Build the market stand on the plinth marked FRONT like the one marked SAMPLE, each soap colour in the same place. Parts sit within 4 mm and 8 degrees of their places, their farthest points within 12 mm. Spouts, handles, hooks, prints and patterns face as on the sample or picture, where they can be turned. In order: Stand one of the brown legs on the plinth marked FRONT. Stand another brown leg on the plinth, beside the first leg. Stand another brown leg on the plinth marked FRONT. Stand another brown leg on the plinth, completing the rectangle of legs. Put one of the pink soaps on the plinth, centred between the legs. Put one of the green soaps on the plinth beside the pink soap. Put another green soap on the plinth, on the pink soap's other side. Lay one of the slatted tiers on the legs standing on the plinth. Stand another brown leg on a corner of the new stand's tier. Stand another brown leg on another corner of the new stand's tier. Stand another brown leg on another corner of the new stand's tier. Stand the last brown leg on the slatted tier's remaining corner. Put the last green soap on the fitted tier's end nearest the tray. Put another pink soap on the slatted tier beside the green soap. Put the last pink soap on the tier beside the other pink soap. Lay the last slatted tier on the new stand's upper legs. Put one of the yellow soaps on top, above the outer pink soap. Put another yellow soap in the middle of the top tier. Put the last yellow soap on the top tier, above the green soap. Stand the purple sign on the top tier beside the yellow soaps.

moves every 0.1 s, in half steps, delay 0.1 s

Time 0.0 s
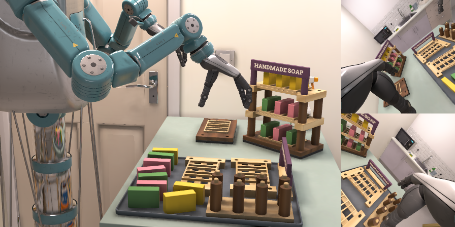C515 R539580560500600500600500500096t515488623i524605624m506606625e459554518 L499570660500600500400500500096t515512623i521394624m504394625e445564712

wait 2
Ri501500500
Ri502500500m501500500
Rm502500500
Rm502500500
hold
Ri501500500
hold
Ri501498501
R499504496500504500500t500505501i500491501m500494500
R497512491500508500500t500511501i500486501m500488500
R496522484500514500500t500512501i500488500m500488500
R495530477500520500500t500513500i500490499m500488500
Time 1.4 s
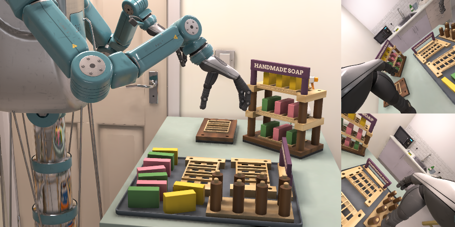C515 R538582559500600500600500495086t515495624i524594626m506598625e458555518 L499570660500600500400500500096t515512623i521394624m504394625e445564712

R493540470500526500500t500512500i500489500m500488500
R492548466500532500500t500512500i500488500m500488500
R491554464500534500500t500513500i500487500m500488500
R491556462500534500500t500511500i500495500m500488500
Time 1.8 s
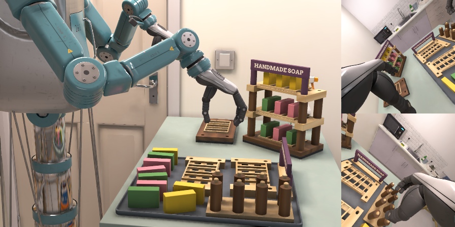C515 R537591552500600500597500475057t515510624i524581625m506584625e454558518 L499570660500600500400500500096t515512623i521394624m504394625e445564712

R491556462500536500500t500509500i500495500m500495500
R491558462500536500500t500502500i500497500m500495500
R491558462500536500500t500502500
R492558463499534499500
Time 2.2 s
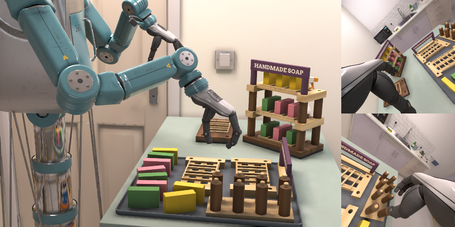C515 R535604544500600501587501450041t515519624i524574625m506575625e450563520 L499570660500600500400500500096t515512623i521394624m504394625e445564712

R492552466497530500500t500507499i500496500m500495499
R492548472500526500500t500501500i500499500m500499500
R495540477500520500500i500501500m500501500
R496534484500514500500i500502500
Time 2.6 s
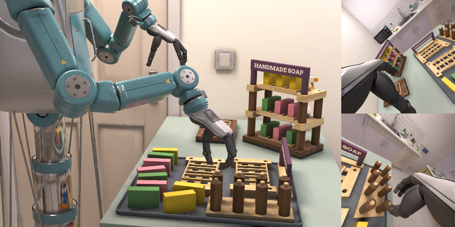C515 R533614537500600501574500433034t515522624i524571625m506572625e447566523 L499570660500600500400500500096t515512623i521394624m504394625e445564712

R499522493500508500500e503500503
R500510497
hold
hold
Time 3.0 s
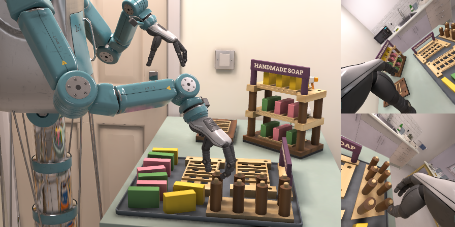C515 R533618536500600500571500429038t515520624i524573625m506574625e447567524 L499570660500600500400500500096t515512623i521394624m504394625e445564712

R499502501
R499510501
R499520501
R500532500497502500500
R500538500
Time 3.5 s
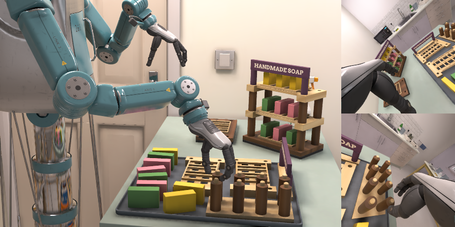C515 R532621536500600500571500429038t515520624i524573625m506574625e447567524 L499570660500600500400500500096t515512623i521394624m504394625e445564712

R500540500500500500500
R500536500
R500520500
R500506500
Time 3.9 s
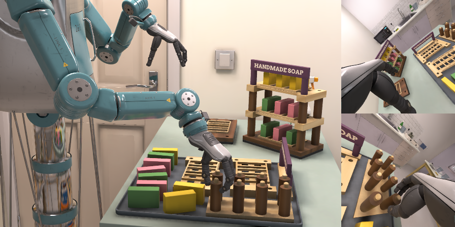C515 R532629536500600500570500429038t515520624i524573625m506574625e447568527 L499570660500600500400500500096t515512623i521394624m504394625e445564712

hold
hold
Rt500506500i500495500m500495500
hold
Ri500495500m500495500
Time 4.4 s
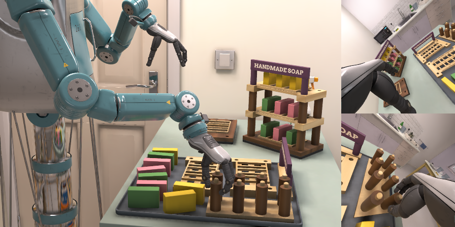C515 R532629536500600500570500429033t515523624i524571625m506572625e447568528 L499570660500600500400500500096t515512623i521394624m504394625e445564712

Rt500505500i500495500m500495500
Rt500504500i500495500m500495500
Rt500504500i500495500m500495500
Rt500501500i500499500m500499500
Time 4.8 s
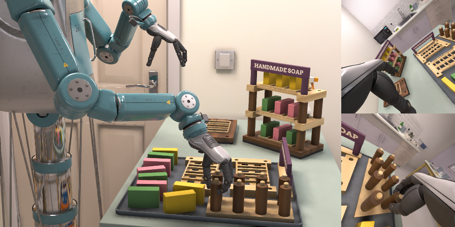C515 R532629536500600500570500429024t515527625i524566626m506566626e447568528 L499570660500600500400500500096t515512623i521394624m504394625e445564712

Rt501512497i499495499m500496498
Rt502523493i498490497m500491496
Rt503530488i498486495m500487494
R500492500t503528489
R500476500t503528489i498485495m499486494
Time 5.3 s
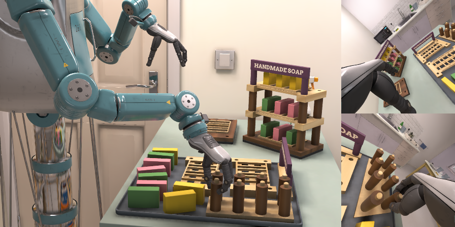C515 R532629536500600500570500429021t515529624i524565626m506565625e447568528 L499570660500600500400500500096t515512623i521394624m504394625e445564712

R500458500
R500440500
R500422500
R500408500e512482475
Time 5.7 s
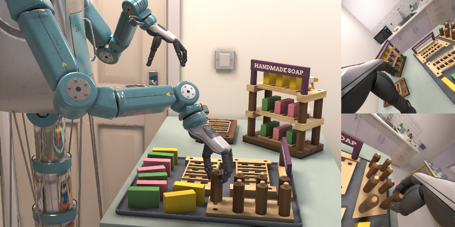C515 R532621536500600500570500429020t516530624i525565625m505565625e447568525 L499570660500600500400500500096t515512623i521394624m504394625e445564712

R500400500e517478475
R500396500e521476482
R500396500
R500398500
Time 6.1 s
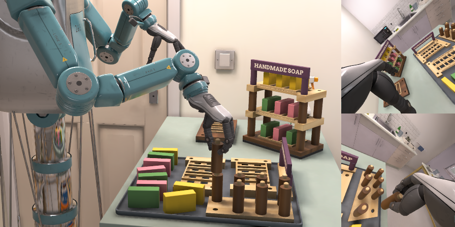C515 R532600536500600500570500429020t516530624i525565625m505565625e450563521 L499570660500600500400500500096t515512623i521394624m504394625e446564711

R500408500
R501420499
R500438500
R500452500
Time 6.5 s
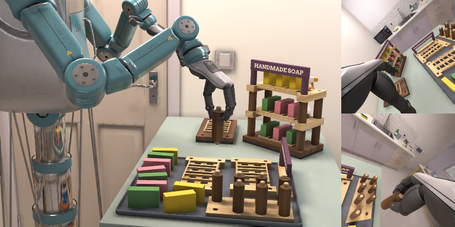C515 R532580536500600500570500429020t516530624i525565625m505565625e455558519 L499570660500600500400500500096t515512623i521394624m504394625e445564712

R501472501
R501488501
hold
hold
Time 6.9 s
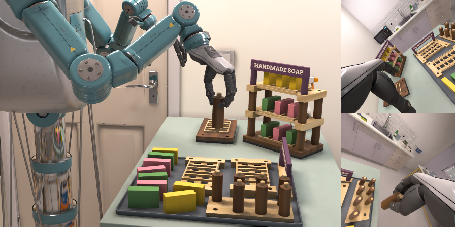C515 R532573536500600500570500429020t516530624i525565625m505565625e458556519 L499570660500600500400500500096t515512623i521394624m504394625e445564712

hold
B500501503
B501504513
B503508528
B504513542
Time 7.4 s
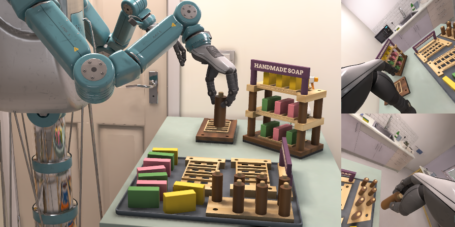C515 R535573540500600500572500431020t516530624i525565625m505565625e460556521 L498569663500600500400500498096t515512623i521394624m504394625e444564713

B505516553
B506519562
B506521567
Rt502527490i497484495 B506521570
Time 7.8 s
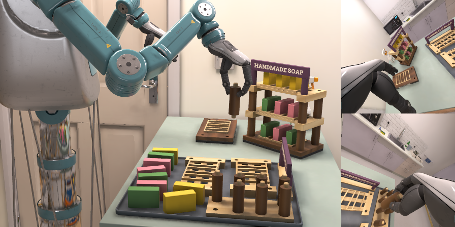C515 R548573571500600500583500444020t516530624i525565625m505565625e476556537 L491570686500600500402500480096t515512623i521394624m504394625e430564724

B506521570
B506520566
B505518559
B504515549
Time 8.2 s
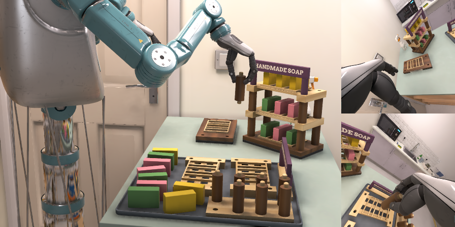C515 R556573612500600499593500463020t515530624i524565626m505565625e493556563 L476570712500600500408500460096t515512623i521394624m504394625e408564736

B503511538
B502507524
B501503511
B502501508
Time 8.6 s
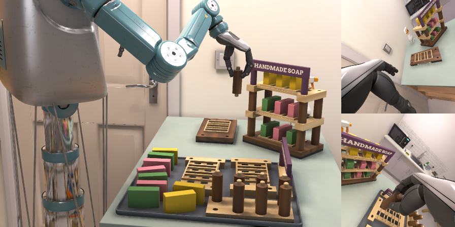C515 R557573631500600499596500473020t515530624i524565626m505565625e500556580 L466570723500600500413500451096t515512623i521394624m504394625e395564741

B505503518
B508507532
B510510546
B513513557
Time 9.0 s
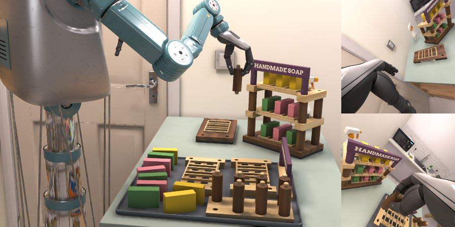C515 R558573644500600500598500480020t515530624i524565626m505565625e504556587 L462570729500600500417500445096t515512623i521394624m504394625e390564742

B515515565
B515515569
B515515570
B515515569
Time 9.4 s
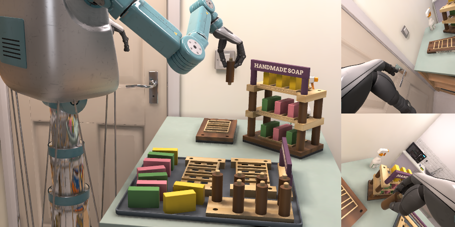C515 R556573684500600500600500500020t515530624i524565626m505565625e514556615 L444570747500600500430500429096t515512623i521394624m504394625e372564745

B515515565
B513513557
B510510547
B508507535
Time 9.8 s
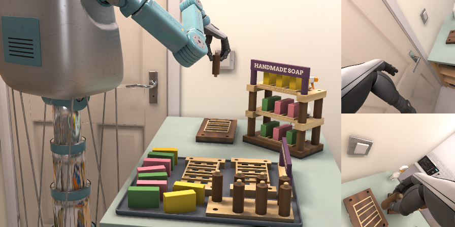C515 R546573720500600499598500519020t515530624i524565626m505565625e519556646 L424570760500600500445500417096t515512623i521394624m504394625e353564744

B505504521
B502502508
hold
hold
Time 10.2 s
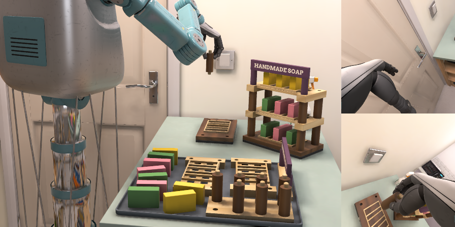C515 R542573729500600500597500525020t515530624i524565626m505565625e519556657 L418570763500600500449500414096t515512623i521394624m504394625e347564742

hold
hold
hold
R500506500e493512504 L500506500e503508497
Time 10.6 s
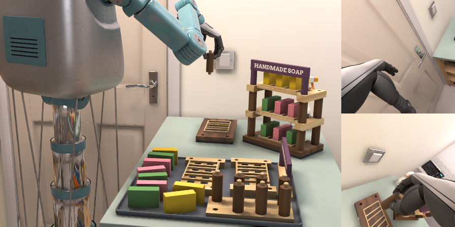C515 R542573729500600500597500525020t515530624i524565626m505565625e519556657 L418570763500600500449500414096t515512623i521394624m504394625e347564742

R500518500e481536510 L500518500e507528493
R500536500e473558512 L500536500e511548489
R499550501e469568514 L500548500e509556486
R499554501e467568512 L500554500e504558485
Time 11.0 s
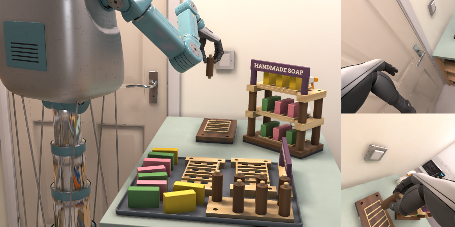C515 R542579729500600500597500525020t515530624i524565626m505565625e516563658 L418575763500600500449500414096t515512623i521394624m504394625e348570741

R500550500e470564512 L500550500e506556486
R500542500e471560514 L500542500e510554490
R500532500e474556519 L500532500e516550496
R500516500e476542521 L500518500e518536499
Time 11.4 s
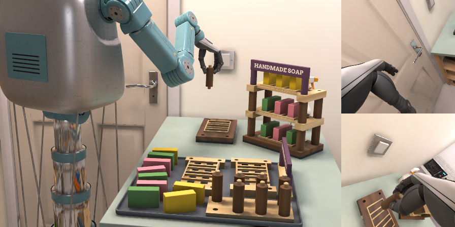C515 R542589729500600500597500525020t515530624i524565626m505565625e509577661 L418585763500600500449500414096t515512623i521394624m504394625e349582738

Re483518514 L500504500e513516499
R500498500
hold
hold
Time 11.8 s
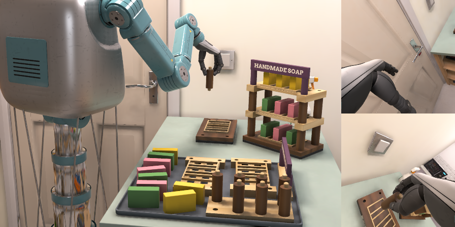C515 R542590729500600500597500525020t515530624i524565626m505565625e506583664 L418586763500600500449500414096t515512623i521394624m504394625e352587738

R500512506500504500500
R501524513500510500500
R501536518500516500500
R502544523500520500500
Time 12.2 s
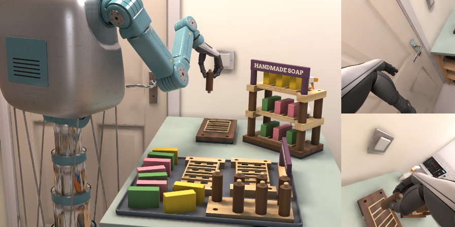C515 R542594731500600500598500520020t515530624i524565626m505565625e504583664 L418587763500600500449500414096t515512623i521394624m504394625e352587738

R504558530500524500500
R505568534500530500500i497483494
R505572534500530500500
R505570534501528499500
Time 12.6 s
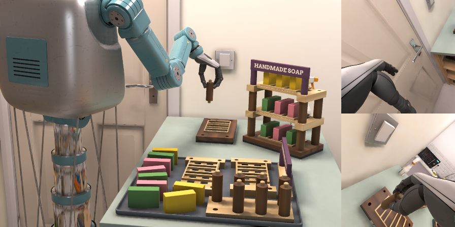C515 R543607737499600499600501500020t515530624i524565626m505565625e500583670 L418587763500600500449500414096t515512623i521394624m504394625e352587738

R504564530501524499500
R501556524501520499500
R501542516500514500500
R503530509500508500500
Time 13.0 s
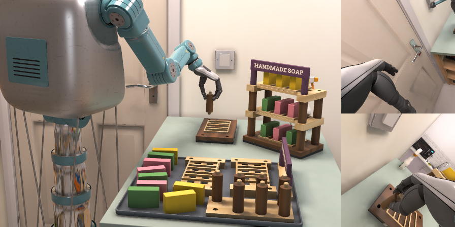C515 R544620743500600500599500484020t515530624i524565626m505565625e495580678 L418587763500600500449500414096t515512623i521394624m504394625e352587738

R501516504
R500506500 L500500500
hold
hold
R497504500501500496500
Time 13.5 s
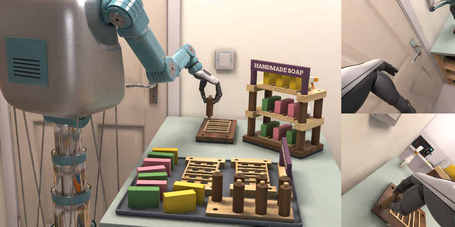C515 R544623744500600500598500481020t515530624i524565626m505565625e495579679 L418587763500600500449500414096t515512623i521394624m504394625e352587738

R496510501503500494500
R496512501
R499512501
R500514500
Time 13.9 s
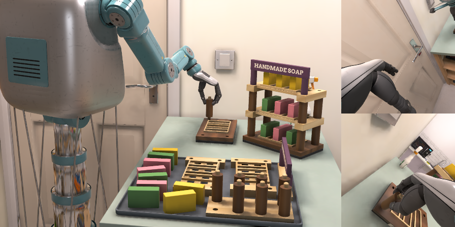C515 R544624744502600501598498481020t515530624i524565626m505565625e494580679 L418587763500600500449500414096t515512623i521394624m504394625e352587738

R500514500
R499512499
hold
hold
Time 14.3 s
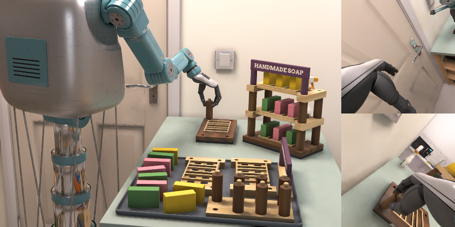C515 R544626744503600501598497481020t515529624i524565625m505565625e493580679 L418587763500600500449500414096t515512623i521394624m504394625e352587738

R500516500
R499524499
R499526496
R499524496
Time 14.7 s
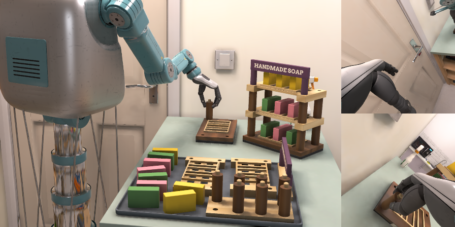C515 R544628744503600501598497481020t515529624i524565625m505565625e493580679 L418587763500600500449500414096t515512623i521394624m504394625e352587738

R499524496
R497524497t503528489i498485495
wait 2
R497520497t502515496i499493498m500493498
R499516499t500500501i499500500m500499500
R499512499t500499500i500501500m500501500
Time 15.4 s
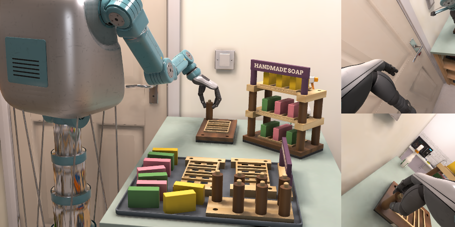C515 R544628744503600502598497481021t515529624i524565625m505565625e493581679 L418587763500600500449500414096t515512623i521394624m504394625e351587738

R499510499t500499500i500501500m500501500
R499502499t500499499i500502500m500502500
R500496500t500498500i500502500m500502500
R500490500t500492500i500507500m500508500
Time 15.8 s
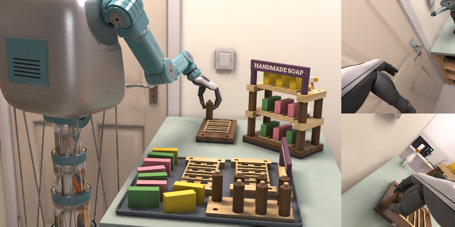C515 R544629744502600501598498482026t515527624i524568626m505568625e493581679 L418587763500600500449500414096t515512623i521394624m504394625e352587738

R501484501t500493500m501507500
R500476500t501495500m501504500
R500468500i500501500
R500460500
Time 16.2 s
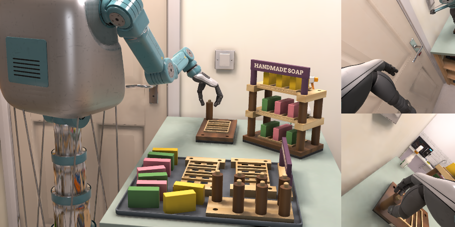C515 R544625744502600501598498481039t515520624i524574626m506574625e493580679 L418587763500600500449500414096t515512623i521394624m504394625e352587738

R501456499
R503462486500502500500e513502490
R503474469500504500500
R508484448500504500500
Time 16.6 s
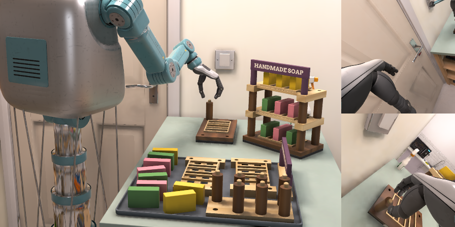C515 R544616742503600501598498480039t515520624i524573626m506574625e495580678 L418587763500600500449500414096t515512623i521394624m504394625e352587738

R512488427500506500500
R514492408499508501500
R516494396499508501500
R517496389499510501500
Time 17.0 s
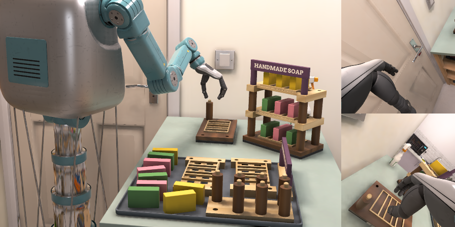C515 R547614725502600501597498476039t515520624i524573626m506574625e496586667 L418587763500600500449500414096t515512623i521394624m504394625e352587738

R517496389497510500500
R517498389499510499500e507516412
R517498389500508500500
R517498389499508501500
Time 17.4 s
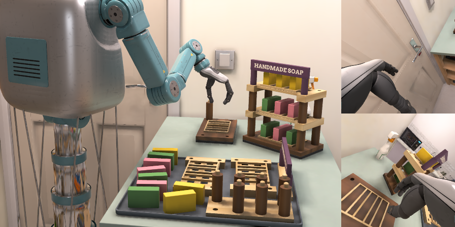C515 R550613701503600501595498469039t515520624i524573626m506574625e497592648 L418587763500600500449500414096t515512623i521394624m504394625e352587738

R517498389499510501500
R517498389499510501500
R517498389499510501500
R519500387499510499500e486492416
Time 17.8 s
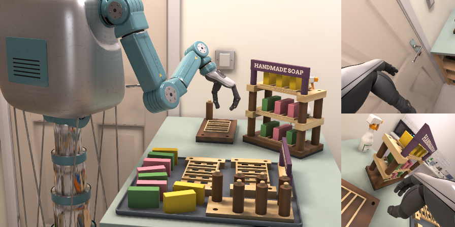C515 R554612677502600501593499463039t515520624i524573626m506574625e496593630 L418587763500600500449500414096t515512623i521394624m504394625e351587738

R517500389499508499500e481488418
R517498389499508501500e474486425
R517498389499510501500e470484432
R517500389500510500500e468482436
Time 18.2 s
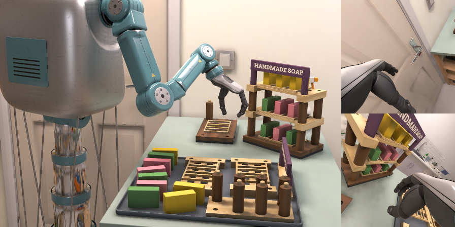C515 R557612653502600501590499457039t515520624i524573626m506574625e491591612 L418587763500600500449500414096t515512623i521394624m504394625e352587738

R517500389500510500500
R517500389499510501500
R517500389497510500500
R517500389499508499500
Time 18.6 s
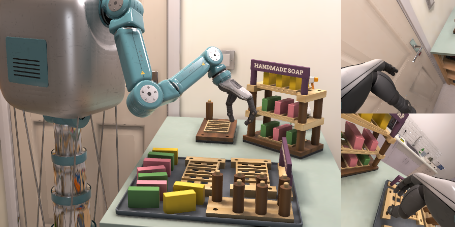C515 R561612629501600500587499451039t515520624i524573626m506574625e484587599 L418587763500600500449500414096t515512623i521394624m504394625e352587738

R516500387500508500500e472476457
R516502387500510500500e478476460
R517502389499510499500
R517500389497510500500
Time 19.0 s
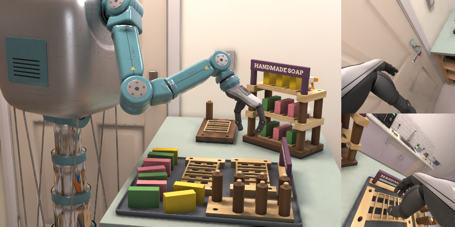C515 R564612604501600501584500445039t515520624i524573626m506574625e478582591 L418587763500600500449500414096t515512623i521394624m504394625e352587738

R517500389499510501500
R517500389500508500500
R517502389500508500500
R517502389499510499500
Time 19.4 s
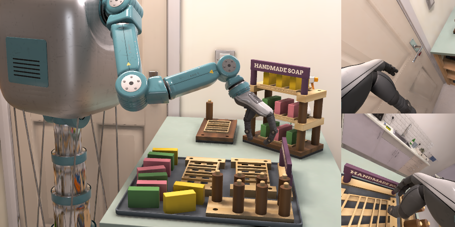C515 R568612580500600501580500440039t515520624i524573626m506574625e476578585 L418587763500600500449500414096t515512623i521394624m504394625e352587738

R517502389499510499500e513470476
R516502387500510500500
R517502389497508500500
R517504391497508500500
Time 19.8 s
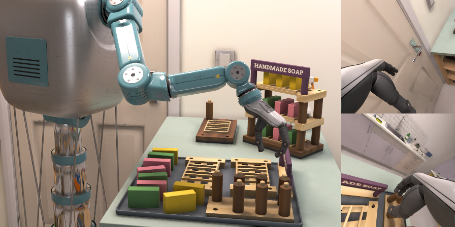C515 R571613556500600501575501434039t515520624i524573626m506574625e480572580 L418587763500600500449500414096t515512623i521394624m504394625e351586738

R517506394500508500500
R514510405500508500500
R511514422497508500500
R508522448
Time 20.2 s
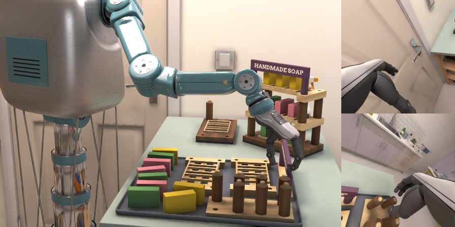C515 R575614534500600501572501430039t515520624i524573626m506574625e488565577 L418587763500600500449500414096t515512623i521394624m504394625e351586737

R505524470499502499500
R503518489
hold
hold
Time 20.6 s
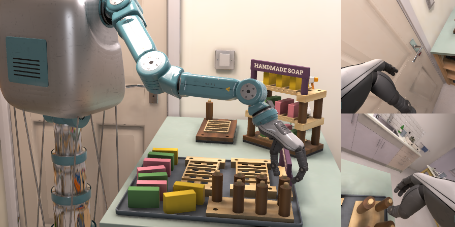C515 R575618529500600501571500429039t515520624i524573626m506574625e493563578 L418587763500600500449500414096t515512623i521394624m504394625e351586738

hold
R501510501
R503520503499500501500
R503532503
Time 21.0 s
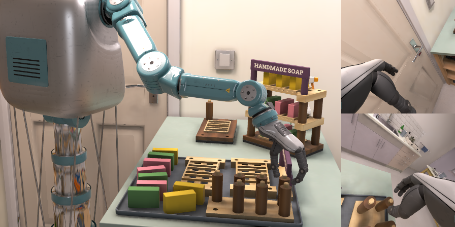C515 R576620529500600500570500429039t515520624i524573626m506574625e493563578 L418587763500600500449500414096t515512623i521394624m504394625e351586738

R501540501
R500540500
R500534500
R500520500
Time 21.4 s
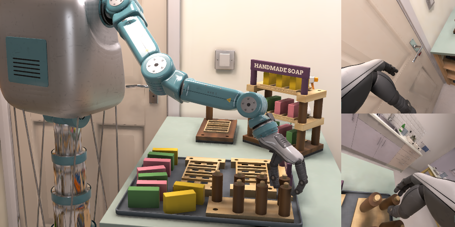C515 R576627529500600500571500429039t515520624i524573626m506574625e496565581 L418587763500600500449500414096t515512623i521394624m504394625e351586738

hold
R500500500
hold
Rt500503500i500496500m500498500
Rt500505500i500494500m500496500
Rt500505500i500494500m500496500
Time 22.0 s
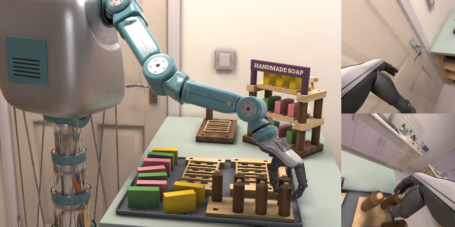C515 R576629529500600500571500429036t515521624i524572626m506573625e497565581 L418587763500600500449500414096t515512623i521394624m504394625e351586738

Rt500504500i500494500m500496500
Rt500504500i500494500m500496500
Rt500504500i500494500m500496500
Rt500499500i500499499m500496500
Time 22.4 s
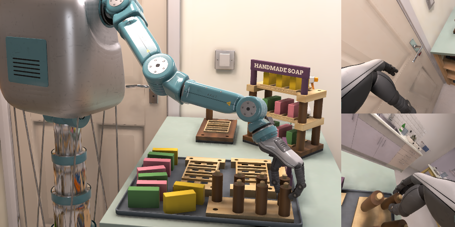C515 R576629529500600500571500429026t515526624i524565626m506568625e497565581 L418587763500600500449500414096t515512623i521394624m504394625e351586738

Rm500496500
Rm500496500
Rt500501500m500501500
Rt501513497i499495499m500497498
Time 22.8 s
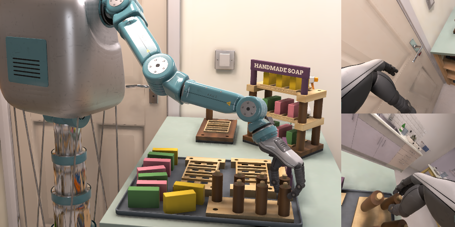C515 R576629529500600500571500429025t515524624i524564625m506564625e497565581 L418587763500600500449500414096t515512623i521394624m504394625e351586738

Rt502523494i498490498m500492497
R500498500m500491496
R500484500i499489497m500490496
R500466500t501520494i499488496m500489496
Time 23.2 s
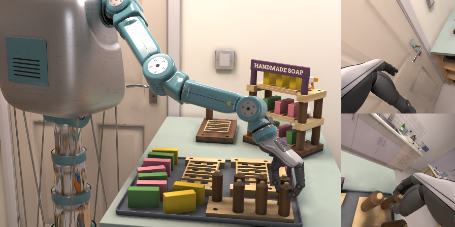C515 R576629529500600500571500429021t516528624i524564625m506564625e497565581 L418587763500600500449500414096t515512623i521394624m504394625e351586738

R497446506
R494430514500498500500t501521493
R491414522500496500500t502522493
R485404531500496500500t502525492i497488496m499488495
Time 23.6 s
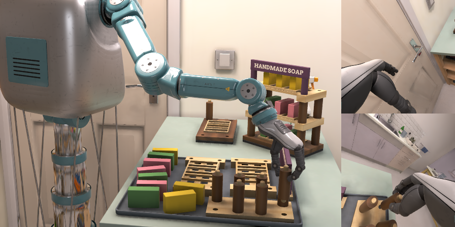C515 R575616531500600499571500430021t515527624i525563625m507564625e492564578 L418587763500600500449500414096t515512623i521394624m504394625e351586738

R479408545500494500500t503527490i497486495m499487494
R474422562501492501500
R468450582501488501500
R465476596503486500500
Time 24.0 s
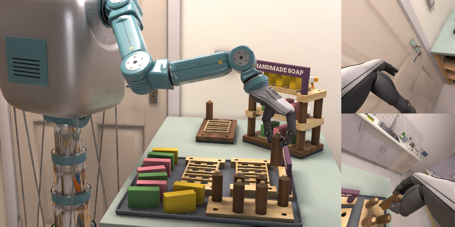C515 R570598542500600499575499433021t515528624i524563625m507564625e483563574 L418587763500600500449500414096t515512623i521394624m504394625e351586738

R463490603503486500500e453520504
R464494607501486501500
R466496608501486501500
R469494608501484501500
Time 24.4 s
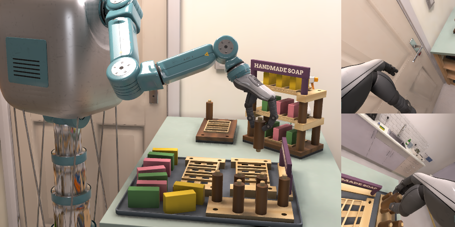C515 R563595564500600499581499442021t515528624i524563625m507564625e473567575 L418587763500600500449500414096t515512623i521394624m504394625e352587738

R471494608501484501500
R474496609501484501500
R476496610503484500500
R478496610503486500500e513510510
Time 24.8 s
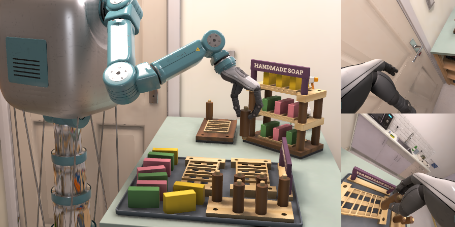C515 R557594587500600499587499451021t515528624i524563625m507564625e470571578 L418587763500600500449500414096t515512623i521394624m504394625e352587738

R481496610501486501500
R484494610501484501500
R486494609501484501500
R487494610501484501500
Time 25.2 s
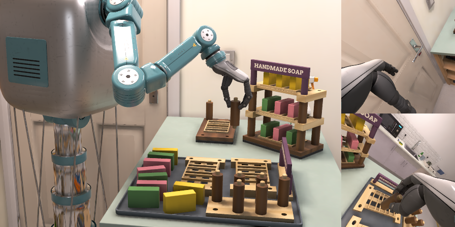C515 R553593611500600499592499461021t515528624i524563625m507564625e474573580 L418587763500600500449500414096t515512623i521394624m504394625e352587738

R490496610501486501500
R493496610501486501500e574504531
R495494610501484501500e581500535
R498494610500484500500
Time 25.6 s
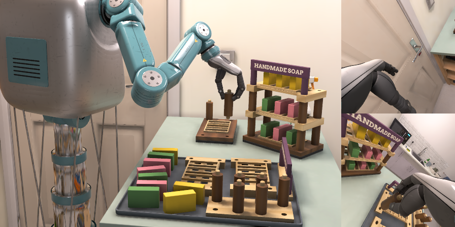C515 R551592634500600499596500471021t515528624i524563625m507564625e488575586 L418587763500600500449500414096t515512623i521394624m504394625e352587738

R500496609500484500500
R501496610501484501500
R504496610503484500500e580486568
R507496610503486500500e582474568
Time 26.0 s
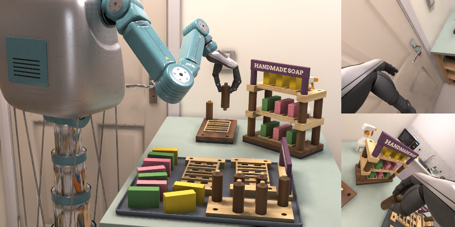C515 R551591658500600499598500483021t515528624i524563625m507564625e506575598 L418587763500600500449500414096t515512623i521394624m504394625e352587738

R510496610501486501500e572474575
R511496612501484501500e555486586
R512498611503484500500
R514506609503484500500
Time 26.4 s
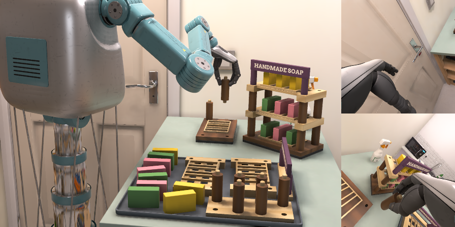C515 R553590681500600499600500493021t515528624i524563625m507564625e522570614 L418587763500600500449500414096t515512623i521394624m504394625e352586738

R517526606501484501500
R517544601501486501500
R518556596503486500500
R520558595503486500500
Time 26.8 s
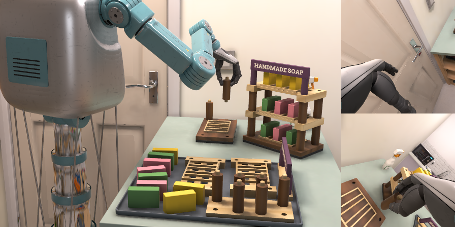C515 R557596703500600499600500503021t515528624i524563625m507564625e524572633 L418587763500600500449500414096t515512623i521394624m504394625e352587738

R520560595503486500500
R521560594503486500500
R523560592503486500500
R523558587501488501500
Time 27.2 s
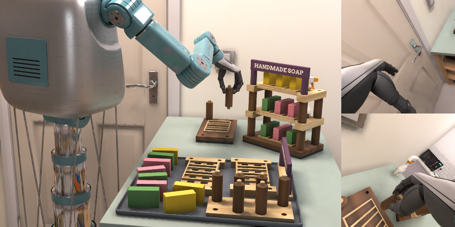C515 R563608723500600499599500512021t515528624i524563625m507564625e522574648 L418587763500600500449500414096t515512623i521394624m504394625e352587738

R519554577501490501500
R516550562503490500500
R509544541
R504536524501496499500
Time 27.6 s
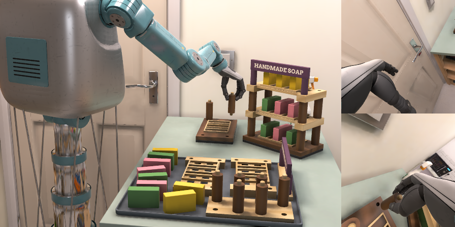C515 R567619737500600499598500519021t515528624i524563625m507564625e518572663 L418587763500600500449500414096t515512623i521394624m504394625e352587738

R500522511t504526491
hold
hold
hold
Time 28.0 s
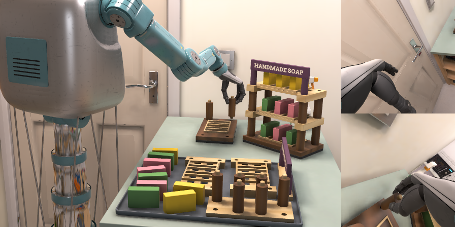C515 R568622740500600499598500520021t516528624i524563625m507564625e517572666 L418587763500600500449500414096t515512623i521394624m504394625e352587738

R499508499503500500500
R497512497
R497514497503500500500
R499512499
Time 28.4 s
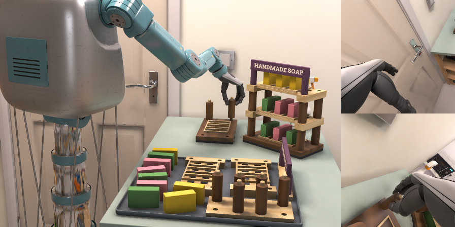C515 R567624739501600501598499520021t516528624i524563625m507564625e516573665 L418587763500600500449500414096t515512623i521394624m504394625e352587738

R500514500
R500516500
R500512500
hold
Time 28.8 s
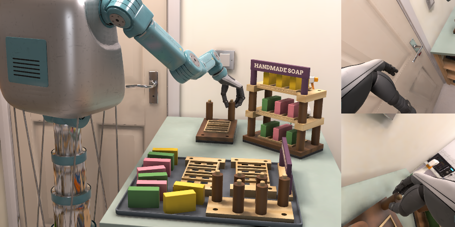C515 R567626739501600502598499520021t516528624i524563625m507564625e516574665 L418587763500600500449500414096t515512623i521394624m504394625e352587738

hold
R499512499
R499518499
R500520497
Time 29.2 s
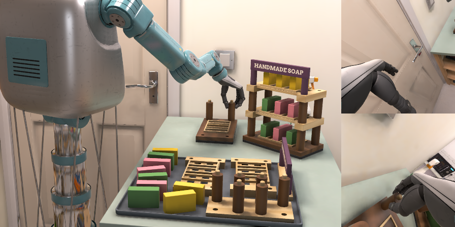C515 R567627739501600502598499520021t516528624i524563625m507564625e516574665 L418587763500600500449500414096t515512623i521394624m504394625e352587738

R499518499499500501500
hold
hold
R499514499t501520494i498489497m499491497
R499512499t500507498i499496499m500497499
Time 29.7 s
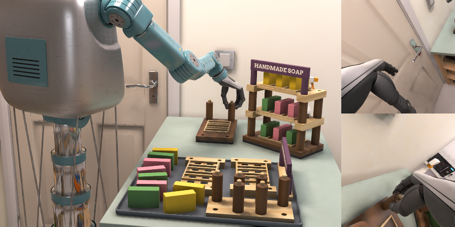C515 R567628739501600502598499520021t516528624i524563625m506564625e515574666 L418587763500600500449500414096t515512623i521394624m504394625e351587738

R499510499t500499500i500501500m500501500
R499508499t500499500i500501500
R499506499t500499500i500502500m500502500
R499500499t500498500i500502500m500502500
R500494500t500495500i500506500m500506500
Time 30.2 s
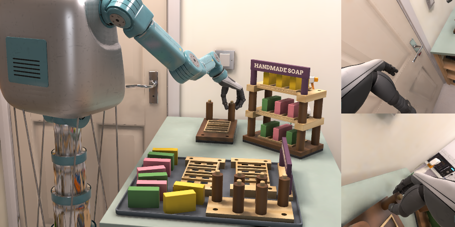C515 R567628739500600502598499520025t516525624i524565625m507566625e515574666 L418587763500600500449500414096t515512623i521394624m504394625e352587738

R500488500t500494500i500509500m500509500e510494496
R500476500t500496500m500506501
R500468500i500503500
R500460500
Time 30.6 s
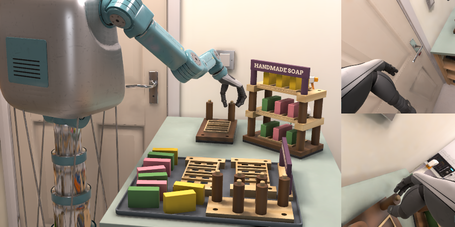C515 R567625739500600501598499520039t516520624i524574625m507574625e517573665 L418587763500600500449500414096t515512623i521394624m504394625e352587738

R501456499
R504458496
R509460492500502500500
R519454482500504500500
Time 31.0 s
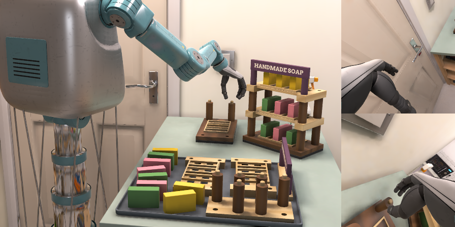C515 R568616739500600501598499520038t516520624i524573625m507574626e519572664 L418587763500600500449500414096t515512623i521394624m504394625e352587738

R530444471500508500500
R540434458499510501500
R546426450499512501500
R549422444500512500500
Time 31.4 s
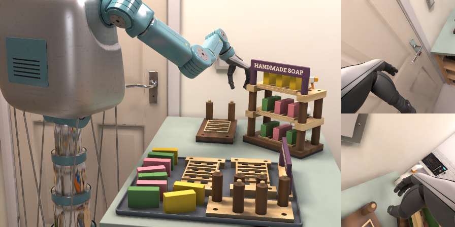C515 R575603731500600501599500514038t516520624i524573625m507574626e523568660 L418587763500600500449500414096t515512623i521394624m504394625e352587738

R550422443500512500500
R549422441500514500500
R546422441500514500500
R546424438499514501500e529458475
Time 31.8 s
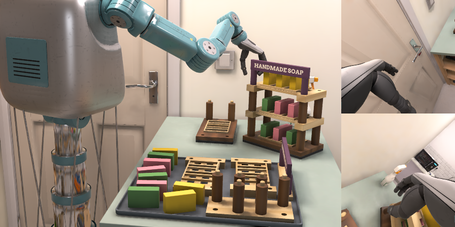C515 R585586719500600502600500504038t516520624i524573625m507574626e529562655 L418587763500600500449500414096t515512623i521394624m504394625e352587738

R548428434499516501500
R551436429499518499500
R549444424499518499500
R551456417500518500500
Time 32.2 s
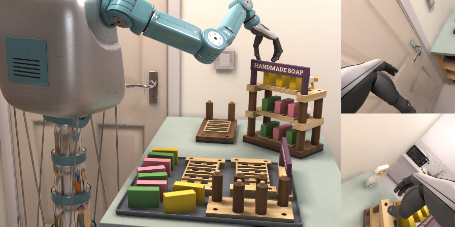C515 R595571704501600501600499492038t516520624i524573625m507574626e535554649 L418587763500600500449500414096t515512623i521394624m504394625e351587738

R549466410500520500500
R548472406500522500500
R544472405500522500500
R540474403499522501500
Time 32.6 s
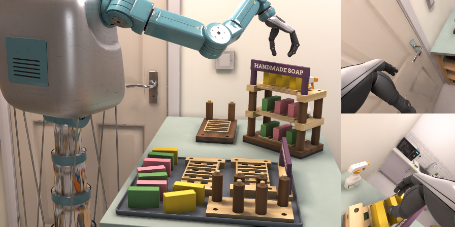C515 R606564685500600502597500477038t516520624i524573625m507574626e538549641 L418587763500600500449500414096t515512623i521394624m504394625e351587738

R537476400497522500500
R531484397499524499500
R527490396500524500500
R523496394500524500500
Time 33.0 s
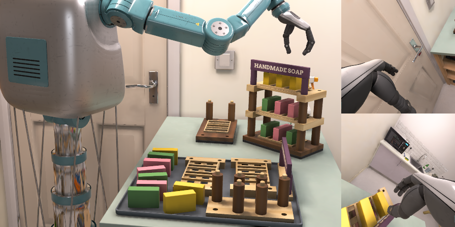C515 R613559663500600501592500461038t516520624i524573625m507574626e540544632 L418587763500600500449500414096t515512623i521394624m504394625e351587738

R517500394499524499500e495484438
R510510393497524500500e490488435
R503520394499524501500
R500536400500522500500
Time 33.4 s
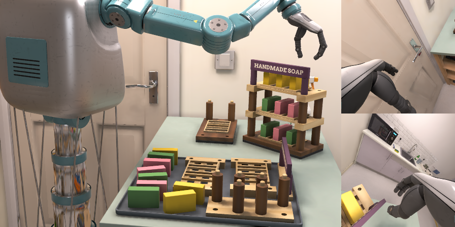C515 R616560640500600500583500445038t516520624i524573625m507574626e538541619 L418587763500600500449500414096t515512623i521394624m504394625e352587738

R497548405500520500500
R490554406500520500500
R486556405499522501500
R483554405497522500500
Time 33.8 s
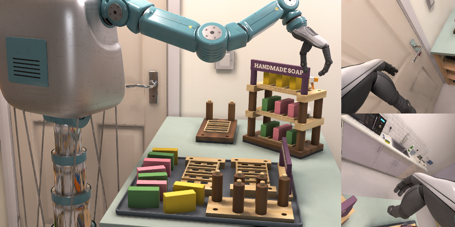C515 R615570619500600501574501433038t516520624i524573625m507574626e534546609 L418587763500600500449500414096t515512623i521394624m504394625e351587738

R479554406497520500500
R475554408499520501500
R470554409499520501500
R467554412499520499500
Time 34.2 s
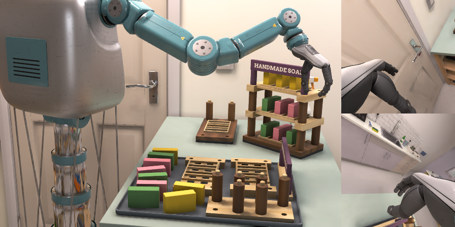C515 R610582599500600501563501422038t516520624i524573625m507574626e527555603 L418587763500600500449500414096t515512623i521394624m504394625e351587738

R465552412499520499500
R462552412499520501500
R460552413499518501500
R456552414499518501500e461522474
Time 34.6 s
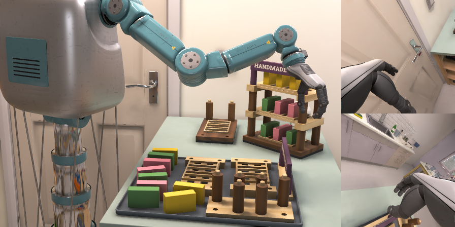C515 R602593580500600501551501414038t516520624i524573625m507574626e519563599 L418587763500600500449500414096t515512623i521394624m504394625e351587738

R453550414500518500500e461520474
R452550416500518500500e462520478
R449550419497518500500e462518481
R449548421497518500500
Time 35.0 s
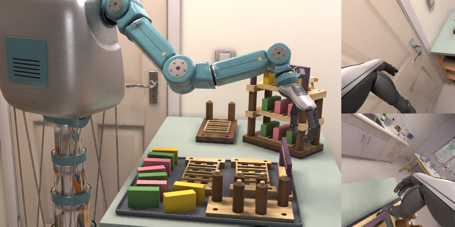C515 R592604562500600501539501408038t516520624i524573625m507574626e511568593 L418587763500600500449500414096t515512623i521394624m504394625e352587738

R449546424500516500500
R454544436500514500500
R461540448499510501500
R474534467499508501500
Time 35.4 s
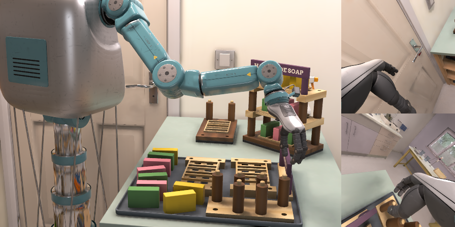C515 R581614547500600501528501404038t516520624i524573625m507574626e504570590 L418587763500600500449500414096t515512623i521394624m504394625e351586738

R485528481
R494516491
hold
hold
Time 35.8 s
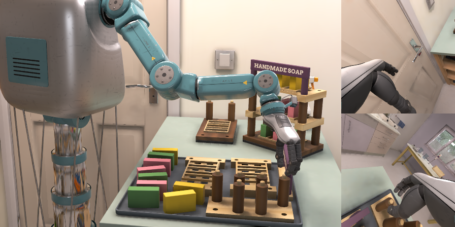C515 R578619543499600500526500403038t516520624i524573625m507574626e502571590 L418587763500600500449500414096t515512623i521394624m504394625e351586738

hold
R500510500499500499500
R500520500500502497500
R499532501
R500538503
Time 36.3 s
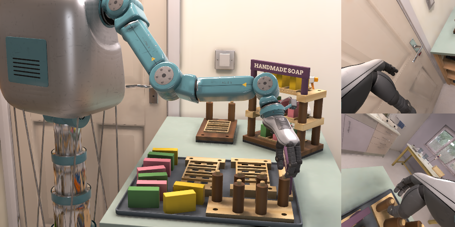C515 R578621543500600500525500403038t516520624i524573625m507574626e502572590 L418587763500600500449500414096t515512623i521394624m504394625e351586738

R500540500
R500534500
R500518500
R500506500
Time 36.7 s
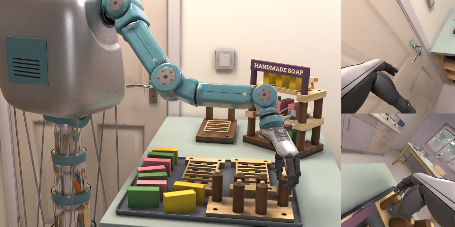C515 R578629543500600500525500403038t516520624i524573625m507574626e503573592 L418587763500600500449500414096t515512623i521394624m504394625e351586738

hold
hold
Rt500503500i499497500m500497500
Rt500505500i499495500m500494500
hold
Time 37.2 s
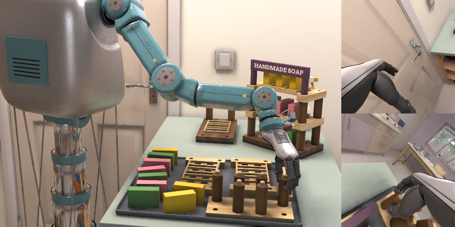C515 R578629543501600500525500403036t516521624i524572625m507572626e503573593 L418587763500600500449500414096t515512623i521394624m504394625e351586738

Rt499504500i500495500m500494500
Rt499504500i500495500m500494500
Ri500495500m500494500
Rt500499500i500495500m500499499
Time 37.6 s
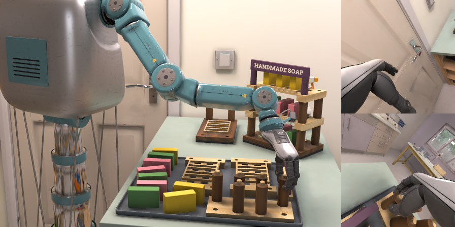C515 R578629543501600500525500403025t515525624i524566625m507565626e503573593 L418587763500600500449500414096t515512623i521394624m504394625e351586738

Rt500501500i500499500m500498499
Rt501512497i500496498m500494497
Rt502523493i499492497m499490496
R500498500
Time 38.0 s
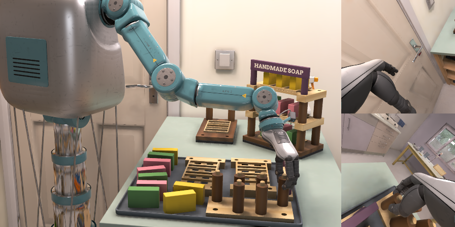C515 R578629543501600500525500403023t515526624i524564625m507564625e503573593 L418587763500600500449500414096t515512623i521394624m504394625e351586738

R500484500m499490496
R500466503i498491497m500489496
R498444510500496500500t502520494i498490497
R494430517500494500500t502521494
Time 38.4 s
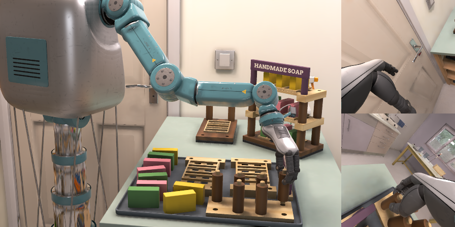C515 R578624543501600500525500403021t515528624i524564625m506564625e502573592 L418587763500600500449500414096t515512623i521394624m504394625e351586738

R491416528500492500500t502523493i499489497m499488495e478498480
R488410539500490500500t502525491i498488496m499487494
R484414555500486500500t502527491i498487496m499486494
R481428569501482501500
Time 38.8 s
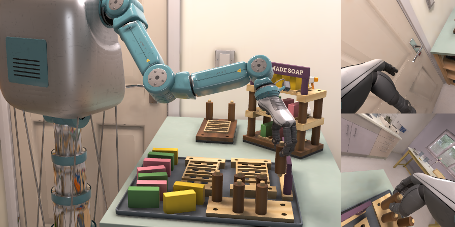C515 R576606550501600500532499405021t515528624i524564625m506564625e497573588 L418587763500600500449500414096t515512623i521394624m504394625e352587738

R475462586500476503500
R470492599500472503500
R467510604501472501500e456530512
R467514607501472501500e459526512
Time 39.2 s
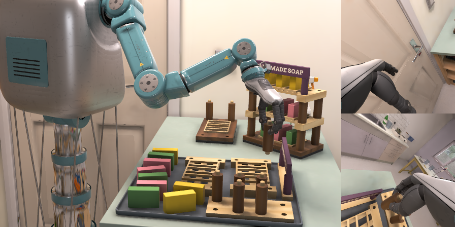C515 R570599569501600499548499413021t515528624i524564625m506564625e490577589 L418587763500600500449500414096t515512623i521394624m504394625e352587738

R469514608501472501500e464524515
R470514607503470500500e469522516
R470516607503470500500e471520517
R467516607501470501500
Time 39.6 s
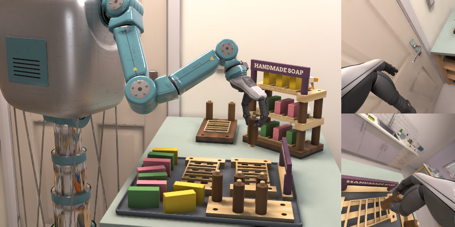C515 R563602592501600500566499425021t515528624i524564625m506564625e482582592 L418587763500600500449500414096t515512623i521394624m504394625e352587738

R467514607501472501500
R470514607501472501500
R470516607501472501500
R469516606500472500500e494510514
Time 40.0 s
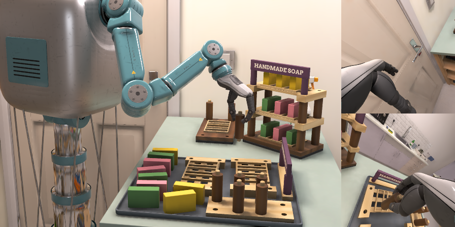C515 R557605615500600500580500440021t515528624i524564625m506564625e478586596 L418587763500600500449500414096t515512623i521394624m504394625e352587738

R467516604500470500500
R469516603501470501500
R470516604503472500500
R470516604503472500500
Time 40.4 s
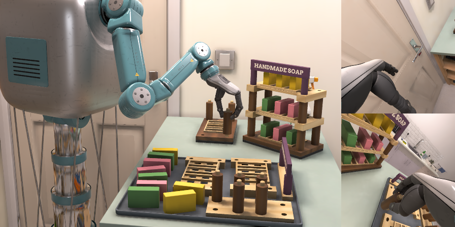C515 R550609637500600499591499459021t515528624i524564625m506564625e478588600 L418587763500600500449500414096t515512623i521394624m504394625e351586738

R469516606501472501500
R467516604501472501500e522512534
R467518604500472500500
R469518603500472500500
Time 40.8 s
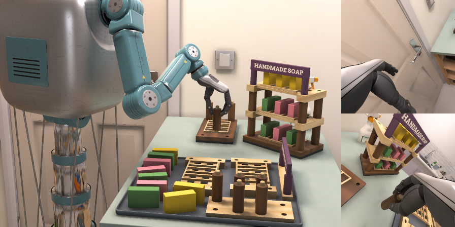C515 R543612660500600500598500479021t515528624i524564625m506564625e481592607 L418587763500600500449500414096t515512623i521394624m504394625e352587738

R470518601501472501500
R470520599501472501500
R473522584501476501500
R479524568501482501500
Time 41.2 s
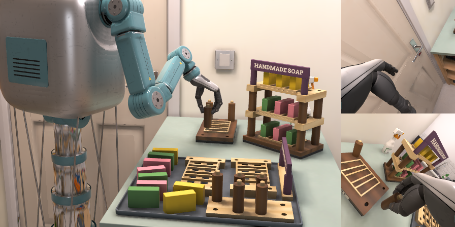C515 R537617681500600499600500499021t515528624i524564625m506564625e485594618 L418587763500600500449500414096t515512623i521394624m504394625e352587738

R487526546501488499500
R493526527501492499500
R497516511
hold
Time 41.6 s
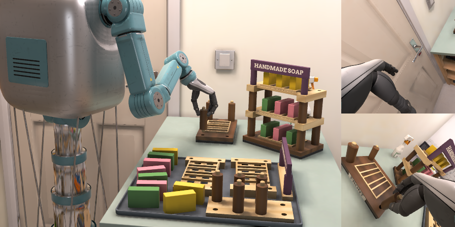C515 R534622690501600500600499507021t515528624i524564625m506564625e484596623 L418587763500600500449500414096t515512623i521394624m504394625e352587738

R500500500
hold
R499502499t501526490m500487495
R499506499
R499512499
R499514499503500500500
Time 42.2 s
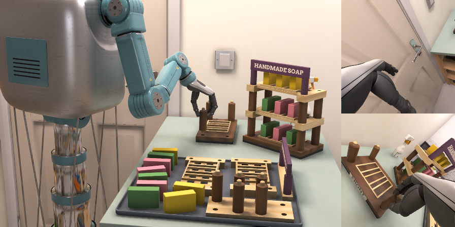C515 R534623690501600500600499507021t515528624i524564625m507564625e484596623 L418587763500600500449500414096t515512623i521394624m504394625e352587738

R499512499
R500514500500500500500e503498494
R500516500
hold
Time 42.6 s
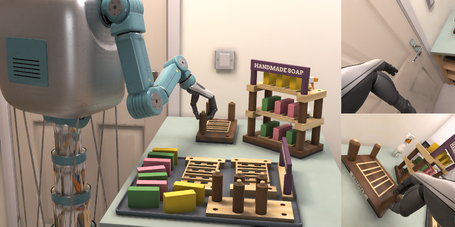C515 R534626690501600501600499507021t514528624i524564625m507565626e483596621 L418587763500600500449500414096t515512623i521394624m504394625e352587738

hold
hold
R500512500
R499518499
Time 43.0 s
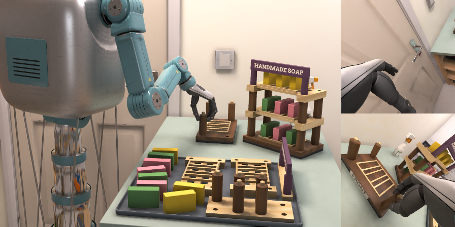C515 R534627690501600501600499507021t514528624i524564625m507565626e483596621 L418587763500600500449500414096t515512623i521394624m504394625e352587738

R499518499
R497516497
hold
hold
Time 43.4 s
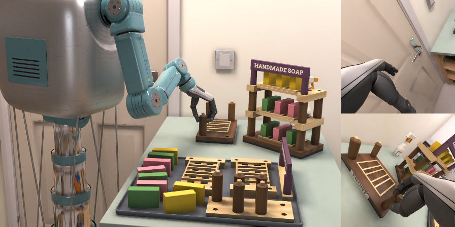C515 R534628690501600501600498507021t514528624i524563625m507564625e483596621 L418587763500600500449500414096t515512623i521394624m504394625e352587738

R499514499t502514497i499493498m500493498
R499510499t500501500i500500501m500499500
R499508499t500499500i500501500m500501500
R499508499t500499500i500502500m500502500
R499504499t500499500i500502500m500502500
R500498500t500498500i500503500m500503500
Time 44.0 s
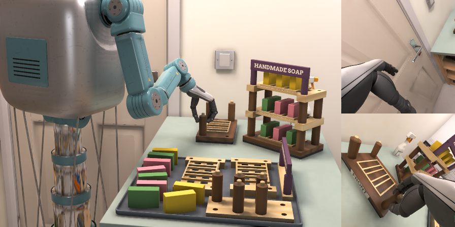C515 R534628690501600501600499507025t514526624i524565625m507566625e483596621 L418587763500600500449500414096t515512623i521394624m504394625e352587738

R500492500t500493500i500508500m500508500
R500486500t501494500
R500476500t501496500m500504500
R500468500t501499500i500501500
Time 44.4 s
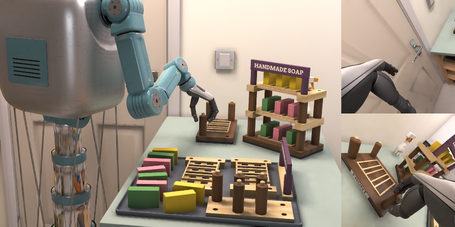C515 R534627690500600501600499507036t514521624i524572626m507573626e483596621 L418587763500600500449500414096t515512623i521394624m504394625e352587738

R500460500
R501456499
R507460490
R514468480500498500500
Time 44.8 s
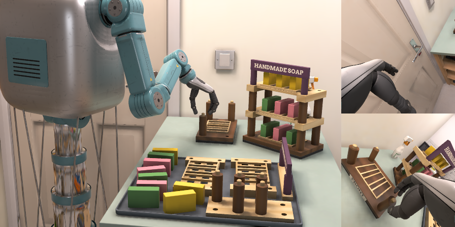C515 R534619690501600501600499507038t515520624i524573625m507573625e485596623 L418587763500600500449500414096t515512623i521394624m504394625e352587738

R525474462
R535478444500498500500e518482452
R544484424
R551492412500496500500
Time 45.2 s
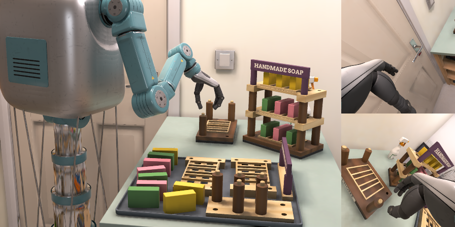C515 R539613682501600501600499508038t515520624i524573625m507573625e488593617 L418587763500600500449500414096t515512623i521394624m504394625e352587738

R552498405
R550500402500496500500
R547500399499496499500
R543500397499496499500
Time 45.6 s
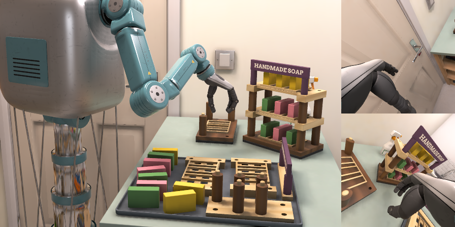C515 R549612662500600501599500511038t515520624i524573625m507573625e486587601 L418587763500600500449500414096t515512623i521394624m504394625e351587738

R540500397
R538500396500496500500
R534500394
R530502393499496499500
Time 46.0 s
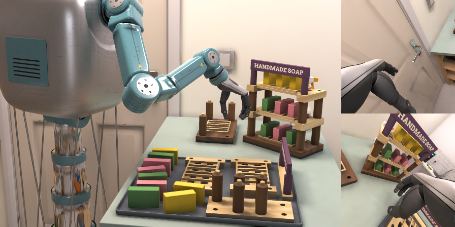C515 R558612640500600501599500514038t515520624i524573625m507573625e481579588 L418587763500600500449500414096t515512623i521394624m504394625e351587738

R527504393497496500500
R523502391
R520502391500496500500
R517504391
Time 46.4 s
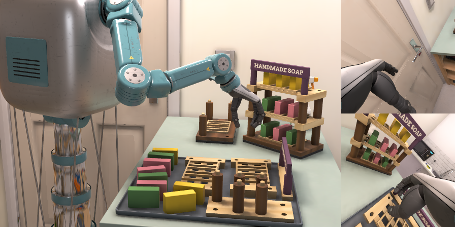C515 R564612617500600500599500517038t515520624i524573625m507573625e476572579 L418587763500600500449500414096t515512623i521394624m504394625e351587738

R513504390499496499500e483484486
R509504391499496499500e486496494
R506504391e493504501
R502506390499496501500e500498500
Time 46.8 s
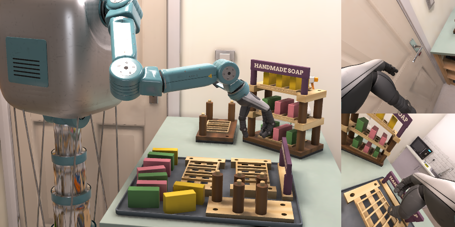C515 R567613593500600501598500520038t515520624i524573625m507573625e473567575 L418587763500600500449500414096t515512623i521394624m504394625e352587738

R499506390
R497506391499496499500
R493506392499496499500
R492508397497496500500
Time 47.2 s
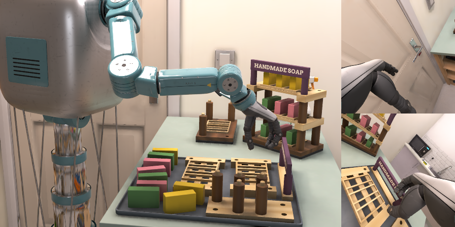C515 R567614570500600501597500523038t515520624i524573625m507573625e474565574 L418587763500600500449500414096t515512623i521394624m504394625e351586738

R490510409499496501500
R490514426
R492518446
R493518465
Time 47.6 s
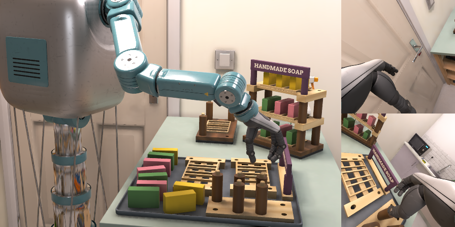C515 R565616550500600501597500525038t515520624i524573625m507573625e479561572 L418587763500600500449500414096t515512623i521394624m504394625e351586738

R497512483
hold
R500500500
hold
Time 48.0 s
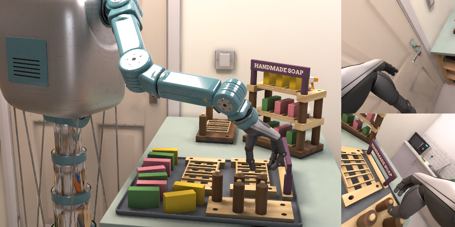C515 R564618545500600501597500525038t515520624i524573625m507573625e481561573 L418587763500600500449500414096t515512623i521394624m504394625e351586738

hold
hold
R500510500499498499500
R500520500
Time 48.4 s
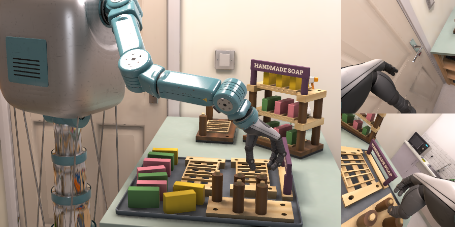C515 R564618545500600500597500525038t515520624i524573625m507573625e481561573 L418587763500600500449500414096t515512623i521394624m504394625e351586738

R500532500
R500540500
R500540500
R500534500
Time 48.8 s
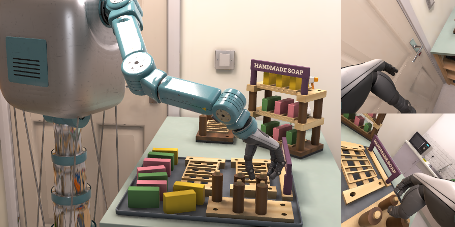C515 R564626545500600500597500526038t515520624i524573625m507573625e483563575 L418587763500600500449500414096t515512623i521394624m504394625e351586738

R500520500
R500508500
hold
hold
Rt500502501i500497500m500497500
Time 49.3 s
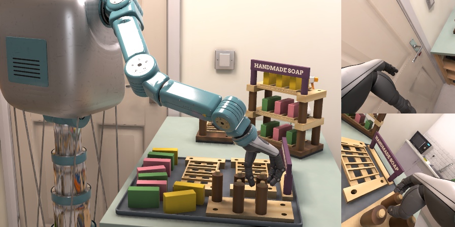C515 R564629545500600500597500526038t515520624i524573625m507573625e485565576 L418587763500600500449500414096t515512623i521394624m504394625e351586738

Rt500504501i500495500m500494500
R500500500t500505500i500494500
Rt500506500i500494500m500494500
Rt500506500i500494500m500494500
Ri500494500m500494500
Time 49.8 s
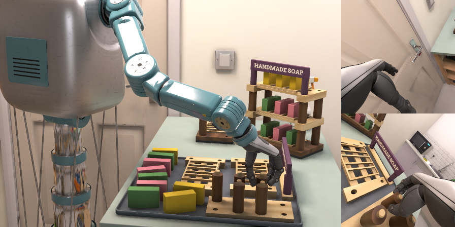C515 R564629545500600500597500526028t515524625i524567626m507567626e485565576 L418587763500600500449500414096t515512623i521394624m504394625e351586738

Rt500502499i499499499m499499499
Rt501512496i499495498m499495497
Rt502523492i498491496m499491495
Rt503529490i498486496m499487495
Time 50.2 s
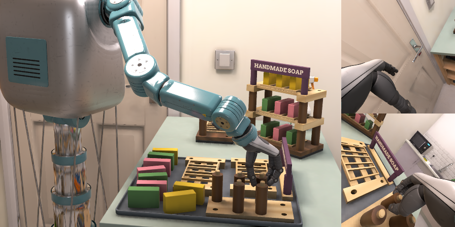C515 R564629545500600500597500526024t515526624i524564625m506565625e485565576 L418587763500600500449500414096t515512623i521394624m504394625e351586738

R500496500
R500484500m500487495
R500468503i498486495
R498452516500498500500t502526490
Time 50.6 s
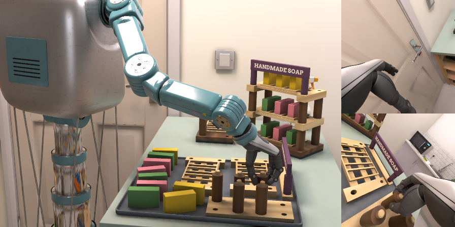C515 R564628545500600500597500526021t516528624i524564625m506564625e484564576 L418587763500600500449500414096t515512623i521394624m504394625e351586738

R498442533
R496448562500498500500
R496462588500496500500
R494476603501494501500e464530515
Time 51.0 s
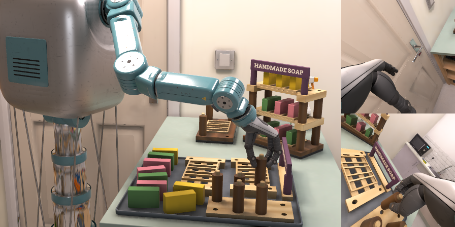C515 R563617553500600499596500527021t515528624i525564625m507564625e476563573 L418587763500600500449500414096t515512623i521394624m504394625e351586738

R494486609e473538524
R495492610501496499500
R494496609501494499500
R494498609
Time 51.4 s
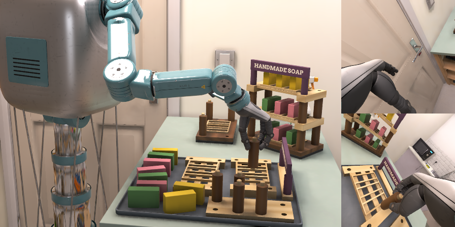C515 R562614575500600499595500530021t515528624i525564625m507564625e469569576 L418587763500600500449500414096t515512623i521394624m504394625e352586738

R494498609501496501500
R497498609501494501500
R494498609501494501500
R494498609500494500500
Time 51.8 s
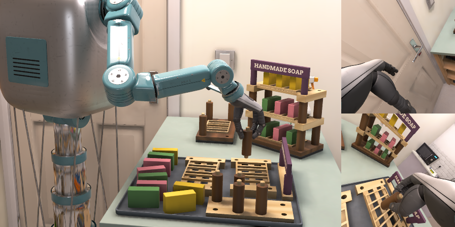C515 R561613599500600499594500533021t515528624i525564625m507564625e469573580 L418587763500600500449500414096t515512623i521394624m504394625e351586738

R494500609
R494502609501496499500
R494504609503494500500
R494504609501494501500
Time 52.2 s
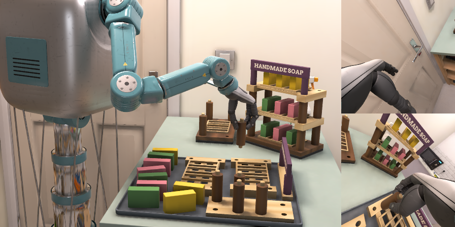C515 R560613622500600499593500536021t515528624i525564625m507564625e472579586 L418587763500600500449500414096t515512623i521394624m504394625e351586738

R494506609501496501500
R495506607500496500500
R494506609500494500500
R493508607
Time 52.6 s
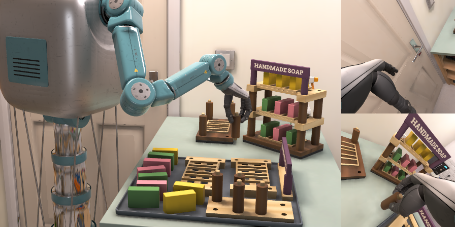C515 R559615646500600500592500539021t515528624i525564625m507564625e480585595 L418587763500600500449500414096t515512623i521394624m504394625e351586738

R494508606501496499500
R494508606501494499500
R494510603
R496514588501496501500
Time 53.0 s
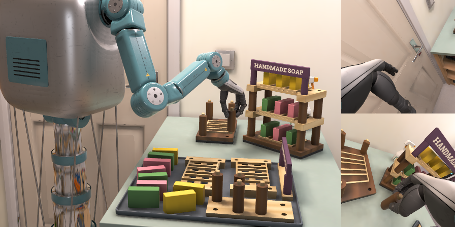C515 R558616669501600500590500543021t515528624i525564625m507564625e488590608 L418587763500600500449500414096t515512623i521394624m504394625e351586738

R496518571501496501500
R495524547
R498524527
R500516511
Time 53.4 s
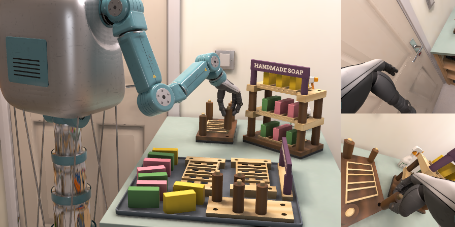C515 R557620684500600500589500545021t515528624i525564625m507564625e491593619 L418587763500600500449500414096t515512623i521394624m504394625e351586738

hold
hold
hold
hold
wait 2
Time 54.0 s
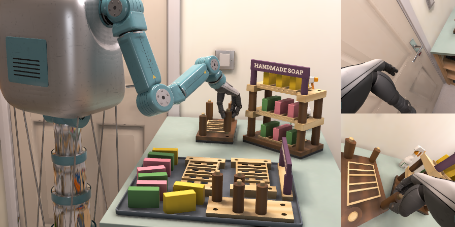C515 R557622686500600500589500545021t515528624i525564625m507564625e491593620 L418587763500600500449500414096t515512623i521394624m504394625e351586738

hold
R499506499500500497500
R497512497500500494500
R497514500501500496500
R500512500
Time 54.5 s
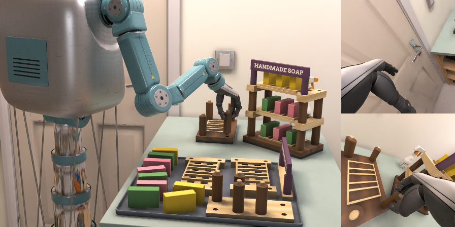C515 R557624685502600501589498545021t515528624i525564625m507564625e489593619 L418587763500600500449500414096t515512623i521394624m504394625e351586738

R500514500
R500516500
R499512499
hold
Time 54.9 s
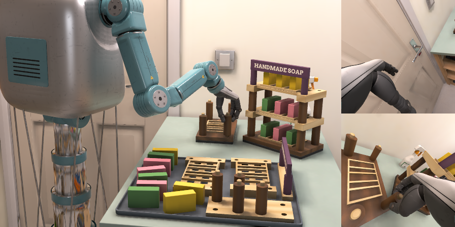C515 R557626686503600501589497545021t515528624i525564625m507564625e488594619 L418587763500600500449500414096t515512623i521394624m504394625e351586738

hold
R500504500
R500506500
R500512500t503526491i497485495
R500518497
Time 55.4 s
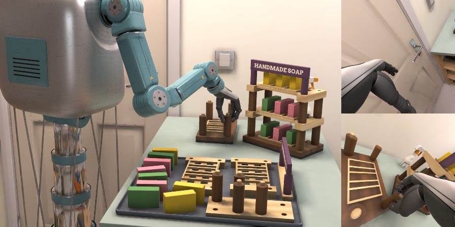C515 R557627686503600501589497545021t515528624i525564625m507564625e488594619 L418587763500600500449500414096t515512623i521394624m504394625e351586738

R500520497
R500518497
hold
hold
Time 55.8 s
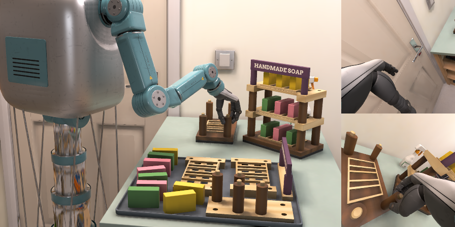C515 R557628686503600502589496545020t515528624i525564625m507564625e488594619 L418587763500600500449500414096t515512623i521394624m504394625e351586738

R500512497t502520494i498489497m499491497
R499510499t501507498i499496499m500497499
R499508499t500499500i500501500m500501500
R499506499t500499500i500501500
R500504500t500498500i500502500m500502500
R500500500t500498500i500502500m500502500
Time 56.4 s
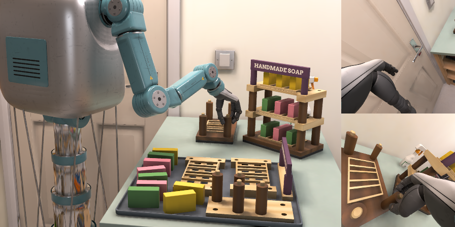C515 R557628685503600501589497545024t515526624i525566625m507566625e488594619 L418587763500600500449500414096t515512623i521394624m504394625e351587738

R500494500t500495500i500505500m500506500
R500486500t500490500i499511500m500512500
R500476500t500486500i499515500m500515500
R500468500t500483500i499517500m500517500
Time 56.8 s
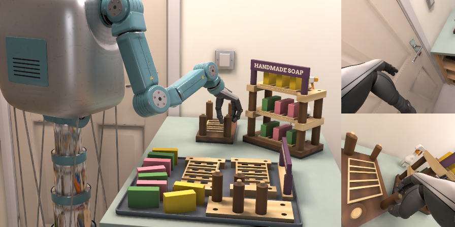C515 R557626685502600501589497545039t515520624i524574626m507574625e488594619 L418587763500600500449500414096t515512623i521394624m504394625e351586738

R500460500t500482501i500518500m500517500
R500454500t500482501i500518500m500518500
R500454500t500486500m500516500
R501454501t500490499
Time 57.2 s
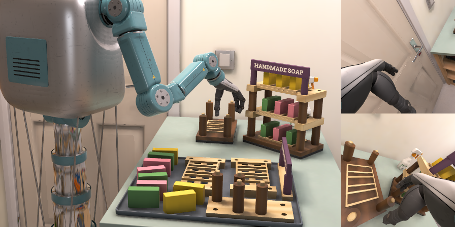C515 R557618685503600501589497545084t515497625i524597626m507596626e490593620 L418587763500600500449500414096t515512623i521394624m504394625e351586738

R501442501i500505500
R501426499
R500408497
R495406489499502501500
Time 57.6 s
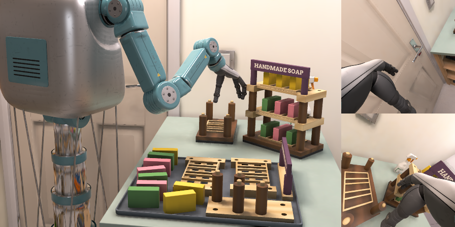C515 R557604685503600501589497545096t515491624i524603625m507603625e496591621 L418587763500600500449500414096t515512623i521394624m504394625e351586738

R484442457499508501500
R471490425499514501500
R465530409499518501500
R466550408499520501500
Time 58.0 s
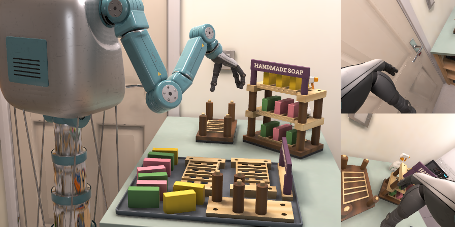C515 R553595674502600501592498538096t515490624i524603625m507603625e498590619 L418587763500600500449500414096t515512623i521394624m504394625e351586738

R467560409499518501500
R469562410500518500500
R469564410500518500500e398484435
R467564412499518501500e416460417
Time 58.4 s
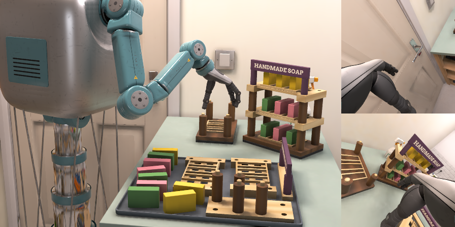C515 R545607655502600500597498525096t515490624i524603625m507603625e476592605 L418587763500600500449500414096t515512623i521394624m504394625e351586738

R467564415499518501500e434440406
R470562417500516503500e443432413
R473558429500514503500e453442437
R478550443500512500500e455464468
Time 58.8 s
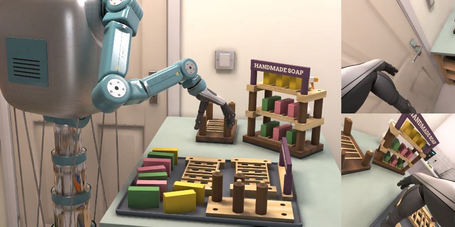C515 R539621637500600500599500513096t515490624i524603625m507603625e460580587 L418587763500600500449500414096t515512623i521394624m504394625e352587738

R484542460500508500500
R490534476500504500500
R496520487500502500500
hold
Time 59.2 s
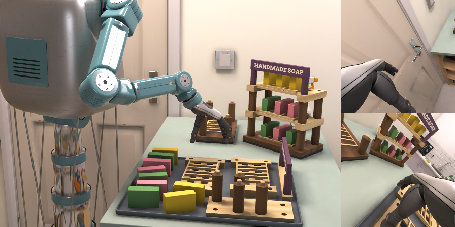C515 R535629629500600500600500508096t515490624i524603625m507603625e453575584 L418587763500600500449500414096t515512623i521394624m504394625e352587738

hold
hold
B499504503
B496515511
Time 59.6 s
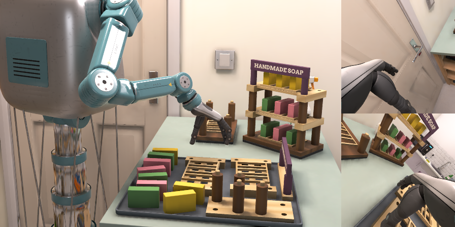C515 R535629629500600500600500508096t515490624i524603625m507603625e452575584 L418587763500600500449500414096t515512623i521394624m504394625e352587738

B492529522
B489542532
B487551538
B486553539
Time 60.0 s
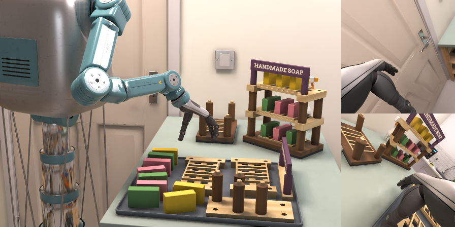C515 R523629642500600500599500515096t515490624i524603625m507603625e445575589 L396587767500600500456500410096t515512623i521394624m504394625e336587737

B487548536
B490539530
B493526520
B497511509
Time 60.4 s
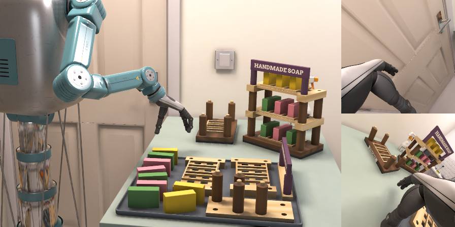C515 R504629660501600500597499525096t515490624i524603625m507603625e431575599 L364587770500600500466500406096t515512623i521394624m504394625e306587734

hold
hold
hold
hold
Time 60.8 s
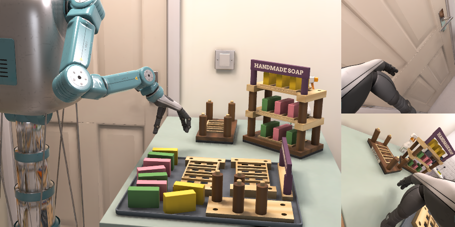C515 R504630660500600500596500526096t515490624i524603625m507603625e430575600 L363587770500600500466500406096t515512623i521394624m504394625e302587733

hold
hold
hold
R497494483500504500500
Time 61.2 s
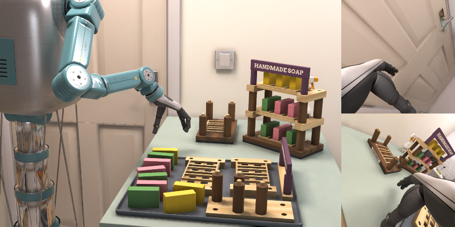C515 R503629660500600500596500526096t515490624i524603625m507603625e430575600 L363587770500600500466500406096t515512623i521394624m504394625e302587733

R493488465500506500500
R491486445500510500500
R488486428500514500500
R486486411500518500500
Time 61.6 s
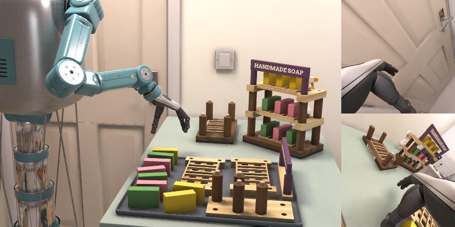C515 R502627652500600500598500521096t515490624i524603625m507603625e426572597 L363587770500600500466500406096t515512623i521394624m504394625e302587733

R483486396500518500500e448436469
R482492389500520500500e452428468
R482498389500522500500e446448488
R483502391500522500500e438478510
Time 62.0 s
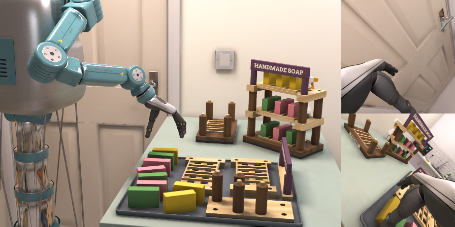C515 R498625629500600500600500506096t515490624i524603625m507603625e415559591 L363587770500600500466500406096t515512623i521394624m504394625e302587733

R483504394500520500500e442492520
R484510406499516501500e459498518
R487514423497514500500e476500512
R492520446499512499500e487502507
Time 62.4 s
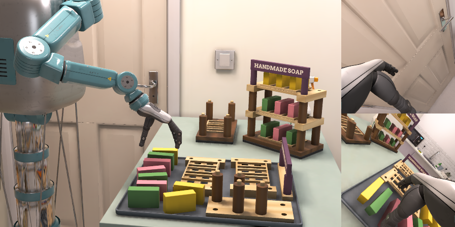C515 R494626608500600500600500493096t515490624i524603625m507603625e404555594 L363587770500600500466500406096t515512623i521394624m504394625e302587733

R495522466
R497514483500502500500
hold
hold
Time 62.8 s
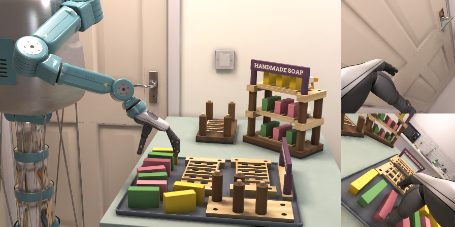C515 R493629602500600500599500488096t515490624i524603625m507603625e402555594 L363587770500600500466500406096t515512623i521394624m504394625e302587733

hold
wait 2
R500500503
hold
hold
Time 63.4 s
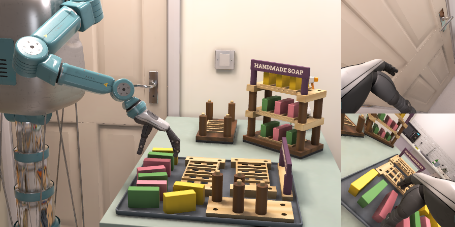C515 R493629602500600500599500488096t515490624i524603625m507603625e402555594 L363587770500600500466500406096t515512623i521394624m504394625e302587733

hold
R499520499500502500500e506506500
R497538497e513508499
R499542499e514508497
R500536500499500501500e517506495
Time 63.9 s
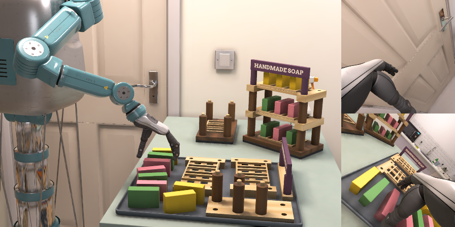C515 R493633602500600500599500487096t515490624i524603625m507603625e403556594 L363587770500600500466500406096t515512623i521394624m504394625e302587733

R500522500
R500508500
hold
hold
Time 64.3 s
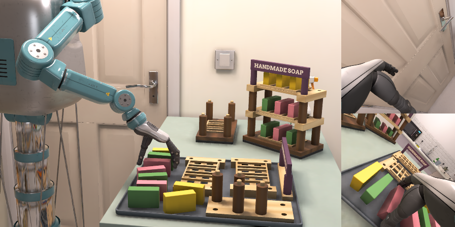C515 R493638602500600500599500487096t515490624i524603625m507603625e405557594 L363587770500600500466500406096t515512623i521394624m504394625e302587733

Rt500504501i500496501m500498500
Rt500506501i500494501m500495500
Ri500494500
Rt500504500i500496500m500495500
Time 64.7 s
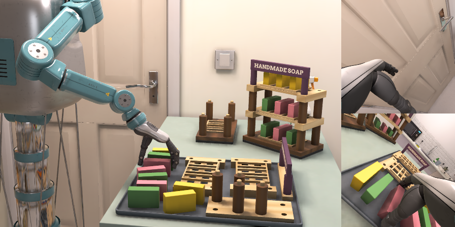C515 R493639602500600500599500487090t515495625i524598626m507600625e405557594 L363587770500600500466500406096t515512623i521394624m504394625e302587733

Rt500503500i500497500m500495500
Rt500503500i500496500m500495500
Rt500503500m500495500
Rt500498500i500501500m500495500
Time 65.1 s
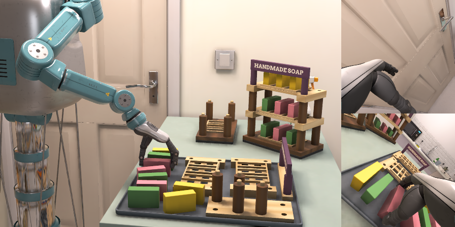C515 R493639602500600500599500487082t515498625i524594626m507595625e405557594 L363587770500600500466500406096t515512623i521394624m504394625e302587733

Rt500503500i499500500m500499500
Rt500510501i499497500m500497500
Rt500518502i499493501m500495500
Rt500516501i500493501m500493500
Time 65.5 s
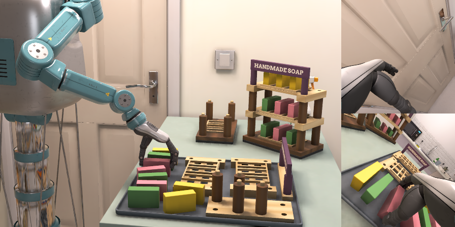C515 R493639602500600500599500487080t515499625i523594625m507594625e405557594 L363587770500600500466500406096t515512623i521394624m504394625e302587733

R500496500t500516501i500492501m500491500
R500482500
R501464501i500491500e487490501
R506446509e483494505
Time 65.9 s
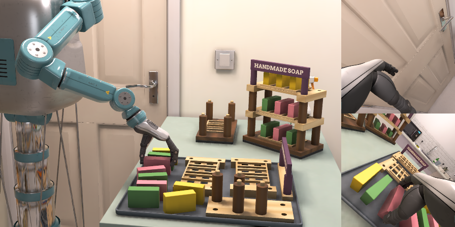C515 R493636602500600500599500487078t515500625i524594626m507594626e405556593 L363587770500600500466500406096t515512623i521394624m504394625e302587733

R511432520e487496504
R519424540e503496497
R529426558497500500500e523500489
R540444576497502500500e555506480
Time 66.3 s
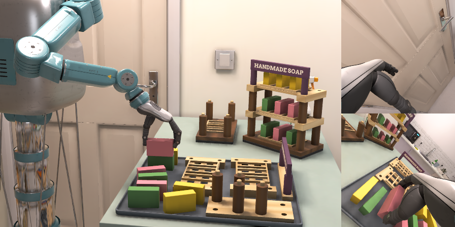C515 R496621608500600499599500487078t515500625i524593625m507594626e403555594 L363587770500600500466500406096t515512623i521394624m504394625e302587733

R545464590497502500500e581520480
R549474597497502500500e585556504
R549478600e590576524
R549478600497500500500
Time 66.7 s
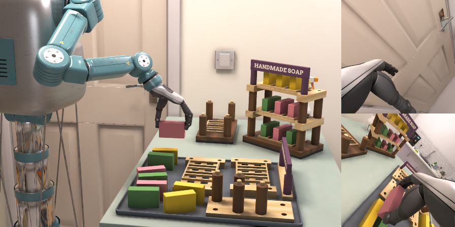C515 R506614627500600497599500486078t515500625i524593625m507594626e417561592 L363587770500600500466500406096t515512623i521394624m504394625e302587733

R549478600496500501500
R548480598
R548480598497502500500e619536551
R548480598497502500500e625518554
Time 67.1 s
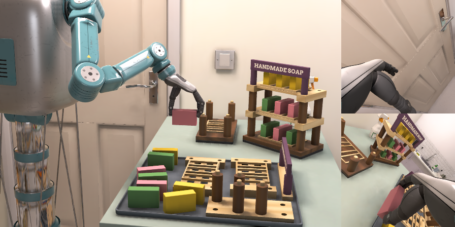C515 R517609648499600495599500485078t515500625i524593625m507594626e441574600 L363587770500600500466500406096t515512623i521394624m504394625e302587733

R549480600497502500500t501515500i499492501m499491499e621510564
R549482600497500500500e608508577
R549482600497500500500e599502585
R548484598499502501500e591496588
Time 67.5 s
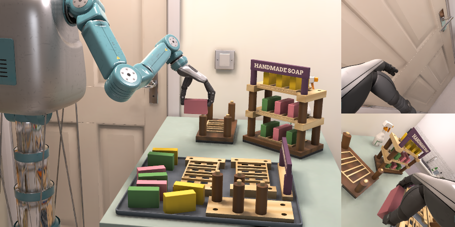C515 R527605670499600492599500484078t515500625i523593625m506593625e466578613 L363587770500600500466500406096t515512623i521394624m504394625e302587733

R548486598499502501500
R549492600497500500500
R548504598497500500500
R545526593
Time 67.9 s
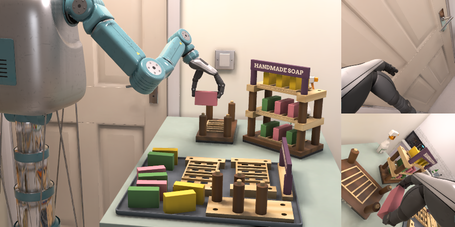C515 R538603691498599489598500483078t516500624i523593625m506593625e484576633 L363587770500600500466500406096t515512623i521394624m504394625e302587733

R540550584500500500500
R536568574500500500500
R530578566500500500500
R523576556
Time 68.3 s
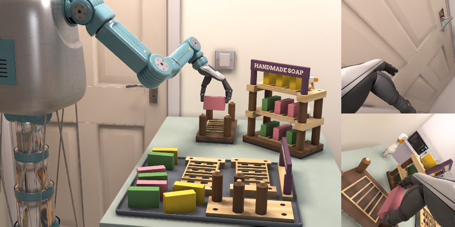C515 R547614707497599488598500482078t516500624i523593625m506593625e489576652 L363587770500600500466500406096t515512623i521394624m504394625e302587733

R518566544500500500500
R509552530
R503540517
R500524508501498499500
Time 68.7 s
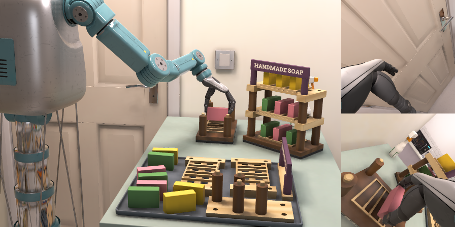C515 R551627715497599487598501481078t516500624i523593625m506593625e488577664 L363587770500600500466500406096t515512623i521394624m504394625e302587733

hold
hold
hold
hold
R500506497
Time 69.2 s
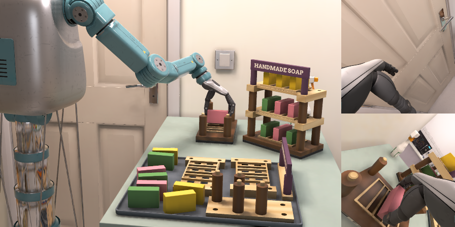C515 R551629716498599487598500482078t516500624i523593625m506593625e487577665 L363587770500600500466500406096t515512623i521394624m504394625e302587733

R500512497t499516501m500492500
R501514499
R501510501
R501506504
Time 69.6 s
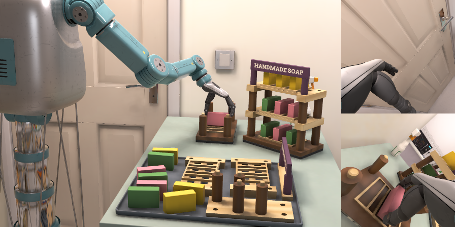C515 R551631715498599487598500482078t515500625i523593625m506593625e486578665 L363587770500600500466500406096t515512623i521394624m504394625e302587733

R500504506
R499504501503502500500
R499506496509502497500
R499510490516500496500
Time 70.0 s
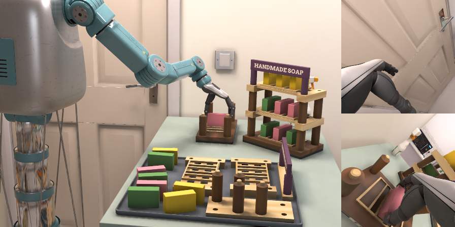C515 R551632716498599489598500481078t515500625i523593625m506593625e486578666 L363587770500600500466500406096t515512623i521394624m504394625e302587733

R499510487518500496500
R499506490514500497500
hold
hold
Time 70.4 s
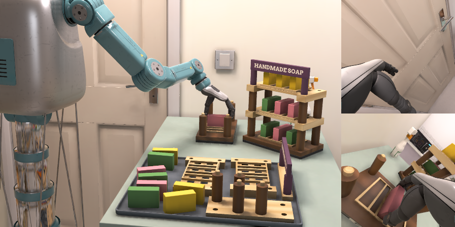C515 R551633715501600500598499481078t514500625i523593625m506593625e484580659 L363587770500600500466500406096t515512623i521394624m504394625e302587733

R501506499t501512501i500494501m500494500
Rt500504500i500498500m500498500
Rt500499500i500501500m500501500
Rt500499500i500502500m500502500
R500502500t500499500i500502500m500502500
R499498499t500499500i500503500m500503500
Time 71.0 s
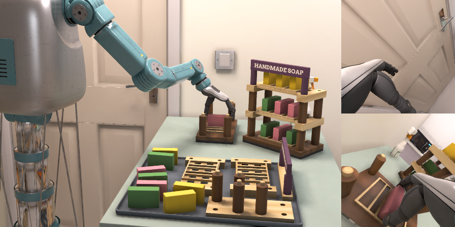C515 R551634715500600500598499481082t514497624i523594625m506594625e484580659 L363587770500600500466500406096t515512623i521394624m504394625e302587733

R500492500t500495500i500506500m500506500
R500484500t500494500i500506500m500507500e509492494
R500468500i500505500m500506500
R499456499t501498500
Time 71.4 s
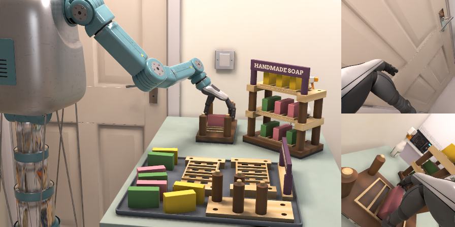C515 R551632715500600499598500481093t514493624i524601625m506600625e485580658 L363587770500600500466500406096t515512623i521394624m504394625e302587733

R497456494
R495460486
R488460467499498501500
R480458450499496501500
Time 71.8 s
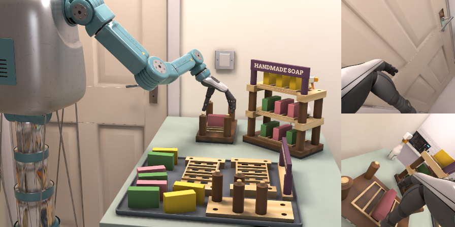C515 R550623713500600499598499481096t515491624i524603625m507603625e487578655 L363587770500600500466500406096t515512623i521394624m504394625e302587733

R473456432500494500500
R467456417500494500500
R463466410500494500500
R460478405499494501500
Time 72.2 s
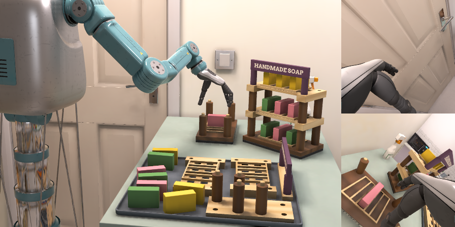C515 R545614699501600499599499485096t515491624i524603625m507603625e486577639 L363587770500600500466500406096t515512623i521394624m504394625e302587733

R458494402500494503500e451492403
R459506400e439492406
R459510400500496500500
R459512400499494499500
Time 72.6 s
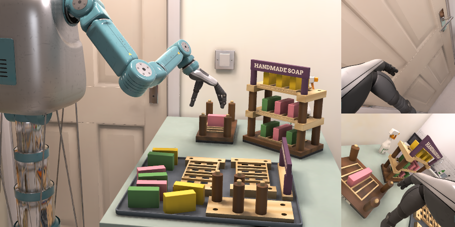C515 R536611679500600500599500489096t515491624i524603625m507603625e475575618 L363587770500600500466500406096t515512623i521394624m504394625e302587733

R459512400497494500500
R459512400499494501500e413470425
R459512400500494500500e408466433
R459512400500494500500e392484457
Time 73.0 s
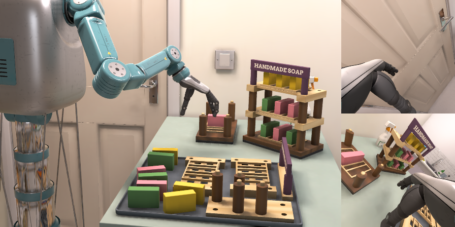C515 R527614657500600500600500494096t515491624i524603625m506603625e457571601 L363587770500600500466500406096t515512623i521394624m504394625e302587733

R459512400500494500500e383500480
R458514402500494500500e393484481
R458514402500494500500e411456472
R459514400499494501500e418456479
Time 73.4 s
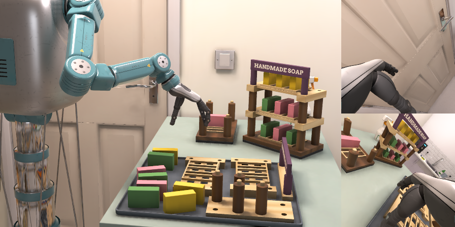C515 R518616636500600500600500499096t515491624i524603625m506603625e433568594 L363587770500600500466500406096t515512623i521394624m504394625e302587733

R461514399500494500500e421472496
R461516402500494500500e434456489
R459516403500494500500e446452488
R458516402500494500500e449468499
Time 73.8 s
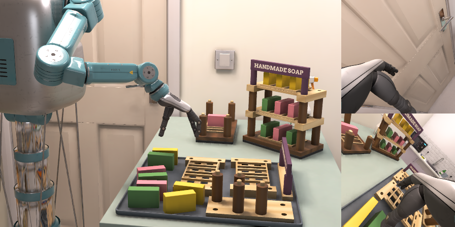C515 R509619615500600500600500503096t515491624i524603625m506603625e417559591 L363587770500600500466500406096t515512623i521394624m504394625e302587733

R459516400500494500500e452488511
R459514400499494501500e460496514
R460516405500494500500e476498510
R462518409500494500500e486498505
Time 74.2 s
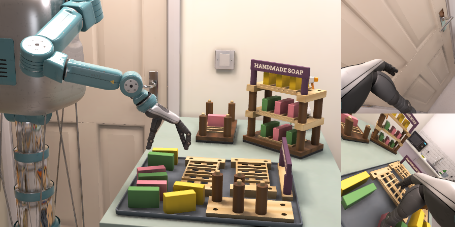C515 R500623593500600500600500508096t515491624i524603625m506603625e407554592 L363587770500600500466500406096t515512623i521394624m504394625e302587733

R466518419500494500500e494500503
R471520436499494501500e501500499
R479522456499496501500e507500496
R489520472e509502497
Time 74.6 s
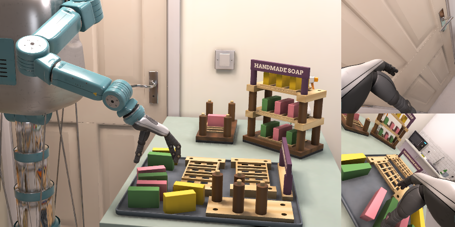C515 R492626576500600500599500512096t515491624i524603625m506603625e405554592 L363587770500600500466500406096t515512623i521394624m504394625e302587733

R496514487e506498497
hold
R500500500
R500498500
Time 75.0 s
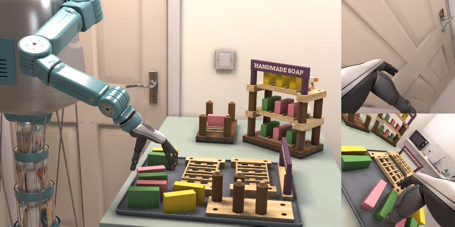C515 R491630572500600500599500512096t515491624i524603625m506603625e406554592 L363587770500600500466500406096t515512623i521394624m504394625e302587733

hold
hold
R500520500e506506500
R500538500e516512499
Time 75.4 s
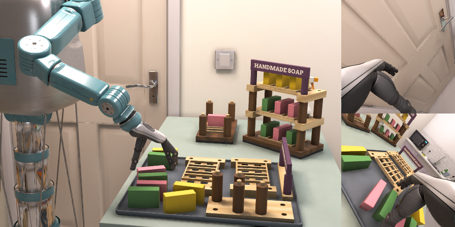C515 R491630572500600500599500512096t515491624i524603625m506603625e406554592 L363587770500600500466500406096t515512623i521394624m504394625e302587733

R501544501e518508496
R501536499e516502496
R500522500e510504499
Re503500500
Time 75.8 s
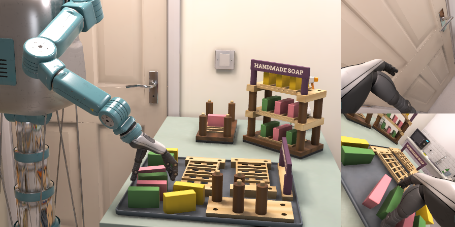C515 R491638572500600500599500512096t515491624i524603625m506603625e410555591 L363587770500600500466500406096t515512623i521394624m504394625e302587733

hold
hold
Rt500506500i500496500m500495500
hold
Rt500505500i500496500
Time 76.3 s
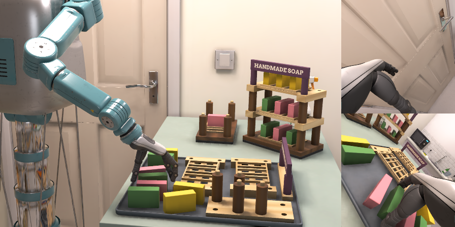C515 R491638572500600500599500512095t515492624i524602626m506602625e410555591 L363587770500600500466500406096t515512623i521394624m504394625e302587733

Rt500505500i500496500m500495500
Rt500506500i500496500m500495500
Rt500506500i500496500m500495500
Rt500501500i500501500m500499500
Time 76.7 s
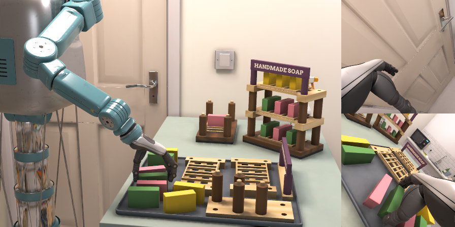C515 R491638572500600500599500512082t515499624i523596626m506596625e410555591 L363587770500600500466500406096t515512623i521394624m504394625e302587733

Rt500507501i500498500m500497500
Rt500513501i500495501m500494500
Rt500518501i500492501m500492500
R500490500
R499474499t500517500i500492501m500491500e489492500
R499454499e480496505
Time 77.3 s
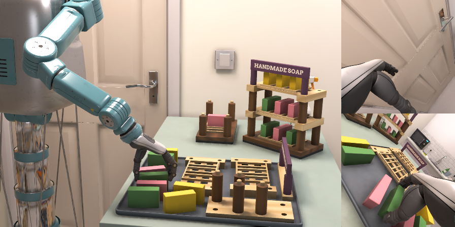C515 R491637572500600500599500512078t515502625i524595626m507595625e410555591 L363587770500600500466500406096t515512623i521394624m504394625e302587733

R500434500e474494508
R505424514e474494508
R518426538500502500500e479494507
R530440566499504499500e486498505
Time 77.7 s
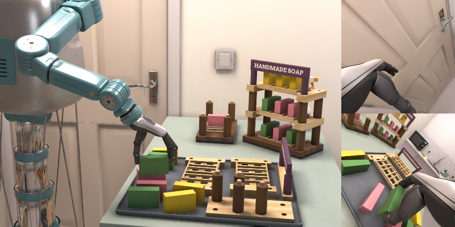C515 R491623574500600500599500512078t515502625i524595626m507595625e405553592 L363587770500600500466500406096t515512623i521394624m504394625e302587733

R538460585497506500500
R542476598497506500500e514504495
R544482603499506499500e528502489
R544482603499508499500e540506486
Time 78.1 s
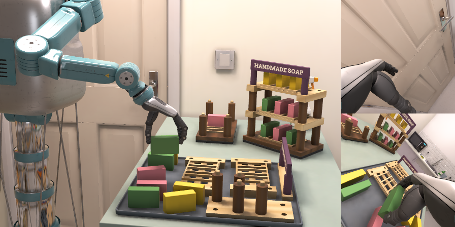C515 R500615593500600497600500508078t515502625i524595626m507595625e405554592 L363587770500600500466500406096t515512623i521394624m504394625e302587733

R545482601500508500500e553510485
R545484601499508499500e561538500
R544486603497506500500t502516501i499492501e562578526
R544486603497506500500e572588539
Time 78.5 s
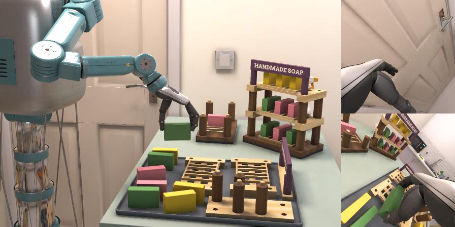C515 R509612615500600496600500503078t515502625i524595626m507595625e415558590 L363587770500600500466500406096t515512623i521394624m504394625e302587733

R545484601497508500500e586568537
R545484601497508500500
R545484601497506500500
R544486603497506500500
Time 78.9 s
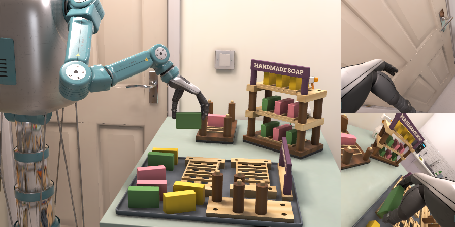C515 R519608636500600494600500497078t516501625i524595626m507595625e433573598 L363587770500600500466500406096t515512623i521394624m504394625e302587733

R544488603497506500500t500517500
R544488603497506500500
R544486603497506500500e605514568
R544486603497508500500e599504574
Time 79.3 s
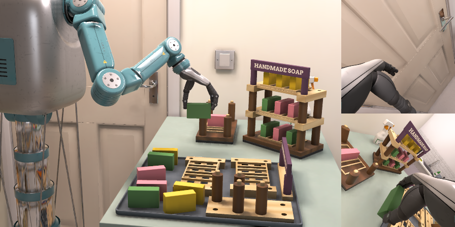C515 R529606658499600491600500492078t516501625i524595626m507595625e455581611 L363587770500600500466500406096t515512623i521394624m504394625e302587733

R544488603499508501500e592498581
R544490603499506501500
R542494601497506500500
R544504600499506499500
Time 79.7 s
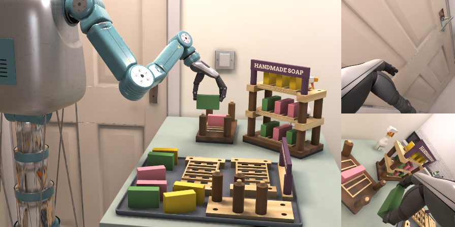C515 R538604680498599489599500486078t516501625i524595626m507595625e476581628 L363587770500600500466500406096t515512623i521394624m504394625e302587733

R542518598499506499500
R534542584500504500500
R525570560500502500500t499517500
R514586534500502500500
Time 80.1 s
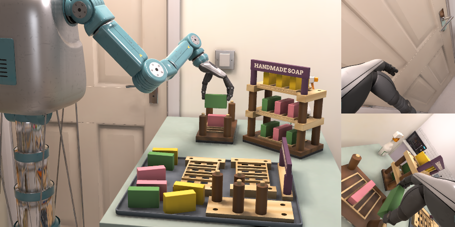C515 R547610699498599487598500482078t516501625i524595626m507595625e485579647 L363587770500600500466500406096t515512623i521394624m504394625e302587733

R504584516
R499570504
R497554500
R499532499
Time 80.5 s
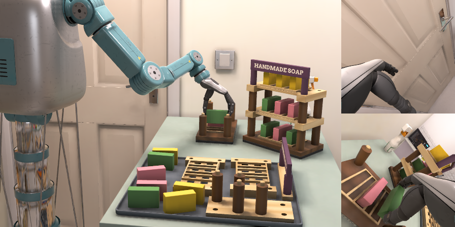C515 R548626702497599487598500481078t515501625i524595626m507595626e482582653 L363587770500600500466500406096t515512623i521394624m504394625e302587733

R499514499
hold
hold
hold
R497504500e503498497
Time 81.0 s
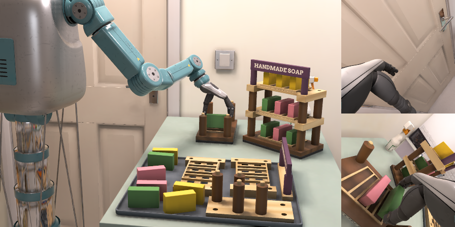C515 R548629702498599487598500481078t515501625i524595626m507595626e481583653 L363587770500600500466500406096t515512623i521394624m504394625e302587733

R497510500e501498496
R499512499
R499510501
R499506504
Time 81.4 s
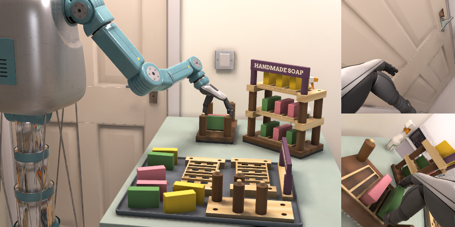C515 R548631702498599487598500481078t515501625i524595626m507595626e481583652 L363587770500600500466500406096t515512623i521394624m504394625e302587733

R500504506
R501504501504500499500
R500506497509500497500
R499508490516500496500
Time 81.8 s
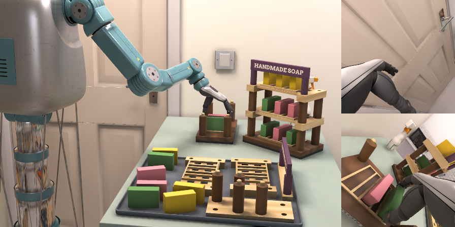C515 R548632702498599489598500481078t515501625i523595626m506595625e481583653 L363587770500600500466500406096t515512623i521394624m504394625e302587733

R499508487518500496500
R499506490514500497500
hold
hold
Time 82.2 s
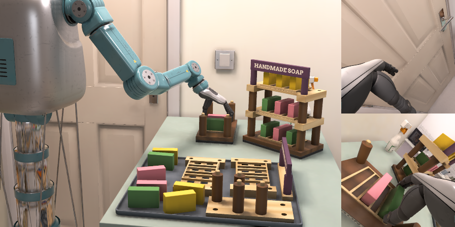C515 R548633701501600500598499481078t515501625i523595626m507595626e478584647 L363587770500600500466500406096t515512623i521394624m504394625e302587733

hold
R500504500t501512501i500494501m500493500
R501506499t500504500i500498500m500498500
R501504499t500499500i500501500m500501500
Rt500499500i500502500m500502500
R500502500t500499500i500502500m500502500
R500498500t500498500i500503500m500503500
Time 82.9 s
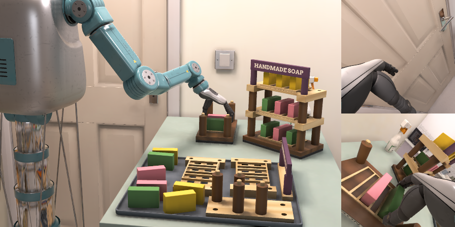C515 R548633701500600500598500481082t515499624i524596626m507596625e478585647 L363587770500600500466500406096t515512623i521394624m504394625e302587733

R500492500t500494500i500505500m500506500
R500484500t500493500i500503500m500506500
R500468500i500503500
R500454500t500497500
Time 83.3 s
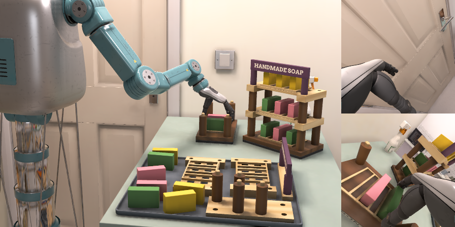C515 R548631701500600500598499481094t515492624i524601626m507602626e478584647 L363587770500600500466500406096t515512623i521394624m504394625e302587733

R500454500
R497458497
R493452487
R485446473
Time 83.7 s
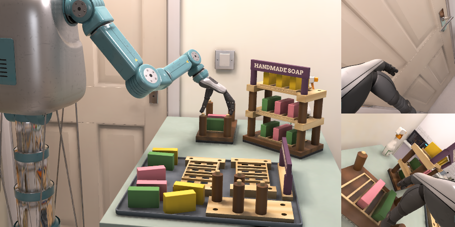C515 R547621700501600500598499481096t515490624i524603625m507603626e480583646 L363587770500600500466500406096t515512623i521394624m504394625e302587733

R472450451e495492449
R459460431
R449480419500502500500
R446498413
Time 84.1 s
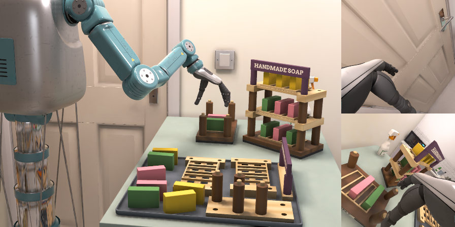C515 R540611689501600500598499481096t515491624i524603625m507603626e478582635 L363587770500600500466500406096t515512623i521394624m504394625e302587733

R446510410499502501500
R448516411
R448518411e423490424
R448518411500502500500e419482425
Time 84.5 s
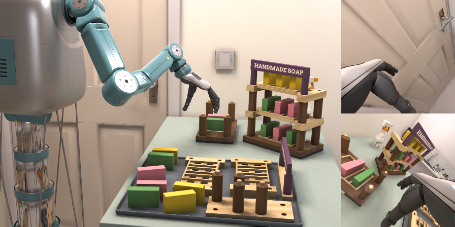C515 R529613670501600500598499480096t515491624i524603625m507603626e464583619 L363587770500600500466500406096t515512623i521394624m504394625e302587733

R446518410
R448520411500502503500
R448520411
R446520413500502500500e403458452
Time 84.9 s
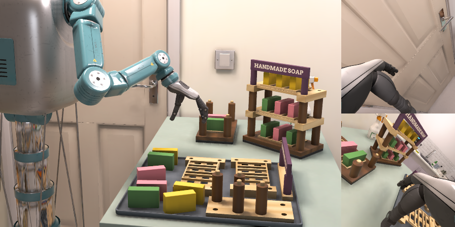C515 R517617651500600500598500479096t515491624i524603625m507603626e445578604 L363587770500600500466500406096t515512623i521394624m504394625e302587733

R446522413e403450457
R448522411e407448467
R448522414500502500500e413448476
R450524420e431438475
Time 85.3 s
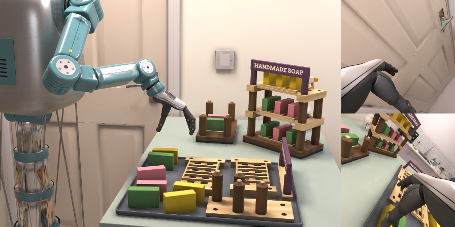C515 R505622632500600500598500478096t515491624i524603625m507603626e424568595 L363587770500600500466500406096t515512623i521394624m504394625e302587733

R459524431e455434474
R467524443e466456488
R477524459e470482501
R485522476e480498505
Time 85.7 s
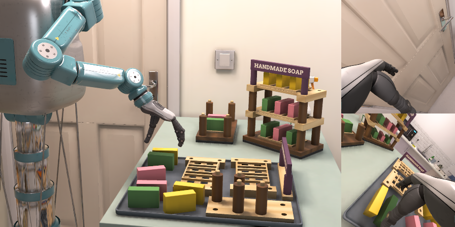C515 R497627618500600500597500478096t515491624i524603625m507603626e412556591 L363587770500600500466500406096t515512623i521394624m504394625e302587733

R492514489
hold
hold
hold
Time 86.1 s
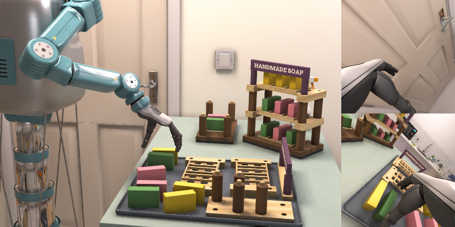C515 R495629615500600500598500478096t515491624i524603625m507603626e409556592 L363587770500600500466500406096t515512623i521394624m504394625e302587733

R501518501499502501500e511506500
R503538503e518510499
R501544501e520510497
R500538500e518506496
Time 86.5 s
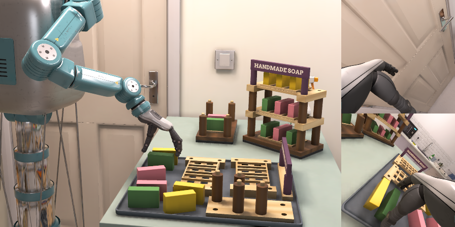C515 R496635616500600499597500477096t515491624i524603625m507603626e411557592 L363587770500600500466500406096t515512623i521394624m504394625e302587733

R500522500
hold
hold
hold
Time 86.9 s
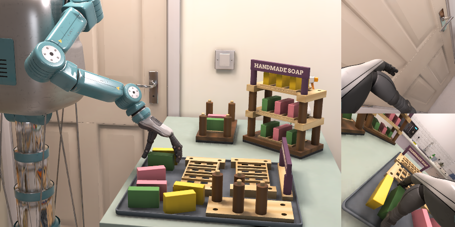C515 R496638616500600499597500477096t515491624i524603625m507603626e413558591 L363587770500600500466500406096t515512623i521394624m504394625e302587733

Rt500506501i500496500m500496500
hold
Rt500501501i500496500m500496500
Ri500501500m500495500
Rt500498500
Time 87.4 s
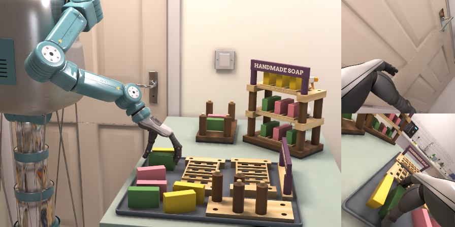C515 R496638616500600500597500477091t515493624i524599625m507599625e413558591 L363587770500600500466500406096t515512623i521394624m504394625e302587733

Rm500495500
Rm500495500
Rm500495500
Rm500495500
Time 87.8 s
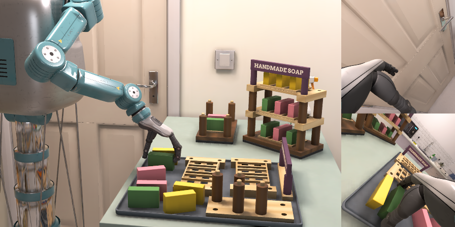C515 R496638616500600499597500477090t515492624i524600626m506594625e413558591 L363587770500600500466500406096t515512623i521394624m504394625e302587733

Rm500495500
Rt500502501m500499500
Rt500509502i500497501m500498500
Rt500516503i500494501m500495499
Rt500518503i500492502m500492499
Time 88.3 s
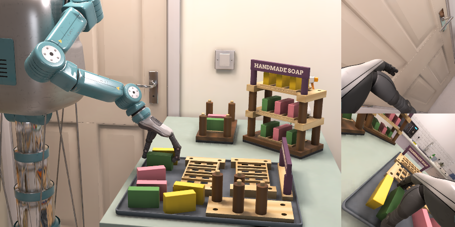C515 R496638616500600499597500477088t515492624i524600626m506591626e413558591 L363587770500600500466500406096t515512623i521394624m504394625e302587733

R500490500t500514502m500491499
R500474500m500488499e493488496
R500454500e482490501
R500434500i499495500e470492507
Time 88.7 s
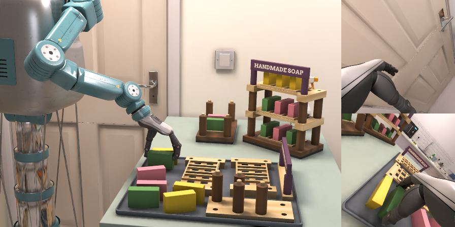C515 R496636616500600500597500477081t515498626i524596627m506592625e413557591 L363587770500600500466500406096t515512623i521394624m504394625e302587733

R507424513m500489499e482496504
R519422537503500500500e517498495
R533436563
R543456584503498500500e561558514
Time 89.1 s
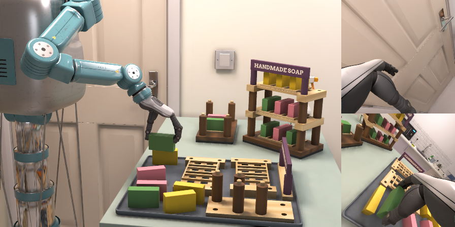C515 R497621619500600500597500477080t516498625i523594627m506592625e411556591 L363587770500600500466500406096t515512623i521394624m504394625e302587733

R548468596e576578527
R549472597504500499500e594570531
R549474597e603558534
R549476597503498500500e608550543
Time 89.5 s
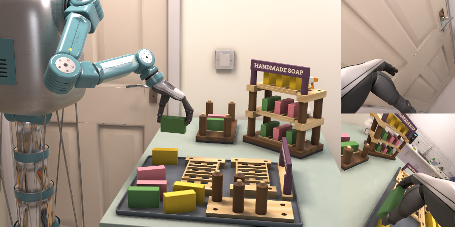C515 R507613639500600503597501477080t516498625i523594626m506592625e427569595 L363587770500600500466500406096t515512623i521394624m504394625e302587733

R551476598503498500500t498511501i500498501e611542551
R551476598504498499500e614526551
R548476598e612514556
R548478598504498499500e604512567
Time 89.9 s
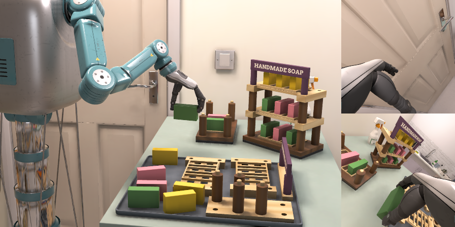C515 R518608660500600505598501478081t515498625i523595627m506592625e451578605 L363587770500600500466500406096t515512623i521394624m504394625e302587733

R551478598e592508575
R549480597504498499500e584502581
R548486598e575496580
R549496600504498499500e567494583
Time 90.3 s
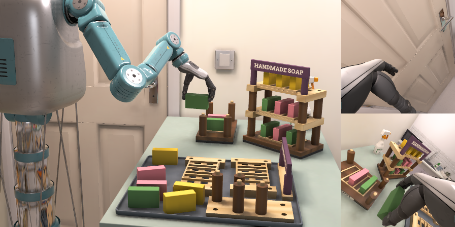C515 R529603681501600507598500479081t514497625i523595627m506592625e472579621 L363587770500600500466500406096t515512623i521394624m504394625e302587733

R549504600
R548518598504498499500
R548530596504498499500
R547536594506498497500
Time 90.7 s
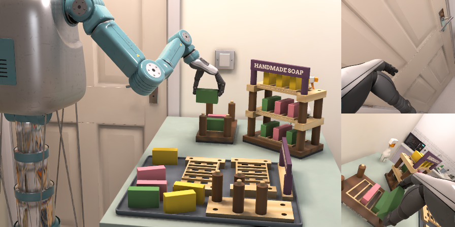C515 R540604702501600509598500480081t514497625i523595627m506592625e484578639 L363587770500600500466500406096t515512623i521394624m504394625e302587733

R542546590t501511502
R537560581504498499500
R529570564
R519572546504498499500
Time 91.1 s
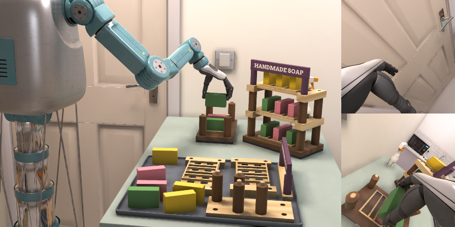C515 R550614721502599511598500481081t515497625i523595627m506592625e487578657 L363587770500600500466500406096t515512623i521394624m504394625e302587733

R509564530
R503550517
R501534507
R500516503
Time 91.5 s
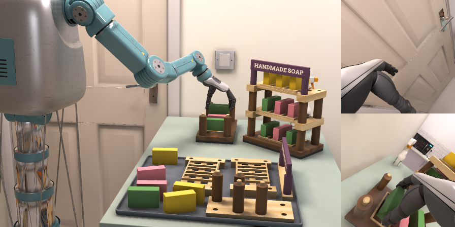C515 R553627728502599512598500481081t515497625i523595627m506592625e485579666 L363587770500600500466500406096t515512623i521394624m504394625e302587733

hold
hold
hold
hold
R500506500501496499500
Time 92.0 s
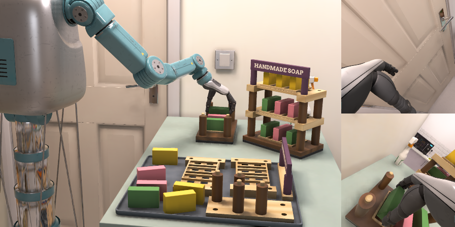C515 R553629728503599513598500481081t515497625i523595627m506592625e485579666 L363587770500600500466500406096t515512623i521394624m504394625e302587733

R500510500501494499500
R500512500
R500510500
R499506496
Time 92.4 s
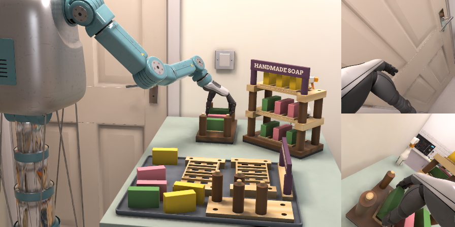C515 R553631728503599513599499484081t515497625i523595627m506592625e484579666 L363587770500600500466500406096t515512623i521394624m504394625e302587733

R499504493
R500504497497500500500
R501506504490500501500
R501508510483500503500
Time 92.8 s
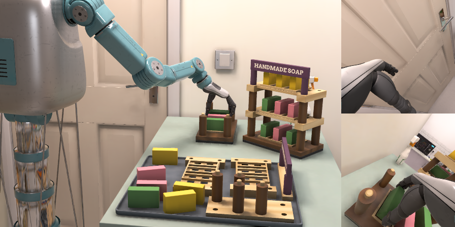C515 R553632727503599513599499484081t515497625i523595627m507592625e484580665 L363587770500600500466500406096t515512623i521394624m504394625e302587733

R501508513482500504500t499511501i500497500
R501506510486500503500
hold
hold
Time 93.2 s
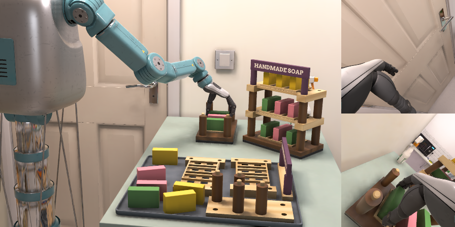C515 R554633729501600501599499484080t515497625i524594627m506591625e485577673 L363587770500600500466500406096t515512623i521394624m504394625e302587733

hold
R500504500t500508502m500492500
Rt500503500i500499500m500497500
Rt501500500i500501500m500501500
R500502500t500499500i500502500m500501500
Rt500498500m500502500
R500498500t500498500i500500501m500502500
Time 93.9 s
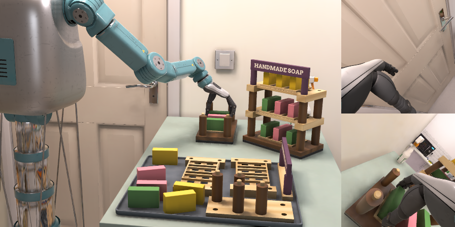C515 R554633729501600500599499484084t515495625i524595627m506593625e485577674 L363587770500600500466500406096t515512623i521394624m504394625e302587733

R501492499t500495499i500502500m500507500
R501484499t501494498i500507498m500513500
R501468501t501494498i500509497m500511500
R500454500i500511497e513490487
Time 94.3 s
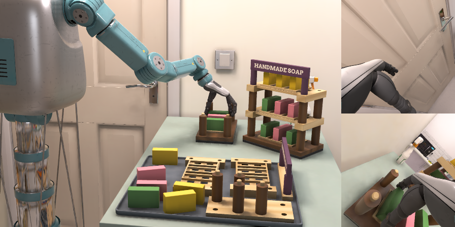C515 R554631729501600501599499484096t515489623i523598627m506603626e485577673 L363587770500600500466500406096t515512623i521394624m504394625e302587733

R501452499t500499500i500508498
R503456494i500503499
R507448487
R512434478
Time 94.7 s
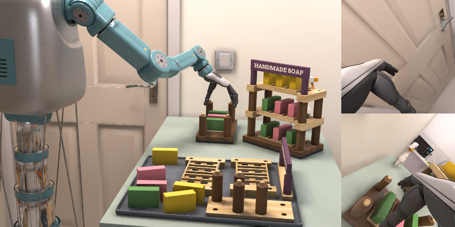C515 R554621728501600501599499484096t515487623i524606624m506606625e488575671 L363587770500600500466500406096t515512623i521394624m504394625e302587733

R516418468
R519406462
R519402459
R519402459
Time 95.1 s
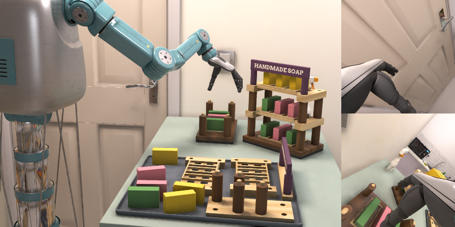C515 R558603721501600501599499484096t515488623i524606624m506606625e492571665 L363587770500600500466500406096t515512623i521394624m504394625e302587733

R518400458
R518400458e532456475
R518400458
R518400455499498501500
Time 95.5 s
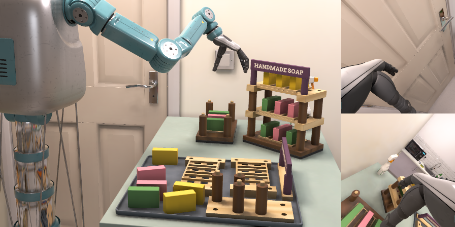C515 R561581712501600501599499484096t515488623i524606624m506606625e498563660 L363587770500600500466500406096t515512623i521394624m504394625e302587733

R518404452
R521416444
R525444423
R528474403
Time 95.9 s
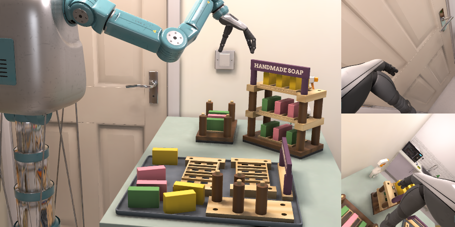C515 R565562701501600500599500485096t515488623i524606624m506606625e504554655 L363587770500600500466500406096t515512623i521394624m504394625e302587733

R529492394
R526498394500500500500
R520504394
R517514394
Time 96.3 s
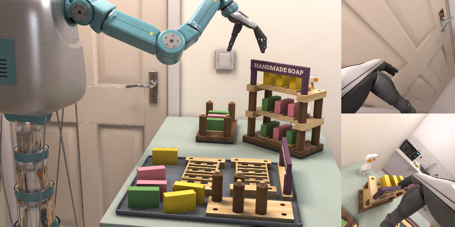C515 R571560678500600501599500486096t515488623i524606624m506606625e503554644 L363587770500600500466500406096t515512623i521394624m504394625e302587733

R514536400
R511556408
R506568414
R503570414
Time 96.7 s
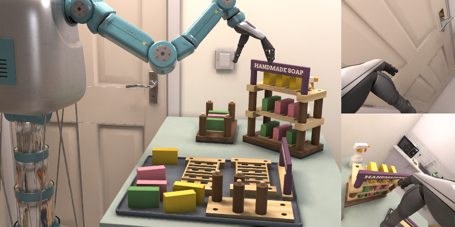C515 R574569657500600501599500486096t515488623i524606624m506606625e497562637 L363587770500600500466500406096t515512623i521394624m504394625e302587733

R501570415
R498568415499498501500
R496570415
R496570415499500499500
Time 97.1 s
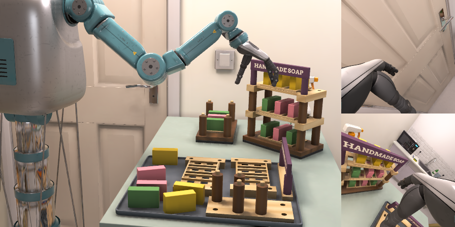C515 R573583639500600501599501487096t515488623i524606624m506606625e489570631 L363587770500600500466500406096t515512623i521394624m504394625e302587733

R493570415
R490568415
R489568416
R486570416
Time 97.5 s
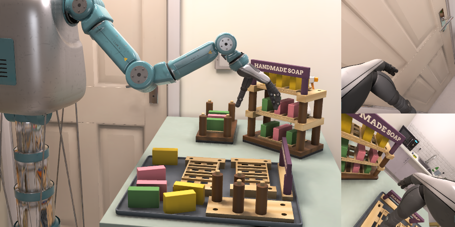C515 R572598620500600501599500486096t515488623i524606624m506606625e481575626 L363587770500600500466500406096t515512623i521394624m504394625e302587733

R484572418
R481572421
R483578430
R485582442500498500500
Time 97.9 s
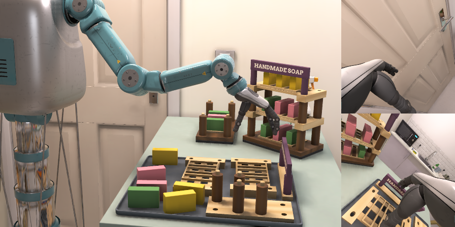C515 R568614603500600501599500486096t515488623i524606624m506606625e476577621 L363587770500600500466500406096t515512623i521394624m504394625e302587733

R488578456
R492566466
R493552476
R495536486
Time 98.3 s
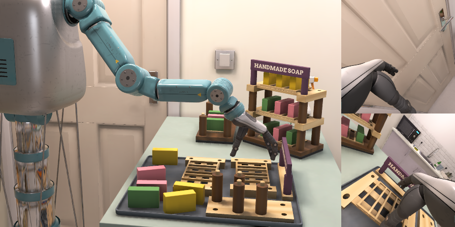C515 R566630594500600501599500487096t515488623i524606624m506606625e474577620 L363587770500600500466500406096t515512623i521394624m504394625e302587733

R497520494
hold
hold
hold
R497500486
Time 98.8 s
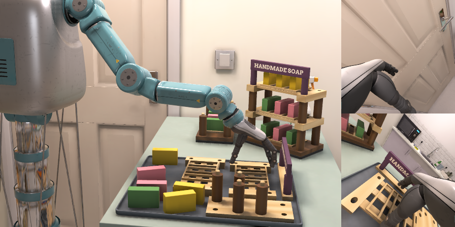C515 R565633592500600500599500487096t515488623i524606624m506606625e475576620 L363587770500600500466500406096t515512623i521394624m504394625e302587733

R496500470499502501500
R495498463
R495500466499500499500
R496510479
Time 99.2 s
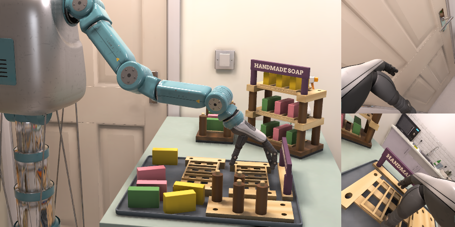C515 R564633587500600500599500486096t515488623i524606624m506606625e476574617 L363587770500600500466500406096t515512623i521394624m504394625e302587733

R499520493
R500526500
R501528501
R500528500
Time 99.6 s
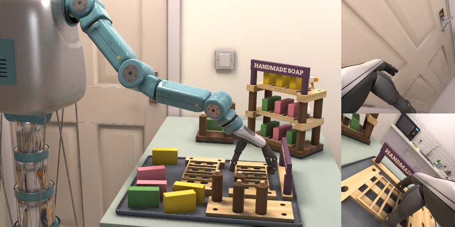C515 R564637585500600500599500487096t515488623i524606624m506606625e477573617 L363587770500600500466500406096t515512623i521394624m504394625e302587733

R500526500
R500516500
hold
hold
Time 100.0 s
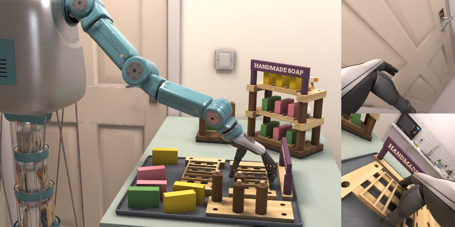C515 R564642585500600500599500487096t515488623i524606624m506606625e480571618 L363587770500600500466500406096t515512623i521394624m504394625e302587733

hold
Rt500505501i500495501m500495500
hold
Rt500505501i500495501
Rt500502501i501500500m500495500
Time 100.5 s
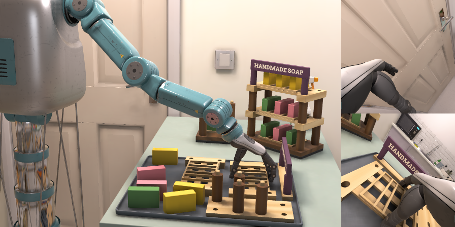C515 R564642585500600500599500487096t515490624i523603625m506603625e480571618 L363587770500600500466500406096t515512623i521394624m504394625e302587733

Rt500508502i500496501m500498500
Rt500520503i500490502m500493500
Rt501532503i499484503m500488501
Rt501534502i499483503m500484501
R501490499i499482503
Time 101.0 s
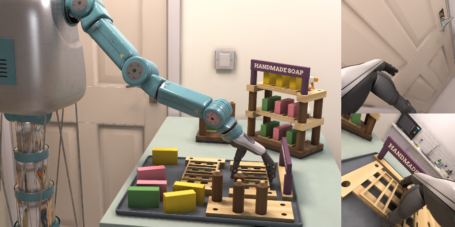C515 R564642585500600500599500487093t516494625i524602625m507602625e480571618 L363587770500600500466500406096t515512623i521394624m504394625e302587733

R500474500m500484500
R501454504
R501434507
R504416516
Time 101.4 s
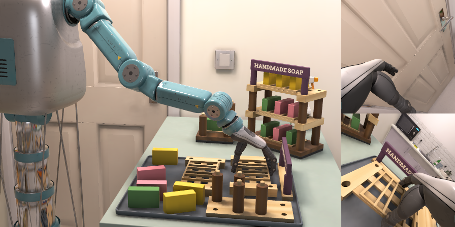C515 R564635585500600500599500487092t516494625i524602625m507602626e477573617 L363587770500600500466500406096t515512623i521394624m504394625e302587733

R508406528
R509400536
R511396540
R512398547
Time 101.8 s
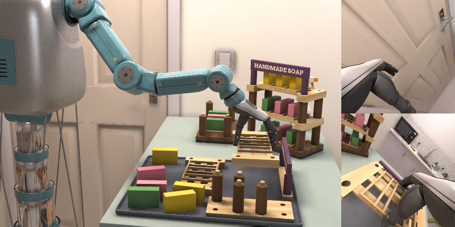C515 R566615591500600499599500487092t516494625i524602625m507602626e473574615 L363587770500600500466500406096t515512623i521394624m504394625e302587733

R515402555500502500500
R513406562
R512410567
R512410567
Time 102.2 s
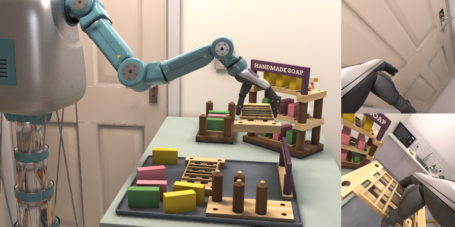C515 R568595603500600499599499485092t516494625i524602625m507602626e477572615 L363587770500600500466500406096t515512623i521394624m504394625e302587733

R510410565501500501500
R509410567
R507410568
R505410568
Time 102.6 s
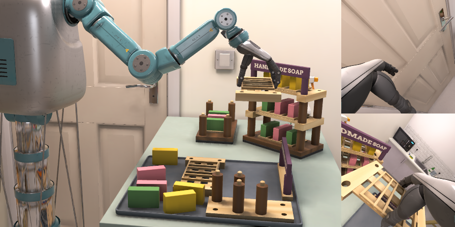C515 R570576618500600499599500485092t516494625i524602625m507602626e484566618 L363587770500600500466500406096t515512623i521394624m504394625e302587733

R503410567500502500500
R502416571
R502428579
R499450590
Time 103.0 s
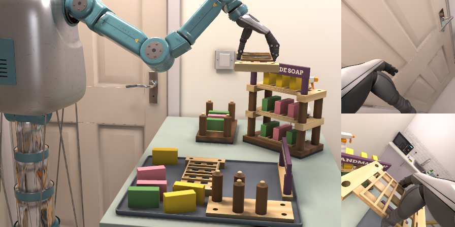C515 R571558633500600499599500484092t516494625i524602625m507602626e493557622 L363587770500600500466500406096t515512623i521394624m504394625e302587733

R496476602
R491494609
R487500610503502500500
R481500610e518472519
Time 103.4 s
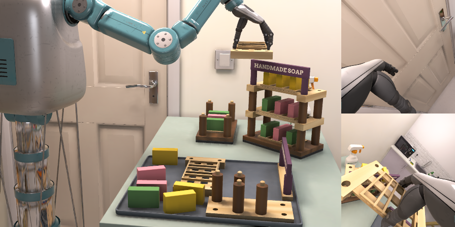C515 R570553655500600499599500484092t516494625i524602625m507602626e499551627 L363587770500600500466500406096t515512623i521394624m504394625e302587733

R478500610
R474502609500500500500
R471502608
R469504608
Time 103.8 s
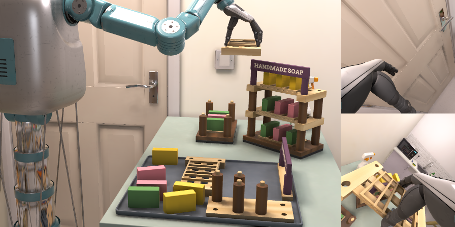C515 R565554679500600499599500483092t516494625i524602625m507602626e503544632 L363587770500600500466500406096t515512623i521394624m504394625e302587733

R464506607503502500500
R466528589t501531502
R474562565
R481590546e504432516
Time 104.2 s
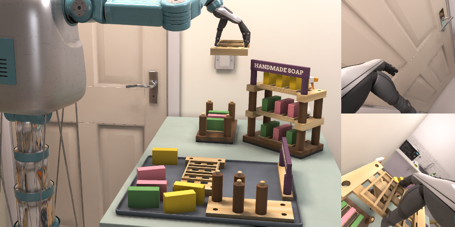C515 R558559699500600499598499482092t516494625i524602625m507601626e507527636 L363587770500600500466500406096t515512623i521394624m504394625e302587733

R485602537e504446530
R485606537e505454548
R485604537503500500500
R485602534
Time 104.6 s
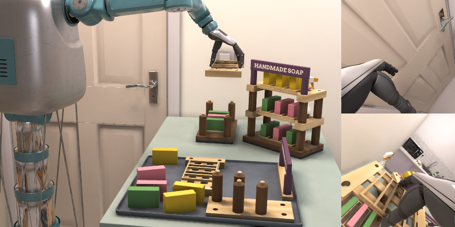C515 R555581707500600499598500482092t516494625i524601625m507601626e508513642 L363587770500600500466500406096t515512623i521394624m504394625e302587733

R485602531
R485594528501500501500
R487582524
R490564518
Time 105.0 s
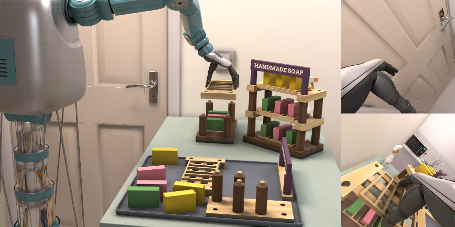C515 R552602713500600499598500481092t516494625i524601625m507601626e509511659 L363587770500600500466500406096t515512623i521394624m504394625e302587733

R493546510e495508544
R496528504e495502532
R499510501e497498514
R500502500
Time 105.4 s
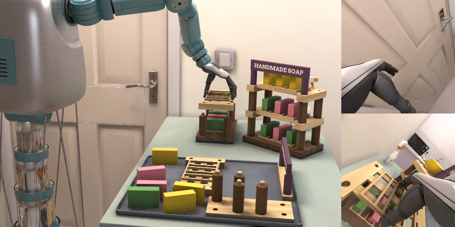C515 R551611715500600500598500481092t516494625i524601625m507601626e508513669 L363587770500600500466500406096t515512623i521394624m504394625e302587733

hold
hold
R500508500
R499520499e497506520
R497520500e495502521
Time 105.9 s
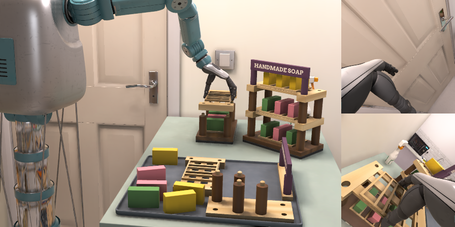C515 R551612715500600500598500481092t516494625i524601625m507601626e508513670 L363587770500600500466500406096t515512623i521394624m504394625e302587733

R497514500e495500521
R499516499e488490539
R500520497e478486566
R501512499e479486553
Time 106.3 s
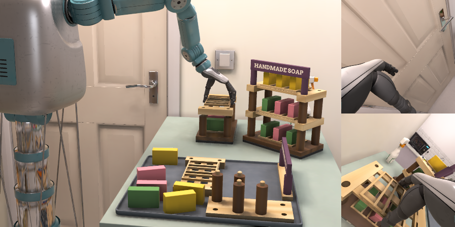C515 R550616715500600500598500481093t516494625i524601625m507601626e506513676 L363587770500600500466500406096t515512623i521394624m504394625e302587733

hold
hold
hold
hold
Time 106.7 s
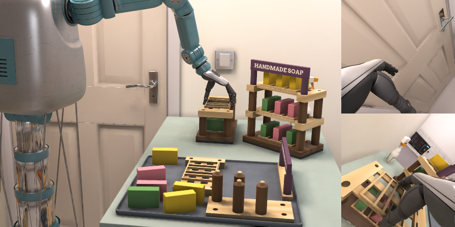C515 R551618715500600500598500481093t516494625i524601625m507601626e504511683 L363587770500600500466500406096t515512623i521394624m504394625e302587733

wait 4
R500500500t501523502i499486502m499488500
Rt500508501i499495501m500496500
Rt500499500i500501500m500501500
Rt500499500i500502500m500502500
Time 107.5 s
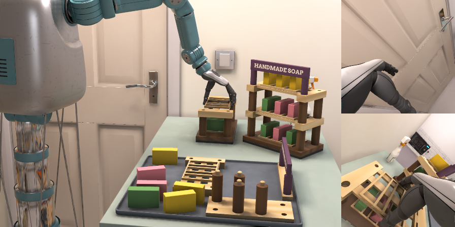C515 R551618715500600500598500481094t516492624i524601625m507601625e504511683 L363587770500600500466500406096t515512623i521394624m504394625e302587733

Rt500499500i500502500m500502500
R500500500t500499500i500502500m500502500
Rt500498499i500502499m500503500
Ri500502499
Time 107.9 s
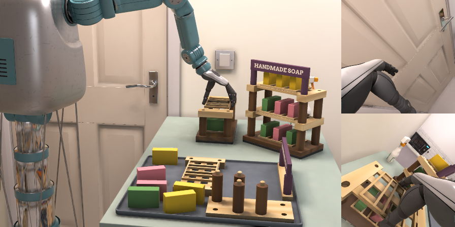C515 R551618715500600500598500481096t516489624i524605625m507604625e504511683 L363587770500600500466500406096t515512623i521394624m504394625e302587733

hold
hold
Ri500503499
hold
R500500500i500503499
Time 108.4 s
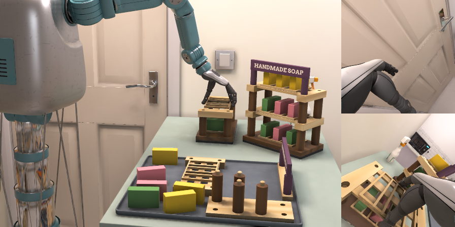C515 R551618715500600500598500481096t516488623i524605624m507606625e504511683 L363587770500600500466500406096t515512623i521394624m504394625e302587733

R500496500t500501500
R500490500t500502500i500499500
R500484500t500500501
R500480500
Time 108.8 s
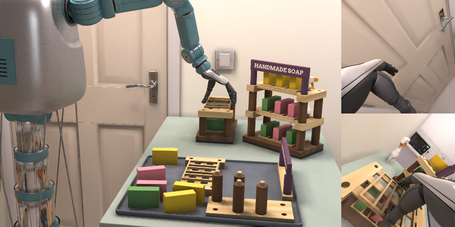C515 R551617715500600500598500481096t516489623i524606624m507606625e504510683 L363587770500600500466500406096t515512623i521394624m504394625e302587733

R500474500
R500472500t499499500
R500482500
R500494500
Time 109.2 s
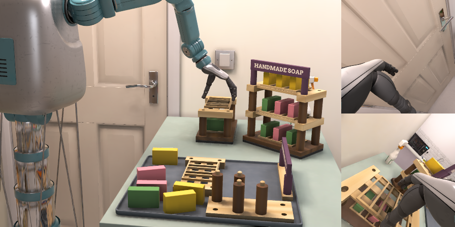C515 R551611715500600500598500481096t516488623i524606624m507606625e504507680 L363587770500600500466500406096t515512623i521394624m504394625e302587733

hold
hold
R500496497504506499500t500503501i500492502m500498500
R497492491507512496500t500508502i500487502m500492500
R496490484510516496500t500512501i500484501m500488500
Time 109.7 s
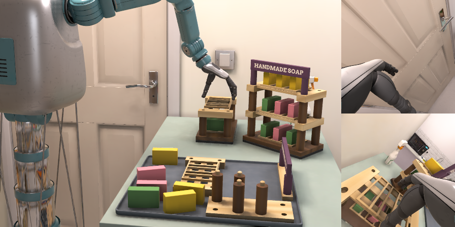C515 R551611715500600501598500480096t515488623i524604624m507606625e504506680 L363587770500600500466500406096t515512623i521394624m504394625e302587733

R496492482514522495500t500512501i500488500m500488500
R496492473516526493500t500510500i500490500m500488500
R495494466517530492500t500509500i500489500m500488500
R496496459519532490500t500510500i500489500m500488500
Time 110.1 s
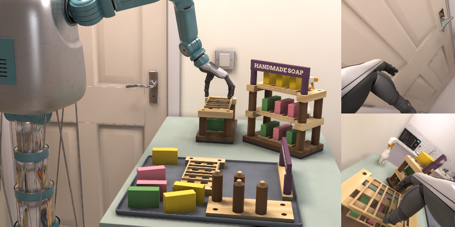C515 R550609711505599510594499465072t515502625i524587626m507592625e505504675 L363587770500600500466500406096t515512623i521394624m504394625e302587733

R498498458516534490500t500509500i500489500m500488500e514512448
R496498456514534489500t500509500i500495500m500489500e517526434
R496500453514534489500t500508500i500496500m500495500e515536427
R495502449511534489500t500500499i500497499e512544427
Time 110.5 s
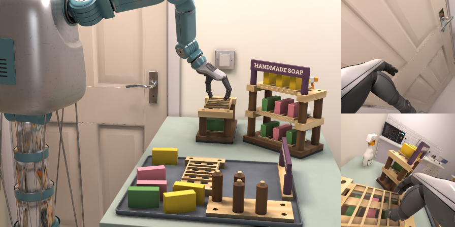C515 R550608702517597520582498443048t515513625i524575626m507577626e508507663 L363587770500600500466500406096t515512623i521394624m504394625e302587733

R497502448510536490500t501509499i499493499m500494499e508552428
R498502443509536492500t500503500i500500499m500498500e503552428
R495502438507536490500t500506499i500499500m500497499e497552433
R497502433506536492500t499500500i500503501m500502500e490562426
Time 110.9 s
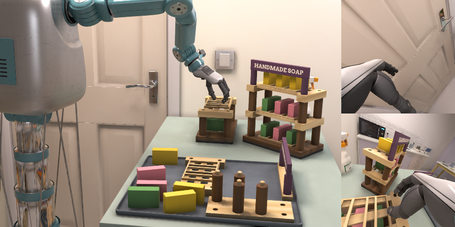C515 R549608691529593521564498423036t516520624i523570625m507571625e509517647 L363587770500600500466500406096t515512623i521394624m504394625e302587733

R495504429504536493500i500502501e476596409
R493506421504538496500e462608406
R493508409503538497500e452596416
R493506398501536501500e445576423
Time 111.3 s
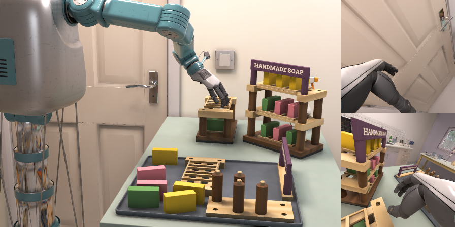C515 R548609675539591516540498408038t515520624i524573626m507573625e504535629 L363587770500600500466500406096t515512623i521394624m504394625e302587733

R492504391500534506500e437568427
R490504387500526508500e430560431
R490504387500520511500e430544437
R489504388500512514500e433530442
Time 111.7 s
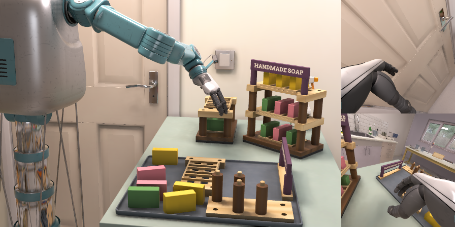C515 R546610652538592507517500401038t515520624i524573626m507573625e491551612 L363587770500600500466500406096t515512623i521394624m504394625e302587733

R489504388498506516500e434520447
R489502388497498517500e433514451
R489502388498492518500e430520459
R488502389498488518500e431526469
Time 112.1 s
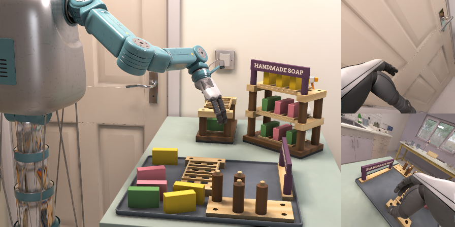C515 R543610628527596505512502401038t515520624i524573626m507573625e476555601 L363587770500600500466500406096t515512623i521394624m504394625e302587733

R488502389497484517500e432528476
R488500389496480515500e437526483
R486500388494476517500e444524491
R488502389494474514500e451522495
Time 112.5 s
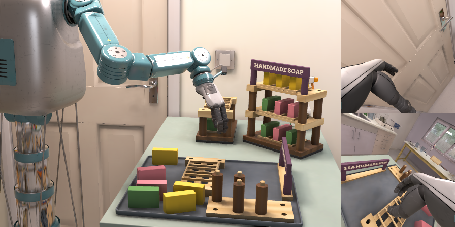C515 R540611604513599506523503403038t515520624i524573626m507573625e461561595 L363587770500600500466500406096t515512623i521394624m504394625e302587733

R488504389493474513500e458522499
R488502389493474510500e467518501
R490502390493476507500e475510500
R490506390494478506500e483502497
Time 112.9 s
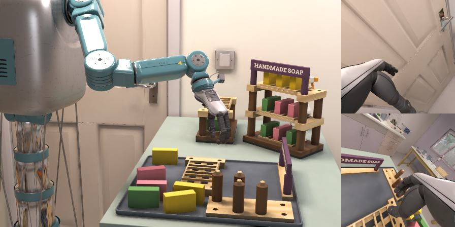C515 R537611580502600503540502409038t515520624i524573626m507573625e452565595 L363587770500600500466500406096t515512623i521394624m504394625e302587733

R492512394494484503500
R494516408
R497520428
R499526453499500499500
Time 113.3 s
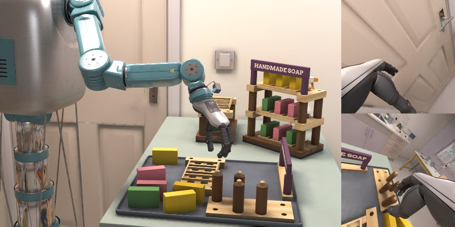C515 R535613557499600501550501414038t515520624i524573626m507573625e450564593 L363587770500600500466500406096t515512623i521394624m504394625e302587733

R500526475499502499500
R502518490
hold
R500500500
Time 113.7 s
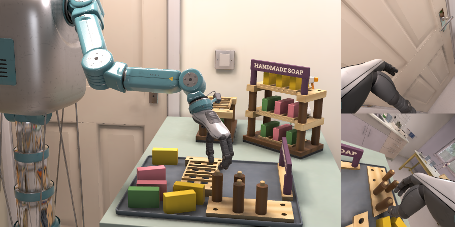C515 R535618550500600500550500413038t515520624i524573626m507573625e452564594 L363587770500600500466500406096t515512623i521394624m504394625e302587733

hold
hold
hold
R503510500
R503522500
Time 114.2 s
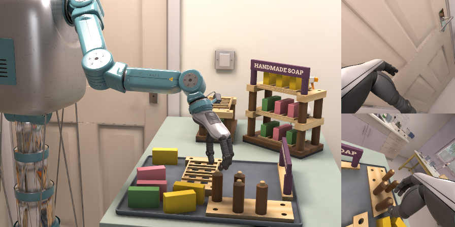C515 R535618550500600500550500413038t515520624i524573626m507573625e452564594 L363587770500600500466500406096t515512623i521394624m504394625e302587733

R503532500
R501538499499500499500
R500540500
R500536500
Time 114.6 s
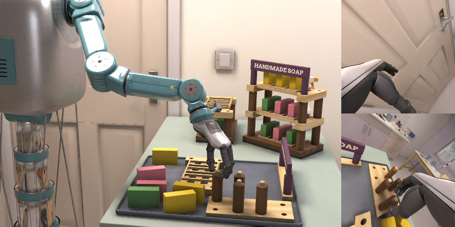C515 R535626550501600500550500413038t515520624i524573626m507573625e454566596 L363587770500600500466500406096t515512623i521394624m504394625e302587733

R500520500
R500506500
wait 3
Rt500503500i500496500m500498500
Rt500505500i500494500m500496500
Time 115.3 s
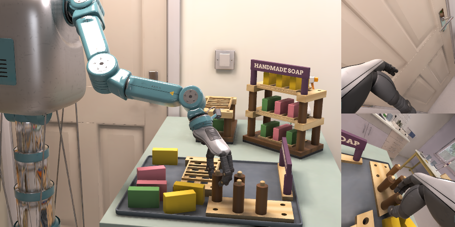C515 R535629550501600500550499413038t515520624i524573626m507573625e455567597 L363587770500600500466500406096t515512623i521394624m504394625e302587733

Ri500494500m500495500
Rt500504500i500494500m500496500
Rt500504500i500494500m500495500
Rt500504500i500494500m500496500
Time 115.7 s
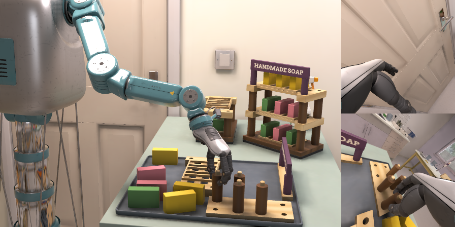C515 R535629550501600500550499413027t515525624i524566626m507568625e455567597 L363587770500600500466500406096t515512623i521394624m504394625e302587733

Rt500499500i500499499m500495500
Ri500500499m500498500
R500502500t501512497i499493498m500496498
Rt502523494i498488497m499493497
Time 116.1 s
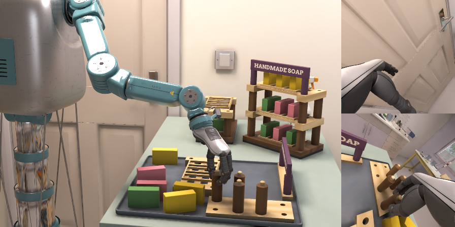C515 R535629550501600500550499413025t515524625i524564625m507565625e455567597 L363587770500600500466500406096t515512623i521394624m504394625e302587733

R500498500t502523494
R500484500t502521494i498488497m499493497
R500466503m500492497
R497446514500498500500i498487496
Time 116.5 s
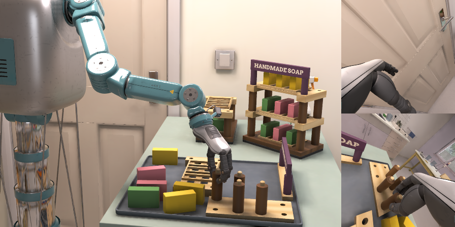C515 R535627550501600499550499413021t515527624i524563626m506564625e455567597 L363587770500600500466500406096t515512623i521394624m504394625e302587733

R493436527500496500500
R489436552501492501500t503521493e466500491
R485444576501488501500t503524492i498486495m500490496e465518504
R484458593500486500500t503527490i498484494m499489495
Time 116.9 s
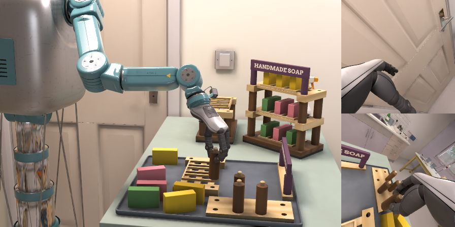C515 R533614558501600500553499415021t514527624i524563626m506564625e449566594 L363587770500600500466500406096t515512623i521394624m504394625e302587733

R484470604500486500500t504528490i498483494m499488495
R486478609501486501500
R488480612501484501500t504527490
R491482612501484501500
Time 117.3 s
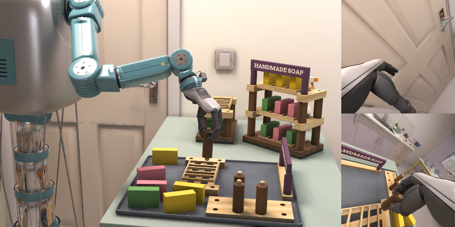C515 R530607580501600499562499421020t514528624i525563626m506564625e442570596 L363587770500600500466500406096t515512623i521394624m504394625e302587733

R494482612501484501500
R495482610501484501500e514508509
R498480610501484501500
R501480610501484501500
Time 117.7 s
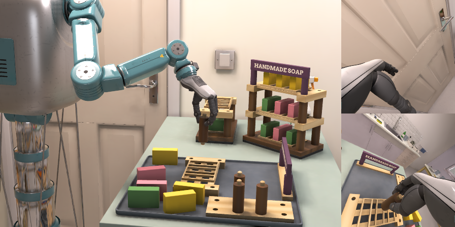C515 R529603604501600499571499429020t514528624i525563626m506564625e442573599 L363587770500600500466500406096t515512623i521394624m504394625e302587733

R504482610500484500500e541502511
R507482610501484499500e551496509
R507482608501482501500e559498518
R510480608501482501500e566504531
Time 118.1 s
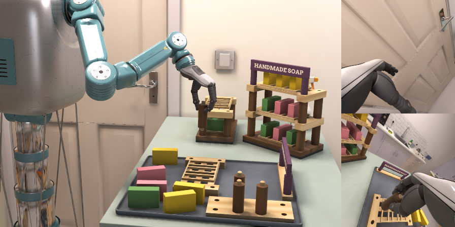C515 R530599627501600499579499438020t514528624i525563626m506564625e451574601 L363587770500600500466500406096t515512623i521394624m504394625e302587733

R514480609501484501500e572502539
R518482608501484501500e574498545
R520482606500484500500e576494549
R520482606500484500500t505527490i496483493e574492553
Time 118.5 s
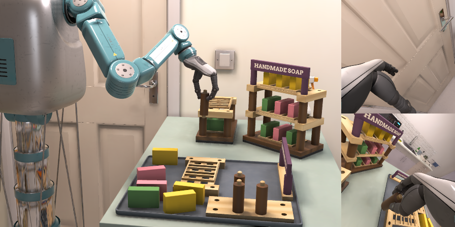C515 R533595651500600499586499449020t514528624i525563626m506564625e466574609 L363587770500600500466500406096t515512623i521394624m504394625e302587733

R522480606501484499500e573486558
R528482607503484500500e571480562
R529482605501484501500
R529484605501482501500
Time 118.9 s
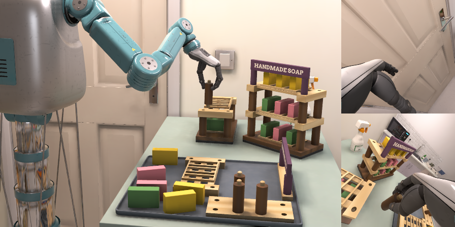C515 R538591674500600500591499459020t515528624i524563626m506564625e483571621 L363587770500600500466500406096t515512623i521394624m504394625e302587733

R532488605501482499500
R535494605501484499500
R539498604503484500500t503527490m500490496
R542500604503484500500
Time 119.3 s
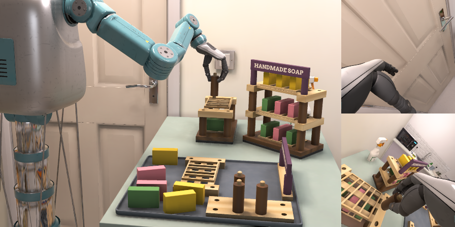C515 R546589696501600499595499470020t515528624i524563626m506564625e495565637 L363587770500600500466500406096t515512623i521394624m504394625e302587733

R544504603503482500500
R545504604501482499500
R546504603501482499500
R548506601503484500500
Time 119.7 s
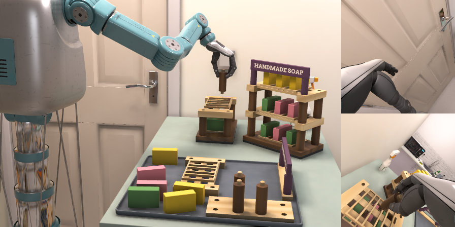C515 R556590717500600499598499482020t515528624i524563626m506564625e500561656 L363587770500600500466500406096t515512623i521394624m504394625e302587733

R547508597503484500500
R541516583501486499500
R532526564501488499500
R518534541501492499500
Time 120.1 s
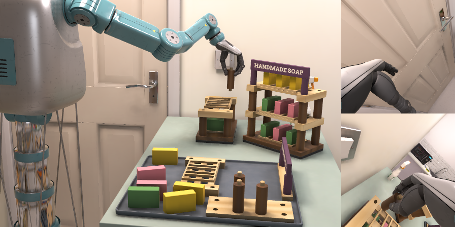C515 R566592735500600499600500491020t515528624i524563626m506564625e499556677 L363587770500600500466500406096t515512623i521394624m504394625e302587733

R508536523
R503524509
hold
hold
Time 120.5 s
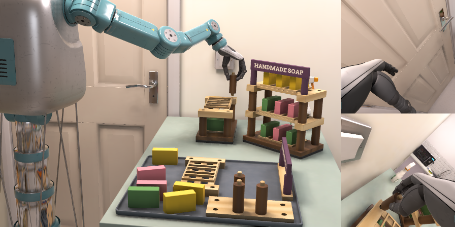C515 R568597739500600500600500494020t515528624i524563626m506564625e497555683 L363587770500600500466500406096t515512623i521394624m504394625e302587733

hold
R499506501504500499500
R496510501506500497500
R497510500
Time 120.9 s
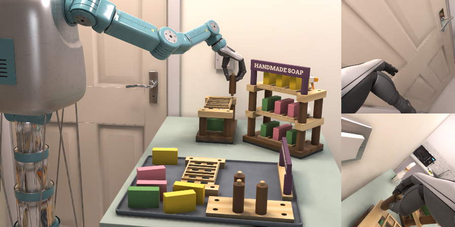C515 R567598739501600501600499494020t515528624i524563626m506564625e497556683 L363587770500600500466500406096t515512623i521394624m504394625e302587733

R500508500
R500508500
R499510501
R499514501t503527490i497482493
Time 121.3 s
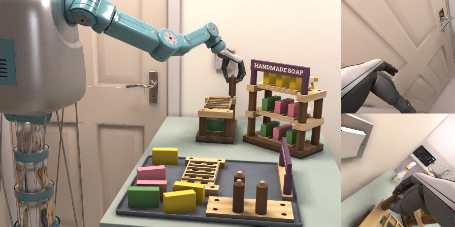C515 R567600739502600502600498494020t515528624i524563626m506564625e497557682 L363587770500600500466500406096t515512623i521394624m504394625e302587733

R500516500
R500512500
hold
hold
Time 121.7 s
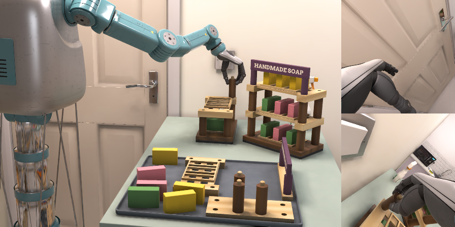C515 R567602740502600503600498494020t515528624i525562625m506564625e496558682 L363587770500600500466500406096t515512623i521394624m504394625e302587733

R499514499
R500522497
R500524497
R499520499
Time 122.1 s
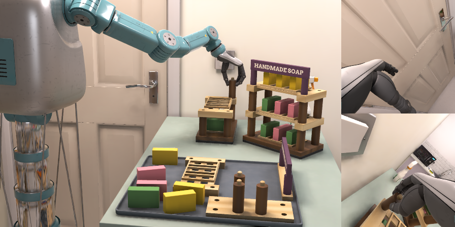C515 R567603739502600503600498494020t514528624i525562625m506564625e496558682 L362587770500600500466500406096t515512623i521394624m504394625e302587733

R499520499
hold
R499520499
hold
Rt502520494i497486495m500493498
R499518499t501507498i499495498m500497499
R499514499t500499500i500501500m500501500
R499512499t500499500i500501500m500501500
R499508501t500498500i500502500m500502500
R499500501t500498500i500502500m500502500
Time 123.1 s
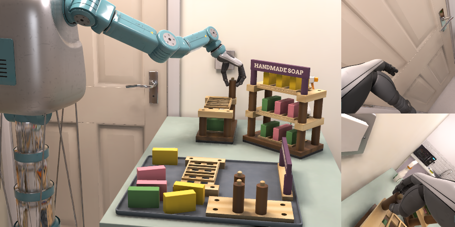C515 R567604739502600503600498494024t514526624i525564625m506566625e496558682 L363587770500600500466500406096t515512623i521394624m504394625e302587733

R499494501t500495500i500507500m500506500
R500490500t501494500i500510500m500509500
R501484501t501496500i499507499m501508500
R501476499i499503500m501502501
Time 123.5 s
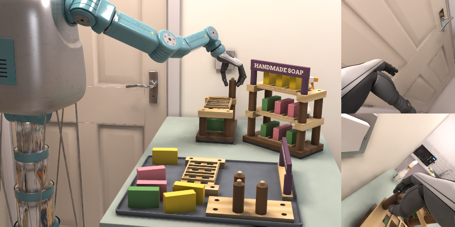C515 R567603740502600502600498494034t514522624i525571626m506571625e496558682 L363587770500600500466500406096t515512623i521394624m504394625e302587733

R501468499
R500462500
R499458499i500499500m500499500
R499460490500498500500
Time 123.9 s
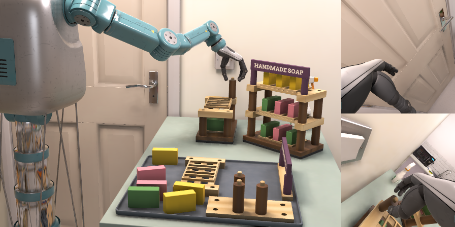C515 R567597740502600502600498494039t515520624i524574625m507574626e497556682 L363587770500600500466500406096t515512623i521394624m504394625e302587733

R499464476500496500500
R498460458500494500500
R497452442500492500500
R498444426500488503500
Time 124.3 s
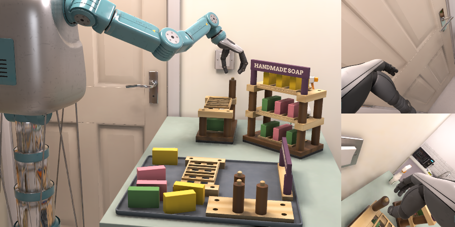C515 R567588735502600503600498496038t515520624i524573625m507573626e500556675 L363587770500600500466500406096t515512623i521394624m504394625e302587733

R497438414500488503500
R496434409499488501500
R496434409499486501500
R496434409499486501500
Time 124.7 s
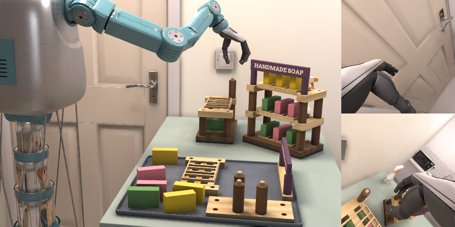C515 R566575717501600503600498505038t515520624i524573625m507573626e504553657 L363587770500600500466500406096t515512623i521394624m504394625e302587733

R494436408499486501500
R494446405499486501500
R494464399499486501500
R496496395499484501500
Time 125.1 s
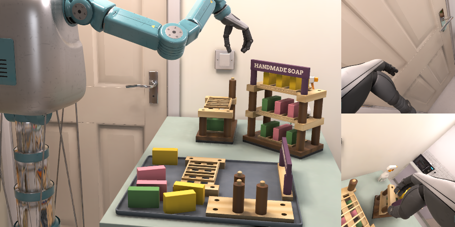C515 R565561698501600502599499516038t515520624i524573625m507573626e504550640 L363587770500600500466500406096t515512623i521394624m504394625e302587733

R497528394499484501500
R497552397497486500500
R496564401497488500500
R496568404499488501500
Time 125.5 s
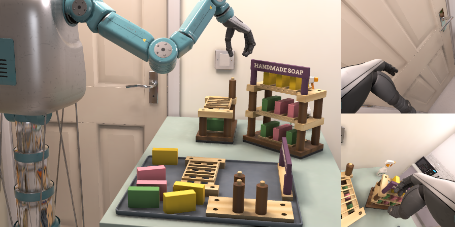C515 R563565676501600502596498528038t515520624i524573625m507573626e496561632 L363587770500600500466500406096t515512623i521394624m504394625e302587733

R496568407499488501500
R497568408497488500500
R496568409497486500500
R496568409499486501500
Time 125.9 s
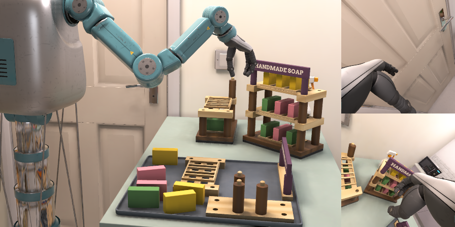C515 R562579655501600501593499537038t515520624i524573625m507573626e485571625 L363587770500600500466500406096t515512623i521394624m504394625e302587733

R496568409500488500500
R496568409499488499500
R496568409497486500500
R494566411499486501500
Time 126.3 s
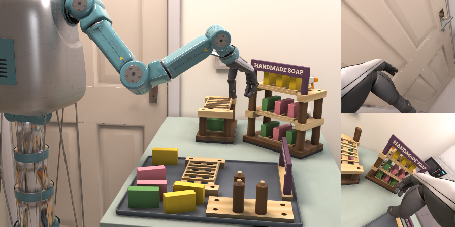C515 R561594636501600501589499546038t515520624i524573625m507573626e476575619 L363587770500600500466500406096t515512623i521394624m504394625e302587733

R496564415500488500500
R497560428499490499500
R498552441497492500500
R498542458497494500500
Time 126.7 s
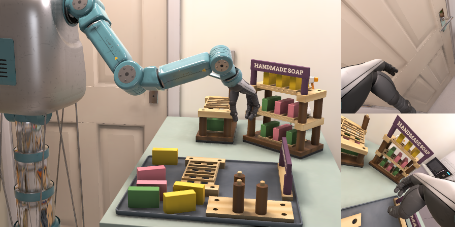C515 R560608618500600501584499554038t515520624i524573625m507573626e473574615 L363587770500600500466500406096t515512623i521394624m504394625e302587733

R499532473499496499500
R500518489
R500506497
hold
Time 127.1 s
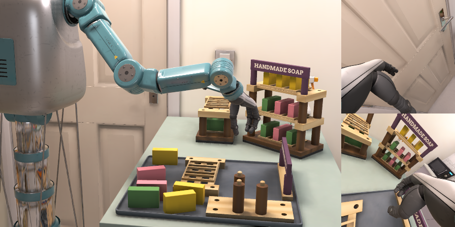C515 R560615611501600500583499556038t515520624i524573625m507573626e474573614 L363587770500600500466500406096t515512623i521394624m504394625e302587733

hold
B500499499
B501496490
B503490475
B504484459
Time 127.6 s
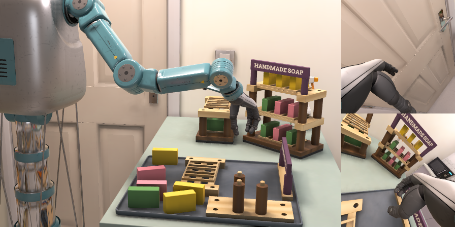C515 R560614609501600500583499555038t515520624i524573625m507573626e474573613 L364587770500600500465500406096t515512623i521394624m504394625e304587734

B505479446
B505476438
B505474436
B505476440
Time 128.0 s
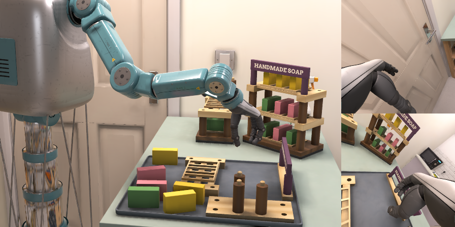C515 R557615579501600500591499542038t515520624i524573625m507573626e473573597 L390587769500600500451500413096t515512623i521394624m504394625e323587743

B505480448
B504485461
B502491477
hold
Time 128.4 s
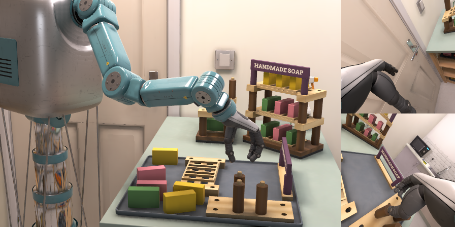C515 R550615549501600500596499526038t515520624i524573625m507573626e469573580 L415587764500600500438500422096t515512623i521394624m504394625e346587749

hold
hold
hold
hold
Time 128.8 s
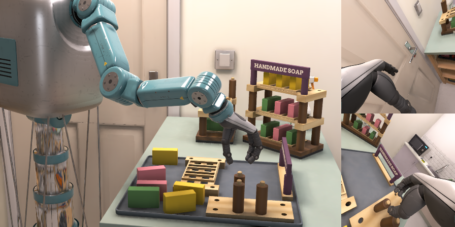C515 R549614547501600500597499525038t515520624i524573625m507573626e469573579 L417587764500600500437500423096t515512623i521394624m504394625e347587749

hold
hold
hold
hold
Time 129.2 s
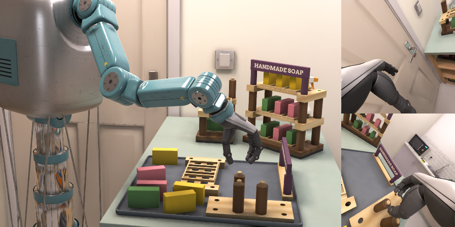C515 R549615547501600500597499525038t515520624i524573625m507573626e469573579 L417587764500600500437500423096t515512623i521394624m504394625e347587749

R501514501
R503524503
R501518501
hold
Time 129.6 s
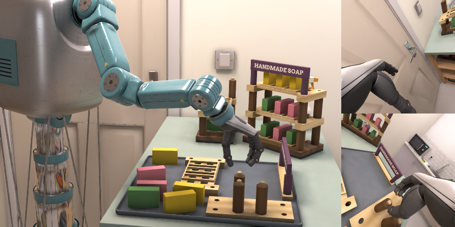C515 R549617548501600500597499525038t515520624i524573625m507573626e469574580 L417587764500600500437500423096t515512623i521394624m504394625e347587749

hold
R500500500
R500502500
R500510500501498501500
R500520500
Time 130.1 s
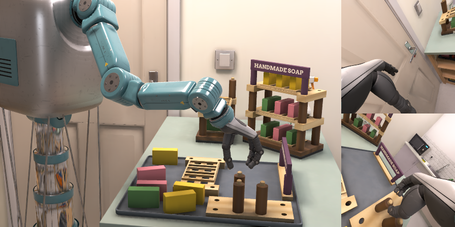C515 R549618548501600500597499525038t515520624i524573625m507573626e469574580 L417587764500600500437500423096t515512623i521394624m504394625e347587749

R500532500
R500542500
R500542500
R501536501
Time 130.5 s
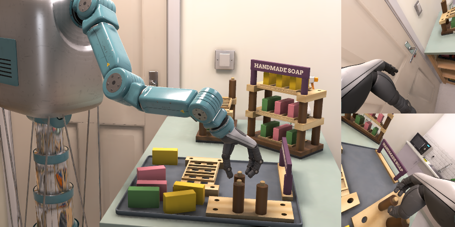C515 R549626548500600501597500526038t515520624i524573625m507573626e471574581 L417587764500600500436500423096t515512623i521394624m504394625e347587749

R500522500499500501500
hold
R500500500
hold
Rt500502501i500497500m500497500
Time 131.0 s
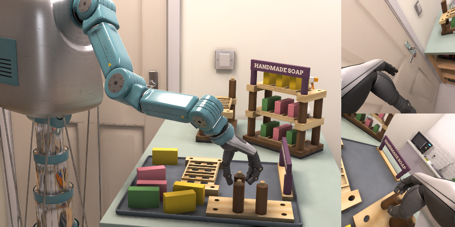C515 R549629548499600500597501526038t515520624i524573625m507573626e472574582 L417587764500600500437500423096t515512623i521394624m504394625e347587749

Rt500504501i500495500m500494500
Rt500504500i500495500
Rt500506500i500495500m500494500
Rt500506500i500495500m500494500
Ri500495500m500494500
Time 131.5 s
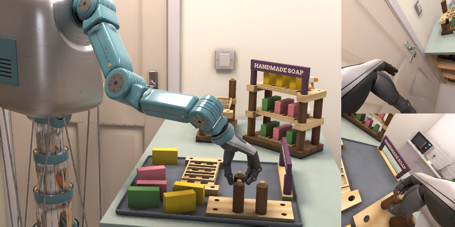C515 R549629548499600500597501526028t515524624i524568625m507567626e472574582 L417587764500600500436500423096t515512623i521394624m504394625e347587749

Rt500499500i500495500m500499500
Rt500507498i499498499m500497498
Rt502519495i499494498m499492497
Rt503529490i498490496m499487494
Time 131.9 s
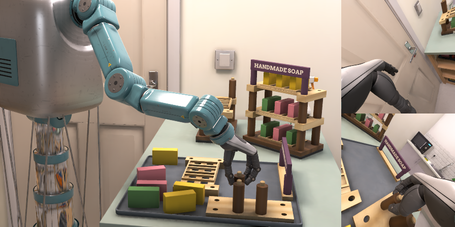C515 R549629548499600500597501526024t515525625i524564626m507564626e472574582 L417587764500600500437500423096t515512623i521394624m504394625e347587749

R500496500t503530489i498487496m499486494
R500484500i498486495m499485493
R500468503
R501456521
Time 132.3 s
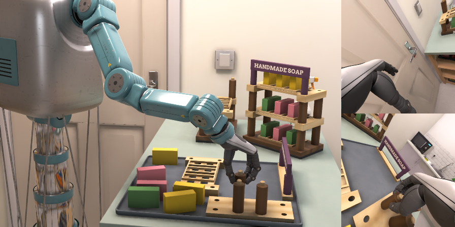C515 R549628548499600500597501526021t516529624i524564625m506564625e471574581 L417587764500600500437500423096t515512623i521394624m504394625e347587749

R502452542500502500500m500485494
R503458569500504500500
R506466589
R506472601501504499500
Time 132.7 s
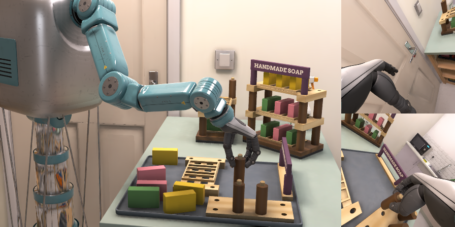C515 R550619556500600499597500524020t516529624i524564625m506564625e467578583 L417587764500600500437500423096t515512623i521394624m504394625e347587749

R505472603
R504474605501504501500
R507474605501504501500e502526540
R507476605500504500500
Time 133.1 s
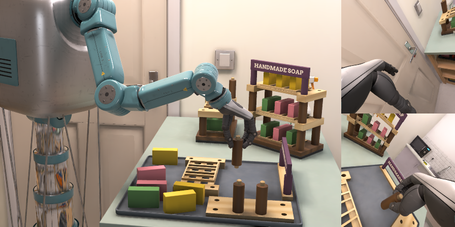C515 R551613578500600500598500522020t516529624i524564625m506564626e463585590 L417587764500600500437500423096t515512623i521394624m504394625e347587749

R505476606500504500500
R504476605
R505476603503504500500
R505476603t501527490
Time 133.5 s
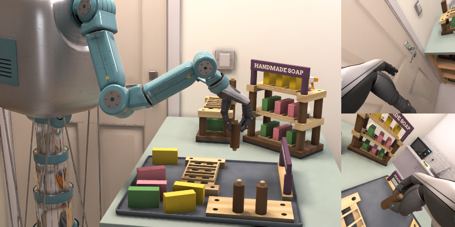C515 R552608601500600499598500519020t516529624i524564625m506564626e465589598 L417587764500600500437500423096t515512623i521394624m504394625e347587749

R505476606500504500500
R505476606500504500500
R505478606
R505478603501502499500
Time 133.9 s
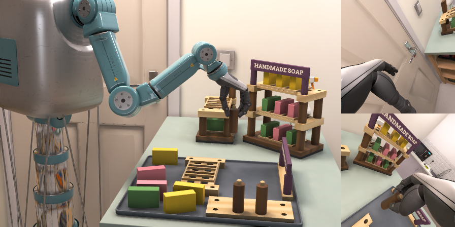C515 R554602624500600500599500515020t515529624i524564625m506564626e470591607 L417587764500600500437500423096t515512623i521394624m504394625e347587749

R505478603501504499500
R505478606501504501500
R505480606501504501500
R505480606500504500500
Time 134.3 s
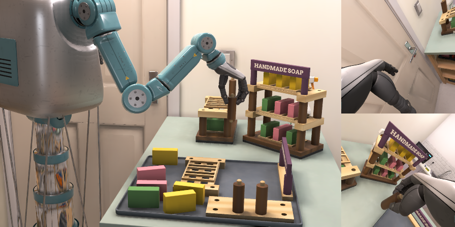C515 R555598646500600500599500513020t515529624i524564625m506564626e478591618 L417587764500600500437500423096t515512623i521394624m504394625e347587749

R505482606500504500500
R505484603501504499500
R504488599501504499500
R503500586
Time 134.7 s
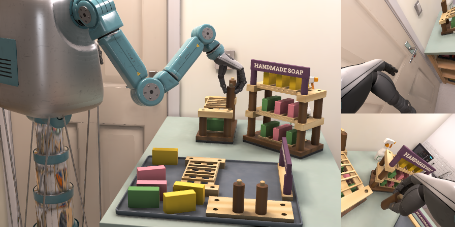C515 R556594669500600500600500509020t515529624i524564625m506564626e485588632 L417587764500600500437500423096t515512623i521394624m504394625e347587749

R503512569500502500500
R504522547
R501524527
R500516511
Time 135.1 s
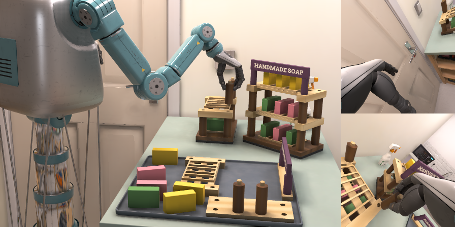C515 R557596684500600500600500507020t515529624i524564625m506564626e486586642 L417587764500600500437500423096t515512623i521394624m504394625e347587749

hold
R500500500
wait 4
R499500499
hold
hold
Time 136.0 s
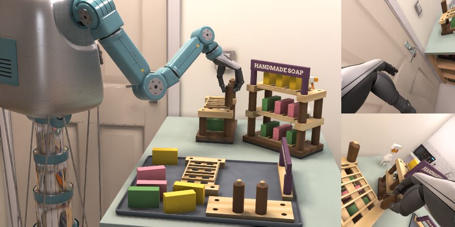C515 R557598686500600500600500508020t515529624i524564625m506564626e485587643 L417587764500600500436500423096t515512623i521394624m504394625e347587749

hold
R499504501499500499500
R497510503
R499512501499500499500
R500512500
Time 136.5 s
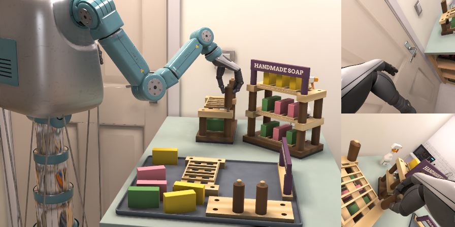C515 R557599686501600499600499508020t515529624i524564625m506564626e485587643 L417587764500600500437500423096t515512623i521394624m504394625e347587749

R500516500
R499516501
R499512501
R500508500
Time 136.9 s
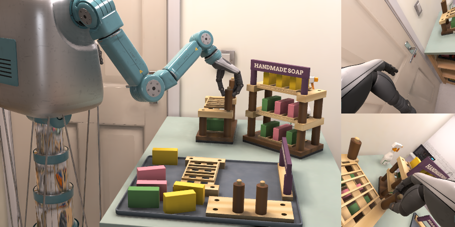C515 R557601686502600499600498508020t515529624i524564625m506564626e484588642 L417587764500600500436500423096t515512623i521394624m504394625e347587749

hold
hold
R499516499
R499524499
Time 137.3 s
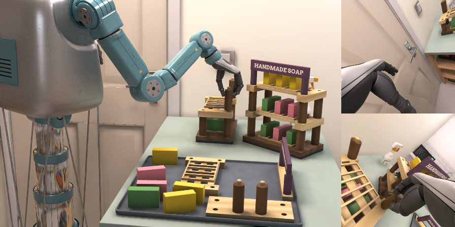C515 R557602686502600499600498508020t515529624i524564625m506564626e484588642 L417587764500600500437500423096t515512623i521394624m504394625e347587749

R499526499
R499526499
hold
Rt504528490
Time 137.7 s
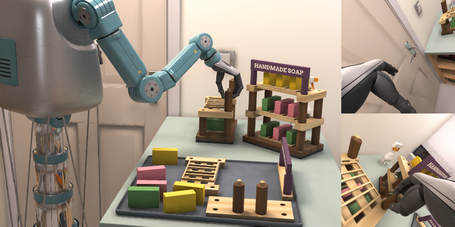C515 R557603686503600500600497507020t514529624i524564625m506564625e483589641 L416587764500600500436500423096t515512623i521394624m504394625e347587749

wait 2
R499520499t501515496i499493498m500492497
R499516499t499500500i500499500m500499500
R500512500t500499500i500501500m500501500
R500510500t500499500i500502500m500501500
R500502500t500499500i500502500m500502500
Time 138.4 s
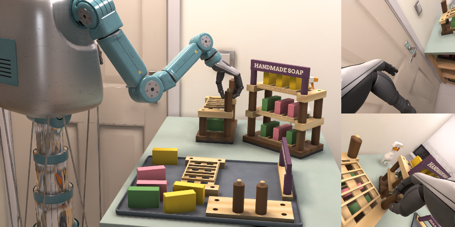C515 R557604686502600499600498507023t514527624i525565625m506565626e483589642 L417587764500600500437500423096t515512623i521394624m504394625e347587749

R499496501t500498500i500503500m500503500
R500490500t500493500i499508500m500508500
R500484500t501494500
R500476500t501496500i499504500
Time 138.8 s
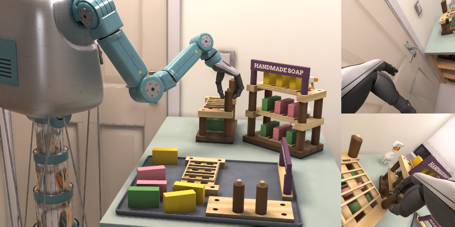C515 R557603686501600499600499508030t514524624i524569625m506569626e483589642 L417587764500600500437500423096t515512623i521394624m504394625e347587749

R500468500i500501500m501501500
R501460501
R500456497500502500500
R500466483500504500500
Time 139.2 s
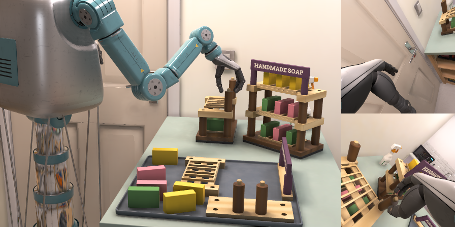C515 R557597686501600499600499508038t515520624i524573625m506574626e485587643 L417587764500600500436500423096t515512623i521394624m504394625e347587749

R501480466500506500500
R502490445500508500500
R503498425499512501500
R504504407499514501500
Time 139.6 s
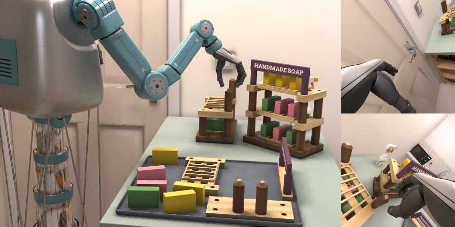C515 R557591679502600499600498503038t515520624i524573625m507573626e487586641 L417587764500600500436500423096t515512623i521394624m504394625e347587749

R504510395500516500500
R505512390500518500500
R503514388500520500500
R503516388500518500500
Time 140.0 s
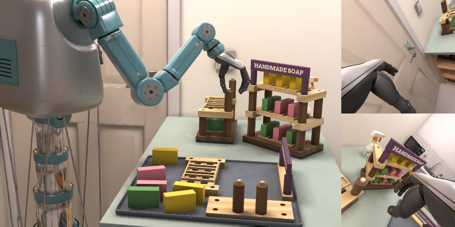C515 R558593657501600499600499492038t515520624i524573625m507573626e484589630 L417587764500600500436500423096t515512623i521394624m504394625e347587749

R503516388499518501500
R505514387499518501500
R506516388500518500500
R505518390500518500500
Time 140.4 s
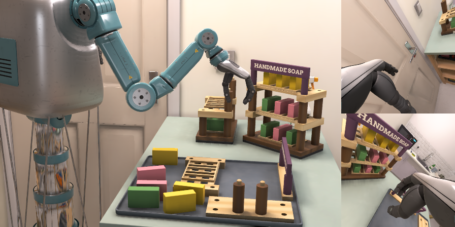C515 R558596633500600499598499478038t515520624i524573625m507573626e479591620 L417587764500600500436500423096t515512623i521394624m504394625e347587749

R503518388499518499500
R503516388499518499500
R503516388499518501500
R503518388499518501500
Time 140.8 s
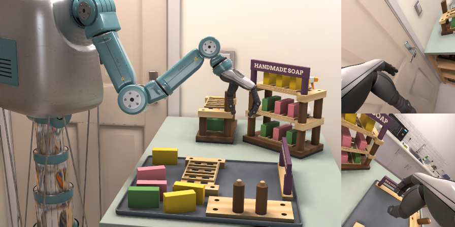C515 R559600609501600500594499466038t515520624i524573625m507573626e475591611 L417587764500600500436500423096t515512623i521394624m504394625e347587749

R505520390500518500500
R505518390500518500500
R505518390499518499500
R503520388499518499500
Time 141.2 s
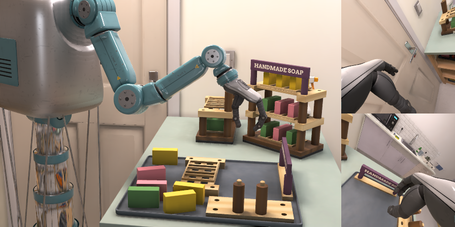C515 R560604585500600500588500453038t515520624i524573625m507573626e474588605 L417587764500600500436500423096t515512623i521394624m504394625e347587749

R502520390500520500500
R505520390499518501500
R505522390497518500500
R503522391499518499500
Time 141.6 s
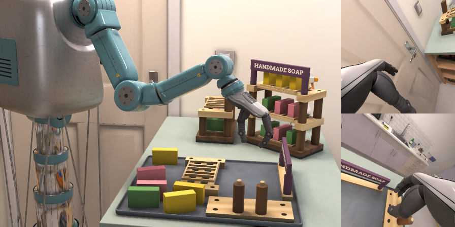C515 R560608561500600500581501442038t515520624i524573625m507573626e476584598 L417587764500600500436500423096t515512623i521394624m504394625e347587749

R502522395499518499500
R503522408499514499500
R504524427500512500500
R504526449499508501500
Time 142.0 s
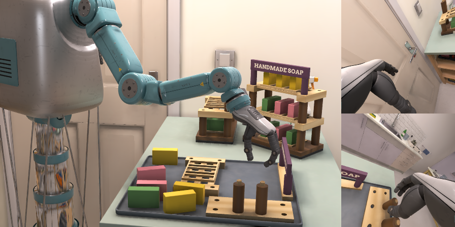C515 R561613539500600500574500432038t515520624i524573625m507573626e481577591 L417587764500600500436500423096t515512623i521394624m504394625e347587749

R502526470497506500500
R500518486
R500506497
hold
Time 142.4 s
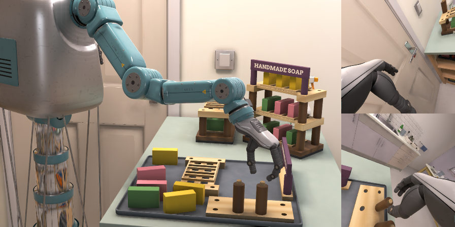C515 R561618531500600500570500429038t515520624i524573625m507573626e483573588 L417587764500600500436500423096t515512623i521394624m504394625e347587749

hold
hold
hold
R501510501
R503522500
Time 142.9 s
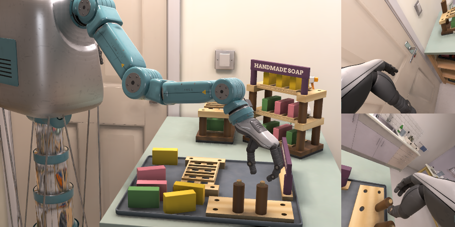C515 R561618531500600500570500429038t515520624i524573625m507573626e483573588 L417587764500600500437500423096t515512623i521394624m504394625e347587749

R503534500
R501540499
R500542500
R500536500
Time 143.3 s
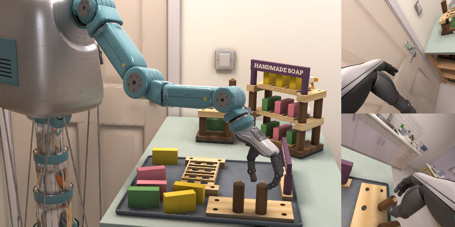C515 R562624531500600500570500429038t515520624i524573625m507573626e484573589 L417587764500600500436500423096t515512623i521394624m504394625e347587749

R500522500
R500508500
hold
hold
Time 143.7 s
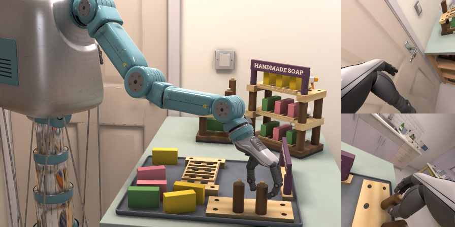C515 R561629531500600500570500429038t515520624i524573625m507573626e485573589 L417587764500600500436500423096t515512623i521394624m504394625e347587749

Rt500505500i500496500m500494500
hold
Rt500505500i500496500m500494500
Rt500504500i500496500m500494500
Rt500504500i500496500m500494500
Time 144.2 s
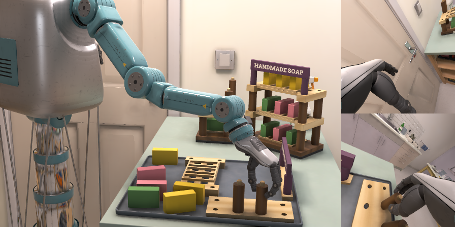C515 R561629531500600500570500429028t515525624i524569625m507567626e485573589 L417587764500600500437500423096t515512623i521394624m504394625e347587749

Rt500504500i500496500m500494499
Rt500499500i500496500m500500499
Ri500496500
Ri500498500
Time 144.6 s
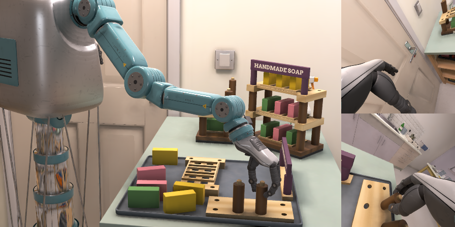C515 R561629531500600500570500429025t515525625i524565625m507565626e485573589 L417587764500600500437500423096t515512623i521394624m504394625e347587749

Rt501513497i499497499m499493498
Rt502523494i499494498m499489497
Rt501516496i499496498m499493498
R500492500t501517496i499493498m500492497
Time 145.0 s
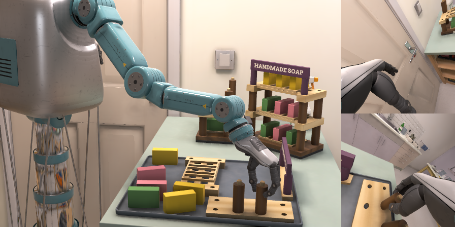C515 R561629531500600500570500429022t516527624i524564625m506564625e485573589 L417587764500600500436500423096t515512623i521394624m504394625e347587749

R500476500t501519495i499492498m500490496
R497462511501498501500t501520494i499491498m500489496
R494454531501494501500t501521493i498491497
R489456555500490500500i498490497m499488495
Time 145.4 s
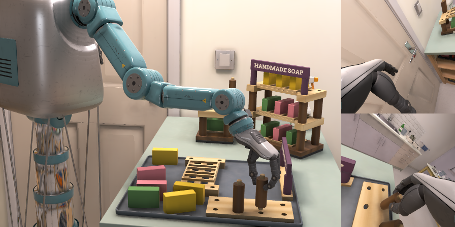C515 R561624533500600500571500430021t516528624i524564625m506564625e484574589 L417587763500600500437500423096t515512623i521394624m504394625e347587749

R486466578500486500500t501524492i498489496m499487494
R484474596500482500500t502526491i498488496m499485494
R483476603500480500500t502527490i498487496
R481476604501482501500m500485494
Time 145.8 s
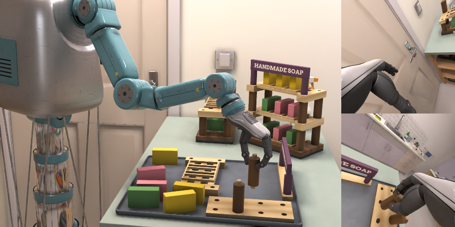C515 R558616550500600499578499438021t516528624i523564625m506564625e476583595 L417587764500600500437500423096t515512623i521394624m504394625e347587749

R483478606501482501500
R483478606503480500500t501527490m500485493
R483480606503480500500
R483480606501480501500e478516524
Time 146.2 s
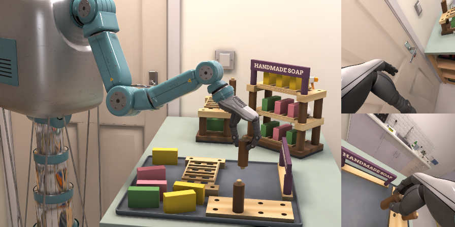C515 R554611573500600499586499449021t516528624i524564625m507564626e469590602 L417587764500600500437500423096t515512623i521394624m504394625e347587749

R483480606501482501500
R483480603501482501500
R483480603501480501500
R481480604500480500500
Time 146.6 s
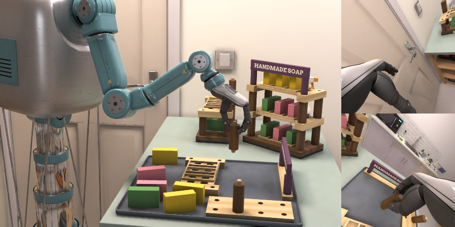C515 R550607595500600499592500462021t516528624i524564625m507564625e465593608 L417587764500600500437500423096t515512623i521394624m504394625e347587749

R483480606500480500500
R484480604503482500500
R483482603503482500500
R481482604501480501500
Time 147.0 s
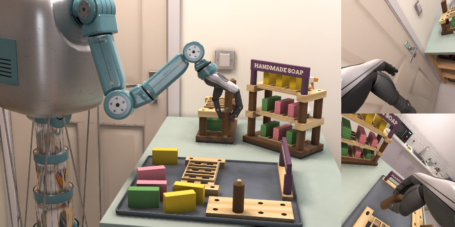C515 R547603618500600500597500475021t516528624i524564625m507564625e464595615 L417587764500600500437500423096t515512623i521394624m504394625e347587749

R481482604500480500500
R483482603500482500500
R481482604501482501500
R481482604501480501500
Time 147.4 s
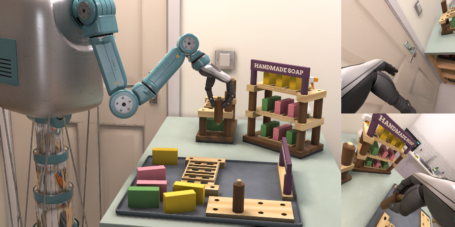C515 R543599640500600499599500489021t516528624i524564625m507564625e466596622 L417587764500600500437500423096t515512623i521394624m504394625e347587749

R481482604501480501500
R481482604500482500500e522494537
R481484604500482500500e525492532
R483486603501480501500e528490529
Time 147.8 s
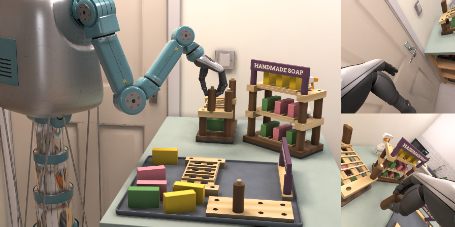C515 R539595663500600499600500503021t516528624i524564625m507564625e470595631 L417587764500600500437500423096t515512623i521394624m504394625e347587749

R483488600503482500500e525488534
R484496590501484499500
R486508578500486500500
R489518558501488501500e508496509
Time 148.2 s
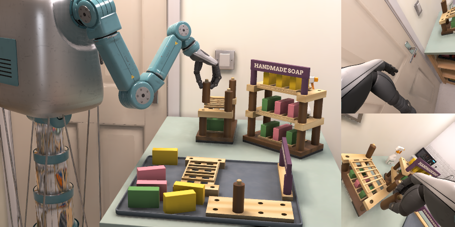C515 R536593683501600499599500516021t516528624i524564625m507564625e475593638 L417587764500600500437500423096t515512623i521394624m504394625e347587749

R494524537e507498487
R497522517
R499510504500498500500
R499502501500498500500
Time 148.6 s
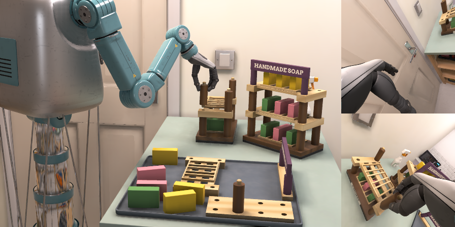C515 R534598690500600500598500520021t516528624i524564625m507564625e475593639 L417587763500600500436500423096t515512623i521394624m504394625e347587749

R500500500
hold
R501502499501500499500
R499508499499500496500
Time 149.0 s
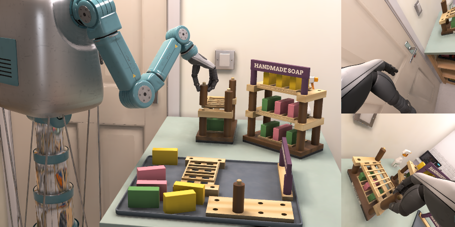C515 R534598690500600500598500520021t516528624i524564625m507564625e475593639 L417587764500600500437500423096t515512623i521394624m504394625e347587749

R497512500
R499512501
R500514500
R500516500
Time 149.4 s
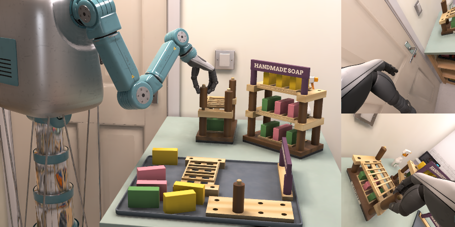C515 R534600690502600499598498520021t516528624i524564625m507564625e474593638 L417587764500600500437500423096t515512623i521394624m504394625e347587749

R500512500
hold
R500506500500500500500
Rt500527491m499484493
hold
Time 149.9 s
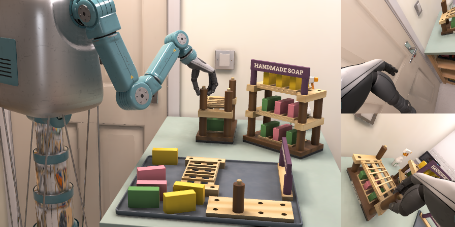C515 R534602690502600499598498520021t516528624i524564625m507564625e473594637 L417587764500600500437500423096t515512623i521394624m504394625e347587749

R500510497
R500518497
R500522497
R499520499
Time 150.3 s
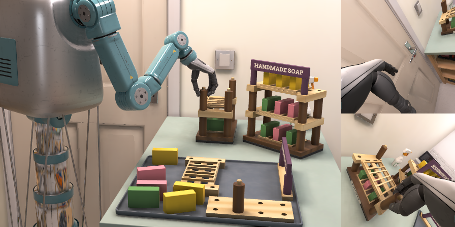C515 R534603690502600499598498520021t514527624i523563625m507563625e472594636 L417587764500600500437500423096t515512623i521394624m504394625e347587749

R500520497
R500520497
R500520497t504528489m499486494
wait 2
R500516497t501515496i499494498m499493497
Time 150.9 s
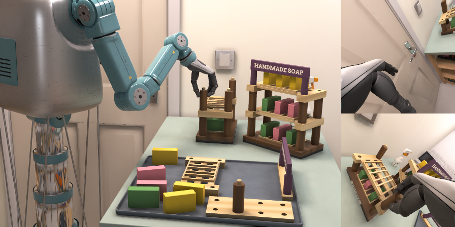C515 R534603690503600500598497520021t515528624i524563625m507563625e472594636 L417587764500600500437500423096t515512623i521394624m504394625e347587749

R501512499t500500501i500499500m500499500
R501510499t500499500i500501500m500501500
R501508499t500499500i500502500m501502500
R500502500t500499500i500502500m500502500
R500496500t500498500i500503500m500503500
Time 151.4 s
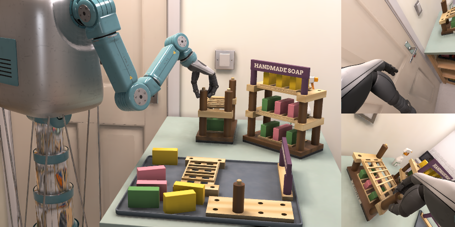C515 R534604690502600499598498520025t515525624i524565625m507565625e472594636 L417587764500600500437500423096t515512623i521394624m504394625e347587749

R500490500t500494500i500508500m500508500
R500484500i500507500m500507500
R500476500t501497500
R500470500
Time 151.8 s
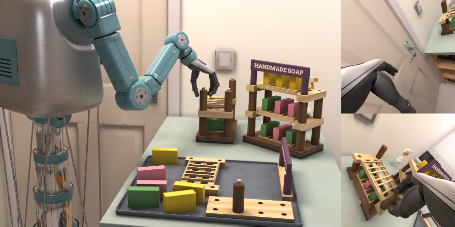C515 R534602690502600499598498520036t514520624i524571625m507572625e473594637 L417587764500600500436500423096t515512623i521394624m504394625e347587749

R500462500
R501458499t500501500
R502466487
R503480469500502500500
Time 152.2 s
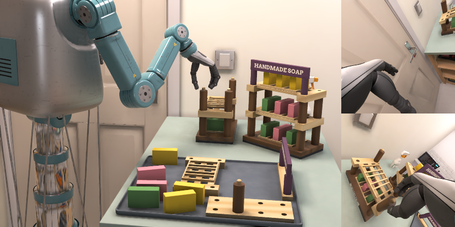C515 R534594690502600499598498520038t515520624i524573625m507573625e476592640 L417587764500600500436500423096t515512623i521394624m504394625e347587749

R505490448500506500500
R505496431500506500500
R507502415500506500500
R509508403499508501500
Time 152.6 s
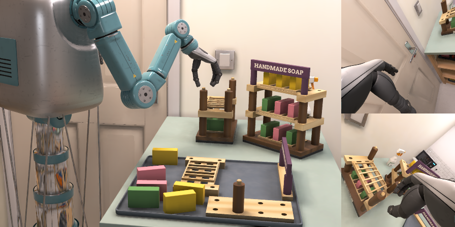C515 R535591680502600499598498517038t515520624i524573625m507573625e476592634 L417587764500600500436500423096t515512623i521394624m504394625e347587749

R509512397499510501500
R510512395500510500500
R510514395500508500500
R509516394500508500500
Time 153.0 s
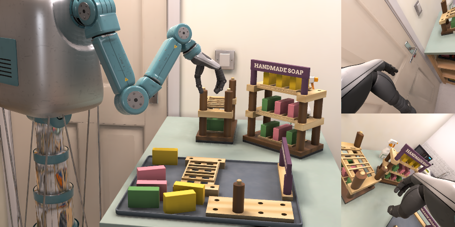C515 R537593658502600499599498511038t515520624i524573625m507573625e471594621 L417587764500600500436500423096t515512623i521394624m504394625e347587749

R509516394500510500500
R509516394499510501500
R510516395499508501500
R512516394499508499500
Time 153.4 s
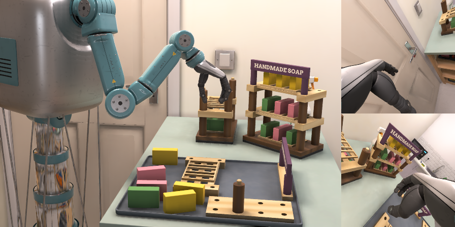C515 R539597635501600500600499505038t515520624i524573625m507573625e463594610 L417587764500600500436500423096t515512623i521394624m504394625e347587749

R509516394499510499500
R509518394499510501500
R510518395499508501500
R510516395500508500500
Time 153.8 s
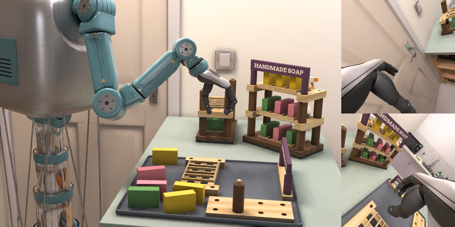C515 R541600612501600499600499498038t515520624i524573625m507573625e457592602 L417587764500600500436500423096t515512623i521394624m504394625e347587749

R510516395500508500500
R509518394500510500500
R509520394500510500500
R510520395499508499500
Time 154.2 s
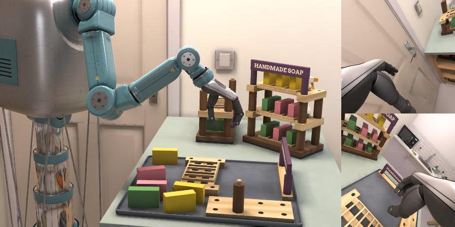C515 R543604590500600500600500492038t515520624i524573625m507573625e455589595 L417587764500600500436500423096t515512623i521394624m504394625e347587749

R510518395499508499500
R509518397500510500500
R509520397499510501500
R509522397499508501500
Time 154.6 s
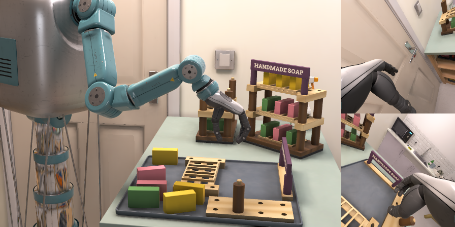C515 R544608567500600501599500486038t515520624i524573625m507573625e456585589 L417587764500600500436500423096t515512623i521394624m504394625e347587749

R509520397499508499500
R509520403499508499500
R506524417499508501500
R505524434499506501500
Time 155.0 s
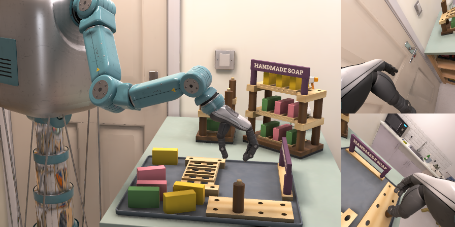C515 R546612545500600500598500480038t515520624i524573625m507573625e461579582 L417587764500600500436500423096t515512623i521394624m504394625e347587749

R505524453499504499500
R503522469
R502514484
R501504496499502501500
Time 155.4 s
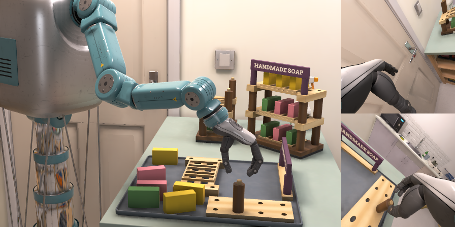C515 R547618534500600501597500477038t515520624i524573625m507573625e466575579 L417587764500600500436500423096t515512623i521394624m504394625e347587749

R501500501
hold
hold
hold
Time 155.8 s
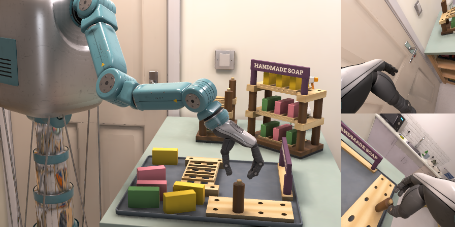C515 R547618534500600500597500476038t515520624i524573625m507573625e466574579 L417587764500600500437500423096t515512623i521394624m504394625e347587749

R500510500
R499520501
R499532501501500499500
R500540500
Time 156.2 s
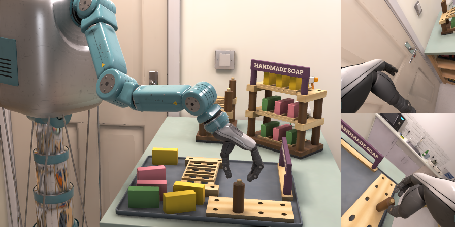C515 R547621534500600500597500476038t515520624i524573625m507573625e466575580 L417587764500600500436500423096t515512623i521394624m504394625e347587749

R500540500
R500534500
R500522500
hold
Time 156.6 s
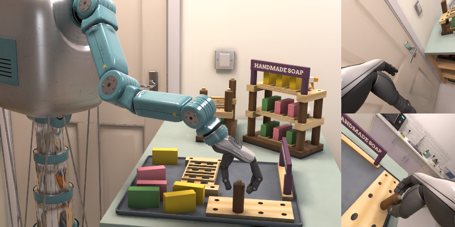C515 R547629534500600501597500476038t515520624i524573625m507573625e467576581 L417587764500600500436500423096t515512623i521394624m504394625e347587749

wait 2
Rt500505500i500495500m500495500
hold
Rt500505500m500495500
Rt500504500i500495500m500495500
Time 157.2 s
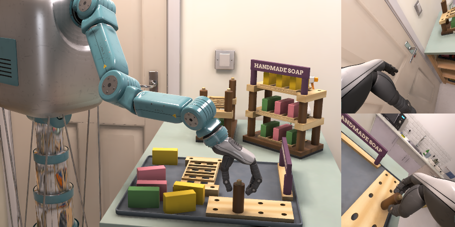C515 R547629534500600500597500476031t515524624i524570625m507570625e467576581 L417587764500600500436500423096t515512623i521394624m504394625e347587749

Rt500504500m500495500
Rt500504500i500495500m500495500
Rt500501500i500499500m500499500
Rt501511497i499496499m499496498
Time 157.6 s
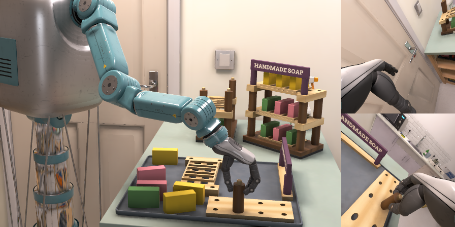C515 R547629534500600500597500476024t515526625i524565626m507565626e467576581 L417587764500600500437500423096t515512623i521394624m504394625e347587749

Rt502522493i498491497m499491496
Rt503529489i498487495m499487494
R500490500t502527490
R500474500t502527490i498485495m500486494
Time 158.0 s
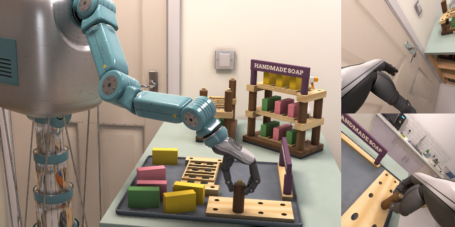C515 R547629534500600501597500476021t516529624i524565625m506565625e467576581 L417587764500600500437500423096t515512623i521394624m504394625e347587749

R498460513500498500500
R498452535500494500500
R498450561500492500500
R499454585500488500500
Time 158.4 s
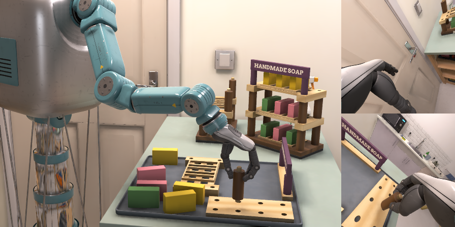C515 R547620539501600500598499479021t515529624i524565625m507565625e464577581 L417587763500600500437500423096t515512623i521394624m504394625e347587749

R500462600500486500500
R500464606500486500500
R498464607501486501500
R497464609501486501500e494522525
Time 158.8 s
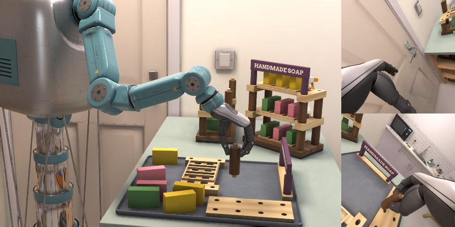C515 R547612560501600499599499488021t515529624i524565625m507565625e459582585 L417587764500600500437500423096t515512623i521394624m504394625e347587749

R498466610503484500500
R500466609503484500500
R498466607501486501500
R498466607501486501500
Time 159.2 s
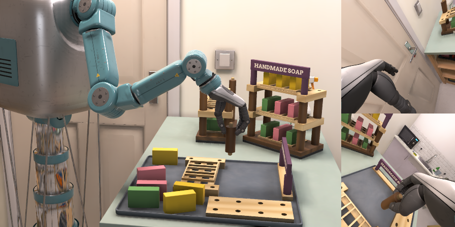C515 R546604583500600500600500499021t515529624i524565625m507565625e458586590 L417587764500600500437500423096t515512623i521394624m504394625e347587749

R500466609500484500500
R500466609500484500500
R498466607501486501500
R498466607503486500500
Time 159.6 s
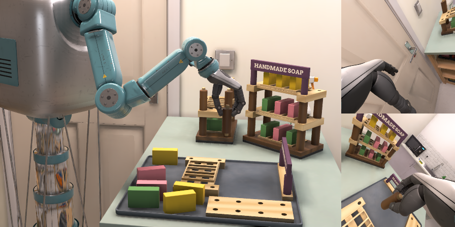C515 R546597606500600499600500510021t515529624i524565625m507565625e462587594 L417587764500600500437500423096t515512623i521394624m504394625e347587749

R498466607501486499500
R498468607501486501500
R498466607501486501500
R498466607500484500500
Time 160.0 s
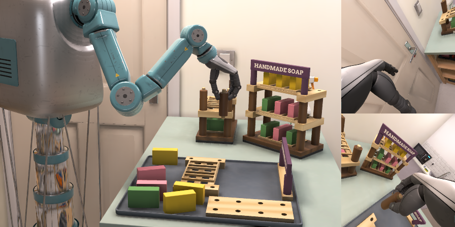C515 R546590630500600500598500520021t515529624i524565625m507565625e471587599 L417587764500600500437500423096t515512623i521394624m504394625e347587749

R498468607500484500500
R498468607501486501500
R498468607503486500500
R498468607501486499500
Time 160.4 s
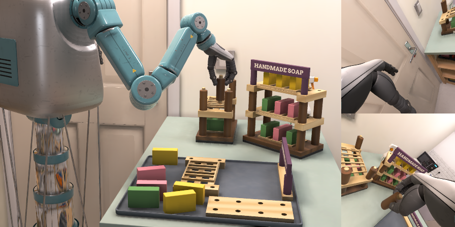C515 R546583653500600499595500530021t515529624i524565625m507565625e484584607 L417587764500600500437500423096t515512623i521394624m504394625e347587749

R497468609500484500500
R497468609501484501500
R497470609503486500500e537478581
R497474609503486500500e528480584
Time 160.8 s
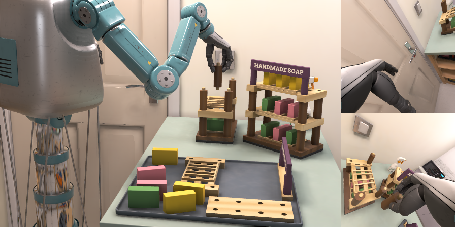C515 R545576676500600499591500540021t515529624i524565625m507565625e496579620 L417587764500600500437500423096t515512623i521394624m504394625e347587749

R497490609501484499500
R497514609500484500500
R498530607500486500500
R498536607503486500500
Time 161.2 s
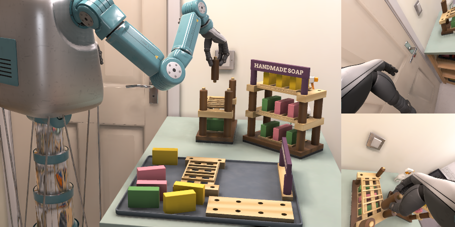C515 R545576700500600499587501550021t515529624i524565625m507565625e501575637 L417587764500600500437500423096t515512623i521394624m504394625e347587749

R497540606503486500500
R497542606501486499500
R498542605501486499500
R498542602503486500500
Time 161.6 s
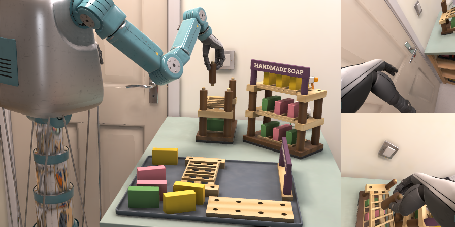C515 R544584723500600499581500559021t515529624i524565625m507565625e499574651 L417587764500600500437500423096t515512623i521394624m504394625e347587749

R497542592503488500500
R497542578501490499500
R498542555501492499500
R500540528
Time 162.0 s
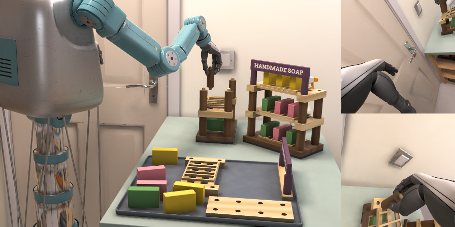C515 R544592741500600499576500565021t515529624i524565625m507565625e496570663 L417587764500600500437500423096t515512623i521394624m504394625e347587749

R501530510501498501500
R500516503
hold
hold
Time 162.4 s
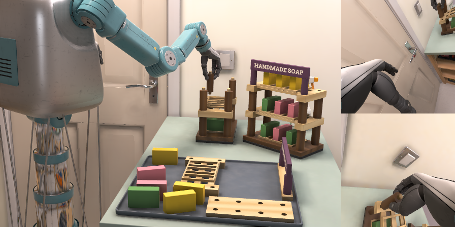C515 R544597744500600500575500567021t515529624i524565625m507565625e495570666 L417587764500600500436500423096t515512623i521394624m504394625e347587749

hold
R500508497503500500500
R500514497504500499500
R501516499
R501512499
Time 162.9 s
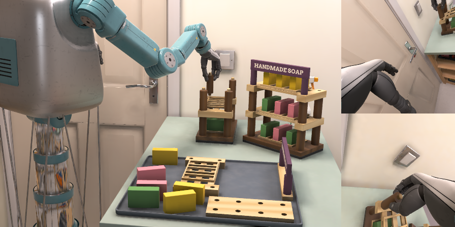C515 R544599743500600501575499567021t515529624i524565625m507565625e494571664 L417587764500600500436500423096t515512623i521394624m504394625e347587749

R500514500
R500514500
R500512500
hold
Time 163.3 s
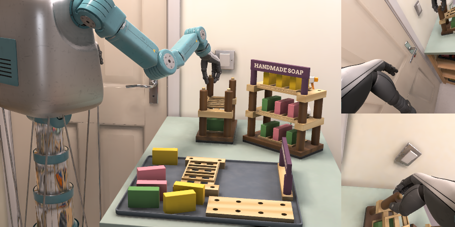C515 R544601743501600502575498567021t515529624i524565625m507565625e494572664 L417587764500600500437500423096t515512623i521394624m504394625e347587749

hold
hold
R499512499
R500520497
R501520499
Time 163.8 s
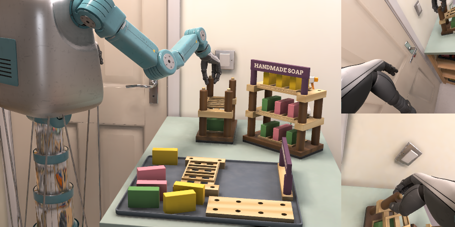C515 R544602743501600502575498567021t515529624i524565625m507565625e494572664 L417587764500600500436500423096t515512623i521394624m504394625e347587749

R501518499
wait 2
R500516497t501514496i499493498m500493498
R501512499t500501500i500500501m500499500
R501510499t500499500i500501500m500501500
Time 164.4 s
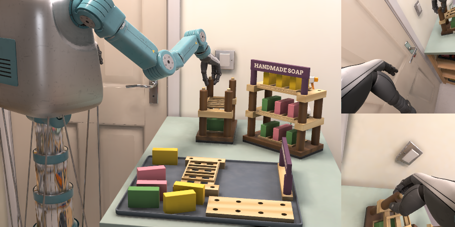C515 R544603744501600502575498567021t515529624i524565625m507565625e493573664 L417587763500600500436500423096t515512623i521394624m504394625e347587749

R501508499t500499500i500502500m500502500
R500504500t500499500i500502500m500502500
R500496500t500498500i500503500m500503500
R499490501t500491500i500509500m500508500
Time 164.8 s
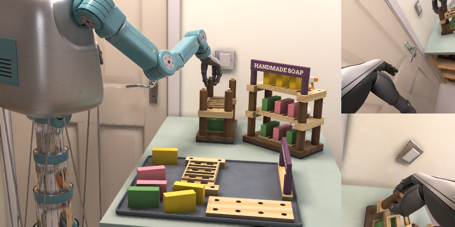C515 R545604743500600502575499567026t515526624i524567625m507567625e493573664 L417587764500600500437500423096t515512623i521394624m504394625e347587749

R500484500t500486500i500514500m500513500
R500478500t500483500i500517500m500517500
R500470500t500482500i500518500m500519500
R500460500t500482500i499516500m500519500
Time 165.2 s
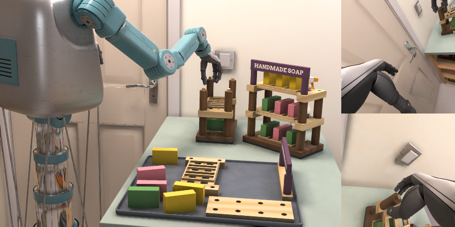C515 R544601743500600502575499567051t515514624i524580626m507579625e494572664 L417587764500600500437500423096t515512623i521394624m504394625e347587749

R500456497t500484500i500517499m500518500
R502466484500502500500t500489499
R503480466500504500500t500493499i500506500
R505484445499506501500i500502500
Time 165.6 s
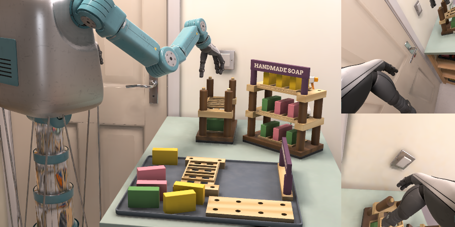C515 R544593742501600502575498566092t515494625i524601625m507601625e496570664 L417587764500600500436500423096t515512623i521394624m504394625e347587749

R505482428499506501500t500498500
R504482410500508500500
R503484397500510500500
R503486391499512501500
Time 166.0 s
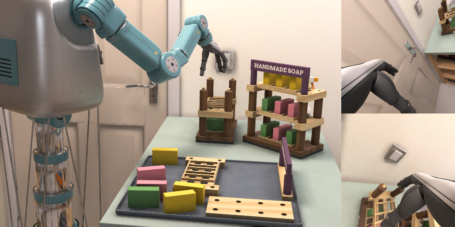C515 R545589727501600502578498562096t515490624i524603625m507603625e497574654 L417587764500600500436500423096t515512623i521394624m504394625e347587749

R502488390499512501500
R498490388499512501500
R496494387499512501500
R493498387499512501500
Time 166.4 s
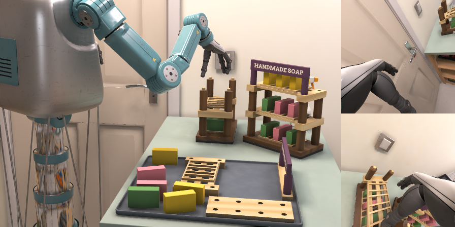C515 R545586704501600502583498555096t515491624i524603625m507603625e497579636 L417587764500600500436500423096t515512623i521394624m504394625e347587749

R490502387499512501500
R489506388499512501500
R488508389499512501500
R483516391499512501500
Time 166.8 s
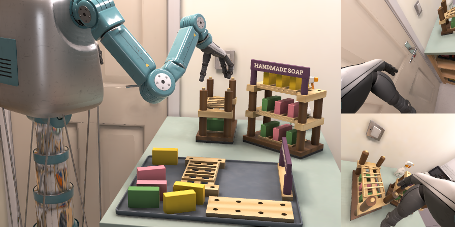C515 R543586680501600502588499548096t515491624i524603625m507603625e492582618 L417587764500600500436500423096t515512623i521394624m504394625e347587749

R480526391499512501500
R479530392499512501500
R478532394497512500500
R475532396499512499500
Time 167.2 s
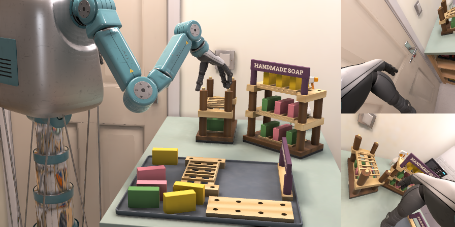C515 R539590656500600502592499540096t515491624i524603625m507603625e478585602 L417587764500600500436500423096t515512623i521394624m504394625e347587749

R472532396500512500500
R469532396499512501500
R468532398499512501500
R466532399499512501500
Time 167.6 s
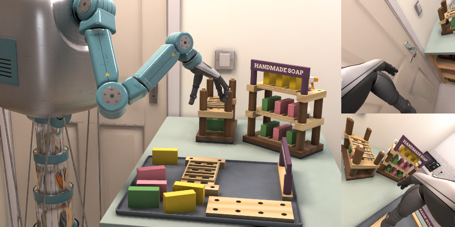C515 R533597634501600502595499532096t515491624i524603625m507603625e458587592 L417587764500600500436500423096t515512623i521394624m504394625e347587749

R462532400497512500500
R459532400497512500500
R458532402500512500500
R456534403500512500500
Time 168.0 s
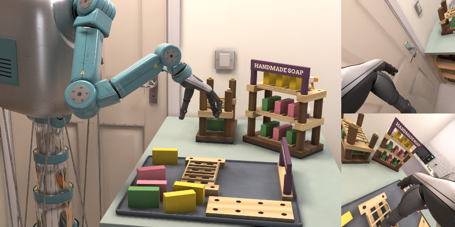C515 R525604612501600501597499524096t515491624i524603625m507603625e438584587 L417587764500600500436500423096t515512623i521394624m504394625e347587749

R453534403499512501500
R451532403499512501500
R451532406500512500500
R449534407500512500500e442468498
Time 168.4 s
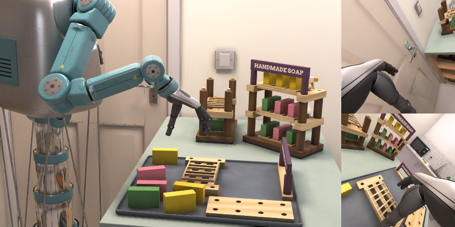C515 R514611591500600501599500515096t515491624i524603625m507603625e421579586 L417587764500600500436500423096t515512623i521394624m504394625e347587749

R446534407499512501500e442446478
R445532409499510501500e445426464
R442532411500510500500e454418461
R441534413500512500500e465420464
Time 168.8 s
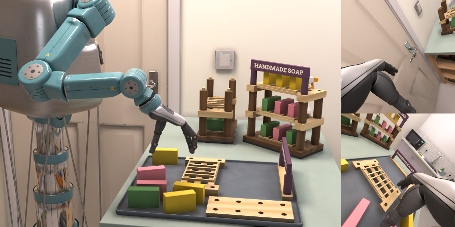C515 R503618571500600501600500507096t515491624i524603625m507603625e409568582 L417587764500600500436500423096t515512623i521394624m504394625e347587749

R442534417500512500500e475432471
R449530427499510499500e485460487
R457528441499506501500
R468526458499504501500
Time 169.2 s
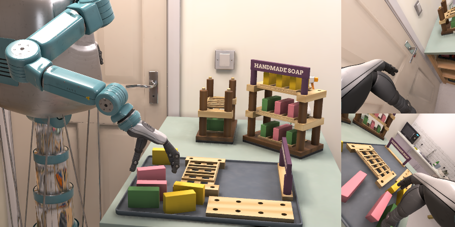C515 R491625554501600501600499499096t515491624i524603625m507603625e403555577 L417587764500600500436500423096t515512623i521394624m504394625e347587749

R479524473500504500500e500502500
R490514487
R497504497
hold
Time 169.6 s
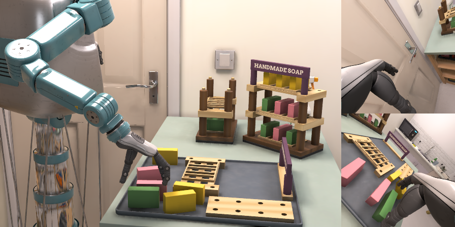C515 R486630547500600501600500496096t515491624i524603625m507603625e403555577 L417587764500600500437500423096t515512623i521394624m504394625e347587749

hold
R501518501499500501500e507500496
R500538503e513504493
R500542500e513510496
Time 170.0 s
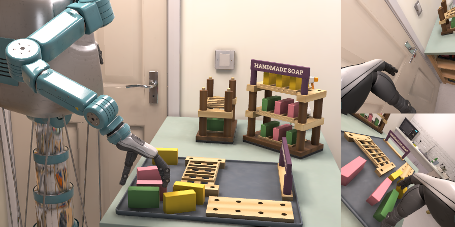C515 R486632547500600500600500496096t515491624i524603625m507603625e404555577 L417587764500600500436500423096t515512623i521394624m504394625e347587749

R500536500e513520502
R501520501
hold
R500500500
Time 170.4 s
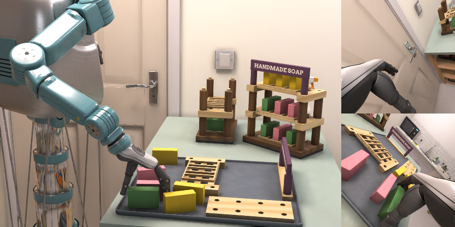C515 R486638548500600500600500496096t515491624i524603625m507603625e406558577 L417587764500600500437500423096t515512623i521394624m504394625e347587749

hold
Rt500503500i500496500m500497500
Rt500505500i500494500m500495500
Rt500505500i500494500m500495500
Rt500500501i500495500m500495500
Ri500499500m500495500
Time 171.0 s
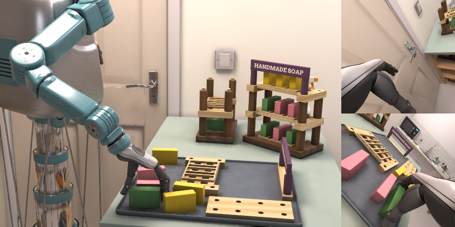C515 R486638548500600500600500496091t515493623i524598625m507599625e406557577 L417587764500600500436500423096t515512623i521394624m504394625e347587749

Rm500495500
Rm500495500
Rm500495500
Rm500495500
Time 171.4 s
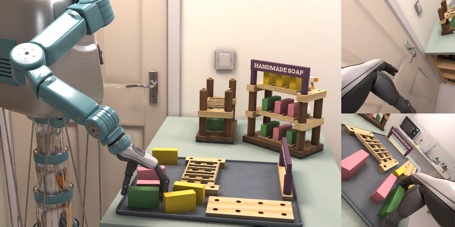C515 R486638548500600500600500496088t515492624i524597625m507594625e406557576 L417587764500600500437500423096t515512623i521394624m504394625e347587749

Rm500499500
Rt500507502i500496501m500498500
Rt500514503i499493501m500495500
R500498500t500519503i499491501m500492500
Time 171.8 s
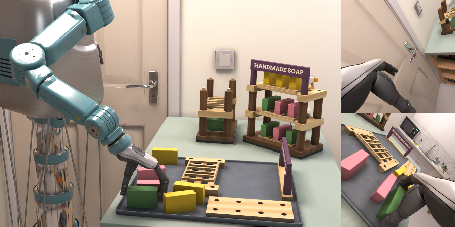C515 R486638548500600500600500496087t515492624i524596625m507591625e406558577 L417587764500600500436500423096t515512623i521394624m504394625e347587749

R500484500t500516502
R500466500t500513502m500490499
R499446499i500493501m500489499e483484503
R503430503e480492511
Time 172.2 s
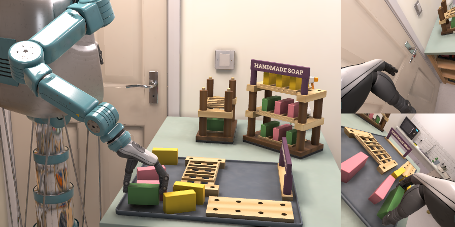C515 R486635548500600500600500496080t515498626i523593626m507592626e405555576 L417587763500600500437500423096t515512623i521394624m504394625e347587749

R517422517e484496510
R532426536e494496503
R550442555503502500500e509502494
R563456570e521502485
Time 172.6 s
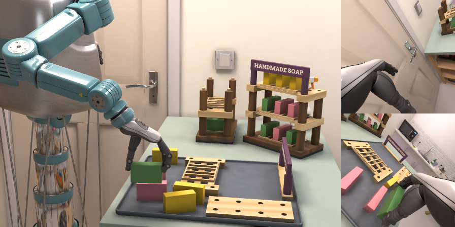C515 R489619551500600500600500496080t515496625i524592626m507592625e401554578 L417587764500600500437500423096t515512623i521394624m504394625e347587749

R568466579503502500500e531508481
R565470582503502500500e538516482
R562470584504504499500
R561468586
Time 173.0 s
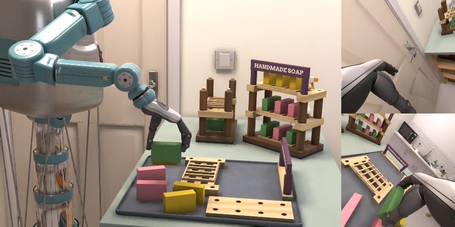C515 R503611567499600501600501494080t515496625i524592626m507592625e408556574 L417587764500600500437500423096t515512623i521394624m504394625e347587749

R561468586503502500500
R557470587503502500500
R555470589504504499500
R552470591
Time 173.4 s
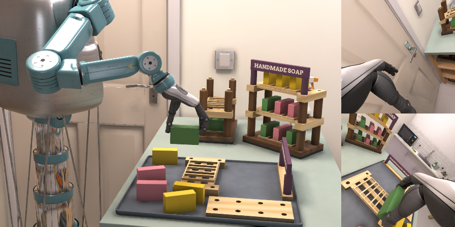C515 R516605586500600503600501492080t515496625i524592626m507592625e421563572 L417587764500600500437500423096t515512623i521394624m504394625e347587749

R548470593503502500500
R548470593503502500500
R547470594503502500500
R542472595503502500500
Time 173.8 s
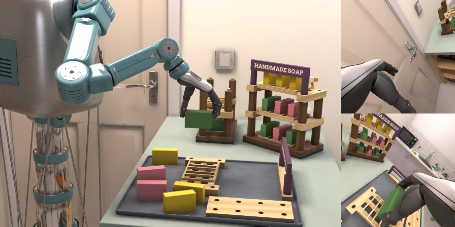C515 R527598606500600505599500490080t515496625i524592626m507592625e440570572 L417587764500600500437500423096t515512623i521394624m504394625e347587749

R538472597503502500500
R537470598504502499500
R534470601504502499500
R531472601503502500500
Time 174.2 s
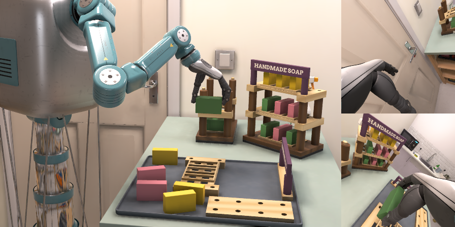C515 R535592626501600507599500488080t515496625i524592626m507592625e464573577 L417587764500600500437500423096t515512623i521394624m504394625e347587749

R528472601503502500500
R525472601503502500500e604470553
R522474601503502500500
R520474604504502499500
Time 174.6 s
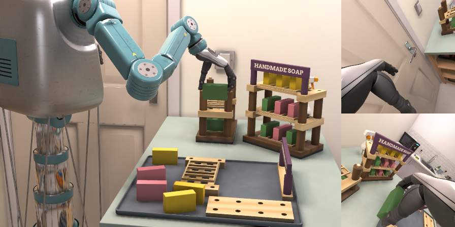C515 R542586648501600509599500486080t515496625i524592626m507592625e487569587 L417587764500600500437500423096t515512623i521394624m504394625e347587749

R517474606504502499500e578470580
R515474605503502500500e567474589
R513476605503502500500t499512501e546494603
R510484608504502499500e529510611
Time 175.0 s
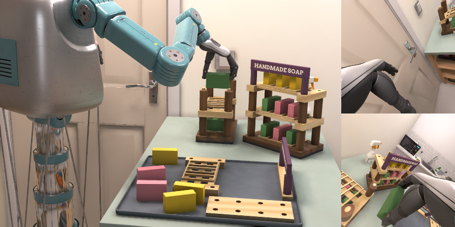C515 R546581670501600510599500484080t515496625i524592626m507592625e505562604 L417587764500600500437500423096t515512623i521394624m504394625e347587749

R505504606504502499500
R503526598
R502556574504500499500
R501580550
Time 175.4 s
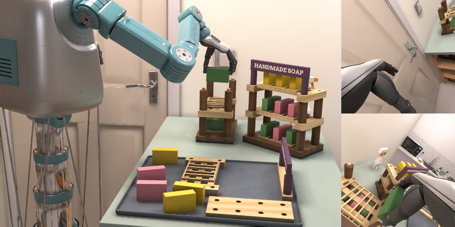C515 R548582692502599511598500482079t514497625i524591626m507591625e508565626 L417587764500600500437500423096t515512623i521394624m504394625e347587749

R498584527
R498574513
R500556506
R500540500
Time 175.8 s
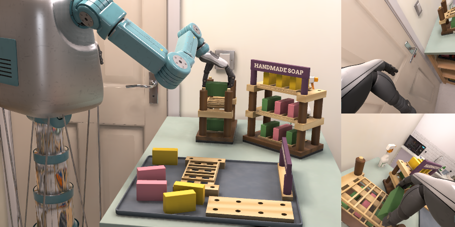C515 R548599700502599513598500482079t514497625i524591626m507591625e504572630 L417587764500600500436500423096t515512623i521394624m504394625e347587749

R499520499
R499508499t501512502i500495500m499491499
R500500500
hold
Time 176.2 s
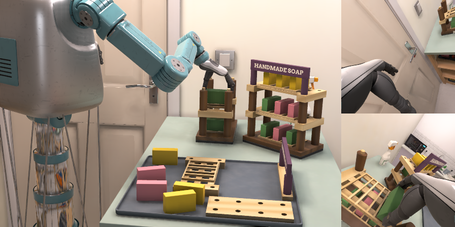C515 R548604700502599513598500482079t514497625i524591626m507591625e502573629 L417587764500600500436500423096t515512623i521394624m504394625e347587749

R500498500500502500500
R503500500500502497500
R504504501500502497500e503496497
R503506500
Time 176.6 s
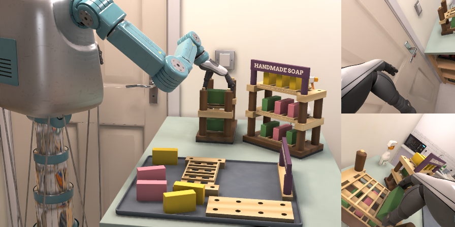C515 R548604700503599513598499481080t515496625i524591626m506591625e502574629 L417587764500600500437500423096t515512623i521394624m504394625e347587749

R501504499
R500506500
R500508500
R499506496
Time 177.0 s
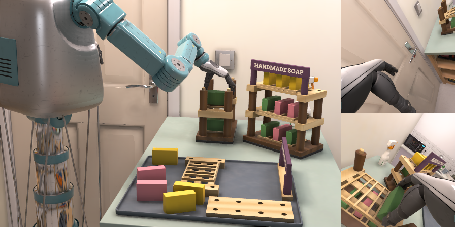C515 R549606700504599513598499480080t515496625i524591626m506591625e503573629 L417587764500600500436500423096t515512623i521394624m504394625e347587749

R499504493
R500504497497500500500
R501508504490500501500
R501510510483500503500
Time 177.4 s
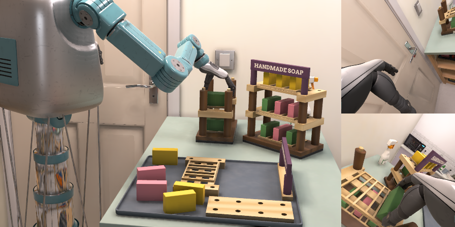C515 R548607699504599512598499481080t515496625i524591626m506591625e502574628 L417587763500600500437500423096t515512623i521394624m504394625e347587749

R501508513480500503500
R501504510486500503500
R500502503
hold
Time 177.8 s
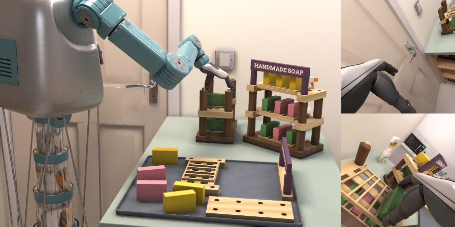C515 R549608701502600500598498481080t515496625i524591626m506591625e503573636 L417587764500600500437500423096t515512623i521394624m504394625e347587749

hold
R503504500t500509502i500496501m500493500
Rt500503501i500499500m500498500
Rt501500500i500501500m500501500
R501502499t501500500i500502500m500501500
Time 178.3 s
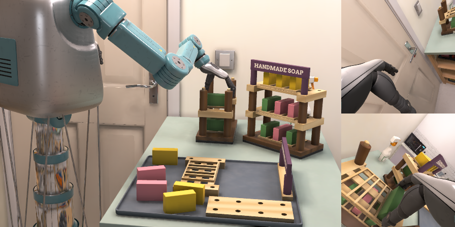C515 R549608701502600500598498481082t515494625i524592626m506591626e503573636 L417587764500600500436500423096t515512623i521394624m504394625e347587749

Rt500499500i500502500m500502500
R500498500t500499500i500503500m500503500
R500492500t500496499i500507500m500507500
R500484500t500495499i500507500m500510500
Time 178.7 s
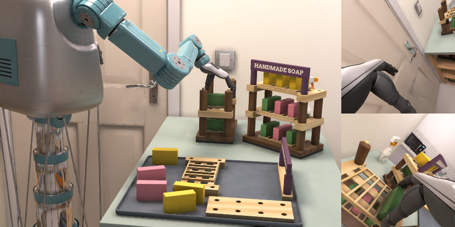C515 R549608701502600500598498481087t515492624i524595626m506594625e503573636 L417587764500600500437500423096t515512623i521394624m504394625e347587749

R500468500i500505499
R500458500t500499500i500502500
R500470500t500502501
Ri500503499
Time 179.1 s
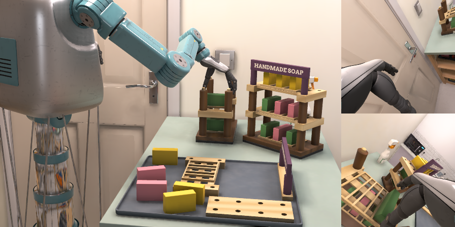C515 R549601700502600500598498481096t515489623i524600626m506603625e504571636 L417587764500600500437500423096t515512623i521394624m504394625e347587749

R501498501
hold
R500498500t500503500i500498500m500498500
R500484497t500504501i500499500m500499500
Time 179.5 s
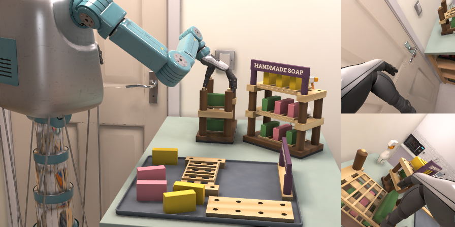C515 R549601701502600500598498481096t515491624i524602625m506603625e505570636 L417587764500600500436500423096t515512623i521394624m504394625e347587749

R500468492t500508502i500496501m500496500
R499452479t500501500i500499500m501500500
R499442465t500499500m500498500
R497448439499498499500t500497499e516480445
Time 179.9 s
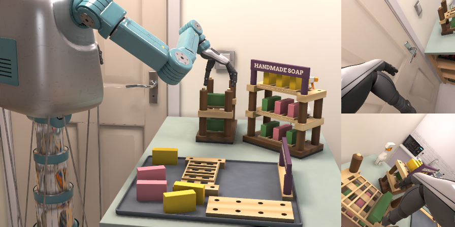C515 R549593698502600500598498481088t515497625i524599626m507601625e506569635 L417587764500600500436500423096t515512623i521394624m504394625e347587749

R494462416e511480417
R493484401500498497500
R492504394
R489518394499496499500
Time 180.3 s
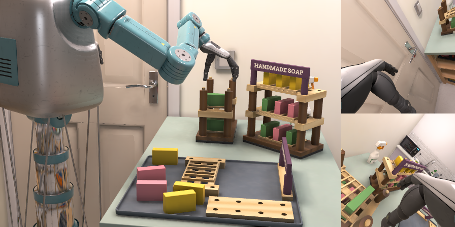C515 R548587679504600500598496482091t515494624i524600626m506600625e508565619 L417587764500600500436500423096t515512623i521394624m504394625e347587749

R486522397
R482524404499496499500e459470392
R480526411e438504413
R477528408499498499500e416526422
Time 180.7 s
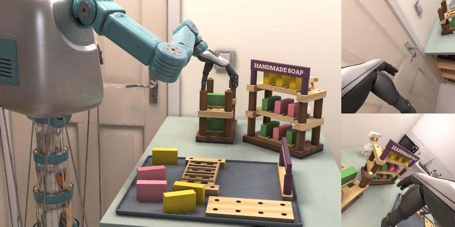C515 R544591658505600500599495485091t515494624i524600626m506600625e501559594 L417587763500600500436500423096t515512623i521394624m504394625e347587749

R475530399499498499500e401526423
R472530396499498499500e387526429
R469528396499498499500e376524441
R465530398497498497500e374510447
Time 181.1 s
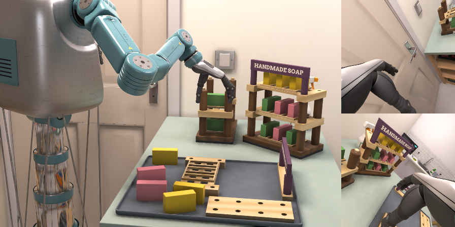C515 R538597637506600501599494488091t515494624i524600626m506600625e480564578 L417587763500600500436500423096t515512623i521394624m504394625e347587749

R462530400497498497500e375494454
R459530403499498499500e369500474
R458530405499498499500e360518499
R455530407499498496500e360526522
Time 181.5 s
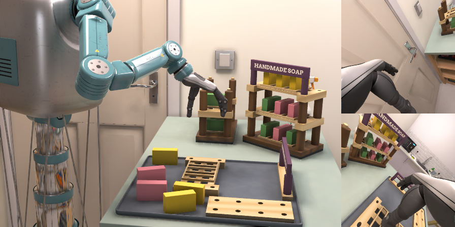C515 R530603616508600500599492490091t515494624i524600626m506600625e452565569 L417587763500600500436500423096t515512623i521394624m504394625e347587749

R451532409500496497500e367520535
R449532410499496499500e386496527
R448534411499498499500e405464508
R445534411499498499500e418452502
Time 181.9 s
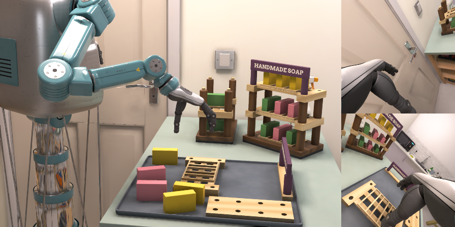C515 R519610596510600500599490492091t515494624i524600626m506600625e424568574 L417587764500600500436500423096t515512623i521394624m504394625e347587749

R441532413499496499500e423466516
R439532417500496497500e433466517
R438532418e446458510
R436532420499498499500e456468515
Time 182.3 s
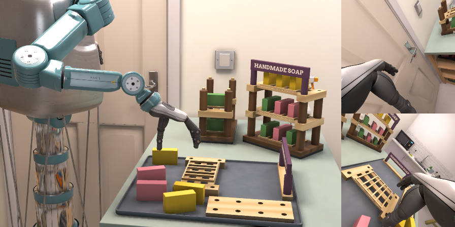C515 R507617578511599500599489495091t515494624i524600626m506600625e408559576 L417587764500600500436500423096t515512623i521394624m504394625e347587749

R438532424499498499500e461488523
R444532434500498497500e471498522
R451532447e483502517
R465532464499498499500e493504510
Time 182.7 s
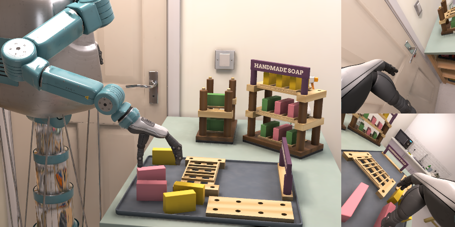C515 R494624563513599500599487496091t515494624i524600626m506600625e400555580 L417587764500600500437500423096t515512623i521394624m504394625e347587749

R481532480e501504501
R492522491e506500494
Re504500496
hold
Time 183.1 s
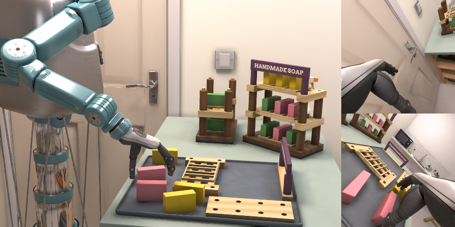C515 R490629559514599500599486497091t515494624i524600626m506600625e399555581 L417587764500600500437500423096t515512623i521394624m504394625e347587749

R500500500
hold
R500514500501498501500
R500532500e514502489
R500542500e519502485
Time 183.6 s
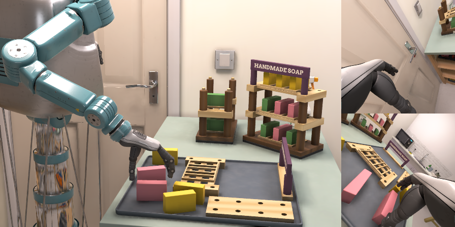C515 R490631559513599500599487497091t515494624i524600626m506600625e399556580 L417587764500600500436500423096t515512623i521394624m504394625e347587749

R501540499499500501500e520504486
R500528500e513504493
Re507502496
hold
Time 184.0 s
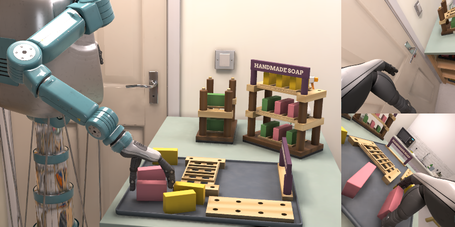C515 R490638558512599500599488498091t515494624i524600626m506600625e403556578 L417587764500600500436500423096t515512623i521394624m504394625e347587749

hold
Rt500501500i500499500m500499500
Rt500505500i500496500m500495500
Ri500496500
Rt500505500i500496500m500495500
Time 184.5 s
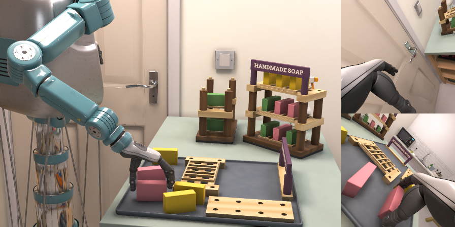C515 R490638558512599500599488498085t516497625i524597626m506597625e403556578 L417587764500600500437500423096t515512623i521394624m504394625e347587749

Rt500504500i500496500m500495500
Rt500502500i499500500m500499500
Rt500508501i500498501m500497500
Rt500515501i500495501m500495500
Rt500518501i500492501m500493500
R500488500m500492500
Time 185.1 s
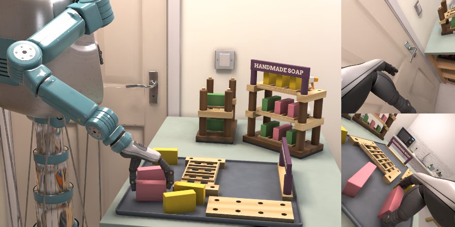C515 R490638558512599500599488498080t516500624i524595626m506595625e403556578 L417587764500600500436500423096t515512623i521394624m504394625e347587749

R500470500i499492501m500491500e487494507
R504450504e480500517
R510432510e477500519
R522424526e484494510
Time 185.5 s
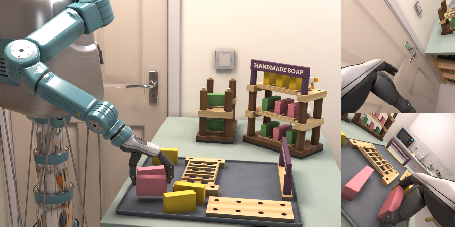C515 R490633559512599500599488498079t515500625i524594626m506594625e401555579 L417587763500600500436500423096t515512623i521394624m504394625e347587749

R539422543503500500500e497496500
R554434562503502500500e511500489
R562450576e529506481
R564462583503504500500e540512475
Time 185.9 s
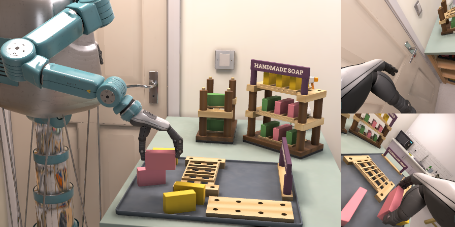C515 R498617567512599500599488497079t515500625i523594626m506594626e400555580 L417587764500600500437500423096t515512623i521394624m504394625e347587749

R564464586504504499500e547546494
R562466587e554572512
R561464589503502497500
R558464589504502499500
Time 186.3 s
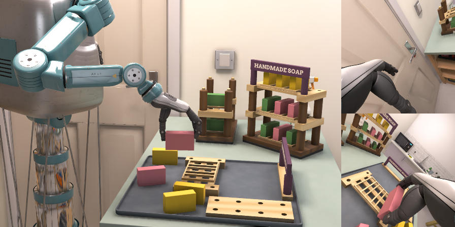C515 R512609585512599502599488495079t515500625i523594626m506594626e410564578 L417587763500600500437500423096t515512623i521394624m504394625e347587749

R555466591503504500500e588546496
R554466593503504500500e599542499
R549466594
R548466596503502500500
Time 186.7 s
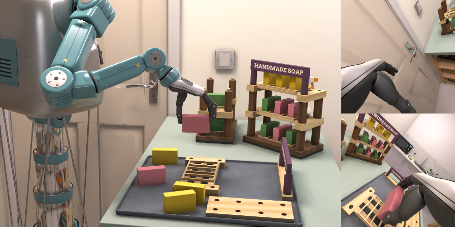C515 R524602605513599503599487492079t515500625i523594626m506594626e428575579 L417587763500600500437500423096t515512623i521394624m504394625e347587749

R544466597503502500500
R542466598503502500500
R539466598503502500500
R537466601503504500500
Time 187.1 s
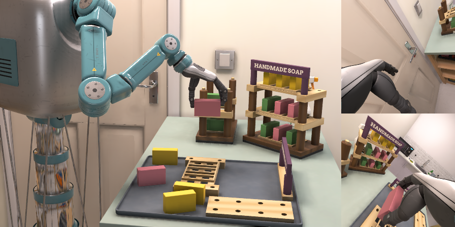C515 R534595626513599505599488490079t515500625i523594626m506594626e452583584 L417587764500600500437500423096t515512623i521394624m504394625e347587749

R534466601
R532466602503502500500
R528466604504502499500e596486571
R524468605504502499500
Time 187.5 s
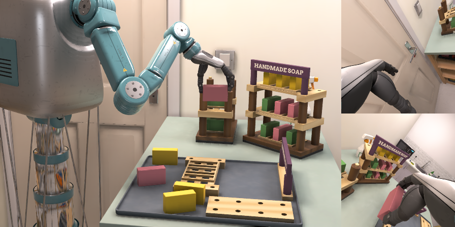C515 R541587647513599506598488487079t515500625i523594626m506594626e477584597 L417587764500600500437500423096t515512623i521394624m504394625e347587749

R521468605503502500500
R520470606503502500500
R518472608504502499500e542490610
R515482611504502499500e527494611
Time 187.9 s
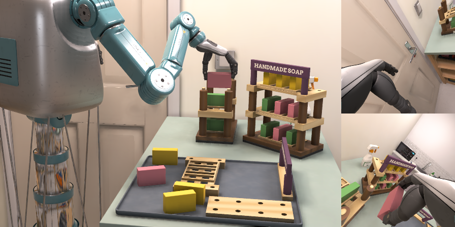C515 R547581670514599507598488484079t515500625i523594626m506594626e494580616 L417587764500600500437500423096t515512623i521394624m504394625e347587749

R511492612504502499500
R507512608
R506534601503502497500
R503558589
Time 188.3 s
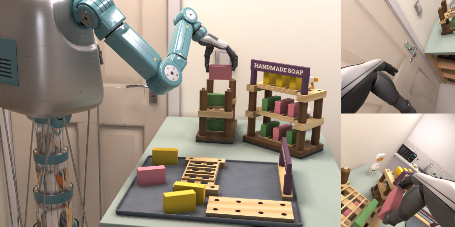C515 R549580693514599509598488482079t515500625i523594626m506594626e498578638 L417587764500600500437500423096t515512623i521394624m504394625e347587749

R502574576503502500500
R501578558
R499574540
R498562524503500500500
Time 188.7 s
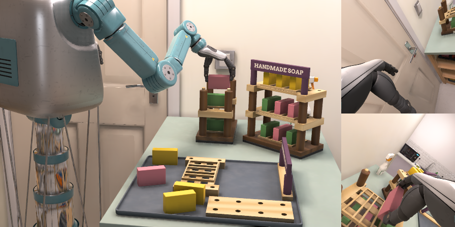C515 R550594710515598509597487480079t515500625i523594626m506594626e493580649 L417587764500600500437500423096t515512623i521394624m504394625e347587749

R500546514e490506498
R500526506501500499500
R500510500
hold
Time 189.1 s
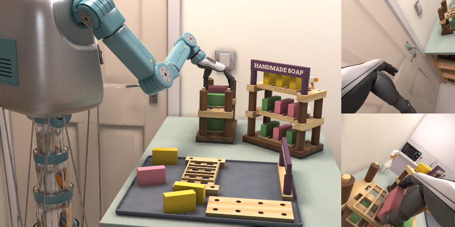C515 R550604714515598510597487480079t515500625i523594626m506594626e491582650 L417587764500600500436500423096t515512623i521394624m504394625e347587749

hold
R500506500500500503500
R503510500501502504500
R503510500
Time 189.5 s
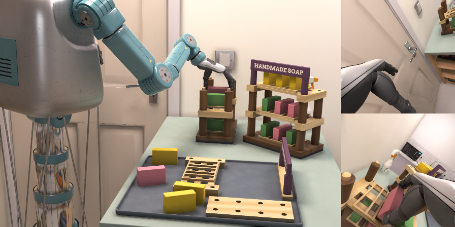C515 R550605714514598510597488480079t515500625i523594626m506594626e490582649 L417587764500600500437500423096t515512623i521394624m504394625e347587749

R500508500
R499508496
R499504496
R500504497494500500500
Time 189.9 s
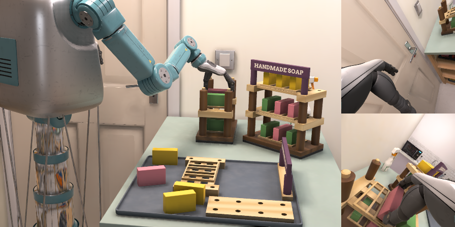C515 R550607713514599510597489479079t515500625i523594626m506594626e490582649 L417587764500600500437500423096t515512623i521394624m504394625e347587749

R500506503490500501500
R501508510484500504500t501517501i501493501m499492500
R503510511480500505500
R503506509486500503500
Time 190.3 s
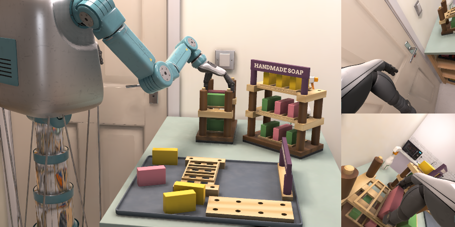C515 R550608714512599502597489480079t515500625i524594626m506594626e490581652 L417587764500600500437500423096t515512623i521394624m504394625e347587749

R500504503
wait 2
R500506500t501513501i500494501m500494500
Rt500504500i500498500m500498500
Rt500499500i500501500m500501500
R500504500t500499500i500501500m500501500
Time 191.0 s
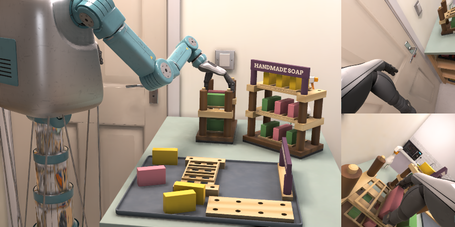C515 R551609715511599498597488481081t515499624i524595626m506595625e491579655 L417587763500600500436500423096t515512623i521394624m504394625e347587749

R500502500t500498500i500502500m500502500
R500500500t500498500i500502500m500503500
R501492499t500495500i500506500m500507500
R501484499t500494500
R500468500
R500454500
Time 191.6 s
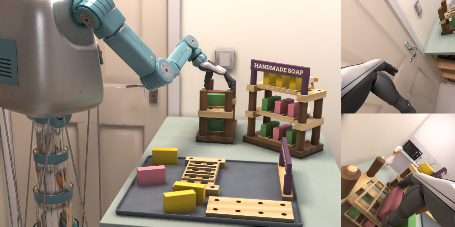C515 R551607715511599498597489481094t515493624i524602625m506601626e491579655 L417587764500600500437500423096t515512623i521394624m504394625e347587749

R500452497
R500458492
R499458473500498500500
R497454450499496501500
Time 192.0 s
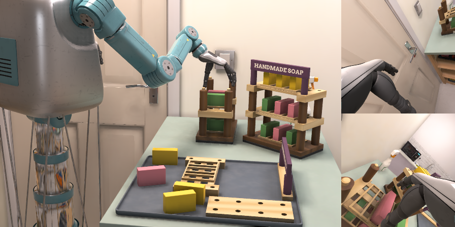C515 R551598714511599498597489481096t515491624i524601626m506602625e493577656 L417587764500600500436500423096t515512623i521394624m504394625e347587749

R494452428500494503500e521504441
R490454412500492503500
R487464401500492503500
R485478398500492503500
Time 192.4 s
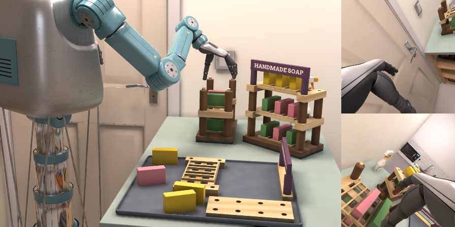C515 R549588700510599499598490485096t515491624i524601626m506603625e497578645 L417587764500600500436500423096t515512623i521394624m504394625e347587749

R480496396500490503500
R478512394499490504500
R475524396499492504500
R473532401499492501500e452510390
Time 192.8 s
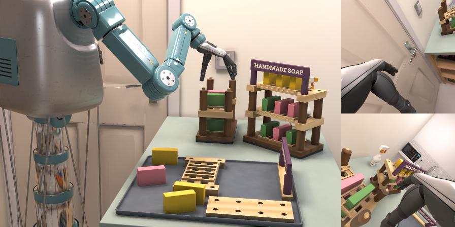C515 R545586678509600500599491492096t515491624i524601626m506603625e494581624 L417587764500600500436500423096t515512623i521394624m504394625e347587749

R470536403499492501500
R466536402500492503500
R465538403499492504500
R460540405499492504500
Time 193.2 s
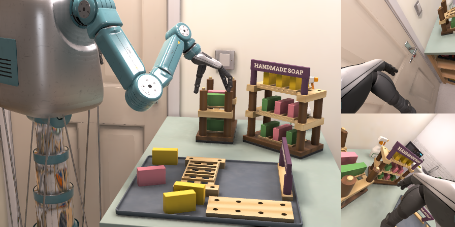C515 R538593657507600500600493499096t515491624i524601626m506603625e481583601 L417587764500600500436500423096t515512623i521394624m504394625e347587749

R458540407500492503500
R455538407500492503500
R452538410499490501500
R450540412499490501500
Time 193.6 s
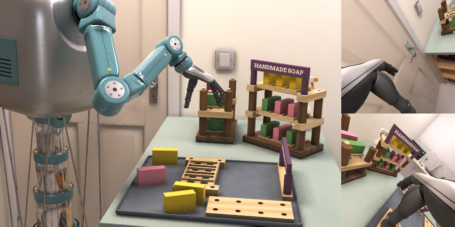C515 R529601637505600501600495505096t515491624i524601626m506603625e457581584 L417587764500600500436500423096t515512623i521394624m504394625e347587749

R448540411497492503500e385448453
R445540414499492504500
R442540417500492503500
R440538418500492503500
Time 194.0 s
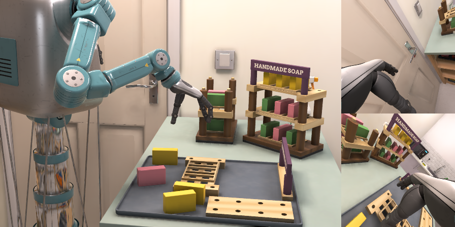C515 R518610618503600500599497512096t515491624i524601626m506603625e432571574 L417587764500600500436500423096t515512623i521394624m504394625e347587749

R438538418500492503500
R436540423499492501500e421442502
R436540425499492501500e420472527
R436538431500492503500e429492541
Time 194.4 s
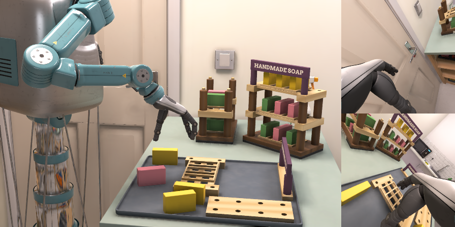C515 R504618601501600500598499519096t515491624i524601626m506603625e413557572 L417587764500600500437500423096t515512623i521394624m504394625e347587749

R443536441500492503500e447498537
R454534453e461500529
R468530467500496500500e477502519
R478524480e490500510
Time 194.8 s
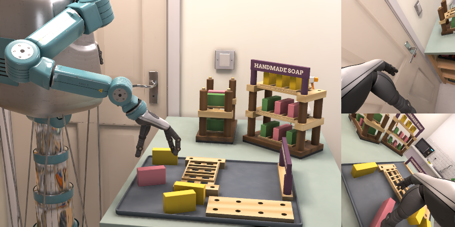C515 R492626588500600500597500523096t515491624i524601626m506603625e401555579 L417587764500600500437500423096t515512623i521394624m504394625e347587749

R489514491499498501500e497500503
Re500500500
hold
hold
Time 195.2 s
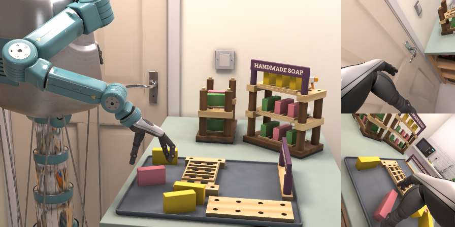C515 R489629585500600500597500525096t515491624i524601626m506603625e399555581 L417587764500600500437500423096t515512623i521394624m504394625e347587749

R500500500
R500504500
R501520499e509504494
R503536500e516502488
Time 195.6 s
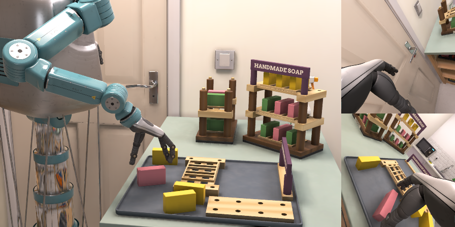C515 R489630585500600500597500525096t515491624i524601626m506603625e399556581 L417587764500600500436500423096t515512623i521394624m504394625e347587749

R503542500e517502486
R500538500e519502488
R500522500e510502493
Re503500497
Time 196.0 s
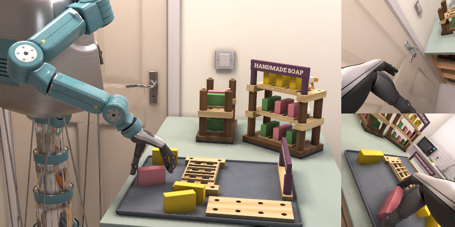C515 R489638585500600500597500525096t515491624i524601626m506603625e403556578 L417587763500600500436500423096t515512623i521394624m504394625e347587749

hold
R500500500
Rt500504501i499500500m500498500
Rt500506501i500498500m500495500
Ri500498500
Rt500504500i500500499m500495500
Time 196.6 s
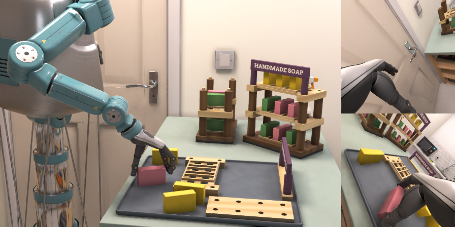C515 R489638585500600500597500525092t515494625i524601626m506601625e403556578 L417587764500600500437500423096t515512623i521394624m504394625e347587749

Rt500498500i500505499m500495500
Rm500495500
Rm500495500
Rm500495500
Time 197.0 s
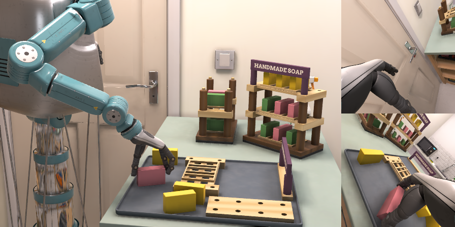C515 R489638585500600500597500525090t515493624i524600626m506594625e403556578 L417587764500600500436500423096t515512623i521394624m504394625e347587749

Rm501500500
Rt500507502i500499500m500498500
Rt500513503i500496501m500495500
Rt500517503i500495502m500492500
R500498500
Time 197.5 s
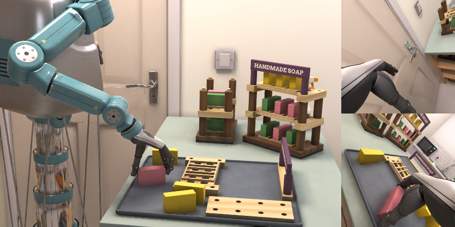C515 R489638585500600500597500525087t515494625i524599626m506593625e403556578 L417587764500600500436500423096t515512623i521394624m504394625e347587749

R500484500m500492499e493500507
R503466503t500512502m500490499e487498510
R514452514503502500500t499510501i500497501m500489499
R528444529
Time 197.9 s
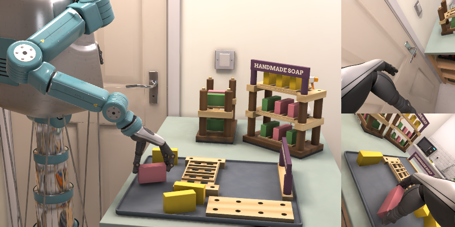C515 R489635585500600500597500525083t516498626i524598626m506594625e402556579 L417587763500600500436500423096t515512623i521394624m504394625e347587749

R546444547500504500500e523510489
R560446565501506501500e540530489
R567448572503508500500e551552498
R567450575503508500500
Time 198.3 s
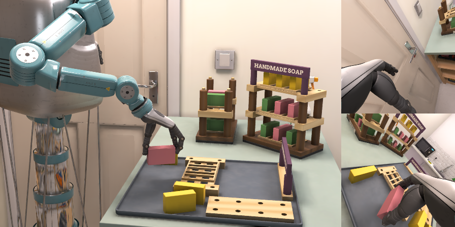C515 R498623595499600501598501522083t515498625i524598627m507592625e406559577 L417587764500600500436500423096t515512623i521394624m504394625e347587749

R564450577503508500500
R562450579503508500500e589548497
R558452580503508500500e600544500
R557452582503508500500
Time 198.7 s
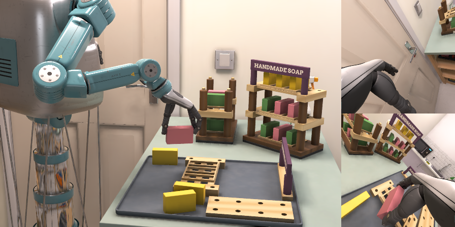C515 R512612611499600503599501516083t515497625i524598627m507592625e422571577 L417587764500600500436500423096t515512623i521394624m504394625e347587749

R555452586503508500500
R554452587503508500500
R551452587503506500500
R548452587503506500500
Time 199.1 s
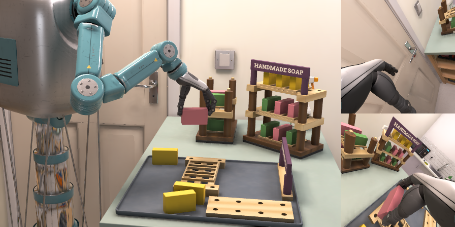C515 R524602629499600505600500509083t515497625i524598627m507592625e448580581 L417587764500600500437500423096t515512623i521394624m504394625e347587749

R545452587503508500500
R542452590503508500500
R541450591503508500500
R540450593503508500500
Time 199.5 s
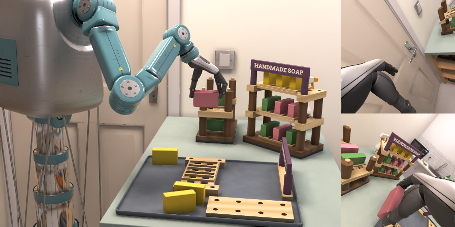C515 R535592648499600507600500504083t515497625i524598627m507592625e474582593 L417587764500600500437500423096t515512623i521394624m504394625e347587749

R535450594503508500500
R534452595504508499500t501511502m499491500
R532460600504508499500
R528470604504506499500
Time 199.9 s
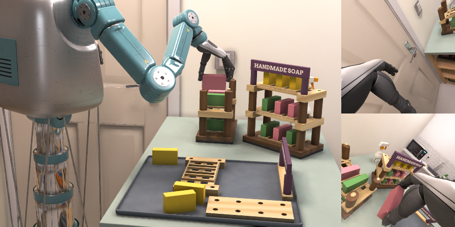C515 R543582668500600508600501497083t515497625i524598627m506592625e495577611 L417587764500600500437500423096t515512623i521394624m504394625e347587749

R525484606504506499500
R524496608504508499500
R521512608504508499500
R518526608504508499500
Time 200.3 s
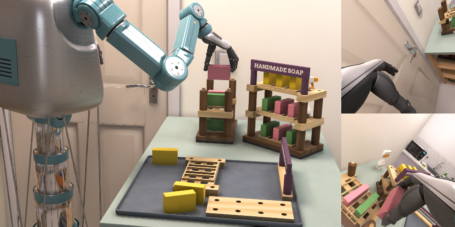C515 R549578690500600510600501491083t516497626i524598627m506592626e503573632 L417587764500600500437500423096t515512623i521394624m504394625e347587749

R514534606504508499500
R511538603504508499500
R507552593504506499500
R506564581504504499500
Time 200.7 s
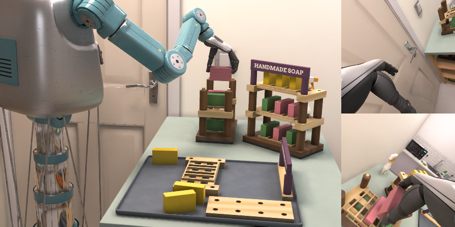C515 R552585713501599511599500485083t516497626i524598627m506592626e501571651 L417587764500600500437500423096t515512623i521394624m504394625e347587749

R502570559503504500500t499511502
R499568540
R500556523
R500540511501500499500
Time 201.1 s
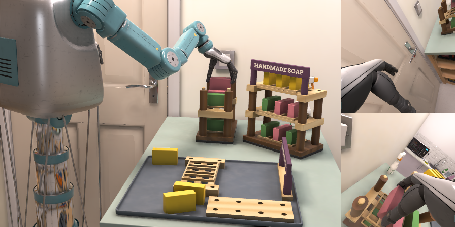C515 R553599726502599512598501481085t516496625i524598627m506593626e497571661 L417587764500600500437500423096t515512623i521394624m504394625e347587749

R500522506
hold
hold
R499500499
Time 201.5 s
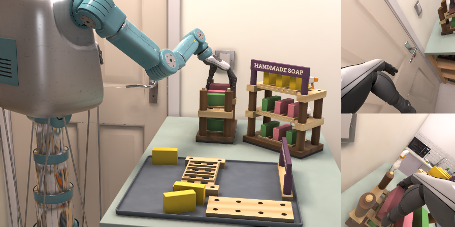C515 R553604728502599513598500482085t515495625i524598627m506593626e495572662 L417587764500600500437500423096t515512623i521394624m504394625e347587749

hold
R500504497501500499500
R500508497
R500510497
R500508500
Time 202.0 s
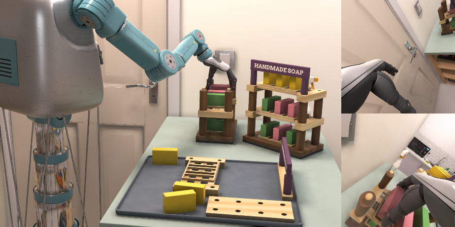C515 R553605727503599513598500481085t515495625i524598627m506593626e495573661 L417587764500600500436500423096t515512623i521394624m504394625e347587749

R500506497
R499504496t498513502m500491499
R500506497496500501500
R500508503491500503500
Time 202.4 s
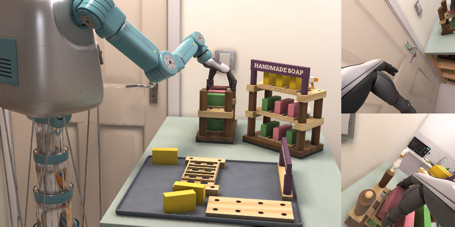C515 R553607727503599513598499482085t515496625i524598627m506593626e494573661 L417587764500600500437500423096t515512623i521394624m504394625e347587749

R501508510484500504500
R501508513482500504500
R501506507486500503500
R500504503
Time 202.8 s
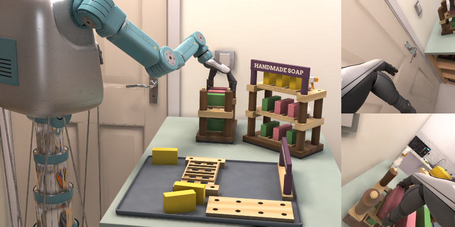C515 R553608728501600503598500481084t515496625i524598627m506593626e495569666 L417587764500600500437500423096t515512623i521394624m504394625e347587749

hold
hold
R501506499t500508502i500498501m500493500
Rt500503500i500499500m500498500
Rt500499500i500501500m500501500
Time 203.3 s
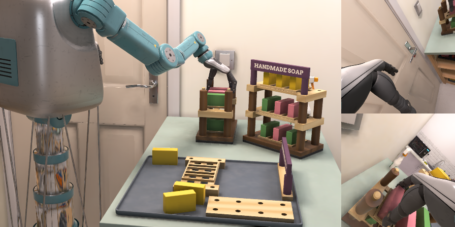C515 R554608729500600501598500481084t514496625i524599627m506593626e495568668 L417587764500600500436500423096t515512623i521394624m504394625e347587749

R501504499m500502500
R500502500t500499500i500502500m500503500
R500500500t500499500m500503500
R501494499t500498499i500502499m500506500
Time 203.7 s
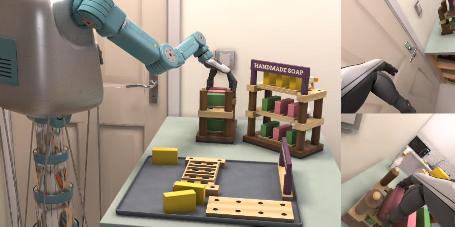C515 R554608729500600501598500481089t514493625i524600626m506594626e495568668 L417587764500600500437500423096t515512623i521394624m504394625e347587749

R501484499t501496499i500504499m500511500
R500468500t501496499i500504499
R499454499i500504499
R500454492500498500500
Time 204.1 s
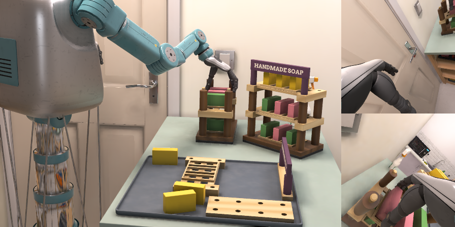C515 R554605728500600501598500481096t515490624i524604625m506605626e495567668 L417587764500600500436500423096t515512623i521394624m504394625e347587749

R500462483500494500500
R499466462500488500500t500499500
R501466438500482500500
R500464417500476500500
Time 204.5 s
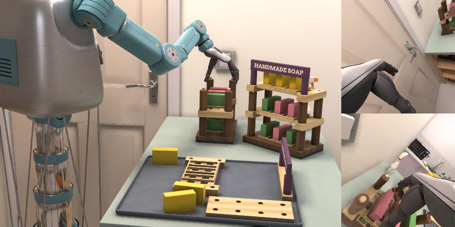C515 R554596724500600501599500486096t515488623i524605625m506606626e498568664 L417587764500600500436500423096t515512623i521394624m504394625e347587749

R496464404500474500500
R495464397499476501500e521512393
R493466395499478501500
R492474394499480501500
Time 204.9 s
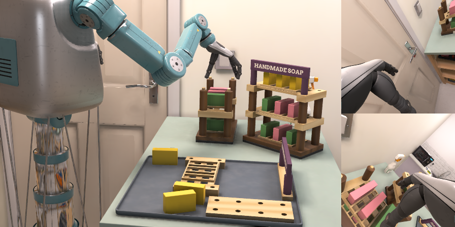C515 R553588705501600501600499504096t515488623i524605624m506606626e502573643 L417587764500600500436500423096t515512623i521394624m504394625e347587749

R490488392499484501500
R489506391499488501500
R488522392499490501500
R485536398499492501500
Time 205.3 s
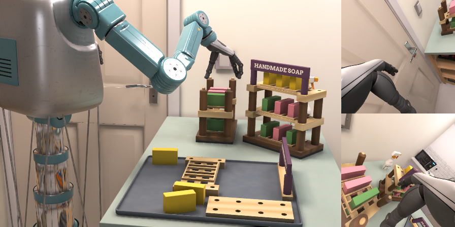C515 R551585682500600501599499516096t515488623i524605624m506606626e501574619 L417587764500600500436500423096t515512623i521394624m504394625e347587749

R485544401500496500500
R483550402500498500500
R480552402
R479552403499504501500
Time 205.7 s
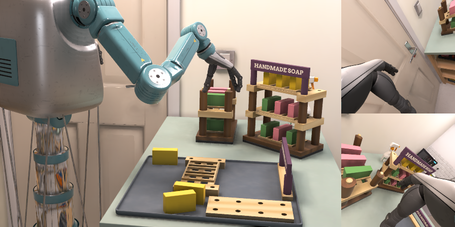C515 R547594660500600501598499521096t515488623i524605624m506606626e488576598 L417587764500600500436500423096t515512623i521394624m504394625e347587749

R477552405499508501500
R476552403499510501500
R475552405497512500500
R473554406499514499500
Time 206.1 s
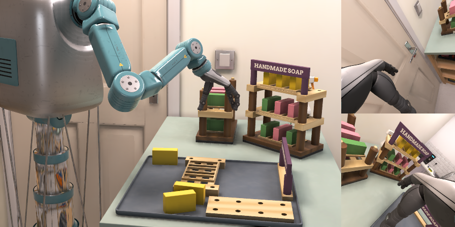C515 R542605639500600501599500517096t515488623i524605624m506606626e469579585 L417587764500600500436500423096t515512623i521394624m504394625e347587749

R472554408500516500500
R470552406499518501500
R469552408499520501500
R469554410500522500500
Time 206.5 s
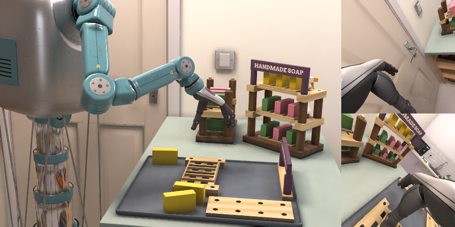C515 R536616619500600501600500505096t515488623i524605624m506606626e450579580 L417587764500600500436500423096t515512623i521394624m504394625e347587749

R470552415499524499500
R473548426497522500500
R475544440499520501500
R482536459500514500500e474500505
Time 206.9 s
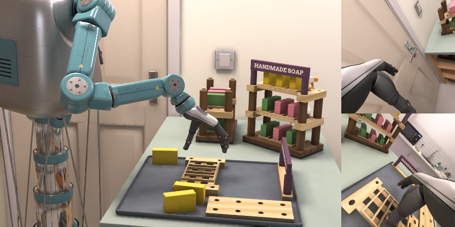C515 R529627601500600500599500489096t515488623i524605624m506606626e436578580 L417587764500600500436500423096t515512623i521394624m504394625e347587749

R489528474500510500500e484500504
R495516489
R500506497
hold
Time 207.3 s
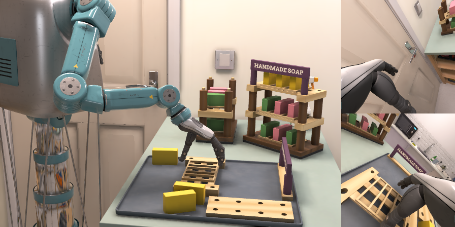C515 R527633595500600500598500481096t515488623i524605624m506606626e432579581 L417587764500600500436500423096t515512623i521394624m504394625e347587749

hold
R501518501
R501538501499500499500
R500544503e504504504
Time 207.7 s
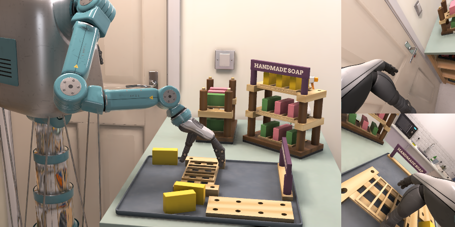C515 R527635595500600500598500481096t515488623i524605624m506606626e432579582 L417587764500600500436500423096t515512623i521394624m504394625e347587749

R499536501e507494490
R499520499
hold
R501500501
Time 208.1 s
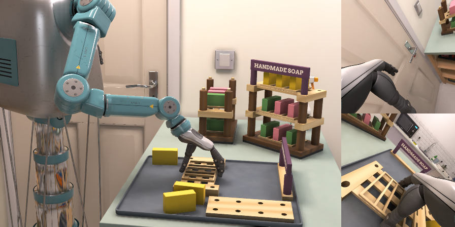C515 R527642595500600500598500481096t515488623i524605624m506606626e433579582 L417587764500600500437500423096t515512623i521394624m504394625e347587749

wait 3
Rt500507502i500495501m500495500
hold
Rt500501501i500498501
Rt500502501m501500500
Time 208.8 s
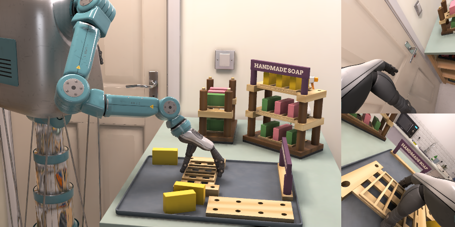C515 R527642595500600500598500481096t515490623i524603625m506603625e433579582 L417587764500600500436500423096t515512623i521394624m504394625e347587749

Rt500512503i500492502m500495500
Rt500525504i499486503m500490501
Rt501533504i499482503m500485500
hold
R500492500t501531503i499482503m500485500
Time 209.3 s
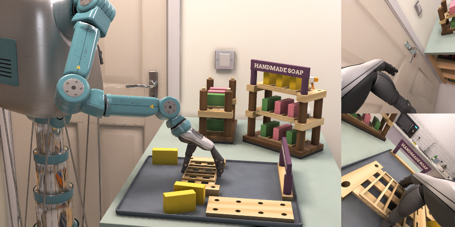C515 R527642595500600500598500481094t515493625i524602625m506601625e433579582 L417587764500600500436500423096t515512623i521394624m504394625e347587749

R500476500
R501456504
R503438511
R507426530
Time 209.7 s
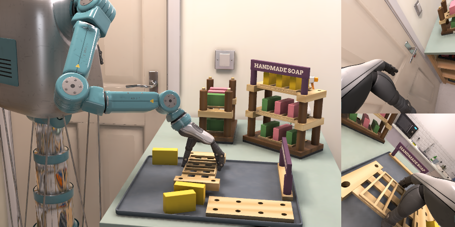C515 R527636596500600500598500481093t515493625i524601625m506601625e433578580 L417587764500600500437500423096t515512623i521394624m504394625e347587749

R512424555
R514424572
R516424579e556512507
R516424579
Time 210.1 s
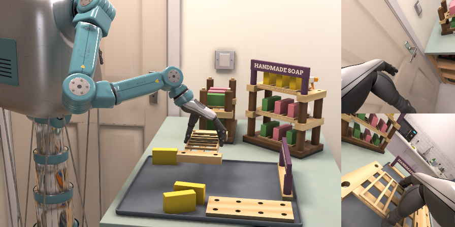C515 R529620608500600500598500481093t515493625i524601625m506601625e438579580 L417587764500600500437500423096t515512623i521394624m504394625e347587749

R516426579
R514426581
R516426582
R516428582
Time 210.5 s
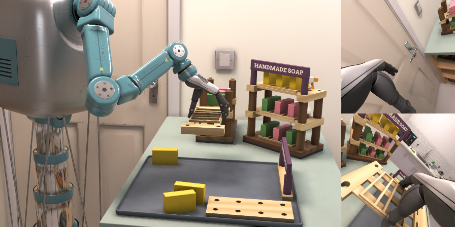C515 R533604625501600500598499481093t515493625i524601625m506601625e454582584 L417587764500600500437500423096t515512623i521394624m504394625e347587749

R517428581
R516430579e608484548
R514434575501498501500e606462537
R514440572e614418506
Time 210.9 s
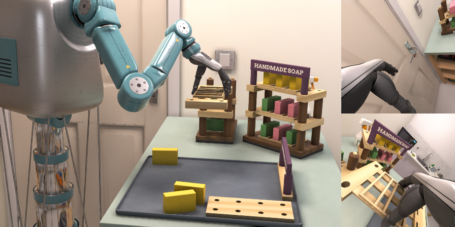C515 R536589642501600500598499481093t515493625i524601625m506601625e477581593 L417587764500600500437500423096t515512623i521394624m504394625e347587749

R516452582e620392503
R517466595e608398531
R520482604e584430564
R521494608t502530503m499484501e562460582
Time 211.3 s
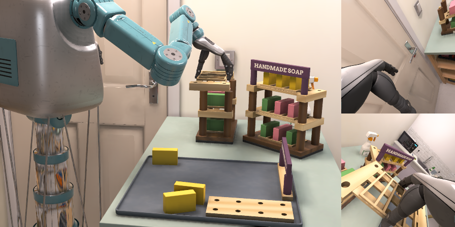C515 R540580661500600499598499481093t515493625i524601625m506601625e502562598 L417587763500600500437500423096t515512623i521394624m504394625e347587749

R520500609e547480594
R519502612e534490601
R521504613e521498605
R518504613e508504609
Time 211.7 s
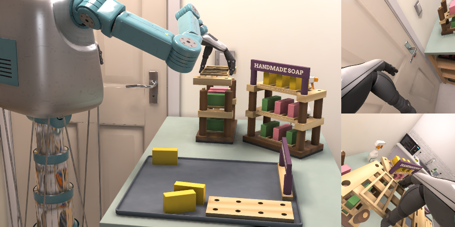C515 R545580683500600499598500481093t516493625i524601625m506601626e513556617 L417587763500600500437500423096t515512623i521394624m504394625e347587749

R517504612e500506609
R517508606e494502603
R514514592
R512518575t500530503m500485500
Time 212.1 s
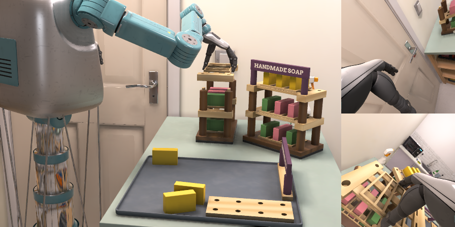C515 R549581705500600499598500481093t516493625i524601625m506601626e514556639 L417587764500600500437500423096t515512623i521394624m504394625e347587749

R506524552
R502526531
R500516514
R499506504
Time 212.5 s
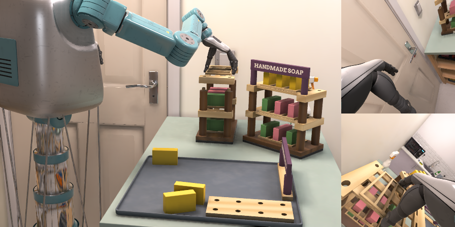C515 R551586714500600500598500481093t516493625i524601625m506601626e511556650 L417587764500600500437500423096t515512623i521394624m504394625e347587749

hold
hold
hold
R500502500t499529503
R500512500497500500500
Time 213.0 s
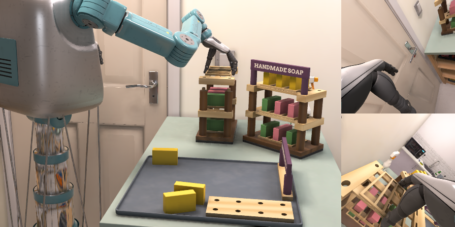C515 R551586715500600500598500482093t516493625i524601625m506601626e511557650 L417587764500600500436500423096t515512623i521394624m504394625e347587749

R497522500
R497520500
R499514501
R500516500
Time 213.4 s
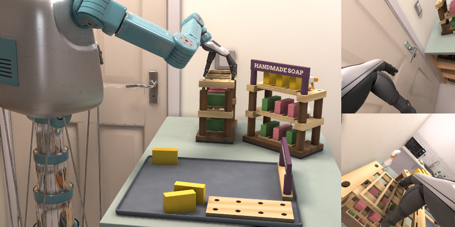C515 R551590715500600499598500482093t515493625i524601625m506601626e510558650 L417587764500600500437500423096t515512623i521394624m504394625e347587749

R500522500
R500518500
R500508500
hold
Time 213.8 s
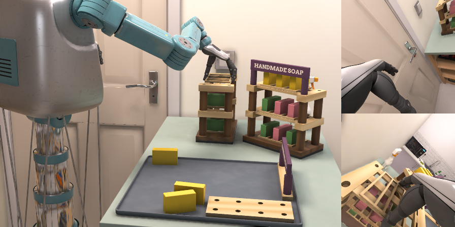C515 R551593715500600499598500481093t515493624i524601625m506601626e510559650 L417587764500600500437500423096t515512623i521394624m504394625e347587749

hold
R500506500
R500510500
R500514500
R500516500499500501500
R500518500
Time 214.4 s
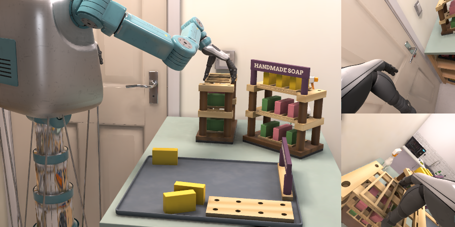C515 R551594715501600499598499481094t515493624i524601625m506601626e510560650 L417587763500600500436500423096t515512623i521394624m504394625e347587749

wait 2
R500514500t501515503i500491502m500492501
R500512500t501500500i500499500m500500501
R500510500t500499500i500501500m500501500
R499508501t500499500i500502500m500502500
R499502501t500499500m500502500
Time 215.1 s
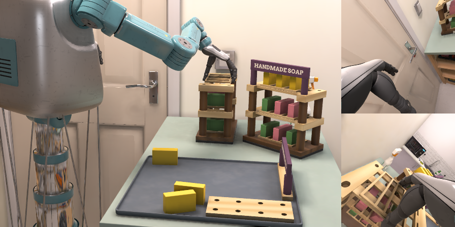C515 R551594715500600499598500481096t514490624i523603625m506602626e510560650 L417587763500600500437500423096t515512623i521394624m504394625e347587749

R500498500i500501500m500502500
R500494500t500499500
R500488500
R500482500
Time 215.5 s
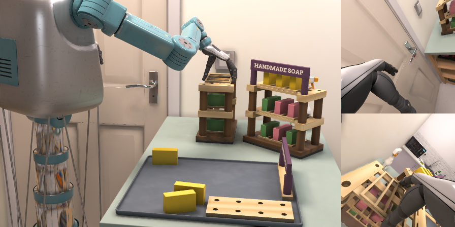C515 R551593715500600498598500481096t514489623i523606624m506604626e510559650 L417587764500600500437500423096t515512623i521394624m504394625e347587749

R500478500m500501500
R500472500t501500500
R500468500
R500480500m500501499
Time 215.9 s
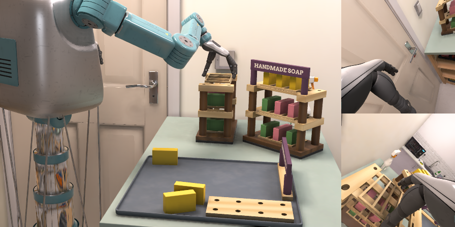C515 R551589715500600499598500481096t514488623i523606624m506605626e510558651 L417587764500600500437500423096t515512623i521394624m504394625e347587749

R500494500
hold
hold
R500494500 L500496500
R500480500e487498507 L500482500e504486490
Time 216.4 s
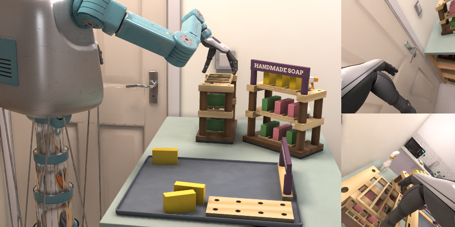C515 R551586715500600498598500481096t515488623i523606624m506606625e511557651 L417587764500600500436500423096t515512623i521394624m504394625e347587749

R500464500e474494514 L500464500e504472485
R499454499e470486518 L499452499e509462486
R499452499e473484521 L499450499e511462489
R501454501e473482521 L500454500e511462489
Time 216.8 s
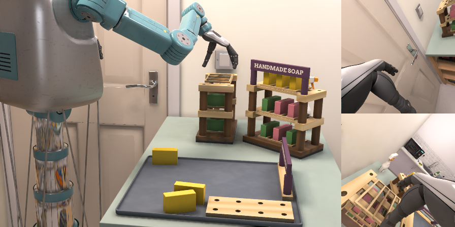C515 R551579715500600499598500481096t515488623i523606624m506606625e507555654 L417580763500600500437500423096t515512623i521394624m504394625e349582747

R501464501e471482519 L501464501e503466486
R500480500e470492518 L501478501e497474483
Re477504514 L500492500e499490487
hold
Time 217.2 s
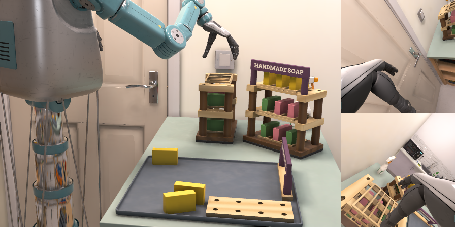C515 R551571715500600499598500481096t515488623i523606624m506606625e501552658 L417572764500600500436500423096t515512623i521394624m504394625e350575744

hold
hold
hold
R496500482t500504501i500497501m500498500
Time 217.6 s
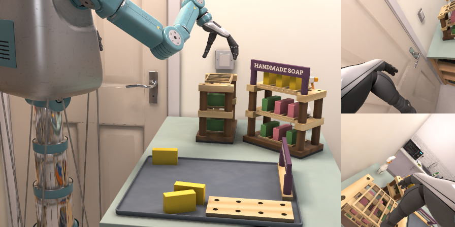C515 R551571715500600498598500481096t515488623i523606624m506606625e499552659 L417572764500600500437500423096t515512623i521394624m504394625e350575743

R495504463500498500500t500508503i500495502m500496501
R490510443t500502501i500498501m500497500
R486516428500498500500
R480524413500498500500
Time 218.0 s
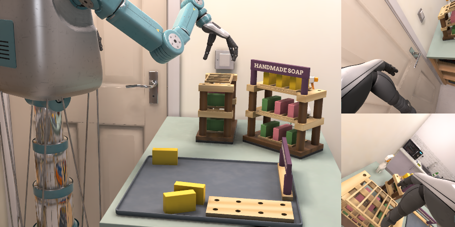C515 R549572708500600499598500482094t515494625i523602626m506603626e500556652 L417572764500600500436500423096t515512623i521394624m504394625e350575743

R475530402500496500500
R468534398
R463536399500496500500
R462542403e464520391
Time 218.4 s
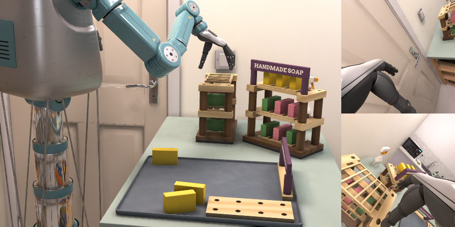C515 R544578688501600499599499484096t515491624i523603625m506603625e496564632 L417572764500600500436500423096t515512623i521394624m504394625e350575743

R459548409499498501500
R458556413499496501500
R453562417
R452564419500498500500
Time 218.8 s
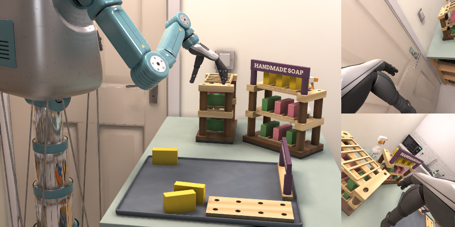C515 R535588668501600499599499487096t515491624i523603625m506603625e486568608 L417572764500600500436500423096t515512623i521394624m504394625e350575743

R449566421500498500500
R446566424499496501500
R442566426e418474418
R439566428500498500500e416466425
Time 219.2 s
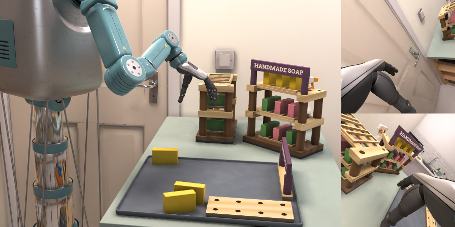C515 R524602651501600500599499490096t515491624i523603625m506603625e468567588 L417572764500600500436500423096t515512623i521394624m504394625e350575743

R437564430500498500500
R436564434500496500500
R436562440
R443558450500498500500
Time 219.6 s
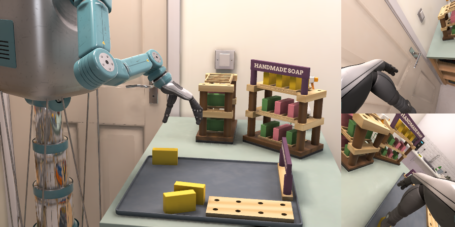C515 R511616636501600500600499492096t515491624i523603625m506603625e450559575 L417572763500600500436500423096t515512623i521394624m504394625e350575743

R453552460e452476482
R467542471e470484490
R480532483501498501500e480494497
R490518493e490500501
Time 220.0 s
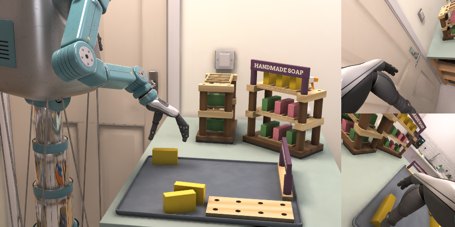C515 R500627628501600500600499493096t515491624i523603625m506603625e438554570 L417572764500600500437500423096t515512623i521394624m504394625e350575743

hold
hold
hold
R500520500499502501500
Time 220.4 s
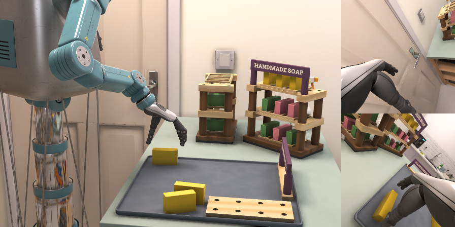C515 R499629627500600501600500494096t515491624i523603625m506603625e437554570 L417572764500600500436500423096t515512623i521394624m504394625e350575744

R500538500
R499544501
R500538500
R500522500
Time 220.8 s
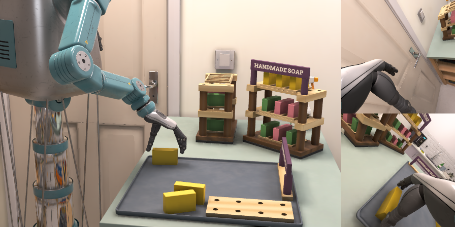C515 R499637627500600500600500493096t515491624i523603625m506603625e436557573 L417572764500600500436500423096t515512623i521394624m504394625e350575744

hold
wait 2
Rt500505500i500496500m500495500
hold
Ri500496500m500494500
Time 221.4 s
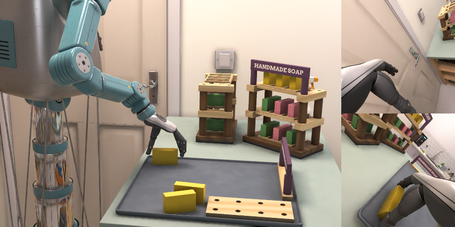C515 R499638627500600500600500493096t515491624i523602625m506602625e436559574 L417572764500600500437500423096t515512623i521394624m504394625e350575744

Rt500499501i500496500m501494501
Rt500499501i500499500m501499500
Rt500506502i500498500m500497500
R500492500t500507502i500498501m500497500
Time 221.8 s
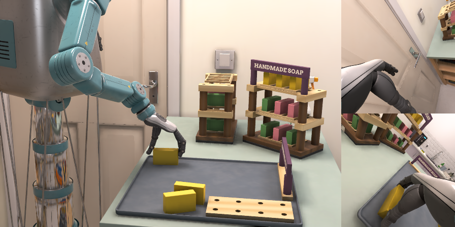C515 R499638627500600500600500493089t515492624i523597625m507596625e436558574 L417572764500600500437500423096t515512623i521394624m504394625e350575744

R500476500t500508502i500496501m500496500
R506458506500500497500t500507501i500495501m500495500e509486489
R515444513500500494500t500508501
R531434526499500490500t500509501i500496500m500494500
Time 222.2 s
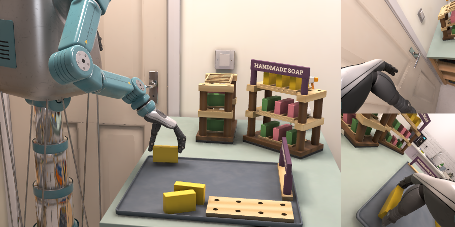C515 R499634627500600500600500493083t515498626i523595626m506595625e436557573 L417572764500600500436500423096t515512623i521394624m504394625e350575744

R545428537500502486500t500509501i500496500
R554426548502502482500t500510501i500495501m500493500e532528522
R557428553502502482500t500511501i500494501m500492500e543532528
R557428556500502483500t500512501i500493501e549536536
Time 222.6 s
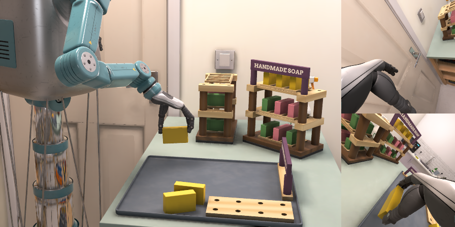C515 R508619634510599500599490492080t516499626i524594626m507595625e441559574 L417572764500600500437500423096t515512623i521394624m504394625e350575743

R556428557502502484500e553536543
R553428560500502486500e559538549
R550428560502502487500e564534555
R549428562502500490500
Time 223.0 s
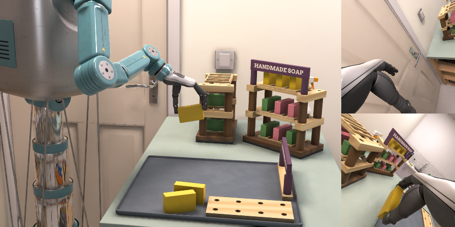C515 R521603647522598500597479490079t516499626i524594626m507594626e452567583 L417572763500600500437500423096t515512623i521394624m504394625e350575743

R548428564502500490500
R546428567502502493500
R543428567503502494500
R543428570e576504587
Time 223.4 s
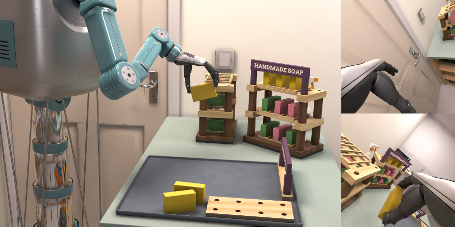C515 R532588660528596501595472489079t515499626i524594626m507594626e468573598 L417572763500600500437500423096t515512623i521394624m504394625e350575743

R540428573503500497500e576494593
R540440578503502500500e565488599
R540460590506502503500e551486604
R539478598506502506500e539482604
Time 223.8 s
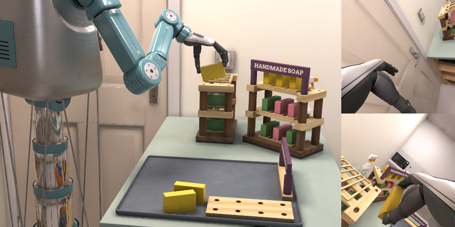C515 R541573676529596502595471487079t515499626i524594626m507594626e483573618 L417572763500600500437500423096t515512623i521394624m504394625e350575744

R537490601506502509500
R534498604505502511500
R529506605508502514500
R524510605508500517500
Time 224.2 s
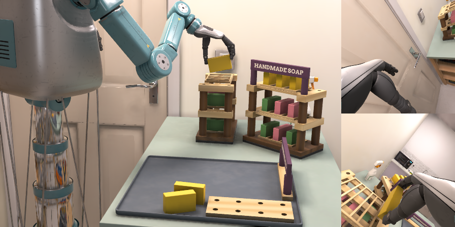C515 R549571697523597505596478485079t515499626i524594626m507594626e490568641 L417572764500600500437500423096t515512623i521394624m504394625e350575743

R518512605510500519500
R514516595510502519500
R509522578508502517500
R506526555505502514500
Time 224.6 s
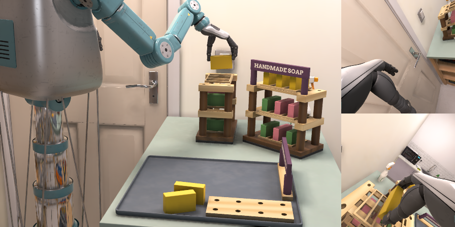C515 R553573719510599510598492483079t515499626i524594626m507594626e491560661 L417572764500600500437500423096t515512623i521394624m504394625e350575743

R504530533
R501526516503500503500
hold
hold
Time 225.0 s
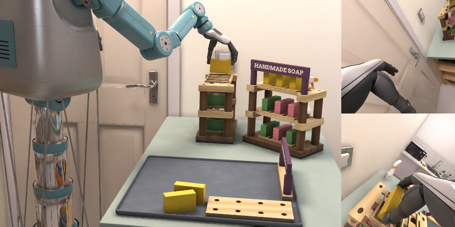C515 R553579728503599512598500482079t515499626i524594626m507594626e490556668 L417572764500600500437500423096t515512623i521394624m504394625e350575743

R500500500
hold
R501500499506502497500e506506486
R500502494516504490500e506520466
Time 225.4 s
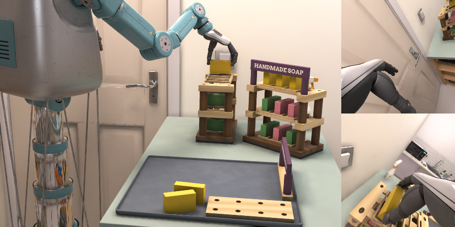C515 R553579728503599513598500482079t515499626i524594626m507594626e490556668 L417572764500600500437500423096t515512623i521394624m504394625e350575743

R499504493519504490500
R497506497
R499506501
R500508503
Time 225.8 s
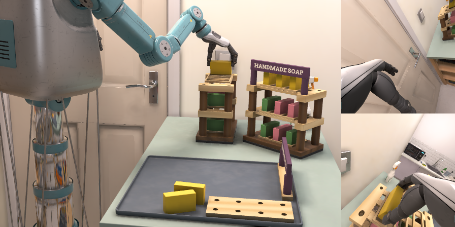C515 R553580727508597522598497479079t515499626i524594626m507594626e490560662 L417572763500600500436500423096t515512623i521394624m504394625e350575743

R500508497
R499506493
R499504496497500500500
R500506500494500500500
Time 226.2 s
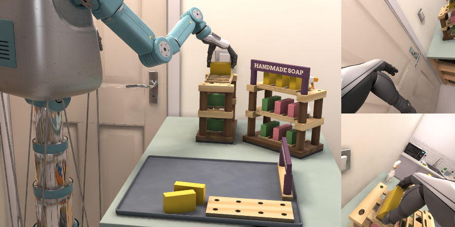C515 R553582727508597522598497479079t516499626i524594626m507594626e490561661 L417572763500600500436500423096t515512623i521394624m504394625e350575743

R501510507487500501500
R503514514480500503500
R501514513482500504500
R500512508
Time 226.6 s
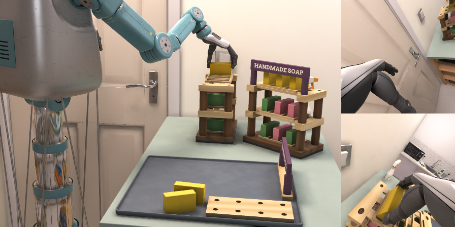C515 R553582728506599512598496480079t515499625i524593626m507594626e491557665 L417572763500600500437500423096t515512623i521394624m504394625e350575743

hold
hold
R501506499t501510501i499496500m500495500
Rt500503500i500499500m500498500
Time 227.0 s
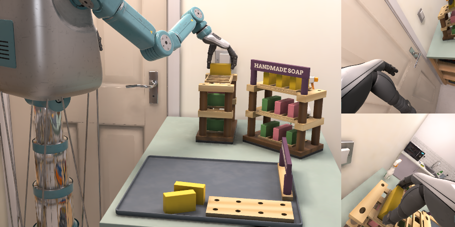C515 R553583728506599510598496480079t515499626i524593626m507593626e491556667 L417572763500600500437500423096t515512623i521394624m504394625e350575743

Rt500499500i500501500m500501500
Rt500499500i500501500m500501500
R501502499t500498500i500502500m500502500
R501498499t500498500i500503500m500503500
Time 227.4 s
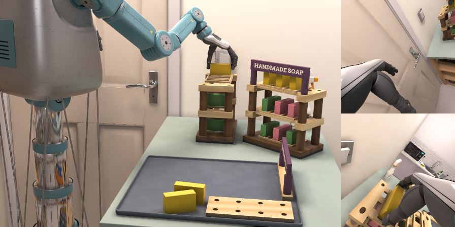C515 R554584728506599510598496480083t515497625i524595626m507595625e491556667 L417572764500600500437500423096t515512623i521394624m504394625e350575743

R500492500t500497500i500502501m500504500
R500484500i500502501
R500468500t500498500i500503500m500505500e513486502
R500454500t500498500i500503499m500505500
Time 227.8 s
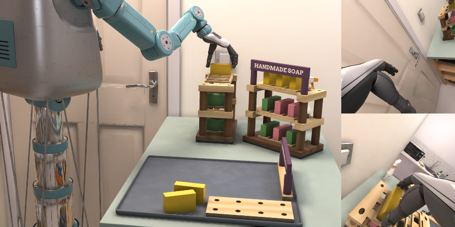C515 R554581728506599510598496480090t515494625i524598627m507599626e491556667 L417572764500600500437500423096t515512623i521394624m504394625e350575743

R499454493i500503499
R496464482t500498500i500503499
R492476457497500500500
R487490435
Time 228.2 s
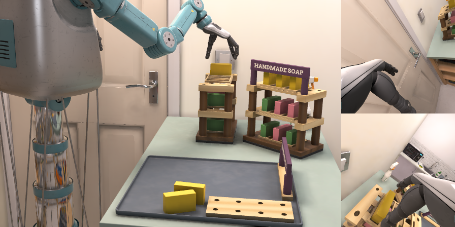C515 R553572725506599510598496480095t515491624i524600626m507603626e494553666 L417572764500600500437500423096t515512623i521394624m504394625e350574743

R483506413
R480520402499502501500
R480526396497502503500t500499500
R479528395
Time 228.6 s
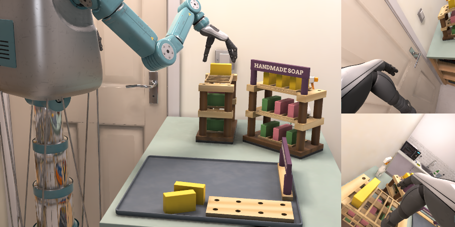C515 R549574707506599509598496479095t515492624i524601626m507603626e493562653 L417572763500600500436500423096t515512623i521394624m504394625e350574743

R479530395497502503500e485534404
R479530395
R479530395
R478532396496502501500
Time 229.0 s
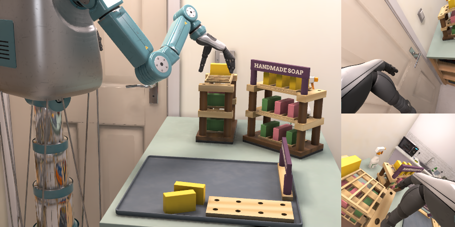C515 R544580684505600508598497478096t515490624i524601626m507603626e489570632 L417572764500600500436500423096t515512623i521394624m504394625e350575743

R479534398
R479534398497502503500
R479534398
R480536396
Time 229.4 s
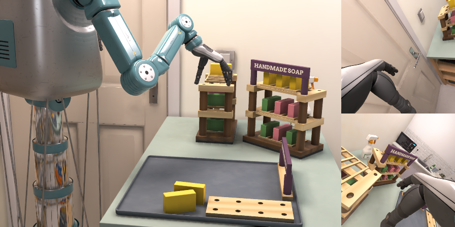C515 R539587662504600506597498477096t515490624i524601626m507603626e479573612 L417572764500600500436500423096t515512623i521394624m504394625e350575743

R479536398496502501500e433488411
R479536398e431482417
R479536398
R479536398499502501500
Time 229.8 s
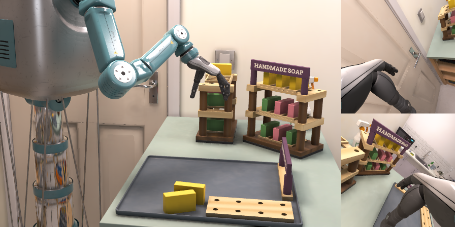C515 R535595640503600505597498477096t515490624i524601626m507603626e465571593 L417572764500600500436500423096t515512623i521394624m504394625e350574743

R479536398
R479538398
R479538398496502501500
R479538398
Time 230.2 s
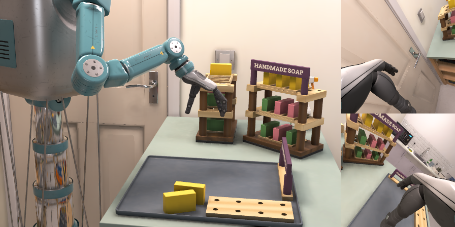C515 R530603618503600504597499476096t515490624i524601626m507603626e447566581 L417572764500600500436500423096t515512623i521394624m504394625e350575743

R479538398e443458464
R479536398499502501500
R479536398
R479538398e456482495
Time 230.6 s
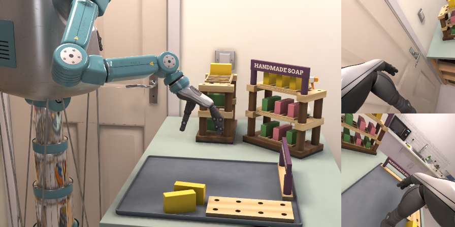C515 R525611595501600502597499475096t515490624i524601626m507603626e434557574 L417572764500600500436500423096t515512623i521394624m504394625e350575743

R479538398497500500500e462500509
R478540399496502501500e472500508
R479540403e486486494
R480538405e494486491
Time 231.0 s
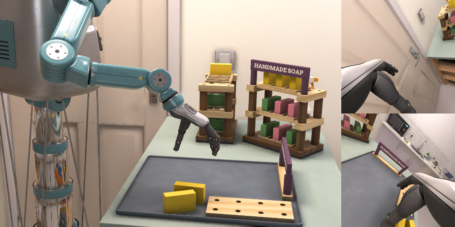C515 R521619574501600501597500474096t515490624i524601626m507603626e426555573 L417572764500600500436500423096t515512623i521394624m504394625e350575744

R483536416e500496497
R487532432499502501500e503506503
R491528453e506514509
R493524470e507512507
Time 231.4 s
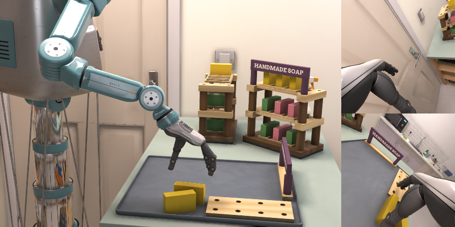C515 R517626557500600500596500474096t515490624i524601626m507603626e426553572 L417572763500600500437500423096t515512623i521394624m504394625e350575743

R496516487e504504504
R500506497
hold
hold
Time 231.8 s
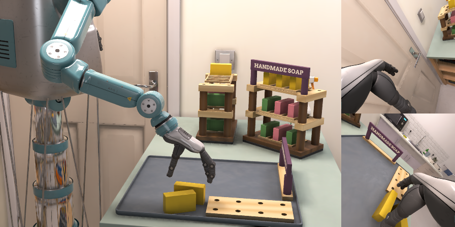C515 R516629554500600500596500474096t515490624i524601626m507603626e427555573 L417572763500600500437500423096t515512623i521394624m504394625e350574743

hold
hold
R500520500
R500538500
R500542500
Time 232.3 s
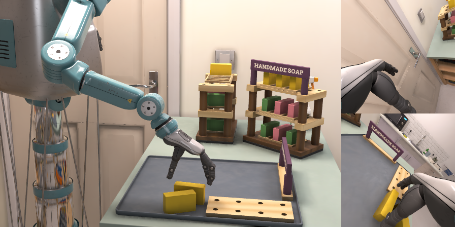C515 R516632554500600500596500473096t515490624i524601626m507603626e428555573 L417572764500600500437500423096t515512623i521394624m504394625e350574743

R500536500
R500524500
hold
Ri500502499
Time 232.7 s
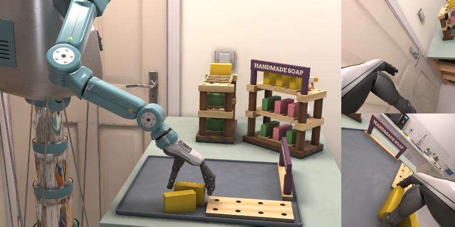C515 R517638554500600500596500474096t515490624i524601626m507603626e430558575 L417572764500600500437500423096t515512623i521394624m504394625e350574743

Ri500503499
R499500499t500504501i500504499m500498500
Rt500506501i500504499m500496500
Rm500496500
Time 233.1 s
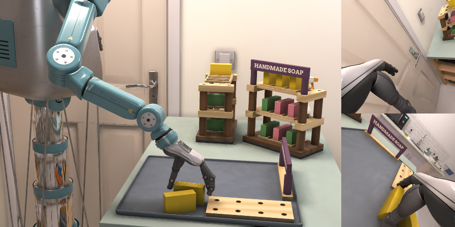C515 R517638554500600500596500473095t515492624i524603625m507602626e431558575 L417572764500600500437500423096t515512623i521394624m504394625e350574743

Rt500504500m500496500
Rt500497500m500496500
Rm500495500
Rm500495500
Rm500495500
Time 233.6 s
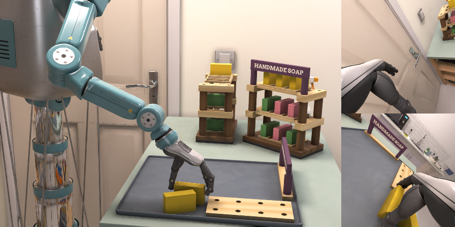C515 R517638554500600500596500473091t515494625i524604625m507596625e430558575 L417572764500600500437500423096t515512623i521394624m504394625e350574743

Rm500495500
Rt500504501i500498501m500499500
Rt500511502i500495502m500497500
Rt500517502i500492502m500495499
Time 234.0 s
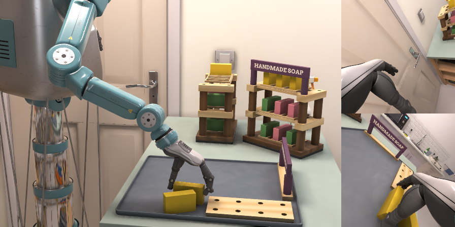C515 R517638554500600500596500474090t515493624i524604625m507592626e431558575 L417572764500600500437500423096t515512623i521394624m504394625e350574743

R500498500t500515502m500493499
R500484500t500513501i500495501m500490499
R501466504500498500500
R511452517
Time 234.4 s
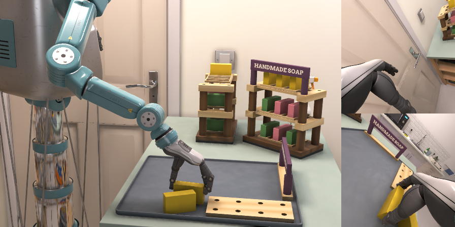C515 R516637554500600500596500473083t515497625i524598627m507592625e430557575 L417572763500600500437500423096t515512623i521394624m504394625e350574743

R521446533i500498501m500493500
R534446556
R547450574501500499500
R550454583503498500500
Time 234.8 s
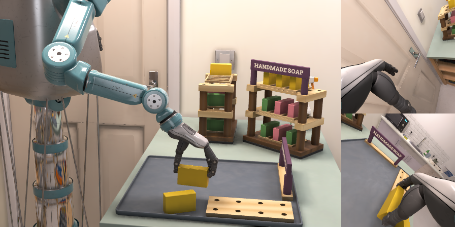C515 R521626561500600500597500474082t515498625i524597627m507592626e429557575 L417572763500600500437500423096t515512623i521394624m504394625e350574743

R548454587503498500500
R547454588t500513501i499497500m499490499
R545456590503498500500
R542456593
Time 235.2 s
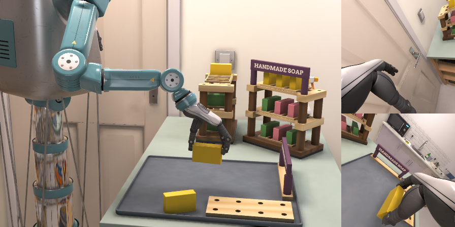C515 R531616579500600501597500475081t516498625i524597627m507592626e435562578 L417572763500600500437500423096t515512623i521394624m504394625e350574743

R540456593504498499500
R537456593
R535456594
R534456595503498500500
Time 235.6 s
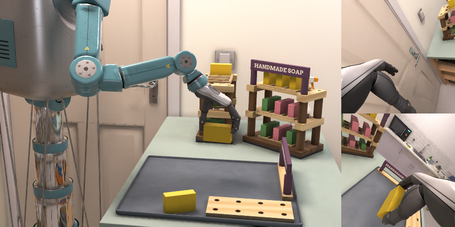C515 R540607599501600504597500476080t516499625i523596627m506593626e446567583 L417572764500600500437500423096t515512623i521394624m504394625e350574743

R531456595
R527456597503498500500t498512501i501499501m501489499
R524456597504498499500
R523456598e570504541
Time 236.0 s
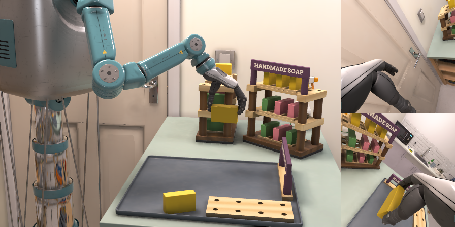C515 R547598620501600505597500477080t516499625i523596627m506593626e460571590 L417572764500600500437500423096t515512623i521394624m504394625e350574743

R521456599503498500500e573500544
R518456599503498500500
R515458599
R513458599503498500500
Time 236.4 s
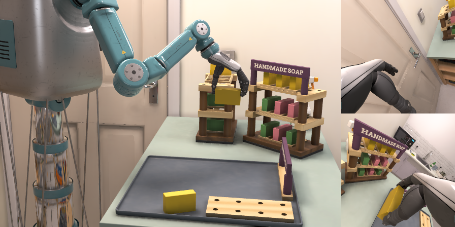C515 R551588641501600507598500478082t514499625i524598627m507592625e476571600 L417572764500600500437500423096t515512623i521394624m504394625e350575744

R508458601504498499500
R506458601t501513501
R504460602503498500500
R503466603503498500500
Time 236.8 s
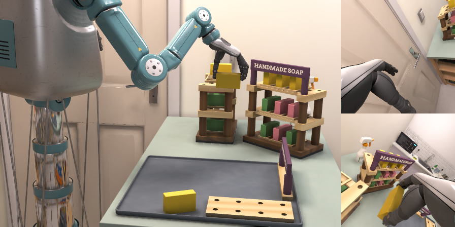C515 R554580663502600509598500479082t514498625i524598627m507592625e488569616 L417572764500600500437500423096t515512623i521394624m504394625e350575744

R500474606504498499500
R495482607
R491490609503498500500
R490498607503498500500
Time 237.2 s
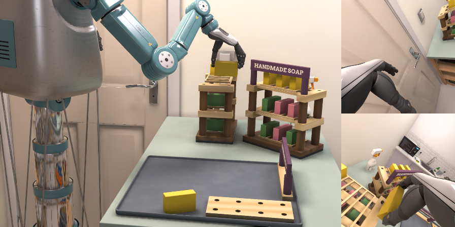C515 R554574685502599510598500480082t515498625i524598627m507592625e494566634 L417572764500600500437500423096t515512623i521394624m504394625e350575744

R489504600504498499500
R487512587
R488518571
R492524547503498500500
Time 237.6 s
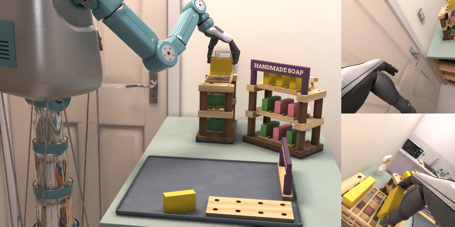C515 R552575707502599512598500481082t515498625i524598627m507592625e494562650 L417572764500600500437500423096t515512623i521394624m504394625e350575744

R497526525
R498516510
hold
R500500500
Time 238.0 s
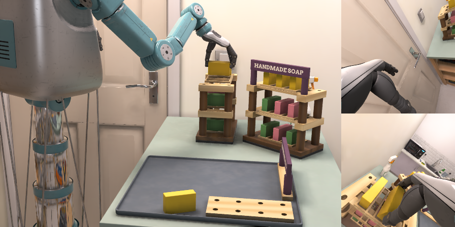C515 R551579714502599513598500482082t515498625i524598627m507592625e492563654 L417572764500600500437500423096t515512623i521394624m504394625e350575744

hold
hold
R501504499501502499500t502513502m499490500
R503510497501504499500
R501512499501504499500
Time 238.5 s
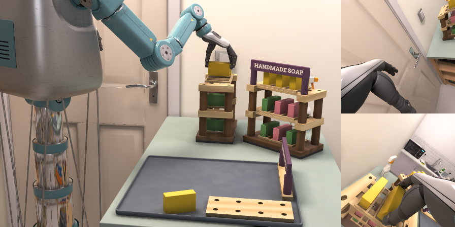C515 R551580714503599514598500481082t516498625i524598627m506592626e492563654 L417572764500600500437500423096t515512623i521394624m504394625e350575744

R499510499
R499506496
R500504494499500499500t499513501i499497500
R500504497494500500500
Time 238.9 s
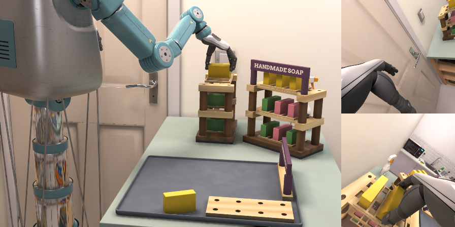C515 R551582713503599514598499479082t517498625i524598627m506592626e491564654 L417572764500600500437500423096t515512623i521394624m504394625e350575744

R500506503490500501500
R501508510484500504500
R501510513480500505500t499516501i500498500m500493499
R500508508486500503500
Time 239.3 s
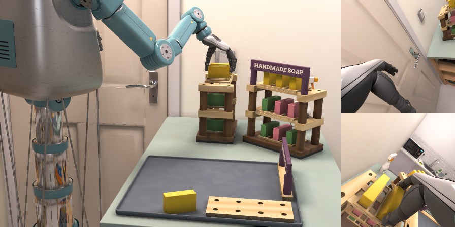C515 R551583714502600505598499480082t516496625i523597627m506590626e492562656 L417572764500600500437500423096t515512623i521394624m504394625e350575744

R500506503
hold
hold
Rt500512502i500499500m500495500
R503506500t500504501i500499500m500498500
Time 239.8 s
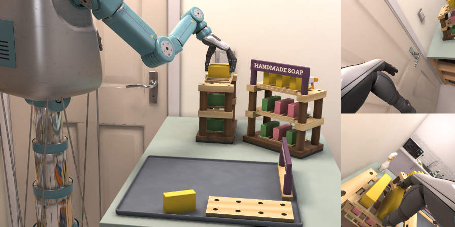C515 R551584715502600501598498480082t515497624i523597627m506590626e492560659 L417572763500600500437500423096t515512623i521394624m504394625e350575744

Rt500499500i500501500m500501500
R501504499i500502500m500502500
Rt500499500m500503500
R500500500t500499500m500503500
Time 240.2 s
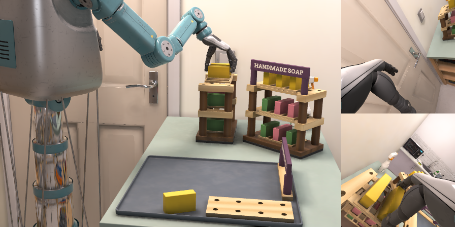C515 R551584715502600501598498480086t515494624i523597627m506592626e492560659 L417572764500600500437500423096t515512623i521394624m504394625e350575744

R500494500t500497500m500504500e509494497
R500484500i500502499
R500468500
R500454500i500503499m500502500
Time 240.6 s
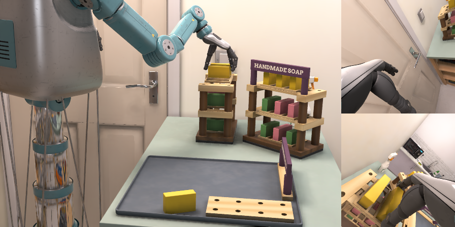C515 R551582714501600501598499480090t515491624i523596627m506596626e493559658 L417572764500600500437500423096t515512623i521394624m504394625e350575744

R502454493i501507498m500507500
R503462483i501509498
R505474462500496500500
R508484439i500504499
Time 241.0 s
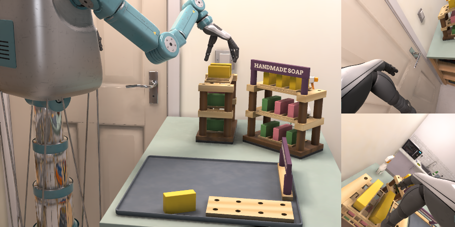C515 R552573712502600501598499480096t515491624i524601626m506602626e496557659 L417572764500600500437500423096t515512623i521394624m504394625e350575744

R511500417499494501500i501500500
R510514404499492501500i500499500
R507524398500492500500
R506528397500492500500
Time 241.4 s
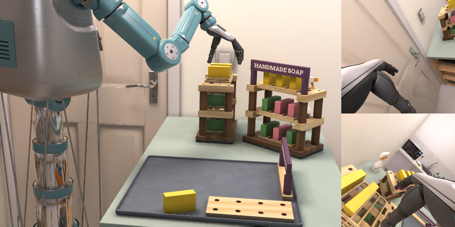C515 R554573694501600501599499485096t515491624i524602625m506603626e497561645 L417572764500600500436500423096t515512623i521394624m504394625e350575744

R504530395499494501500
R502530395499494501500
R497530397500492500500e470510398
R496532398500492500500
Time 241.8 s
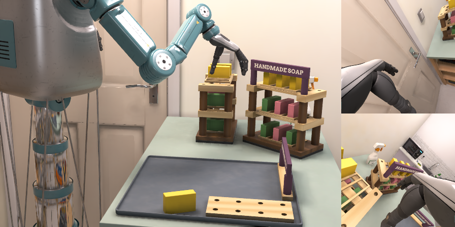C515 R554580671501600501600499491096t515491624i524603625m506603626e493567624 L417572764500600500436500423096t515512623i521394624m504394625e350575743

R495532397499492501500
R492532397499494501500
R490532398500494500500
R487534398500492500500
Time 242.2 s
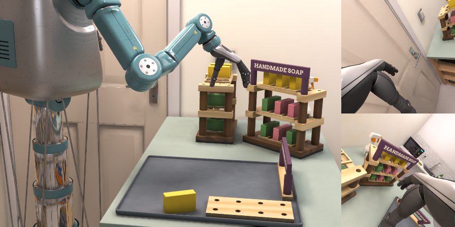C515 R552587649501600501600500496096t515491624i524603625m506603626e483568603 L417572764500600500436500423096t515512623i521394624m504394625e350575743

R483534399499492501500
R480534399497492500500
R479534401499494499500
R478534399500494500500
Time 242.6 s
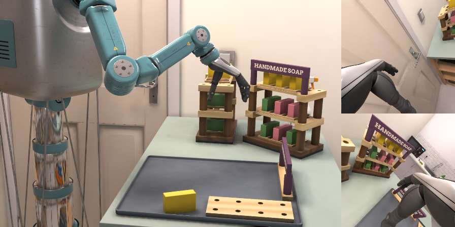C515 R549594627501600500600499503096t515491624i524603625m506603626e468567589 L417572764500600500436500423096t515512623i521394624m504394625e350575743

R475534399500492500500
R472534402499492501500
R470534403499492501500
R468536403500492500500
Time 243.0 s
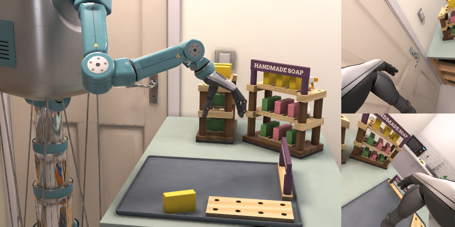C515 R543601606500600500600500509096t515491624i524603625m506603626e453564580 L417572763500600500436500423096t515512623i521394624m504394625e350575743

R465536403500494500500
R463534405500494500500
R460534407499492499500
R458536407497492500500
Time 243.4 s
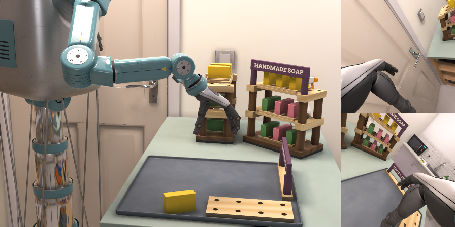C515 R535608585500600501599500514096t515491624i524603625m506603626e441558573 L417572764500600500436500423096t515512623i521394624m504394625e350575743

R458536407499492501500e468488495
R455536410500492500500e473496501
R452536413500492500500e479494498
R449536410499494501500
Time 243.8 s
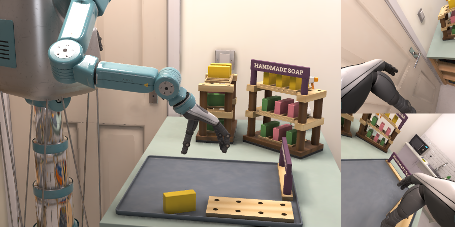C515 R525616566500600500598499520096t515491624i524603625m506603626e434555571 L417572764500600500437500423096t515512623i521394624m504394625e350575743

R450534414499494501500
R450534420499492499500
R456532431499492499500
R463530444499494501500
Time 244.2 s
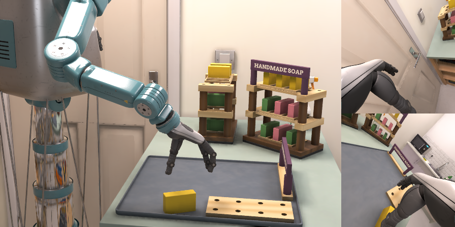C515 R514623548501600500597499525096t515491624i524603625m506603626e432554571 L417572764500600500436500423096t515512623i521394624m504394625e350575744

R475528460
R485524476
R492514489
hold
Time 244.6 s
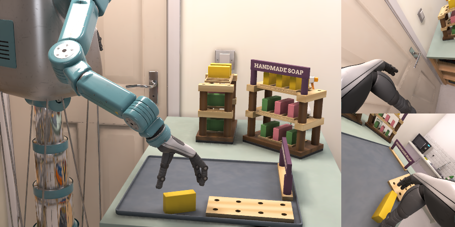C515 R509629540500600500596500527096t515491624i524603625m506603626e435555571 L417572763500600500436500423096t515512623i521394624m504394625e350575744

R500500500500498500500
hold
hold
R501520501
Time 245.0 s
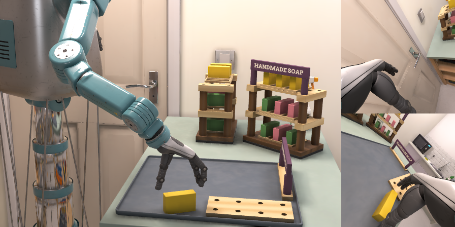C515 R509629540500600500596500528096t515491624i524603625m506603626e435555571 L417572764500600500436500423096t515512623i521394624m504394625e350575744

R501540501
R501544501
R503538500
R500522500
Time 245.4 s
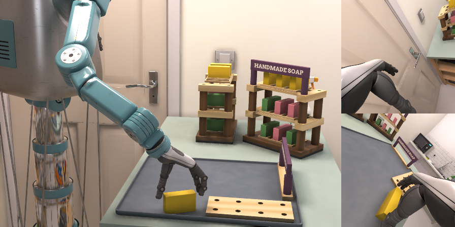C515 R510636540500600500596500528096t515491624i524603625m506603626e439558573 L417572764500600500436500423096t515512623i521394624m504394625e350575744

hold
R500500500
hold
Rt500504500i500496500m500498499
Rt500506500i500494500m500496499
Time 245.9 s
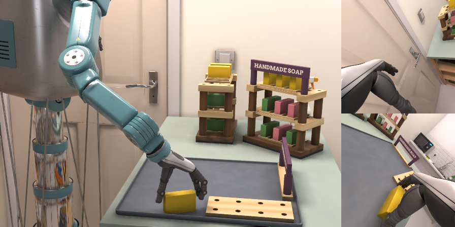C515 R510638540500600500596500528096t515491624i524603625m506603626e441559574 L417572764500600500437500423096t515512623i521394624m504394625e350575744

Rt500506500i500494500
Rt500505500i500494500m500495500
Rt500506500i500494500m500494500
Rt500506500i500494500m500494500
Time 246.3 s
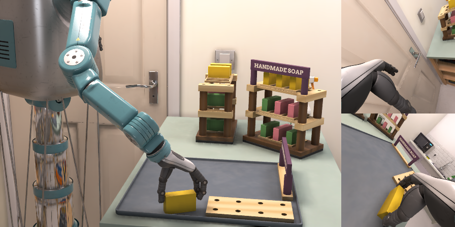C515 R510638540500600500596500528083t515498624i524595625m506597625e441559574 L417572764500600500437500423096t515512623i521394624m504394625e350575744

Rt500501500i500499500m500494500
Rt500503501i500498501m500499501
Rt500510501i500495501m500497500
Rt501518501i500492501m500495500
R500498500t501520500i499490500m500492499
R500482500m500492500
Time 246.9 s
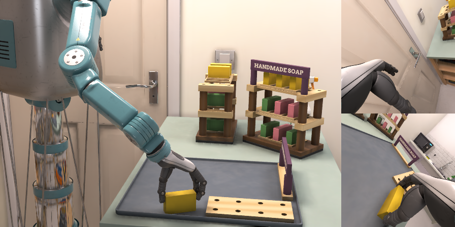C515 R510638540500600500596500528079t515500624i524593625m506594625e441559574 L417572764500600500437500423096t515512623i521394624m504394625e350575744

R501464504
R504452521500502500500
R508446543500504500500
R516446568501506501500
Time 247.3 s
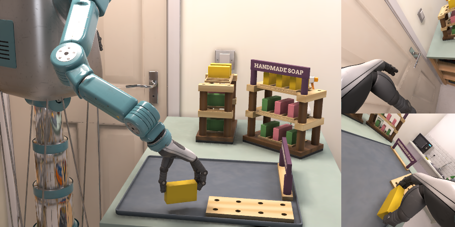C515 R510630543500600500596500527078t515500624i524593625m506594625e436557573 L417572763500600500437500423096t515512623i521394624m504394625e350575744

R521452591503506500500
R525454601504508499500
R524454602503510500500
R525456604504508501500
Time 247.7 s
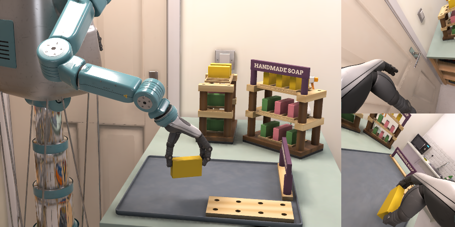C515 R515620562500600501598500521078t515500624i524593625m506594625e426553572 L417572764500600500437500423096t515512623i521394624m504394625e350575744

R525456604506508500500
R525456604504508499500e504528524
R524458602503510500500
R524458602503510500500
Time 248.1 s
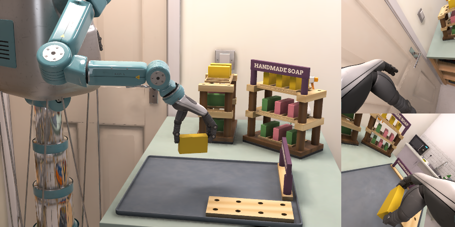C515 R520611585500600503599500515078t515500624i524593625m506594625e425556575 L417572763500600500437500423096t515512623i521394624m504394625e350575743

R525458604504508501500
R527458602504508501500
R525460601503508500500
R524458602504508499500
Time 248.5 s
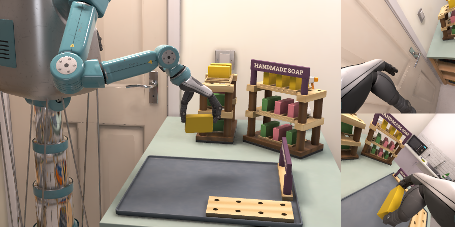C515 R526602607499600505600500508078t515500624i524593625m506594625e432564581 L417572763500600500437500423096t515512623i521394624m504394625e350574743

R524458605504508499500
R525460604503508500500
R524460602503508500500
R524460602503508500500
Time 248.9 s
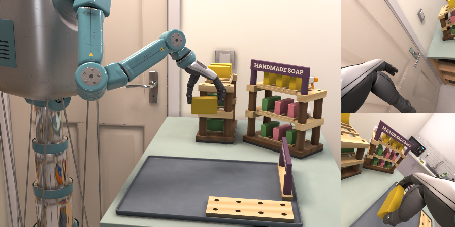C515 R531593629500600507600500502078t515500624i524593625m506594625e446572590 L417572764500600500437500423096t515512623i521394624m504394625e350574743

R525460604504508501500
R525460604504508501500
R525460604503508500500
R522462604503508500500
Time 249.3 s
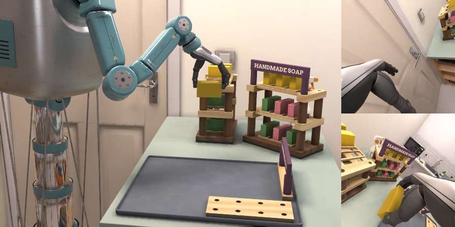C515 R537585651500600509600500496078t515500624i524593625m506594625e465576604 L417572764500600500437500423096t515512623i521394624m504394625e350574743

R522462604503508500500
R524462605503508500500
R525466606503508500500
R525476606504508499500
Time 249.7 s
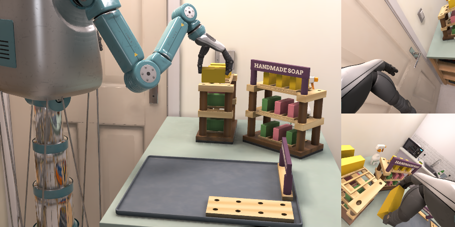C515 R542577673501599510599501489078t515500624i524593625m506594625e481574623 L417572764500600500437500423096t515512623i521394624m504394625e350574743

R524486602504508499500
R521500591501508499500
R517512575501506499500
R511524551
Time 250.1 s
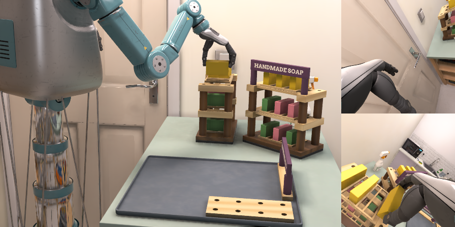C515 R547575694502599511598500483078t515500624i524593625m506594625e488570642 L417572764500600500437500423096t515512623i521394624m504394625e350574743

R504528527503502500500
R501518510
R501504501501500499500
hold
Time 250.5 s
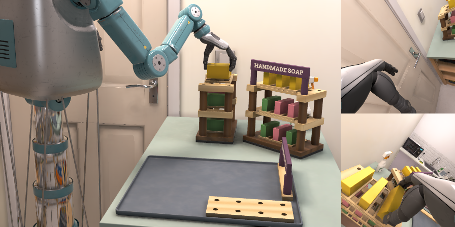C515 R548580700502599513598500481078t515500624i524593625m506594625e487569647 L417572763500600500437500423096t515512623i521394624m504394625e350574743

hold
R499502499497500500500
R496502499494500497500
R496504499
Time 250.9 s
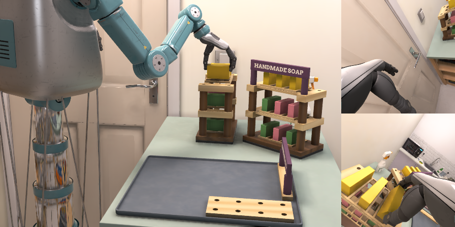C515 R548580700503599511598499482078t515500624i524593625m506594625e486569647 L417572764500600500437500423096t515512623i521394624m504394625e350574743

R497506500t500518501i500490501
R500506500
R500508500
R500506497
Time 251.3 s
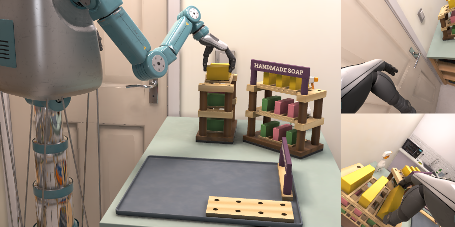C515 R548581699504599510598498482078t515500624i524593625m506594625e486570646 L417572764500600500437500423096t515512623i521394624m504394625e350574743

R499504496499500501500
R500504497496500501500
R500508503490500501500
R501508507483500503500
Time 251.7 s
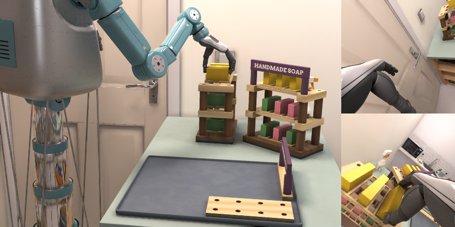C515 R548583699503600508598499482078t515500625i524593625m506594625e486570646 L417572764500600500437500423096t515512623i521394624m504394625e350574743

R503508511480500503500
R501506510486500503500
hold
hold
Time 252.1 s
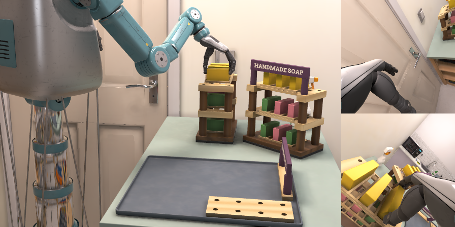C515 R548584701501600497598498481078t515500624i524593625m506594625e488567650 L417572764500600500437500423096t515512623i521394624m504394625e350574743

R500504500t500514501i499492501m500494500
R500506500t500505500i500497500m500498500
Rt500499500i500501500m500501500
R500504500t500499500i500502500m500501500
R500502500t500498500i500502500m500502500
R500498500t500498500i500502500m500503500
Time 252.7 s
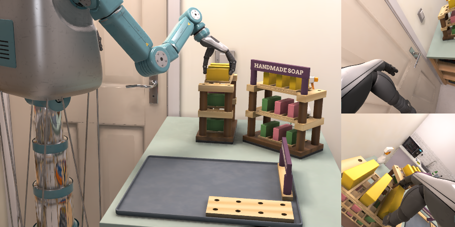C515 R548584700501600497598499481082t515498624i524595625m506595625e488567651 L417572764500600500437500423096t515512623i521394624m504394625e350574743

R499492499t500495500i500506500m500506500
R500484500t500494500i500508500m500507500
R500468500
R500456500e518484507
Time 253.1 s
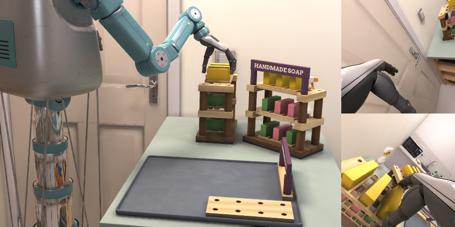C515 R548582700501600497598498482093t514493624i524601625m506600625e488567651 L417572764500600500437500423096t515512623i521394624m504394625e350574743

R500470500i499499500
R500490500t501500500
hold
R500500500
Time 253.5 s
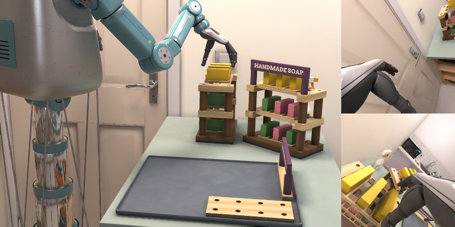C515 R548576700501600497598498482096t515491624i524602625m506603625e491565652 L417572764500600500437500423096t515512623i521394624m504394625e350575743

R501498499t500504500i500496500m500498500
R503484494t500509500i500491500m500492500
R506472483t500513500i500487500m500488500
R515472461t500512500i500488500m500488500
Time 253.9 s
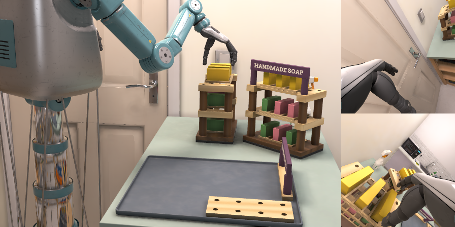C515 R548574699501600497598498482085t515497624i523596625m506598625e491564652 L417572764500600500437500423096t515512623i521394624m504394625e350575743

R524480438t500513500i500488500m500488500
R531502417501500501500t500514500i500487500m500488500
R534520406t500513500i500488500m500488500
R538532402t500511500i500488500m500488500
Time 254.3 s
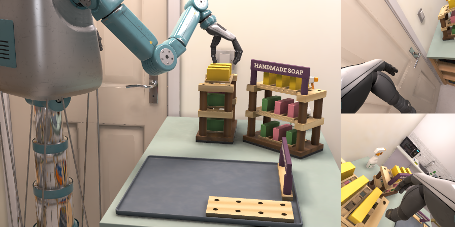C515 R554572685500600498598499482053t515513624i523580625m506583625e494564644 L417572764500600500436500423096t515512623i521394624m504394625e350575743

R538536402t500509500i500489500m500488500
R535538402t500508500i500495500m500493500
R535538402501498499500t500502500i500496500m500495500e486508422
R538540402t500503500m500497500e486504425
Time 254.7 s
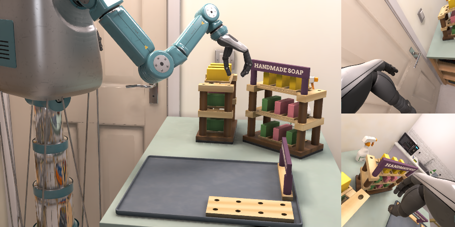C515 R561580664500600498598499482031t515524624i523569625m506571625e491568628 L417572764500600500436500423096t515512623i521394624m504394625e350575743

R538540402
R537540403500500500500t500507498i500496499m500496498
R534540403t500501500i500499500m500499500
R535540402500500500500i500501500
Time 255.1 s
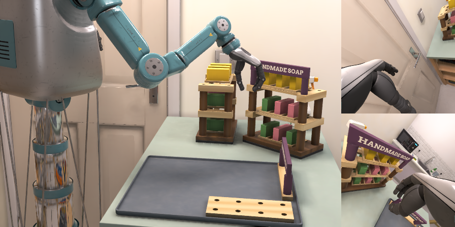C515 R569588643500600499599499483023t515528624i523566625m506567625e488568613 L417572764500600500436500423096t515512623i521394624m504394625e350575744

R537542403
R537542403
R535542404500500500500
R535542404
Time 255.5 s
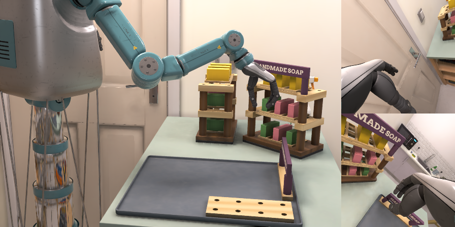C515 R577597622500600499599500483027t515526624i523568625m506567625e486567604 L417572764500600500436500423096t515512623i521394624m504394625e350575744

R537544403501500499500
R535544404
R533544410
R530540421
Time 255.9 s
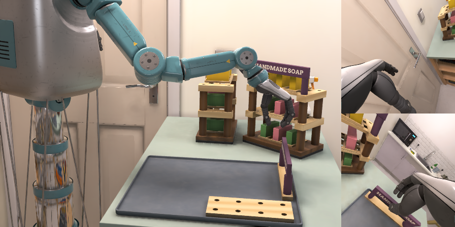C515 R585607601500600500599500483027t515526624i523568625m506567625e488562599 L417572763500600500436500423096t515512623i521394624m504394625e350575744

R524536435
R516532456500498500500
R510528473
R506516486
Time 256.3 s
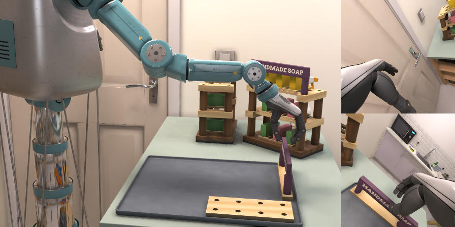C515 R589614589500600501599500484027t515526624i523568625m506567625e493557598 L417572763500600500436500423096t515512623i521394624m504394625e350575744

hold
hold
hold
R500520503
R501538501499502499500
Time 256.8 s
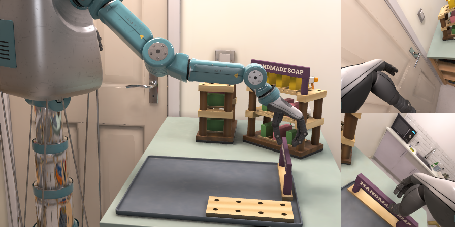C515 R589616587500600500599500484027t515526624i523568625m506567625e495556599 L417572764500600500437500423096t515512623i521394624m504394625e350575744

R501546501
R501538501
R500522500
hold
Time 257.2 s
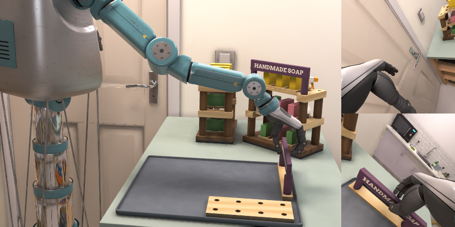C515 R590624588500600500599500483027t515526624i523568625m506567625e498555603 L417572764500600500437500423096t515512623i521394624m504394625e350575744

hold
R500500500
Rt500503500i500498500m500497500
Rt500509500i500492500m500491500
Rt500504500i501495500m500497500
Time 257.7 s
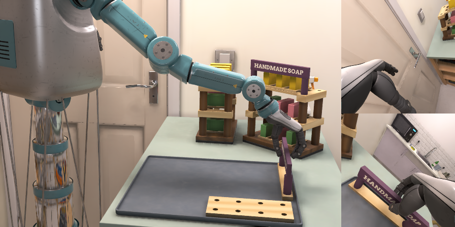C515 R590625588500600500599499483024t515527624i523567625m506566626e498555603 L417572764500600500437500423096t515512623i521394624m504394625e350575744

Rt501508498i500496499m500496498
Rt500501500i500498500m500497500
Rt500503500i500496500m500495500
hold
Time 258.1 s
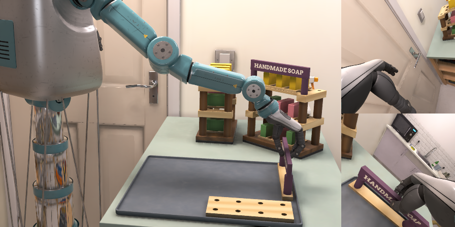C515 R590625588500600500599499483012t516534624i524561625m506560625e498555603 L417572764500600500437500423096t515512623i521394624m504394625e350575744

Rt500501500i500496500m500501500
Rt501509497i499497499m500496498
Rt502518493i498493497m499491496
R500498500t502520492i498492496m499490495
R500482500i499491497m499490496
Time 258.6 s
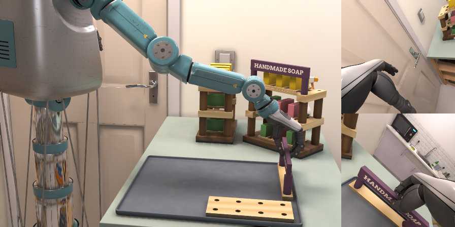C515 R590625588500600500599499483008t516535624i523558625m506559625e498555603 L417572764500600500437500423096t515512623i521394624m504394625e350575744

R500464503t501517494
R501442510
R503426520
R505412534t501516494i498492497m500491496
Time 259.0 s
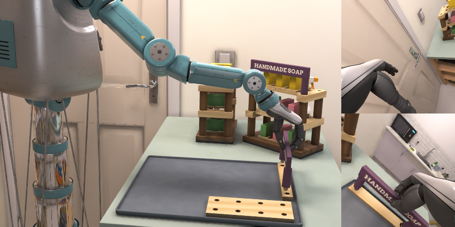C515 R590618589501600500599499483007t515536624i524558625m506558625e495556600 L417572763500600500437500423096t515512623i521394624m504394625e350575744

R506406547t501515495i498493497m500492496
R506402552t501514495
R506400552i499494498m499493497
R506398552
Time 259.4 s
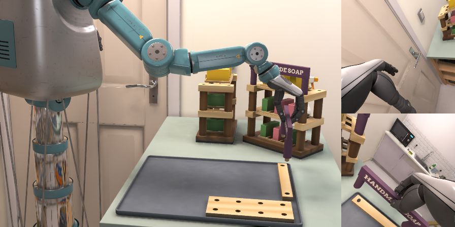C515 R591598598501600499599499483007t515536624i523558625m507558625e494556598 L417572764500600500437500423096t515512623i521394624m504394625e350575744

R505398554
R503400552
R502400554
R502398554
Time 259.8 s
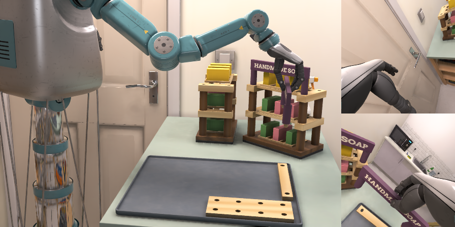C515 R592577609501600499599499483007t516536624i524559625m506558625e500551599 L417572764500600500437500423096t515512623i521394624m504394625e350575744

R501398552
R501400552
R499402554
R496408562
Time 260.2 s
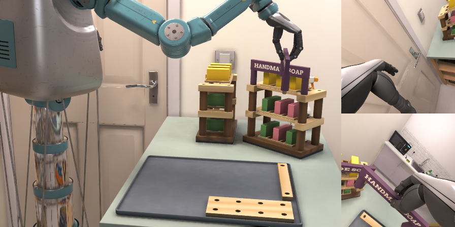C515 R592555620501600499599499483007t516536624i524559625m506558625e507541603 L417572764500600500437500423096t515512623i521394624m504394625e350575744

R495420572
R492450589
R487480604501500501500
R483496611
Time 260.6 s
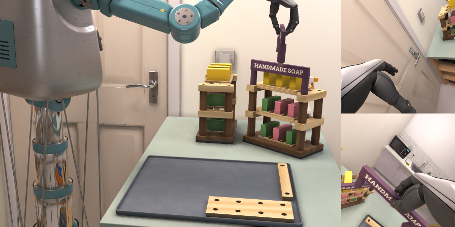C515 R591539636500600499599499483007t516536624i524559625m506558625e514532612 L417572763500600500437500423096t515512623i521394624m504394625e350575744

R478500613500502500500
R474506611
R469512608t500513496
R466520606
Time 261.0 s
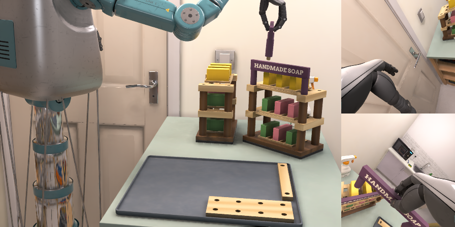C515 R587539660500600499598500482007t516536624i524559625m506558625e516533627 L417572764500600500437500423096t515512623i521394624m504394625e350575744

R463526603
R459528601
R456530601e485512556
R453530598
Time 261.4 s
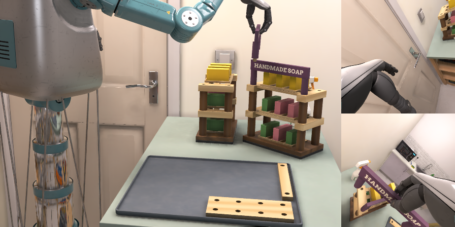C515 R579544682500600499598500482008t515536624i524558625m506558625e514536641 L417572764500600500437500423096t515512623i521394624m504394625e350575744

R450532595503502500500
R451542587
R454552576
R464562557t500512496m500493497
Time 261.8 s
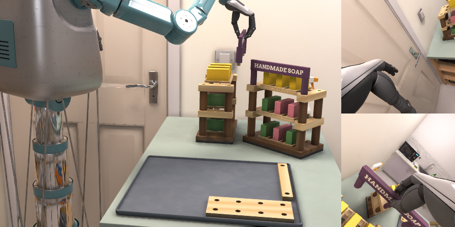C515 R569552703500600500598500481008t515536624i524558625m506558625e510539654 L417572764500600500437500423096t515512623i521394624m504394625e350575744

R475564538
R486554520i499494498
R493538510
R496522504
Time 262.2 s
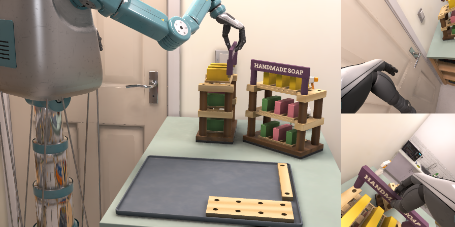C515 R563564712500600500598500481008t515536624i524558625m506558625e505545658 L417572764500600500437500423096t515512623i521394624m504394625e350575744

R499506501
hold
hold
R499506499497500497500
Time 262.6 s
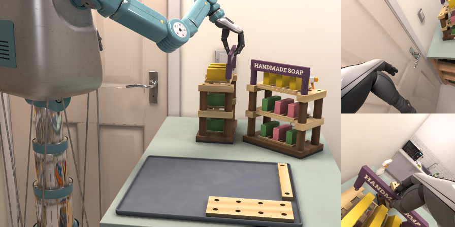C515 R562567713500600500598500481008t515536624i524558625m506558625e504546658 L417572764500600500437500423096t515512623i521394624m504394625e350575744

R499510499494498494500
R499512499
R500508500
R500504500
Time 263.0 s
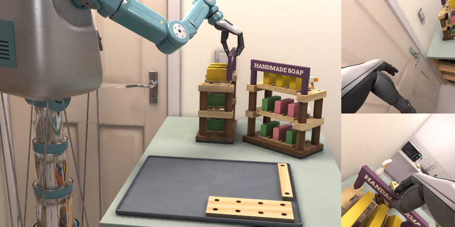C515 R562569712503600498598497482008t515536624i524558625m506558625e504547657 L417572764500600500437500423096t515512623i521394624m504394625e350575743

hold
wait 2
R500500500
R500502500499500499500
R500506500
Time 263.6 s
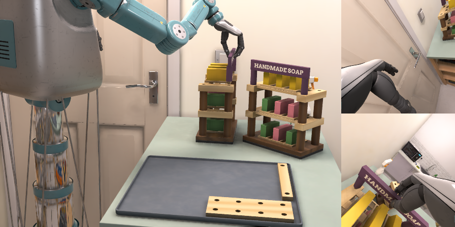C515 R562570712503600498598497482008t515536624i524558625m506558625e504548657 L417572764500600500437500423096t515512623i521394624m504394625e350575744

R499510501
R499514501
R500516500
R500512500
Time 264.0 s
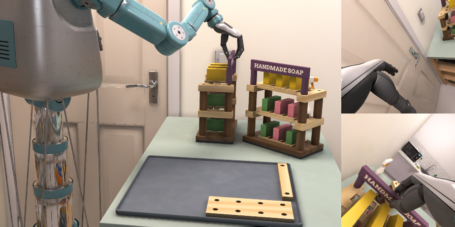C515 R562572713503600497598496482008t515536624i524558625m506558625e503548657 L417572764500600500437500423096t515512623i521394624m504394625e350575744

hold
hold
hold
R500506500
R500512500
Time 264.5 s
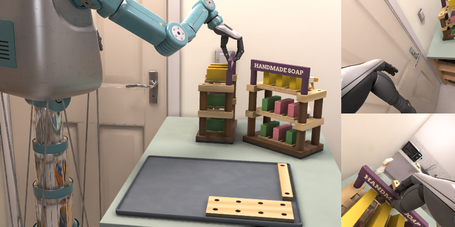C515 R562573713503600497598496482008t515536624i524558625m506558625e503549657 L417572764500600500437500423096t515512623i521394624m504394625e350575744

R500512500
R500514500
hold
R500514500
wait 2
R500512500t500506498i499497499m500496498
R500510500t500501500i500499500m500499500
R500508500t500499500i500501500m500501500
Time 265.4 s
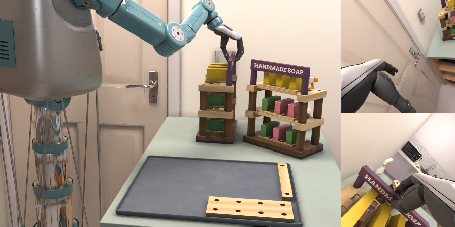C515 R562574713504600498598496482008t515535624i523558625m506558625e503550657 L417572763500600500437500423096t515512623i521394624m504394625e350575743

R500506500t500499500i500502500m500502500
R500502500t500498500i500503500m500503500
R500498500t500498500i500503500m500503500
Rt500491500i500509500m500509500
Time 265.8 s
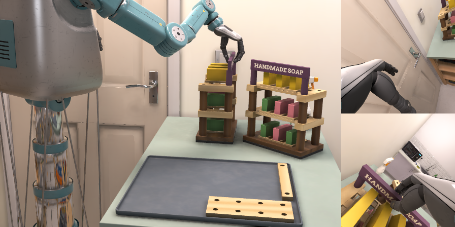C515 R562575713503600497598496482013t515533624i523561625m506560625e503550657 L417572764500600500437500423096t515512623i521394624m504394625e350575744

R500496500t500486500i500513500m500514500
R500492500t500486500i500514500m500514500
R500488500
R501482499
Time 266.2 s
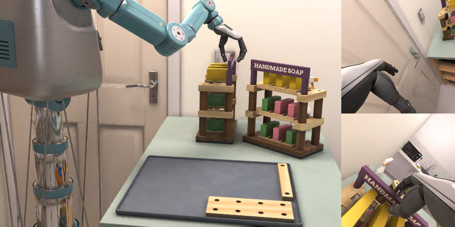C515 R562573713503600497598496482040t515519624i524574625m506575625e503549657 L417572764500600500437500423096t515512623i521394624m504394625e350575744

R500476500
R500468500
R500464500
R493466498499500496500e509488497
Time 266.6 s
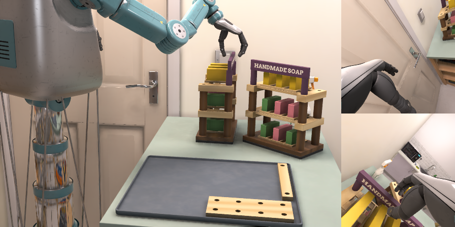C515 R562567713503600497598496482045t515517624i524577625m506577625e504547658 L417572764500600500437500423096t515512623i521394624m504394625e350575744

R485472496497500491500
R475476491497500486500
R462480487497500480500
R449482482497500480500
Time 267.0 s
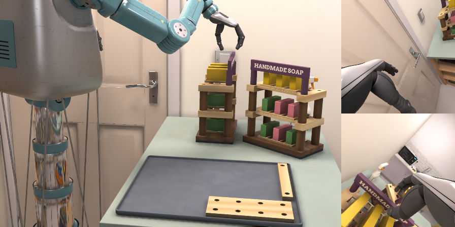C515 R559561711512599496598488482045t515517624i524577625m506577625e505547656 L417572764500600500436500423096t515512623i521394624m504394625e350575743

R438478482497500480500e469546494
R427476479499500484500e415578535
R418476470500500497500e374584569
R421480465500502511500e369556583
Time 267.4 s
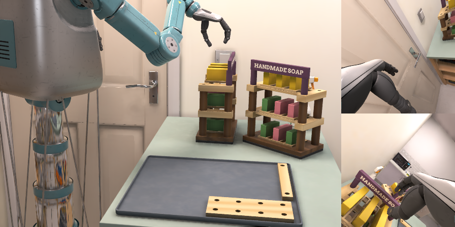C515 R545556707524597496595475483045t515517624i524577625m506577625e496558656 L417572763500600500437500423096t515512623i521394624m504394625e350575744

R431484466502502523500e383520589
R447492474502502525500e405496581
R462500481501500524500e433484563
R473504490500500520500e455482543
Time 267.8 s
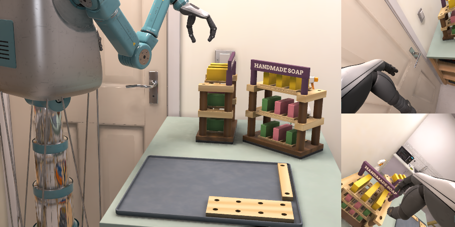C515 R531553701510600499598490482045t515517624i524577625m506577625e472565674 L417572764500600500437500423096t515512623i521394624m504394625e350575743

R480508494501500516500e471488528
R489508497501500510500e484494515
Re494498506
hold
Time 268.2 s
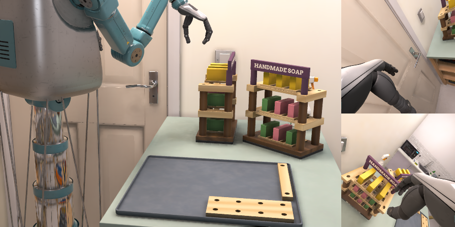C515 R527554700500600500598500482045t515517624i524577625m506577625e465562680 L417572764500600500437500423096t515512623i521394624m504394625e350575744

hold
hold
hold
hold
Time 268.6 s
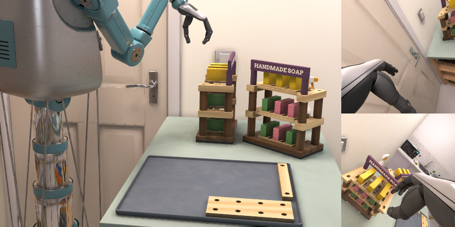C515 R527554700500600500598500482045t515517624i524577625m506577625e465562680 L417572764500600500437500423096t515512623i521394624m504394625e350575744

hold
hold
hold
hold
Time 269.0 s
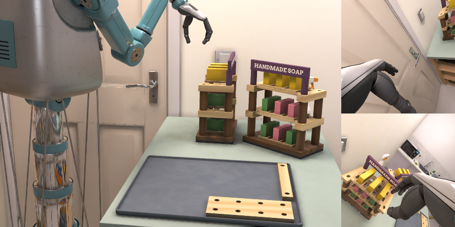C515 R527554700500600500598500482045t515517624i524577625m506577625e465562680 L417572764500600500437500423096t515512623i521394624m504394625e350575743

done
